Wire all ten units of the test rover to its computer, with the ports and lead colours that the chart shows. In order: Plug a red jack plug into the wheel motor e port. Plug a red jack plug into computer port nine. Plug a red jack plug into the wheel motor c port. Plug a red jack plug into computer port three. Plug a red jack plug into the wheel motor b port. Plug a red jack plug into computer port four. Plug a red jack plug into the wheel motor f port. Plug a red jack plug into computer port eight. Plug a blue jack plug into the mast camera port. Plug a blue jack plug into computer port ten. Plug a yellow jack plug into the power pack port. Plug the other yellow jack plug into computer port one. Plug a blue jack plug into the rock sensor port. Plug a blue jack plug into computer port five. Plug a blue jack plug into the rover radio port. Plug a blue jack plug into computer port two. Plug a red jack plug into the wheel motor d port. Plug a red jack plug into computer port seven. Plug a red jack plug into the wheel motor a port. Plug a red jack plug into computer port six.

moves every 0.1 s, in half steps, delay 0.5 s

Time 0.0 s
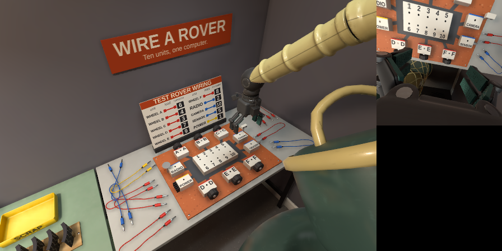C540 R554646410500600500591500542112e608513333

hold
R500494500
R500482500e500482500
R499466498e499464503
R499454498e500454500
R499446498e502456495
R500448500e502458495
R500454500e501458497
R500460500e499460503
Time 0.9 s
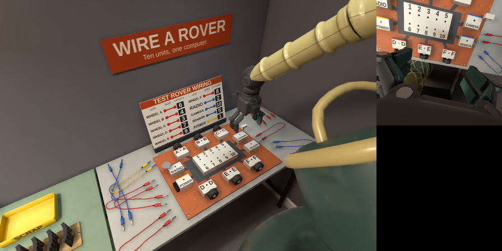C540 R554643411500600500591500542112e608512332

R498460501e499458503
R500464500e497458504
R499474498e495462507
R499488498
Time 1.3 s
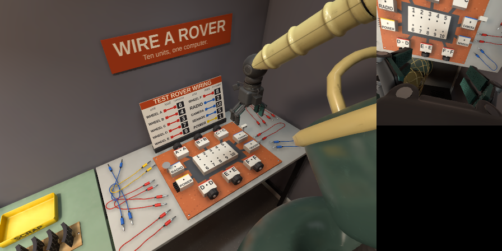C540 R554632410500600500591500542112e608502331

hold
hold
R500498500
hold
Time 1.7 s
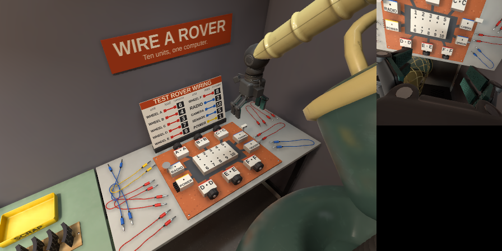C540 R554624410500600500591500542112e608493332

B502500499
B511500492
B524500482
B531499476
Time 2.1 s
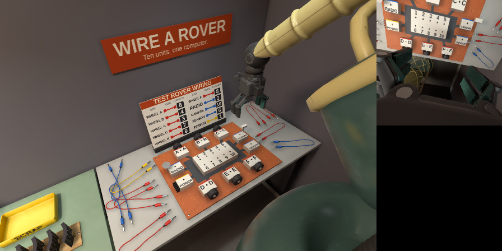C540 R554623410500600500591500542112e608490333

R499504507 B528499477
B517500488
hold
R497494490
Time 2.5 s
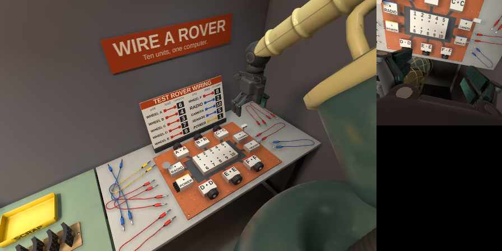C540 R555622413500600501591500540112e608490334

hold
hold
hold
hold
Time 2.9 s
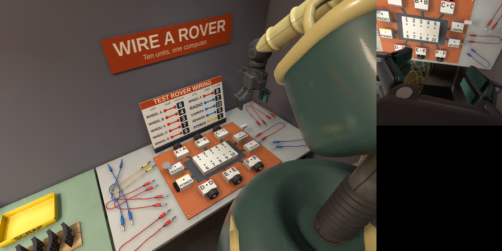C540 R560624423500600500593501536112e609490341

hold
hold
hold
hold
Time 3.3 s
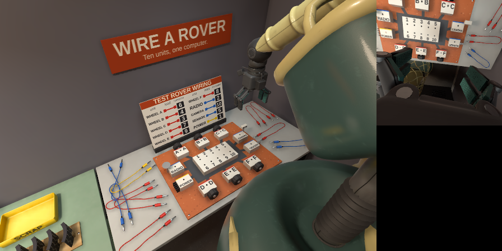C540 R559623423500600500593500536112e608490341

hold
R496502497499498498500
R492506497498496496500
R488508497497492495500
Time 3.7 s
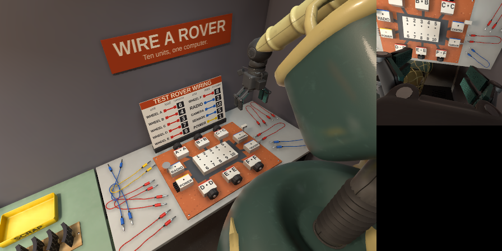C540 R559623422500600500593500536112e608490341

R482512495496490493500e482506518
R478514491495488489500e478508524
R475518490494486487500e471508527
R471522490493482486500e464510531
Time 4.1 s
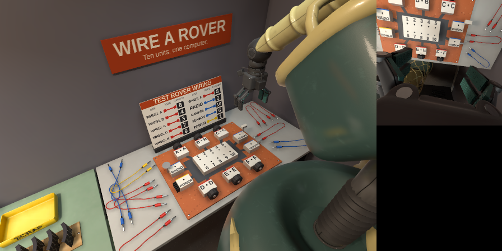C540 R559623422501600500593500537112e608490341

R467526487493480486500e459512534
R463530484490478485500e456516537
R461532484489476483500e450520540
R458534483490474480500e448524543
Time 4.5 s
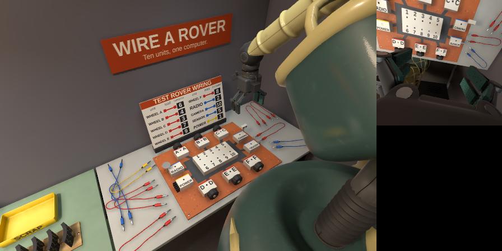C540 R555626421507600497590495544112e604491345

R455536480490472480500e444526545
R451538477488470479500e441530547
R447540474488470479500e438536550
R444544472489468478500e437540549
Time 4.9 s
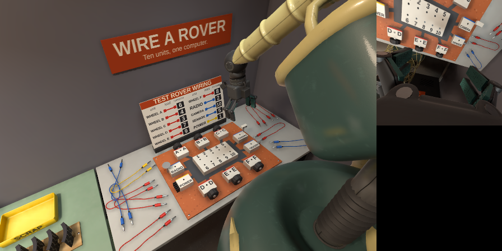C540 R548632418519598493581488558112e595494352

R441546471489466478500e435544550
R438546468489466481500e432548549
R436546465489464481500e434552548
R434546461489464481500e433556546
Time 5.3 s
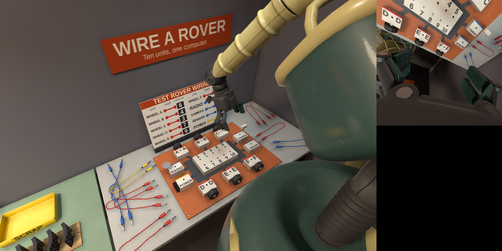C540 R538640413536593491564483575112e582500361

R431546458489464483500e433560544
R431544454490464485500e433564541
R429544450490464485500e434568539
R427542447491464487500e435570536
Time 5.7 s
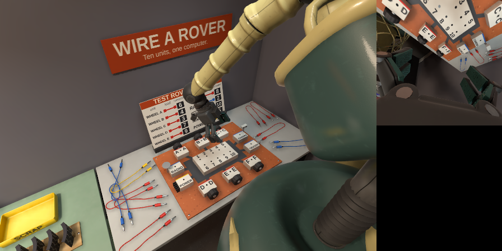C540 R525650407552585495540481590112e568509372

R426540445492464488500e438572533
R427538442493466490500e443572528
R428536439492468493500e444572523
R430530439493470495500e448572521
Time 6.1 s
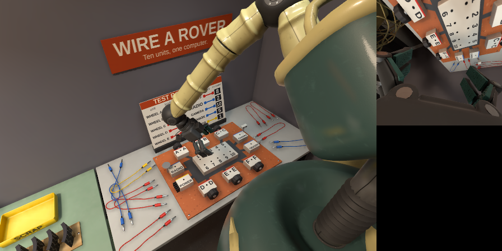C540 R510660397563578505511485598112e553522381

R432526438494470496500e451570517
R434524439495472498500e451570513
R438520437495474498500e453568509
R443516439496476500500e460566509
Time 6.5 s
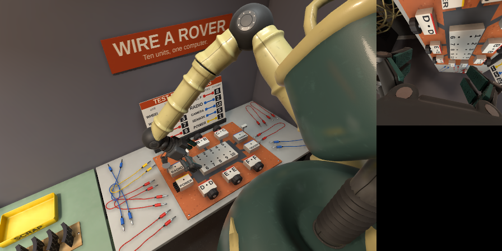C540 R494668385567572518484491598112e539538388

R447512441495480503500e462562505
R449508445495482503500e467558505
R455506449496482502500e470554502
R459504453496484502500e473550500
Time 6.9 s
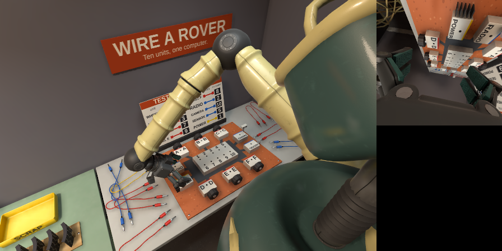C540 R479674372564572528463496593112e528553392

R463502456497488504500e478544500
R468500462497490504500e479538499
R474498466496490502500e483530497
R480498472496492502500e486528498
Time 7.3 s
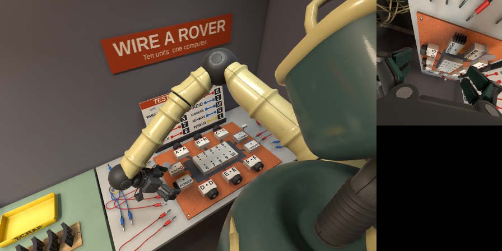C540 R467676359558573535449499586112e519566393

R482500477499494503500e488524497
R487498486499496503500e492514497
R493498490e495510498
R497498495e498506501
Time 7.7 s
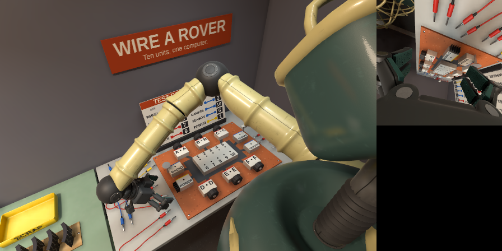C540 R459676350553575539442500581112e514576393

Re497504499
hold
hold
R514496487493500508460
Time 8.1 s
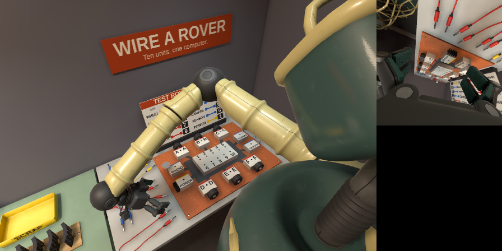C540 R456676346551577540438500579112e511581392

R525498474488498517460
R530522470486498518460e535516534
R526556472486500516460e525542532
R515582481491502509460e504552518
R505590493497500504469e489554505
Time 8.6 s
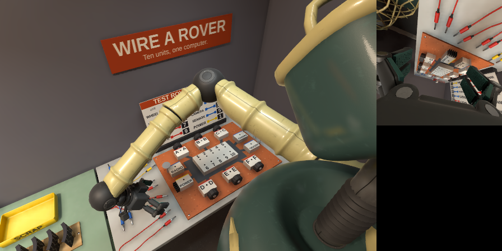C540 R456676345550577539438500579112e511582392

R501582497e484554499
R500568500e488542499
R500538500
R500512500
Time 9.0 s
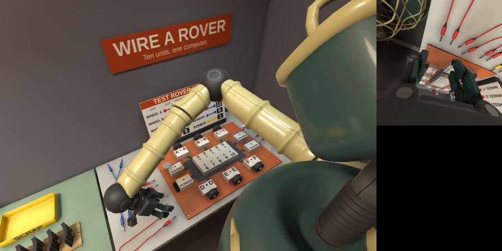C540 R461683339540586532438500578054e517585398

hold
hold
R502522499498502501500
R503546496e492530497
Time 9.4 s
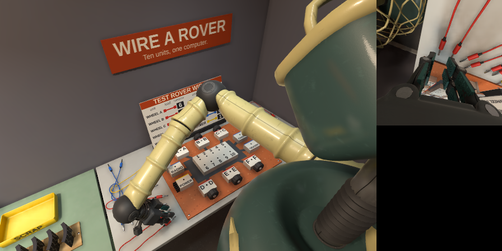C540 R462700339539586531438500578028e514596398

R503548496500502500500e493536499
R501538497
R502528499
R500520500
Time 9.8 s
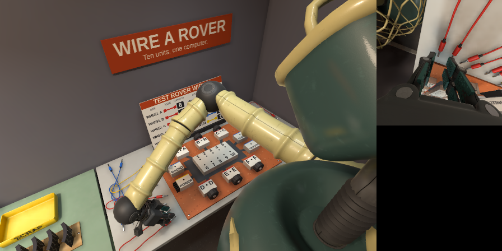C540 R462701339539587531438500578028e514597398

R500510500
R499504498
hold
hold
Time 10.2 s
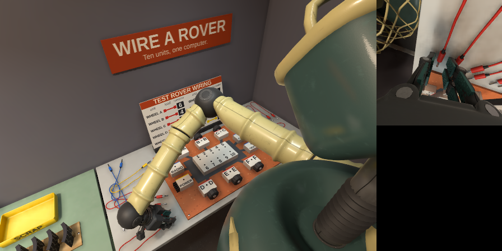C540 R462710338539587530439500579028e512603398

R499504498498500501490
R499502498498500501490
R499502498500500500490
R500502500500500500482
hold
R500502500
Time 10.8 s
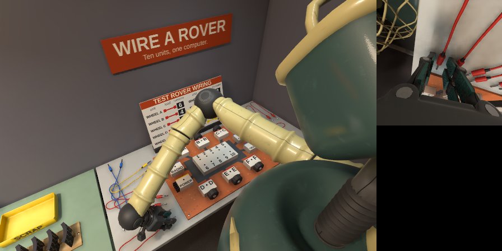C540 R462712339539587531439500579028e512604397

R500488500
R500462500e510484506
R495442498499498503500e516470510
R489438496495494504500e514462506
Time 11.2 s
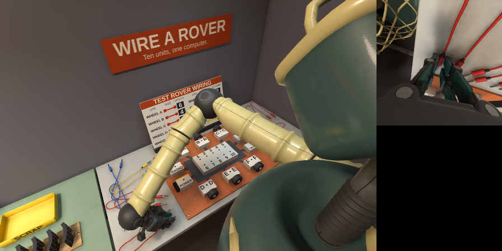C540 R462712338539587530439500579013e512604397

R478436491493488508500e514464506
R463434484490484512500e510468502
R452434479490484512500e504474498
R442432477487484511500e500478496
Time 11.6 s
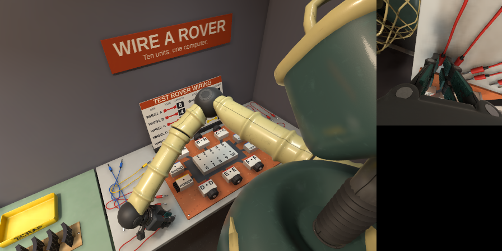C540 R462708338539587530439500579013e513602398

R436432473487484511500e496478493
R433432473488484512500e493480490
R433430473488484512500e489484487
R436432473487484511500e489486487
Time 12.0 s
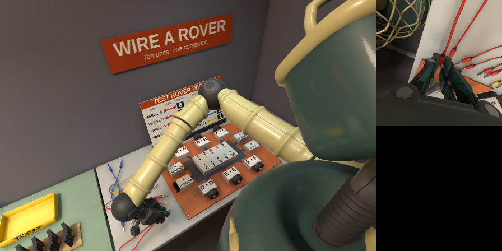C540 R457694336531591528433500574013e516594399

R445438478487484511500e497488495
R460446486486484512500e507498505
R487460502485484510500
R519478520485484510500
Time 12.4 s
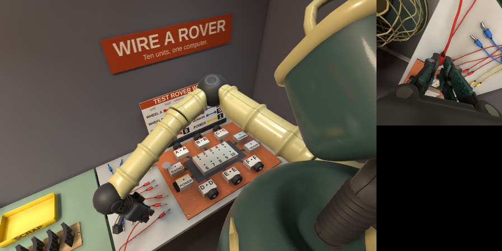C540 R444679331520595523424500565013e515590397

R546492535485484510500e573520558
R569504546486484507500e594528570
R581512552485484505500e609534573
R584516554485484505500e616536568
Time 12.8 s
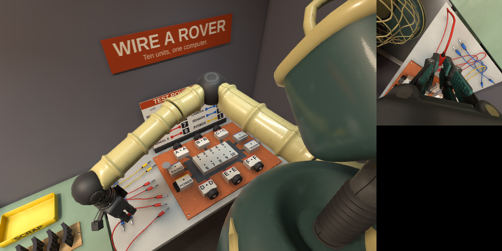C540 R432666326510598516417500556013e514587396

R587516555485484505500e621538561
R587516555485482505500e627542556
R587516555484482503500e627544547
R585516556484484503500e627542536
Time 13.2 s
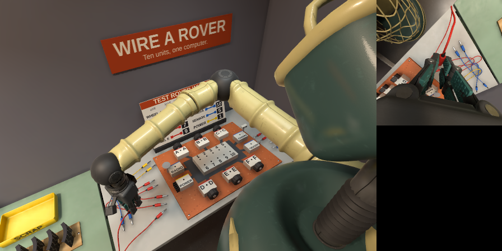C540 R440663333502600506411499545013e529591408

R584516554484484503500e633542531
R586514554484484503500e633540522
R586516554483484502500e629538513
R584518554483484502500e625538506
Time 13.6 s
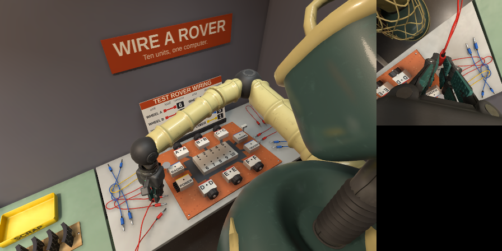C540 R459667345497600495406499533013e555599421

R584516553485484501500e619538497
R584516553485484501500e614532491
R584518553484482499500e609532487
R584516554484482499500e602526481
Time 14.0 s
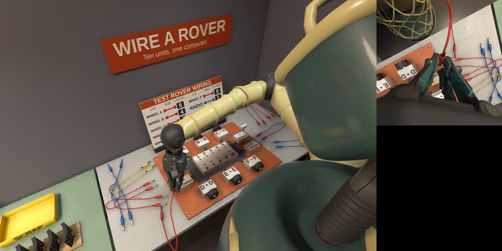C540 R478670357495598482402499522013e584608428

R583514555484484499500e596520478
R584518553484484499500e592522475
R584516553483484497500e583514475
R584516553483482497500e572516474
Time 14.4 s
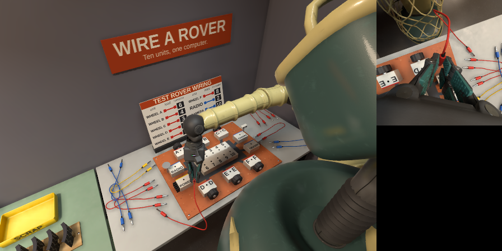C540 R497674369496595470400499510013e611616428

R578518551483482497500e559514475
R571522545485484496500e548510479
R559528538484484494500e529516486
R543534528484482494500
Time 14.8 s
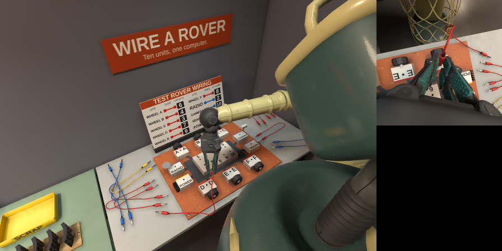C540 R515678380500591458400499497013e633622423

R524542517487484495500
R511546508494490496500
R503538501
R500518500500498500500
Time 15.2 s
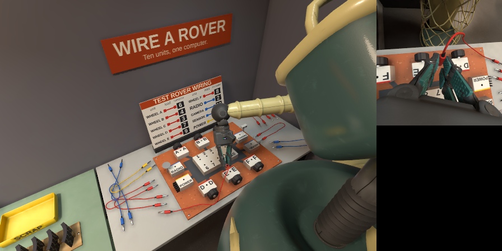C540 R533682391507585447401499485013e648625417

hold
hold
hold
hold
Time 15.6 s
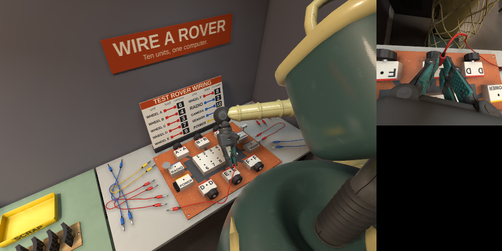C540 R540691395515579440403499475013e649629417

hold
R494510510e492510502
R491518518501502497500e488512503
R495518509e492510502
R502512495
R505510487
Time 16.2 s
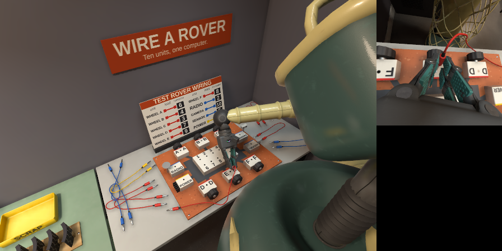C540 R540693395515579440403499474013e649630417

R504508489
R499506498
R496504506
R498502505
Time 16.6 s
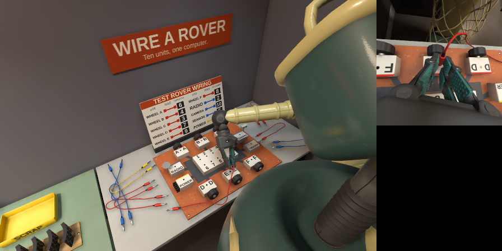C540 R539696398516579440403501475013e647632417

hold
hold
R496498506510500502500
R496496511518500505500
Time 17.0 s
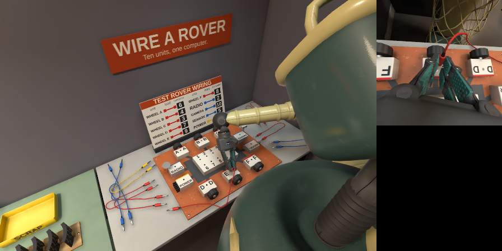C540 R539697396516579441403501475013e648632417

R495496513521500506500
R495496513521500506500e512492497
R496498515521500506500
R497498512521500507500
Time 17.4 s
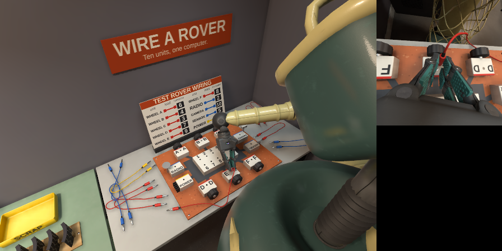C540 R539698396516579440403501475013e647632417

R498498505524500508500
R498498501529500508500
R499498498530500507500e519490493
R499500498528500507500
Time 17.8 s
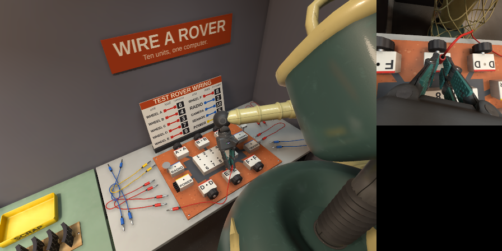C540 R538697399513586451403501475013e649630416

R499506498518500505500
R500514500
R498520501
R498522501
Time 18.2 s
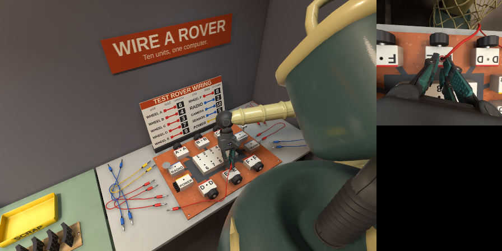C540 R538697400509594467403500475013e652627415

R500524500
R500524500
R500522500
R500518500e499514498
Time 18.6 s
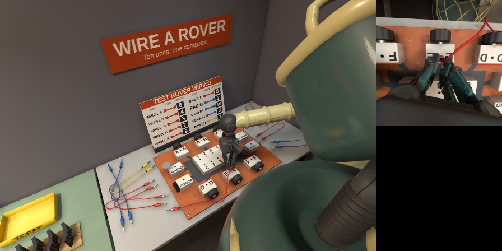C540 R538698400506598480403500475013e654626415

R500518500
hold
R500512500
R500506500
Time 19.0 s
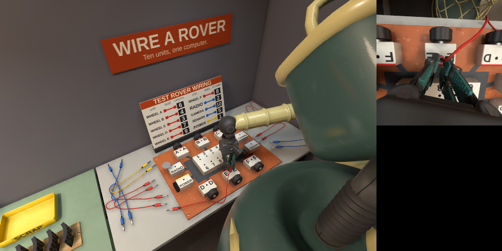C540 R538701400506598479403500475013e654627415

R500504500
hold
hold
R498504501502500499514
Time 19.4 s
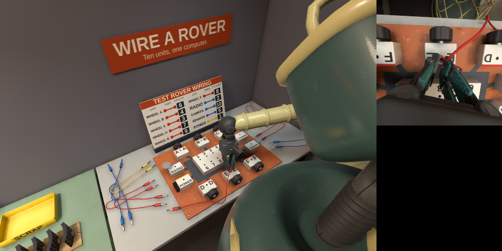C540 R538701400506598479403500475013e654628415

R500504500502500499509
R500502500
hold
R499484498
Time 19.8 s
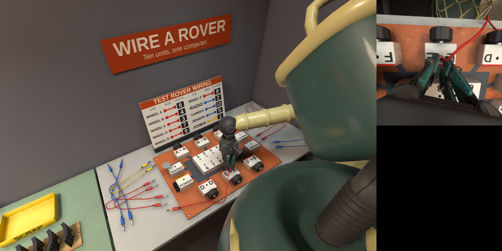C540 R538701400505598480403500475013e654628414

R499456498e504484500
R500428500498500501500e506472499
R497408499e505458502
R488406493502496499500e491458509
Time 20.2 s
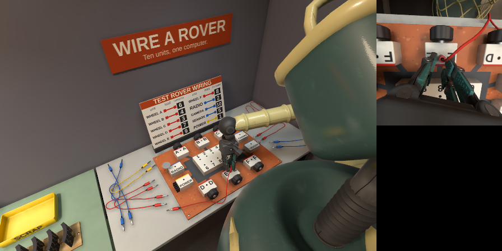C540 R538701400506598480403501475022e654628415

R474416484504490500500e468462516
R458436474508480503500e455466522
R446462466512472503500e436476529
R439480461516468506500
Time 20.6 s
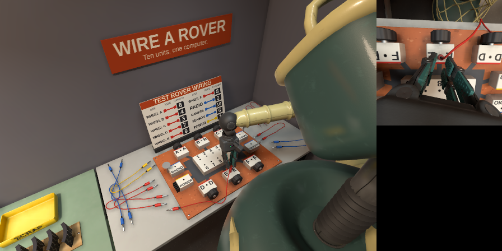C540 R538693400505598480403500475022e654624414

R437492457514468506500e425496528
R438494459513468509500e425498523
R437498457514466511500e428500522
R437498457514466511500e429498519
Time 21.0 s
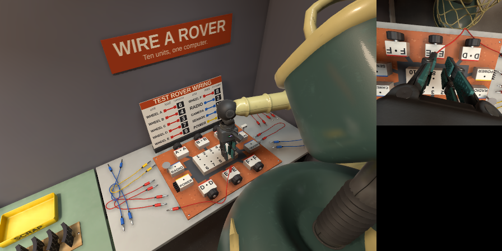C540 R533675397505599484405500468022e649616417

R437498457512468512500e430500516
R438498459511468513500e435500514
R440498458511466513500e436500511
R441498457512466514500e440504509
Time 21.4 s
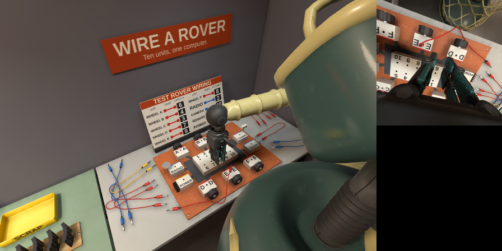C540 R520672389503600496416501446022e633613423

R441496457510466515500e445506507
R443498457508468516500e450506507
R444498458506468517500e453510505
R445498460506466517500e458514501
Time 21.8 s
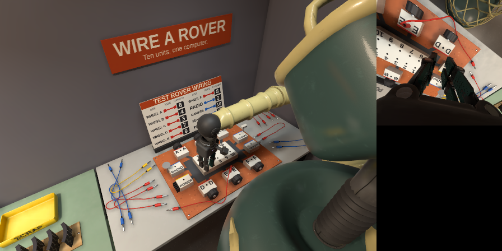C540 R506671380495600506432501427022e618613427

R445498460506466517500e463512502
R448500461504468518500e466516503
R448500463503468519500e472522498
R452506466503466519500e481526498
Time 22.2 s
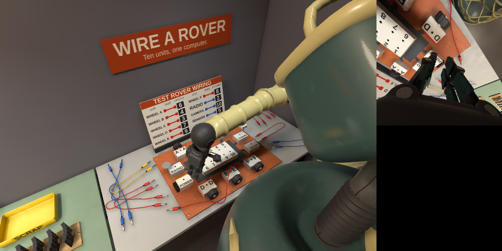C540 R493671370482598511452501412022e605613428

R457516467502466517500e491532500
R464534473500468518500e501544497
R472556480498470519500e514564493
R483578488498476514500e520574490
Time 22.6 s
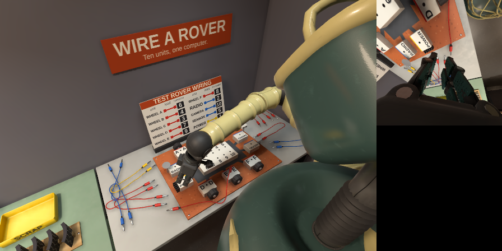C540 R481671362468594509475501403022e595616429

R493594495e518572491
R499594498e513566489
R500584500e510560488
R500560500e507540492
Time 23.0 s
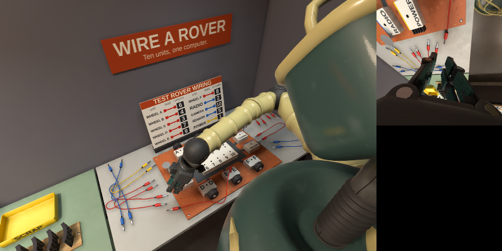C540 R472674355455590501500501400022e592622428

R502528499e503516496
R502506499e504504500
hold
hold
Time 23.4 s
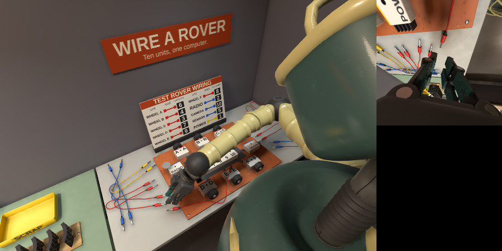C540 R469693353450587495511500401022e595637426

R499522503500498500500
R497542504500496500500e506522495
R499546503e505528493
R501538502500498500500e505524493
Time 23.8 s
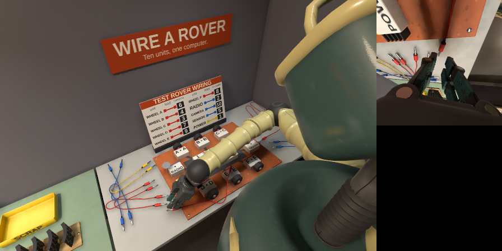C540 R469701353450587495510500401022e595643425

R500528500e505518496
R500520500e503512496
R500512500
hold
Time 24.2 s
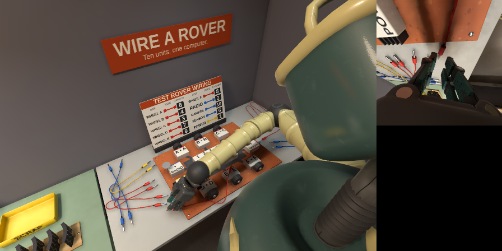C540 R469705353450587494512500401022e596645425

hold
R500502500500500500490
R500502500500500500490
R500502500500500500490
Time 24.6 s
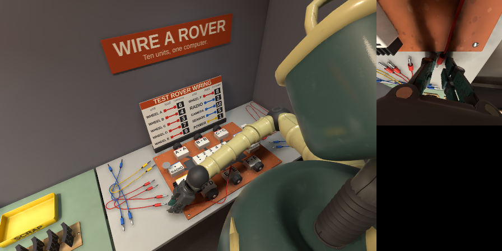C540 R469712353450587494513500401022e597649424

R500500500500500500493
R500500500500500500493
R500500500500500500493
R500486500
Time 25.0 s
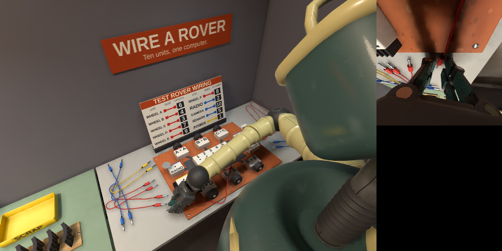C540 R469712353450587494513500401015e597649424

R500458500e497474508
R500428500e495456512
R500410500e494440514
R501400502e495432513
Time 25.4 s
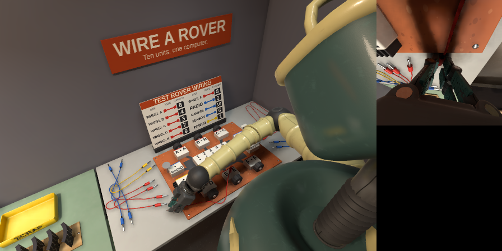C540 R469712353450587494513500401013e597649424

R502396504499500498500e495428512
R507402510500506491500e490424512
R517416521500516482500e484420508
R525440532501524475500e485426505
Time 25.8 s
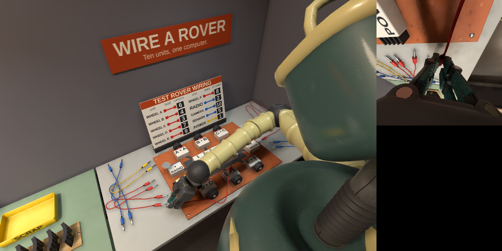C540 R470701354450586494513500401013e597644425

R534466541502528472500e495442504
R542484549499528471500
R548496557498526472500e521464501
R552502561498526472500
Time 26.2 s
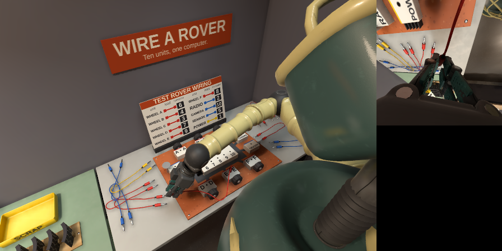C540 R471680355453588495510500400013e595628428

R555506562495528471500
R558504565495528471500e537484498
R560504569493528472500e541496498
R563506569491528473500e547496497
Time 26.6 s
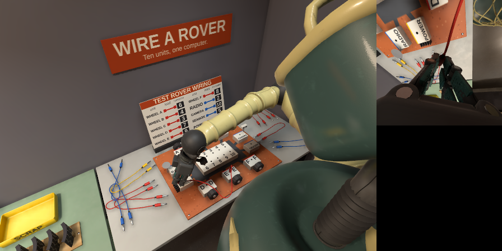C540 R479673365471596502490499401013e595615429

R563506569491526473500e542490495
R564510567489526474500e541498493
R563506569488528475500e546494493
R564506571488528475500e541498493
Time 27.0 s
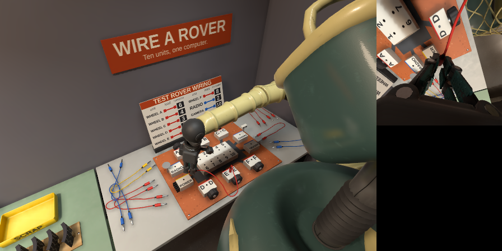C540 R491674378491600502470500404013e603610428

R563506569486528476500e541502493
R561506566484526477500e539502492
R562508563482526477500e534506492
R559508560482526477500e532508493
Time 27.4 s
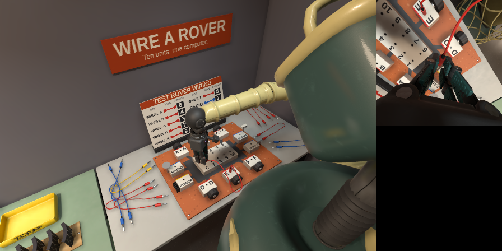C540 R505675393509599494452499412013e614609427

R554506556483528479500e522484494
R551514549481526480500e515476495
R544514545480526483500e513484496
R536528538481526485500e504488498
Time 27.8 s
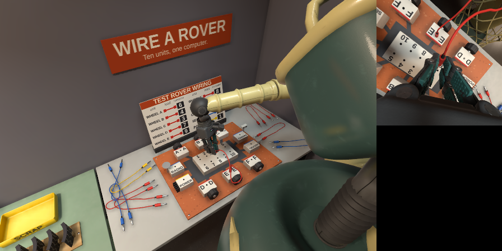C540 R518676407523595479435499424013e623609426

R527542529482522486500e498502501
R517554516487516491500e495522503
R507564505
R502550499
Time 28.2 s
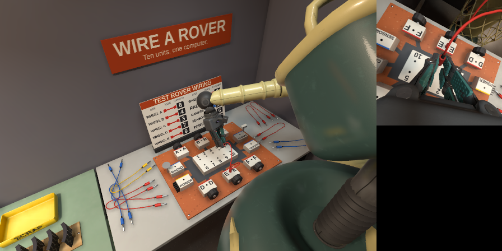C540 R530678419530587461421500438013e629607424

R499524498
hold
R500498500500500500500
hold
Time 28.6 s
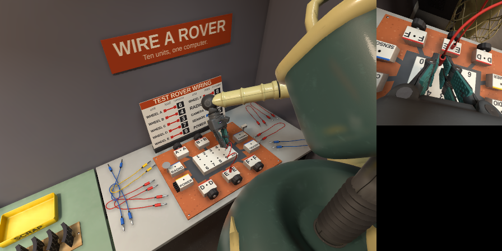C540 R536688424530579446413500451013e629608424

hold
hold
hold
R492510511
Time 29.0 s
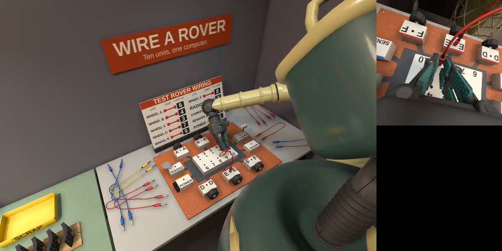C540 R536693424530579447413500450013e628611425

R486518518
R492518511
R503514496
R507510488
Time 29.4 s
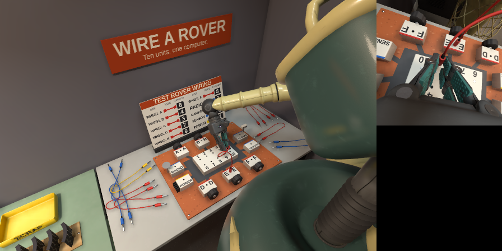C540 R536693424530579446413500451013e628611425

R506508490
R499506498
R496506502499500498500
R496506502
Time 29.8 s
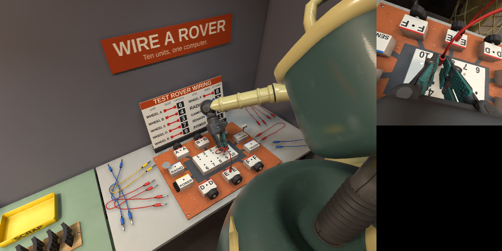C540 R534696426531578446413500451013e626612425

hold
hold
hold
hold
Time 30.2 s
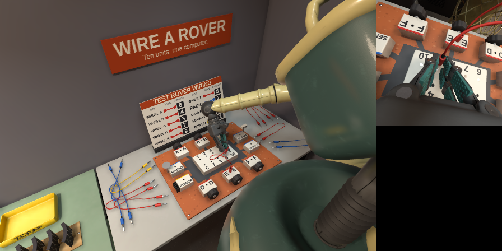C540 R535697425530579447413500450013e627612425

R500500500
hold
hold
R497498504506500504500
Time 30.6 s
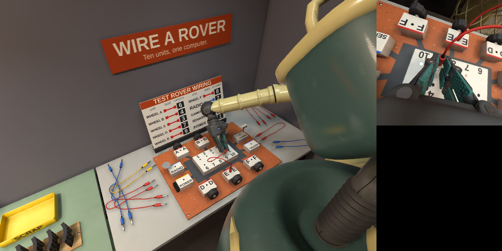C540 R535698425531579447413500450013e626613425

R495496507515500508500e518496496
R494496510519500511500
R493496512519500511500
R492496515521500512500
R493498512521500512500
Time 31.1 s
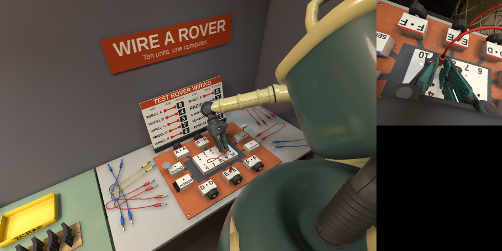C540 R535698425531579447413500450013e626613425

R495496507525500515500
R497498504528500515500
R500498500528500517500e544490485
R500498500528500517500
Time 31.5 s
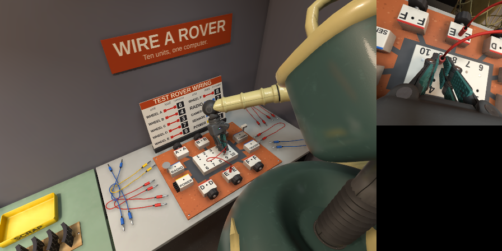C540 R534697427525586456413500450013e630611424

R500504500520500513500
R498512501
R497520504
R499522503e496514502
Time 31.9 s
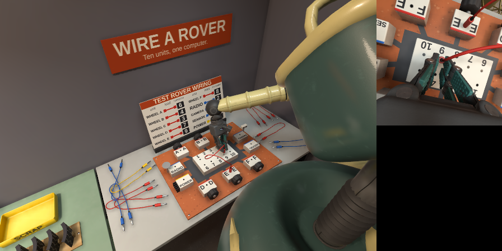C540 R533697428517595473413501450013e635608423

R498522501e504516500
R500528500e498514501
R501530502e500518500
R499526503
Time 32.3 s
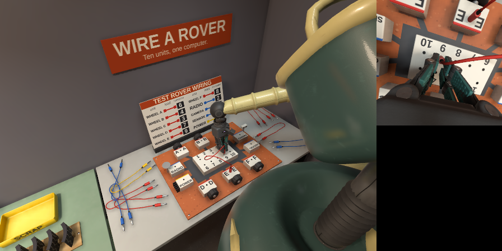C540 R533698428510598483413500450013e641607421

hold
hold
R499508503
R499502503
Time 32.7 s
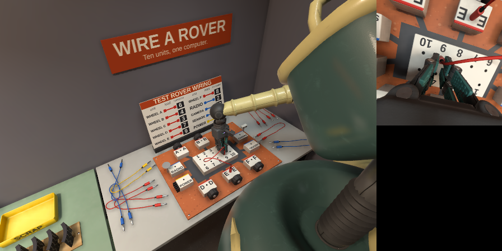C540 R533700428510598483413500450013e641608421

R499500503
hold
hold
R498504501
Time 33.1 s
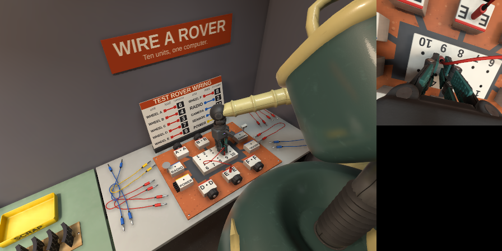C540 R533701428510598482413500450013e641610421

R500508500
R499514498
R500520500
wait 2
R500514500
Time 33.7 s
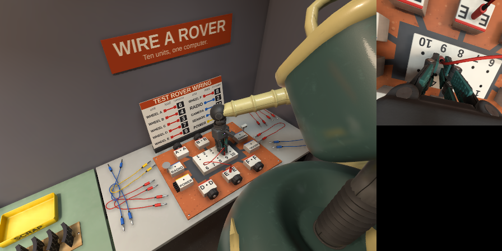C540 R533701428510598483413500450013e641609421

R500508500
hold
R500506500
hold
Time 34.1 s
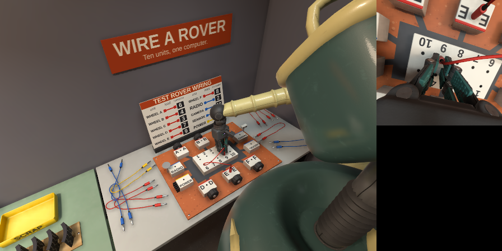C540 R533701428510598483413500450013e641609421

hold
R500506500500500500515
hold
hold
R499500498
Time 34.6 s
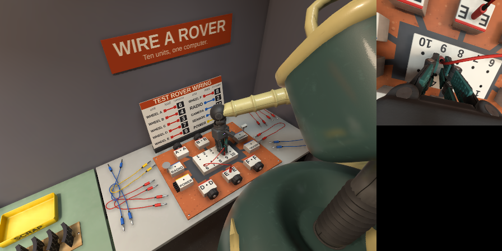C540 R533701428510598483413500450013e641609421

R499480498
R499450498e507480496
R498420501e513472494
R500402500e510460493
R501396502499500498500e512454492
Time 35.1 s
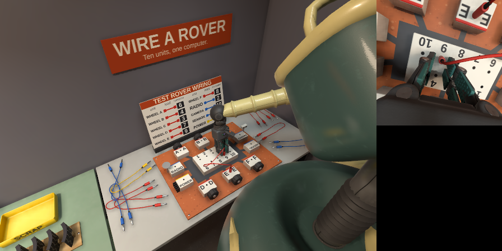C540 R533702428510598483413500450028e641609421

R503390505e511450490
R511400513500506500500e518456487
R523418524502518499500e531466482
R537444535503530501500e539478479
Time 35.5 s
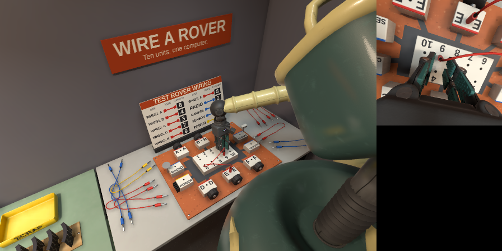C540 R533692428510598483413500451028e643605420

R543468543503536501500e547492477
R549484550505538502500e547502477
R552494552505538502500
R556496555504538500500
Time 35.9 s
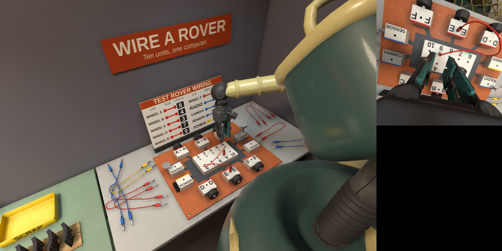C540 R534670429509598483412500452028e646595418

R559498560506538499500
R561498561506538499500e541506475
R564498562506538499500e538508477
R565498564506538499500e534506479
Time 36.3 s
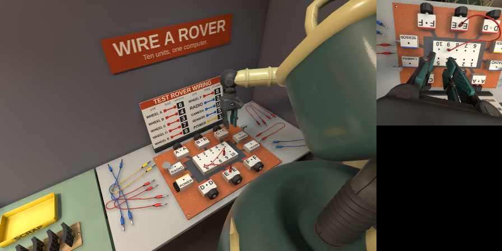C540 R544661438504599484403500475028e655593413

R565498564506538499500e531506481
R564500562507538496500e527506482
R565500564507538496500e523506484
R565498564505538497500e520504486
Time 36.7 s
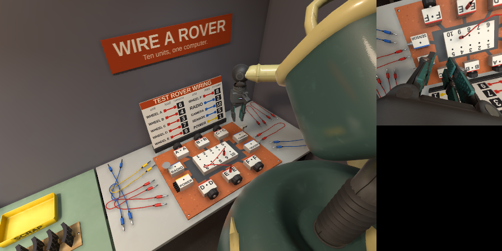C540 R557661451500599487400500504028e665593407

R564498562505536497500e518502487
R560498560507536496500e510500493
R559498558506538495500e508500494
R556498555505538496500e506500495
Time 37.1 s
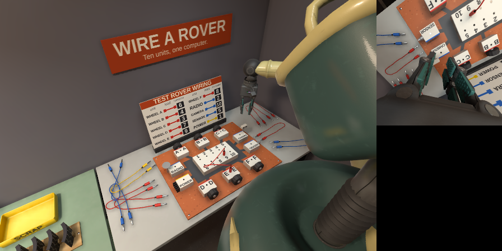C540 R571661465498600492405500532028e672595403

R554498551505538496500e502502499
R541498538505552496500
R518498518503578496500
R502496504501598497500e496494502
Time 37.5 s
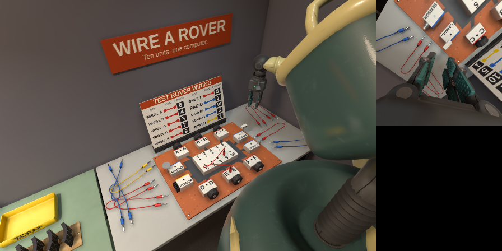C540 R585661479498600496418500557028e675596400

R495496498502604499500
R496500497502604499500e500498500
R499500498502604499500
R499500498500604500500e500498500
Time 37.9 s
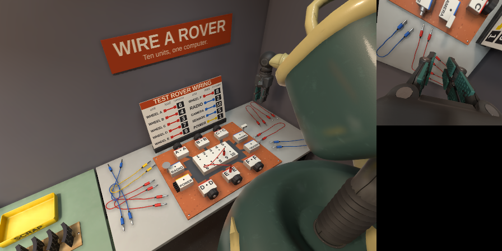C540 R597661489500600499441501581028e676596400

R497498499500604500500
R499498498500604500500e498496501
R499498498500604500500
R501498502497596499500e495494503
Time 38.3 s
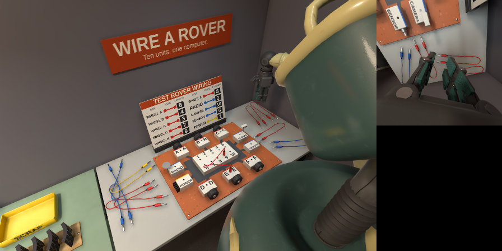C540 R597660490500600500512500599028e676594400

R515498517487560495500
R528500531474522493500
R532506533469504491500
R527512529467500492500e438508541
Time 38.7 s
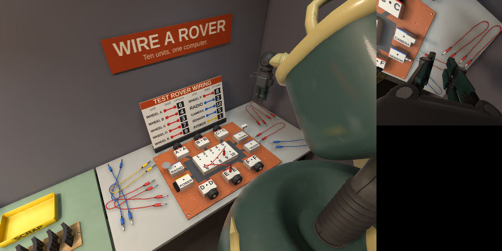C540 R597661490500600500579500562028e676593400

R521520521468498493500e436518542
R515532513468498493500e435522541
R507552505469500491500e432532542
R503566501470500493500e433542540
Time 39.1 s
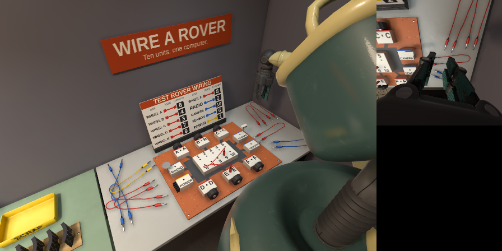C540 R601660493502599490598500520028e671592403

R500582500479500494500e448548530
R500590500489500496500e466544517
R501590497e478540513
R499586498e487540506
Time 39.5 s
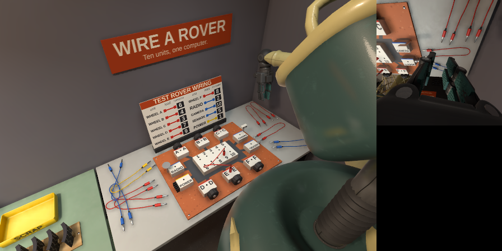C540 R606665498506594466598501520028e657595412

R499576498e493538504
R500562500
R500536500
hold
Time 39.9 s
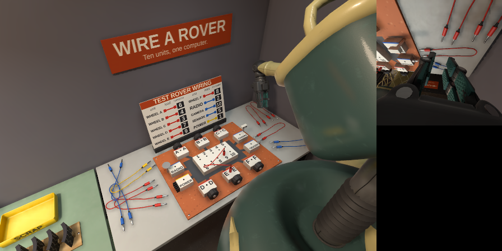C540 R607682498510586451598500519028e646605419

hold
hold
hold
hold
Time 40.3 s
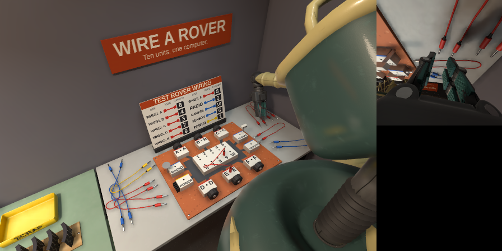C540 R607699498510586450598500520028e643613420

hold
R496496497
hold
hold
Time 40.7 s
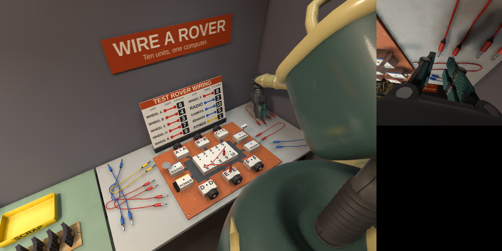C540 R607700498510586451598500520028e643613420

hold
R499522498
R496544497500498500500
R495550498
R497540499
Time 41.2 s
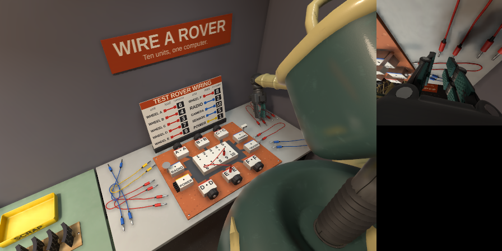C540 R607700498510586451598500520028e643613420

R501528497e499520498
R498518496
R497510499
hold
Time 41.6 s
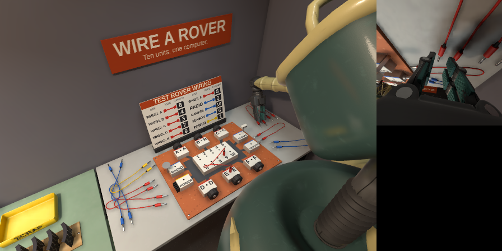C540 R606706498511586451598500521028e641615421

hold
R500502500500500500490
R500502500500500500490
R499502498500500500476
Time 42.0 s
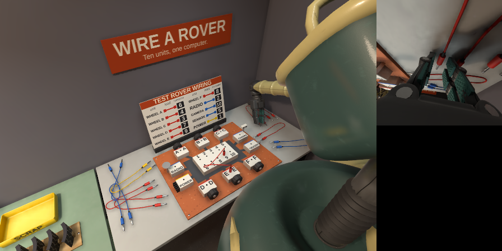C540 R606712498511586451598500520028e640619421

hold
hold
hold
R500486500
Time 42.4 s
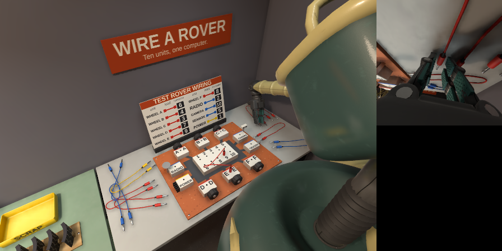C540 R606712498511586451598500520018e640619421

R500456500
R499424498
R498404496e522456494
R494396496502498499500e525452488
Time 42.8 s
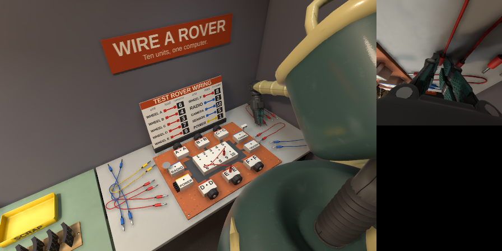C540 R606712498511586451598500521013e640619421

R486394494507496501500e534448483
R469408486515496504500
R447436474526494507500
R429466468534490510500
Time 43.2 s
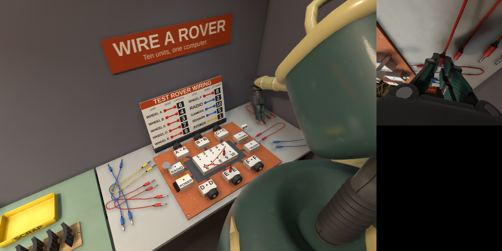C540 R606701498510587451598500521013e642614420

R421488465537490511500e548480474
R416500465535492512500e543492474
R417504467535490512500e536496478
R419504466536490514500e528498484
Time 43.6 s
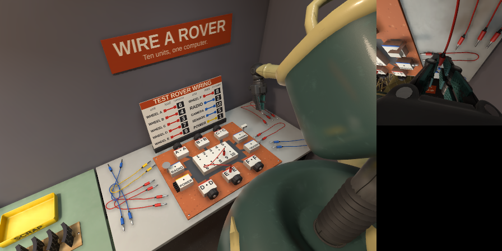C540 R601681496510591460597499523013e650603417

R419506466534490515500e524502486
R420506468535490516500
R420508468535490516500
R418506469535490516500e509508496
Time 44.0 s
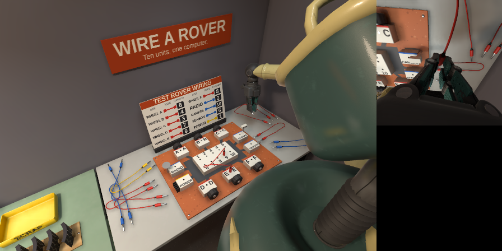C540 R584679489506599486595499530013e660598411

R418508469535490516500
R419510471535490516500
R420510472534490519500
R427516473534490519500e495524504
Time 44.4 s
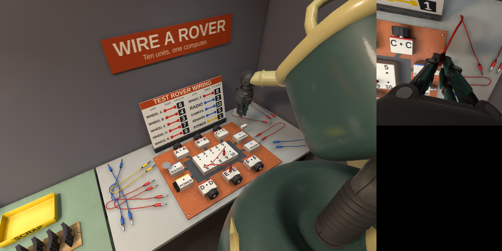C540 R567680482496599512593499537013e665597408

R438526477534490519500e502540504
R454540483526492516500
R476554492516494510500
R491552495
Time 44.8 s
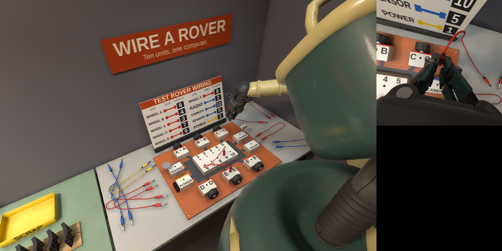C540 R550681476484592536590499544013e665598408

R497528499
hold
hold
hold
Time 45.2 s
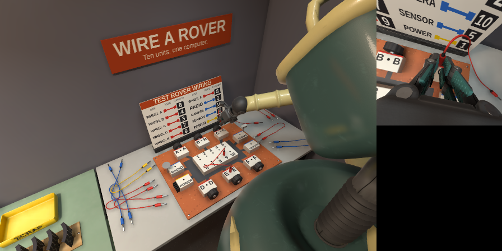C540 R538687472471580552587500549013e665604409

R507512492
R513520485
R505518493
R495514504
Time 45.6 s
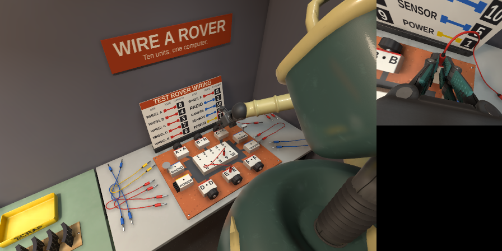C540 R538693472470579553587500550013e664608410

R491512509
R493508508
R498502501
R504502494
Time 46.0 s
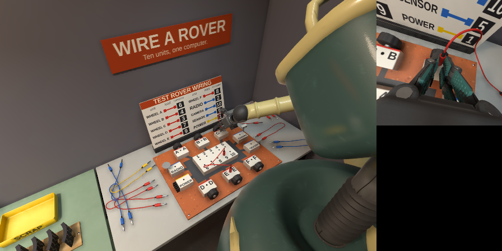C540 R539695470470579553587500550013e665608409

hold
hold
hold
R502500495494500496500
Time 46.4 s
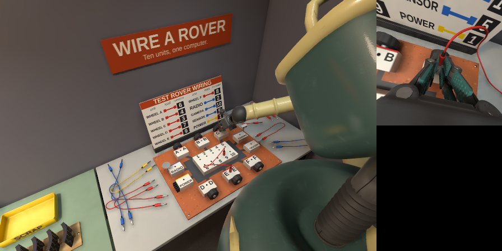C540 R538698471470579553587499550013e663609410

R505498491488500493500
R504498489487500491500
R504498489487500491500
R506498490485502492500
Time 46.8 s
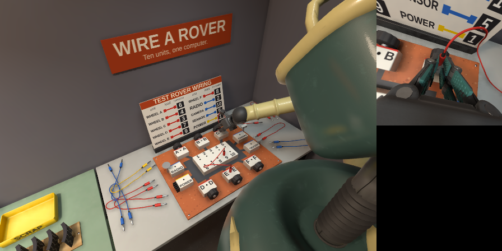C540 R539698471470579554587500550013e664610410

R506498490485502492500e491492504
R505498491485500492500
R503498492484500490500
R500498496480500487500
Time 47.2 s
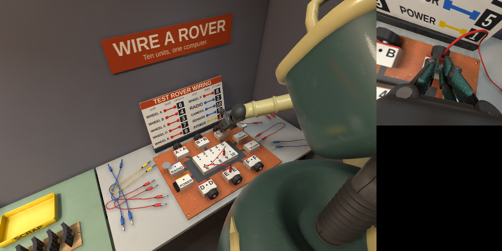C540 R539697469473584548587499550013e663607410

R499498498474500484500
R498498501472500483500
R498500501474500484500
R500506500484500490500
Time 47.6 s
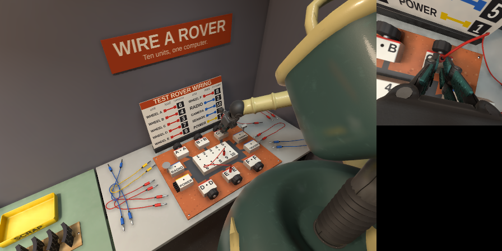C540 R540697468478590538587500549013e661605411

R502514499
R502520499497500499500e501518502
R502522499e501518502
R502526499
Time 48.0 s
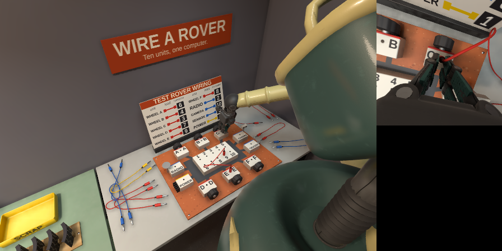C540 R540697468488597522587500549013e654601415

R501530497
R501528497
R501524497
hold
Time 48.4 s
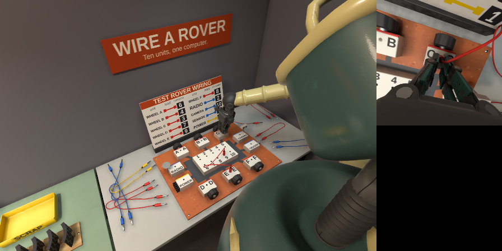C540 R540698468490598517587500549013e651601416

hold
R502512499
R502506499
R501504497
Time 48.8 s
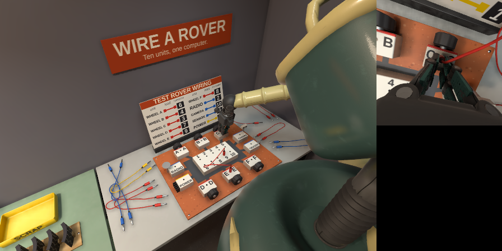C540 R540701468490598517587500549013e650603417

hold
hold
R501504497500500500515
hold
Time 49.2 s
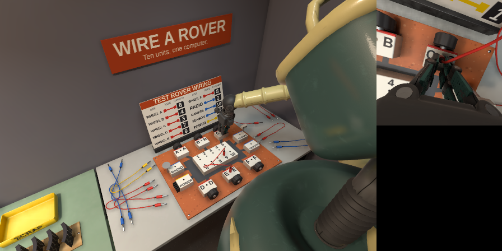C540 R540701468490598517587500549013e650603417

R498500501
hold
R497482499
R499454498
R500426500e515476490
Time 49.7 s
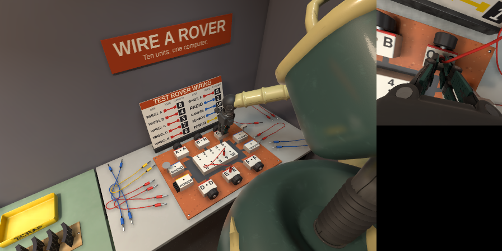C540 R540701467490598517587500549019e650602417

R501410502
R512408505497498499500
R527412514494492496500e517464485
R544432521489484492500e518480487
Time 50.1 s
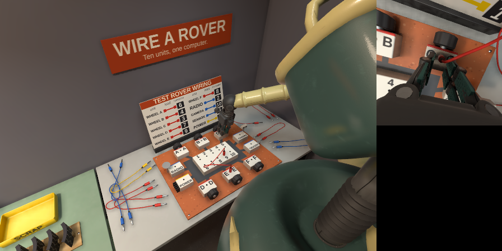C540 R540700468490598517587500549028e650602416

R556458528485476487500e512490492
R563480534482472486500e504498498
R563492534481472485500e498500501
R562496532483472484500e491498504
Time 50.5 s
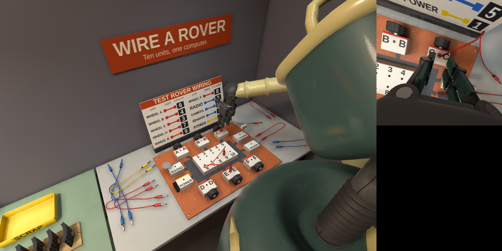C540 R541683468490598516587500550028e654595414

R558496532484470481500e486498507
R557498530486470480500
R554500529486472480500
R553498530488472479500
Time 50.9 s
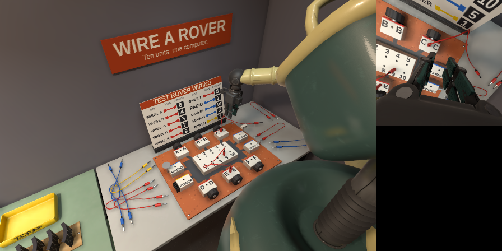C540 R552672474496600505578500563028e657592412

R551496531489470478500e476494510
R552496528489470478500e477500511
R551498526490470476500
R552498528492470475500
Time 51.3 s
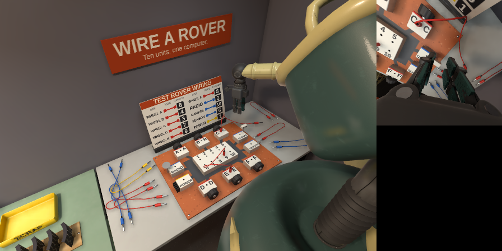C540 R566671480508599493562500579028e655592413

R550498529493472477500
R551498531496472478500e485494505
R554500529497470475500e488496503
R553506527498470474500e490494503
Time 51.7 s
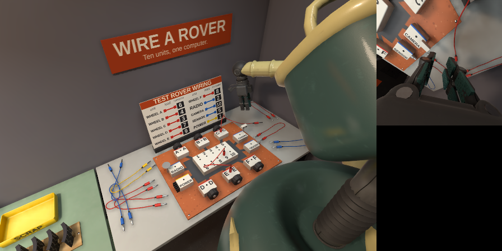C540 R577671487524596487544501590028e650591415

R549514527499470476500e489498505
R540532523499470476500e491506504
R530558516502472477500e487518509
R519582511503480483500e484530512
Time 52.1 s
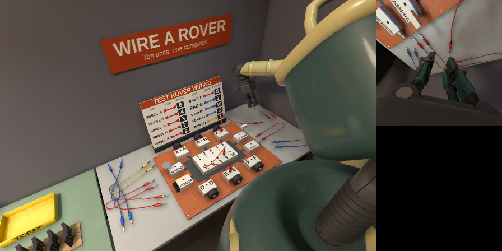C540 R588670493542590489524501597028e646589416

R510596506500490491500e482540513
R503594501e482544513
R500582500e485538510
R499556498e492530506
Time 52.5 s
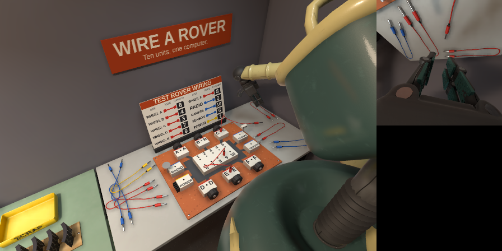C540 R599674498558581498502501600028e644589417

R499526498e498512501
Re502502499
hold
hold
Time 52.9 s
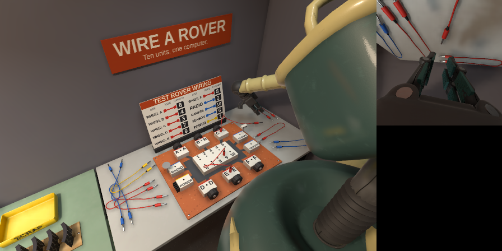C540 R602693500565576504493501600028e640597420

R498522496503502501500
R497542495503504501500
R497546495500504500500
R498538496500504500500
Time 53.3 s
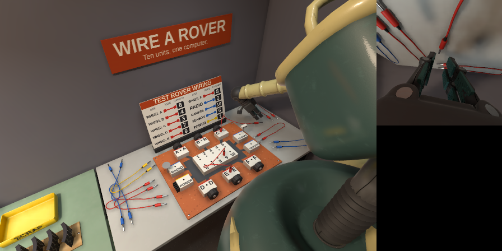C540 R602700500565576504493501600028e639600421

R499528498e496520502
R499518498
hold
hold
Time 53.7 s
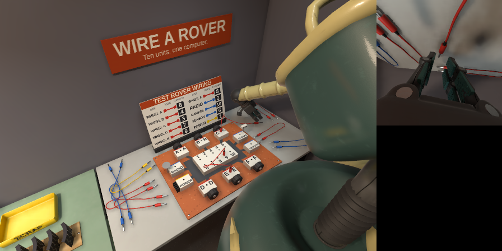C540 R602705499564577504494500600028e638602422

R499502498500500500472
hold
hold
hold
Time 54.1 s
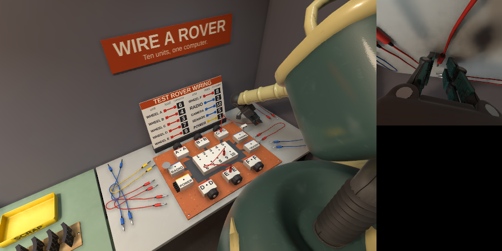C540 R602711499564577503496500600028e636606422

R498496501
R498470501
R500440500503500501500e520466490
R499414498e525458488
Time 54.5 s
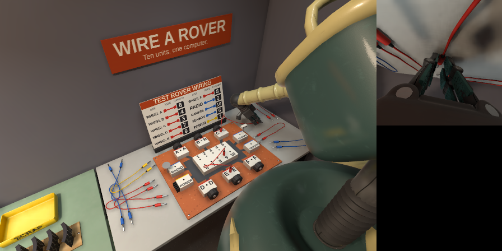C540 R602712499564577503496500600013e636606422

R498400496e524452486
R496394497499500498500e518448487
R496394495497502499500e517450485
R493398490499510507500e522460485
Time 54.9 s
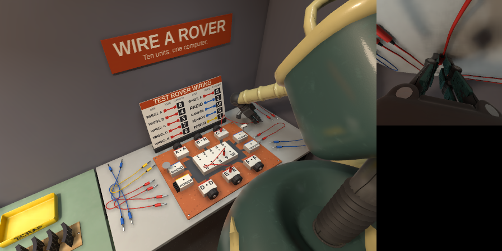C540 R602708499564577503496500600013e636605422

R485410483500518518500e531466481
R475436472501524524500e530478483
R467460465501526524500e529492486
R459480458502528526500e530504488
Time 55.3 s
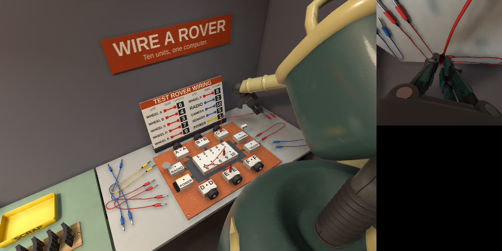C540 R601687499564577504496499600013e642595419

R453492454502528528500e531508487
R448498448505528529500e533510486
R441502444507528528500e536506482
R437504440509528527500e534508483
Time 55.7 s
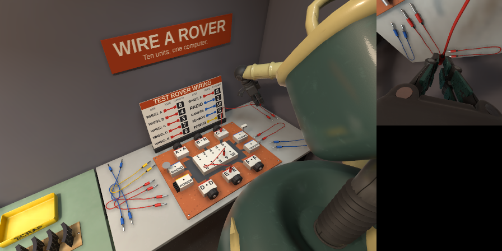C540 R597670494553585497509498600013e648587415

R433504435509528527500e534510483
R432504433509526527500e534512483
R429504432511526526500e531512485
R426504431512528525500e530508483
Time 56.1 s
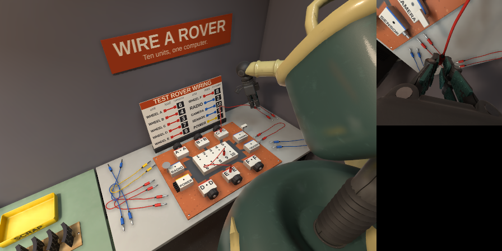C540 R587668484534594491529498596013e655588412

R425506430514528524500e524508486
R425506430516528523500e519506489
R424504430516526523500e516508492
R425506432518526523500
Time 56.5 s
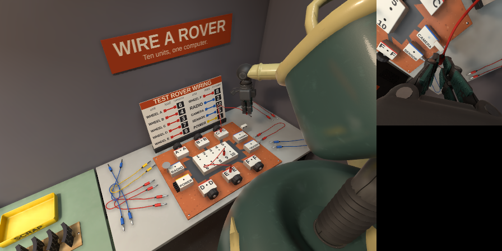C540 R573669471514599494548498588013e662590409

R427506433518528523500
R428506435519528522500e494504505
R432506438520526519500e479504512
R436508442521526516500e473502518
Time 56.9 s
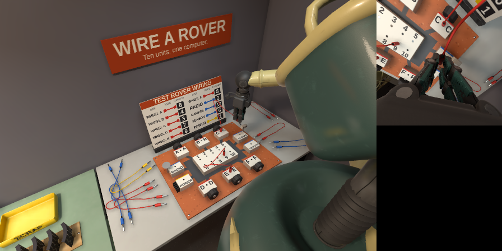C540 R557670456497600505565498576013e666591406

R438508446521526516500e462502523
R443508452523526515500e453508527
R449512456525526515500
R457520461524526513500
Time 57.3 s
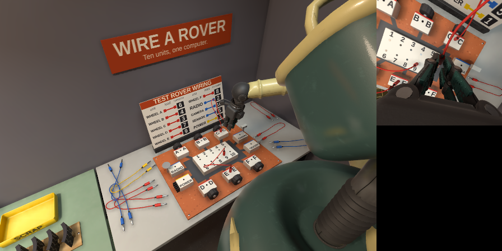C540 R542671442485597521579499561013e666591406

R463528469525526510500
R472546478521522507500
R482562486516516506500e444546527
R492570493508508503500e467548518
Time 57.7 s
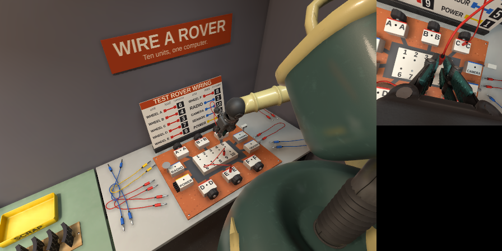C540 R529672432481589540590499544013e658592411

R498564496e480544510
R502540499
R500512500500500500500
hold
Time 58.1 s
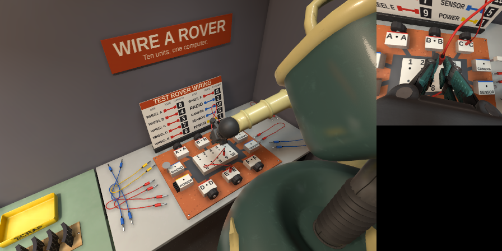C540 R522681426483580558596500528013e644596419

hold
R505508482
R509516469
R505516482
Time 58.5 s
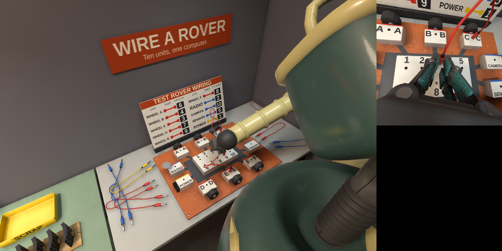C540 R521692425484579560597500526013e639605421

R496512502
R495510512
R495508509
R500506500
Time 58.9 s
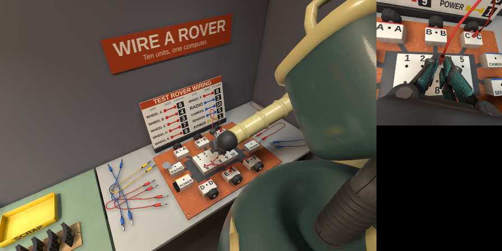C540 R522693423484579560597500526013e639605421

R502506495
hold
hold
hold
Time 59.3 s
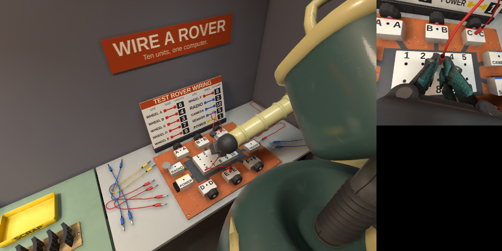C540 R522695423484579560597500526013e638607422

hold
hold
R501496497
R501488497
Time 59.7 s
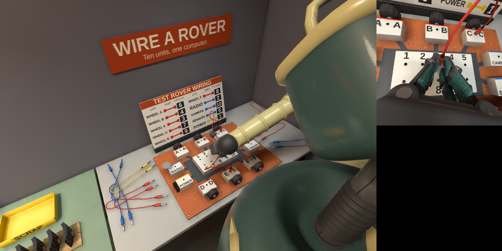C540 R522695423484578561597500526013e638607422

R501488497
R499494498
hold
hold
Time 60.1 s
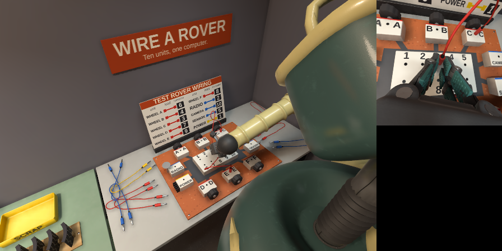C540 R522695423484578561597500526013e638607422

R506498495
R511500490
R505504497
R497510508
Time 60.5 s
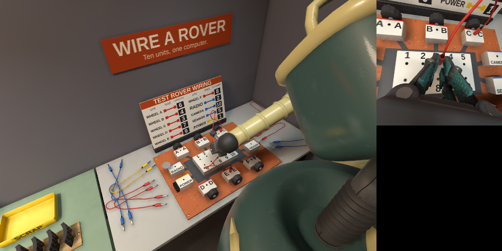C540 R522694423484579560597500526013e638606422

R493510512
R495508509
R500504500
R502506495
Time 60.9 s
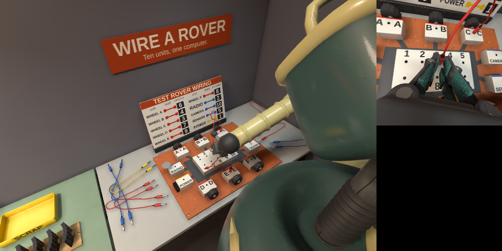C540 R523694421484579560597500526013e639606421

hold
hold
hold
hold
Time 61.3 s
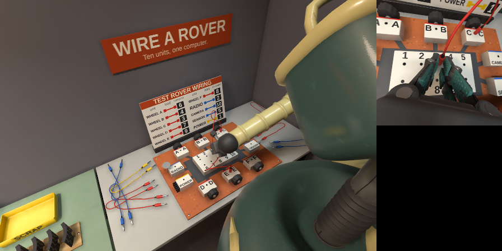C540 R522695424484579560597500526013e639606422

R500506496487500495500e506500499
R500506496476500492500
R501508497471500492500
R501510497472500493500
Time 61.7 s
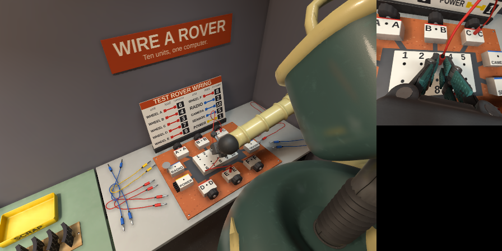C540 R523695423484578561597500526013e639607422

R501512497470502493500
R501512497470502493500
R500514496470500493500
R501514497471500492500e498502501
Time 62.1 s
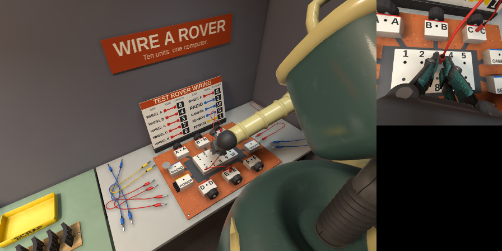C540 R523695423487584553597499526013e639606421

R501516497479500494500
R501518497488500497500
R502518495
hold
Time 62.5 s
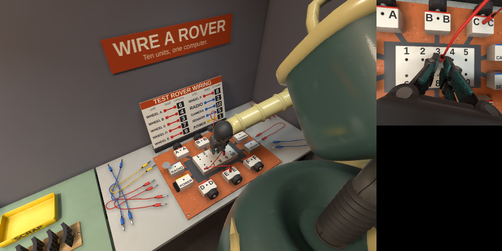C540 R522694423491592538597500525013e639602421

hold
R501510497
R500504500
R497504504
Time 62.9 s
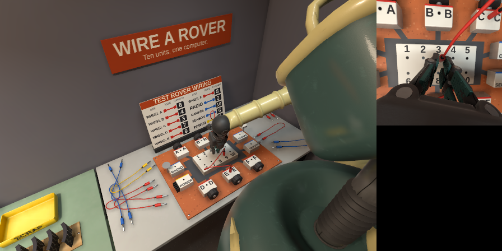C540 R522694424493595529597499525013e639601421

R495504504
R496508502
R497512499
R499512498
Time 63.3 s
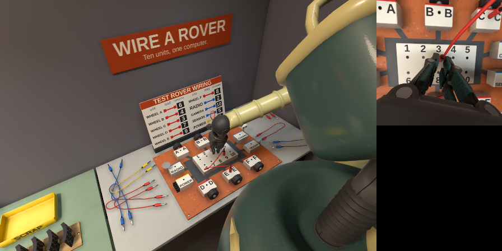C540 R522694423493596528597499525013e639601421

hold
hold
hold
R499506498
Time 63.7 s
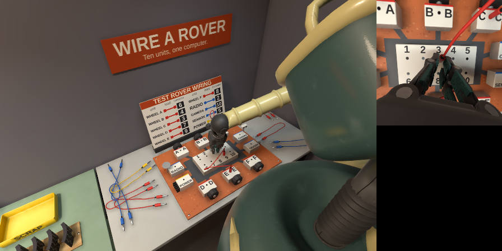C540 R522694424494596527597499525013e639600421

R499502498
R498502501
R496504502
R496508502
R498512501
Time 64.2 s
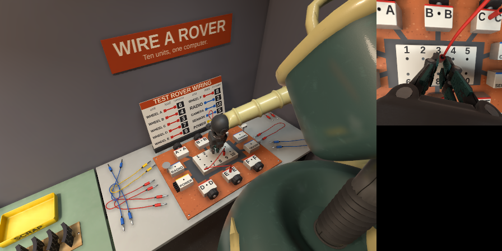C540 R522694424494596528597499525013e639600421

hold
hold
hold
R499506498
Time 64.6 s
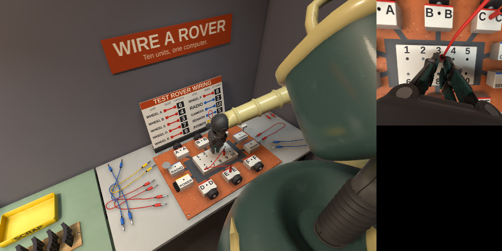C540 R522694425494596527597499525013e639600421

R499502498
R498502501e500508500
R496504502
R497508504
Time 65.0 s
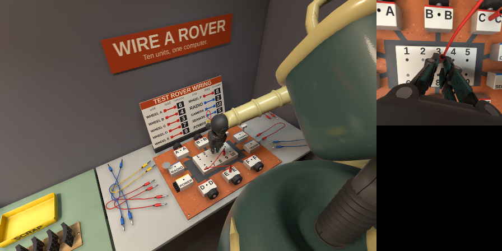C540 R522694425493596528597499525013e638600421

R498512501
hold
R499510498
hold
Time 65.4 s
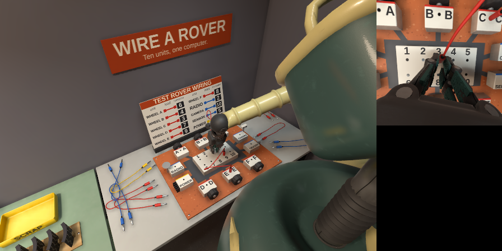C540 R522694425494596527597499525013e638601421

hold
R499496498500500500500
R499484498503500501500
R496480506511500504500
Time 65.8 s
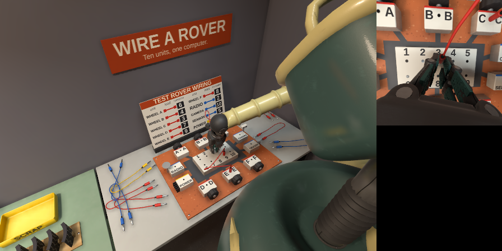C540 R521694426494596528597499525013e638601421

R495482512516500506500
R494490510513500505500
hold
hold
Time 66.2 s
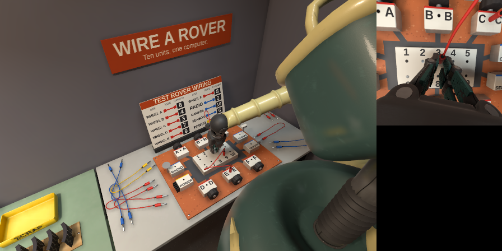C540 R521694426494596528597499525013e638601421

hold
hold
R500500500
hold
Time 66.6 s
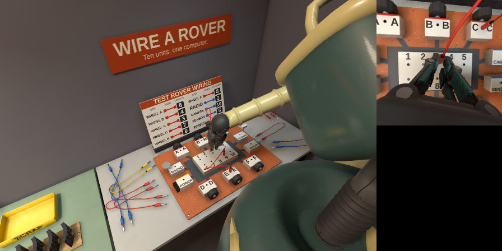C540 R520691428491593536597500525013e639599421

R503502501
hold
R500500500
Re500506500
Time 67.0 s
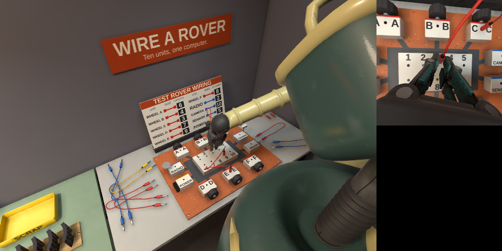C540 R520691428491593536597500525013e639599421

hold
R501504493
R504508485
R502512486
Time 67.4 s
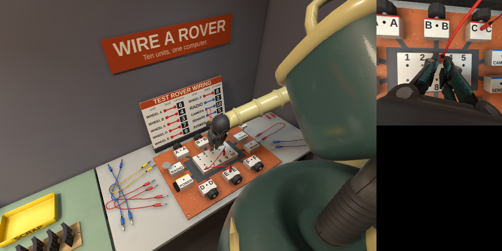C540 R521691428491593536597500525013e639599421

R498514496
R495514504
R495512507
R497508504500498500500
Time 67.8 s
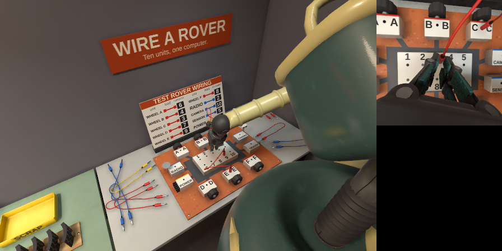C540 R521692427491593536597500525013e639600421

R501504497
R502504495
hold
hold
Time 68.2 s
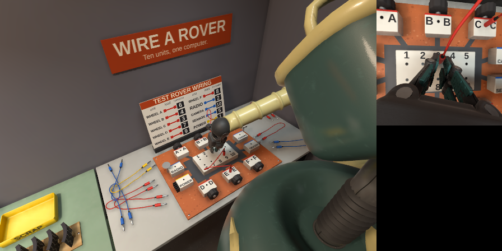C540 R521695427491593536597500525013e638601421

hold
R501498493497500499500
R503498488495500498500
R504498485492500497500
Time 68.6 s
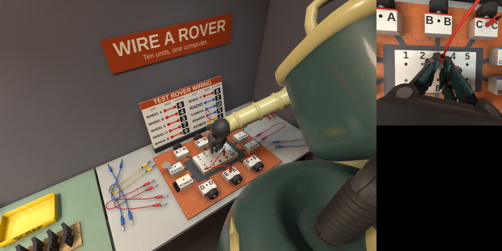C540 R521696427490593537597500526013e638602421

R504498485492500497500e502504499
R502500486493500499500
R503502488492500497500
R501504493488500497500
R498504496485500496500
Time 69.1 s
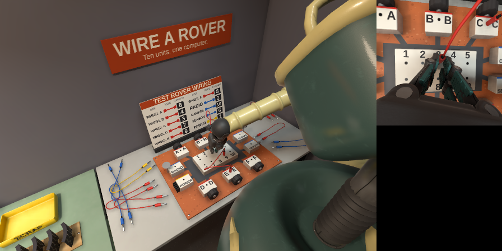C540 R521696426491593536597500526013e638601421

R499510498489500496500
R499516498495500498500
R499520498
R499520498
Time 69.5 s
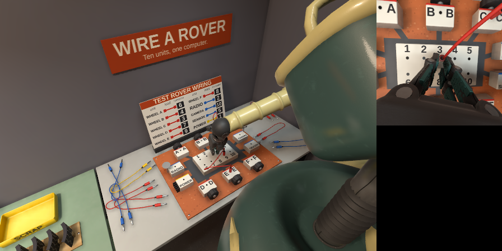C540 R522696423492595531597500526013e639602421

R499524498
R500526500
R500526500e501518502
R499522498e501518502
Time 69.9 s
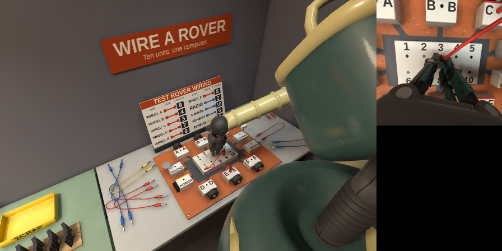C540 R522697423494597525597499525013e638602421

R499516498
hold
R499510498
R499504498
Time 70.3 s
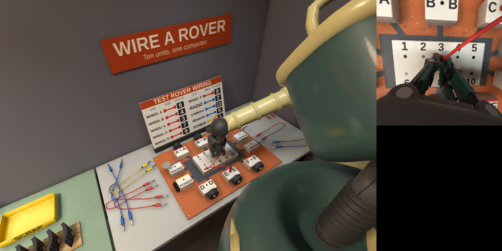C540 R522700423494597525597499525013e637603422

R499502498
hold
hold
R499502498498500501515
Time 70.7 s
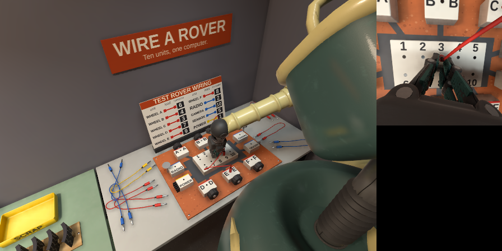C540 R522701423494597525597499525013e637604422

hold
hold
R498498501
R498482501
R500456500502500499500
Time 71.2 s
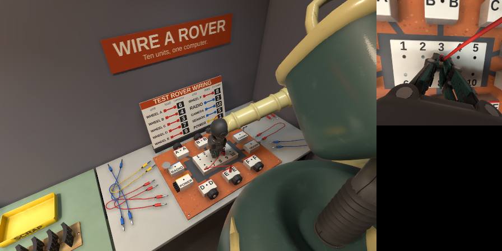C540 R522701423494597524597499525013e637604422

R500430500e510464493
R500412500e515458490
R500402500e516452488
R504396503e517448485
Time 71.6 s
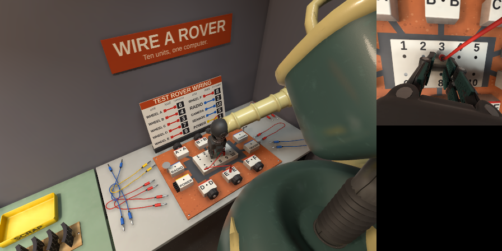C540 R522701423494597524597500525028e637604422

R513400514496500497500e529452481
R532410529491498495500e544464476
R551434544487496495500e556482473
R568462558482496495500e559498471
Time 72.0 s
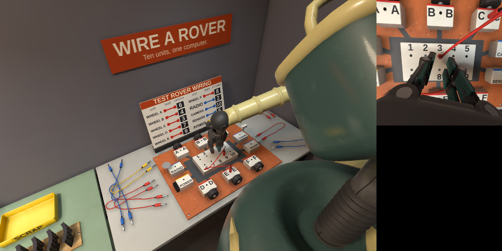C540 R522687423494597524597500525028e640597420

R577482567481496494500e562508472
R580494568484496494500e552516475
R580496568485498496500e548512474
R580498568487498495500e540512478
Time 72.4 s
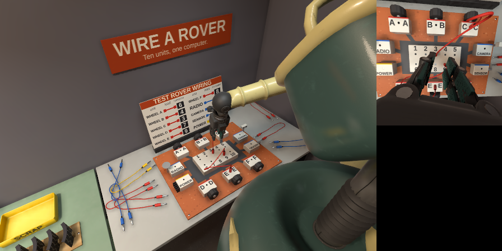C540 R525666426495597522597499526028e646587416

R580496568488498495500e533512482
R580498568488498495500e530512483
R580498568488496495500e524510486
R580498568488496495500e521506488
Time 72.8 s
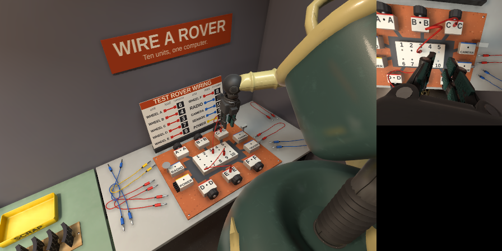C540 R541661439498600509596500529028e659589410

R579498566490498494500e513510494
R577498567490498494500
R578498569491498495500
R578498569491498495500
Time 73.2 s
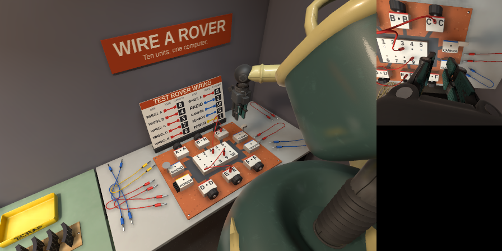C540 R559660454500600499595500531028e667591405

R580496568490498494500e494506505
R578496569490496494500e486508512
R578498569488496495500e480504514
R578498569488498493500e473502518
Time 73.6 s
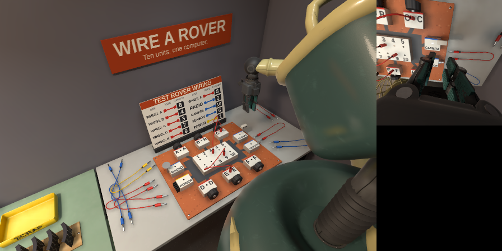C540 R577660468504599490594500533028e671593404

R577498567488498493500e465502524
R577498567487496491500e454502529
R578500569486496489500
R575510568481494489500e416494543
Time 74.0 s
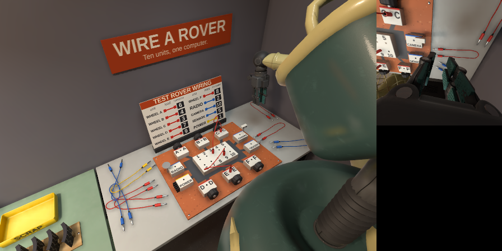C540 R594660483507598481594500535028e670594404

R565530560481494489500e400494551
R546556549483494488500
R529582532486496489500
R514602515492496493500
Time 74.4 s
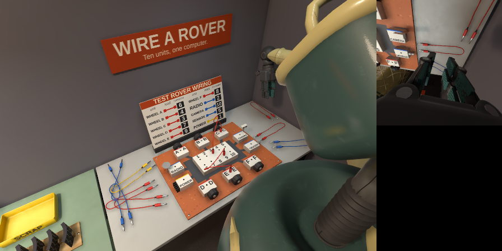C540 R612659498511595471593501537028e663595409

R503606505
R500602500
R497592499501500497500e480554510
R497580499e484554503
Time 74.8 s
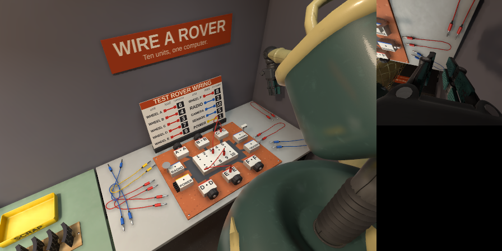C540 R627666510517589458592501540028e643597419

R497558499
hold
R497502499
hold
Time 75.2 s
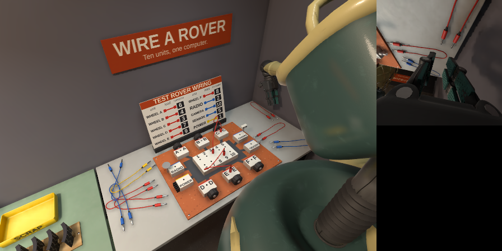C540 R629688513520587454591501541028e634609423

hold
hold
hold
R498496496
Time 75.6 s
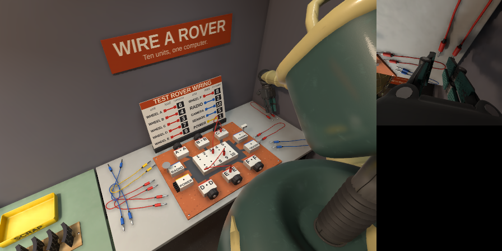C540 R629701513521586454591500541028e631618424

hold
hold
hold
R497524499500502500500
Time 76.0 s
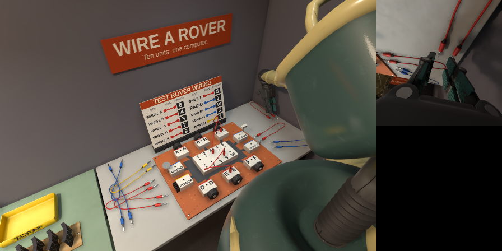C540 R629700513521586454591500541028e631617424

R496546497500506500500
R496550497
R498538501502502499500
R499528498
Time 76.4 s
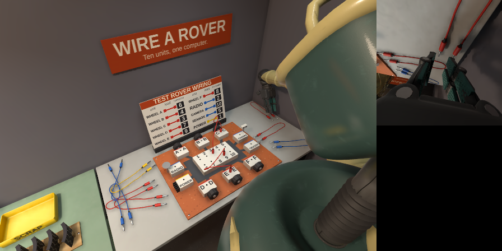C540 R629700512521586454591500541028e631617424

R499518498
R499510498
hold
hold
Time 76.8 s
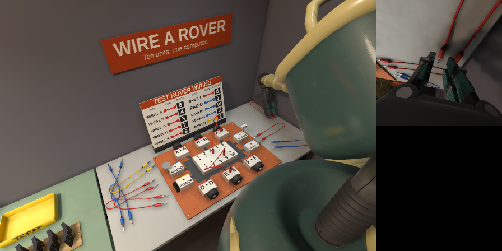C540 R628708512520586453592500539028e628622424

R497502499500500500472
hold
hold
hold
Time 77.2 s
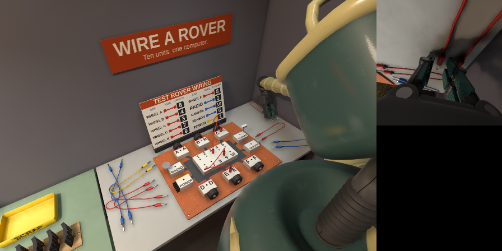C540 R628712512520587454592499539028e627625425

hold
hold
R502486499
R502458499
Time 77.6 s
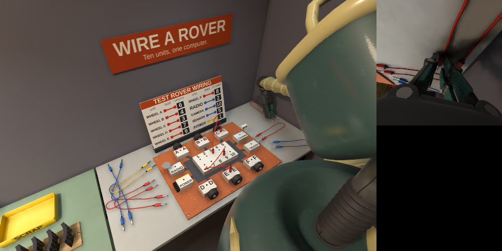C540 R628712512520587454592500539013e627625425

R502426499
R499404498e530444494
R496396497e528444493
R495394498e522442491
R490394494503504501500e534440488
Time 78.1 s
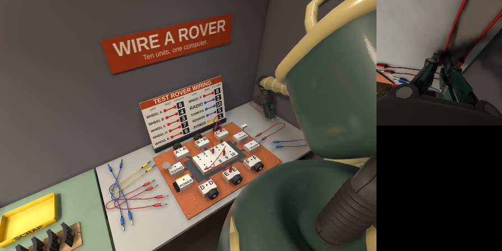C540 R628710512520587454592499539013e627624424

R480396487511510504500
R467414478519516506500
R447442468524520508500
R427470460525522510500e581464456
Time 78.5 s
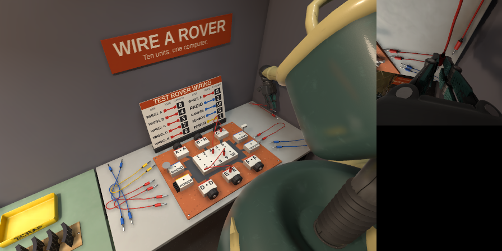C540 R628690512520587455592499539013e634612423

R413488454527524509500e574478460
R405496451526522507500e558484465
R401500448524520508500e541488475
R399502449521518507500e527490482
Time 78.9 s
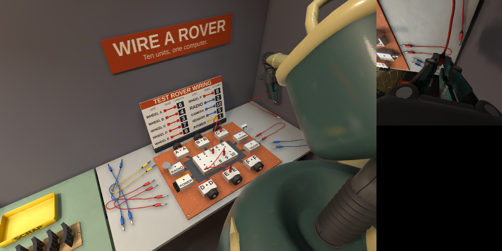C540 R623671509514592463595498531013e645598418

R399504449521518506500e516488488
R400504451520516504500e505490496
R400504451519516502500e497490499
R400504451519514502500e487484504
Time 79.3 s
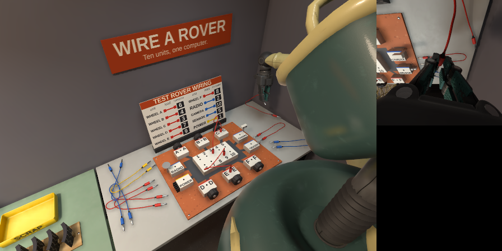C540 R604668500505598480599498516013e660591410

R400504451519514502500e479482508
R400502451518514500500e468486516
R400504451520514499500e460480518
R401504453520514499500e452476519
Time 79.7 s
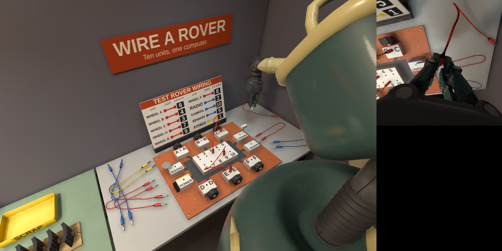C540 R583669489502600495600499503013e664589407

R403502452520516499500e444480523
R403502452519516497500e433478526
R401504453519516497500e422476527
R402504454521516497500e409474527
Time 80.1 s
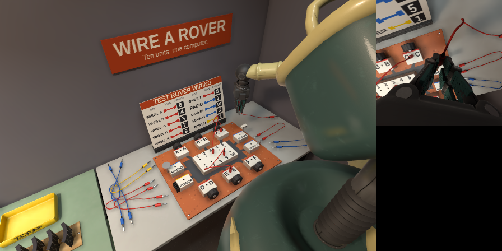C540 R562670479502600509600499492013e659585409

R402504454524518495500e397474526
R405504455525520492500e385476525
R408508458527522491500e373480522
R418516464528522489500e368486518
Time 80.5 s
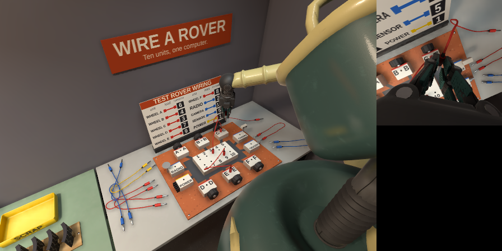C540 R541671469506597524598499480013e647580414

R434526470528522489500e370496512
R453544481523520489500e389512510
R472566489518514491500e410532511
R486578494511508495500e439544512
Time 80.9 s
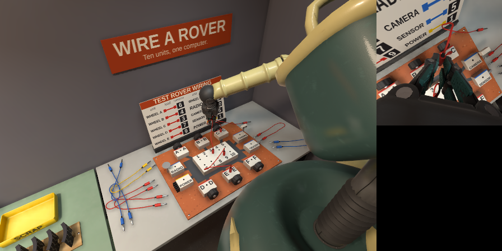C540 R520672460514591539594500466013e625575420

R496574497e468544511
R501550497e486532507
R502522499
hold
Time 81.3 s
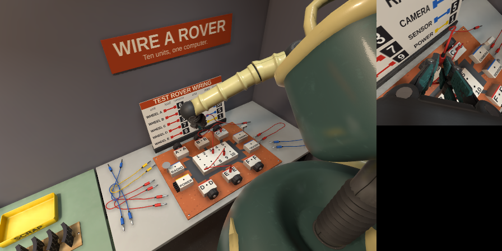C540 R507679454529581551588500452013e598574423

hold
R499500498
hold
hold
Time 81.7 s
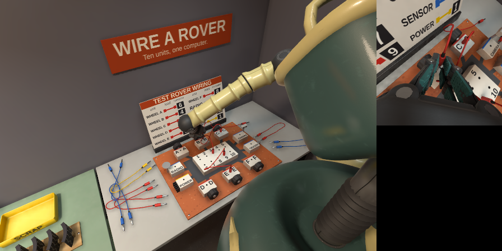C540 R506693454531579554587500450013e589582425

R496508491
R490516485500502500500
R494518492
R500512504
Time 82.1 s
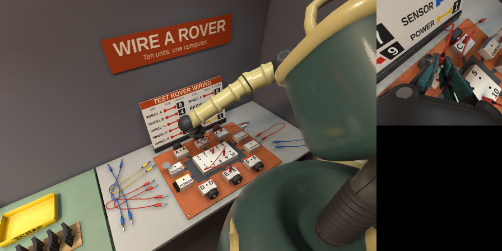C540 R506693454531579553587500450013e589583425

R505510511
R505508511
R501506502
R497504495500500500500
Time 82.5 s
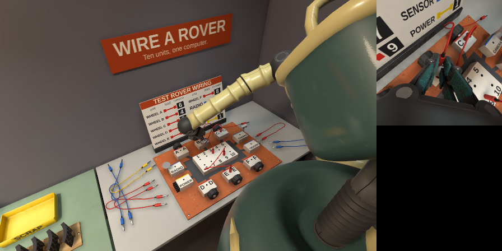C540 R505695452531579553586500449013e588584425

R496502493
hold
hold
hold
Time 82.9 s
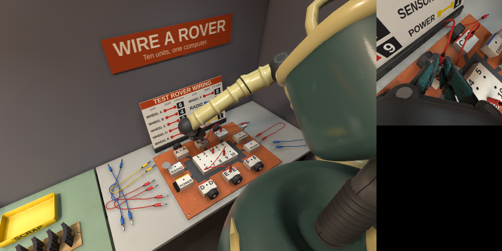C540 R505697453531579553586500449013e587585425

R495500494491500504500
R493498490485500510500
R492498488483500511500e536510505
R491498487483498511500
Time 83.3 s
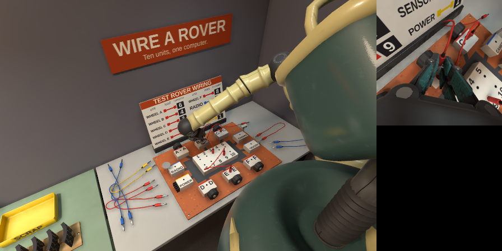C540 R505697453532579553586500449013e587585425

R491500487481500511500
R492500488481500511500
R495498494480500514500
R497498499477500516500
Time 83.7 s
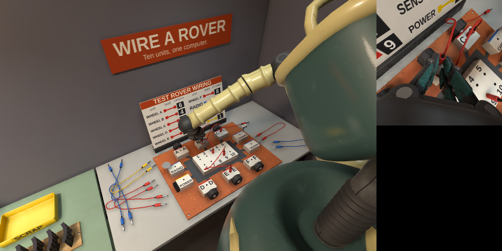C540 R505697452529583548586500449013e589585425

R500500500475500517500e553526503
R501502502475498517500
R501508502483498511500
R497516499
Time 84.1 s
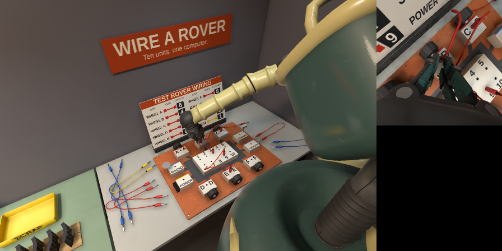C540 R503697449522590537586499449013e595587426

R497522499
R497520499
R499524498
R500528500
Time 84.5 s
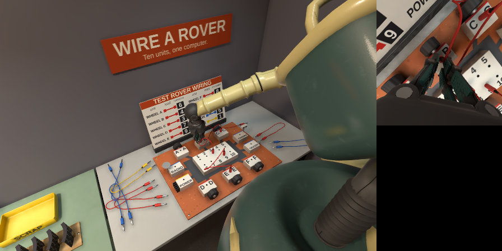C540 R503696450512597520586500450013e605591427

R500528500
R499524498
hold
hold
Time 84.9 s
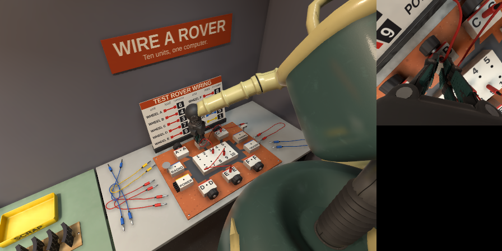C540 R503699450512597520586500450013e605593427

R497512499e507512501
R497506499e507512501
hold
R499504498
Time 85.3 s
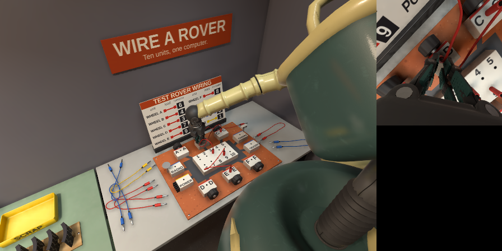C540 R503701450512597520586500449013e604594427

hold
hold
R497504499498500501515
hold
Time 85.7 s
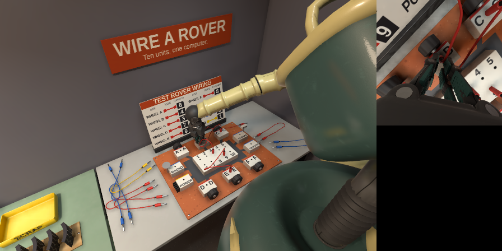C540 R503701450512597520586500450013e605594427

hold
hold
R503484501
R503454501502500499500
R500424500e512460492
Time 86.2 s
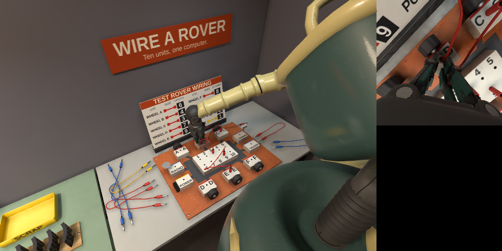C540 R503701450512597519586500450013e605594427

R499404498e517452489
R503396501e521450488
R504390505e520448486
R512404507496494500500e529458486
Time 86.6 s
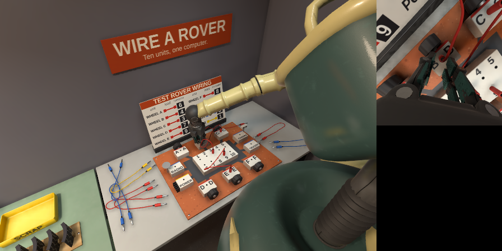C540 R503700450511598519586500450028e605594427

R524424513492482502500e545474487
R533450517491472504500e559492489
R539468521489468505500e560504491
R541484520487466504500e556514492
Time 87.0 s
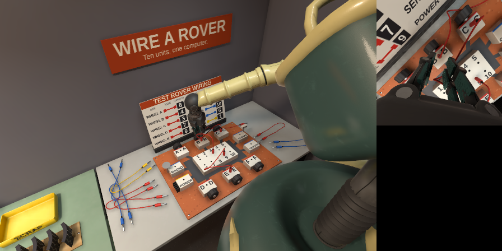C540 R504681450511597520586500450028e609584425

R541490520486464503500e552518492
R542494522486464503500e547520492
R544494525487464502500e541518493
R544496525487464500500e535518494
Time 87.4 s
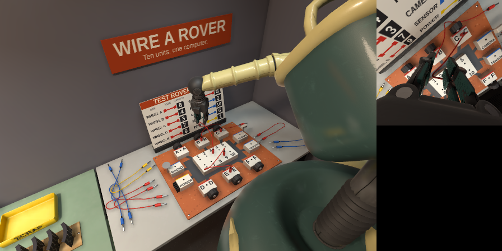C540 R508664453507598517592500460028e619578422

R544498525487464500500e529516495
R544500525487464500500e522514496
R544498525488464497500e517516498
R542498526487464495500
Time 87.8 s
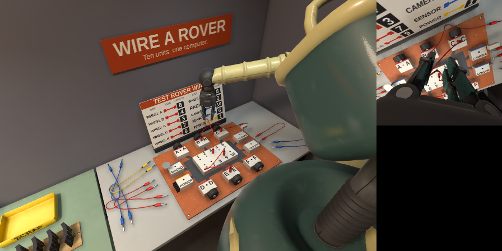C540 R517661457501600508599500486028e630581420

R542496526487466495500
R542496526488466495500
R542498526488464495500e499510503
R540498527488464493500e495508503
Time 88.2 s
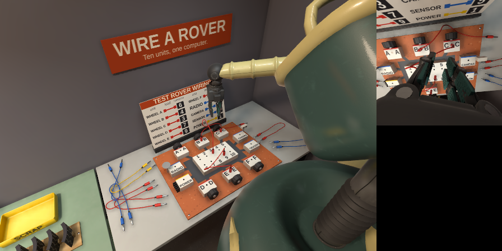C540 R527661463500600498599500513028e637585419

R540498527489464492500e491506504
R538496528491464491500e489504505
R540498527491464491500
R538498528490464489500
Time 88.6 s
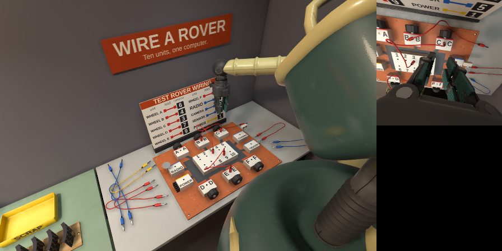C540 R537660469505599489592500539028e639587419

R538498528492464488500
R536498527492464488500
R535496525492464488500
R535496525494464487500e480476501
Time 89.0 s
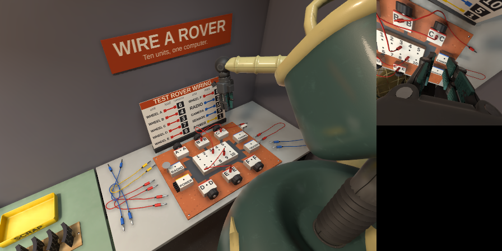C540 R546660475513598482578500562028e638589420

R535498525496464487500e481470498
R535498525496464487500e481470498
R534498524496464487500e480466496
R532498524497464486500e485470496
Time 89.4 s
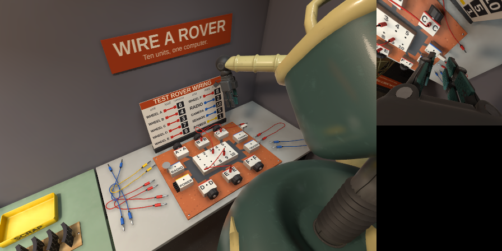C540 R555660481525595481559501581028e635588420

R532500524500464487500e495486498
R529502524500464487500
R528506522500464487500
R525512519502464486500
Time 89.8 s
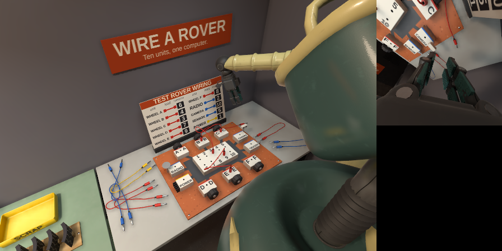C540 R562660486539591485535501594028e631583420

R522518518502464486500
R520528514502464486500e507508501
R515542513503464488500
R513564509504470489500
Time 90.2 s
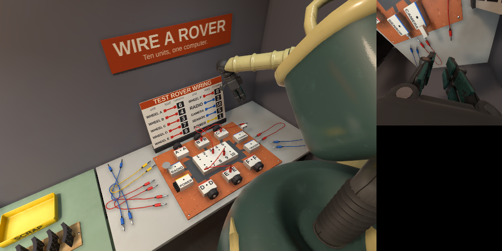C540 R570660492550586495509501600028e629578420

R508586507503478492500e495530509
R504602503502486495500e489544514
R500606500e486552516
R500598500e485550514
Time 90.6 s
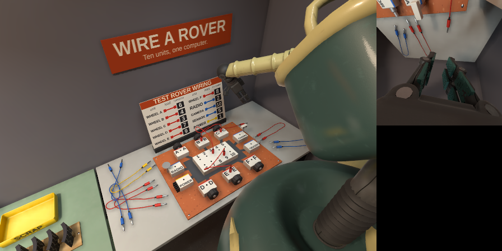C540 R575664496558581510482500598028e630578419

R502586499e486544512
R499558498e490530507
R498526496e497516504
hold
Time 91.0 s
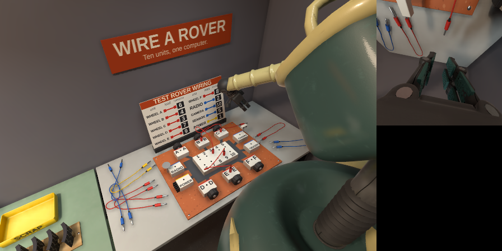C540 R577681498560577522465501594028e629584421

hold
hold
R500522500
R501542497502498499500
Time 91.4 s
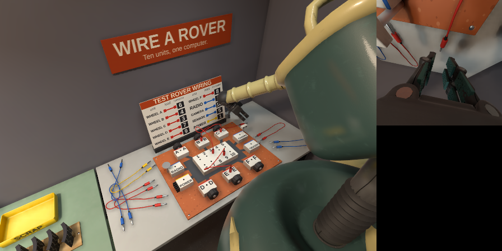C540 R577700498561576522464501593028e626593424

R501546497
R499536498e497526504
R499526498e501522502
R501520497
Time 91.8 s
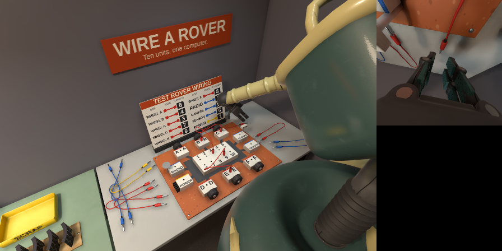C540 R577700497560577523464501593028e626594424

R497508499
hold
R499502498
hold
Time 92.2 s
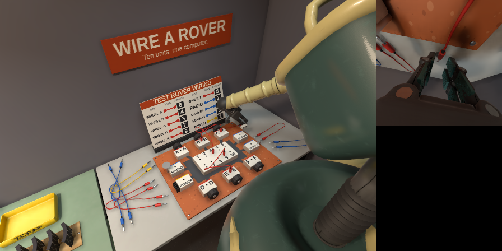C540 R577709497560576524464500593028e624598425

R500502500501500502490
R500502500501500502490
R500502500500500500473
hold
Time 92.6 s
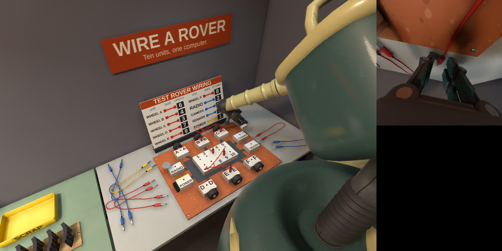C540 R577711497561576524463500593028e623600425

hold
hold
R500496500
R498470501
R498438501
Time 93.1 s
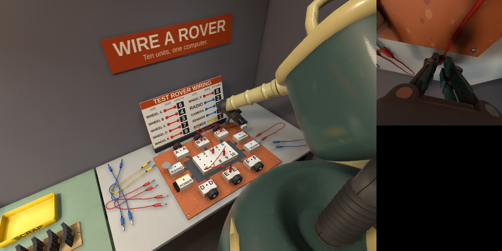C540 R577712497560576524463500593013e623600425

R497412499e523456489
R498400496e524450486
R499394498e522448485
R499390498e521446483
R495388494499500503500e524448481
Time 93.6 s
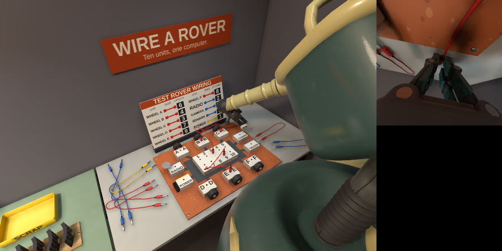C540 R577710497560576524463500593012e624599425

R491390487495502509500e530450479
R481408471492502520500e541460475
R472434456488504530500e550476475
R464462444485504534500e554496478
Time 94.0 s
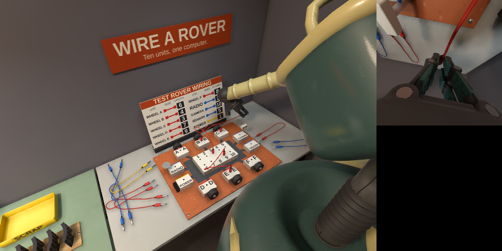C540 R577689497560576524463499593012e629588422

R459484438484504537500
R454500433484504537500
R451504431485504538500
R450506429485504538500e550526484
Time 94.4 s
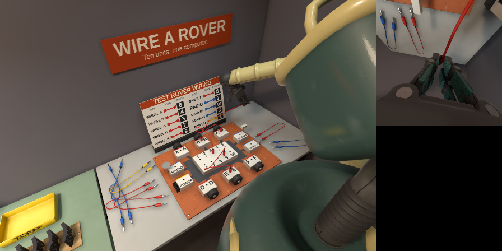C540 R575667494554582522464499593012e636577417

R450506429485504538500e551536486
R450508429485504538500
R449510427485504538500
R449508427488502539500
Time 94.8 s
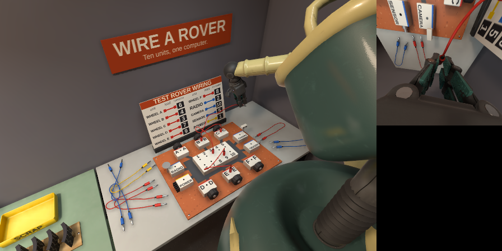C540 R566662481531594512466499594012e647577413

R449506427488502539500e547540482
R451510428485504538500
R451512431485504538500
R450514433488504539500
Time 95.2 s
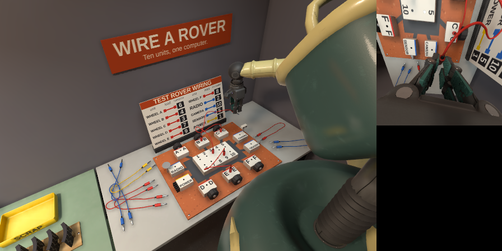C540 R556663466505600502469499595012e657583410

R453518436488504539500
R461534443489502541500
R468554458490502538500e536568482
R481578474491502527500
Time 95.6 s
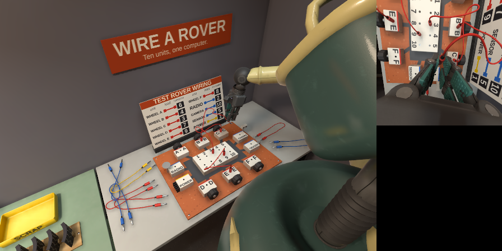C540 R545664451478597494471499596012e666589406

R491594487494502514500
R496588495499502507500
R498574496
R499544498e495520504
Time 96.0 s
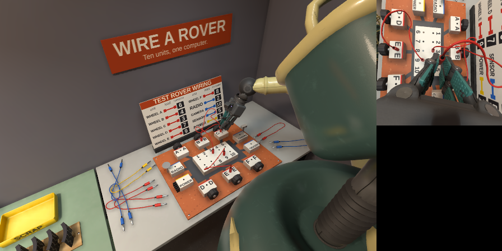C540 R535668438452587487473499596013e673598403

hold
hold
hold
hold
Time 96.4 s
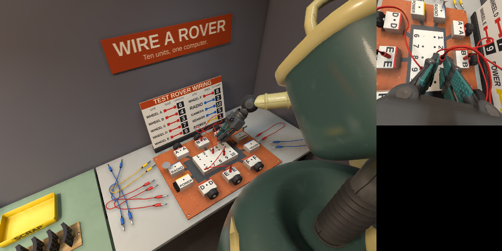C540 R533686434441579484475500597013e675608402

hold
hold
R510510502
R516518506499500498500
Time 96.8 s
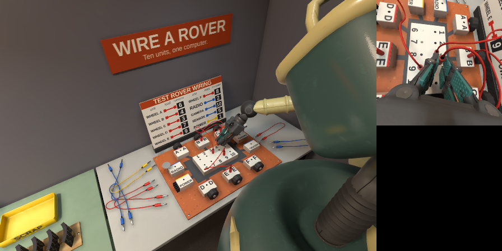C540 R533692434440579485475499597013e674611403

R508518503
R495514498
R488510495
R488508495
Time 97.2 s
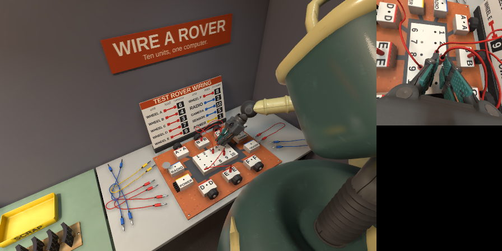C540 R533692434440579485475499597013e674611403

R496506497
R504506500
hold
hold
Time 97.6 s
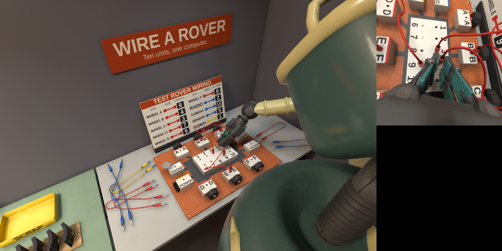C540 R534695435441579485475500597013e674612403

hold
R504498500502500490500
R509498500504500480500
R510500502506500475500
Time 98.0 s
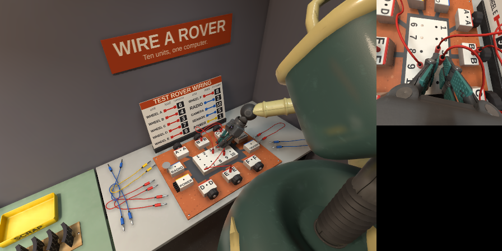C540 R533696434441579485475500597013e674612403

R508500503507498474500e475474517
R504498500507498474500
R502498499506500475500
R497498499506500475500
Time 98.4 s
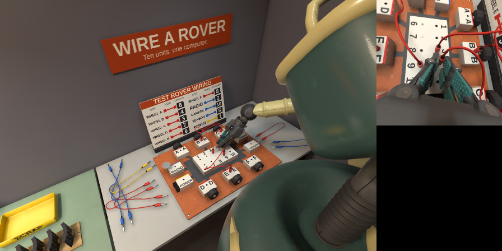C540 R534697435443581485475500597013e673611404

R497500499506500477500
R499508498504500485500
R502516499
R502522499
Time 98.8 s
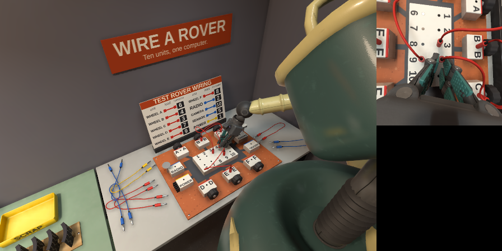C540 R536697435458590489474500597013e668605407

R502524499
R502524499e491514504
R502528499e495516504
R503528501
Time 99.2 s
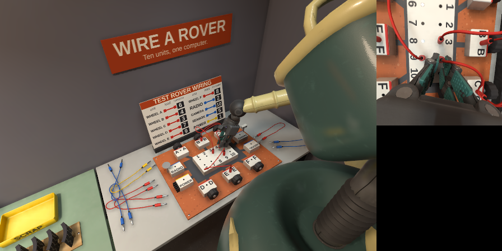C540 R535696435471595493475500597013e661600411

R503524501
hold
hold
R503508501
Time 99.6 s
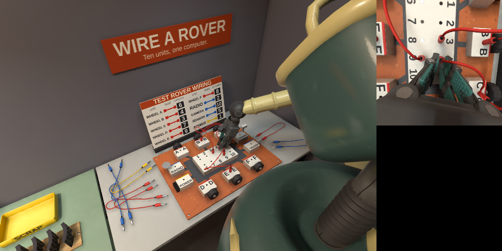C540 R535699435471595493475500597013e660601411

R503504501
R503502501
hold
hold
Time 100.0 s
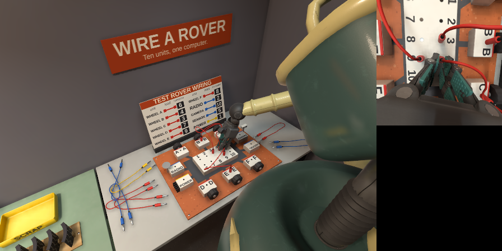C540 R535701435471595492474500597013e660602412

R502502499499500498515
hold
hold
hold
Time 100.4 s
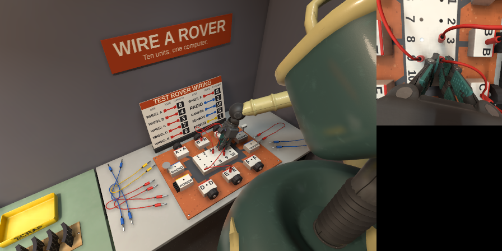C540 R535701435471595492475500597013e660602412

R497482499
R497454499
R497424499501500502500e518476487
R499404498e519470484
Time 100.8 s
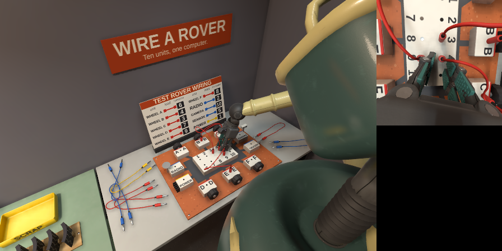C540 R535701435472596492475501597028e660602412

R502394499e516462483
R505390502e520462481
R512404503498506496500
R522428505501520493500
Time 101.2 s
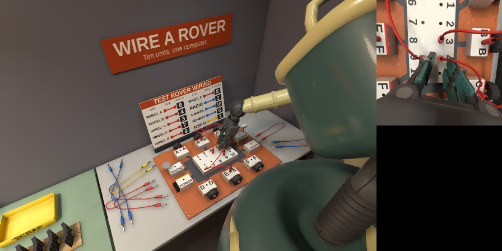C540 R535695435472596492475500597028e660599411

R527454505501530488500
R529470506500534487500
R532482507500536487500e508482489
R534488506500536487500e509490491
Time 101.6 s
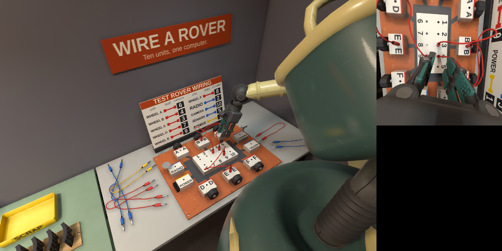C540 R536672435471595493475500597028e665592407

R534492506499536485500
R532494507497536486500
R530496507497536486500
R533496508497536486500
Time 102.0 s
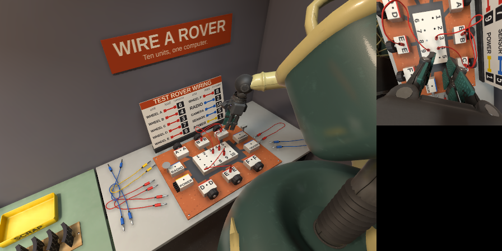C540 R542663436478598499497500600028e668585404

R533498508496536487500
R534498510494536487500e501496497
R534496510494536487500e501498497
R534498510492536488500e501496497
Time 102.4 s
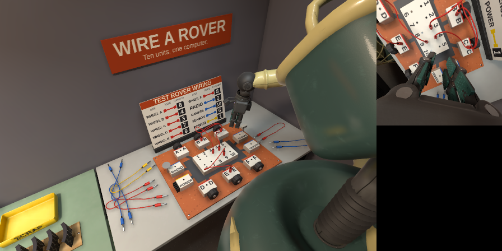C540 R550661438488599503525501597028e670582402

R531498509492536488500e500496500
R532498511492536488500
R532498511490536489500
R532498511490536489500
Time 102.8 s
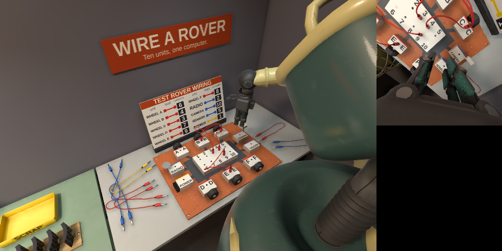C540 R557661440498600501550500587028e670580401

R532496511491536491500
R531496514489536492500
R533496513488536493500e507506496
R531498514488536495500e509510496
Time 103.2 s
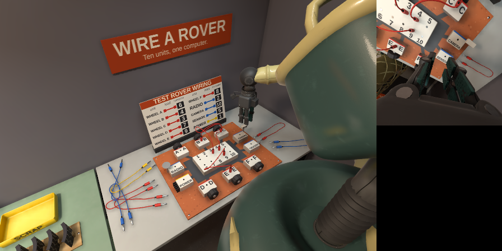C540 R565660442505600494572500570028e670579400

R531500514488536495500e509508496
R531498514488536495500e509506496
R531498514487536495500e513508494
R531498514488536497500e515508490
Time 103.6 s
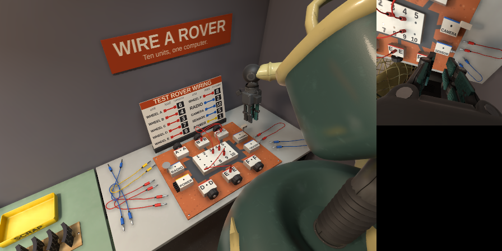C540 R572660445508598484588500548028e671578399

R532498515488536497500e515510490
R532496515488536497500
R532498515487536500500
R532498515487536502500
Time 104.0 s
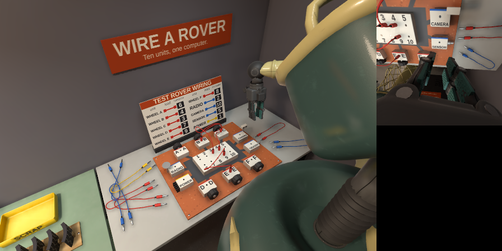C540 R579660448506596473597500522028e673580398

R531498514487536502500
R529498515488536503500
R530502516488536503500e527522482
R529502515488536503500
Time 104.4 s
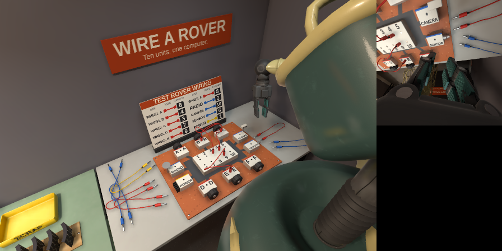C540 R586659451499593463600500495028e676582396

R529506515489536505500
R527508514490536507500
R526512512488536508500
R524518513488536508500
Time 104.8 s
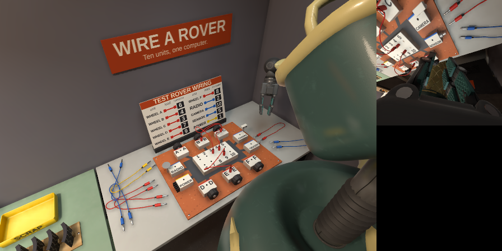C540 R593659455485589457595500468028e681585393

R523528511490536507500
R520540508491536509500
R514560506494532510500e524538481
R510584506496524506500e515540490
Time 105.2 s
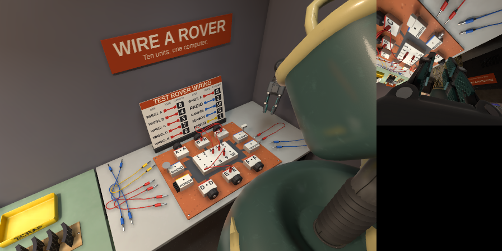C540 R600661458470584456583500444028e687589389

R506600504497516504500
R503606501
R499598498
R498586496
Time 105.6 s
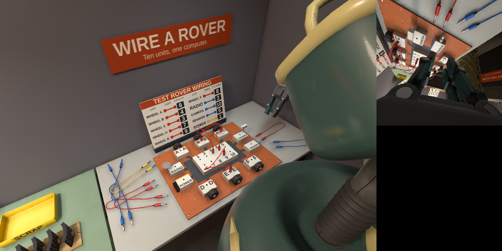C540 R605668460453579460565499424028e692594385

R499560498
R499528498
hold
hold
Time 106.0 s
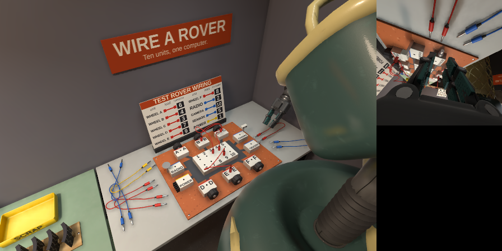C540 R606690461448576462557499418028e693601385

R497496499
hold
hold
R497498499
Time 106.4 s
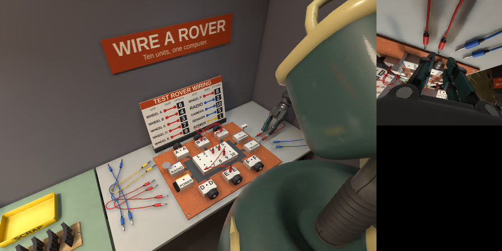C540 R606701461448577463557499418028e690604388

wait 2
R498498501
hold
R497502499
R497522499500502500500e497510504
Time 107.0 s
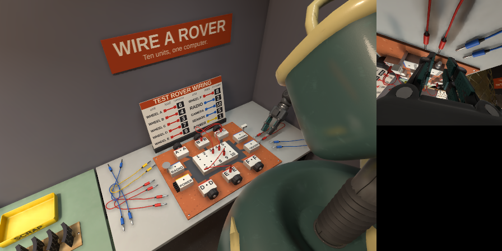C540 R606700461448577463557500418028e690604388

R496542502500504500500e495520507
R496546502500504500500e493516508
R498538501
R497526499
R497518499
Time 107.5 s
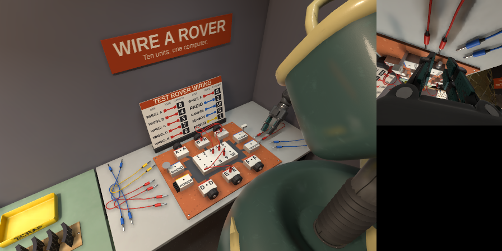C540 R606700461448577463557500418028e690604389

R497510499
hold
hold
R499500498500502500472
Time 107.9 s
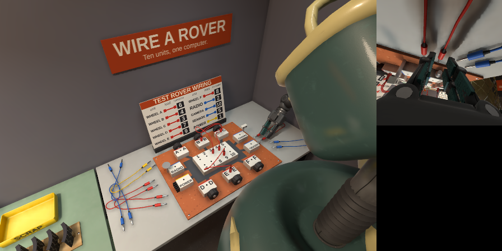C540 R605709462447577464556500417028e688607391

hold
R499500498500500500500
hold
R499494498
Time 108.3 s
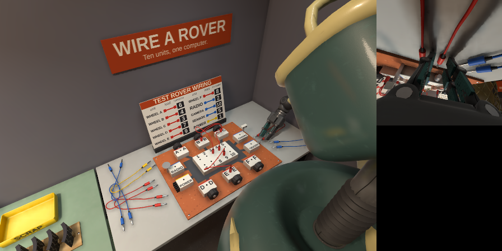C540 R605712462447577464556500417028e687607392

R497470499
R498442501
R498416501e519482480
R496402497
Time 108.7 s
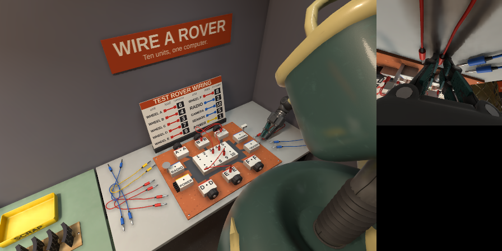C540 R605712462446577465555500416013e687607391

R493396490502498495500
R488400484506500490500
R475422468513500480500
R464450453517500472500e517478476
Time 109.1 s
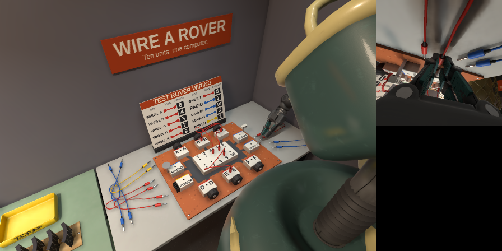C540 R605706462446577465555500416013e689605390

R458474445520502468500
R457490443520502468500
R459498444520502468500
R461502448520502468500
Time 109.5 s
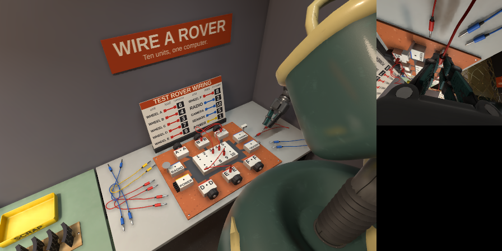C540 R604685460449580467555500416013e694600383

R463504451520502468500
R464504453520500468500e468464527
R466504452518500469500e459462534
R466506452518502469500e447454542
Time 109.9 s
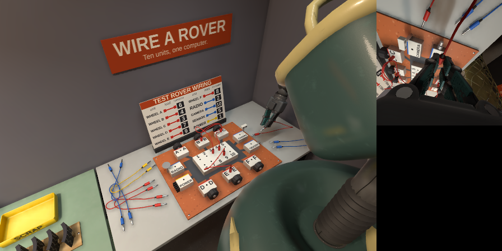C540 R596678449468593480554500416013e697595379

R466504452520502468500e434448548
R464506453519502466500e420446555
R465506450519502466500
R464506449519502466500
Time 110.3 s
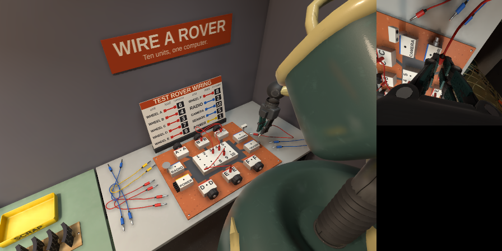C540 R588679439491600495553500415013e692587383

R464508449520502468500
R464510449518502469500e365460561
R466516454517502467500e355474562
R473524462517502467500e352488557
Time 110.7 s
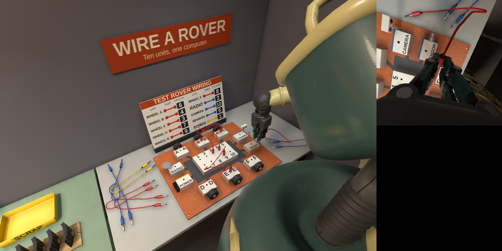C540 R580680429515598510552500414013e678577393

R483540475511502477500e386510545
R491548487505502488500e431528532
R500534496e475524517
hold
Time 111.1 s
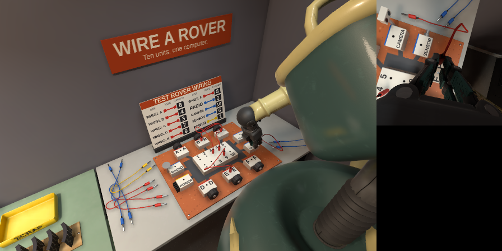C540 R573682418538589523551501414013e652566406

hold
hold
hold
hold
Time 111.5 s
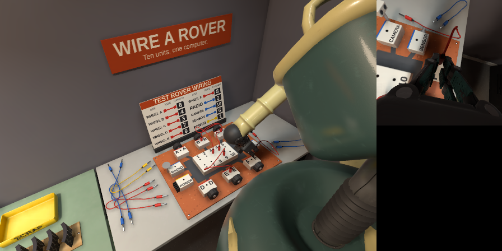C540 R568690412554579530549500413013e627567416

hold
hold
R490512494502498499500e520554514
R487522491e533594522
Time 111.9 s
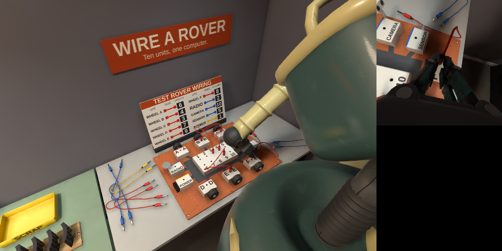C540 R568691412554579530549500413013e627568417

R499524498e527572514
R507516505e517530503
R507508505
R504506505
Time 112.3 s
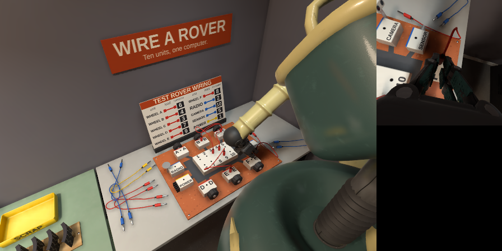C540 R568691412553579530549500413013e627568417

R501506502
R496506497
hold
R496500497
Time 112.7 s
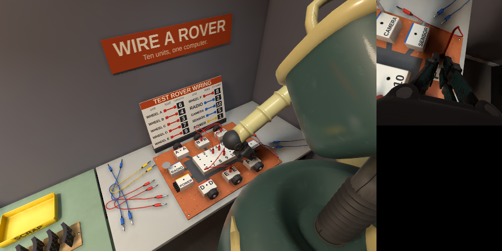C540 R568696412554579531550500413013e632582420

hold
hold
R494500496494500510500
R490498494487500520500
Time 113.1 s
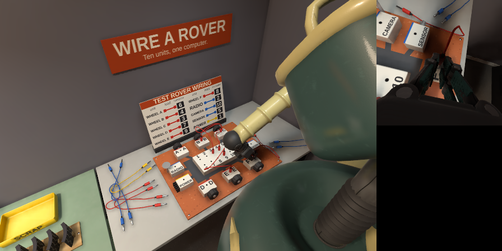C540 R568697412554579531550500413013e632583420

R490496494485500525500
R490498494486500527500e573514476
R492498497485500525500e572518474
R497498499485500525500
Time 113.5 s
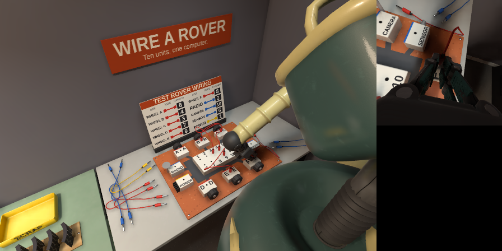C540 R568697412554578531550500413013e632583420

R500498500488500526500
R500500500489500523500
R500508500492500515500
R500516500
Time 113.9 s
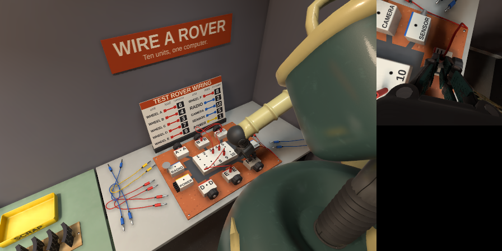C540 R566697411541588523550500413013e644584416

R498522501
R497522499
R498524501
R500524500e499518503
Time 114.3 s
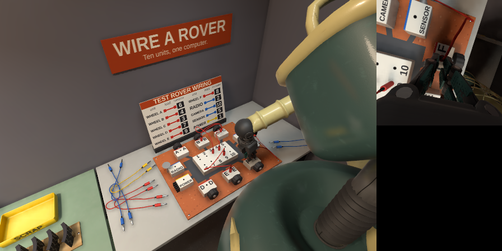C540 R566696411525596515550500413013e659587410

R500520500e501518502
R500518500
hold
hold
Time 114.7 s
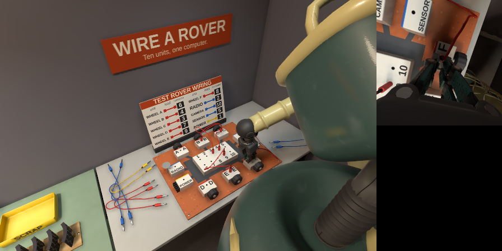C540 R566699411523596513549500413012e659588410

R500512500
R500506500
hold
hold
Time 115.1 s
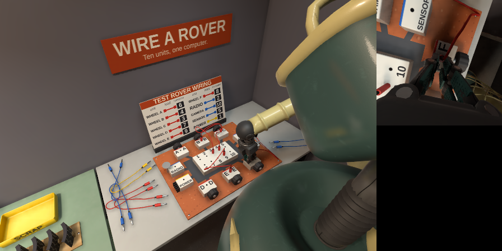C540 R566701411523596514549501413012e659590410

R498504501500500500515
R498504501500500500509
hold
hold
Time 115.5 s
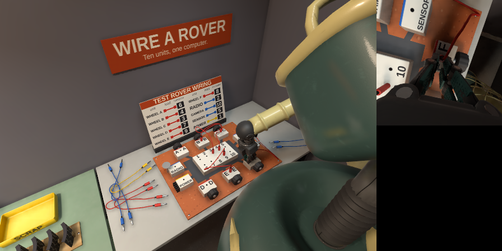C540 R566701411523596514550500413012e659590410

R499484498
R499458498
R500432500e520470481
R500414500e524466477
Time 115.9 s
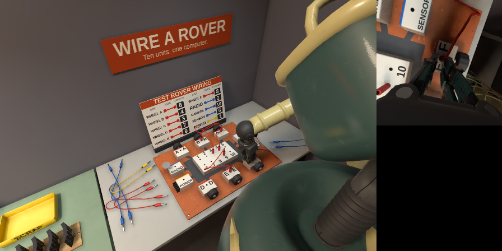C540 R566701411523596513550500413025e659590410

R504410509500496500500e531466472
R510414524498490501500e537468466
R516432541497482504500e549486463
R525460555495474504500
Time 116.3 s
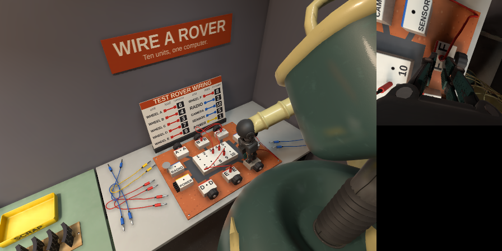C540 R566697411522597513550500413022e660588409

R527482560492468506500
R527492560493466508500
R525496557493466508500
R524498553492466506500
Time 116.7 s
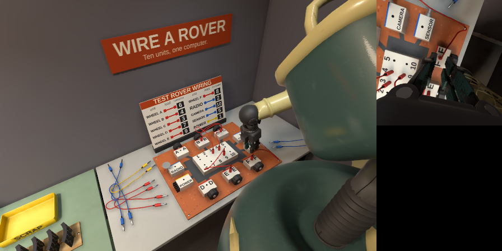C540 R567679413521597514553501415022e667580403

R523498551492466506500
R522498549492466506500
R524498549492466506500e518518487
R524498549491466504500e512516492
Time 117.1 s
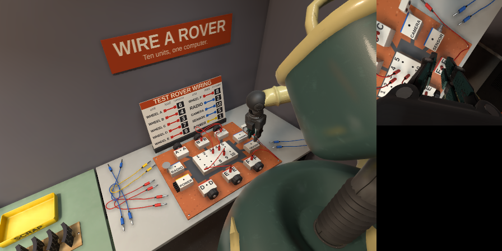C540 R573673426513598513570500429022e678583395

R523498551491468504500e505512497
R522498554490468503500e501504502
R518498542494450501500e497502504
R508498521497422499500e501504502
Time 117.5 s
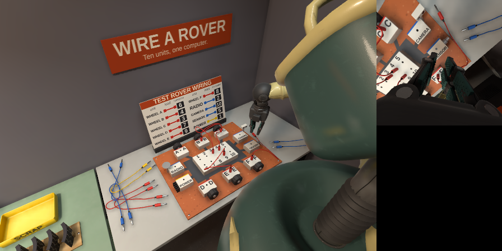C540 R578672437505600508586500449022e684586391

R502498504500404500500e499508503
R499500498500396500500
R497500499502396499500
R497498499502396499500e504504498
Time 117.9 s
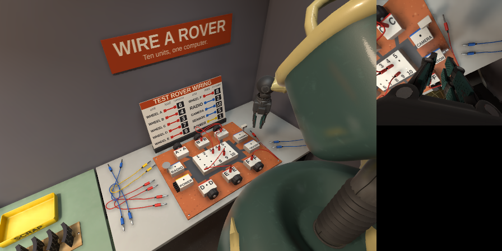C540 R583672448500600501596500472022e686588390

R499498498500396500500
R499500498500396500500
R497498499500396500500e502504499
R497498499500396500500
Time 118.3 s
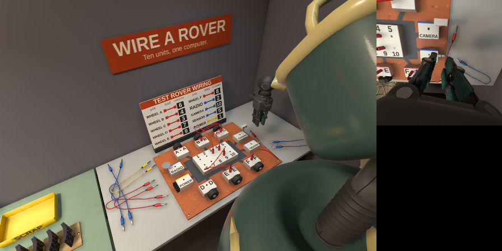C540 R585672451500600500593500537022e685589390

R500500500500396500500e501510502
R500500500500396500500
R499500498500396500500
R499498498502394499500e500506500
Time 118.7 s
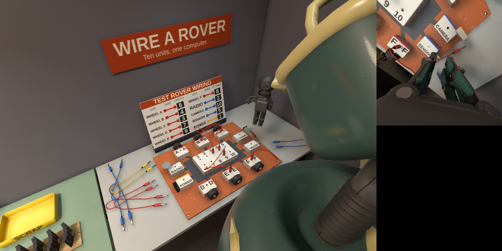C540 R585672451500600500540500591022e686589390

R499498498502394499500
R499500498500396500500
R497498499500396500500e502502499
R497500499500396500500
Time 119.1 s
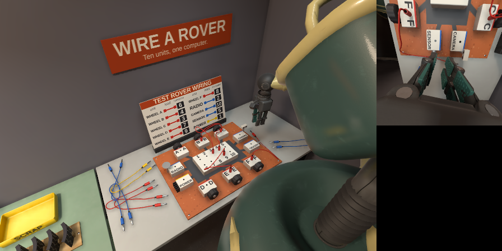C540 R585672451500600500464500593022e686591391

R500500500500398500500e502506499
R503498512510424502500
R509496531523464506500
R512496543531492509500
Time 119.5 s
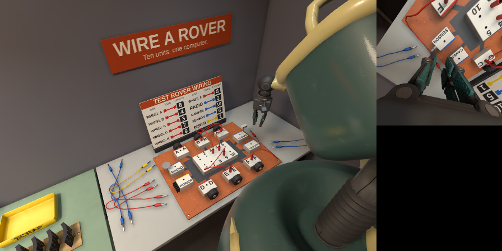C540 R585672451500600500409500541022e686591390

R513500545537500511500
R511504541537502511500
R510508538536502514500
R510514533536502514500
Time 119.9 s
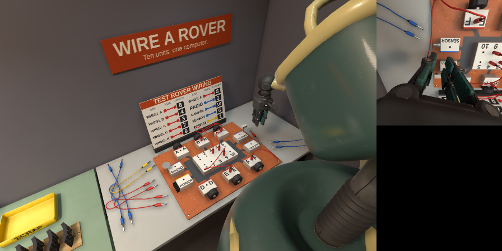C540 R585672452499600503404500472022e687593390

R508522530537500513500
R506532526537500511500
R505544520535500512500e523540475
R502562513528502511500e515538486
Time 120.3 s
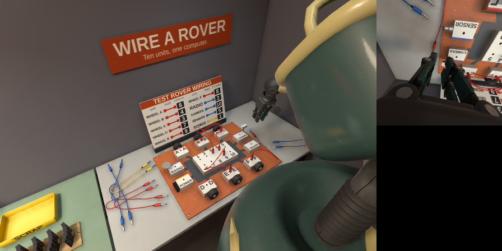C540 R588672461492596527405501468022e693596384

R502584504514502506500
R498588501506500504500
R497582499
R501556497
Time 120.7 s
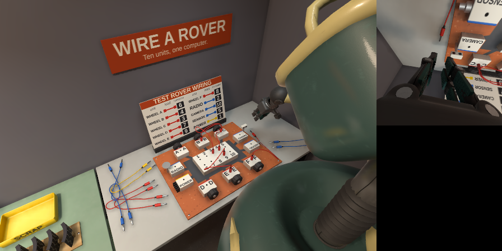C540 R590677468484585550405501468022e699602378

R501524497
hold
hold
R499502498
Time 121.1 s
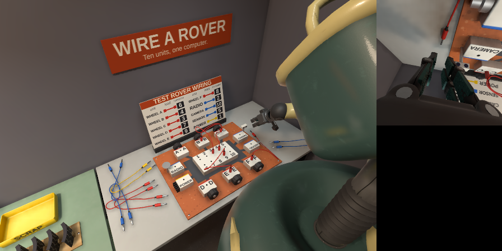C540 R590693470480577561405501469022e699608378

R502522499
R503540501
R503544501
R501536502
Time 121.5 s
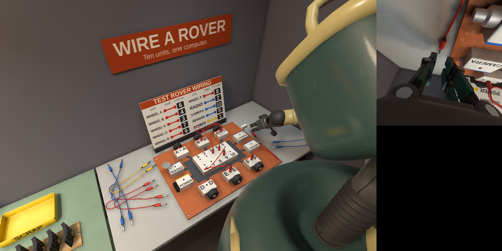C540 R590700470480576561405500469022e698609380

R500528500
R499520498e495512507
Re498512501
R501502497
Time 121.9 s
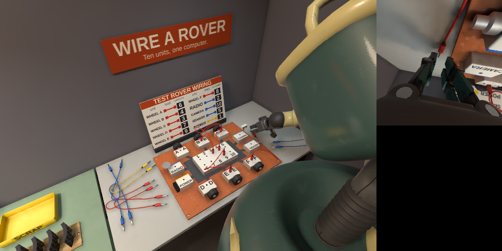C540 R591705470480577561405500469022e697610381

hold
R499500498499502498500
hold
R497500499500500500500
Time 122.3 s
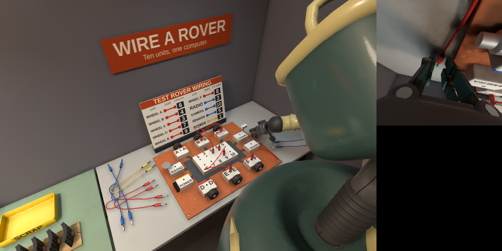C540 R591711470480577561405500469022e695612383

hold
R500500500500500500479
hold
hold
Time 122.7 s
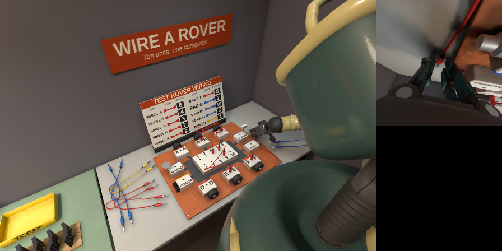C540 R591712470481577561405501469022e696612383

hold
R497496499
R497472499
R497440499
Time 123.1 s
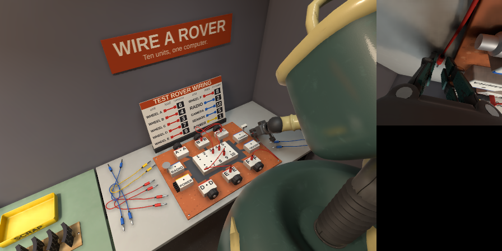C540 R591712470481577561405501469021e696612383

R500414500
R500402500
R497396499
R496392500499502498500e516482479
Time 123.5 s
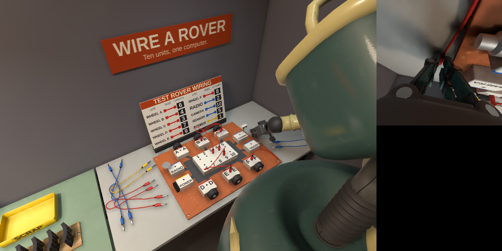C540 R591711470481577561405501469013e696612383

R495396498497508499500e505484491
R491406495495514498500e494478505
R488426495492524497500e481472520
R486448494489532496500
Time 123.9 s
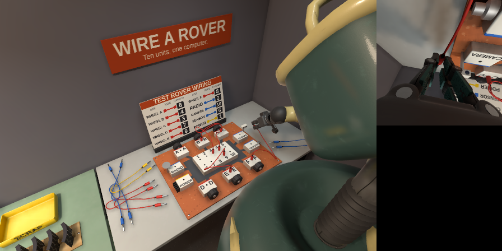C540 R591692470481577561405501469014e699608378

R485462492488536497500
R482470491486538498500
R481480489486538498500
R480486487486536498500
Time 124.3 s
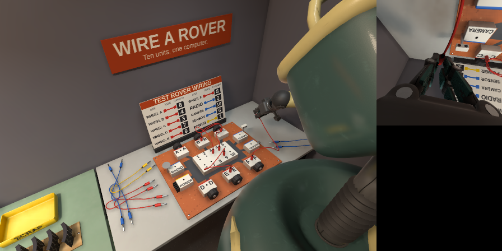C540 R590671469486578560403500477013e701604376

R480490487487536500500e458480541
R480492487487538502500
R480496486487536504500
R479496484487536504500
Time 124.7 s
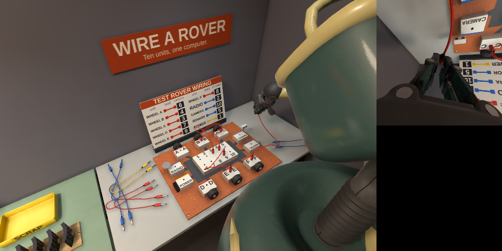C540 R587664467502584554400500503013e694597383

R479498484488536503500
R479500484489536505500
R480500481488536508500e472496520
R481500480488536508500e476500519
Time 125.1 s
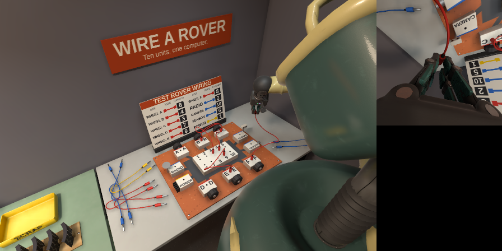C540 R583662464514589544404501529013e685592392

R480500481490536507500e477500518
R480502481490536507500
R479502479491534509500
R480500481492534511500
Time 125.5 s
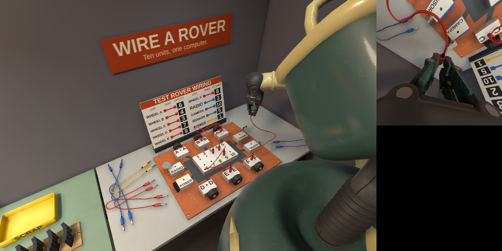C540 R579662461520593531416500554013e677588398

R481500480492536511500
R479500479493536512500e495506504
R478500477495536512500e499508503
R480502477495536512500e501508502
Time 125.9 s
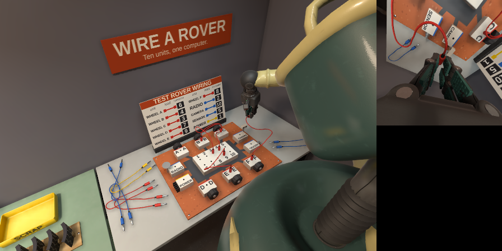C540 R574662457521596518433501574013e672588401

R480502477495534513500e504506498
R478502477495534513500e504506498
R478500477495536513500e507508496
R478500477498536514500e511510495
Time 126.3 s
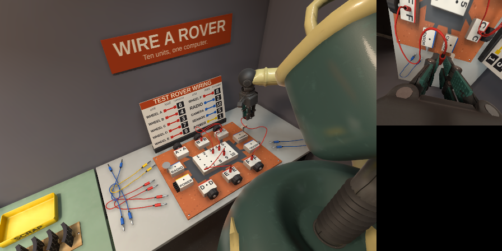C540 R570662453516598508455500589013e670588403

R479502475500536513500
R477502476500536513500
R477502476500534513500
R475502477500534513500
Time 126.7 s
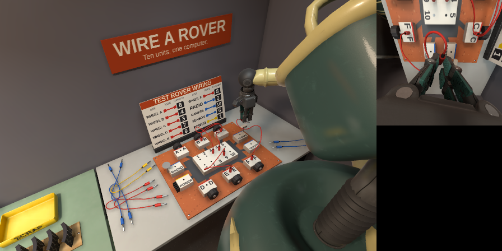C540 R566663448509600501480500598013e671589403

R475500477503536514500
R476500474504536513500e512510492
R476502474504534513500
R474502475504534513500
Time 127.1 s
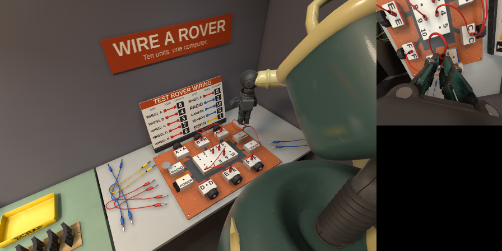C540 R561663443499600500508500600013e673591402

R472502476505536511500
R472502476505536511500
R472500476508534512500e498504501
R473500477508534512500e497506504
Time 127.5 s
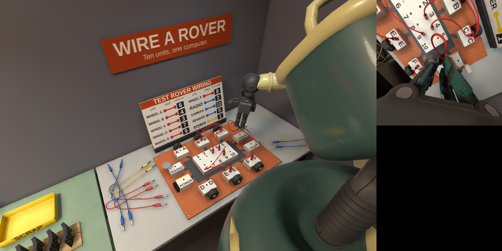C540 R556664438490599504534499594013e675592400

R473502477508536512500e492502506
R472504476509536509500e487498511
R471502476511536508500
R472500478511536508500
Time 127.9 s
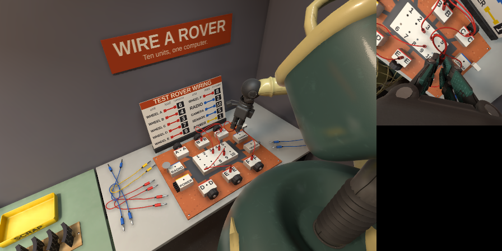C540 R550664433483598512557500582013e675592400

R472502478511534508500
R472504478512534505500
R472504480512536505500e452496530
R471506481512536505500e447498533
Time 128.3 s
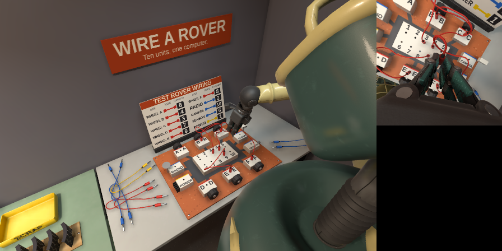C540 R544665428481595524577500564013e674592401

R471506481513536505500e435498536
R473508482512534503500
R474510484514534502500
R475514485513536500500
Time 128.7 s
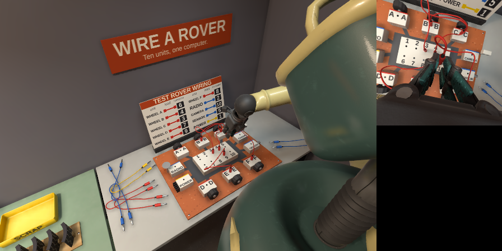C540 R538665423484592536591500541013e666590406

R476516487513536500500
R477520489513536500500e414510533
R480524492513536498500e408518530
R483534493513534498500e413524527
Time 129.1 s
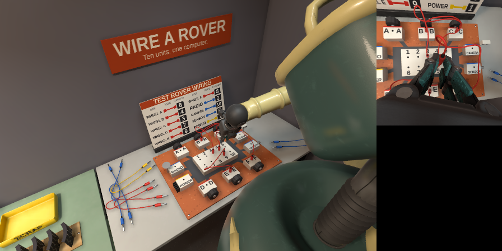C540 R532667420492587548599500516013e654590413

R487558495510524497500e431536523
R491578495505512497500e453548518
R498578496502504499500e472548511
R502566499e487542506
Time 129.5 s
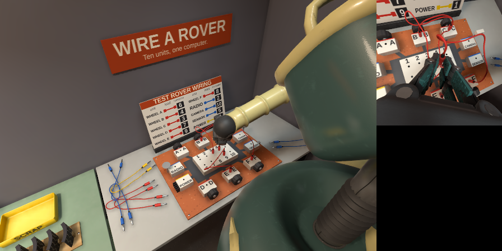C540 R527671417506582557599500489013e635590421

R499538498e497524504
R499512498e496506500
Re500496500
hold
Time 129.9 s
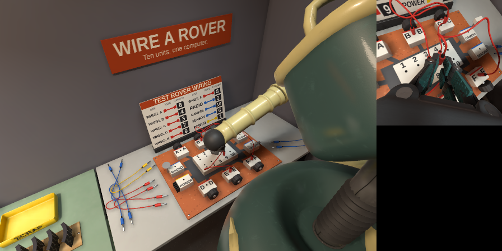C540 R525684416517579560597499474013e620598426

hold
hold
hold
hold
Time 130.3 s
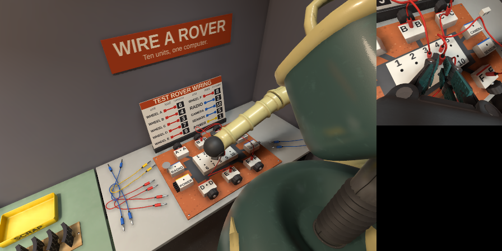C540 R525691416516579560597500474013e618603426

hold
hold
hold
hold
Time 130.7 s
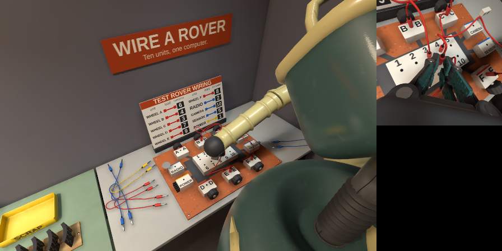C540 R525691416516579560597500474013e618603426

R497510490500502500500
R497520481
R497520490
R501512506
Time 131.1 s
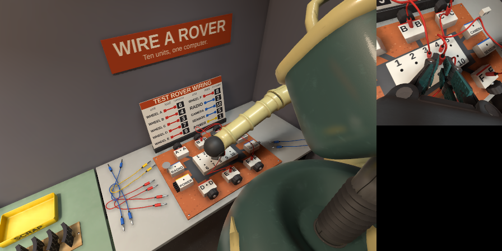C540 R525691416516579560597500474013e618603426

R503508512498500501500
R503508510
R499506503
R497504495
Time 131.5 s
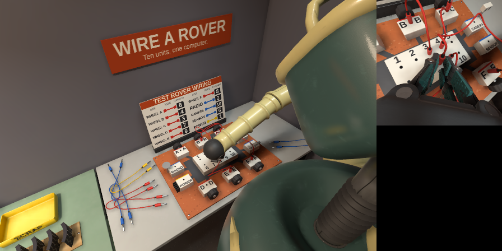C540 R525694414517579559596500473013e617604427

R498502492
hold
hold
hold
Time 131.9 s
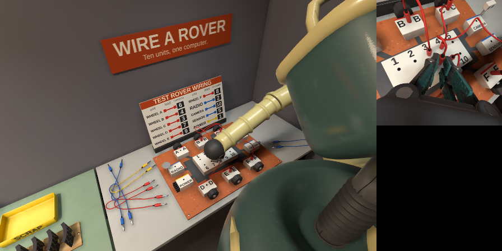C540 R525696416516579559596500473013e617605427

R497500495488500503500e521508497
R497498490478500506500
R497498490473500509500
R497498490473500509500
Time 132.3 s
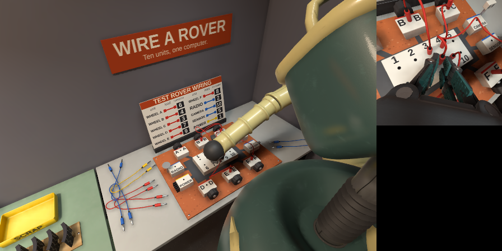C540 R525696415517579559596500473013e616605427

R496498493473500509500
R499500498472500507500
R500500500472500507500e544512490
R501500502475500508500
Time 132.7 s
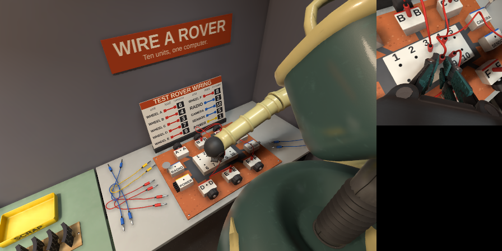C540 R525696414514585551596500473013e620606426

R500508500483498506500
R500516500
R499520498
R499522498
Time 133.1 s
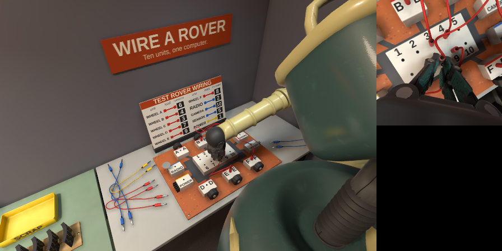C540 R524696413510594534596500473013e628606425

R500524500
R500524500
R500522500
R500520500
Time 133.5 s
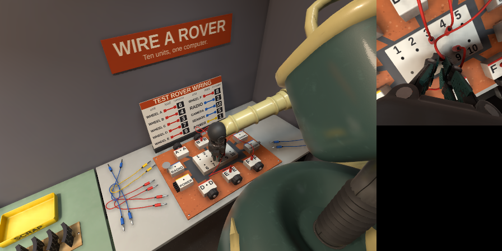C540 R525697413506597525596501474013e634609423

hold
hold
R500514500496500500500
R500508500
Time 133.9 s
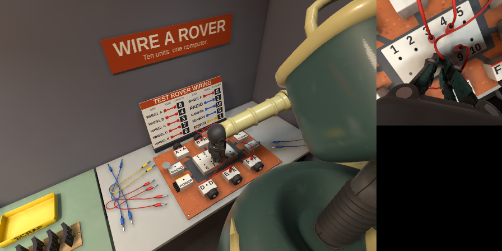C540 R525700413506597525596501473013e633610423

R500506500
hold
hold
R500506500500500500515
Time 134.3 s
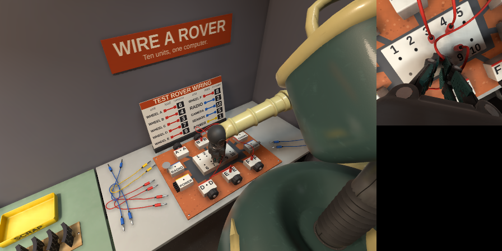C540 R525700413507596526596501473013e633610423

hold
hold
hold
R499480498e504500498
R499452498
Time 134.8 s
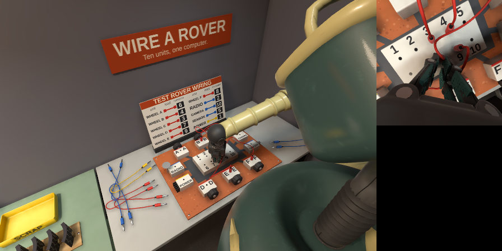C540 R525700413507597525596500473013e633609423

R500426500
R500408500e514450493
R502398499e515448490
R505394502e516446488
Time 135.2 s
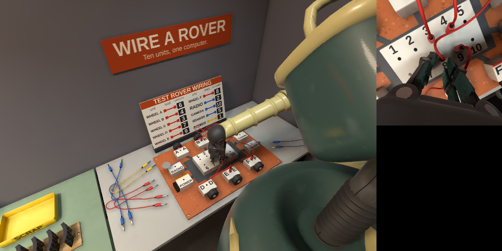C540 R525701413507597525596500473028e633610423

R517402507496506500500e530452483
R532418515488516503500e553468476
R550442525483524506500e570490470
R565466528479528508500e583506464
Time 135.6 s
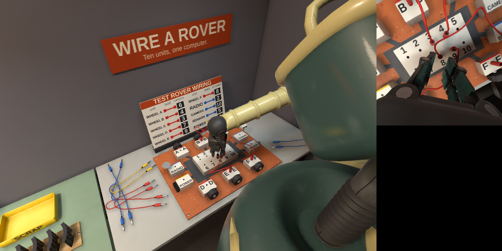C540 R525686413506597525596501473028e635603422

R574484533478530509500e589516459
R579492535478530511500e594522452
R586496536478530511500e600526445
R592496537481528511500e599526438
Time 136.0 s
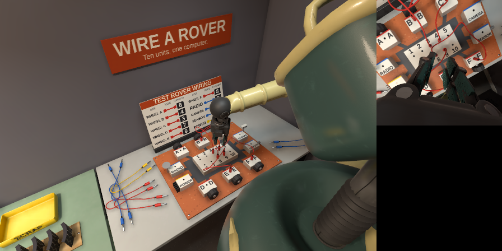C540 R528666415506598521595501469028e643593418

R594496538482528513500e596528433
R594496538482530513500e590524429
R597498539483530515500e584522426
R597496539486530516500e576528427
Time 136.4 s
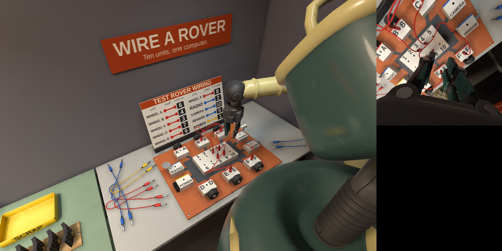C540 R544661421502600505586501449028e662596409

R597496539486528516500
R596500538486528518500
R594498537486530518500
R591496536489530519500
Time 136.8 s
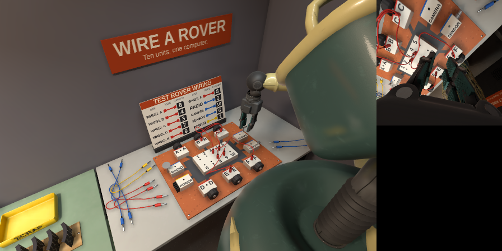C540 R565660430491599491573500431028e683601395

R586498534490530520500
R582500531490528520500
R574504528492528520500
R566512526494530521500
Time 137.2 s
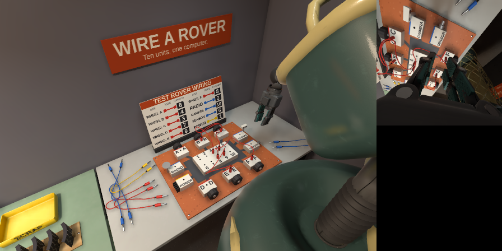C540 R586660438475596484556500417028e699606379

R557530521495530522500
R546554517495528522500
R532578511497524517500
R517594507501516511500
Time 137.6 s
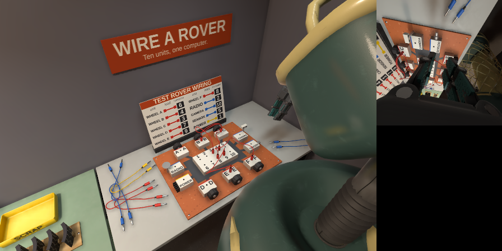C540 R605659446457589483536500407028e708610365

R505602502
R499604498500502500500
R496596497
R496582497
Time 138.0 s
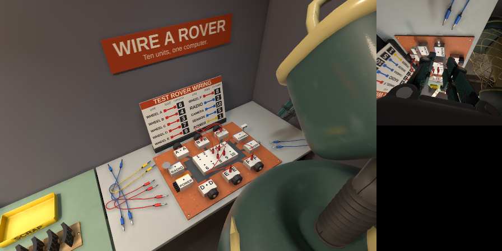C540 R618666450441580490515499401028e714613354

R496556497502500499500
R496524497
hold
hold
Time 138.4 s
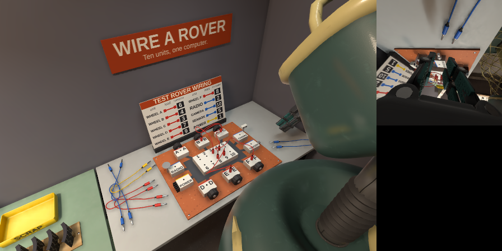C540 R621688451436577494508500400028e715615353

hold
hold
R495500498
hold
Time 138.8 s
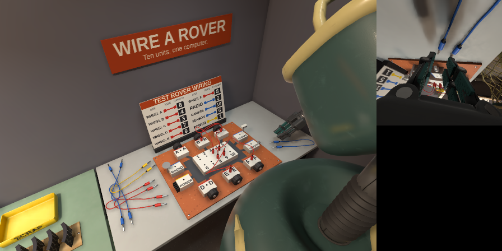C540 R622701451436577494508500400028e713615356

hold
hold
hold
R501524502500502500500
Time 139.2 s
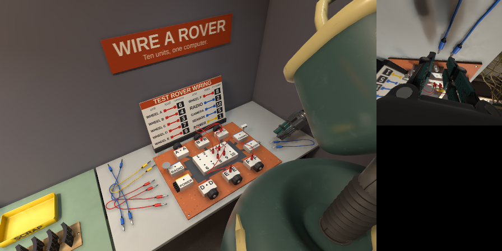C540 R621700451436577495508500400028e713615356

R500546504500504500500
R501550506
R502540504
R502528499
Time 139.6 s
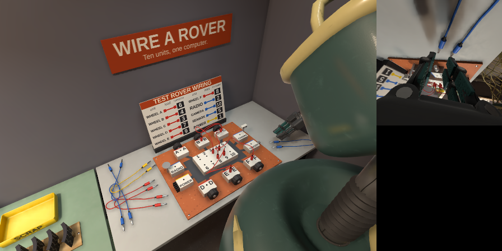C540 R621700451436577495508500400028e713615356

R499518498e497508504
R497508499e498506501
Re500504500
hold
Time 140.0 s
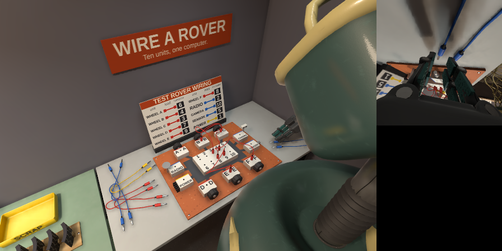C540 R620707452436577496507500400028e712616358

hold
R497504499500502500490
R497504499500500500490
R497504499500500500476
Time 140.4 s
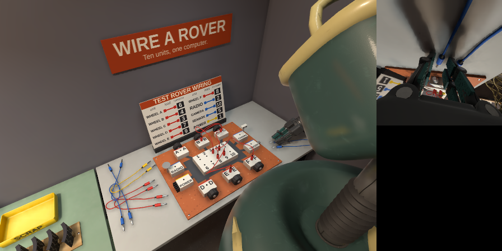C540 R621712452436577496507500400028e711617359

hold
hold
hold
R499498498
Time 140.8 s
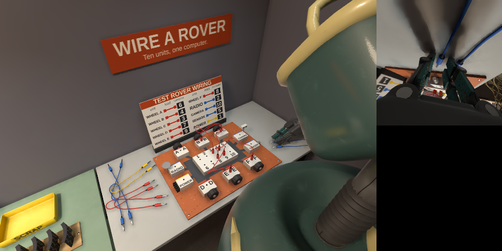C540 R621712452437577496506500400024e711617359

R502476499
R502446499
R502420499500498500500
R497406499
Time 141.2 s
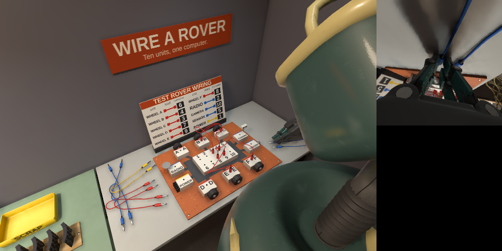C540 R621712452436577496506500400012e711617359

R488398499498498496500
R482400500500496491500
R466418503502494481500
R450442507504490471500
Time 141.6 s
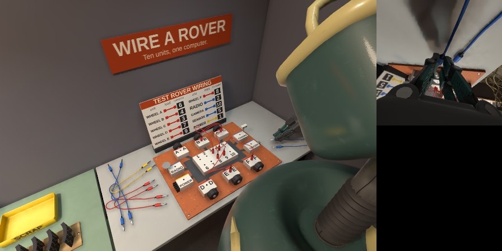C540 R622705452436577496506500400012e712617357

R436468509503488465500
R433486508504488462500
R435496507505488464500
R439502508507488465500e453494572
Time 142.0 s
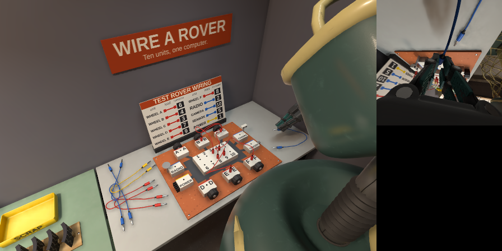C540 R620684453440580496508500400012e714615354

R441504507507488465500e451500568
R447508506507488465500e449490565
R453508508508488467500e445486565
R458508509508490467500
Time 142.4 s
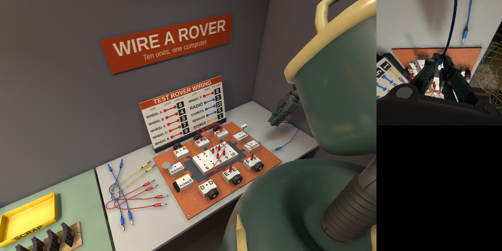C540 R608678455462592494516500401012e708611366

R458508509511490468500
R453506508513488467500
R446504504513488467500
R444502503513488467500
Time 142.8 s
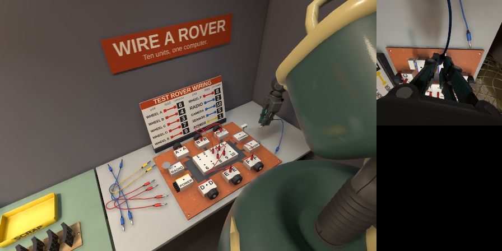C540 R595679456487599496525500403012e696609382

R447504506513488467500
R448506508513488467500e415488557
R446508508514488469500
R445510507515488468500
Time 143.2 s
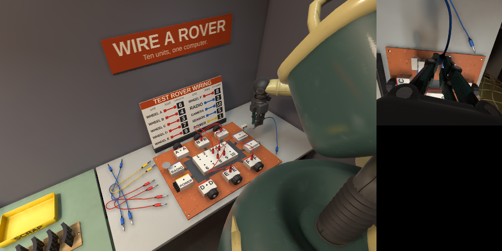C540 R586680458511599504533500406012e683605395

R451514504515488468500
R460522504516490470500
R475536503513492480500e442514526
R487546502506496490500e469524515
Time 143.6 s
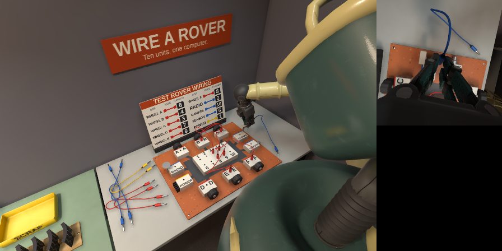C540 R574682460534593515541500409012e666601408

R497532499
R499512498
hold
hold
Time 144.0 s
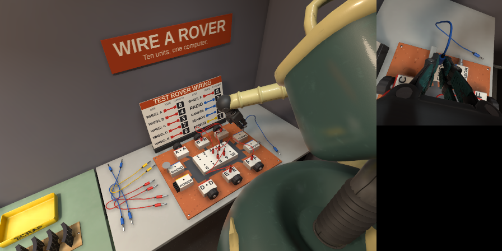C540 R564686461552581528548500412013e647599418

hold
hold
R502498499
R502498499
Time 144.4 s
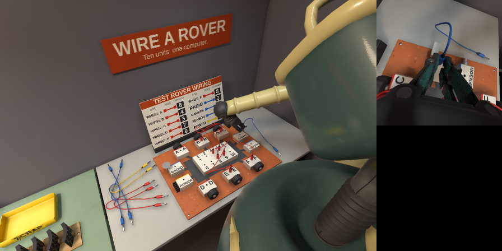C540 R564691461554579530549500413013e642603420

R502500499
hold
hold
hold
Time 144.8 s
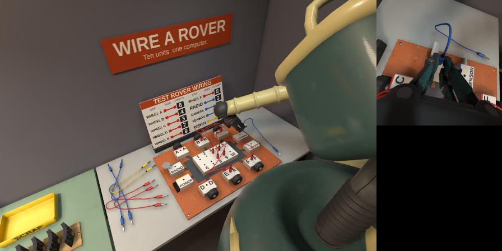C540 R564691461553579530549500413013e642603420

hold
R488510495
R482518491501498497500
R489518496
R504512505
R512510505
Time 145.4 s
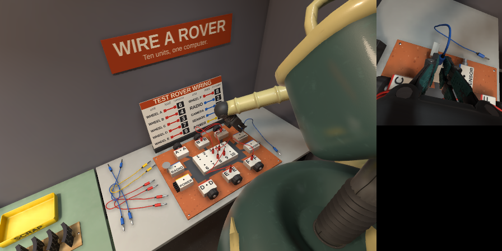C540 R564691461553579530549500413013e643603420

R509508505
R500506500
R494504496
hold
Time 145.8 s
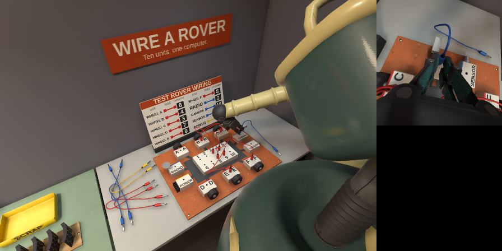C540 R562694461554578531550499413013e640604421

hold
R497500499
hold
R497500499499500503500
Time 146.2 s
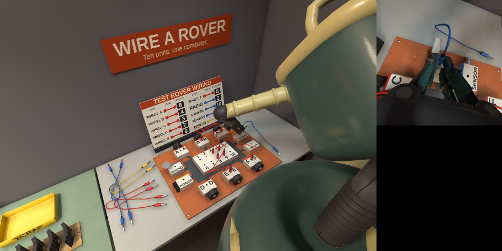C540 R563696461554578531550500413013e640604421

R494498496495500512500e517508494
R490498494489500519500
R492498493487500524500
R492498493485500525500
R494498496485500525500
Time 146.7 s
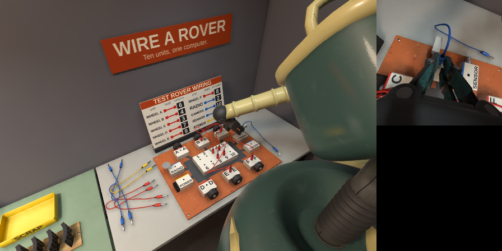C540 R563696461554578531550499413013e640604421

R497498499485500525500e542514482
R500498500485500525500
R503500501487500524500
R500508500
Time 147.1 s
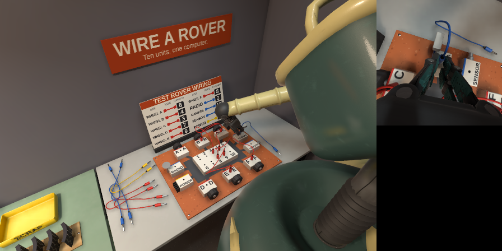C540 R562696460545586526550500413013e645605419

R499516498
R497522499498500501500
R497520499
R500524500
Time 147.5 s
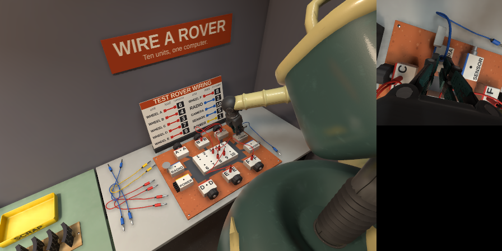C540 R561696460529594516550500413013e654607415

R500526500
R500522500e498516501
R500518500
R500518500
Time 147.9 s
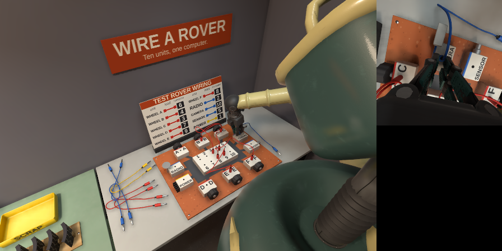C540 R561698460523596513550500413013e656608414

hold
R500512500
R500506500
hold
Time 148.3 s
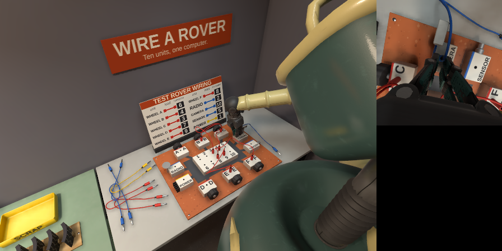C540 R561700460523596513549500413013e656610414

R500504500
hold
hold
R499504498500500500515
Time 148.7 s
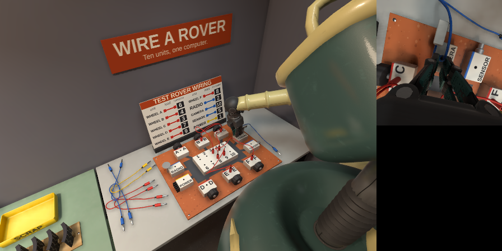C540 R561700460524596513550500413013e656610414

hold
hold
R500498500
R500480500
R497450499
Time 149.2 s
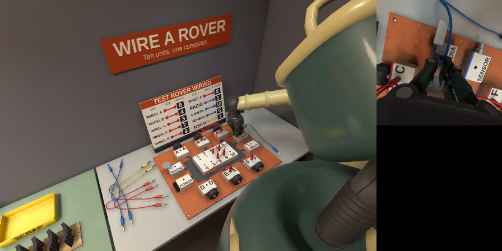C540 R561700460523596513550500413013e656610414

R499422498502500499500e508470494
R501404497e515470490
R510404493498494501500e523466484
R526420485494486505500e544470472
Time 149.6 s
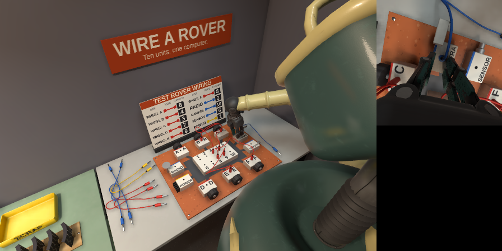C540 R561701460523596513550500413028e656610414

R542442477492478511500e568490458
R551466473489472514500
R553486472486468513500
R550494475485466514500
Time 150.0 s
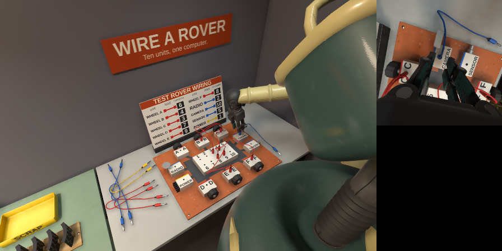C540 R561686460523596514550501413028e658604413

R549496476485466514500
R546496475484468512500
R544496476483468511500
R541498480483466511500e538514464
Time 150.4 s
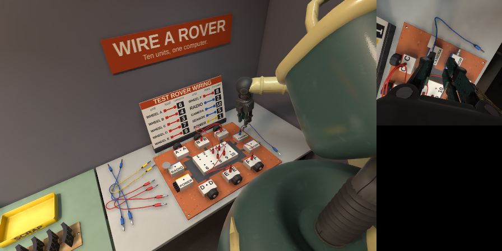C540 R569673456514598511562500422028e671601404

R542498482482466509500e533518468
R542496482481468507500
R540494482481468507500
R540498482480468505500
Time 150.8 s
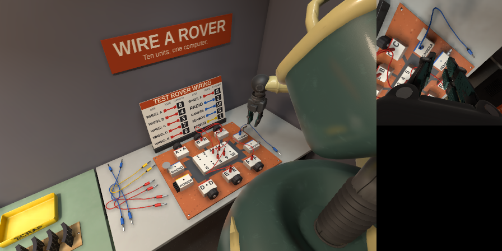C540 R580672450502600503580500440028e685603394

R540498482479468503500
R542498482479466503500
R544498481480466501500
R544498481480468501500
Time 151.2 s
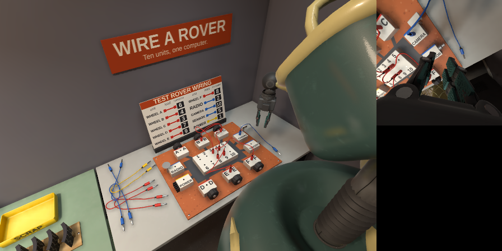C540 R590671446496599489592500462028e692606387

R542504482479468499500
R543512483479466497500
R539530483480466496500
R530552488482468495500e485518519
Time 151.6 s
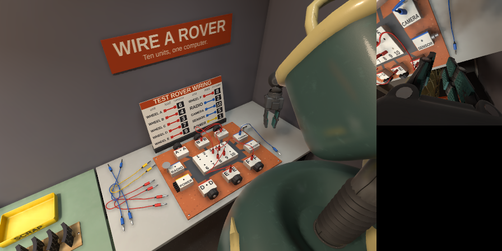C540 R599671442496596474599500486028e695606383

R521576492487476495500e485524519
R510594497492488497500e485524519
R504596498e487522515
R499586498e488520512
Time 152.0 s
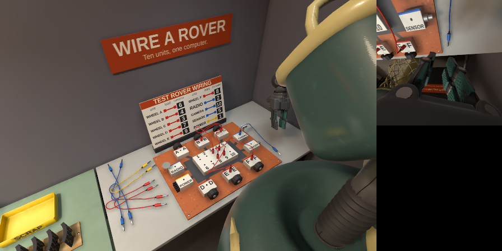C540 R609672438504591459599500511028e695607383

R499558498
R499526498
hold
hold
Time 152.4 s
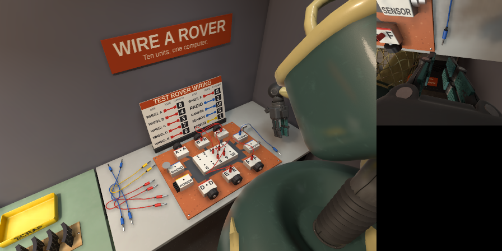C540 R614687437514586452596500528028e693611386

hold
hold
R497522499502494499500
R496542500502486499500
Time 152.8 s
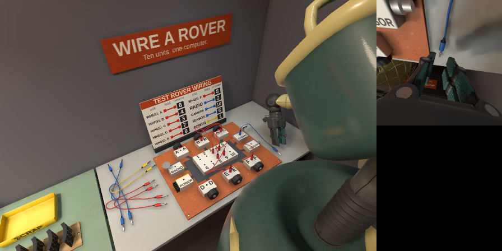C540 R614700436514586451596500528028e691614388

R496548500500488500500
R497538499500492500500
R499528498
R499518498
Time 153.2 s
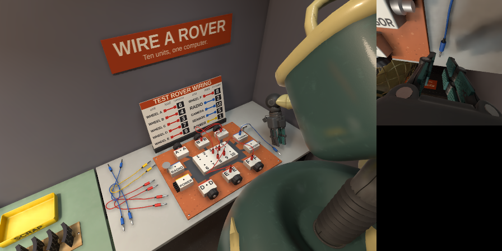C540 R614701436514587452596500528028e691614388

R498510501
hold
hold
hold
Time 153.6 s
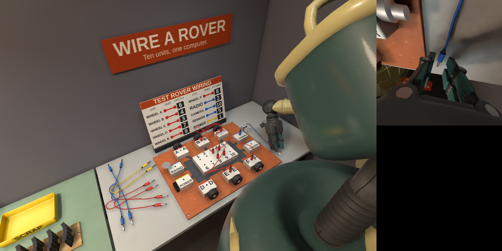C540 R613710436518587453593500536028e688616391

R499500498500500500490
R499500498500500500490
R499500498500500500490
R500500500500500500482
hold
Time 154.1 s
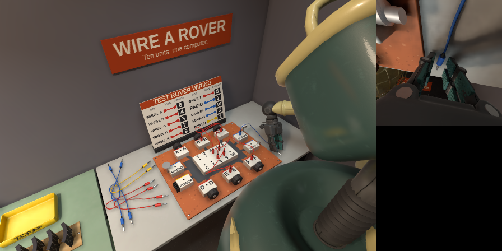C540 R613712436518587453593500536028e687617391

hold
R497484499e505500496
R498454501e509494491
R498426501502500499500e514484487
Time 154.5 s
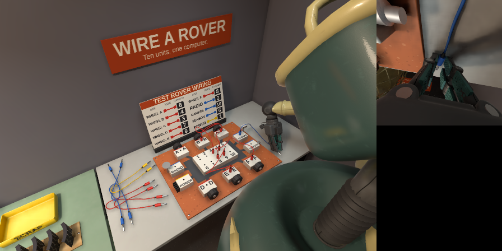C540 R613712436518587453593500536014e687617391

R497406499e514476488
R496396497499500498500e512474488
R497390499e512476488
R493390499500500500500
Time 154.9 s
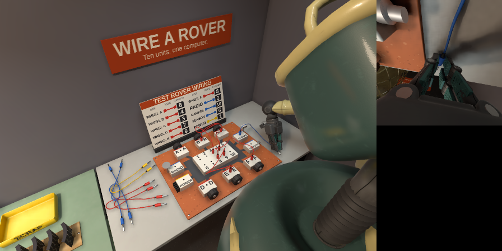C540 R613710436518587453593500536013e688617391

R483390497506498504500
R465404493516492506500
R446428489525490510500
R429458488531488514500e501490497
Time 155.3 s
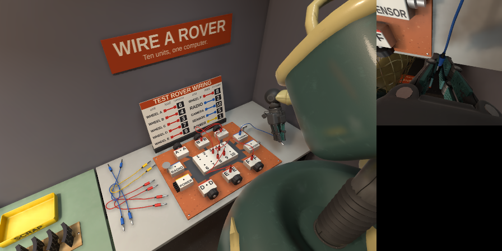C540 R613689436518587454593499536013e691612388

R421484489532486515500e497498504
R419500489531488518500e495500504
R419504489532488520500e498498501
R421506488532486520500e497504504
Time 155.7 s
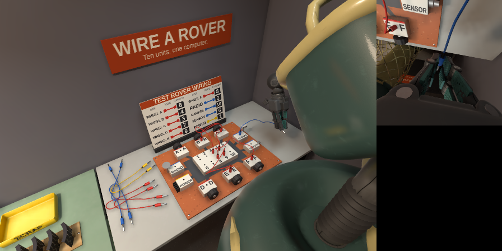C540 R608668436517591463592499539013e693606385

R423504489532486520500
R422506491531488523500
R422508491531488523500
R425506492531486523500
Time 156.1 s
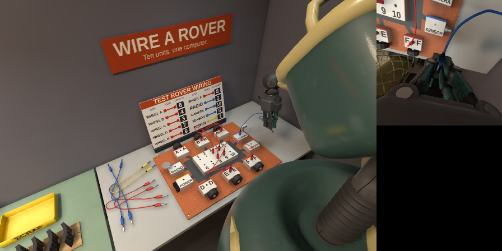C540 R591665434508599487588499547013e693604386

R422508491529486524500
R420510492528488524500e490516512
R420512495528488526500e488522512
R424522495528486526500e492526511
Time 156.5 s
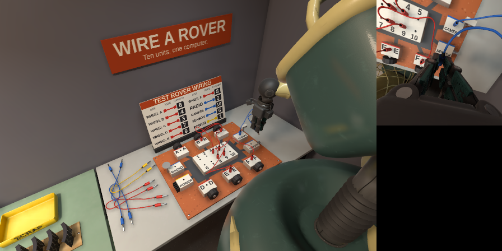C540 R574666432494599510583499555013e691605387

R433534495528486526500
R451558495524488522500
R471582496514492515500
R488590497507496510500
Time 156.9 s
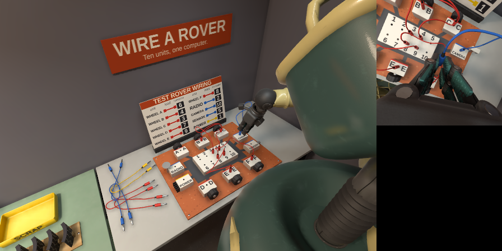C540 R558668430477593530578499563013e689606390

R497584499
R501558497e498528501
R501528497e497520499
Re502504499
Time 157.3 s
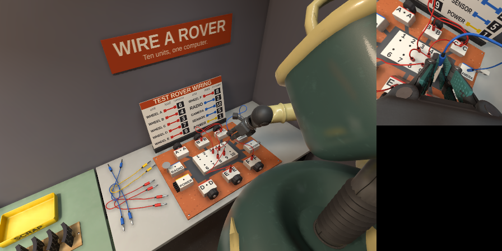C540 R545677430460581543572499569013e687612392

hold
hold
hold
hold
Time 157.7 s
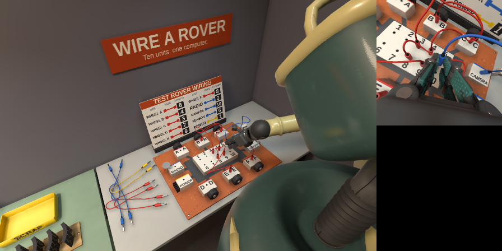C540 R545692429457579544571500570013e686619393

R509510491
R515520486
R507520492
R495514503
R488510508
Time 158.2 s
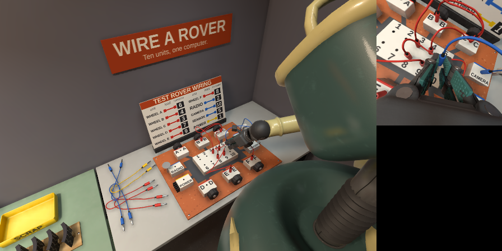C540 R545692429457579544571500570013e686619393

R489508505
R499506498
R505504496
R505502497
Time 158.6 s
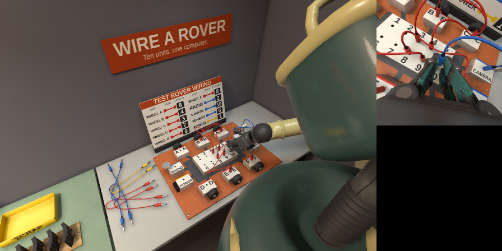C540 R547695428457579544571500570013e687621392

R503502496499500498500
hold
hold
hold
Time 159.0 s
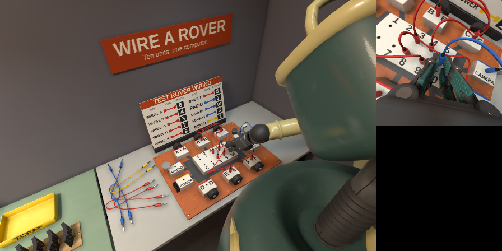C540 R546697429457579544571499570013e686621393

hold
hold
R505498496494500492500
R507496492487500486500
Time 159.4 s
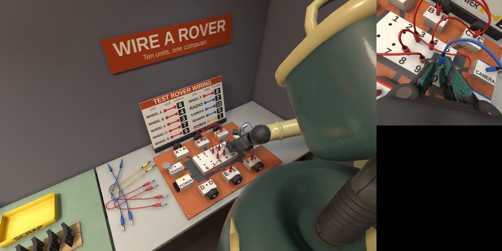C540 R546698428457579544571499570013e686621393

R509496491484500486500
R511498490486500485500
R510498488486500485500
R507498492485500483500e484492517
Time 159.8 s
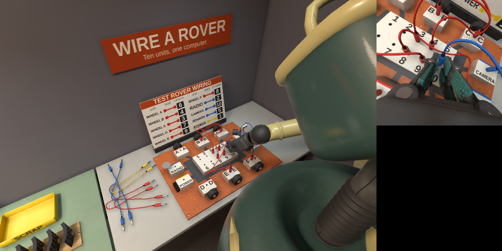C540 R546698428457579544571499570013e686621393

R503500496482500482500
R500500500479500479500
R498498501477500476500
R498500501480500477500
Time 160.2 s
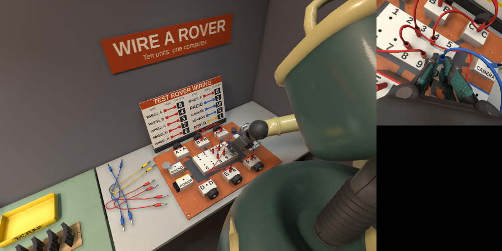C540 R548697427465586536571500570013e684618395

R497506499488500486500
R499514498495502494500
R502518499
R500520500
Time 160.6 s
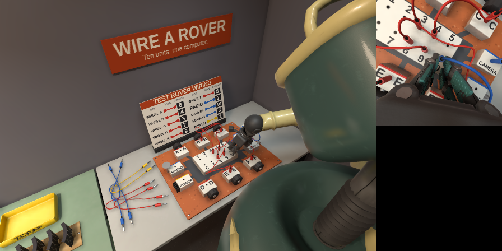C540 R549697426476594524571500571013e679615399

R500524500
R500526500
R500522500
R500518500
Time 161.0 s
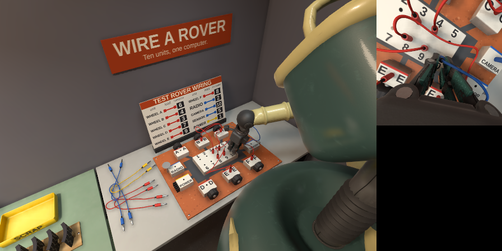C540 R548698426486598515571499570013e672613404

R500518500
hold
R500512500
R500506500
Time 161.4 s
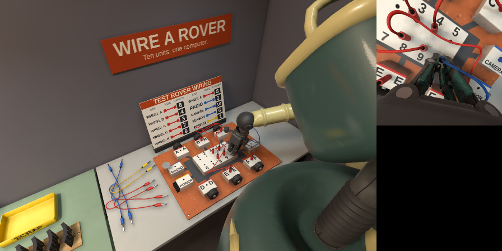C540 R548701426486598515571499570013e672614405

R500504500e500508500
hold
hold
hold
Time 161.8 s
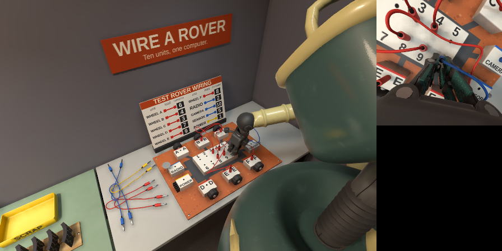C540 R548701426486598516571499570013e672614405

R500504500500500500514
R500504500500500500506
hold
hold
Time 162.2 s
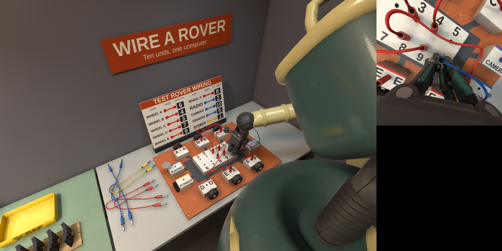C540 R548701426486598515571499570013e672615405

R497494499
R497476499
R500462500
R500472500
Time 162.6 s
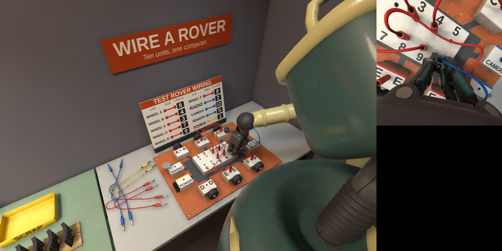C540 R549701426486598515571499570019e672615404

R500488500
hold
hold
hold
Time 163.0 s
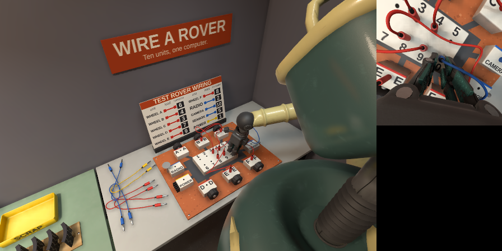C540 R548699426486598515571499570019e672614404

R499500498500500500481
hold
R498498501
hold
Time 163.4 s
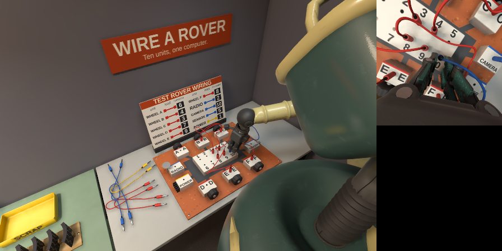C540 R548696426486598515571499570019e673612404

R500500500
R500506500
R499516498
R499524498
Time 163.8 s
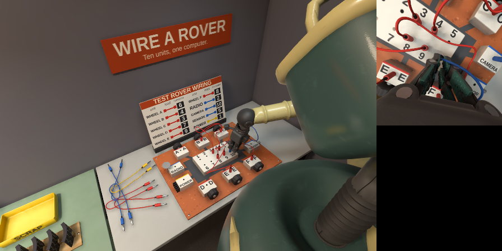C540 R548696426486598515571500570004e673612404

R500532500
R500534500
R500532500
R500526500
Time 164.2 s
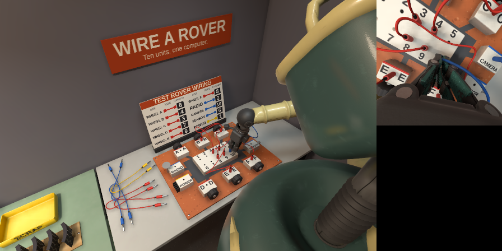C540 R548696426486598515571500570004e673612404

R500518500e492510506
R500516500
hold
hold
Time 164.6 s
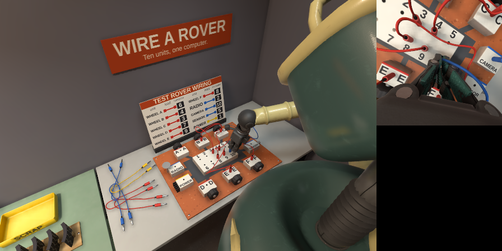C540 R548696426484597517571499570004e673613404

hold
R500516500496500497522
R500514500
hold
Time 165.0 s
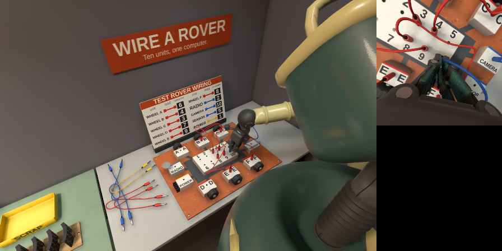C540 R548696426485598516571499570004e673613404

hold
R499494498
R499474498503500501500
R500452500
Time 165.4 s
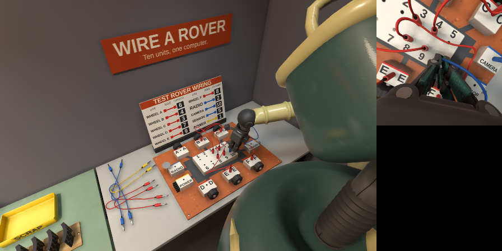C540 R549696426485598516571500570012e673613404

R500446500
R497446499e503486496
R497436499496500497500
R499418498492500493500
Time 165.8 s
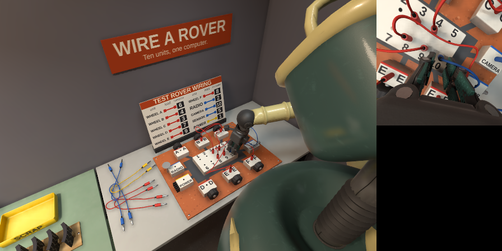C540 R548697426486598515571500570028e672613404

R497408499491500491500
R496406497490500489500e480458510
R499408498489500487500e483464511
R500412500490500489500e482462509
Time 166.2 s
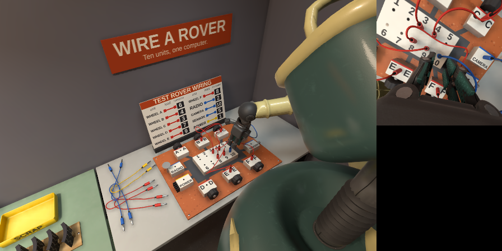C540 R548685426486598515571499570028e674609403

R499442498493500495500
R499478498496500497500
hold
hold
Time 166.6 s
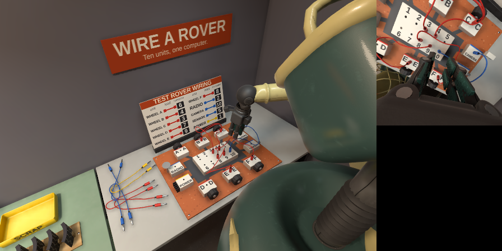C540 R548665426492599509571500570028e672601404

R498502501
hold
hold
R497502499
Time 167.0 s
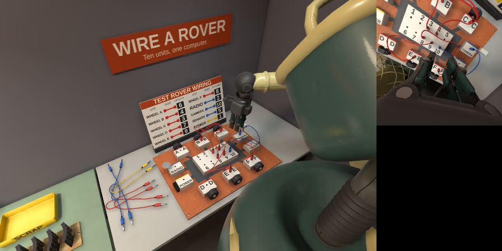C540 R548655426495600505571500570028e670595405

hold
hold
hold
B500500504
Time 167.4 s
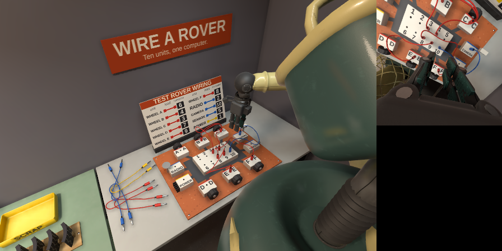C540 R548656426495600505571500570028e669595405

B500500518
R497500499 B500500536
R493500499 B500500548
B500500550
B500500543
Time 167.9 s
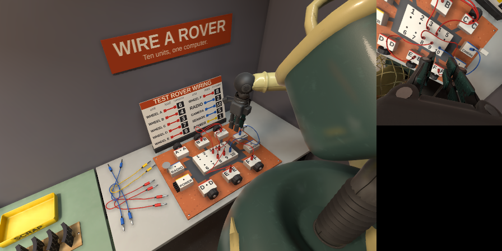C540 R548656426495600505571500570028e669595405

B500500526
hold
R504500500
hold
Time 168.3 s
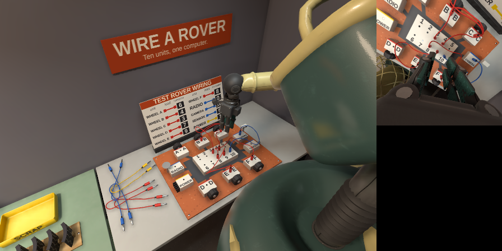C540 R533656425495600504565500576028e655595416

hold
hold
R494490501497486495500
R487482502495472489500
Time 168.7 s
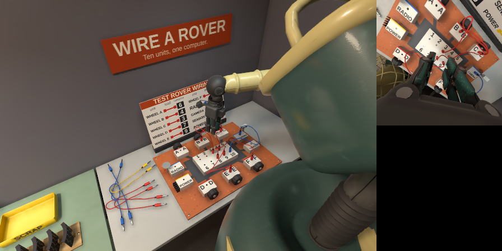C540 R519656423495600504558500581028e642595424

R471486501494468487500
R456494497494466487500
R439496494494464487500e411490528
R428496493496464487500e400492529
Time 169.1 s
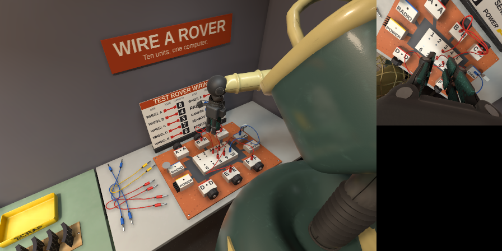C540 R519656423495600504558500581028e642595424

R420500490497466486500e388490526
R412502489499466485500e379486521
R407500488499466485500e376486516
R403500488499466485500e373484509
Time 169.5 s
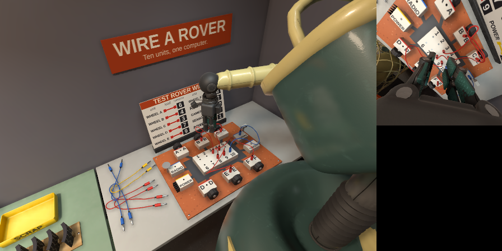C540 R514654423503600499538500592028e632592427

R400500487500464487500e369488502
R397500486502464486500
R395500485505464487500e365458479
R395500485505466487500e367448469
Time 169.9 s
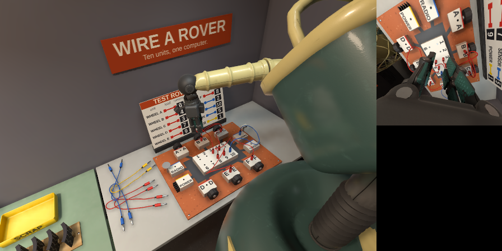C540 R497653421514599498513500599028e608590433

R398500483505466488500e371442459
R402502486505466488500
R404502487507464488500
R407506488508464489500e388464444
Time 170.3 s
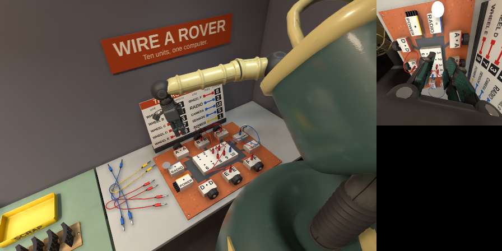C540 R476654419525597503486501599028e580587433

R414518489511464490500
R425532488511466490500
R445564491509468491500e430530472
R463590498508474494500e447544483
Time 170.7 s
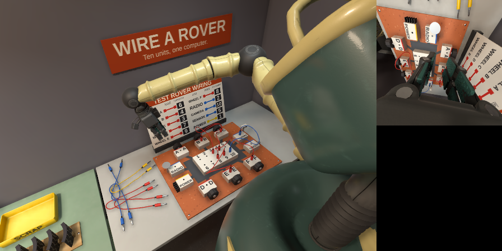C540 R454654416533594513461501592028e551576425

R482606500505484497500e464554495
R492608497503492501500e474560502
R499608498e482560504
R500604500e484560503
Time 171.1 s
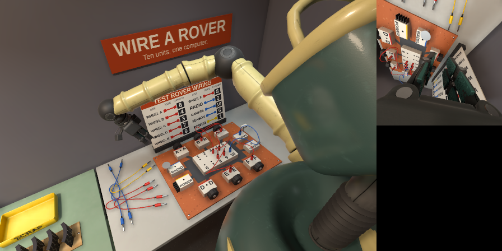C540 R435658413536589527439501579028e528573414

R503592501e488554503
R502576499e489544501
R502542499e494526501
R502512499
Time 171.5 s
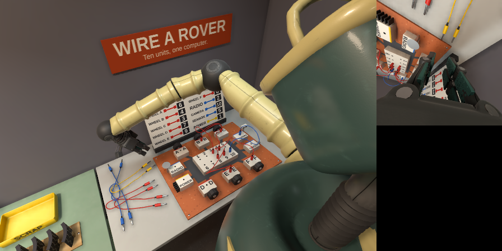C540 R429679412536586535429501570028e519584412

hold
hold
hold
R500500500
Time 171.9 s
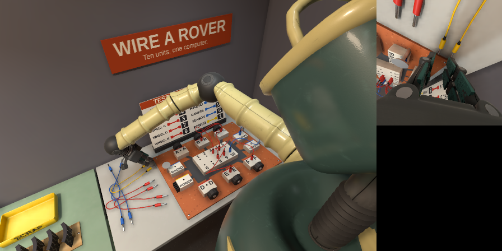C540 R429699412535587535429501570028e515596412

R502512499
R504534498500502500500
R502548499502504499500e489532496
R500544500e489532496
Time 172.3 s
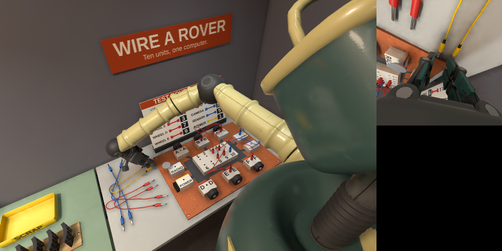C540 R430700412535587535429500570028e515597412

R502534499500502500500e495522498
R501524497e497516499
R501514497
hold
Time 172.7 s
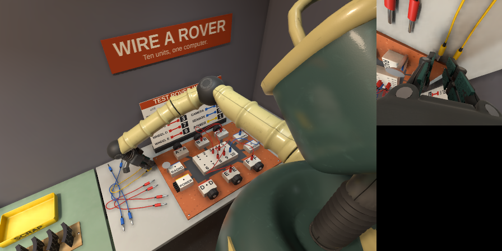C540 R430705412535587535429500571028e515599412

hold
R500504500500500500490
R500504500500500500490
R500504500500500500490
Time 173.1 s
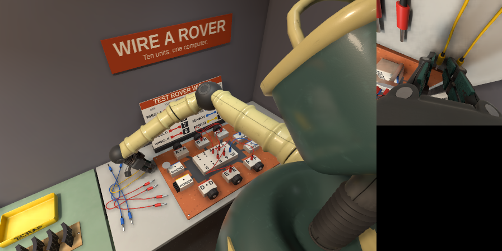C540 R430712412536586535430500572028e513604411

R500504500500500500482
hold
hold
R500498500
R500474500
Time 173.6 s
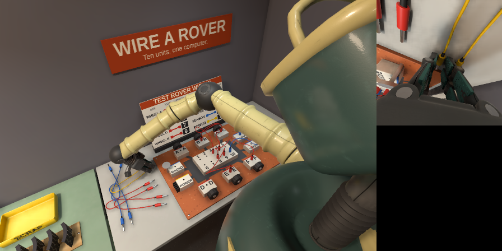C540 R430712412536586535430500572018e513604411

R498446501e505468502
R494432496499502503500e511462504
R489436492495502504500e511468504
R478438486494502505500e504474500
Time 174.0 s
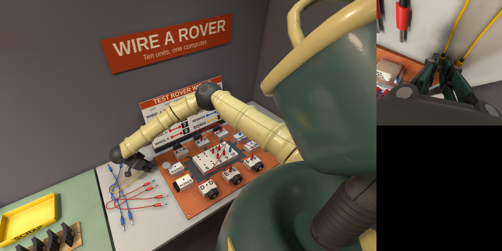C540 R430712412536587535430500572013e513604411

R467440478494502505500e496474493
R456440468494502505500e486476485
R448442463493502508500e480484483
R443442461493502508500e476484478
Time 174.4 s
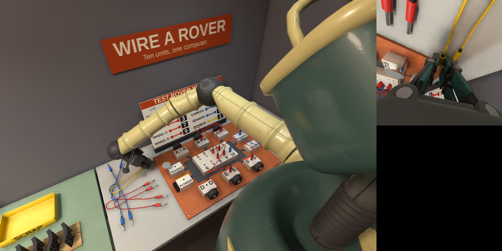C540 R430703412535587535431500572013e515599412

R443444461493502508500e472484476
R442444459493502508500e472484474
R441442457493502508500e471484472
R443442461495502507500e470486470
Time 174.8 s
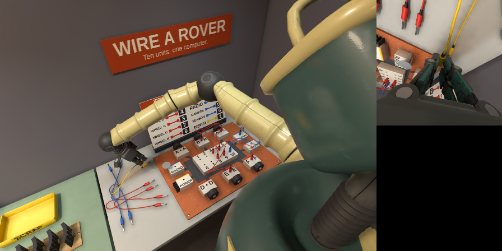C540 R423690407532590530432500573013e514593410

R443442461493502508500e470486470
R446442462493502508500e473486471
R451438464493502508500e478482473
R462430472494502510500e486476480
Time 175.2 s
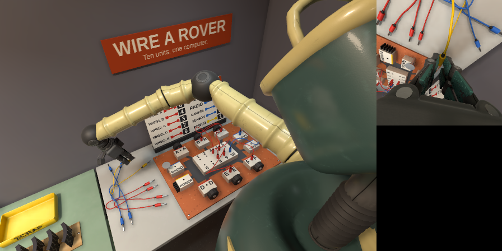C540 R410677399527593524433500574013e508589405

R473420482494502510500e494470487
R484412490493502508500e506466495
R493408495493502508500e513462498
R498402501495502507500e518458500
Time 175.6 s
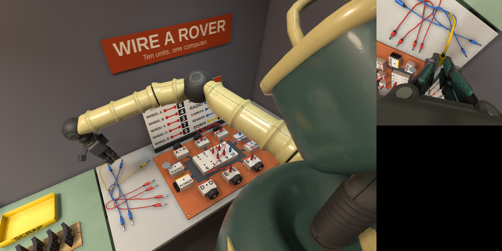C540 R398665390522596519434501575013e501586398

R501400502493502508500e519458502
R502398504493504508500e521458501
R504402503493504508500e520460499
R503400501493502508500e518460496
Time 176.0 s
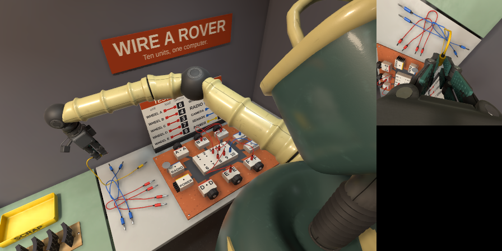C540 R392648386517598514435500576013e500580395

R504398503495502507500e514462493
R506402504495502507500e515464495
R510410506493502508500e520466499
R520428517493502508500e529472510
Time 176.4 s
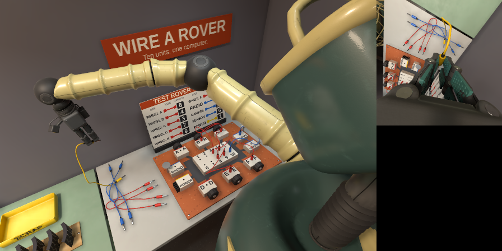C540 R391626386511599509437500577013e504571395

R529446528495502507500e537482522
R524472522
R508492507498500501500
hold
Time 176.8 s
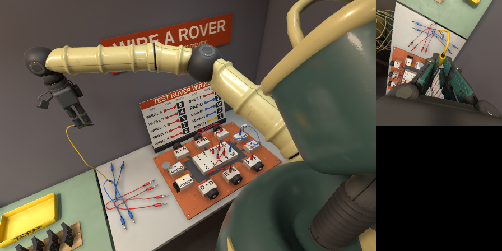C540 R392605387505600504438500579013e508562394

hold
hold
hold
R503498501
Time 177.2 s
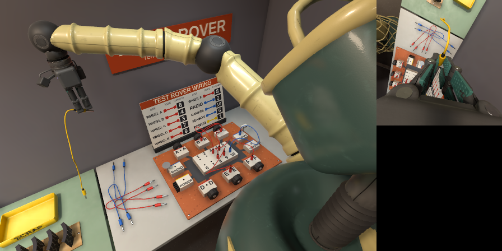C540 R397592391500600500439500579013e515558398

R504498498
hold
hold
hold
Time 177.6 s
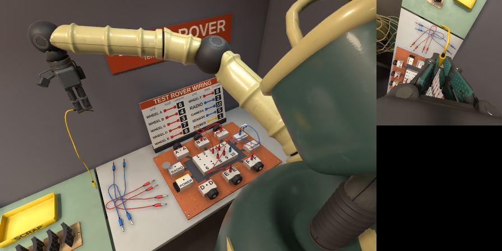C540 R397593391500600500439500579013e514558397

hold
hold
hold
hold
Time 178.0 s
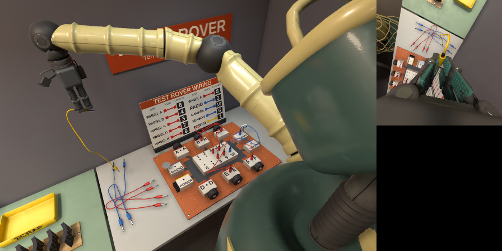C540 R398593391500600500439500579013e515558398

hold
hold
hold
hold
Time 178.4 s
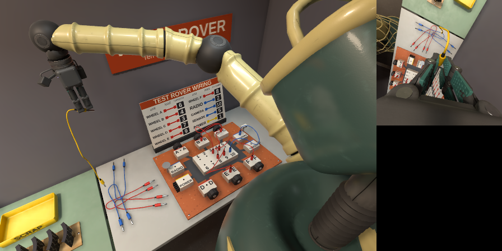C540 R398593391500600500439500579013e515558398

hold
hold
hold
hold
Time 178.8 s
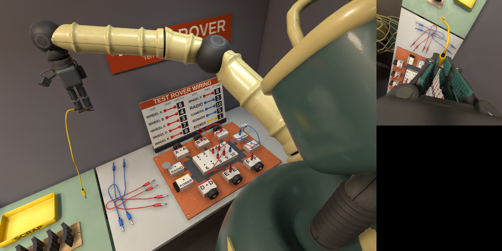C540 R398593391500600500439500579013e515558398

hold
hold
hold
hold
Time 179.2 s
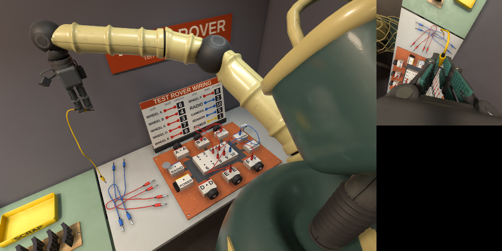C540 R398593391500600500439500579013e515558398

hold
hold
hold
hold
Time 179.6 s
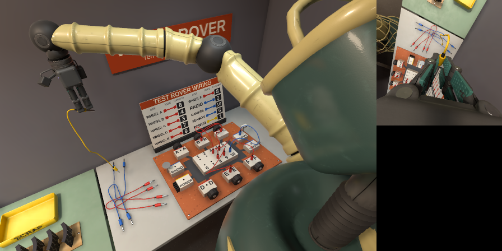C540 R398593391500600500439500579013e515558398

hold
hold
hold
hold
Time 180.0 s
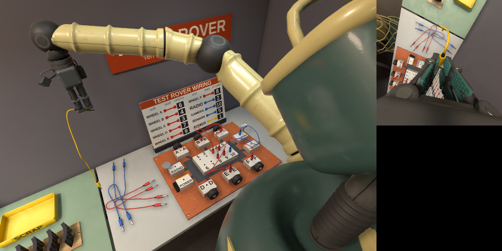C540 R398593391500600500439500579013e515558398

hold
hold
hold
hold
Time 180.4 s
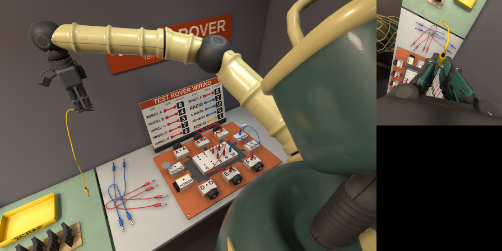C540 R398593391500600500439500579013e515558398

hold
hold
hold
hold
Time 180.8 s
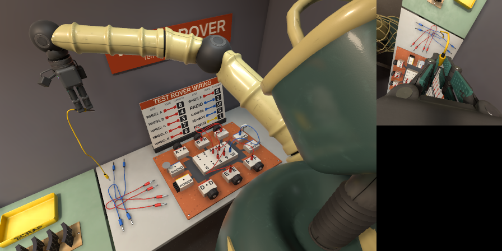C540 R398593391500600500439500579013e515558398

hold
hold
hold
hold
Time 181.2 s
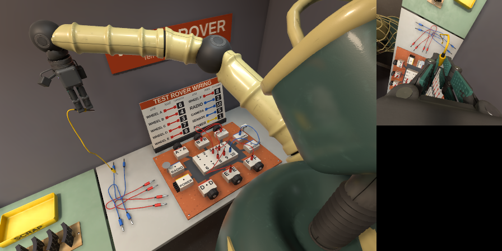C540 R398593391500600500439500579013e515558398

hold
hold
hold
hold
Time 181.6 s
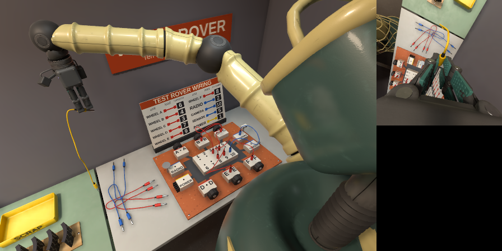C540 R398593391500600500439500579013e515558398

hold
hold
hold
hold
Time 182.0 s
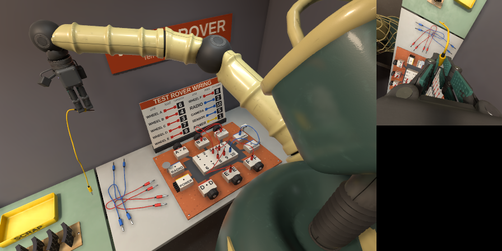C540 R398593391500600500439500579013e515558398

hold
hold
hold
hold
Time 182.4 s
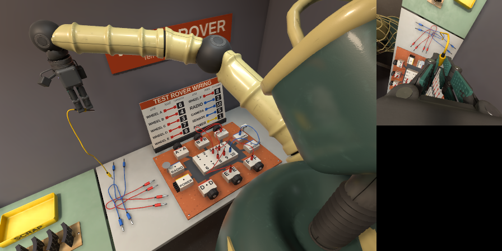C540 R398593391500600500439500579013e515558398

hold
hold
hold
hold
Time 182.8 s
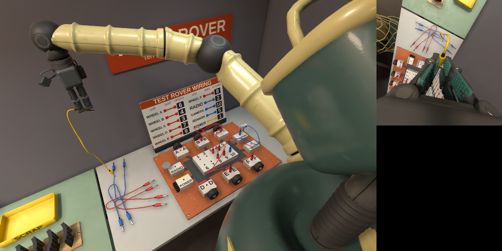C540 R398593391500600500439500579013e515558398

hold
hold
hold
hold
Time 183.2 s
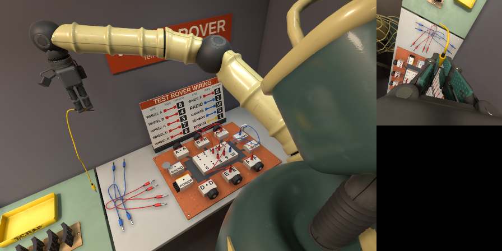C540 R398593391500600500439500579013e515558398

hold
hold
hold
hold
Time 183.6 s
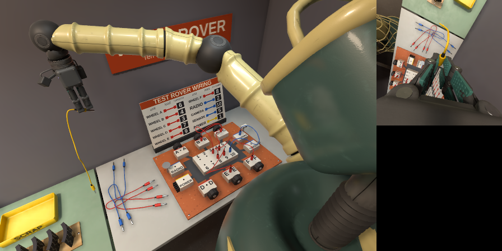C540 R398593391500600500439500579013e515558398

hold
hold
hold
hold
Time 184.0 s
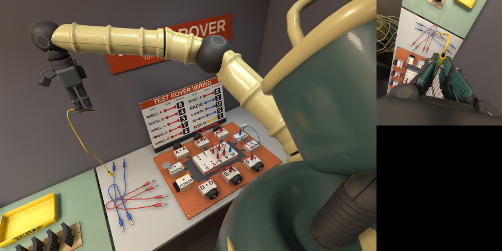C540 R398593391500600500439500579013e515558398

hold
hold
hold
hold
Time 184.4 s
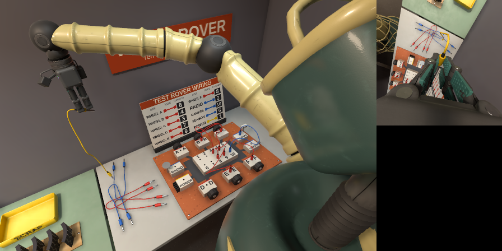C540 R398593391500600500439500579013e515558398

hold
hold
hold
hold
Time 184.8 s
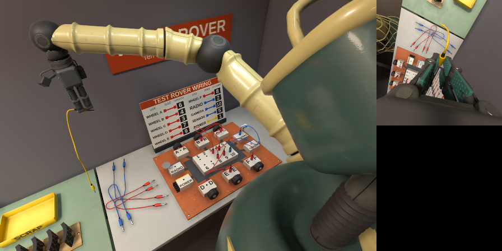C540 R398593391500600500439500579013e515558398

hold
hold
hold
hold
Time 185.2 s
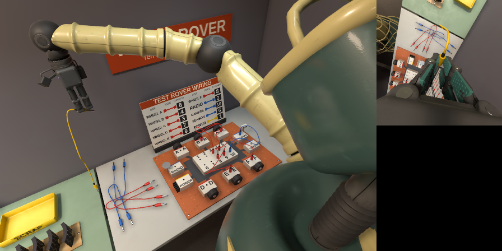C540 R398593391500600500439500579013e515558398

hold
hold
hold
hold
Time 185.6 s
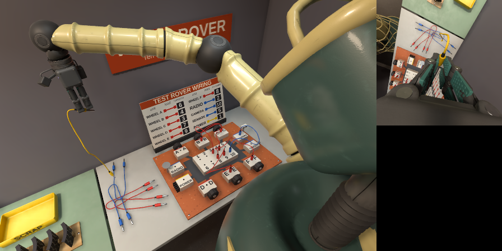C540 R398593391500600500439500579013e515558398

hold
hold
hold
hold
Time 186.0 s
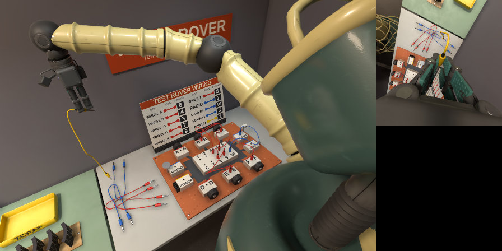C540 R398593391500600500439500579013e515558398

hold
hold
R525496523495502504500
R551492549493502508500
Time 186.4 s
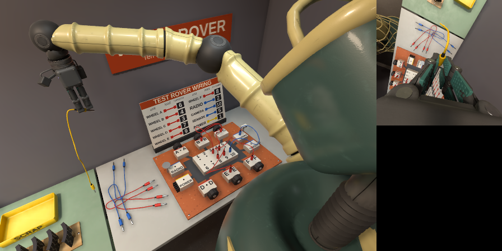C540 R398593391500600500439500579013e515558398

R567492565492502511500e581510561
R570498566494502510500e581518561
R567502563493502508500e583518555
R567500561494502505500e582516549
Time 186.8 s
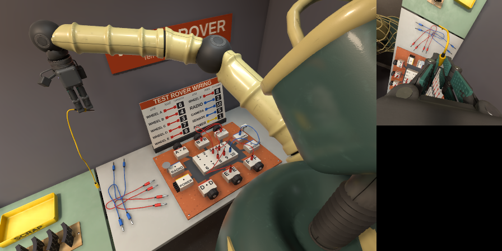C540 R398593391500600500439500579013e515558398

R571500563495502507500e580518545
R572502565493502508500e583520542
R567506563493502508500e578524537
R562512559495502507500e572526534
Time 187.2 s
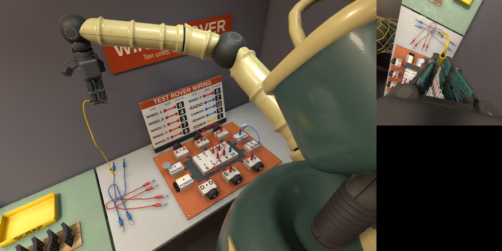C540 R410592403493600496440499580013e531560409

R550528547495502507500
R539548534493502508500
R526570521493502508500e549548527
R514586511493502508500e537558526
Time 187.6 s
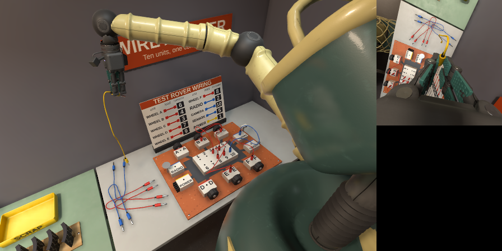C540 R425592417487599491442500581013e549563419

R509596500495502507500e534560524
R510598493495502509500e537560522
R518592482494502510500e545558520
R528582471493502508500e553552517
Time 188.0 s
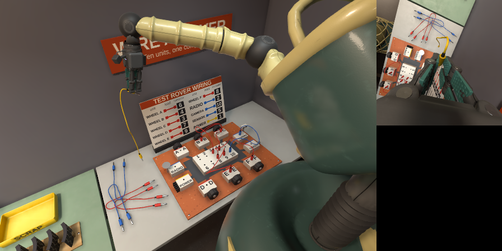C540 R437598427481597487443500582013e564570426

R541572460493502508500e562544514
R547566450494502510500e566546512
R551562444494502510500e569542509
R552560443493502508500e565542506
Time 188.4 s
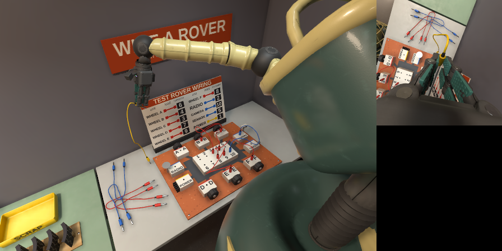C540 R439619428475596484444500583013e572583431

R553560445493502508500e566540503
R554560447495502507500e567538501
R556560446495502507500e564540498
R555560444493502508500e567540496
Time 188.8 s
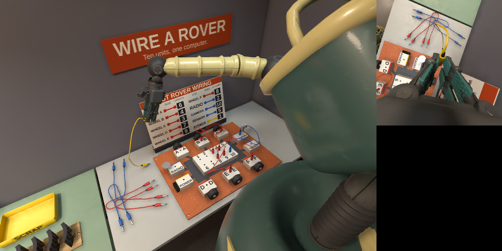C540 R447635420469593480446500584013e584593435

R553562445493500508500e566540494
R551560446494500510500e563538492
R550560447494502510500e557542490
R545560451495502507500
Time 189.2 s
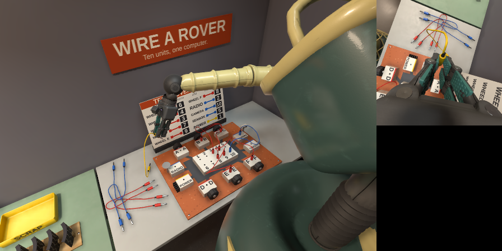C540 R458649408462590477447500585013e599601435

R537566462495502507500
R526566472494502510500e539548488
R516570483494502510500e532554489
R509572491495502507500e522548491
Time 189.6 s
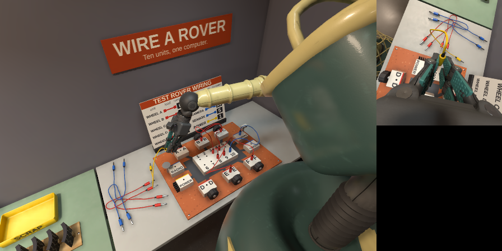C540 R470662396456586474448500586013e613610434

R503570496496502506500e510538493
R499566498e505534496
R500540500
R500512500
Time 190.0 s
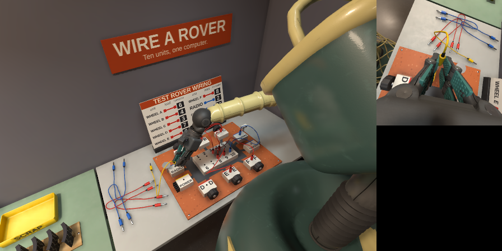C540 R478676387450582471450500586013e623619432

hold
hold
hold
hold
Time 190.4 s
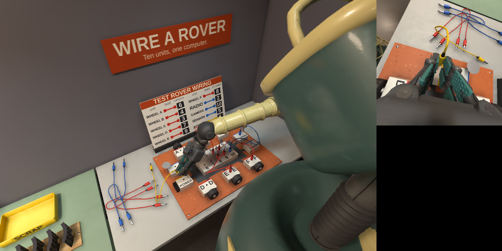C540 R479691386447579470451500587013e626628430

R496500497
R494500496
R497500499
hold
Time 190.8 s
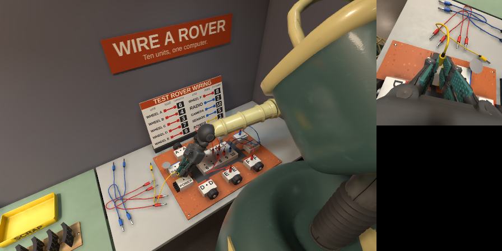C540 R480693386447579470451500587013e626628430

hold
hold
R510510506
R519518511
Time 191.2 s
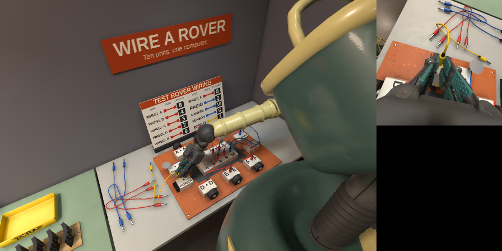C540 R479693386447579470451500587013e625629430

R512518505
R498512496
R489510492
R490508494
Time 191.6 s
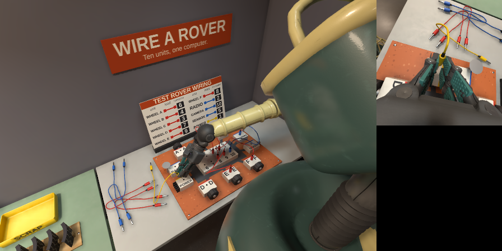C540 R479693386447579470451500587013e625628430

R499506498
R506506504
hold
hold
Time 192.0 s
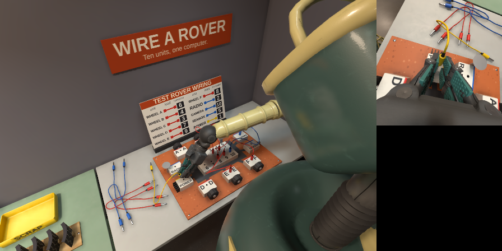C540 R481696387446579470451500587013e627629430

hold
R506498504505500491500e490496503
R510496506508500485500
R511496508511500481500
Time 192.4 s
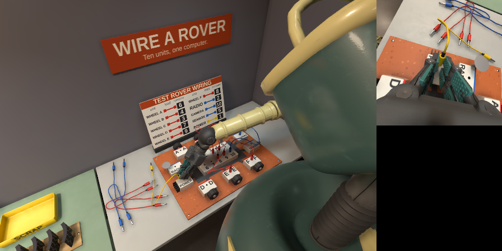C540 R481698387446579470451500587013e627630430

R512498507511500481500
R512500505511500481500
R510500506512500479500
R505500502513498476500e451476513
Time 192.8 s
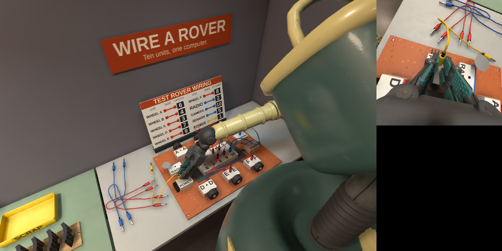C540 R481698387448580471451500587013e626630430

R500500500516498474500
R497498499515500472500
R497500499515500472500
R497508499510500484500e452488506
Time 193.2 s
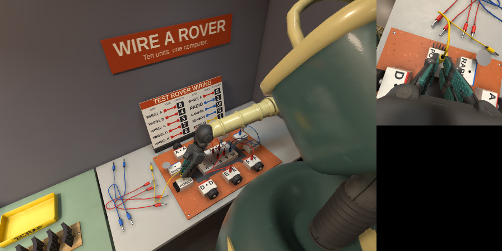C540 R483697388458588477451500587013e622625432

R500516500504500494500e483506502
R500522500e496516500
R499524498
R496526497
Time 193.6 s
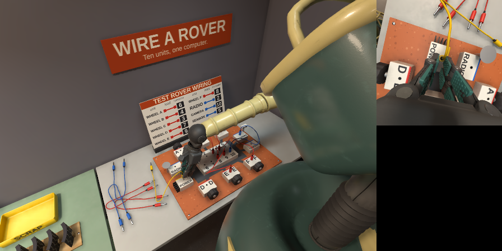C540 R484697389475596485450500587013e610619434

R496526497
R497524499
R497522499
hold
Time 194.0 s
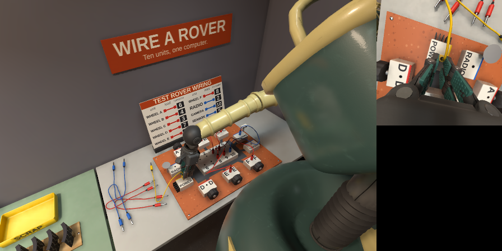C540 R484698389481598489450500587013e605618435

hold
R496514497
R496508497
R497506499
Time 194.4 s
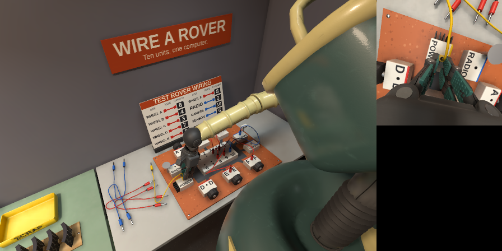C540 R484701389481598489450500587013e605619435

hold
hold
R497506499502500499515
hold
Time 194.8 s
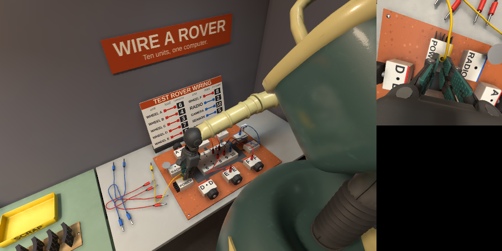C540 R484701389481598489450500587013e605619435

R499504498
hold
R500480500
R500454500498500501500e513482500
R500426500e513470500
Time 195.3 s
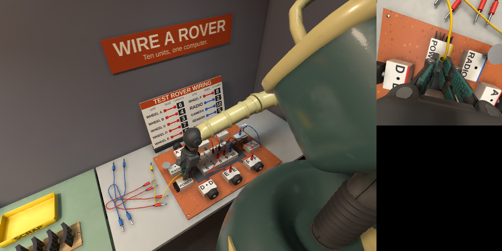C540 R484701389482598489450500587015e604618435

R499410498
R491408504501496497500e496450500
R475414512504490494500e470450502
R462436518506482490500e448454503
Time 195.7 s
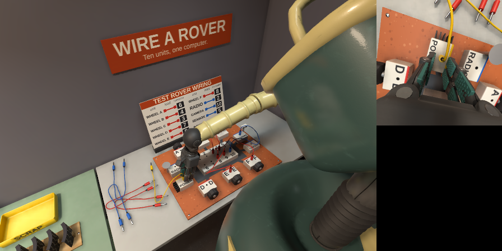C540 R484700389482598490450500587028e604618435

R453460523511474486500e428460504
R451482524512470483500e416470501
R450490525514470482500e412472498
R451494524516470483500e413476496
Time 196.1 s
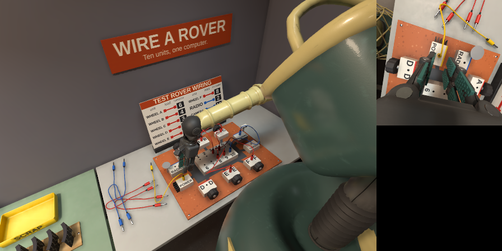C540 R483682389482598489449500586028e606609435

R452496521517470485500e421478494
R454496520518470487500
R458498518519470489500
R459496516520470490500
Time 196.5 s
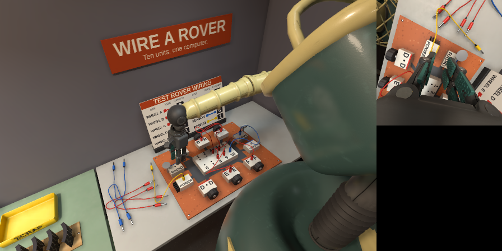C540 R474672394493600493435500576028e592601436

R459496516520470490500e440482487
R461496517521470492500
R463500516521470492500
R463498516522470494500
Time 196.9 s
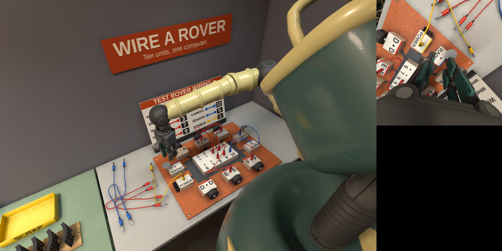C540 R464671399505600505420501559028e574595434

R461496515522470496500e456482484
R461496515522470496500e459486484
R459498516521470497500
R457498517521470498500
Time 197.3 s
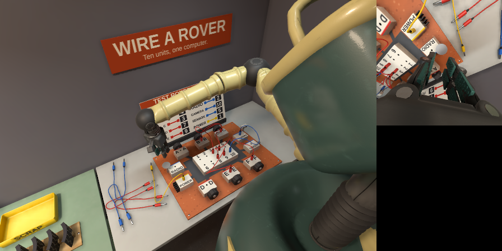C540 R456671403509598520408500540028e561591431

R456502515522470500500
R459506516523470502500e471492487
R462516514521470503500e479504493
R468536511521472503500e479510494
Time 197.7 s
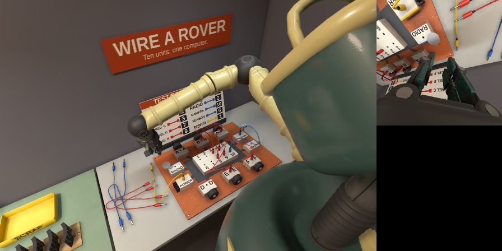C540 R447670406507593537402500518028e551587428

R475560508520472504500e481524498
R482580504515478504500e480538501
R492592502e481550503
R497592499e484556503
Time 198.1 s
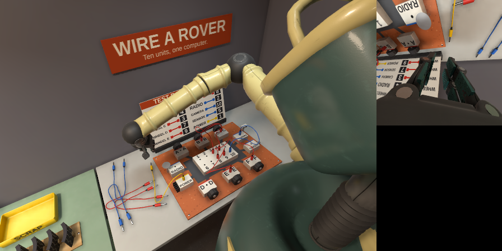C540 R438671410498585552400500496028e544583424

R501584497e488552503
R502560499e492536502
R502528499
hold
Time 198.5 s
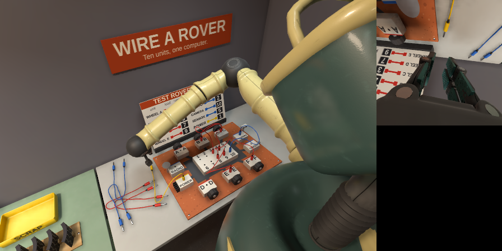C540 R432682412486577562403501477028e539588423

hold
hold
R503522501500498500500
R505544502500496500500e502524504
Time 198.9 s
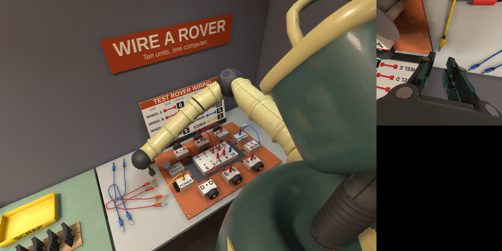C540 R432699412485577562403500476028e535598424

R507548501500496500500e499532503
R504538500e502526504
R502528499
R501520497
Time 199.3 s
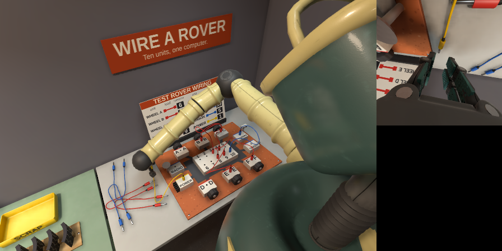C540 R432700412485577562403500476028e535599424

R499512498
hold
R500502500
hold
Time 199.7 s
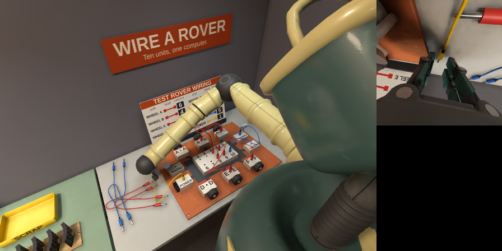C540 R433709413484577562403500474028e535604424

R500502500500498500490
R500502500500498500490
R500502500500500500490
R498502501500500500481
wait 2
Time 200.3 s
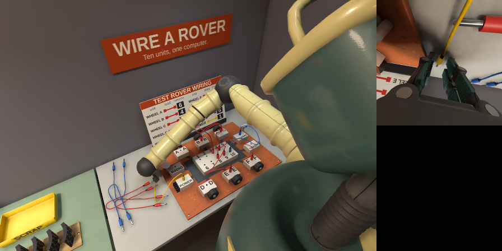C540 R433711412483577562403500474028e534605424

hold
hold
hold
hold
hold
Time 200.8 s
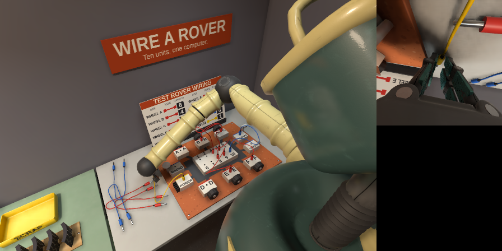C540 R433711412483577562404500473018e534605424

hold
R500496500
R500472500e508486503
R500442500e512468503
R502416499e516444501
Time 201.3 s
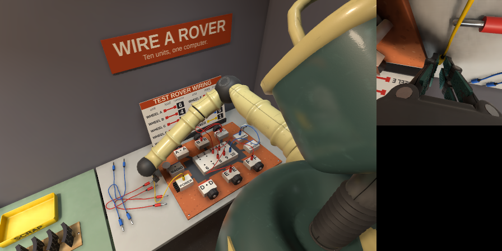C540 R433712412483577562404500473013e534605424

R502400499e523436502
R503394501497502499500e524432499
R510394502495504498500e529436499
R524408504485510496500e546452508
R539428508475516494500e558468514
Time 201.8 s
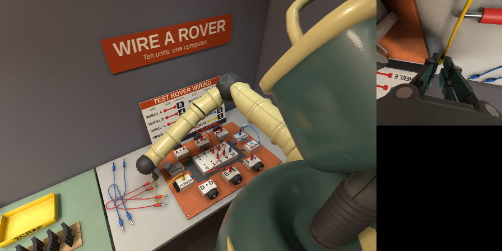C540 R433706412483577562404500473013e536602424

R553456512470518493500e565488519
R561478510466520494500e569504522
R565494510466520494500e571514523
R565502510466520494500e573520522
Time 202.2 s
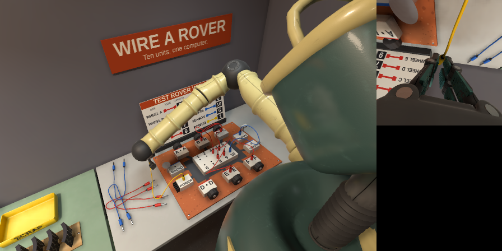C540 R434684413484578561403500474013e542588425

R563506509465520497500e574524519
R560504509464520500500e576530519
R560504509464520500500e577530516
R560506509467520501500e580532514
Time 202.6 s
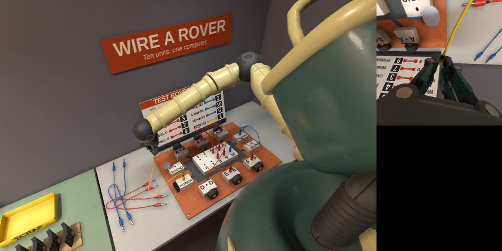C540 R445673414493589545401499487013e555584428

R559508507466520503500e581538511
R557506508466520503500e582538509
R559508507466520503500
R559508507467520505500
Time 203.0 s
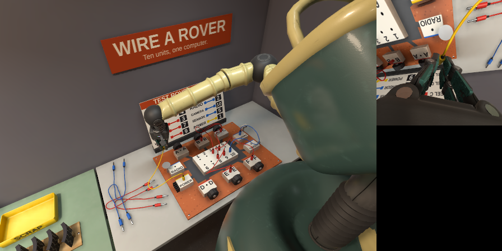C540 R458673416500598522400499501013e572589433

R561508506466520508500
R563506505467518510500e597542493
R566508503467518510500e597546488
R566510503468520511500e599544483
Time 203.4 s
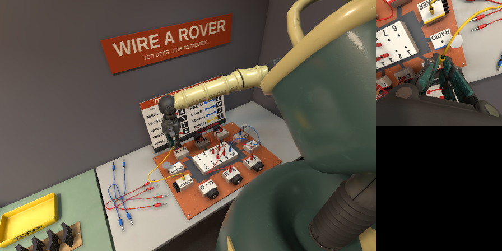C540 R471674418499600497401499516013e589596435

R563512502469520513500e599544479
R559516502469518513500e589542477
R550532502470518512500e579546475
R537546502475516512500
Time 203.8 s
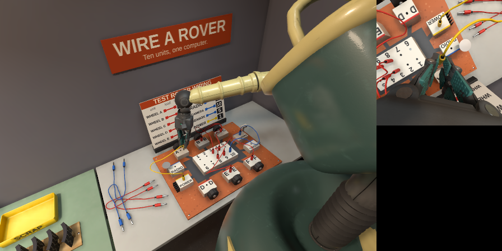C540 R484675419491596474405500530013e608603435

R520558499486510507500
R505562497
R499538498500500500500
hold
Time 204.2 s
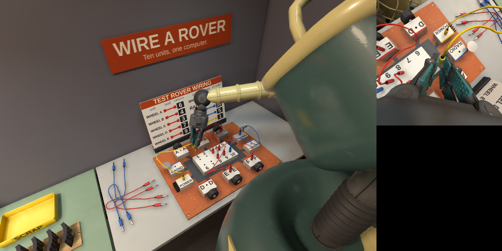C540 R498678419478586455410500544013e629612430

R500500500
hold
hold
R497498499
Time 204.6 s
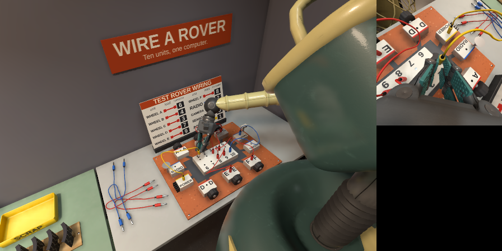C540 R503690420469579447414500550013e636620427

hold
hold
hold
hold
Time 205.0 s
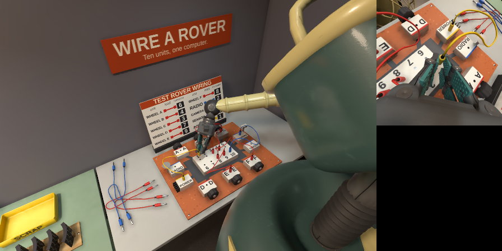C540 R503692420469579447414500550013e636621427

hold
R504510509
R508520516
R504520507
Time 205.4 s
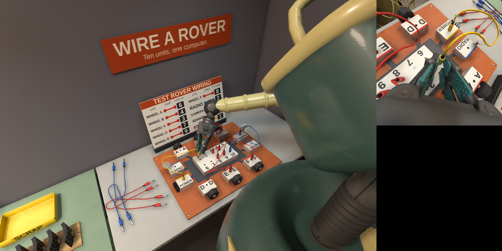C540 R503691420469579447414500550013e636621427

R496514493
R495510485
R496508487e502510499
R498504496
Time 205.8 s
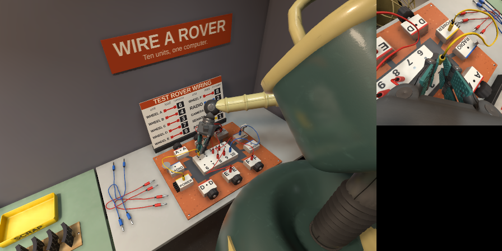C540 R503692420469579447414500550013e636621427

R503504505
hold
hold
hold
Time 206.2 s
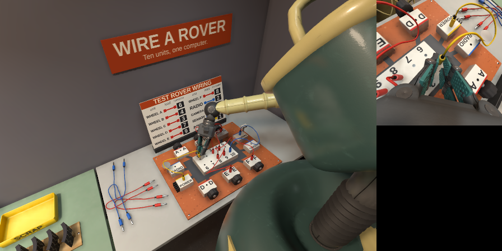C540 R504696420469579447414500550013e635622427

R502500504511500495500
R504500507520500490500
R504498509524500486500
R504498507524500486500
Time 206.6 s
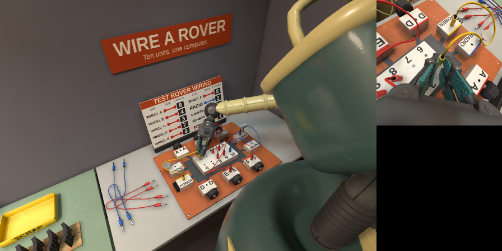C540 R504697420469579446414500550013e636623427

R502498504524500486500
R499498503524500486500e479476508
R497498499524500486500
R497500499524500486500
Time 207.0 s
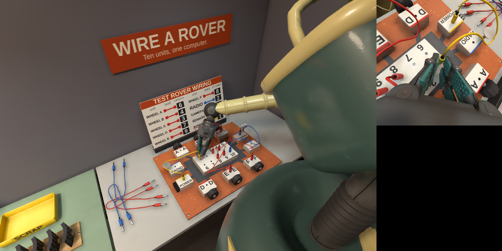C540 R504697421472583452414500550013e635621428

R500506500
R500516500505500497500
R500522500
R497522499e495512503
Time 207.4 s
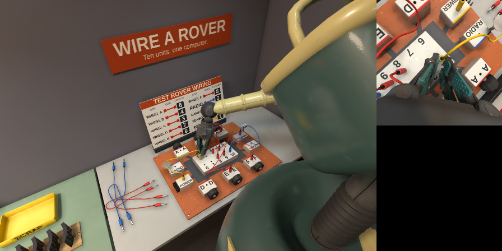C540 R505696422481592467414500550013e632615429

R497524499e494516501
R497526499
R497524499
R497522499
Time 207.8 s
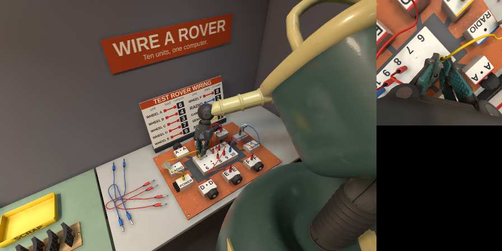C540 R504697422486596477414500550013e628612430

hold
hold
R497512499
R497506499
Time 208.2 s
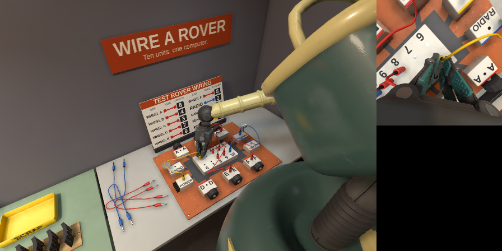C540 R504700422487596477413500550013e628614430

R497504499
hold
R500504500
hold
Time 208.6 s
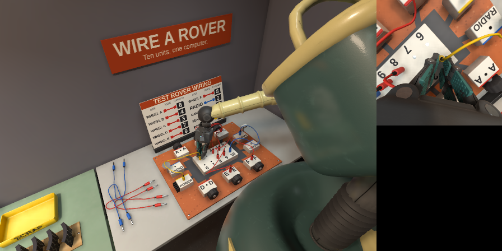C540 R504701422486596477413500550013e628614430

R498504501502500499515
hold
hold
R499500498
R501492497
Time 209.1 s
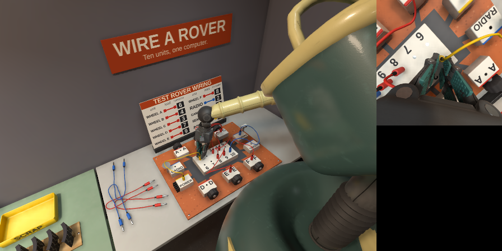C540 R504700422486596477413500550013e628614430

R501466497498500501500
R499438498e512482497
R499412498e515472495
R497400499e509460496
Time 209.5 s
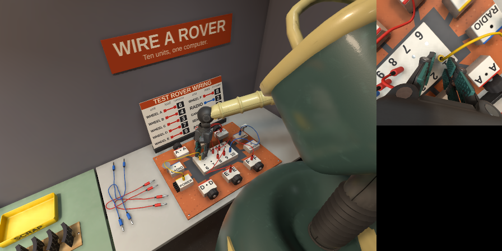C540 R504701422487597478413500550028e627614431

R493392499e503454496
R482390500502498499500e491450500
R458410501507490496500e452454510
R429430501513484491500e409454520
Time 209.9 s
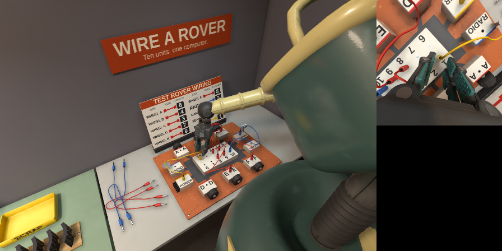C540 R504692422486596477414500550028e629611430

R404458500519480489500e380458523
R391480500520478490500e365466519
R389490501521480492500e366470512
R389496501520482495500e367476505
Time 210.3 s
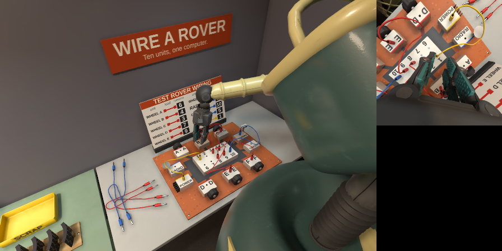C540 R502669422487597479413499549028e630602429

R388498499518482496500e375480499
R386498500518482496500e374482493
R386498500519482497500e375484485
R386498500519484497500e379486479
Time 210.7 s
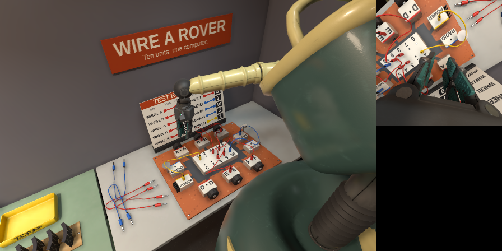C540 R481661422496599490407500536028e607593434

R388498499519484497500e383490475
R386498500520482499500e388490470
R386498500521482501500e389492465
R389498501521482501500e397494462
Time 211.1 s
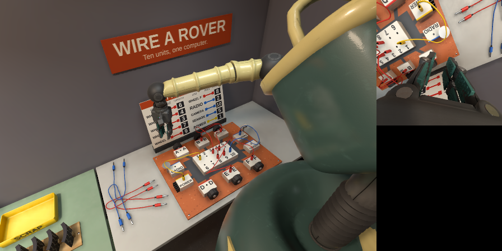C540 R457660423501600503403500523028e579588433

R391498500521482501500e398494456
R388500499523480502500e401496453
R388504499526476503500e404498449
R393512499527474505500e414504451
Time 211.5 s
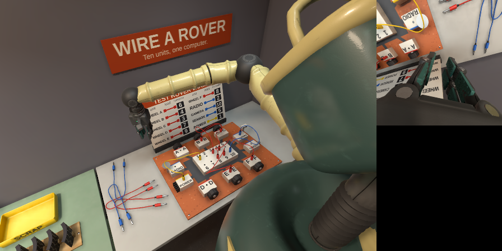C540 R433659423502599516401500510028e553586428

R411538497527474505500e431518460
R434566497525476506500e448530472
R462594499519484506500e467544487
R481606498512490505500e480552496
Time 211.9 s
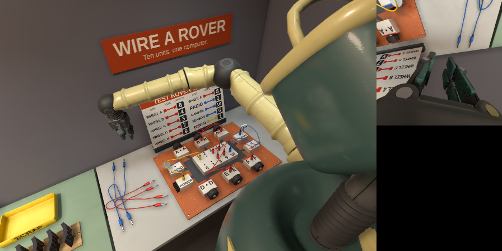C540 R409659423499595530400500496028e530585419

R493610499e484558499
R498608501e488558499
R501596502e491558500
R502578499e493548499
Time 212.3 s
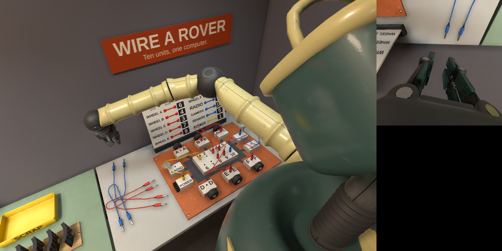C540 R392669422491588546402501479028e514589410

R503544501
R502514499
hold
hold
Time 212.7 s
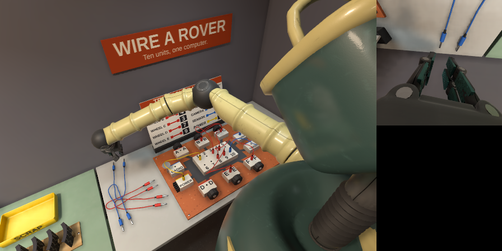C540 R390692422488587548403500476028e510600408

hold
hold
R500500500
R503502501
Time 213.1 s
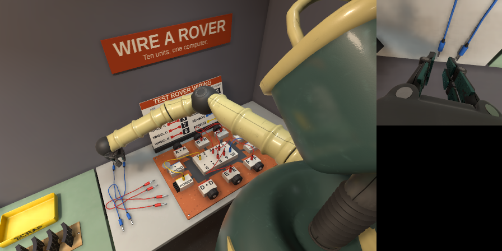C540 R391700422488587549403500476028e509607408

hold
R500500500
hold
hold
R502522499
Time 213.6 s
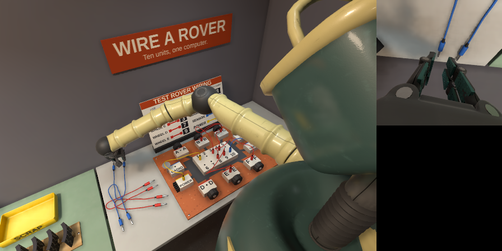C540 R391700422488587549403500476028e509607408

R504544500e497526499
R503550501e497534499
R503540501
R502530499500498500500
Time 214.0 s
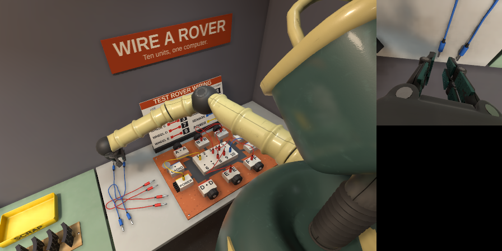C540 R391700422488587549403500476028e509607408

R502520499
R500508500
R500502500
hold
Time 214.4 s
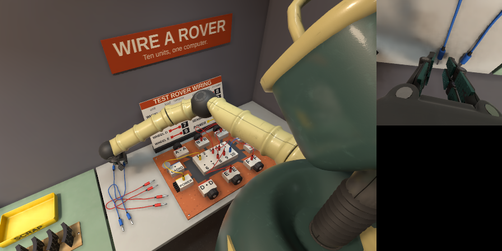C540 R391709423488587548403500476028e508611408

hold
R500502500500500500490
R500502500500500500490
R500502500500500500490
R500502500500500500482
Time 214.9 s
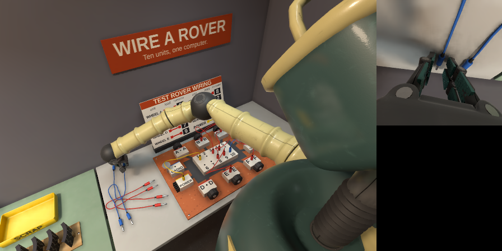C540 R392712422488587548403500475028e508613408

hold
hold
R500486500
R500460500
R501436497500502500500e507462505
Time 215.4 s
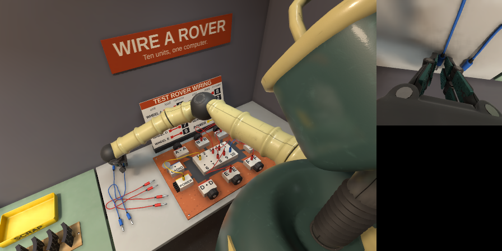C540 R392712422488587548403500475018e508613408

R503432492497506499500e506464504
R501434484495512498500e502468499
R501434475495514498500e496468495
R502430463495516498500e494462492
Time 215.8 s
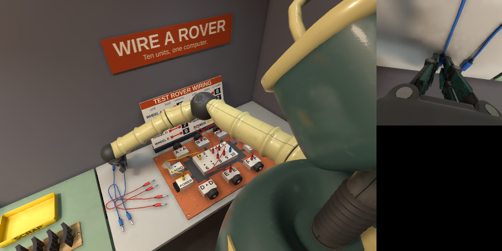C540 R392711422488587548403500475013e508613408

R504430454495516498500e493464490
R504428449495516498500e492460488
R505430446493516499500e495460489
R507428445493516499500e495462489
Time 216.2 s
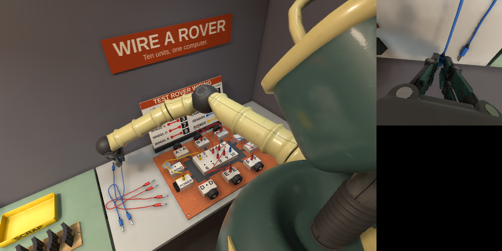C540 R392698421490588547402500479013e509605408

R509428446495516498500e494462487
R510428448495516498500e496458487
R508426449493516499500e497462488
R510422457493516499500e499462489
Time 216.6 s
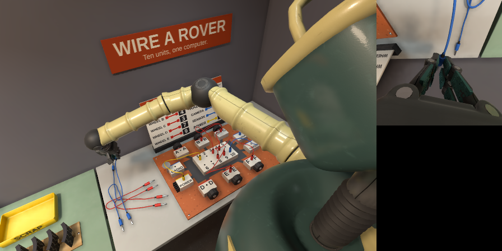C540 R393682412496589545400500491013e508596407

R512418465493516499500e505460491
R513412476494516501500e507456492
R513406485494516501500e510454493
R513404491494516501500e510456493
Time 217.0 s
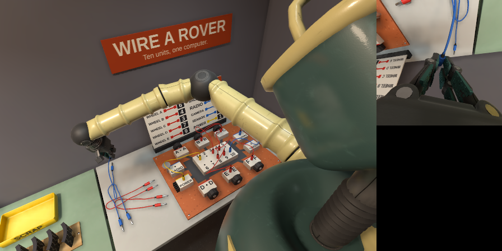C540 R394667400501591541400500502013e508588404

R514404493494516501500e513458494
R513400494494516501500e512458492
R515400495494516501500e511456490
R514400493496514500500e512438479
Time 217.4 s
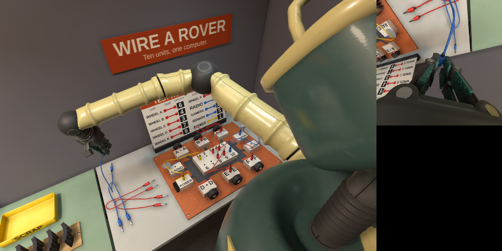C540 R397649393505593536401499514013e509579403

R511400495496516500500e512426470
R511398495494516501500e513418463
R510398497494516501500e514422460
R510396497495516503500e512424456
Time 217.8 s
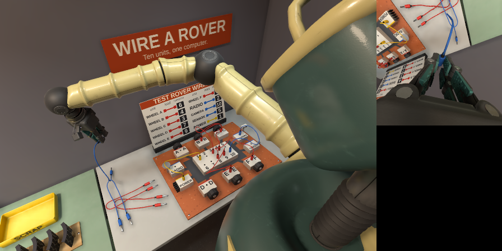C540 R399628391508595531403499526013e512569401

R508394498495516503500e511430454
R509396496495514503500e508442458
R509398496495514503500e508440452
R511402499495516503500
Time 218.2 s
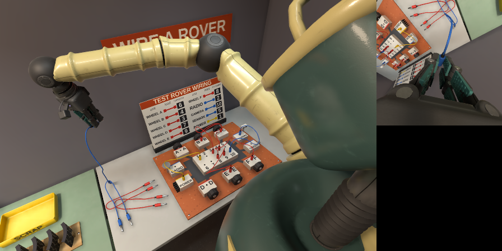C540 R402606390510596526407500537013e514554396

R515404499495516503500e510450457
R527420505496516502500e522452467
R542436513497516504500e538460490
R540460514497512504500
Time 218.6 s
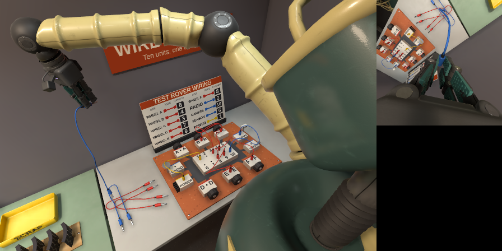C540 R404583389511597521412500547013e517539386

hold
R501498502
R495502498
hold
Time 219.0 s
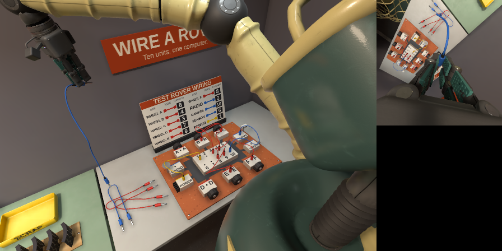C540 R408563389511598516418500557013e520528378

hold
hold
hold
hold
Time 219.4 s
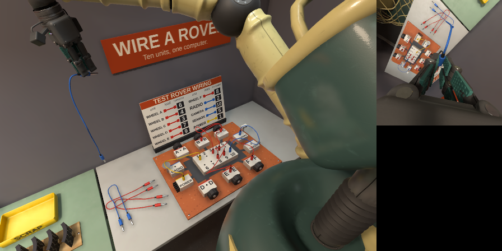C540 R413558391510599514421500561013e525525378

hold
hold
hold
hold
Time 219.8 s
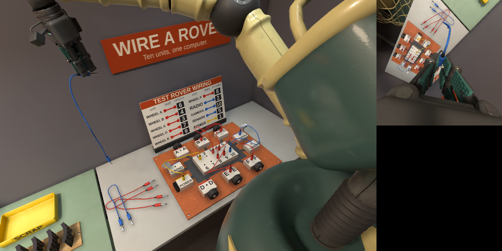C540 R413558391510598514421500561013e525525378

hold
hold
hold
hold
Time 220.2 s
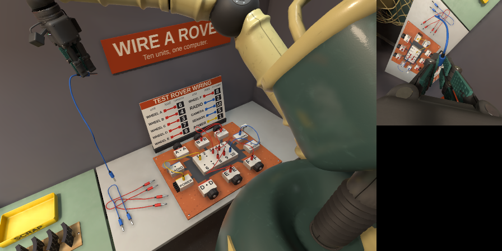C540 R413558391510598514421500561013e525525378

hold
hold
hold
hold
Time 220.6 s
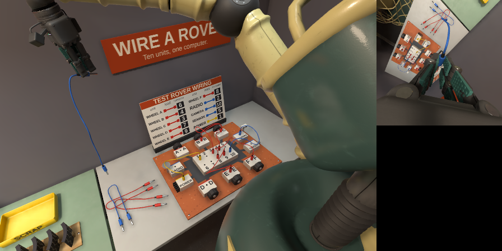C540 R413558391510598514421500561013e525525378

hold
hold
hold
hold
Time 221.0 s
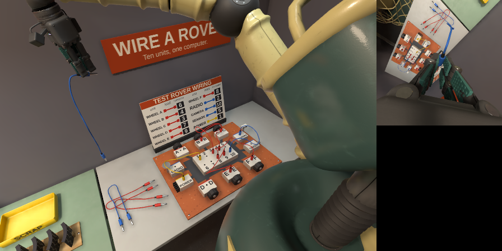C540 R413558391510598514421500561013e525525378

hold
hold
hold
hold
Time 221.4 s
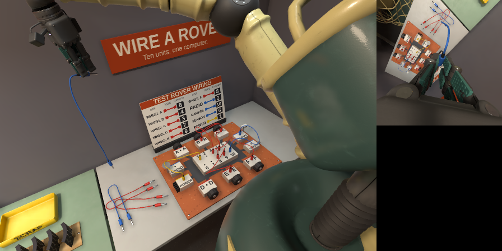C540 R413558391510598514421500561013e525525378

hold
hold
hold
hold
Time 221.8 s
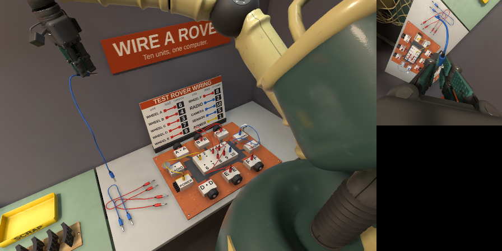C540 R413558391510598514421500561013e525525378

hold
hold
hold
hold
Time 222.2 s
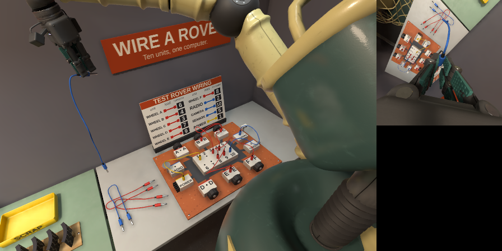C540 R413558391510598514421500561013e525525378

hold
hold
hold
hold
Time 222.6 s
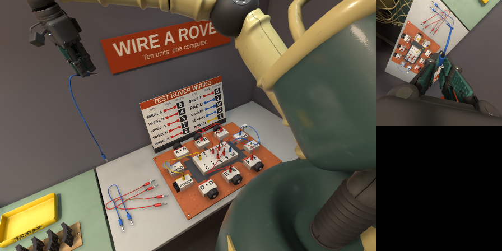C540 R413558391510598514421500561013e525525378

hold
hold
hold
hold
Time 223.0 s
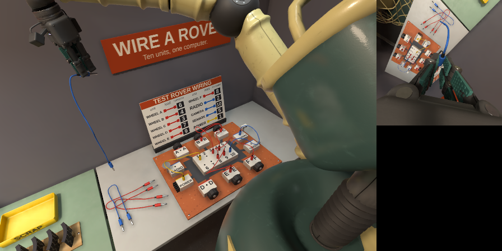C540 R413558391510598514421500561013e525525378

hold
hold
hold
hold
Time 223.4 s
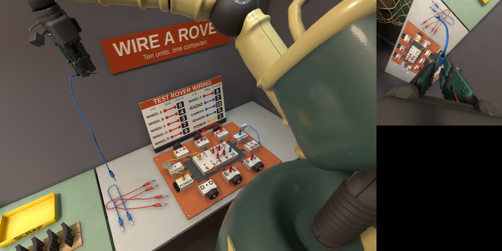C540 R413558391510598514421500561013e525525378

hold
hold
hold
hold
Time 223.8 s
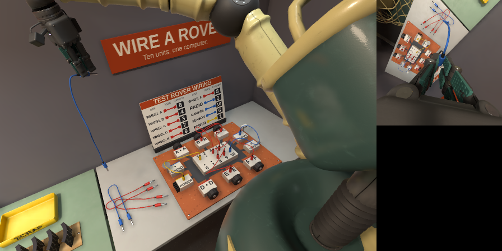C540 R413558391510598514421500561013e525525378

hold
hold
hold
hold
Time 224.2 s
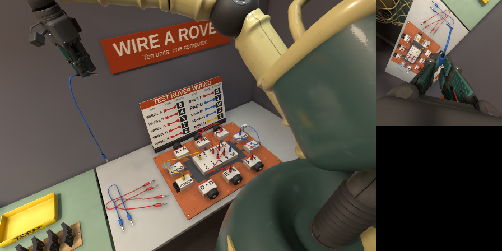C540 R413558391510598514421500561013e525525378

hold
hold
hold
hold
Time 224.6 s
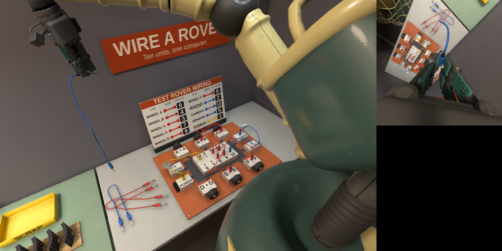C540 R413558391510598514421500561013e525525378

hold
hold
hold
hold
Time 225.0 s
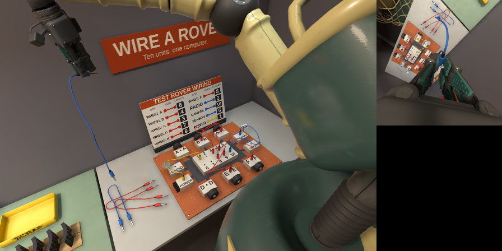C540 R413558391510598514421500561013e525525378

hold
hold
hold
hold
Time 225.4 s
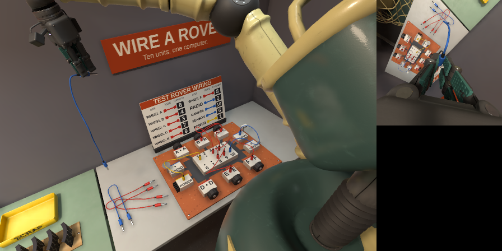C540 R413558391510598514421500561013e525525378

hold
hold
hold
hold
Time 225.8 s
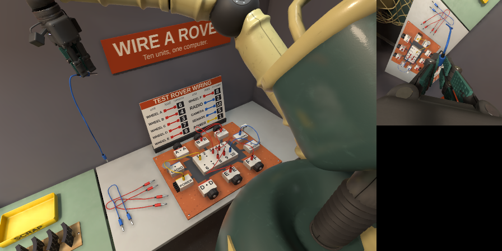C540 R413558391510598514421500561013e525525378

hold
hold
hold
hold
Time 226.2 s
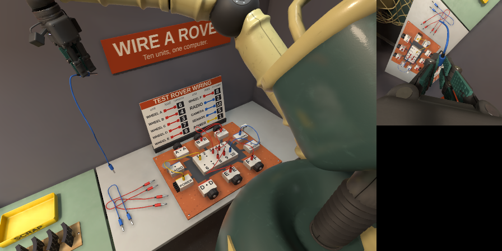C540 R413558391510598514421500561013e525525378

hold
hold
hold
hold
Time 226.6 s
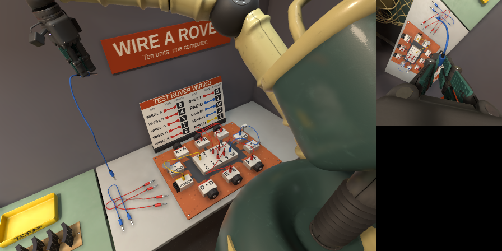C540 R413558391510598514421500561013e525525378

hold
hold
hold
hold
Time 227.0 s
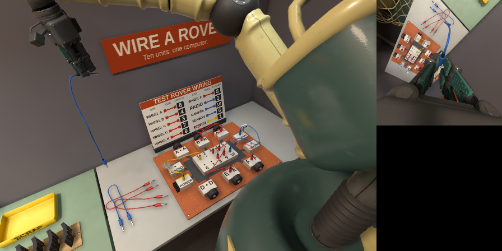C540 R413558391510598514421500561013e525525378

hold
hold
hold
hold
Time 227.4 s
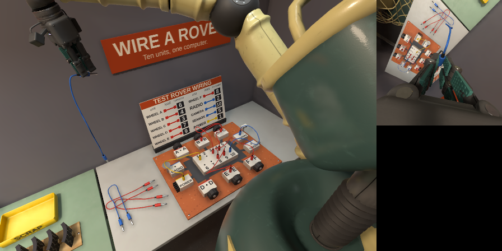C540 R413558391510598514421500561013e525525378

hold
hold
hold
hold
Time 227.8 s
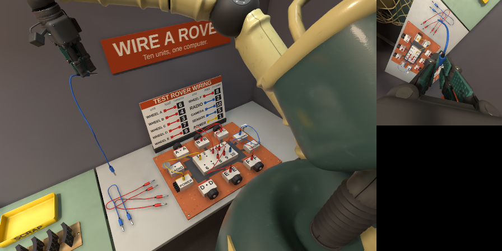C540 R413558391510598514421500561013e525525378

hold
hold
hold
hold
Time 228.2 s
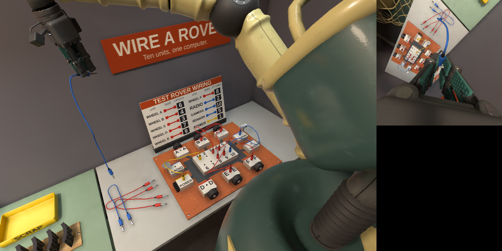C540 R413558391510598514421500561013e525525378

hold
hold
hold
hold
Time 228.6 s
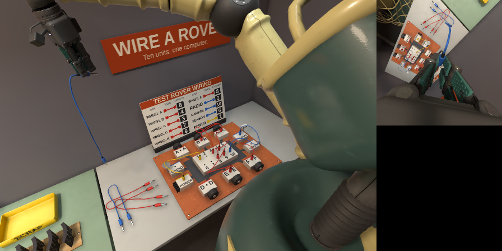C540 R413558391510598514421500561013e525525378

hold
hold
hold
hold
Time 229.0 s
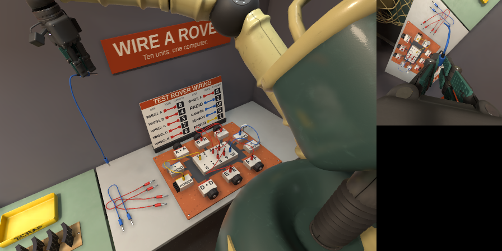C540 R413558391510598514421500561013e525525378

hold
hold
hold
hold
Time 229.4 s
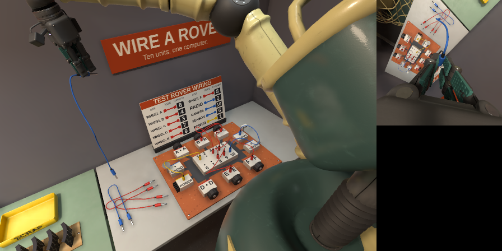C540 R413558391510598514421500561013e525525378

hold
hold
hold
hold
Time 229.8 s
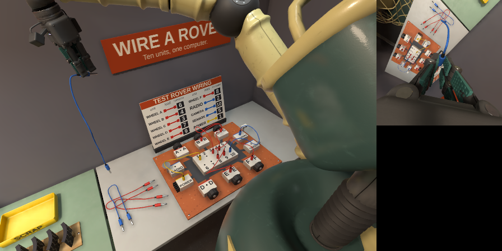C540 R413558391510598514421500561013e525525378

hold
hold
R536496514496506502500
R571492527495514503500
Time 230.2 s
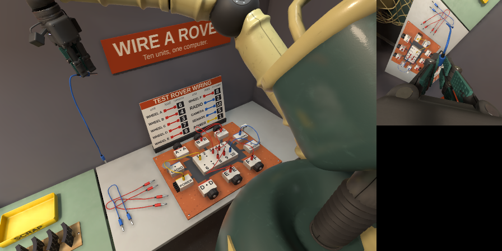C540 R413558391510598514421500561013e525525378

R592492537495516504500e592482546
R594494538495516504500e592488546
R587500537495516503500e593492544
R586500536495516503500e592494537
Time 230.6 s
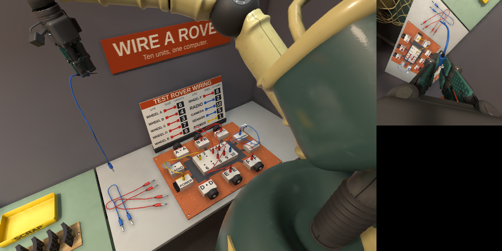C540 R413558391510598514421500561013e525525378

R589500537495516503500e593496535
R593498539495516503500e594498532
R593498539495516504500e594500528
R589500537495514504500e594504523
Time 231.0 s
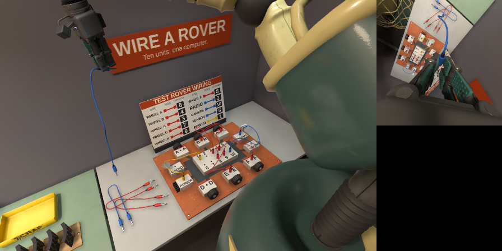C540 R430557398508599510428499569013e543521387

R588500535495514503500e590506520
R588498535497516504500e588508517
R586498536497516504500e589510514
R586500536497516504500e588514512
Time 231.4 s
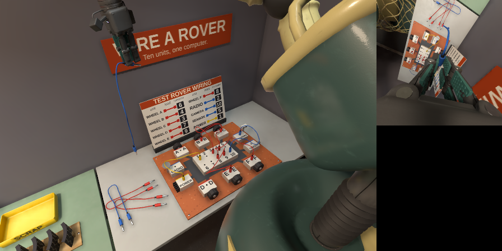C540 R449558406507600506437500578013e563520395

R586500536495516504500e588514511
R586500536497514504500e588518506
R588498535497514504500e584520503
R586500534497516504500e583522502
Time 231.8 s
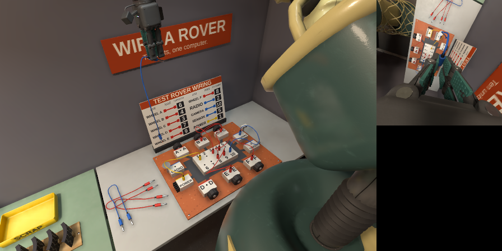C540 R469558414504600502446500584013e584521400

R586500534498516505500e582522500
R586500534498516505500e581526498
R586500534498516505500e579528497
R586498534497514504500e575528494
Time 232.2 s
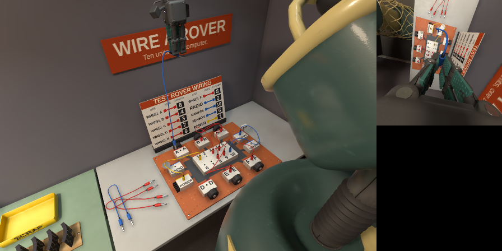C540 R488558422500600500456500590013e604525402

R584500535497514504500e573530493
R584500535498516505500e570534493
R583500533500516504500e569534491
R585498532500516504500e566534490
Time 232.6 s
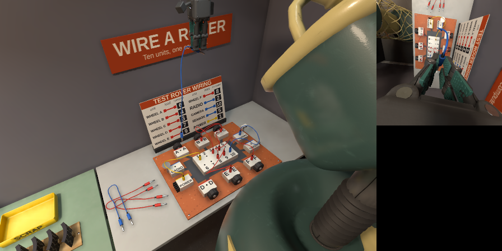C540 R507559430496600499467500594013e622530402

R583500533500514504500e564536489
R583500533500514504500e560536486
R583500533500516504500e557536485
R583500533500516504500e554538487
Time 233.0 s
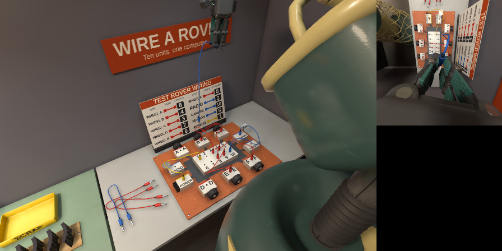C540 R526559437491600497478501598013e639537401

R580500532500516504500
R580500532500516504500
R580500532500514504500
R580498532500514504500
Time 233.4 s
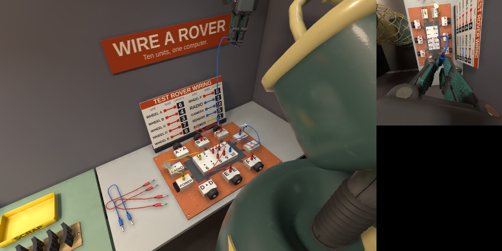C540 R544559445487599498489500599013e653545398

R581500534500516504500e541542489
R580500532502516504500
R580500532503516505500
R580498532503516505500
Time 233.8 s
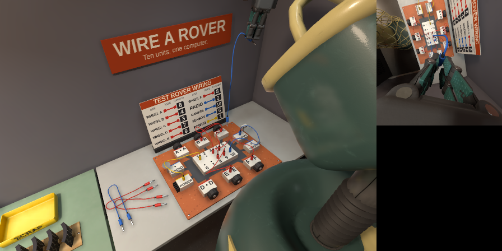C540 R562559452483599500502500600013e665553395

R578498533502516504500
R578500531502514504500
R577500534502514504500
R578500533503516505500
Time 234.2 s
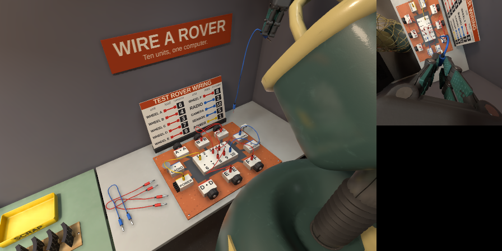C540 R580560459479598502513501599013e674562392

R578498531503516505500e519532493
R576500532503516505500
R574502533502516504500
R570506530504516503500
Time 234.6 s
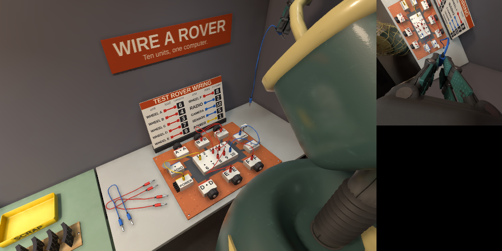C540 R598560467475597506524501597013e680569389

R558516523504516503500
R546530517504516505500
R528554507504516505500
R510574497503514505500e529582490
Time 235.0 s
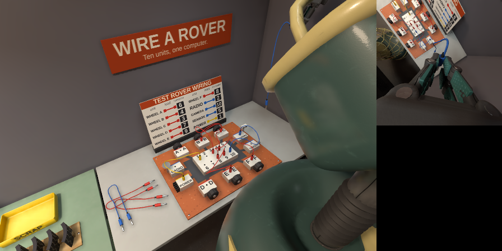C540 R616560474471595510535501594013e685575387

R498588492503514505500
R492598488502516504500
R488600486504516505500
R486600485504514505500
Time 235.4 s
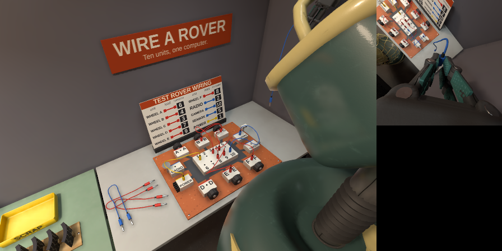C540 R630565480470594515546501589013e689582385

R483600484504514505500
R481600485503514505500
R481600485503516505500
R478598482504516505500
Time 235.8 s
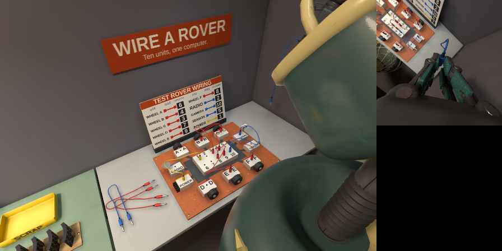C540 R632584480469593520556501583013e695599381

R471592476504514503500
R462586472504514503500
R448576463504516505500
R436568456504516505500
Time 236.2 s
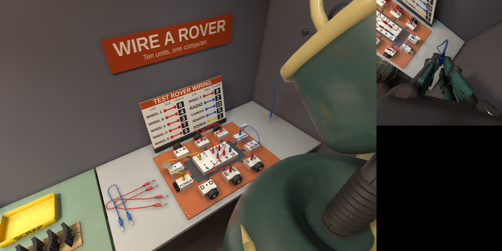C540 R631607478468591527565500576013e700616375

R431564454504514505500
R428562453504514505500
R430562452504514505500
R431562454504514505500e505538473
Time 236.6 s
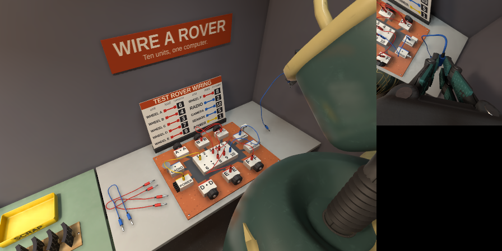C540 R626627474469589533573500568013e703629368

R433564455504516505500e503530479
R435564458504516503500e504524485
R439566461504514503500e501512493
R441566462504514505500
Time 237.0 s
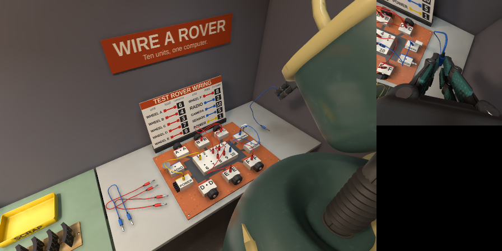C540 R611642464471587540581500559013e704635363

R448568463504514505500
R456570468504516505500
R464570476504516505500
R468566480505514502500
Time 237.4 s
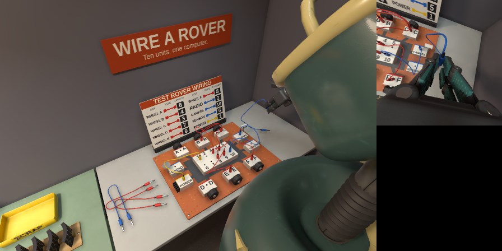C540 R596654453475585547587499549013e704637362

R477564485505514502500
R483566488505514502500
R490570494503510501500
R497566499503506501500
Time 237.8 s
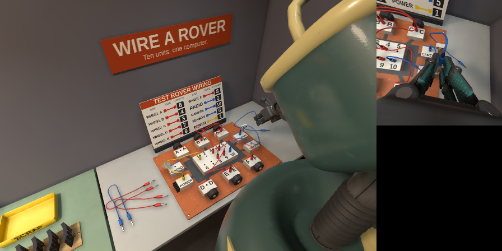C540 R583668445479582553592499538013e704633365

R504542500
hold
hold
hold
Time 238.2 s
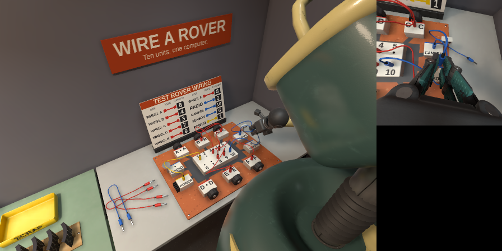C540 R578683442484580558596500528013e701624372

R495498498
hold
R502500499
hold
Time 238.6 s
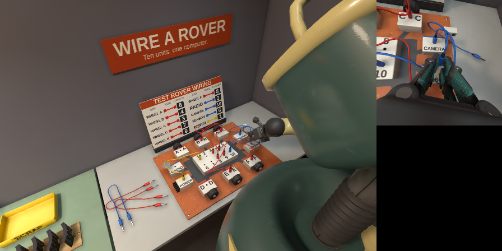C540 R578693442485579560597500525013e699620375

R502504495
R502514486
R503520488
R500516500
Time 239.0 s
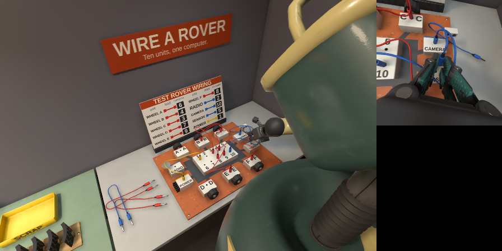C540 R577692442485579560597500525013e699619376

R495510509498500501500
R494508510
R495506504
R501504497
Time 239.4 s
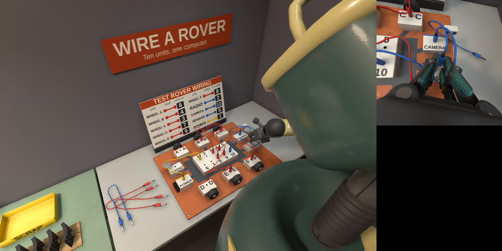C540 R578694441485579560597500525013e700621375

R502504495
R502502495
hold
R501500497499500498500
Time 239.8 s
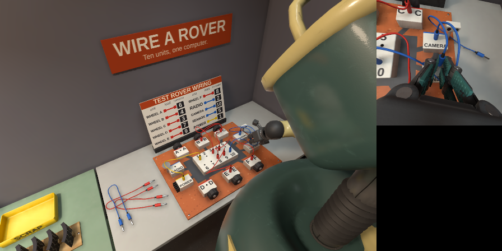C540 R578697441484579559597500525013e698618377

hold
hold
hold
R502500495494500496500
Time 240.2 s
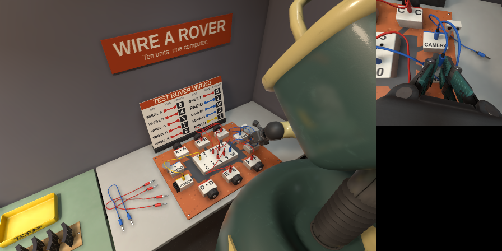C540 R578697441484579560597500525013e699619377

R502498490487500495500
R503498488485500496500
R503498488485500496500
R503498488485500496500
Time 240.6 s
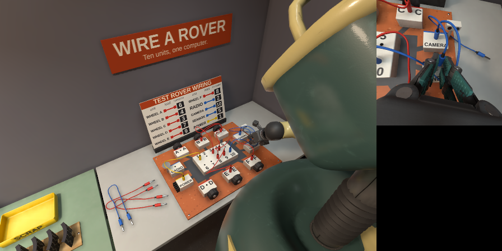C540 R578697441484579560597500526013e699619377

R501500488484500494500
R501500488486500494500
R502500490484500494500
R502500495479500494500
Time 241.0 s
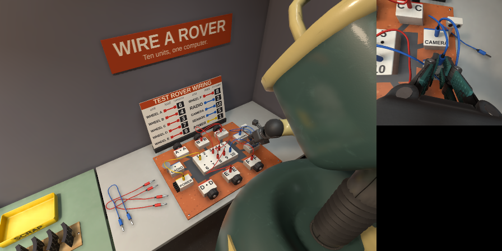C540 R578697440486583554597500525013e698618377

R501500497474500493500
R498500501471500492500
R499500503474500493500
R498506501484500494500
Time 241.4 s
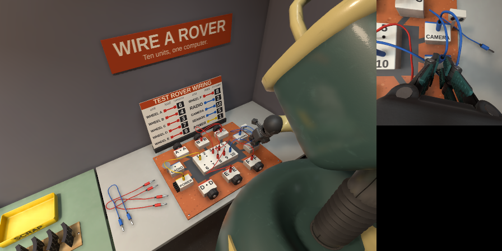C540 R579697438488588546597500526013e697616379

R500514500
R500520500
R500522500
R500526500
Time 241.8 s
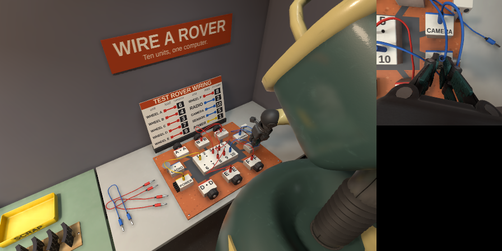C540 R579697437492595530597500526013e693608384

R500526500
R500524500
R498520501
R498520501496500500500
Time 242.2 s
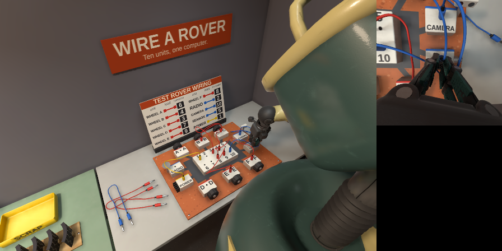C540 R579698437494597524597500526013e690603388

hold
R501514502
R501508502
hold
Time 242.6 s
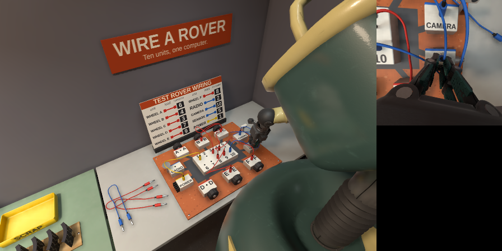C540 R579701437494597525597499526013e689603389

hold
R501506502500500500515
R501506502500500500506
hold
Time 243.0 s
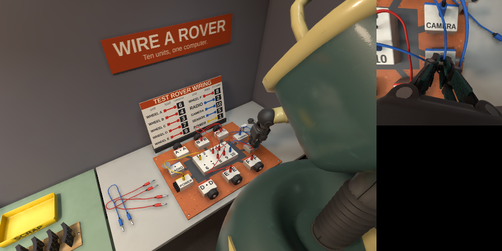C540 R579701437494597524597500525013e689603389

R499498498
hold
hold
hold
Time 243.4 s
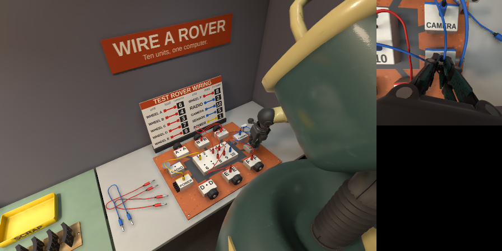C540 R579701437494597523597500526016e689603389

hold
hold
hold
hold
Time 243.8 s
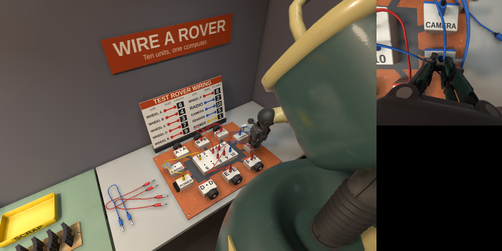C540 R579701437494597523597500526019e689603389

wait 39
R499496498
R499480498
R500466500
R500472500
hold
hold
hold
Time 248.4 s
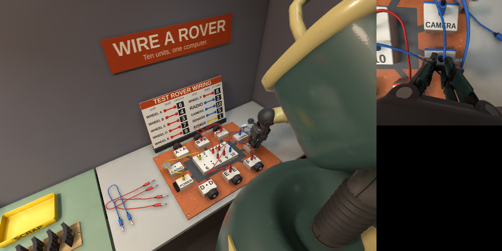C540 R579701437494597523597500526019e690603389

hold
R499500498500500500481
R500500500
hold
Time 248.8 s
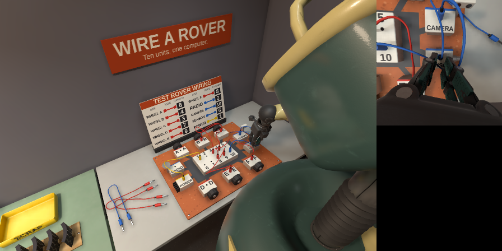C540 R579696437494597523597500526019e691605387

hold
hold
R500506500
R500516500
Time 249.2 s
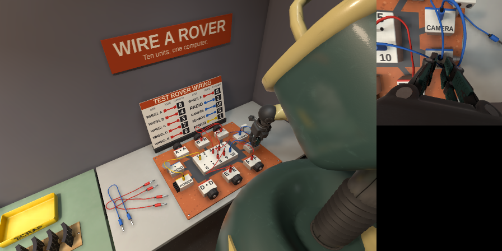C540 R579696437494597523597500526017e691604387

R500524500
R500530500
R502532499
R500530500
R501522502
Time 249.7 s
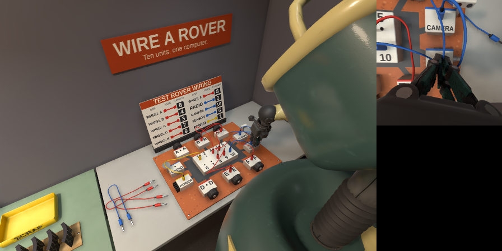C540 R579696437494597523597500526005e691604387

R501514502
hold
R500514500
R500514500
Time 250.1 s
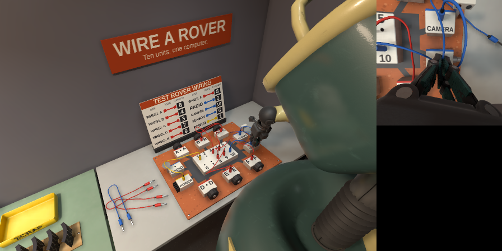C540 R579697437493596527597500525005e691605387

R503514501
hold
R502514499495500498522
R502512499
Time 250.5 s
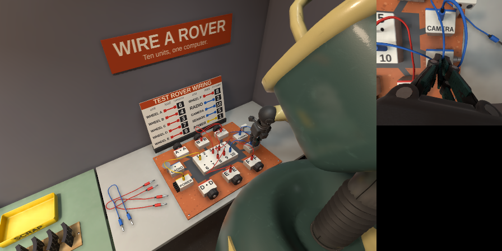C540 R579697437493597525597500526005e691604387

hold
hold
R499492498500500500500
R499464498503500501500
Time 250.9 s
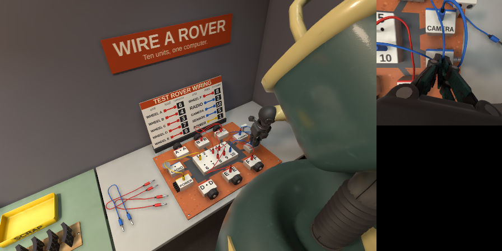C540 R579697437493597525597500526005e691605387

R500434500
R501414502
R502406504
R505410511496494497500
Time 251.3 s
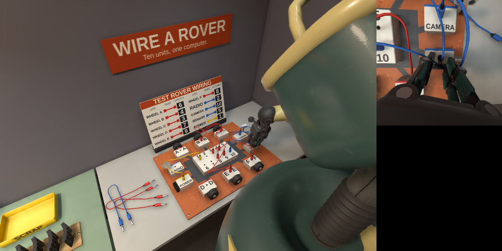C540 R579698437494597523597500526028e690604388

R514422520492486497500
R523446529487478495500
R530470534483474493500
R529484537481470489500
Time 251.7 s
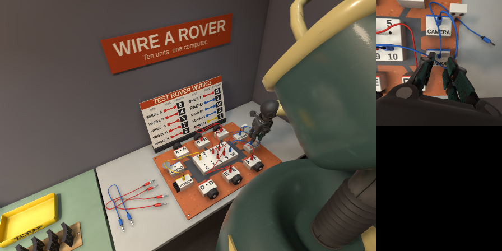C540 R580686437493597524597500526028e694608383

R527490536481470489500
R526492534481470489500
R525494532483470488500
R525496532484470486500
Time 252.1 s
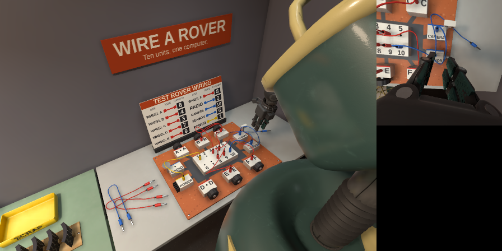C540 R583670441493598518594501535028e696610381

R522496532484470486500
R521496530484470486500
R520496528486470485500
R519496529488470484500
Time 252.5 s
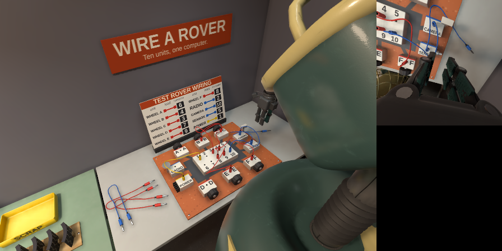C540 R589668449498600502584501555028e692602385

R519496529489472481500
R518496527489472481500
R519496529491470482500
R519496529493470481500
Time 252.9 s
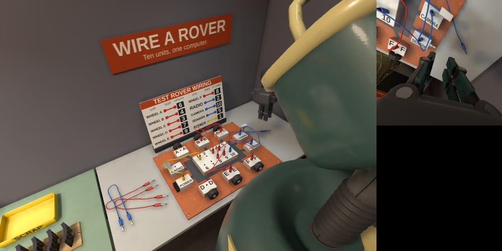C540 R594667456508599491569501572028e685590391

R519496529492470479500e459472525
R518498531492470479500e459478525
R518498533495470480500
R519504531497470479500
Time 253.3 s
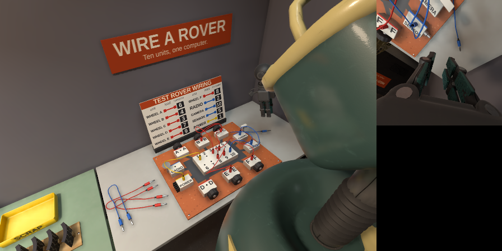C540 R599666462524596484552501585028e675580398

R519508529498470479500
R516520528498470479500
R514536524498470479500e465498524
R511564517500474482500e465512528
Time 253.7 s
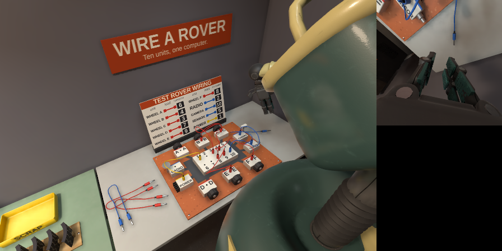C540 R603666469540590486531501595028e666574404

R505588511503480488500e464524531
R502598504501490493500e466530530
R500598500501496497500e469534528
R499588498e476532523
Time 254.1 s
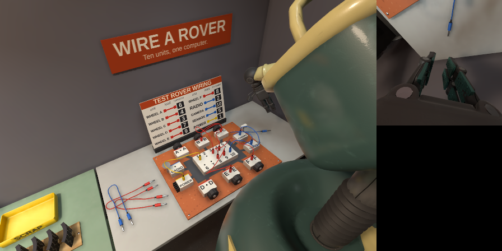C540 R607668476556583494510501600028e658569408

R500572496e482528518
R498540496e494520510
Re501506502
R499498498
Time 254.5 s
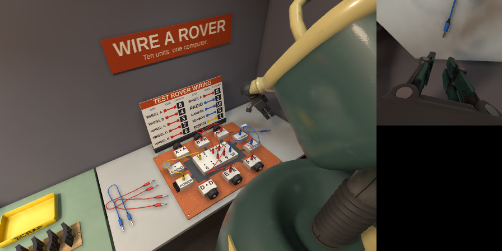C540 R609685479565576502495501600028e650574415

hold
R499502498
R498522496
R496540493501498502500
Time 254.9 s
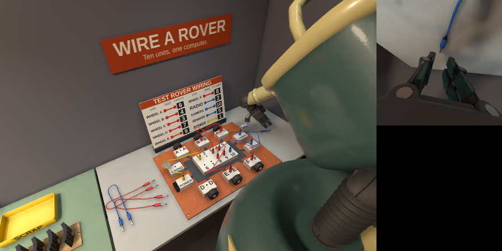C540 R609700479565576503495501600028e645580419

R496544493
R496536497e491520509
R499526498
R499518498
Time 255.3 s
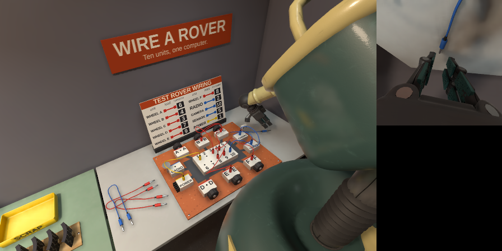C540 R609701479565576503495501600028e645580419

R499510498
hold
hold
R497502499500500500490
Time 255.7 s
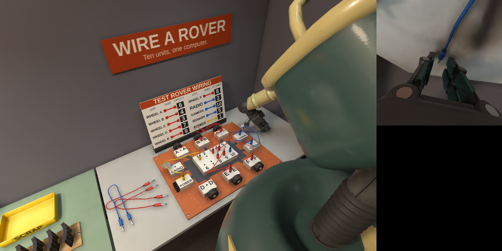C540 R609709478564577504494500600028e642583422

R497502499500500500490
R497502499500500500490
R500502500500500500482
hold
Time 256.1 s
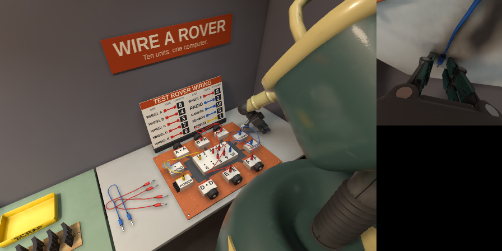C540 R609711478564577504494500600028e641585422

R502500499
R502486499
R500460500
R496438502500496504500e536478478
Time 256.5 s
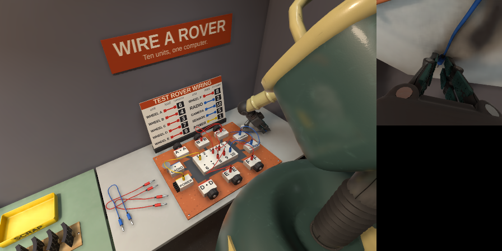C540 R608712478564576504494500600018e641585422

R495434503499488512500
R488438508498480519500
R473442518496474524500
R459444525494472525500
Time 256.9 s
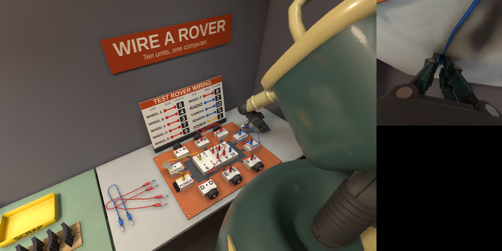C540 R609711478564577504494500600013e641584422

R452446530494472523500e533494477
R446448535492472524500e522498485
R442448540492472524500e508498494
R438448541490472525500e498498501
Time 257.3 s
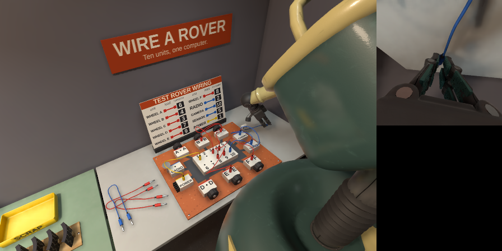C540 R607698479557582509485500599013e652579416

R436450542489470523500e489494505
R434452539487470524500e483498511
R434454533486472522500
R435460512486472520500
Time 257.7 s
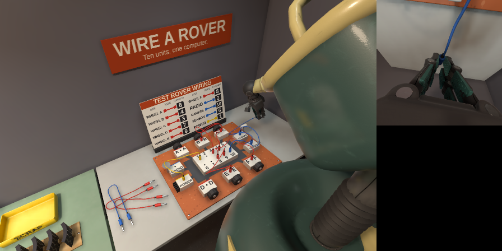C540 R597686485538591514465500594013e658577411

R435470485484472521500
R439480457483472520500
R441488433483470520500e513512496
R442494417480470519500e518520496
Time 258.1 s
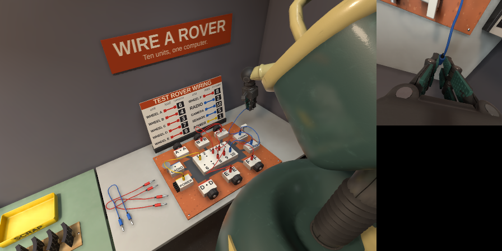C540 R584676494519597512445500584013e656576412

R444498407477472516500e513518498
R444498403476472514500e508510498
R446498399476472514500e503510501
R448498398475472512500e497508504
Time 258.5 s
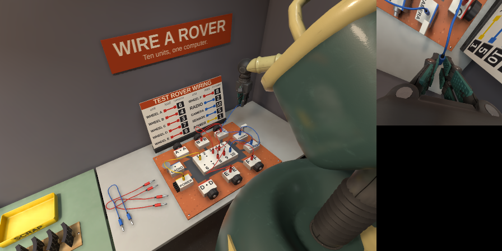C540 R570669493503600503429500570013e653576413

R448500398475472512500e491510509
R450504402474472511500e482508513
R456512410473472509500e474514519
R462524427472472507500
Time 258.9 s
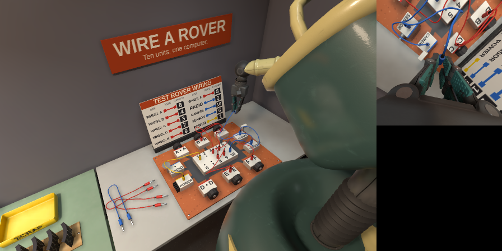C540 R558668474492599487415500553013e656578413

R472540447473472504500
R482556469473472504500
R488568486473470504500
R494574492479476502500
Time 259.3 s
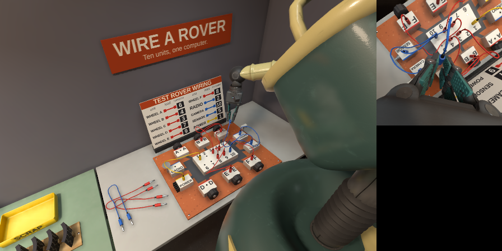C540 R547668453488594468406499534013e654580414

R496574495487486500500
R496556497494492501500e472530516
R497526499e490518507
R499504498502500499500
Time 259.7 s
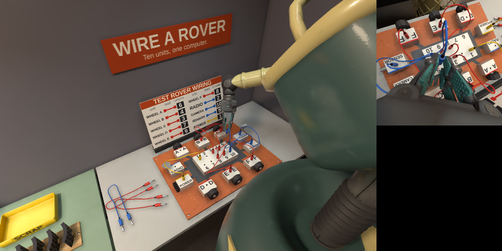C540 R540676442493586449401500514013e645584421

R499498498
hold
hold
R503510510
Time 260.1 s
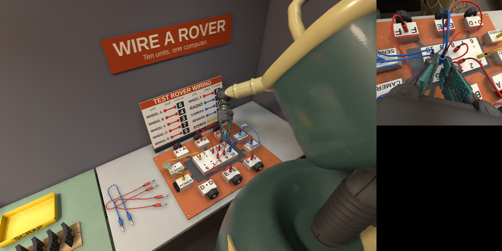C540 R539691441499578438400499501013e635591426

R503520519
R502520508
R501512493
R502508486
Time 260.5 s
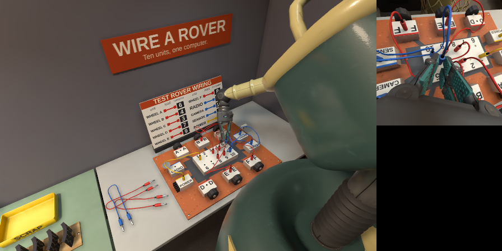C540 R539691441500579439400500501013e635592427

R501506488
R498506496
R500504504
R500502504
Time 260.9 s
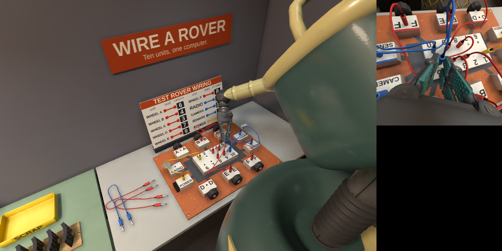C540 R540695443500579438400500500013e633593427

hold
R500500500
hold
R500500500502500499500
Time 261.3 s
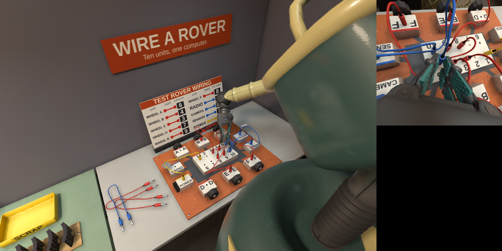C540 R540696442499579439400500501013e634594427

R500500504511500499500
R500498509520500499500
R498498510526500498500
R498498510527500500500
R498498505527500500500
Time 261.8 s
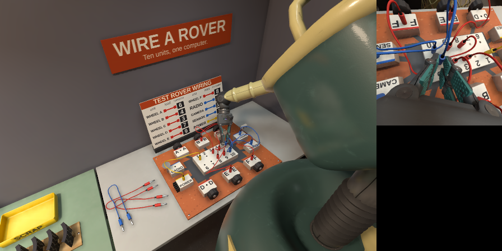C540 R540696442499579438400500501013e633594427

R500498500525500501500e519484489
R499498498525500501500
R499500498524500499500
R500508500515500499500
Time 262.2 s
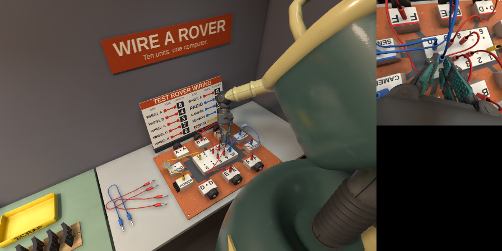C540 R540696443500585448400500501013e635591426

R500516500506500499500
R501520502
R500522500
R502524499
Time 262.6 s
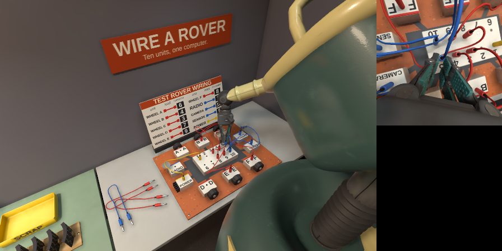C540 R540696444499593464400499501013e639587424

R502524499e495512504
R502522499e495512504
R502520499e497510504
hold
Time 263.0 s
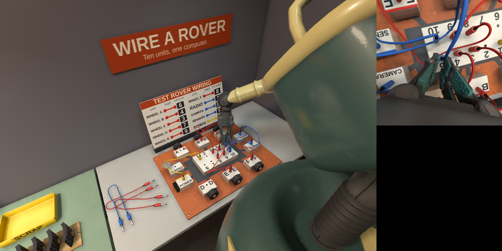C540 R540698444500596471400500501013e639586424

hold
R502512499
R499506498
hold
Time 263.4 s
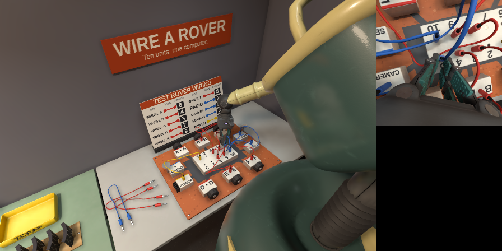C540 R540700444499596471400500501013e638587424

R502506499
hold
hold
R502506499500500500515
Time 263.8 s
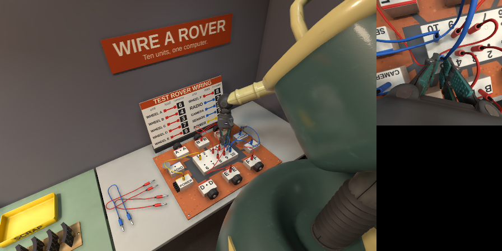C540 R540700444499596470400500501013e638587424

R500504500
hold
hold
R499482498
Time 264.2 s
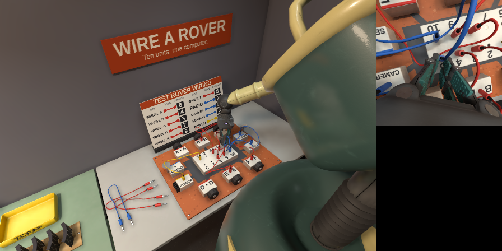C540 R540700444500596471400500501013e638587424

R500450500
R500422500e522474485
R499404498e524470481
R496396497e520464481
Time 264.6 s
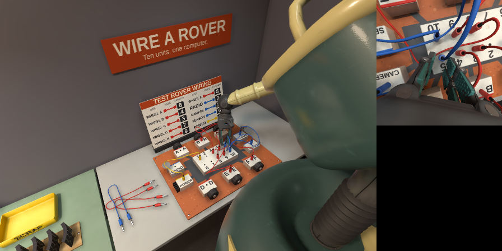C540 R540701444499596471400500501028e638587424

R491390495e514462482
R486402489502508499500e512464483
R480430481506520499500e508466485
R474454475510530497500e505470488
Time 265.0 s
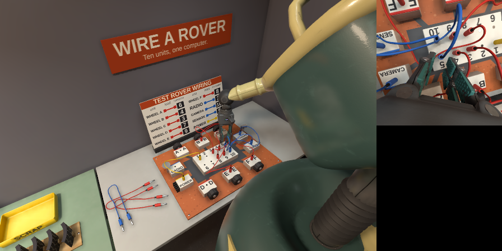C540 R540692444499596471400499501028e641584422

R471472472512534497500e498474492
R464482467513536496500e488470495
R458488460513536496500e479466497
R452492457513536496500e465462501
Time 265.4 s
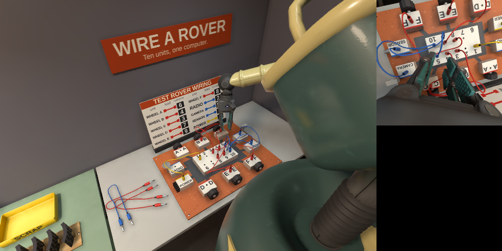C540 R538670443498596472400499503028e645576418

R446494453513536496500e451456504
R439496448513536494500e432450507
R432496442512536492500e418448509
R427496438510536493500e401442506
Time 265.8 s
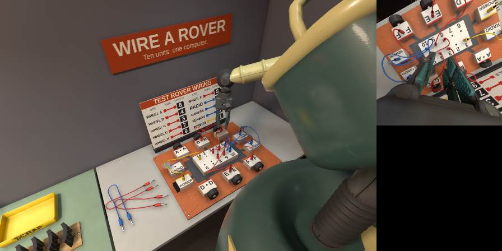C540 R532662438495598482404500527028e645570416

R421496434510536493500e385438501
R419498430509534491500e373440495
R417498429508534489500e364446491
R415496430508534489500e361450485
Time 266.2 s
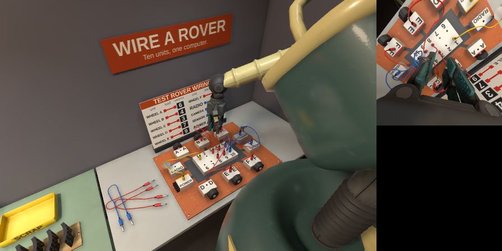C540 R521661428495600493415500552028e634560417

R412496429509534491500e360458477
R414498429506534490500e362466472
R414498429505534488500e363472467
R413498431505534488500e368480462
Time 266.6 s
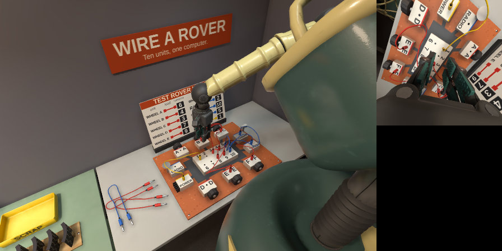C540 R504660414501600501431500573028e610547417

R413498431504532489500e373488460
R413498431504532489500e381494456
R413498431504534489500e384502454
R413498431501534488500e388510452
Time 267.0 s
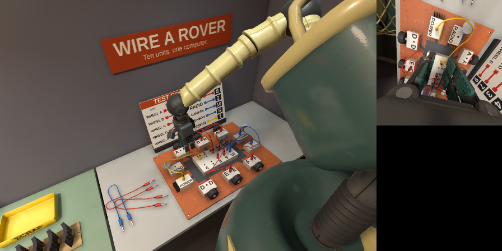C540 R485660398510599506452500588028e579537412

R414498433500534487500e395514453
R417498434500536487500e402522454
R417500436500536487500e409526455
R422500440498536487500e417528458
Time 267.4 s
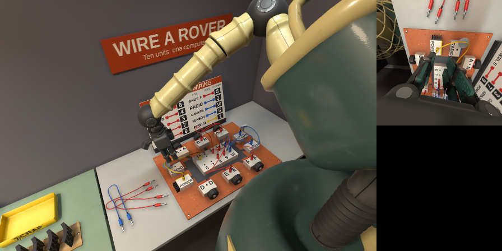C540 R466659384521598506475500597028e550534403

R425498443497536488500e426532463
R432500447497536488500e435534467
R436500451497534488500e441536471
R441500457495534489500e449538478
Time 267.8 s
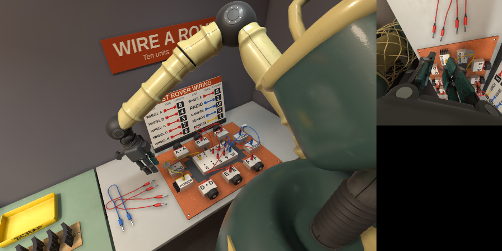C540 R447659369531595500501500600028e527537393

R448502461494536487500e456538484
R453506467492536488500e463538489
R459510471493536490500e471538494
R464514476493536490500
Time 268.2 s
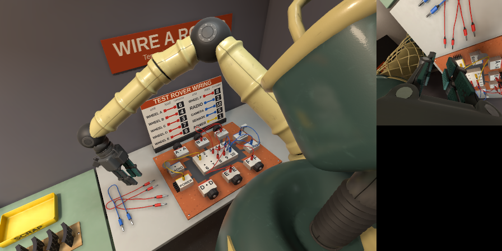C540 R431658356539591488528500596028e510544384

R469520477490536489500
R473530482489536492500
R478544486489536492500
R485562492490532494500
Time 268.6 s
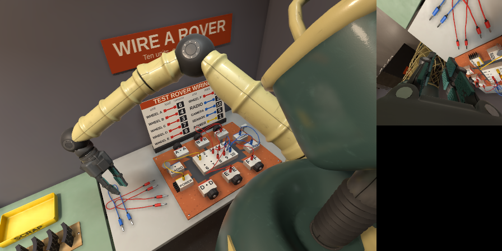C540 R419659348543587474552500585028e500552380

R488586495491524495500e490566525
R494602496495514498500e486574520
R499608498e480572510
R500598500e486574513
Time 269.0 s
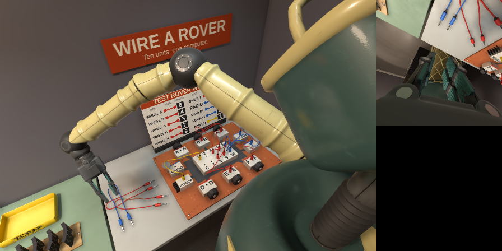C540 R412663343540581457573500568028e495561380

R501584497e494576521
R500560500e499556516
R500528500
hold
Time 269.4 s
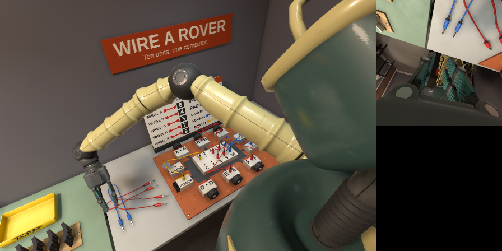C540 R409681342535576445584500554028e492575385

hold
hold
R499524498500502500500
R496544495502504499500
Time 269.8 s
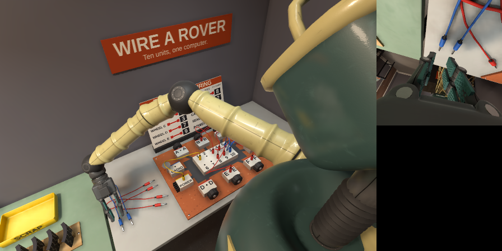C540 R409699341534576445585501553028e490590388

R495548494
R496538497
R501528497e501530506
R502518499e505526511
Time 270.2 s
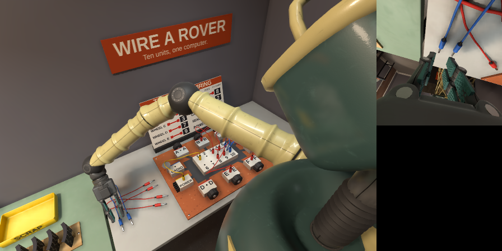C540 R409700341534577445585501553028e490591388

R500512500e504518507
Re501506502
hold
hold
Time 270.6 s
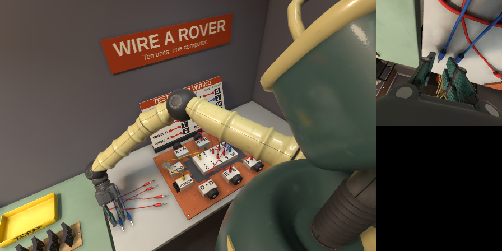C540 R408709341534577445585500552028e488597386

R501502502500502500490
R501502502500502500490
R500502500500500500490
R500502500500500500482
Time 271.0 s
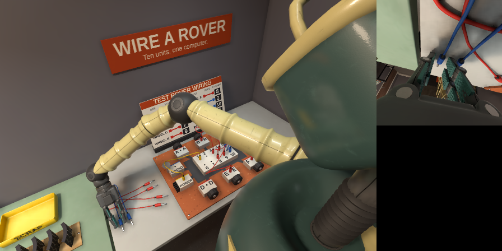C540 R409711340533577445585500552027e488601388

hold
hold
R503486501
R503458501502498499500
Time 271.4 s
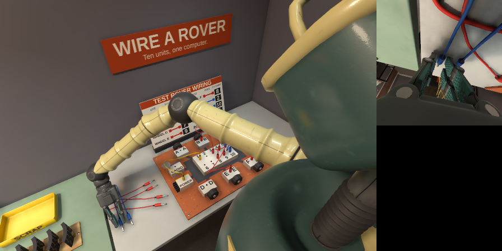C540 R408711340533577445586500551018e489601388

R500426500
R502406499
R504400503503498501500e521430506
R508402507504492503500
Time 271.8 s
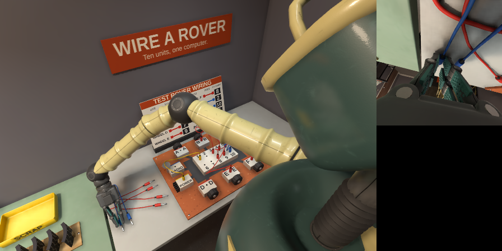C540 R408711340533577445586500551013e489601388

R515418513507482505500
R522440518513474509500
R529466524517470512500
R533480531518470514500
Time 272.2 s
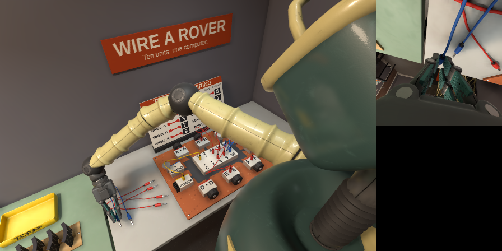C540 R409698340533577446586500552013e491589388

R536490533517470516500e528448502
R540494536515470517500e533452508
R542498540515468517500e536452509
R540500541513468518500
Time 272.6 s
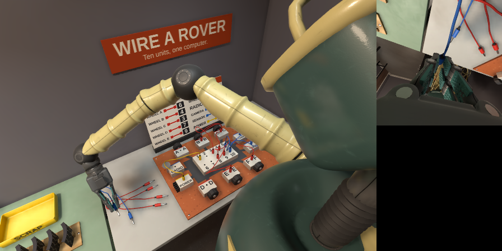C540 R412680343535582455579500561013e495574387

R541500542512470521500
R543502543512470521500
R546500544510470520500e553462521
R544502545508470521500e558468527
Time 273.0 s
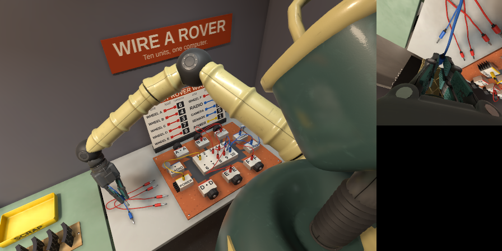C540 R419677350532591473563500578013e501562387

R543502548506470522500e561470530
R543502548506470522500e564472531
R544502545506470522500e569478533
R545502547504470522500
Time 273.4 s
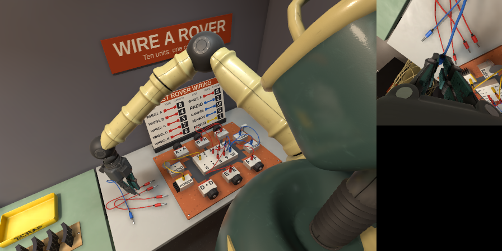C540 R428678359523597489543500590012e510552390

R543502548502470523500
R542502549500470522500
R542504549500468522500e590510552
R541504547498468523500e597522557
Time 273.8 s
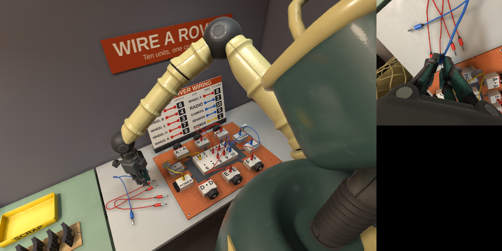C540 R438678369508600498522500598013e523545397

R539504548496470524500e601532557
R539504548495470522500e608544556
R538504546494470521500e613558558
R536506547493470521500e617572556
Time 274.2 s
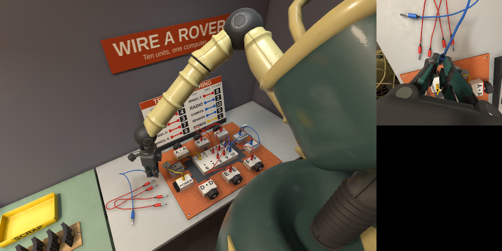C540 R447679380491600500499500600013e540543405

R533506544491470522500e618584554
R531506541488470521500
R528506540488470521500
R526510539488470521500
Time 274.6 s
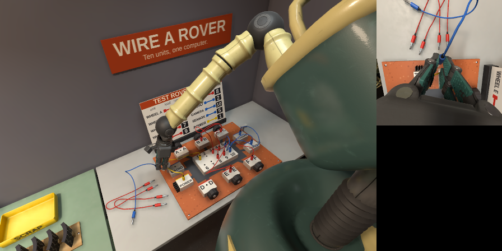C540 R456680390475597494475500597013e562549417

R521514534487470520500
R516516528485470519500
R510528520487474515500
R505546511492484511500
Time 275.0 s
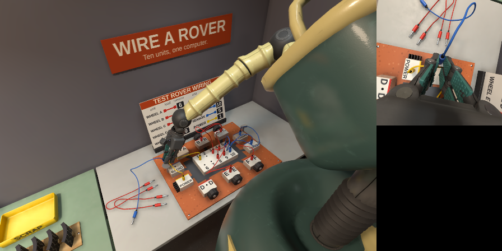C540 R464681400463591481454500589013e587567428

R501542502495492504500
R499522498
R499504498
hold
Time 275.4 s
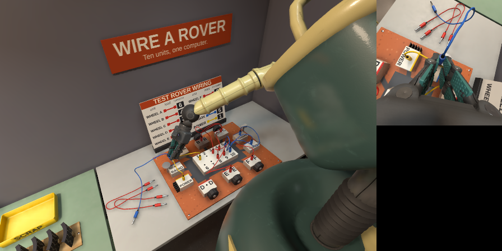C540 R469684407457582463436500576013e604590434

Re500504500
R499500498
hold
hold
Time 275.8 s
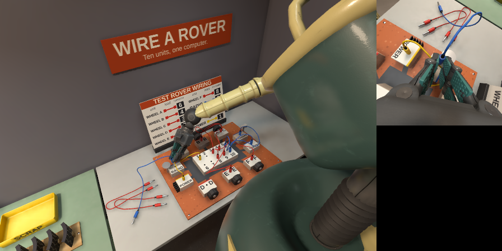C540 R470692409456579456430500571013e606600435

hold
hold
hold
R500496500
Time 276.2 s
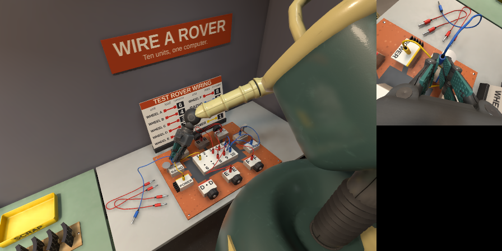C540 R470692409456579457430500571013e606601435

R499494498
R492494484
R486496471502500499500
R487484473
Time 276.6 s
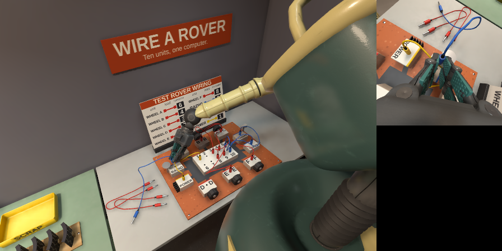C540 R470692409456579457430500571013e606601435

R491470482
R496460487e501484497
R497460488
R499462498
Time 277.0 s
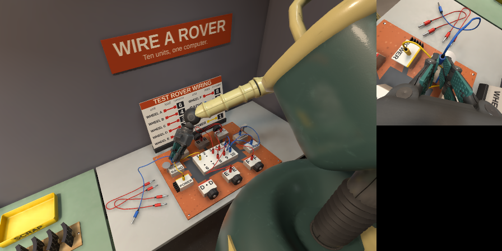C540 R469691408456579457430500571013e605600435

R502462508
R505464511
R506466513
R509478522
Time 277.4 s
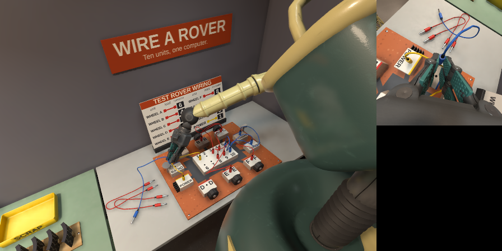C540 R467685403456579458430500571013e603595434

R512496530
R511520522
R504540507e500528504
R500548500
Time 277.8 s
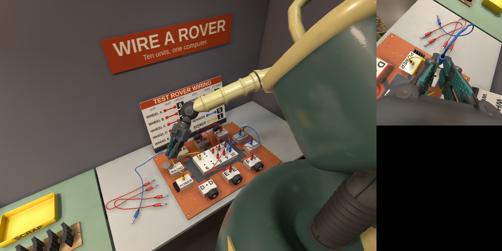C540 R467677404456579457430500571013e606592434

R499550498
R500554500
R500556500
R498536501
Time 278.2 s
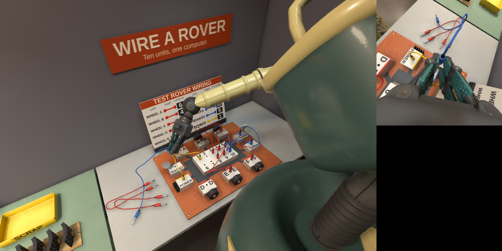C540 R470676409456579457430500571013e608592433

hold
R501500497
hold
hold
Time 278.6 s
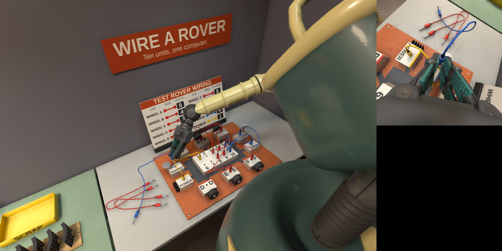C540 R470687409457579457430500571013e607598434

hold
hold
hold
hold
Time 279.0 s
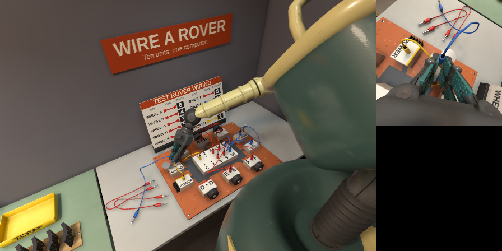C540 R470692409456579457430500571013e606600435

R494468496
R489434492e507470496
R488420488e505464496
R487422486e502462495
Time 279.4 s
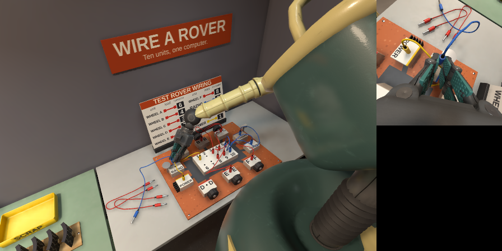C540 R470692409456579457430500571013e606600435

R488422488e502466495
R488428490e502468495
R493454495
hold
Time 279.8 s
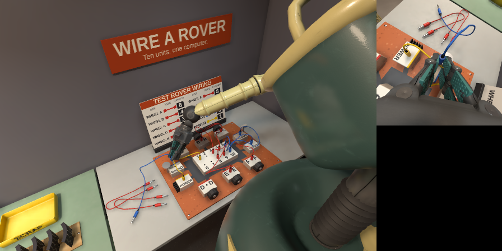C540 R469685408456579457430500571013e606597434

hold
hold
hold
R499498498
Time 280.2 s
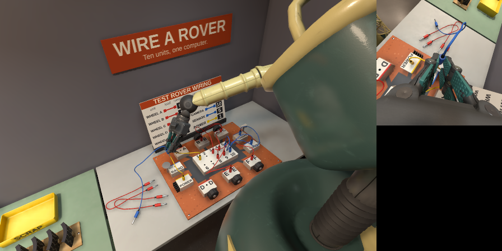C540 R466669406456579458430499571013e606589433

hold
hold
hold
hold
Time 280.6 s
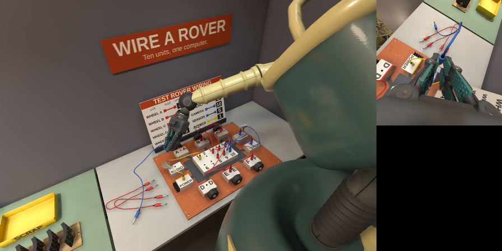C540 R466667406456579457430500571013e606588433

hold
hold
R514510506
R528518517
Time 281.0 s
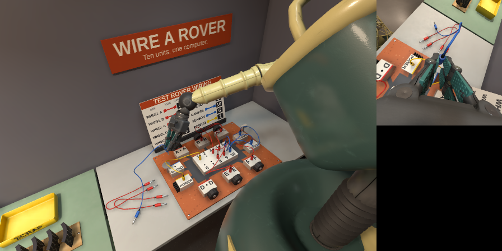C540 R466667406456579457430500571013e606588433

R535522521499500503500
R532524520
R519528511
R507532505
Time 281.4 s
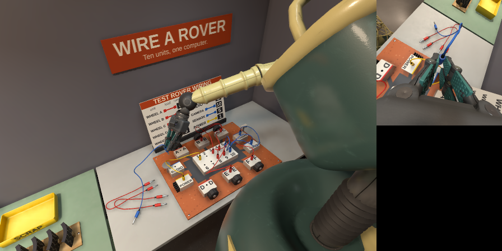C540 R466667406456579457430500571013e606588433

R503534501
R502534499
R499534498e493520504
R495534498e491522504
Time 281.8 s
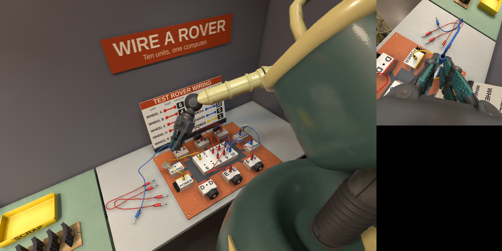C540 R473672410455579457430499571013e613591432

R492534497e487518504
R491534495e482514504
R486538494e476518505
R480538492e471516505
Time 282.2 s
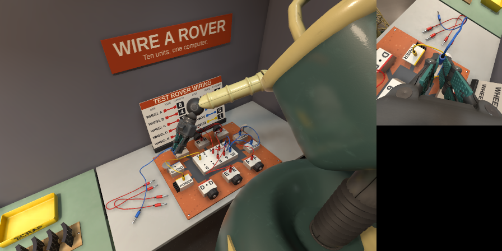C540 R474679410456579457430499571013e613594433

R485526492e479510503
R494510496e492508502
hold
hold
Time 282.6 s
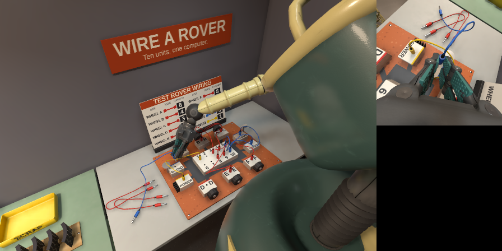C540 R472687410456579457430500571013e610598434

R499498498
hold
R500500500
R506508508
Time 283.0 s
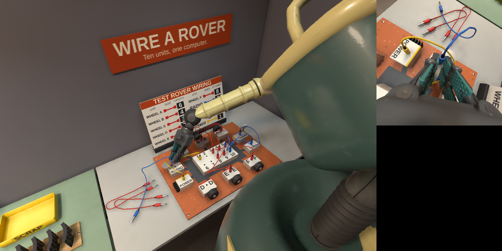C540 R470692409456579457430499571013e606601435

R512516514499500498500
R505518506
R497514495
R492510488
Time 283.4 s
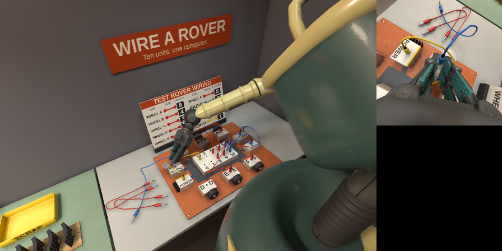C540 R470692409456579457430499571013e606601435

R493508490
R498506496
R502506504
R503504505
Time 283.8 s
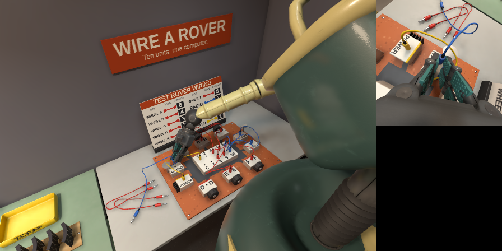C540 R471695410456579457430500571013e607603435

R501500502
hold
hold
R504500503509500491500
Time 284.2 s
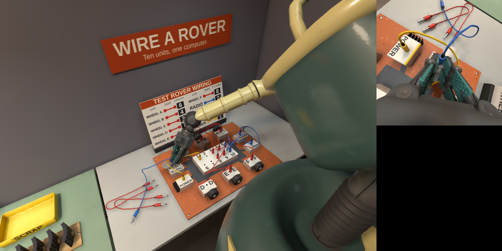C540 R470696409456579457430500571013e605603435

R505498506518500482500
R505498506523500478500e454430496
R504498505523500478500e453434494
R504498505523500478500
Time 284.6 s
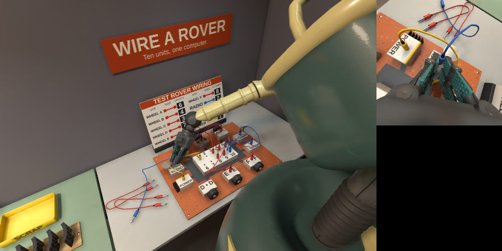C540 R470697409456579457430500571013e606603435

R501496502521500479500
R499498498521500479500
R499500498521500479500
R500506500514500484500
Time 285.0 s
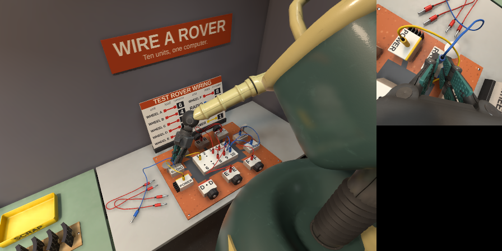C540 R471697410464586465430500571013e599594435

R500514500
R501520502
R500522500
R500522500e495518504
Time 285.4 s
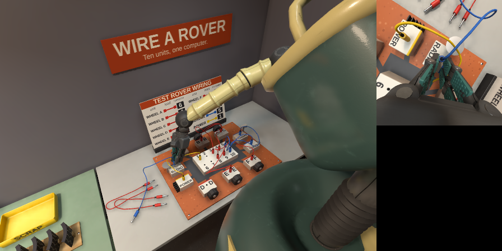C540 R471696411478595479430500571013e587581432

R499526498e495518504
R500524500500500500500e493516504
R500520500e492508502
hold
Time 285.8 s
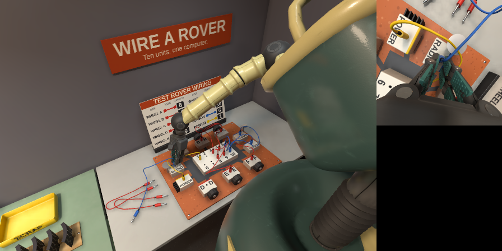C540 R471698411484597484430500571013e581576431

hold
R500510500
R502504499
hold
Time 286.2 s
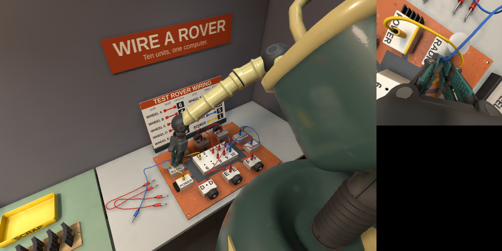C540 R471701411484597484430500571013e580579432

R500502500
hold
hold
R500502500500500500515
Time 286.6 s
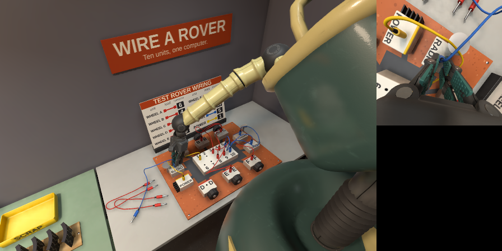C540 R471701411483597484430500571013e581579432

R500502500500500500506
hold
hold
R499498498
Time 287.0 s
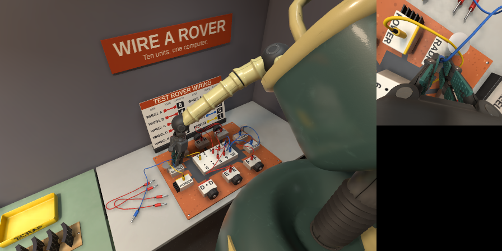C540 R471701411484597484430500571013e580578432

R499498498
R497490499
R497472499
R499468498
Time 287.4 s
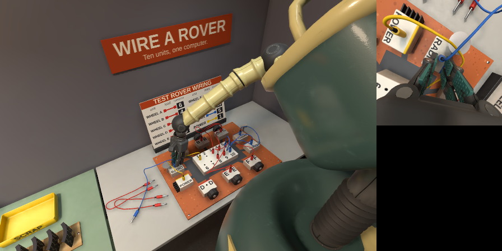C540 R471701411484597484430500571019e580578432

R501482497
R503496501
R501502502
hold
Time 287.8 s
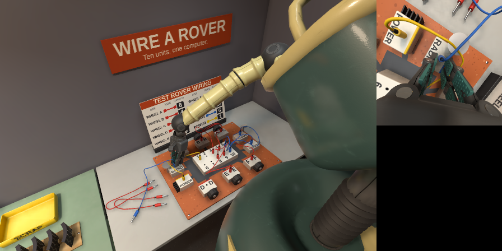C540 R471699411484597484430500571019e580578431

hold
R500498500500500500481
hold
hold
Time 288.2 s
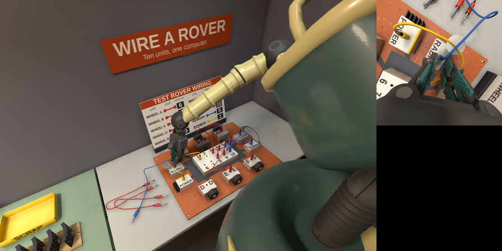C540 R471696411484597484430500571019e581575431

hold
hold
R500508500
R499516498
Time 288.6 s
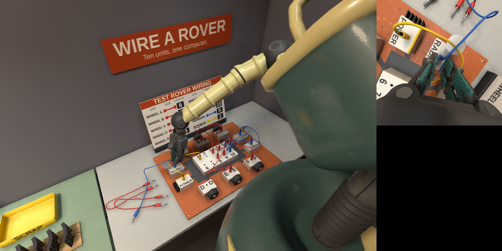C540 R471696411484597484430500571014e581575431

R499524498e493516504
R500530500e491518504
R499530498
hold
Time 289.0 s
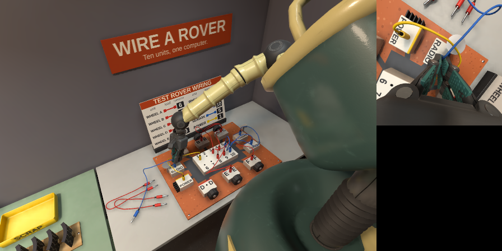C540 R471696411484597484430500571004e582575431

R499522498
R499514498
hold
R499512498
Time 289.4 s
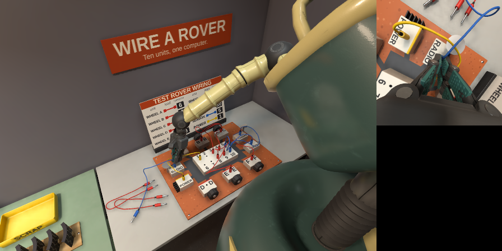C540 R471696411482597483430499571004e583577431

R500512500
hold
R500512500501500497515
hold
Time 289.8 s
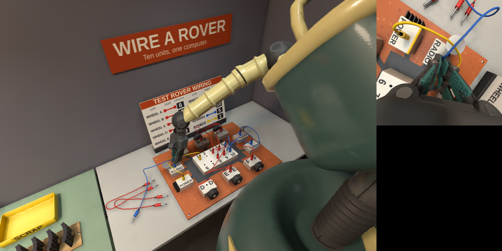C540 R471696411483597484430499571004e583577431

hold
hold
R501492497
R500464500
R498430501499500503500e527470491
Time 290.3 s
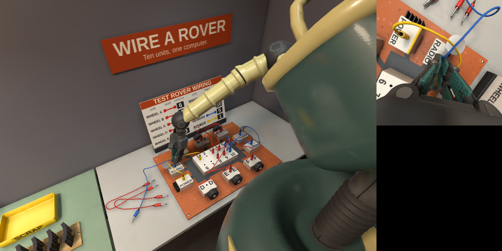C540 R471697411483597484430500571010e582577431

R496404497e534460488
R498400492500502500500e526454485
R490418485503510496500e502446481
R483440475505520493500e477442476
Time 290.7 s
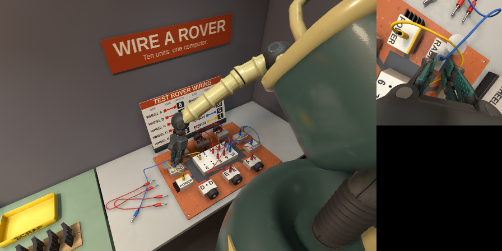C540 R471697410484597484430500571021e581576431

R480462468506528490500e457440472
R481478465507534488500e445440469
R481488465507536488500e435444467
R481492465507536488500e434450465
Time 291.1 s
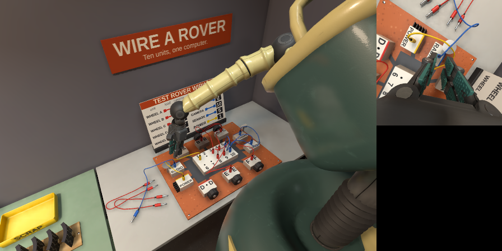C540 R471679410482597484430499572021e587568428

R481494465506534486500
R481496465506534486500
R479496466505536487500
R479496466502536486500
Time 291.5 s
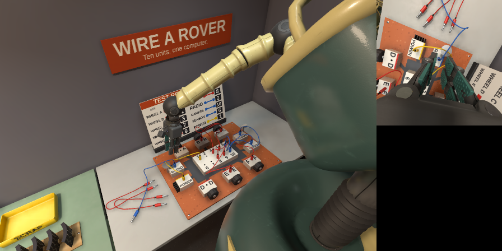C540 R467669404486599492445499584021e579555423

R477496467502534486500e436482469
R477498467502534486500e439488472
R479500466499536485500e441492471
R480498468499536485500e447494473
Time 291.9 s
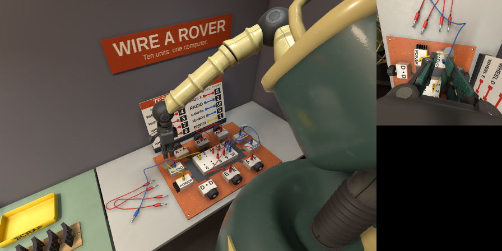C540 R463668397495600499469499595021e565545415

R479498470499534485500
R480496472497534486500
R480498472496536487500
R478498473496536487500
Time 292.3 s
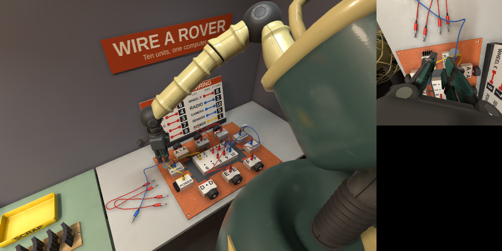C540 R458667389506600501495500600021e551540408

R478498473496534487500e464514491
R478500473494534487500
R478500473492536488500
R479498475492536488500
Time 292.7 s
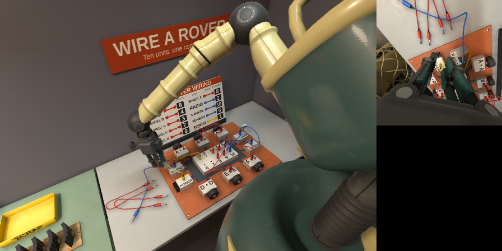C540 R454667383517599496522500598021e540539402

R478498473492534488500
R479498475490534489500
R479500475488536490500e488522508
R479500475489536492500e492522511
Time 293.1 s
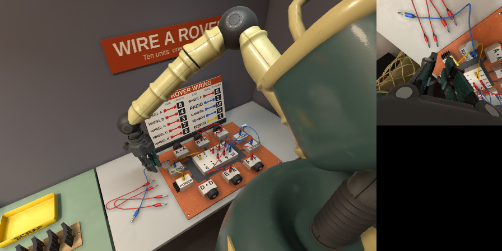C540 R449667377524596487547500588021e532541399

R478498477489536492500e494520510
R479498475488536493500
R479500475486534494500
R478498477486534494500
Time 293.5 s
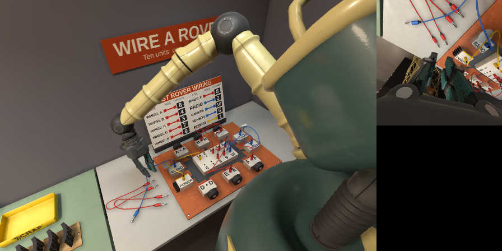C540 R444666371528593475568500573021e526544398

R478498477487536495500
R479500475487536495500
R479502475485536496500e512522521
R480502477486536498500e516522523
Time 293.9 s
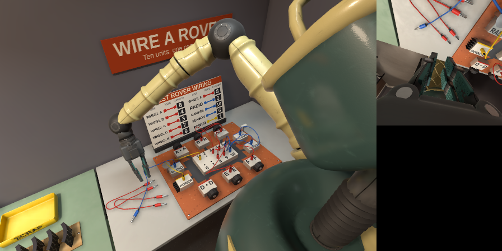C540 R439666366524588460586500552021e525548400

R481504478487536500500e519520524
R481506478485536501500
R481510478485536501500
R482514482485536501500
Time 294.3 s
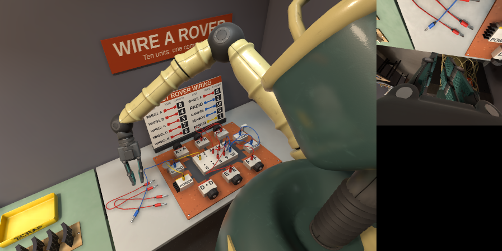C540 R435666361516583446596500528021e525551402

R486522485486536503500
R488532486487536504500
R492550488487534506500
R495568494489528505500
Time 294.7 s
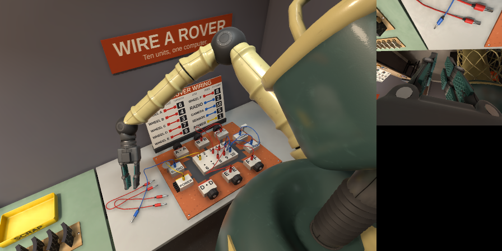C540 R430667356501576435600500502021e528556407

R496586497493518504500e502582532
R499598498e488582521
R501594497e482574513
R499576498
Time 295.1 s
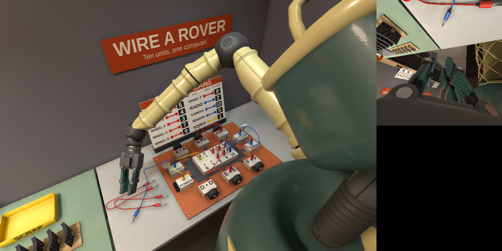C540 R426671352482569430597500475021e533562412

R500542500
hold
hold
hold
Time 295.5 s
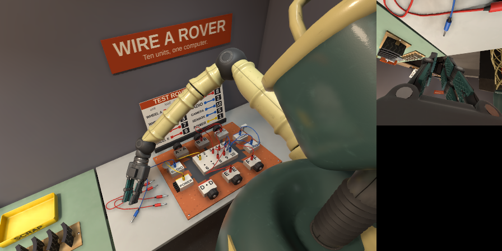C540 R426689351471564429592500462021e533578418

R497524499502498499500
R496546500502496499500
R496550500
R497538499
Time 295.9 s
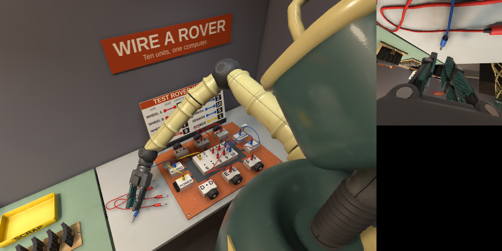C540 R426700351471564429592500462021e531586419

R500528500
R500520500
hold
hold
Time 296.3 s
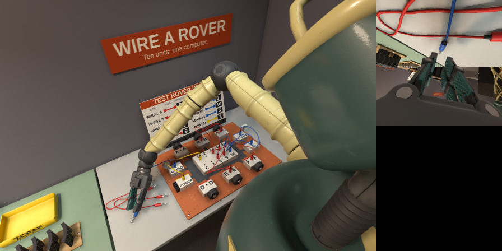C540 R425704351472565429593500463021e529589419

R500502500500500500490
R500502500500500500490
R500502500500500500490
R499502498500500500493
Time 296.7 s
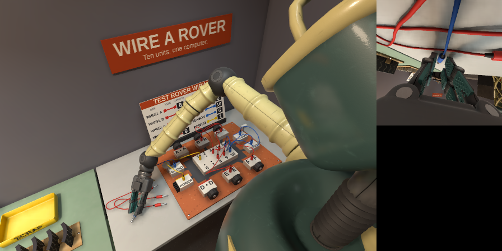C540 R425711351472565429593500464021e527594419

R499502498500500500493
R499502498500500500493
R499496498
R500472500
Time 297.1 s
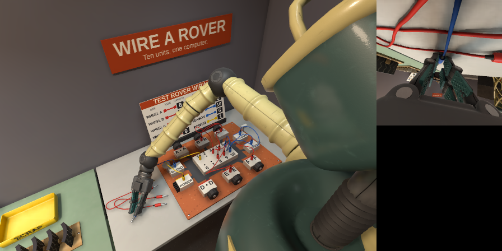C540 R425711351472565429593501464013e527594419

R500442500502500499500e513454498
R502416499
R499402498
R500394500
R501392502
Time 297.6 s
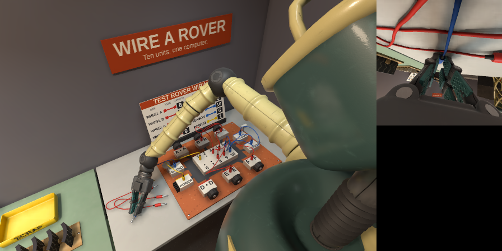C540 R425711351472565429593501464013e527594419

R504394503502492499500e523424484
R506404504504486498500
R509426505507476496500
R512446505512468497500
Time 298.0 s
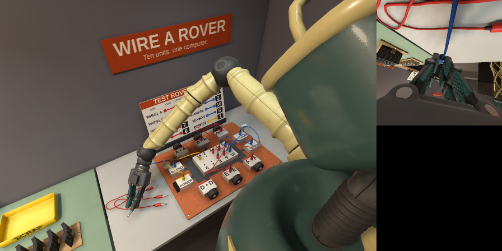C540 R425695351472565430593501463013e530581418

R512462507515464495500
R516472510516464497500
R520480513515464499500
R523486515515464499500e485478478
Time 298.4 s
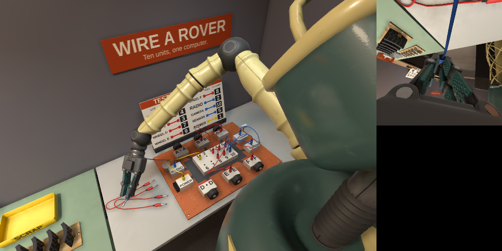C540 R426672352476567430595501468013e535564414

R526490516515464499500
R527494518516464501500
R528498517516464501500
R529498519515464504500
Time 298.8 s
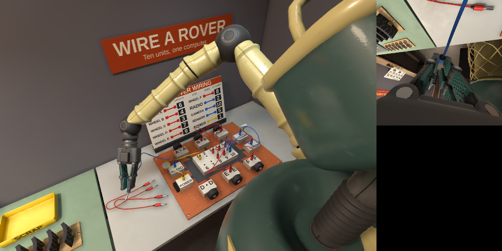C540 R429663354494574433600501492013e531553407

R533500522515464504500
R535502525515464504500e504482489
R537502526514464506500
R537502526512464507500
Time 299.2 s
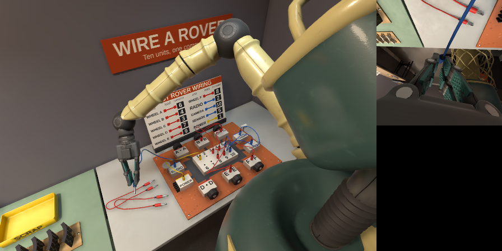C540 R434660357510581443598501518013e529548402

R538502528512464507500
R539502530513464509500
R541500529513464509500
R542500531512466510500e535480503
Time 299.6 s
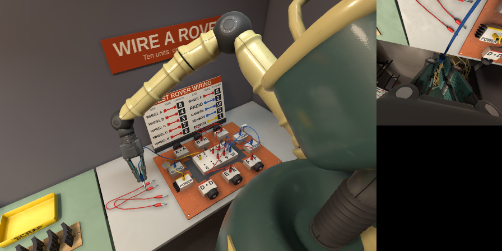C540 R441660362521587456590500543013e529543399

R543500533510466511500e542484508
R544502534510464511500e545482509
R544500534509464513500
R543500533509466513500
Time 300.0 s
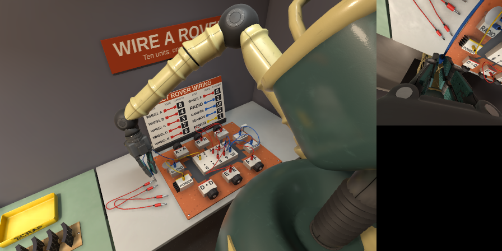C540 R450660368525592471575501566013e533538398

R544502534506466513500
R544502536506466513500e561494519
R545502538504466513500
R545500538504464513500
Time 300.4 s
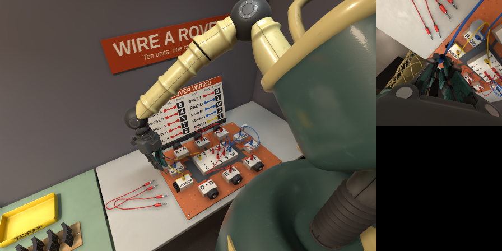C540 R459661375523596485556500583013e542534399

R543500537503464516500
R540502536503466516500e582510527
R543502537501466515500
R543502537500466513500
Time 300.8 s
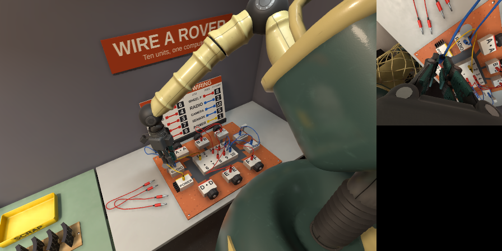C540 R468661383515599495532500595013e554532402

R541502538498466514500
R538502537498466514500
R538502537498466514500e596546529
R538502537496464515500
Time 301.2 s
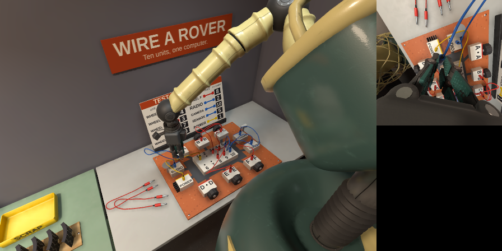C540 R478662391504600500506500600013e571532408

R535502536495464513500
R533502535494466514500
R530502534493466512500
R530502534493466512500
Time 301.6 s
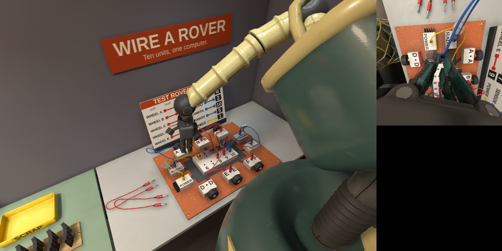C540 R487662399493600499480500598013e590538413

R529504532491466513500
R527504529490466512500e564566513
R525502528489464510500
R523504529489464510500
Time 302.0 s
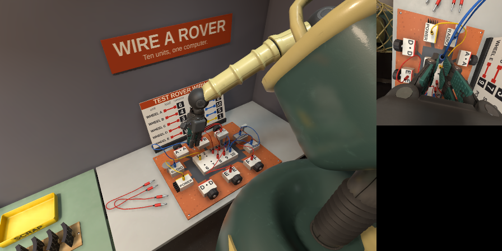C540 R495663407484598492455500589013e610550419

R520506528487466511500
R519506524487466511500
R518506523488466508500
R515508522487466506500
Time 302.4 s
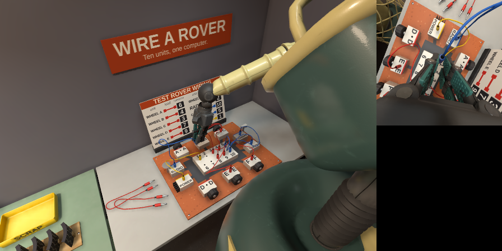C540 R501663414478596481434500575013e625563421

R513510518485464505500
R511512517485464505500
R508516516487466504500e475534517
R506520513486466503500e469534518
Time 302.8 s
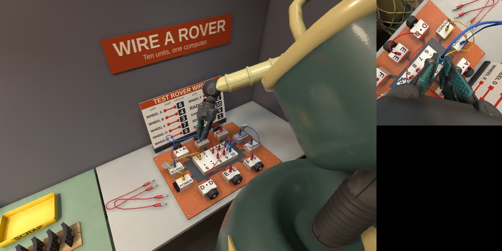C540 R506665420478592467417500555013e632574423

R504528509486464503500
R501536506486466503500
R500558504489476501500
R501578502495488498500
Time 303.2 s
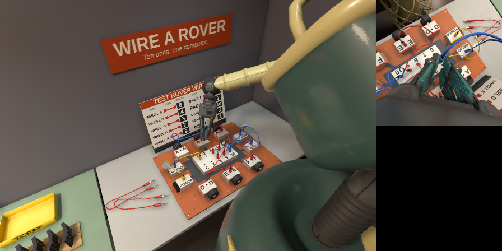C540 R510667425484587453405500532013e630581426

R503580501e483540511
R500568500
R497538499501500502500
R499512498
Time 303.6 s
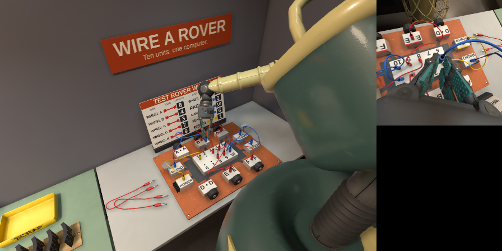C540 R511673427496581441400500506013e623588430

hold
hold
hold
hold
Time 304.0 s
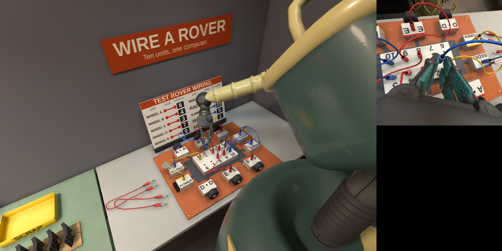C540 R511689428500579438400501501013e617596432

hold
hold
hold
hold
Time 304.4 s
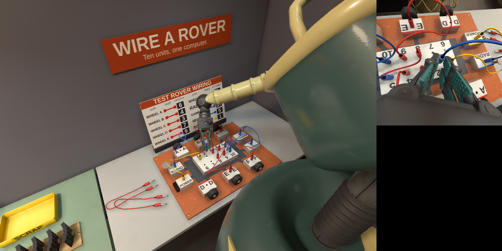C540 R511690428500579439400500500013e617597432

R500512509
R500524513
R500522504
R500514491
R502510486
R501508488
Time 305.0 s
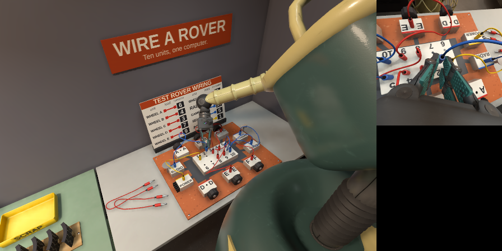C540 R511690428500579439400500501013e617597432

R500506496
R499504503
R499504503
hold
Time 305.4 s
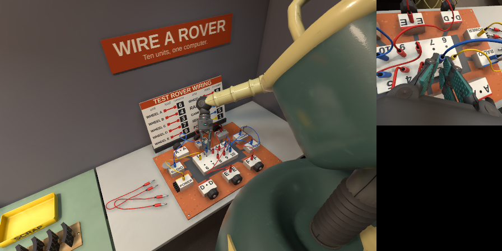C540 R511695429500579438400500500013e616598433

hold
hold
R499498503511500499500
R499498503521500501500
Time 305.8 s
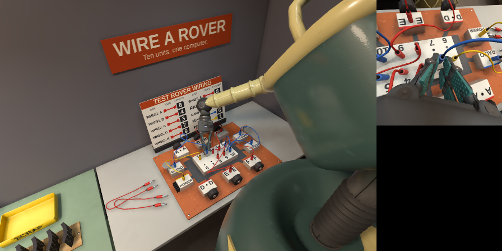C540 R511696428500579439400500501013e616599433

R500500500525500501500
R501500502524500499500
R499500503524500499500
R500498500524500499500e506476495
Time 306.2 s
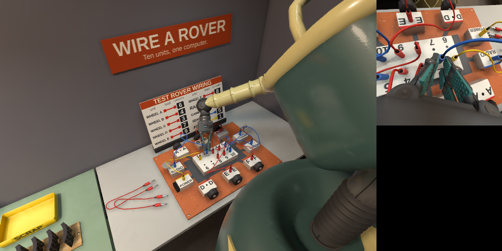C540 R511696428500579439400500501013e616599433

R501498497524500499500
R500500500522500500500
R500508500515500499500
R500516500
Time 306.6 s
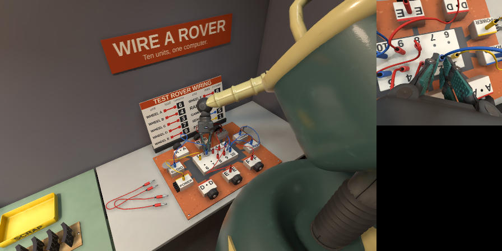C540 R511696428500588453400500501013e617594432

R500520500
R500520500
R500524500
R500524500
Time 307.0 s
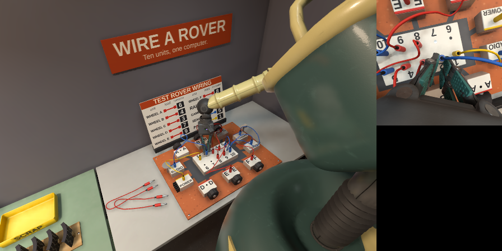C540 R511696428499595468400499501013e618589431

R500522500
R498518501
R498518501
R498518501502500499500
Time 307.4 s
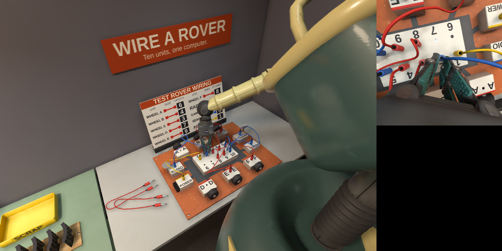C540 R511699428499595469400500501013e617589431

R500512500
R500506500e504504500
hold
hold
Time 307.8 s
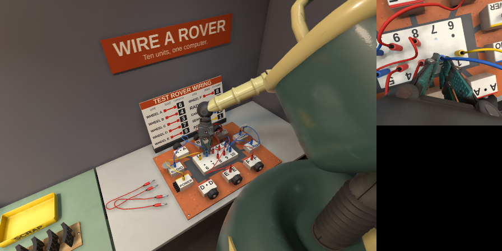C540 R511700428500595469400500500013e616590431

R500504500
hold
R500504500502500499514
R500504500502500499508
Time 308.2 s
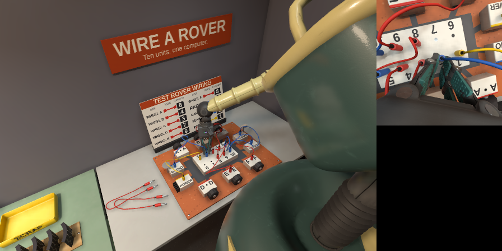C540 R511700428500595469400500500013e617590431

hold
R498500501500500500500
R500494500
R500468500
R500440500
R497414499e519466489
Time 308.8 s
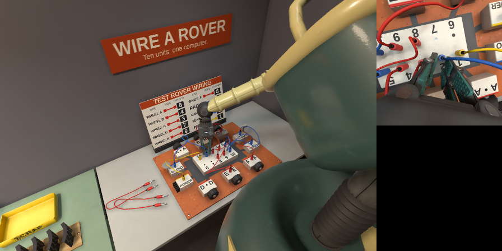C540 R511701428500595470400500501021e617590431

R498402496e522466487
R494396496
R488396495500500500500
R472408485506510499500
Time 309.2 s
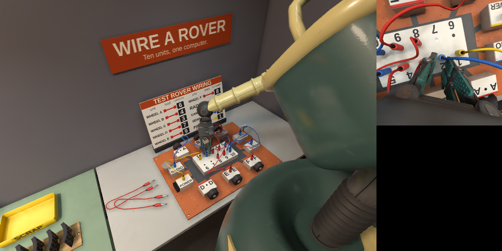C540 R511698429500595469400500501021e617589431

R457428472513520498500e480450490
R443456461519526497500e459450493
R435478458521528497500e439448494
R427490456522528496500e421444494
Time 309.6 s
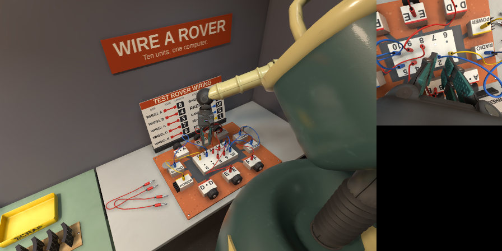C540 R511678428499595470400500501021e622580428

R423494453522530494500e404444491
R423496451522530494500e393442486
R423496451521530492500e383440479
R420494450521530492500e373442473
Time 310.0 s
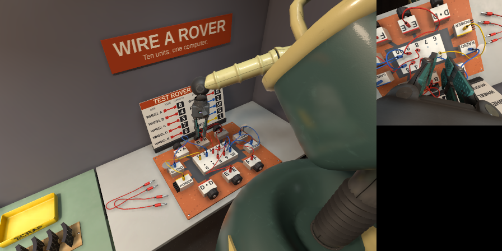C540 R503663423497598479401500513021e618569426

R420496450520530490500e367448465
R420496450520530490500e365454457
R422496449519530489500e364462449
R420496450518528487500e364470444
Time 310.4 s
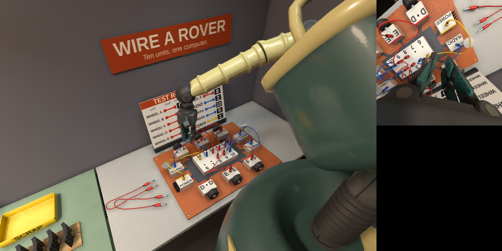C540 R487661414498600495406500535021e598557424

R423498451518528487500e365480439
R426498454517530485500e372488438
R429500455516530483500e375500436
R433508459514530484500e382512437
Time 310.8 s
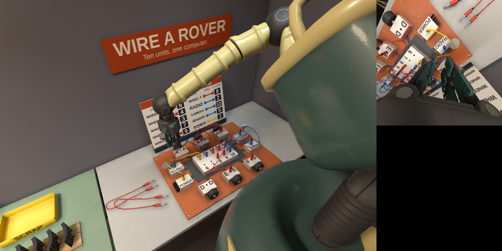C540 R469660403506599510416500555021e569545416

R438520464514528484500e389524441
R449542469514528482500e393542450
R461568475512526483500e401560462
R475592485505518488500e425568479
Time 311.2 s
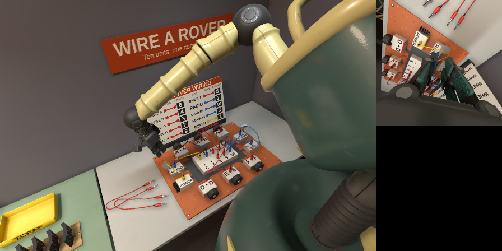C540 R452659392520596520431500572021e540541403

R488602495502510495500e445568493
R499604498e461564501
R499600498e469562504
R499590498e474558506
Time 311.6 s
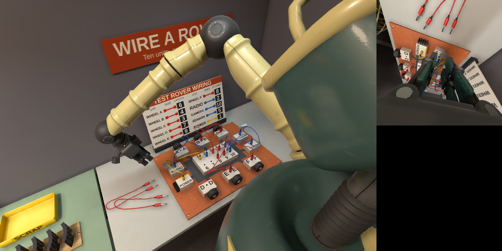C540 R439664384538590523448500586021e516546391

R500572500e480546505
R503540501e490526503
R503512501
hold
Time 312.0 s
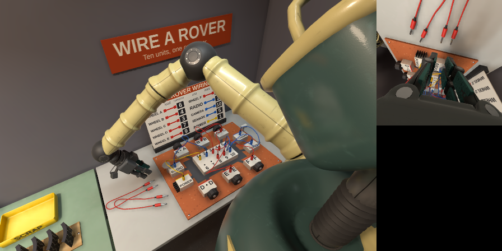C540 R436685382545587521457500590021e502561388

R500498500
R499504498
R500522496502498499500
R501542493
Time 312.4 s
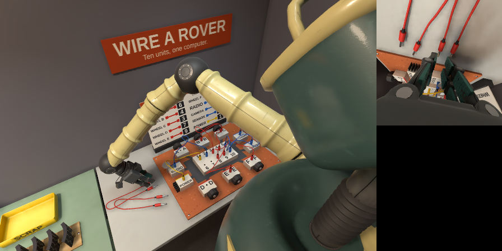C540 R436701382545587521457500590021e498571389

R501546493500498500500
R501538497e490528503
R502526499e495520504
R502520499e497516504
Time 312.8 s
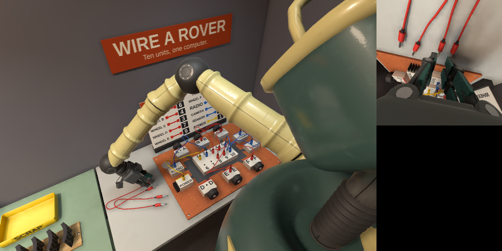C540 R436701382545587522456500590021e498571389

hold
hold
hold
R500502500500500500490
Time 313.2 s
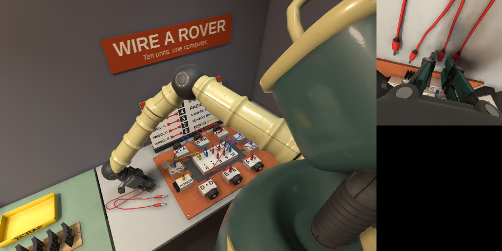C540 R436709381545587523455500589021e495576388

R500502500500500500490
R500502500500500500490
R500502500500500500493
R500502500500500500493
R500502500500500500493
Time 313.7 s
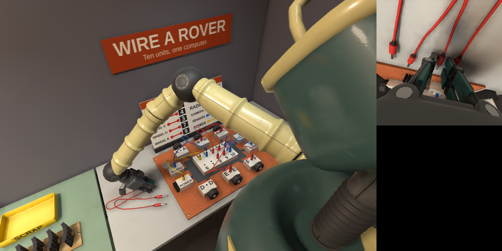C540 R436712381545587522455500589021e495578389

R500488500
R499464498
R499444494499498503500
R500438487495492509500e531446509
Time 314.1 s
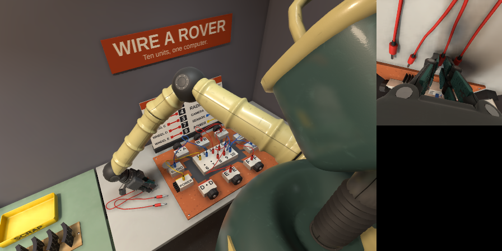C540 R436712381545587522455500589013e495578389

R499438476492488515500e542444517
R498440463489484519500e545446518
R493440450487484520500
R493438441486484520500
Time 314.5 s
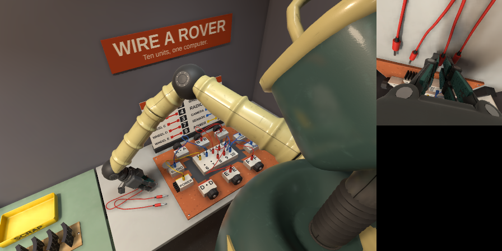C540 R436707381544587522455500589013e495576389

R504440445485482519500
R521448456483482520500e564462531
R543458474482484518500e582470549
R565466493482484518500e601476560
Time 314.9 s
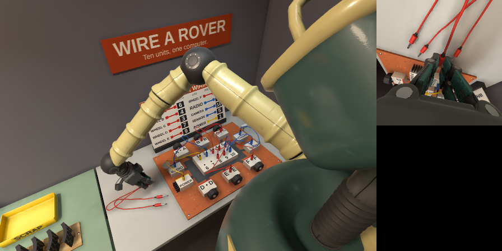C540 R435694375531593521446499584013e503564391

R581472507482482518500e617480565
R592478515481482516500e630492570
R596480520481484516500e641502569
R597482521480484514500e649512568
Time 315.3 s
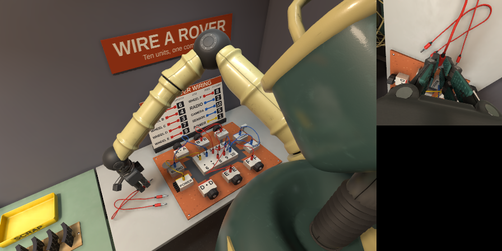C540 R437682364515598514436499577013e514553394

R600482522480482514500e654520560
R600482522479482512500e661530555
R597482521479484512500e665542546
R597482521479484512500e667552536
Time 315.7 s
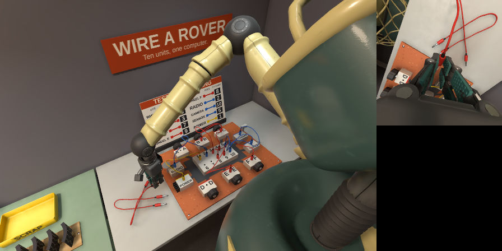C540 R455676365501600502426499568013e538548407

R596484520478482511500e664562526
R594486519478482511500e661566515
R584494517478482509500e644572508
R572504516478482509500
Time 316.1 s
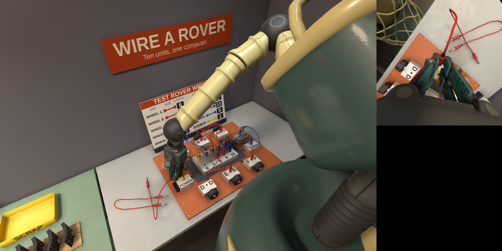C540 R476672370490599487418499558013e571552420

R554524514478482509500
R531544509475484508500
R514560506477484507500
R504570503477482507500
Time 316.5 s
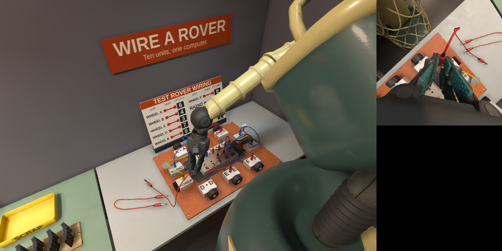C540 R497668374483594471412499547013e607564426

R498576501481486507500e488576517
R498576501488492503500e485566514
R500558500495496503500
R500526500
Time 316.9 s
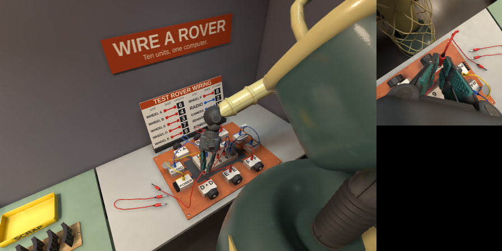C540 R507675377482586453406500535013e627580427

R499504498
R499498498
hold
hold
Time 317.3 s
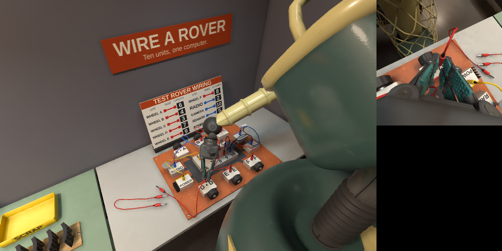C540 R508691377484579441404500527013e625596430

hold
hold
hold
hold
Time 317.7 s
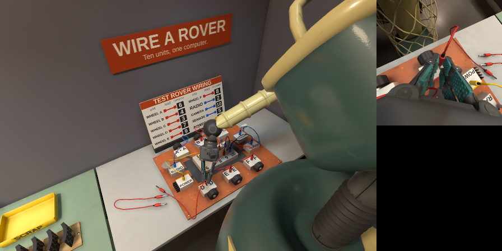C540 R508693377483579441404499526013e625598431

R503508512
R504516522499500498500
R503518512
R499514494
R497510486
R498508487
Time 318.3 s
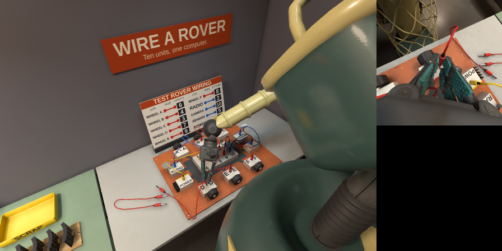C540 R507693377484579441404500526013e625598431

R499506498
R501504506
R501504506
hold
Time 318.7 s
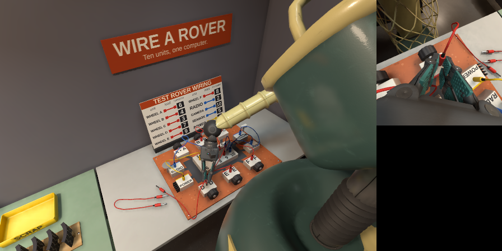C540 R508696379484579441404500526013e624599431

hold
hold
R502498508510500497500
R503496512518500496500
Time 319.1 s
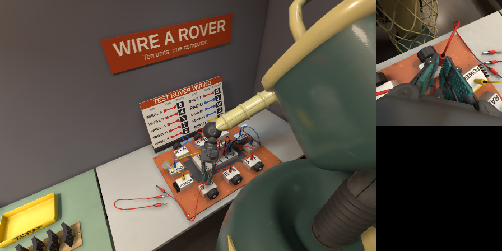C540 R508697378484579440404500526013e624600431

R503496514522500494500
R503496514520500495500
R503498514520500495500
R504498513522500494500e484466499
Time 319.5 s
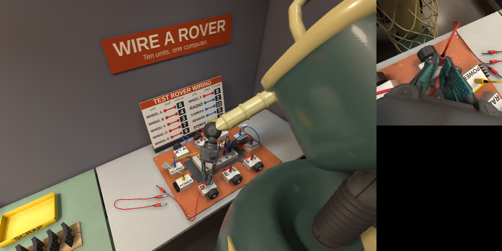C540 R508698379484579440404500526013e624600431

R502498508525500492500
R500498500528500493500
R499498498530500492500
R499500498529500490500
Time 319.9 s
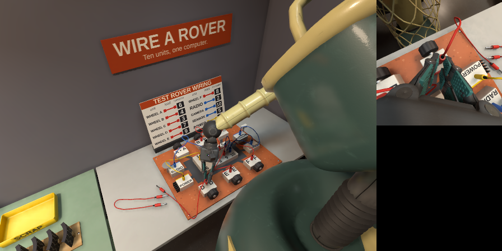C540 R509697381486586451404500527013e622593431

R500506500519498493500
R500514500
R500520500502500499500
R500522500e494516505
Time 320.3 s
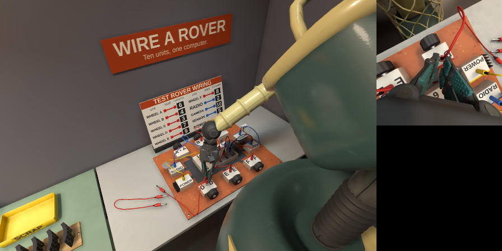C540 R509697382490593466404500527013e616585431

R498524501
R498522501
R500520500
R500518500
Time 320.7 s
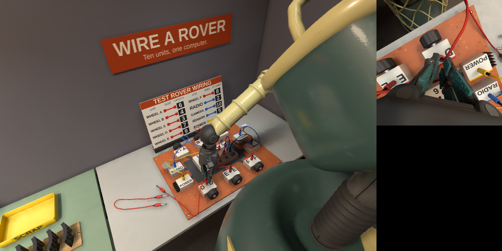C540 R509697382494597479403500526013e608578430

hold
hold
R500512500
R500506500
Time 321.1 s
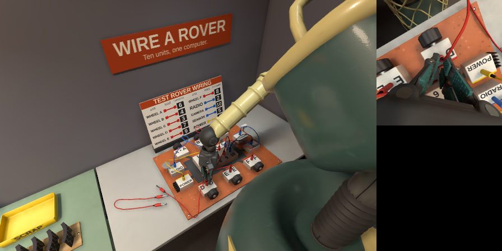C540 R509701382494597478403500526013e607580431

R500504500
hold
hold
R500504500500500500514
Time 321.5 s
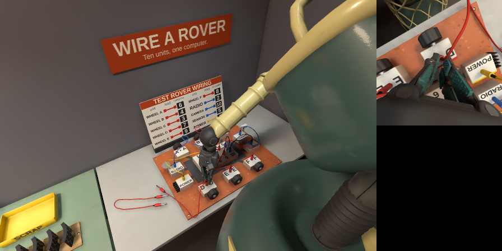C540 R509701382494597478403500526013e607580431

R501504502500500500508
hold
hold
R499482498
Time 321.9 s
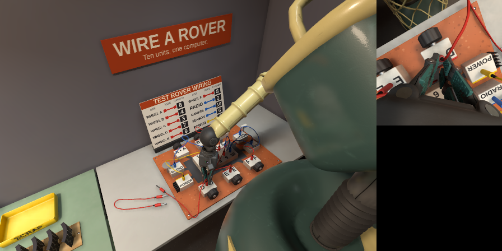C540 R509701382494597478403500526013e607580431

R498452501e518478491
R498426501e529464486
R500408500e535454481
R496398497e532452478
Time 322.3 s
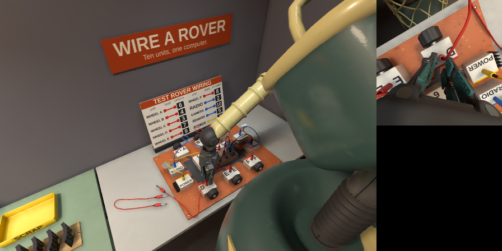C540 R509701382494597478403500526021e607580431

R490394498e527452478
R475406499504492498500e494452483
R453428499509478496500e447452492
R434454497513470496500
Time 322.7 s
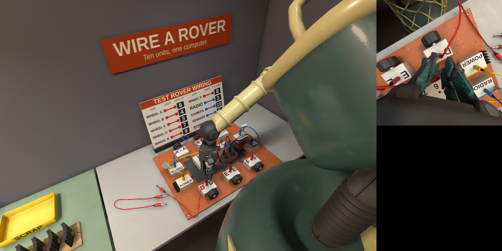C540 R509690383494597479404500526021e611576429

R425478497514466497500
R429490497515466499500
R437496498518466500500e411482495
R440496496517466503500
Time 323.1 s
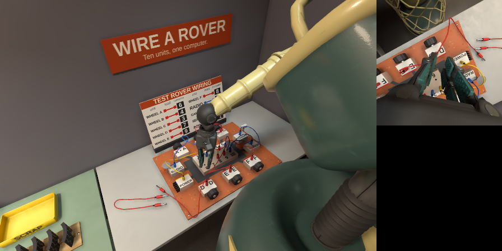C540 R506668383495598481402499522021e615565425

R440498496517466503500
R444498494517466503500
R444496494516466506500
R446496495514466506500e451494491
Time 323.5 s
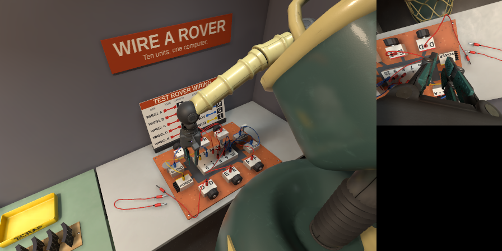C540 R490663382500600491400500497021e596557424

R449498496515466508500e454498492
R446498495515466508500e455496491
R444498494515468508500e458496492
R442502495514468511500
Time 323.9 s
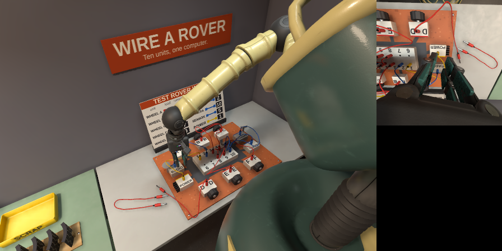C540 R478663381500600504404501472021e579553422

R442506495512466512500
R445520493512466512500
R448542494512466512500e460528504
R460568495510470511500e464544513
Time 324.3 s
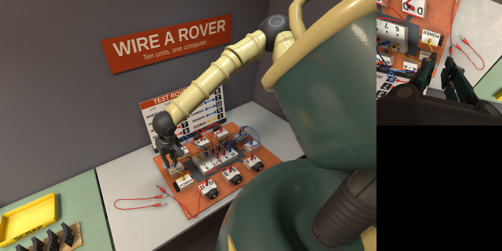C540 R466662380492599514414500448021e568552420

R479594499506480508500e464558518
R493606499503490505500e464566518
R499606498e466570517
R502598499e469566513
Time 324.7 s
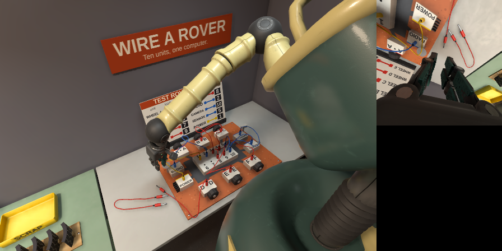C540 R454665379480596520430501429021e559552418

R502586499e475560512
R503560501e485544510
R502528499
R501504497501500502500
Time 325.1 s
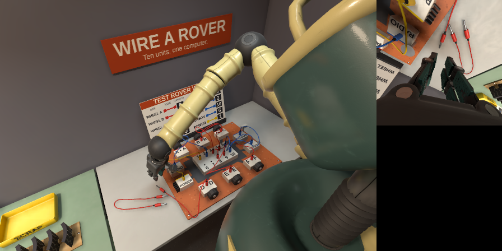C540 R449685379474594521440501420021e550564421

R501500497
hold
R501512502500504500500
R504532503500508500500
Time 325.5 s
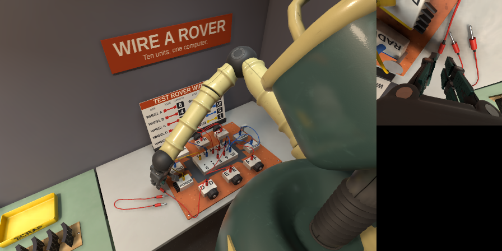C540 R449701379473594521439500420021e545576423

R505546502500508500500e493538508
R503542501500506500500
R503534501
R500522500500502500500
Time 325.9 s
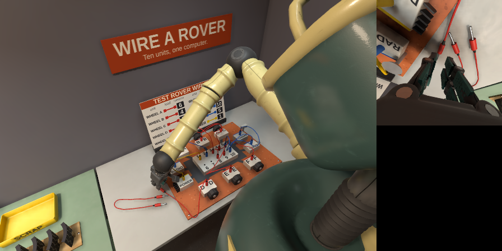C540 R449701379473594521439500421021e544577423

R500514500
R500506500
hold
hold
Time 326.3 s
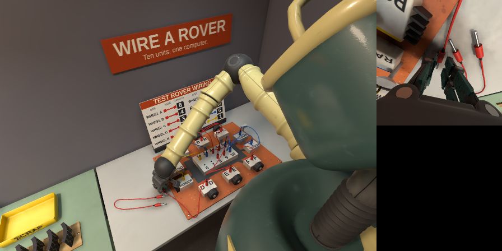C540 R450710379474594522435500424021e542583424

R502502499500500500490
R502502499500500500490
R500502500500500500485
hold
hold
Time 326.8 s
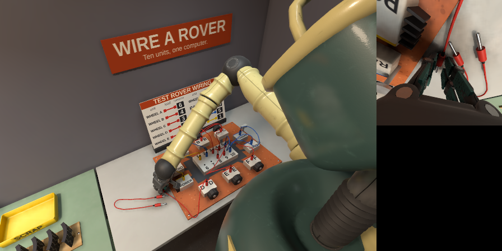C540 R450712379474594522435500424021e541585424

hold
R500486500e504494500
R500456500e515472499
R500426500e522444494
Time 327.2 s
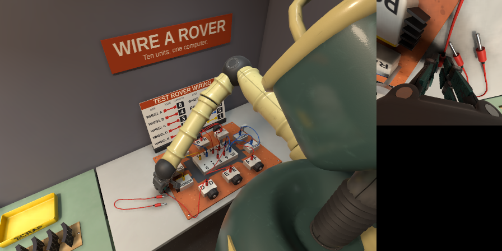C540 R450713379474594522435500424013e541585424

R500406500e526430489
R499396498e532426489
R500390500e538422486
R504392503499504498500e539426485
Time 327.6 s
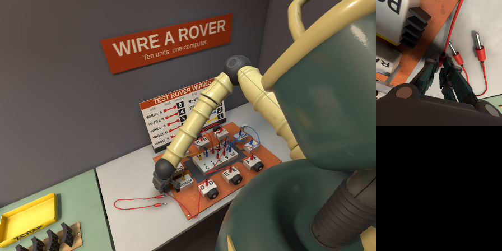C540 R450710379474594522435500424013e542585424

R507394505498510496500e539434485
R509408509495520494500e533446486
R514430515492530493500e528460489
R520454517491536491500e522474494
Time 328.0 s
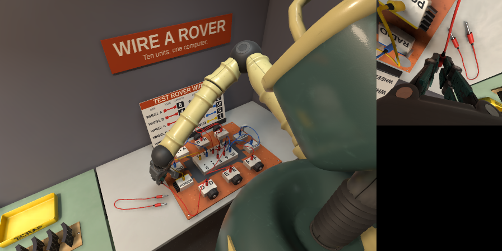C540 R450690379474594522435500424013e548571423

R524468522489536492500
R527478523489536492500
R528486522489536492500
R530492521488538495500e526502507
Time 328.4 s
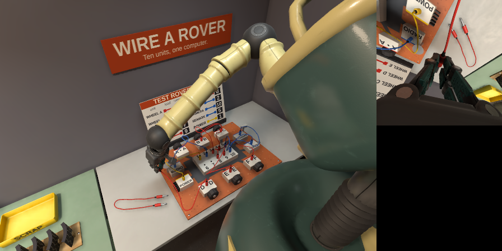C540 R452669381478595522427499432013e556557419

R531494523488538495500e532508511
R532498524488536495500e532508511
R531500523488536497500e534508510
R530500521488536497500e537508511
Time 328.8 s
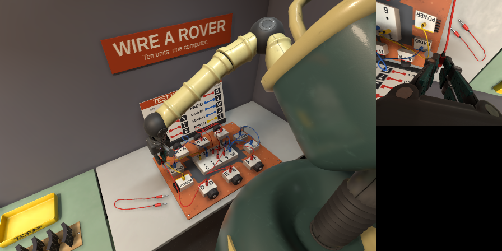C540 R458662385490598519411499454013e561553419

R532502520488536499500e538510510
R532502520488536499500e541512511
R531502518487536500500
R529502519487536502500
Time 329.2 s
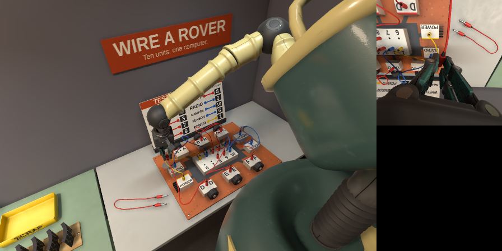C540 R465661390497599512402500480013e568554421

R531502518487536502500
R530502516487536502500
R530502516488536503500e553516508
R530502516488536503500e557518508
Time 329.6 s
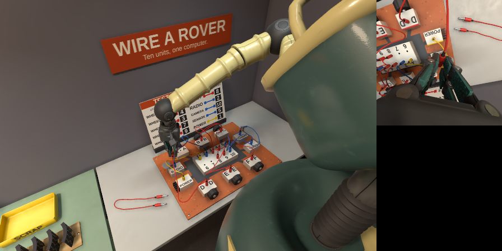C540 R472662395500600503400499507013e576556423

R529502515489536505500e558514505
R529500515490536507500e558510501
R529500515490536507500e563514501
R531502514490536507500
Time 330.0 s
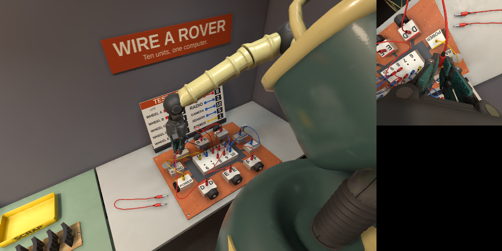C540 R478662399498600494406500534013e586558424

R530504512490538507500
R529502513491536509500
R528500511492536511500
R529500513492536511500
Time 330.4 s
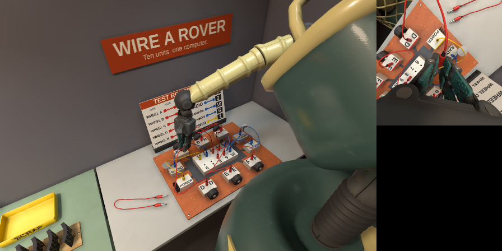C540 R485663402490599487419499558013e599561425

R529500513494536510500e564514489
R529504510494536510500e564516489
R529504510495536512500e562512485
R528502511496536511500e561508484
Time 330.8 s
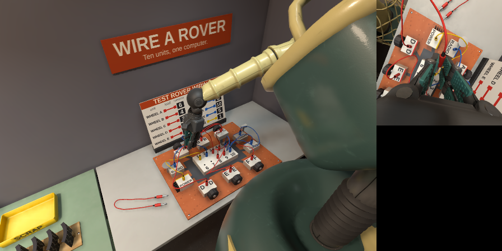C540 R491663405480597484438500578013e612563425

R528500511497536512500
R528502511497536512500
R528502511499536512500
R528504511499538512500e548512481
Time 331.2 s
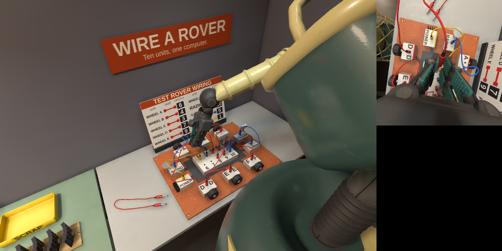C540 R498664408468594487461500592013e626566422

R525506510501538511500e550520484
R525508510502536513500e546524484
R523512511502536513500e540524487
R521516507503536512500e534532492
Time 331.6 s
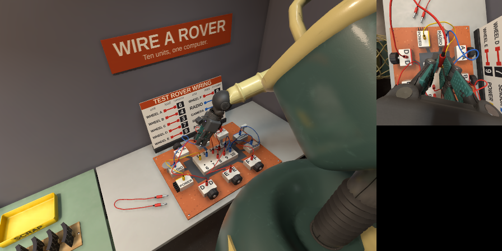C540 R504665410457590495488500599013e639568418

R519520506503536512500
R513530505503538512500
R510542502505538511500
R505560502506528508500
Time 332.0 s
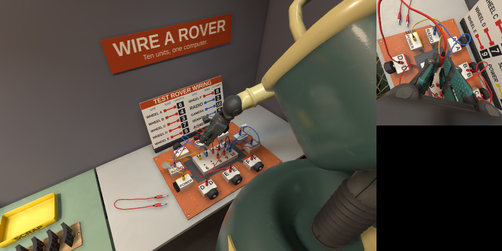C540 R510666413449586508515500599013e649572414

R503582501503514505500
R503590501
R503582501
R501558497
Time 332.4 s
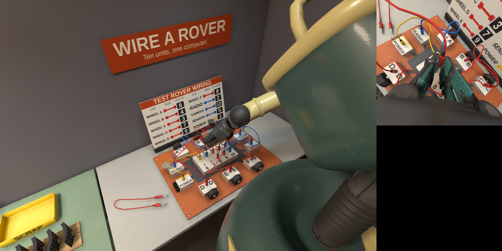C540 R514672414447581524542500591013e655580414

R500526496
hold
R497498499
hold
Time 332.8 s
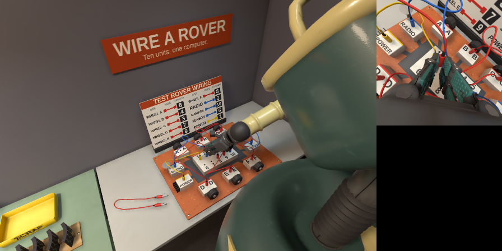C540 R514689415447579531550500586013e652591418

hold
hold
R514508493500502500500
R524516490
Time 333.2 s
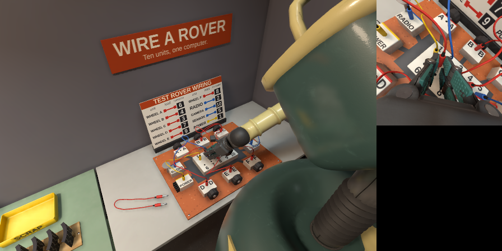C540 R515694414447579531550500586013e651596420

R514516493
R496512500
R486510503
R488508503
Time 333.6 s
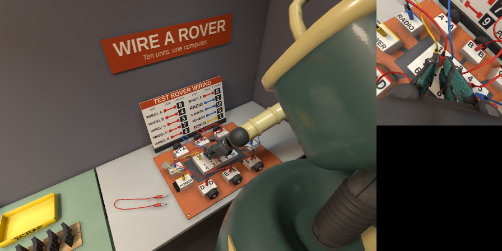C540 R515694414447579531550500586013e650595420

R500504500
R507504496
hold
hold
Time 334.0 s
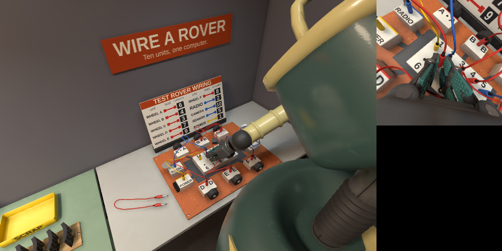C540 R516698414447579531551500586013e652598419

hold
hold
R507500496497500495500
R510498493495500489500
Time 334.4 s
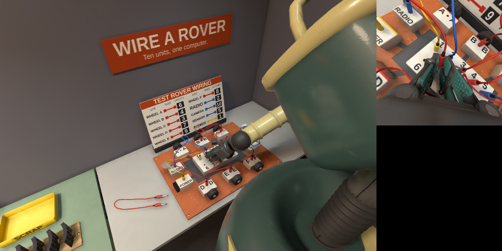C540 R516698414447578531551500586013e651599420

R512496492493500486500
R513496491493500486500
R513498491491500487500
R513498491491502487500
R512498492492502484500
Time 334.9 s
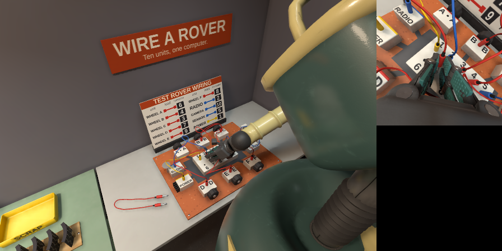C540 R516698413447579531551500586013e651599420

R512500492492500484500
R510500493493500486500
R510500493491500487500
R506500495489500483500
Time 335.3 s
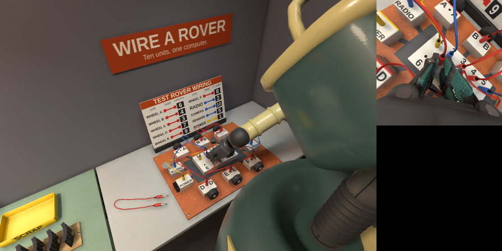C540 R518697412453584527550500586013e649593420

R501500497489500481500
R499500498489500478500
R500498500488500479500
R500498500488500479500e453470509
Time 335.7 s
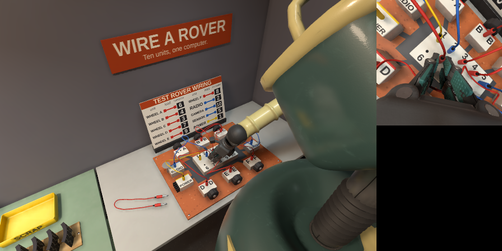C540 R520697411461589523551499586013e645588421

R500500500489500481500
R499500498494500487500
hold
R499500498
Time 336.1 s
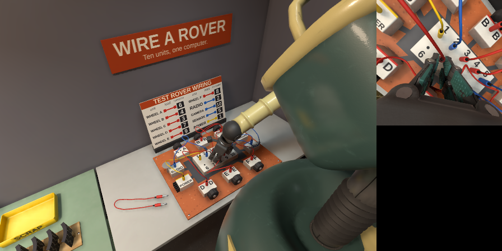C540 R521697411472595517551500586013e637580423

hold
hold
hold
hold
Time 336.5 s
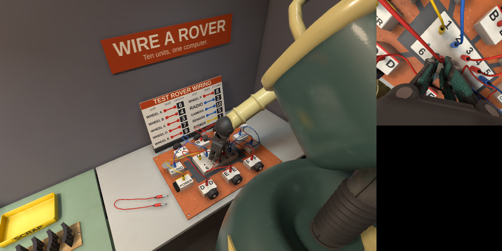C540 R520696411484598509551500586013e629575424

R502508499
R502516499
R502520499
R502520499
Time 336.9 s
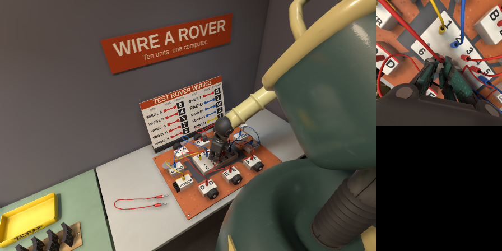C540 R520696411485598509551500586013e629575425

R502524499
R502524499
R502522499
R502518499
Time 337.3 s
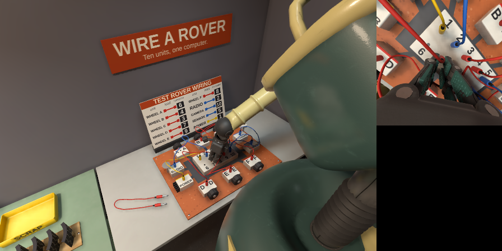C540 R520698411484598510551500586013e629576425

R502518499
hold
R502512499
R502506499
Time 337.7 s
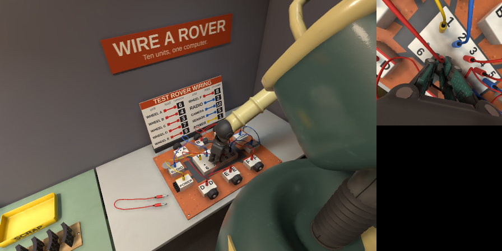C540 R521701411483598510550500586013e628577426

hold
R502504499
hold
hold
R502504499498500496515
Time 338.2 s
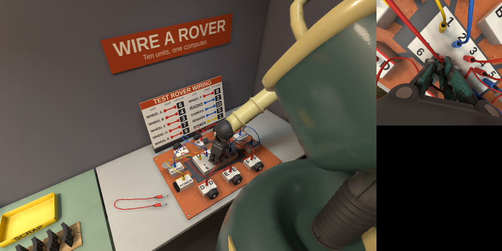C540 R521701411483598510551500586013e628578426

R502504499498500496506
hold
hold
hold
hold
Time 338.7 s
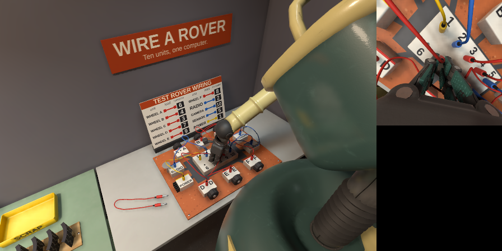C540 R521701411484598510550500586013e628577426

R498488501e510500497
R500468500
R499464498
R499480498
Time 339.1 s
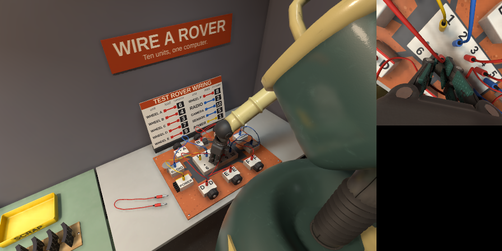C540 R521701411485599509550500586019e627577426

R500496500
hold
hold
hold
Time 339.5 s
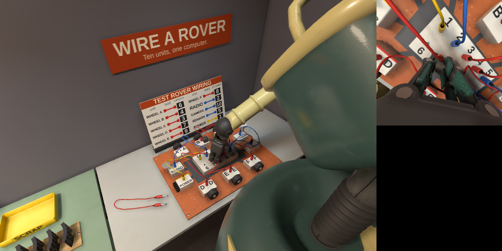C540 R521697411485598509551500586019e629576425

R499500498500500500481
hold
R502500499
hold
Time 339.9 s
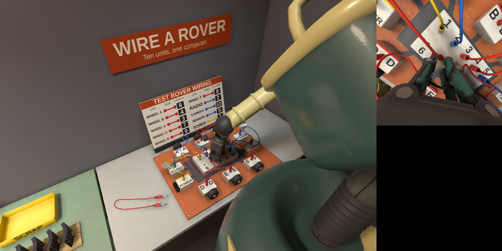C540 R521696411485599509550500586019e629575424

hold
hold
R500504500
R500512500
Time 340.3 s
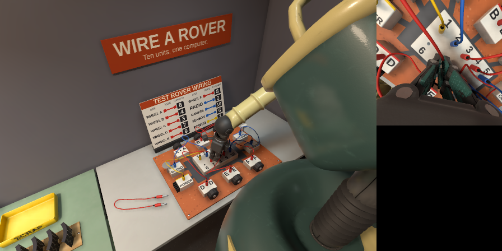C540 R521696411485598509550500586005e629575424

R500520500
R500526500
R500530500
hold
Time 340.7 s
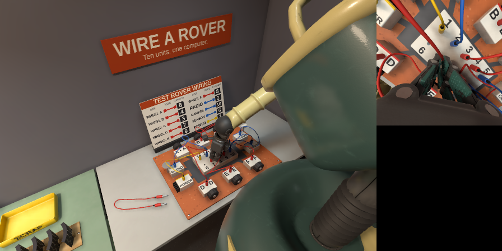C540 R521696411485598509550500586005e630575424

R500524500
R500516500
R500512500
R500512500498500496500
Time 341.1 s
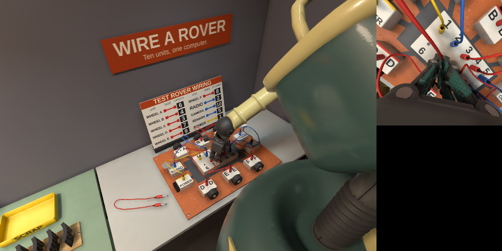C540 R521696411483598510551500586005e630575424

hold
hold
hold
R500512500498500496522
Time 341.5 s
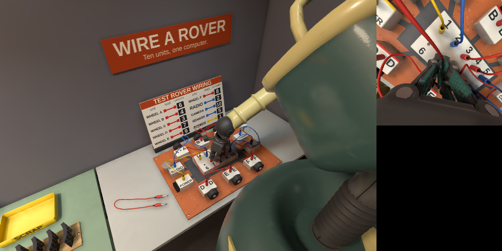C540 R521696411484598510551500586005e630575424

hold
R501510502
hold
hold
hold
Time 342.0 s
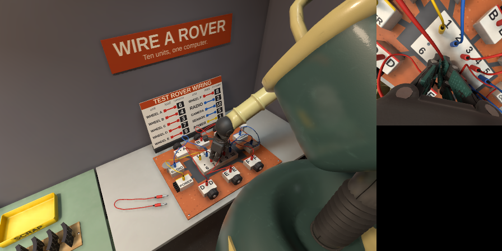C540 R521696411484598510551500586005e629575424

hold
R498498496500500500500
R499494498
R500470500501500502500e518492491
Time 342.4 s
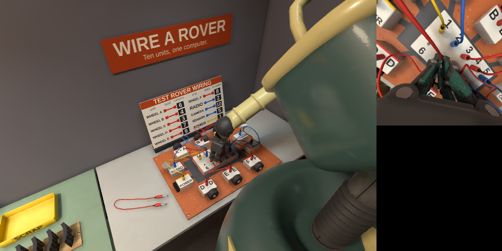C540 R521697411485598510551500586012e629575424

R502440499e533478482
R501416497501502502500e537466475
R496406497e532458473
R493402495e524454472
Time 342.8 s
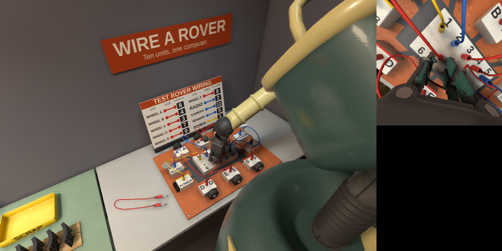C540 R521697411485598509551500586028e628575425

R487402491499498498500e513454476
R466416481496492491500e466448490
R439434467492484484500e414442506
R418462455489478478500e375446517
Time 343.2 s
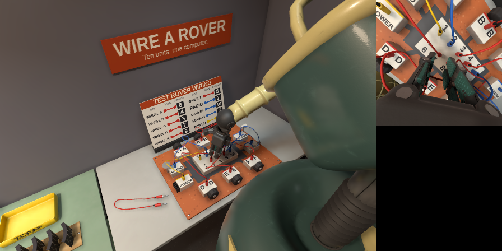C540 R521683411484598510551500586028e634571421

R409484451489478478500e351458519
R408494449491478478500e345472516
R410496448491478478500e347482510
R410498448491478478500e350488502
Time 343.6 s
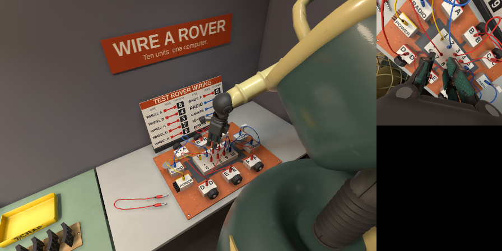C540 R516664408487599508548500588028e635560417

R410498448494478478500e351494495
R407496447496478478500e352500488
R409496446496478478500e353506481
R410498448496478478500e355510473
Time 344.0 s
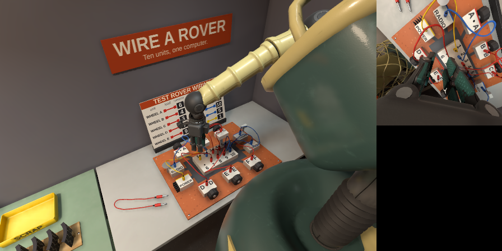C540 R497660397503600500532499595028e606551420

R411500450498476477500e358514465
R414508451499476476500e359522458
R419520453501476475500e364530453
R435546463500478478500e377544458
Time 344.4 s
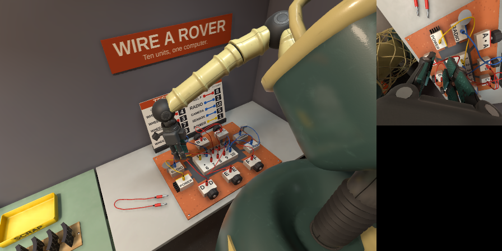C540 R478659386521598497516499599028e573549419

R454574474502482481500e397556468
R476594487501488488500e424562481
R488602495e448562494
R497602499502498499500e465560501
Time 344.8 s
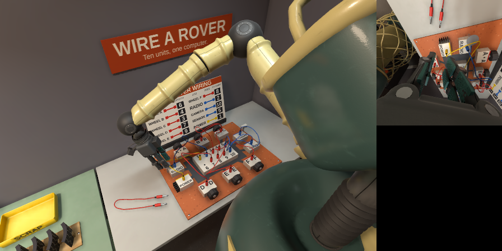C540 R459660375539592501499500600028e542552412

R500598500e470562503
R500586500501500502500e480554505
R503572501
R503544501
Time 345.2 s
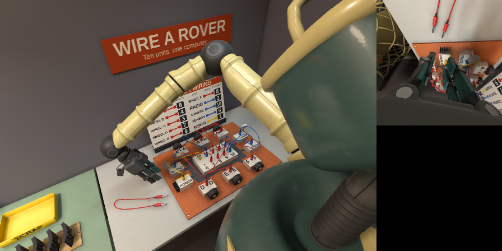C540 R450676370550587506487501599028e519564404

hold
hold
hold
R501522497500502500500
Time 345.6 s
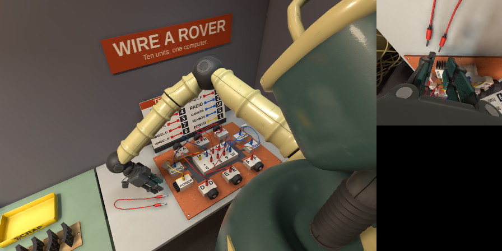C540 R449696370550586507487500599028e512577405

R499544494e489532501
R499550494498502501500
R501538497499502503500
R501528497
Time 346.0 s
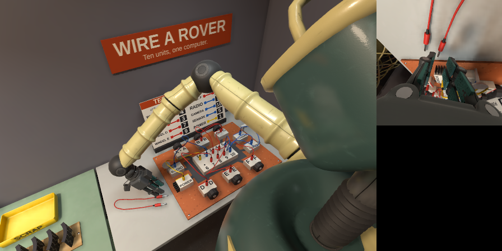C540 R449700370550587507487500599028e510580405

R501520497
hold
R500502500
R500502500
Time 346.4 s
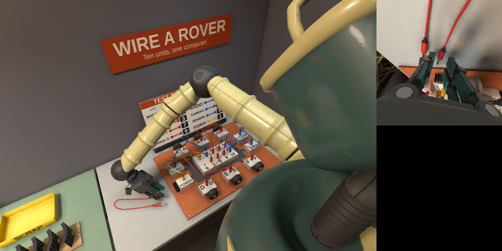C540 R449709370550587505488501599028e509585405

hold
R500502500500500500490
R500502500500500500490
R500502500500500500490
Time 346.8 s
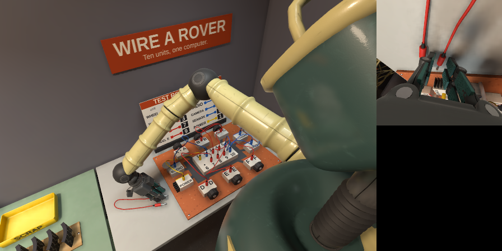C540 R450712369549587505488500599028e508587405

R500502500500500500482
hold
hold
R500496500
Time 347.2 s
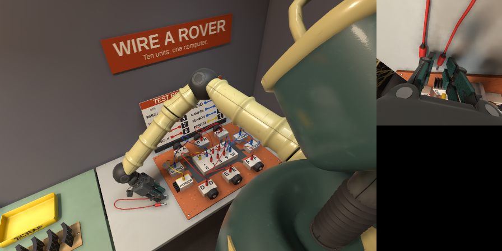C540 R449712369549587506488500599024e508587404

R501474502e509488505
R501448502499500503500e520470508
R501436506499502507500e533454513
R500440513498502514500e545450518
R495446531496502520500e559458529
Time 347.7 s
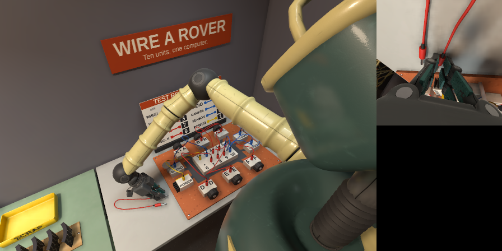C540 R449712369549587506488500599013e508587404

R491450549497502521500e565466533
R487456564498504523500e568472534
R482458573497504526500e569476533
R480458577497502526500e569484533
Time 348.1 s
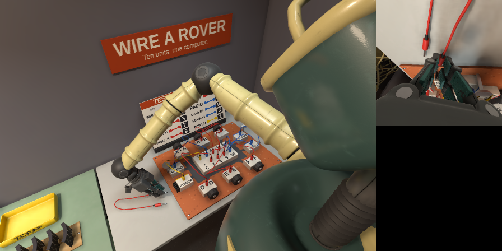C540 R449703370546588505489500599013e512581406

R481460579498502523500e566490530
R480462581498502523500e562494527
R480462581499502525500e564496527
R484462577499502525500e563498525
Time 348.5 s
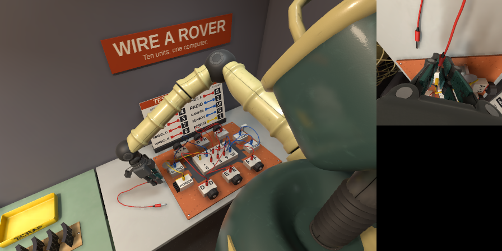C540 R448692380532595503491500600013e525573412

R490464576499504525500e565500524
R503468570499504525500e572502525
R519474562499502525500e584502526
R539478552499502525500e599502525
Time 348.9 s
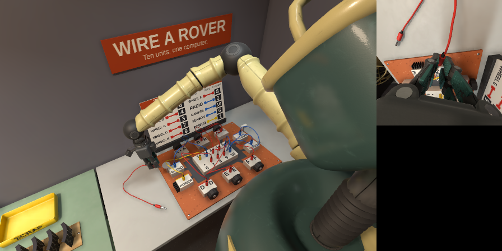C540 R443684397514599500492501600013e539571419

R556482546499502525500e612506523
R564486540499502525500e619510520
R568488538498502523500e622514516
R569492537500502522500e622518512
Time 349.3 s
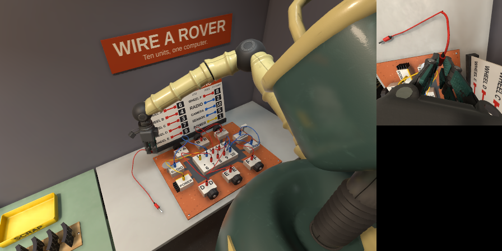C540 R442676413496600499495500600013e554571424

R570494539500504522500e623524506
R566500535498504523500
R557508530499502525500
R540526523501502524500
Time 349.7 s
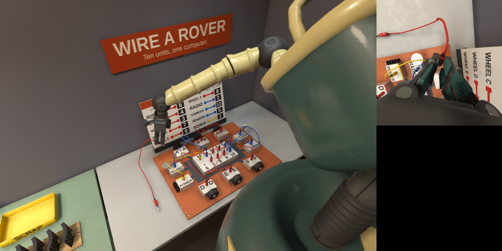C540 R452672424478597499496500600013e577572429

R528542515499502525500e567554501
R513558509499502525500e548560503
R506568504500502522500e531558505
R502572499501502515500e510552506
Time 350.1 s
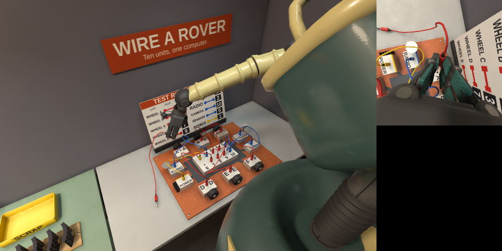C540 R467671432461592499498500600013e603577431

R499568498501502511500
R499544498
hold
hold
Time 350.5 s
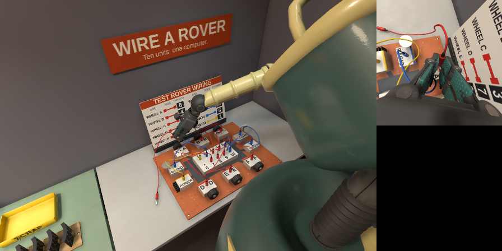C540 R474679436445584500500500600013e617587431

hold
R496500497
R499502498
R508508498
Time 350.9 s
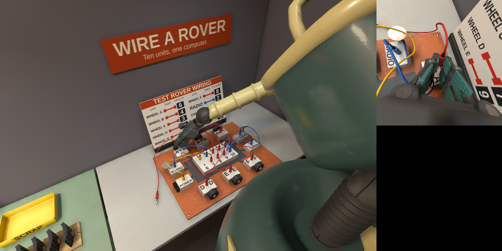C540 R475693436438579501501500600013e619596432

R515516499
R506516499
R493514499
R488510497
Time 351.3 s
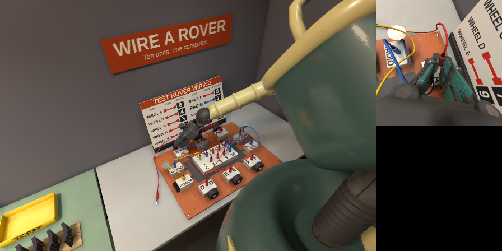C540 R475693436438579501501500600013e618595432

R489508496
R499504498
R506504499
R507504501
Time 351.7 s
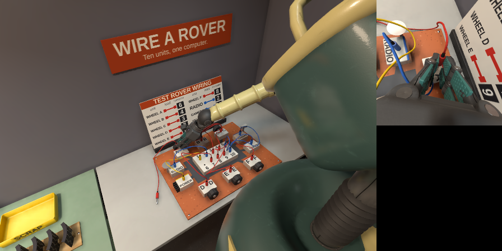C540 R476696436438579501501500600013e619597432

R502502499499498498500
R502502499
R502502499499500498500
R504502498
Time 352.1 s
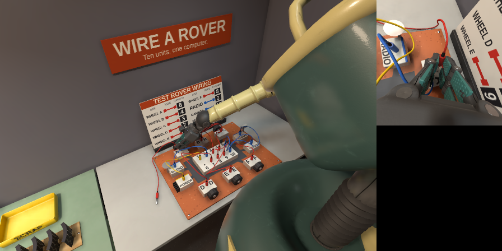C540 R475697436438579501501499600013e617597432

R506500499498500492500
R511500499499500485500
R511498499500500482500e489484501
R511498499501500484500e485486501
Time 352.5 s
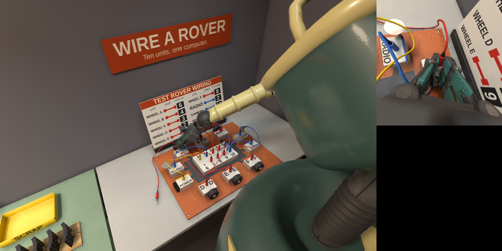C540 R475697436438579500500499600013e618597432

R511498499499500485500e485482501
R511498499499500485500e480484501
R508500498501500484500
R508500498500500482500
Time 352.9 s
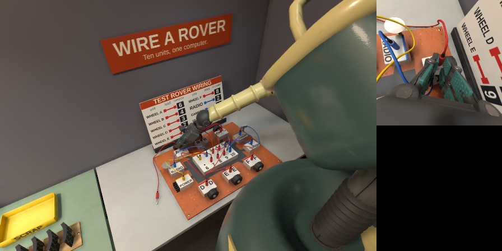C540 R476697436442581500500500600013e616595432

R504498500500500478500
R499498498499500471500
R496498497500500469500
R497500499499500471500
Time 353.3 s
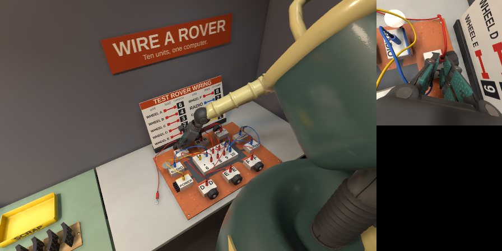C540 R478697436451587500500500600013e614592432

R499508498500500482500
R502516499e481508503
R502520499499500498500e493516504
R499520498e493516504
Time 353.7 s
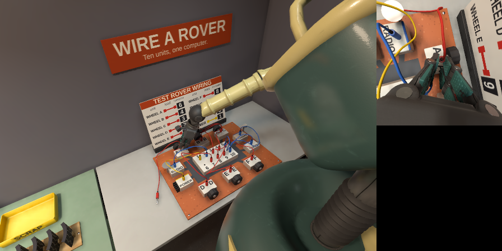C540 R479697436465594500500500600013e606587433

R499524498
R499526498
R499522498
R499520498
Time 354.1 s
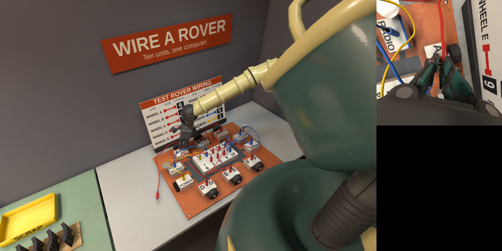C540 R479698436477597501500499600013e597584433

hold
hold
R499512498
R499506498
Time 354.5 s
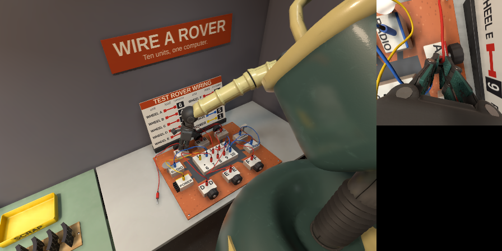C540 R479701436477597500500500600013e597586433

R499504498
hold
hold
R499504498500500500515
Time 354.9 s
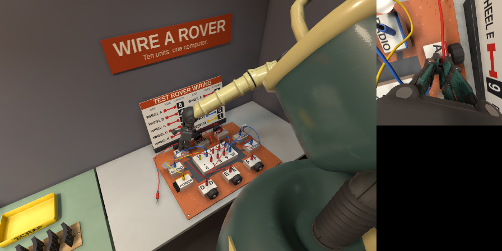C540 R479701436477597500501500600013e597586433

hold
hold
R500498500
R498482501
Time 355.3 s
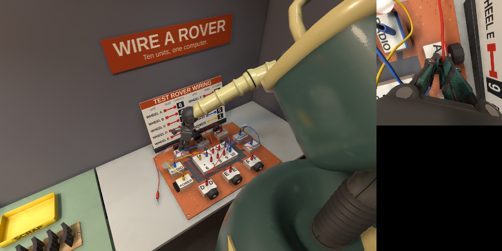C540 R479701436477597500500500600013e597586433

R498452501e515478495
R499424498e522468491
R499404498e525458488
R498396496e520454486
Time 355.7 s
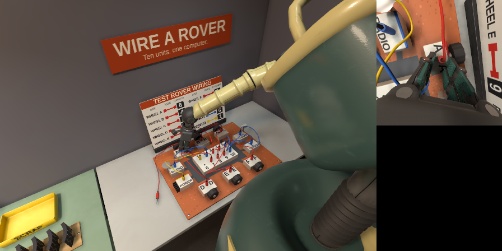C540 R479701436477597500500500600028e596586433

R494392492e519452484
R489404478500506496500e501448484
R483424461498518487500
R477448449497526481500
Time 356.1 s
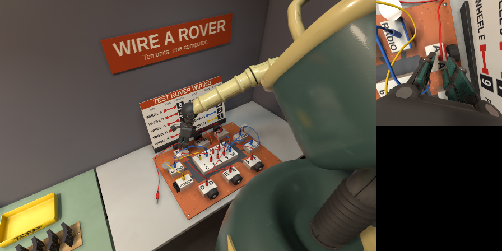C540 R479692436477597500500500600028e599582432

R472472443497530479500
R473486440497532479500e421460485
R474492442495534480500e422472487
R475496443493534481500e424476486
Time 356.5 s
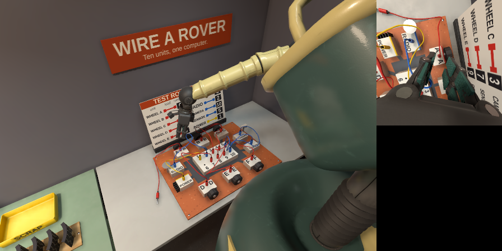C540 R478670434478598501502500600028e603571429

R474496446492532479500e426480485
R472496447490532480500e429486486
R474498451491532482500e436492487
R476498451489532483500e443498488
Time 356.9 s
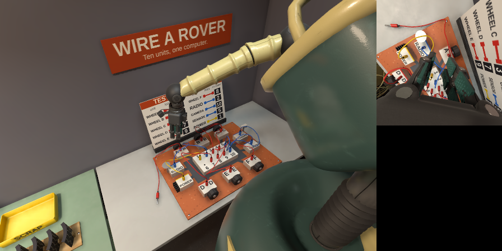C540 R473662422492600502524500597028e589560425

R477498453488532484500e448502490
R475496454488532484500e452506492
R475496454486532485500
R475500454485532487500
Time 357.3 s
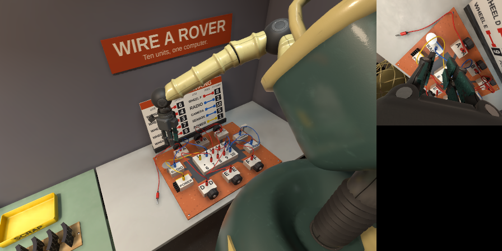C540 R467661410506600496547500588028e573555422

R476500456485532487500
R478498455483532488500
R476496456481532489500e479520503
R475498454482532491500e486524507
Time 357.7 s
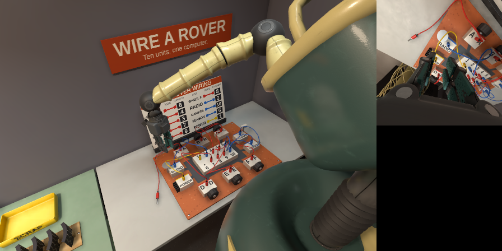C540 R462661400516598485567500574028e561555420

R475502454482532491500e488526508
R475506454481534494500
R477512453479534494500
R480526459479532494500
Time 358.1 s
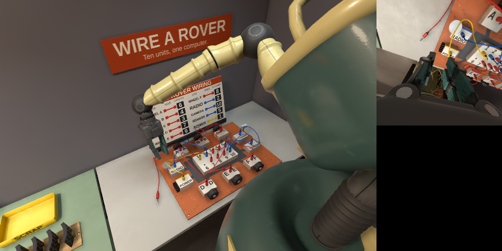C540 R456660390520593470583500556028e554557419

R483544466480532496500
R486568476483528497500e505562524
R492590484487520500500e496576524
R496606491492512502500e489576519
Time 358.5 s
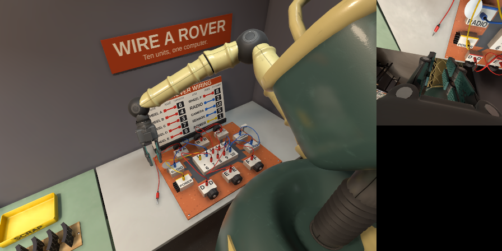C540 R451661380517587453594500534028e550562420

R498608496e484568512
R502600499e481558507
R502586499e482550504
R500560500e488540503
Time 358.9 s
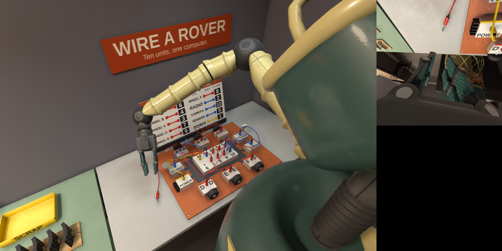C540 R447670373508579439599500512028e550571423

R500528500e494518501
hold
hold
hold
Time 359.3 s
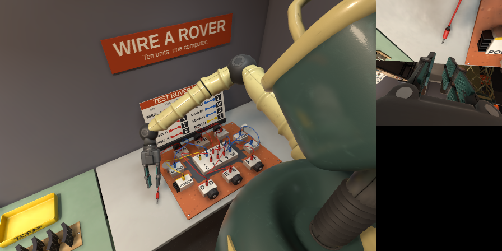C540 R447692372504576436600500507028e546586426

R500522500
R499542498
R499546498
R499538498
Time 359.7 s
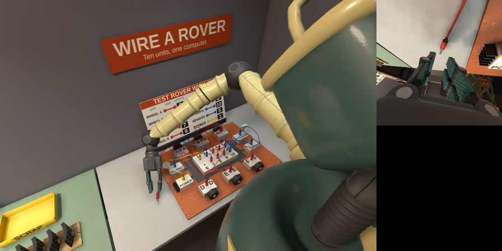C540 R447700372504576436600500507028e544592427

R501528497e494524501
R501520497
R500510500
hold
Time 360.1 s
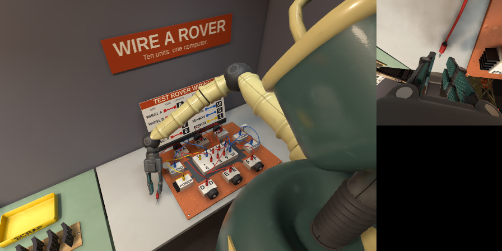C540 R447705371504577436600501506028e543594426

hold
R500500500500500500490
R500500500500500500490
R500500500500500500474
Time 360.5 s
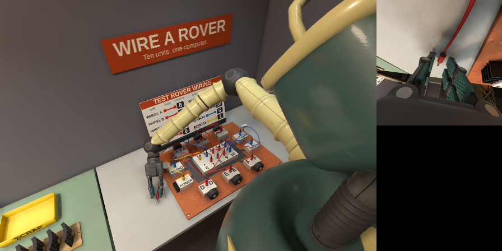C540 R447711371504576436600500507028e542599427

hold
hold
hold
R500484500
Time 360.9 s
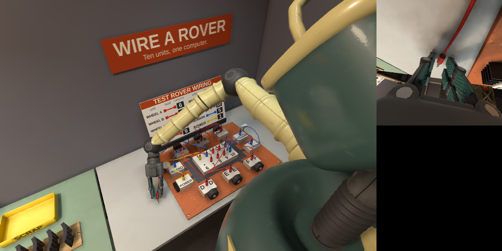C540 R447712371504577436600500507019e542599427

R500458500
R500436500504498500500e510452497
R503430501509492500500e505436491
R504426507516486501500e499424485
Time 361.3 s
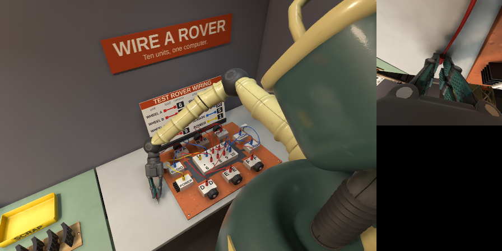C540 R447712371504577436600500507012e542599427

R506420513519484502500
R509412518521482503500
R510408524521482503500e512408474
R510406529521482503500e519414475
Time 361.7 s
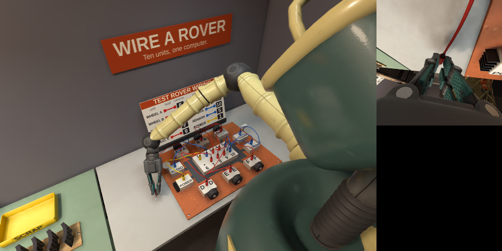C540 R447702371504578438600501508012e543593426

R513404531520482504500e525416474
R513402531521482506500e529416473
R512404530521482506500e531422472
R513404531521482506500e534426470
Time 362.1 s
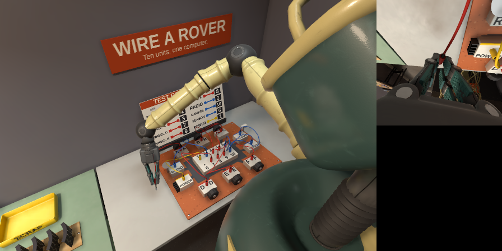C540 R448684375509586451598501520012e544574422

R514406533521482507500e540432472
R520412532520484508500e548438474
R530422530520484508500e554442478
R548440530520482508500e567450483
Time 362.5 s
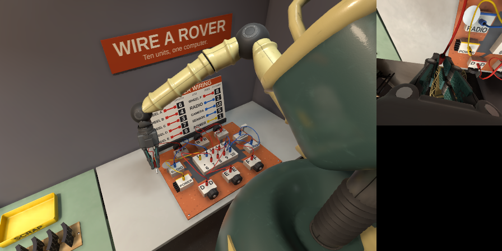C540 R451663382511593466595501532012e549556417

R566460530518482509500e583460488
R583482528519482511500e597470493
R593496526519482511500e605478496
R596510524517484512500e607486496
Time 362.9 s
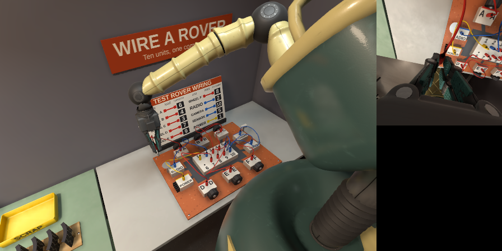C540 R455644389508598482590501544012e558541411

R596522522517484512500e610496497
R594536519517482512500e604506498
R588552515517482512500e594514501
R579564512516484514500e583522506
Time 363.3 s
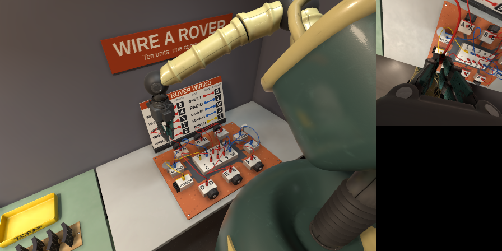C540 R470636395502600497583501556012e576532408

R571572510516484514500e574530510
R560580509516484514500e559538516
R544590508514484515500e540550523
R526594507514482515500e527562533
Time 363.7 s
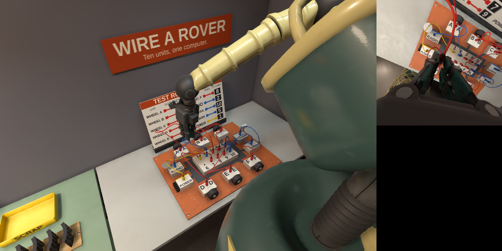C540 R491643399491599509575501566012e600531408

R513596509515482517500e518578542
R505592511513484518500e520590546
R502582513511484519500
R497572517510486515500
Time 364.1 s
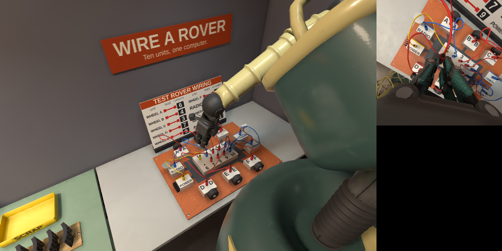C540 R505659402479596518566500575012e616538410

R494562521507490510500
R494544516504496507500
R497520508
hold
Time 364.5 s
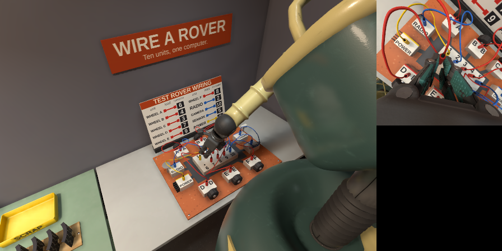C540 R508679404465590524556500583012e621554418

hold
hold
hold
R498500501
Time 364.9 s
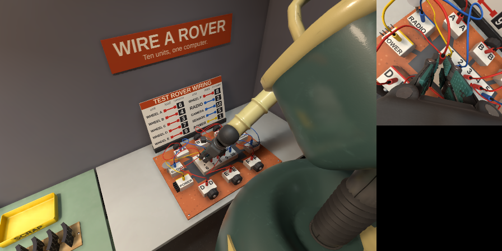C540 R508691407457587525550500586012e624569424

R500500500
hold
hold
hold
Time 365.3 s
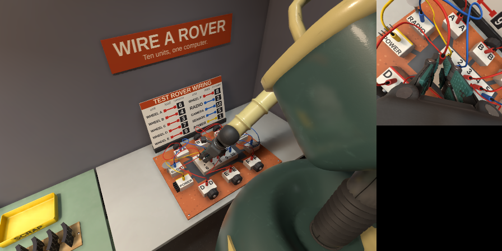C540 R508691407457586525551500586012e625571424

hold
R500502500
R507512496
R514520493502498499500
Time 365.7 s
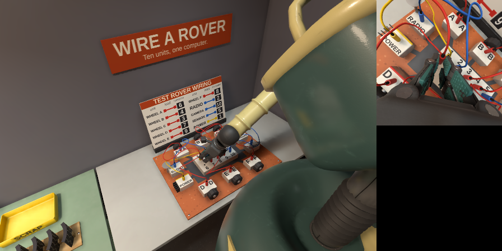C540 R508691407457586525551500586012e625571424

R507520496
R495516503
R488512503
R490508503
R497506499
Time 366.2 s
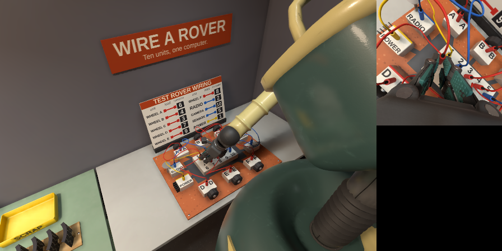C540 R509693407457587525551500586012e625572425

R505504497
hold
hold
hold
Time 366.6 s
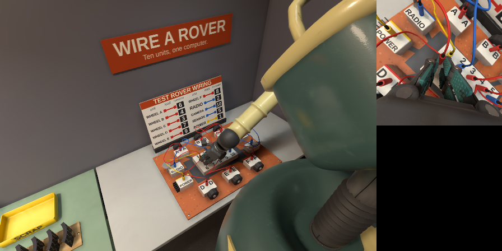C540 R508696407457587526550499587012e624575426

R505500496496500493500
R510500493494500487500
R510500493491502487500
R512500492491502487500
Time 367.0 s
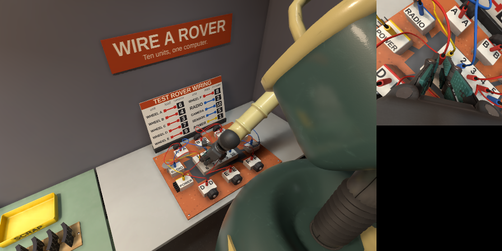C540 R508697407456586526550500587012e625576426

R512500492493500486500
R510500493493500486500
R505500496489500483500
R500500500489500481500
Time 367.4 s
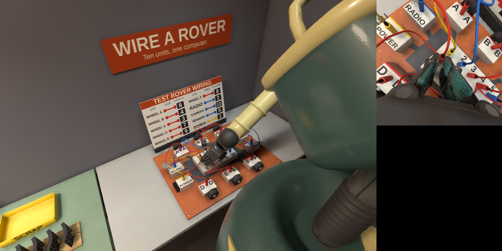C540 R509696407461589524550499587013e622572426

R498500501488500479500
R498502501490500480500
R500508500
R500516500497500495500
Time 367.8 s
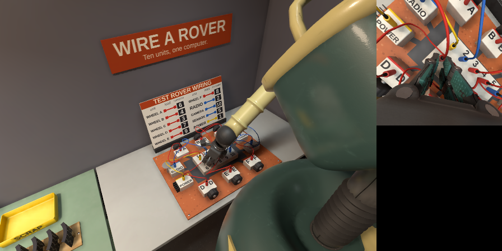C540 R512696405469593519550499586013e617565424

R502522499
R500522500
R500526500
R498526501
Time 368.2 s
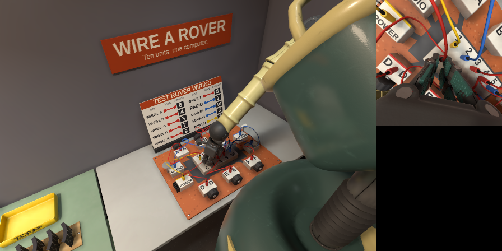C540 R511696405481598511550500587013e605555422

R498522501
R500520500
R500520500499500498500
R498518501
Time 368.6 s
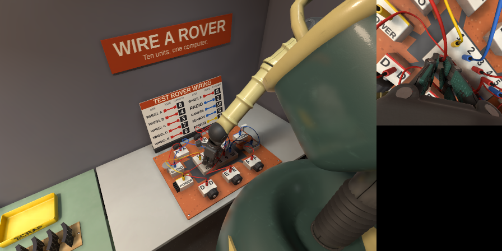C540 R511699405482598511550500587013e602556423

R498512501
R498506501
R500506500
hold
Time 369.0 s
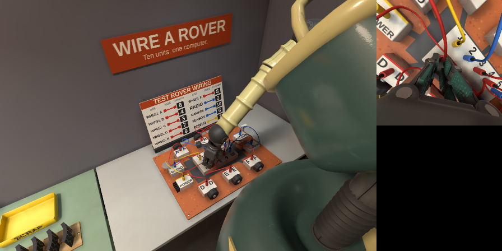C540 R511701405481598512550499587013e602558424

hold
R500506500500500500515
R500504500
hold
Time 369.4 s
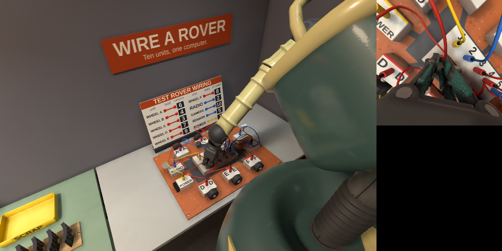C540 R511701405482598511550500587013e601557424

hold
R498484501
R498458501
R497430499
R499412498
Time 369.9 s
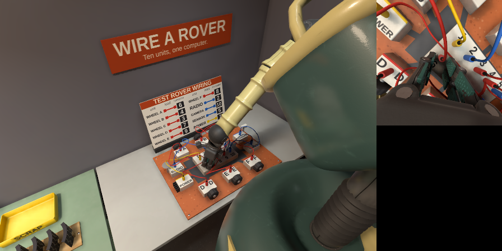C540 R511701405482598511550500587028e602558424

R498404496e537436457
R496402495e542444457
R490402489499502498500e531448458
R481406476498504496500e515450462
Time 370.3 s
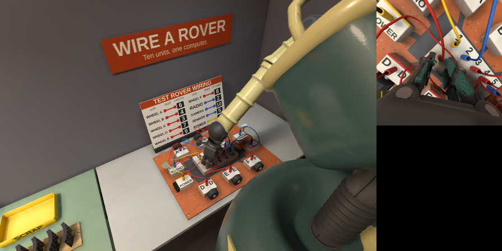C540 R511695405482598511550500587028e603554422

R467422456497510495500e480450468
R451444437497516495500e441450471
R442462426496522493500e413452473
R439472421494526492500e401456475
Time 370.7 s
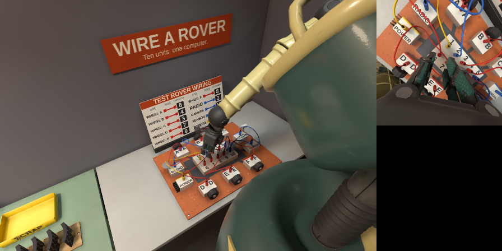C540 R511674405482598511550500587028e610541413

R438476419492528493500e400462473
R440480418492528493500e404468471
R441480420492528493500e407474470
R438478419491530495500e414478469
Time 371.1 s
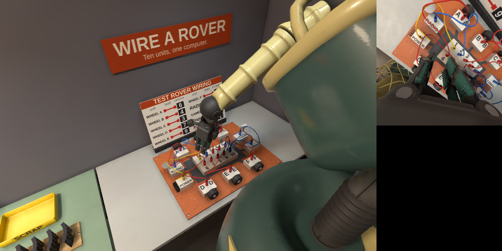C540 R503659394486598511558499582028e607530405

R436478420491528495500e419482471
R440480423491526495500e425488470
R447488432492524497500e434494474
R458500445492522497500
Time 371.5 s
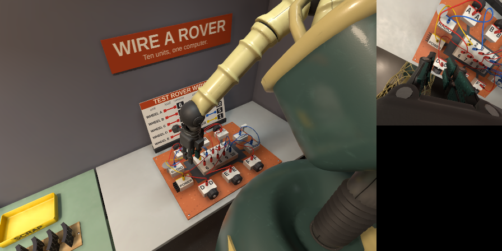C540 R490654377494599508573499568028e585521399

R472506465493516499500
R488506486
hold
hold
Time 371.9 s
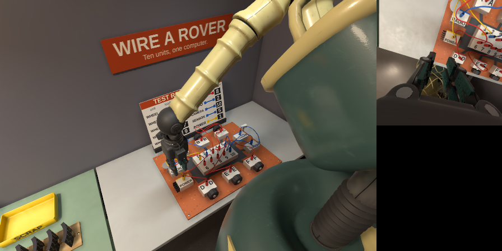C540 R477649360499600504586499552028e567516391

hold
hold
hold
hold
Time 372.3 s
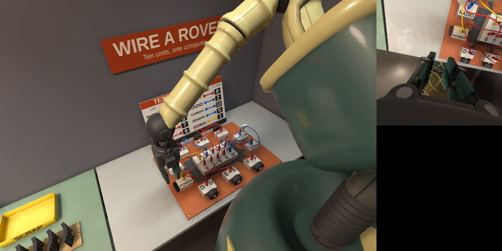C540 R472650354500600500590500543028e558516388

hold
hold
hold
hold
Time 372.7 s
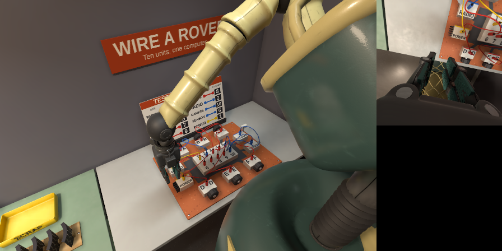C540 R472650354500600500590500543028e559516388

hold
hold
hold
hold
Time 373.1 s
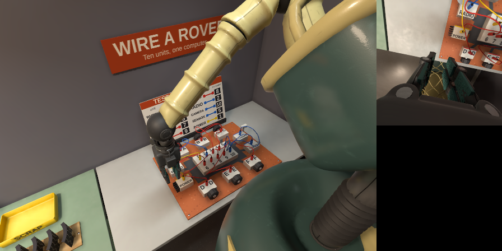C540 R472650354500600500590500544028e559516388

hold
hold
hold
hold
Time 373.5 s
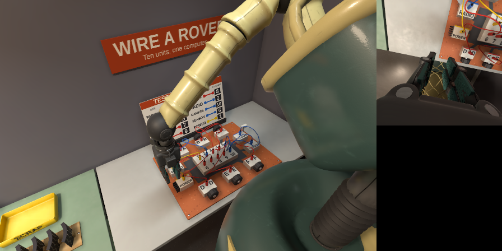C540 R472650354500600500590500543028e559516388

done
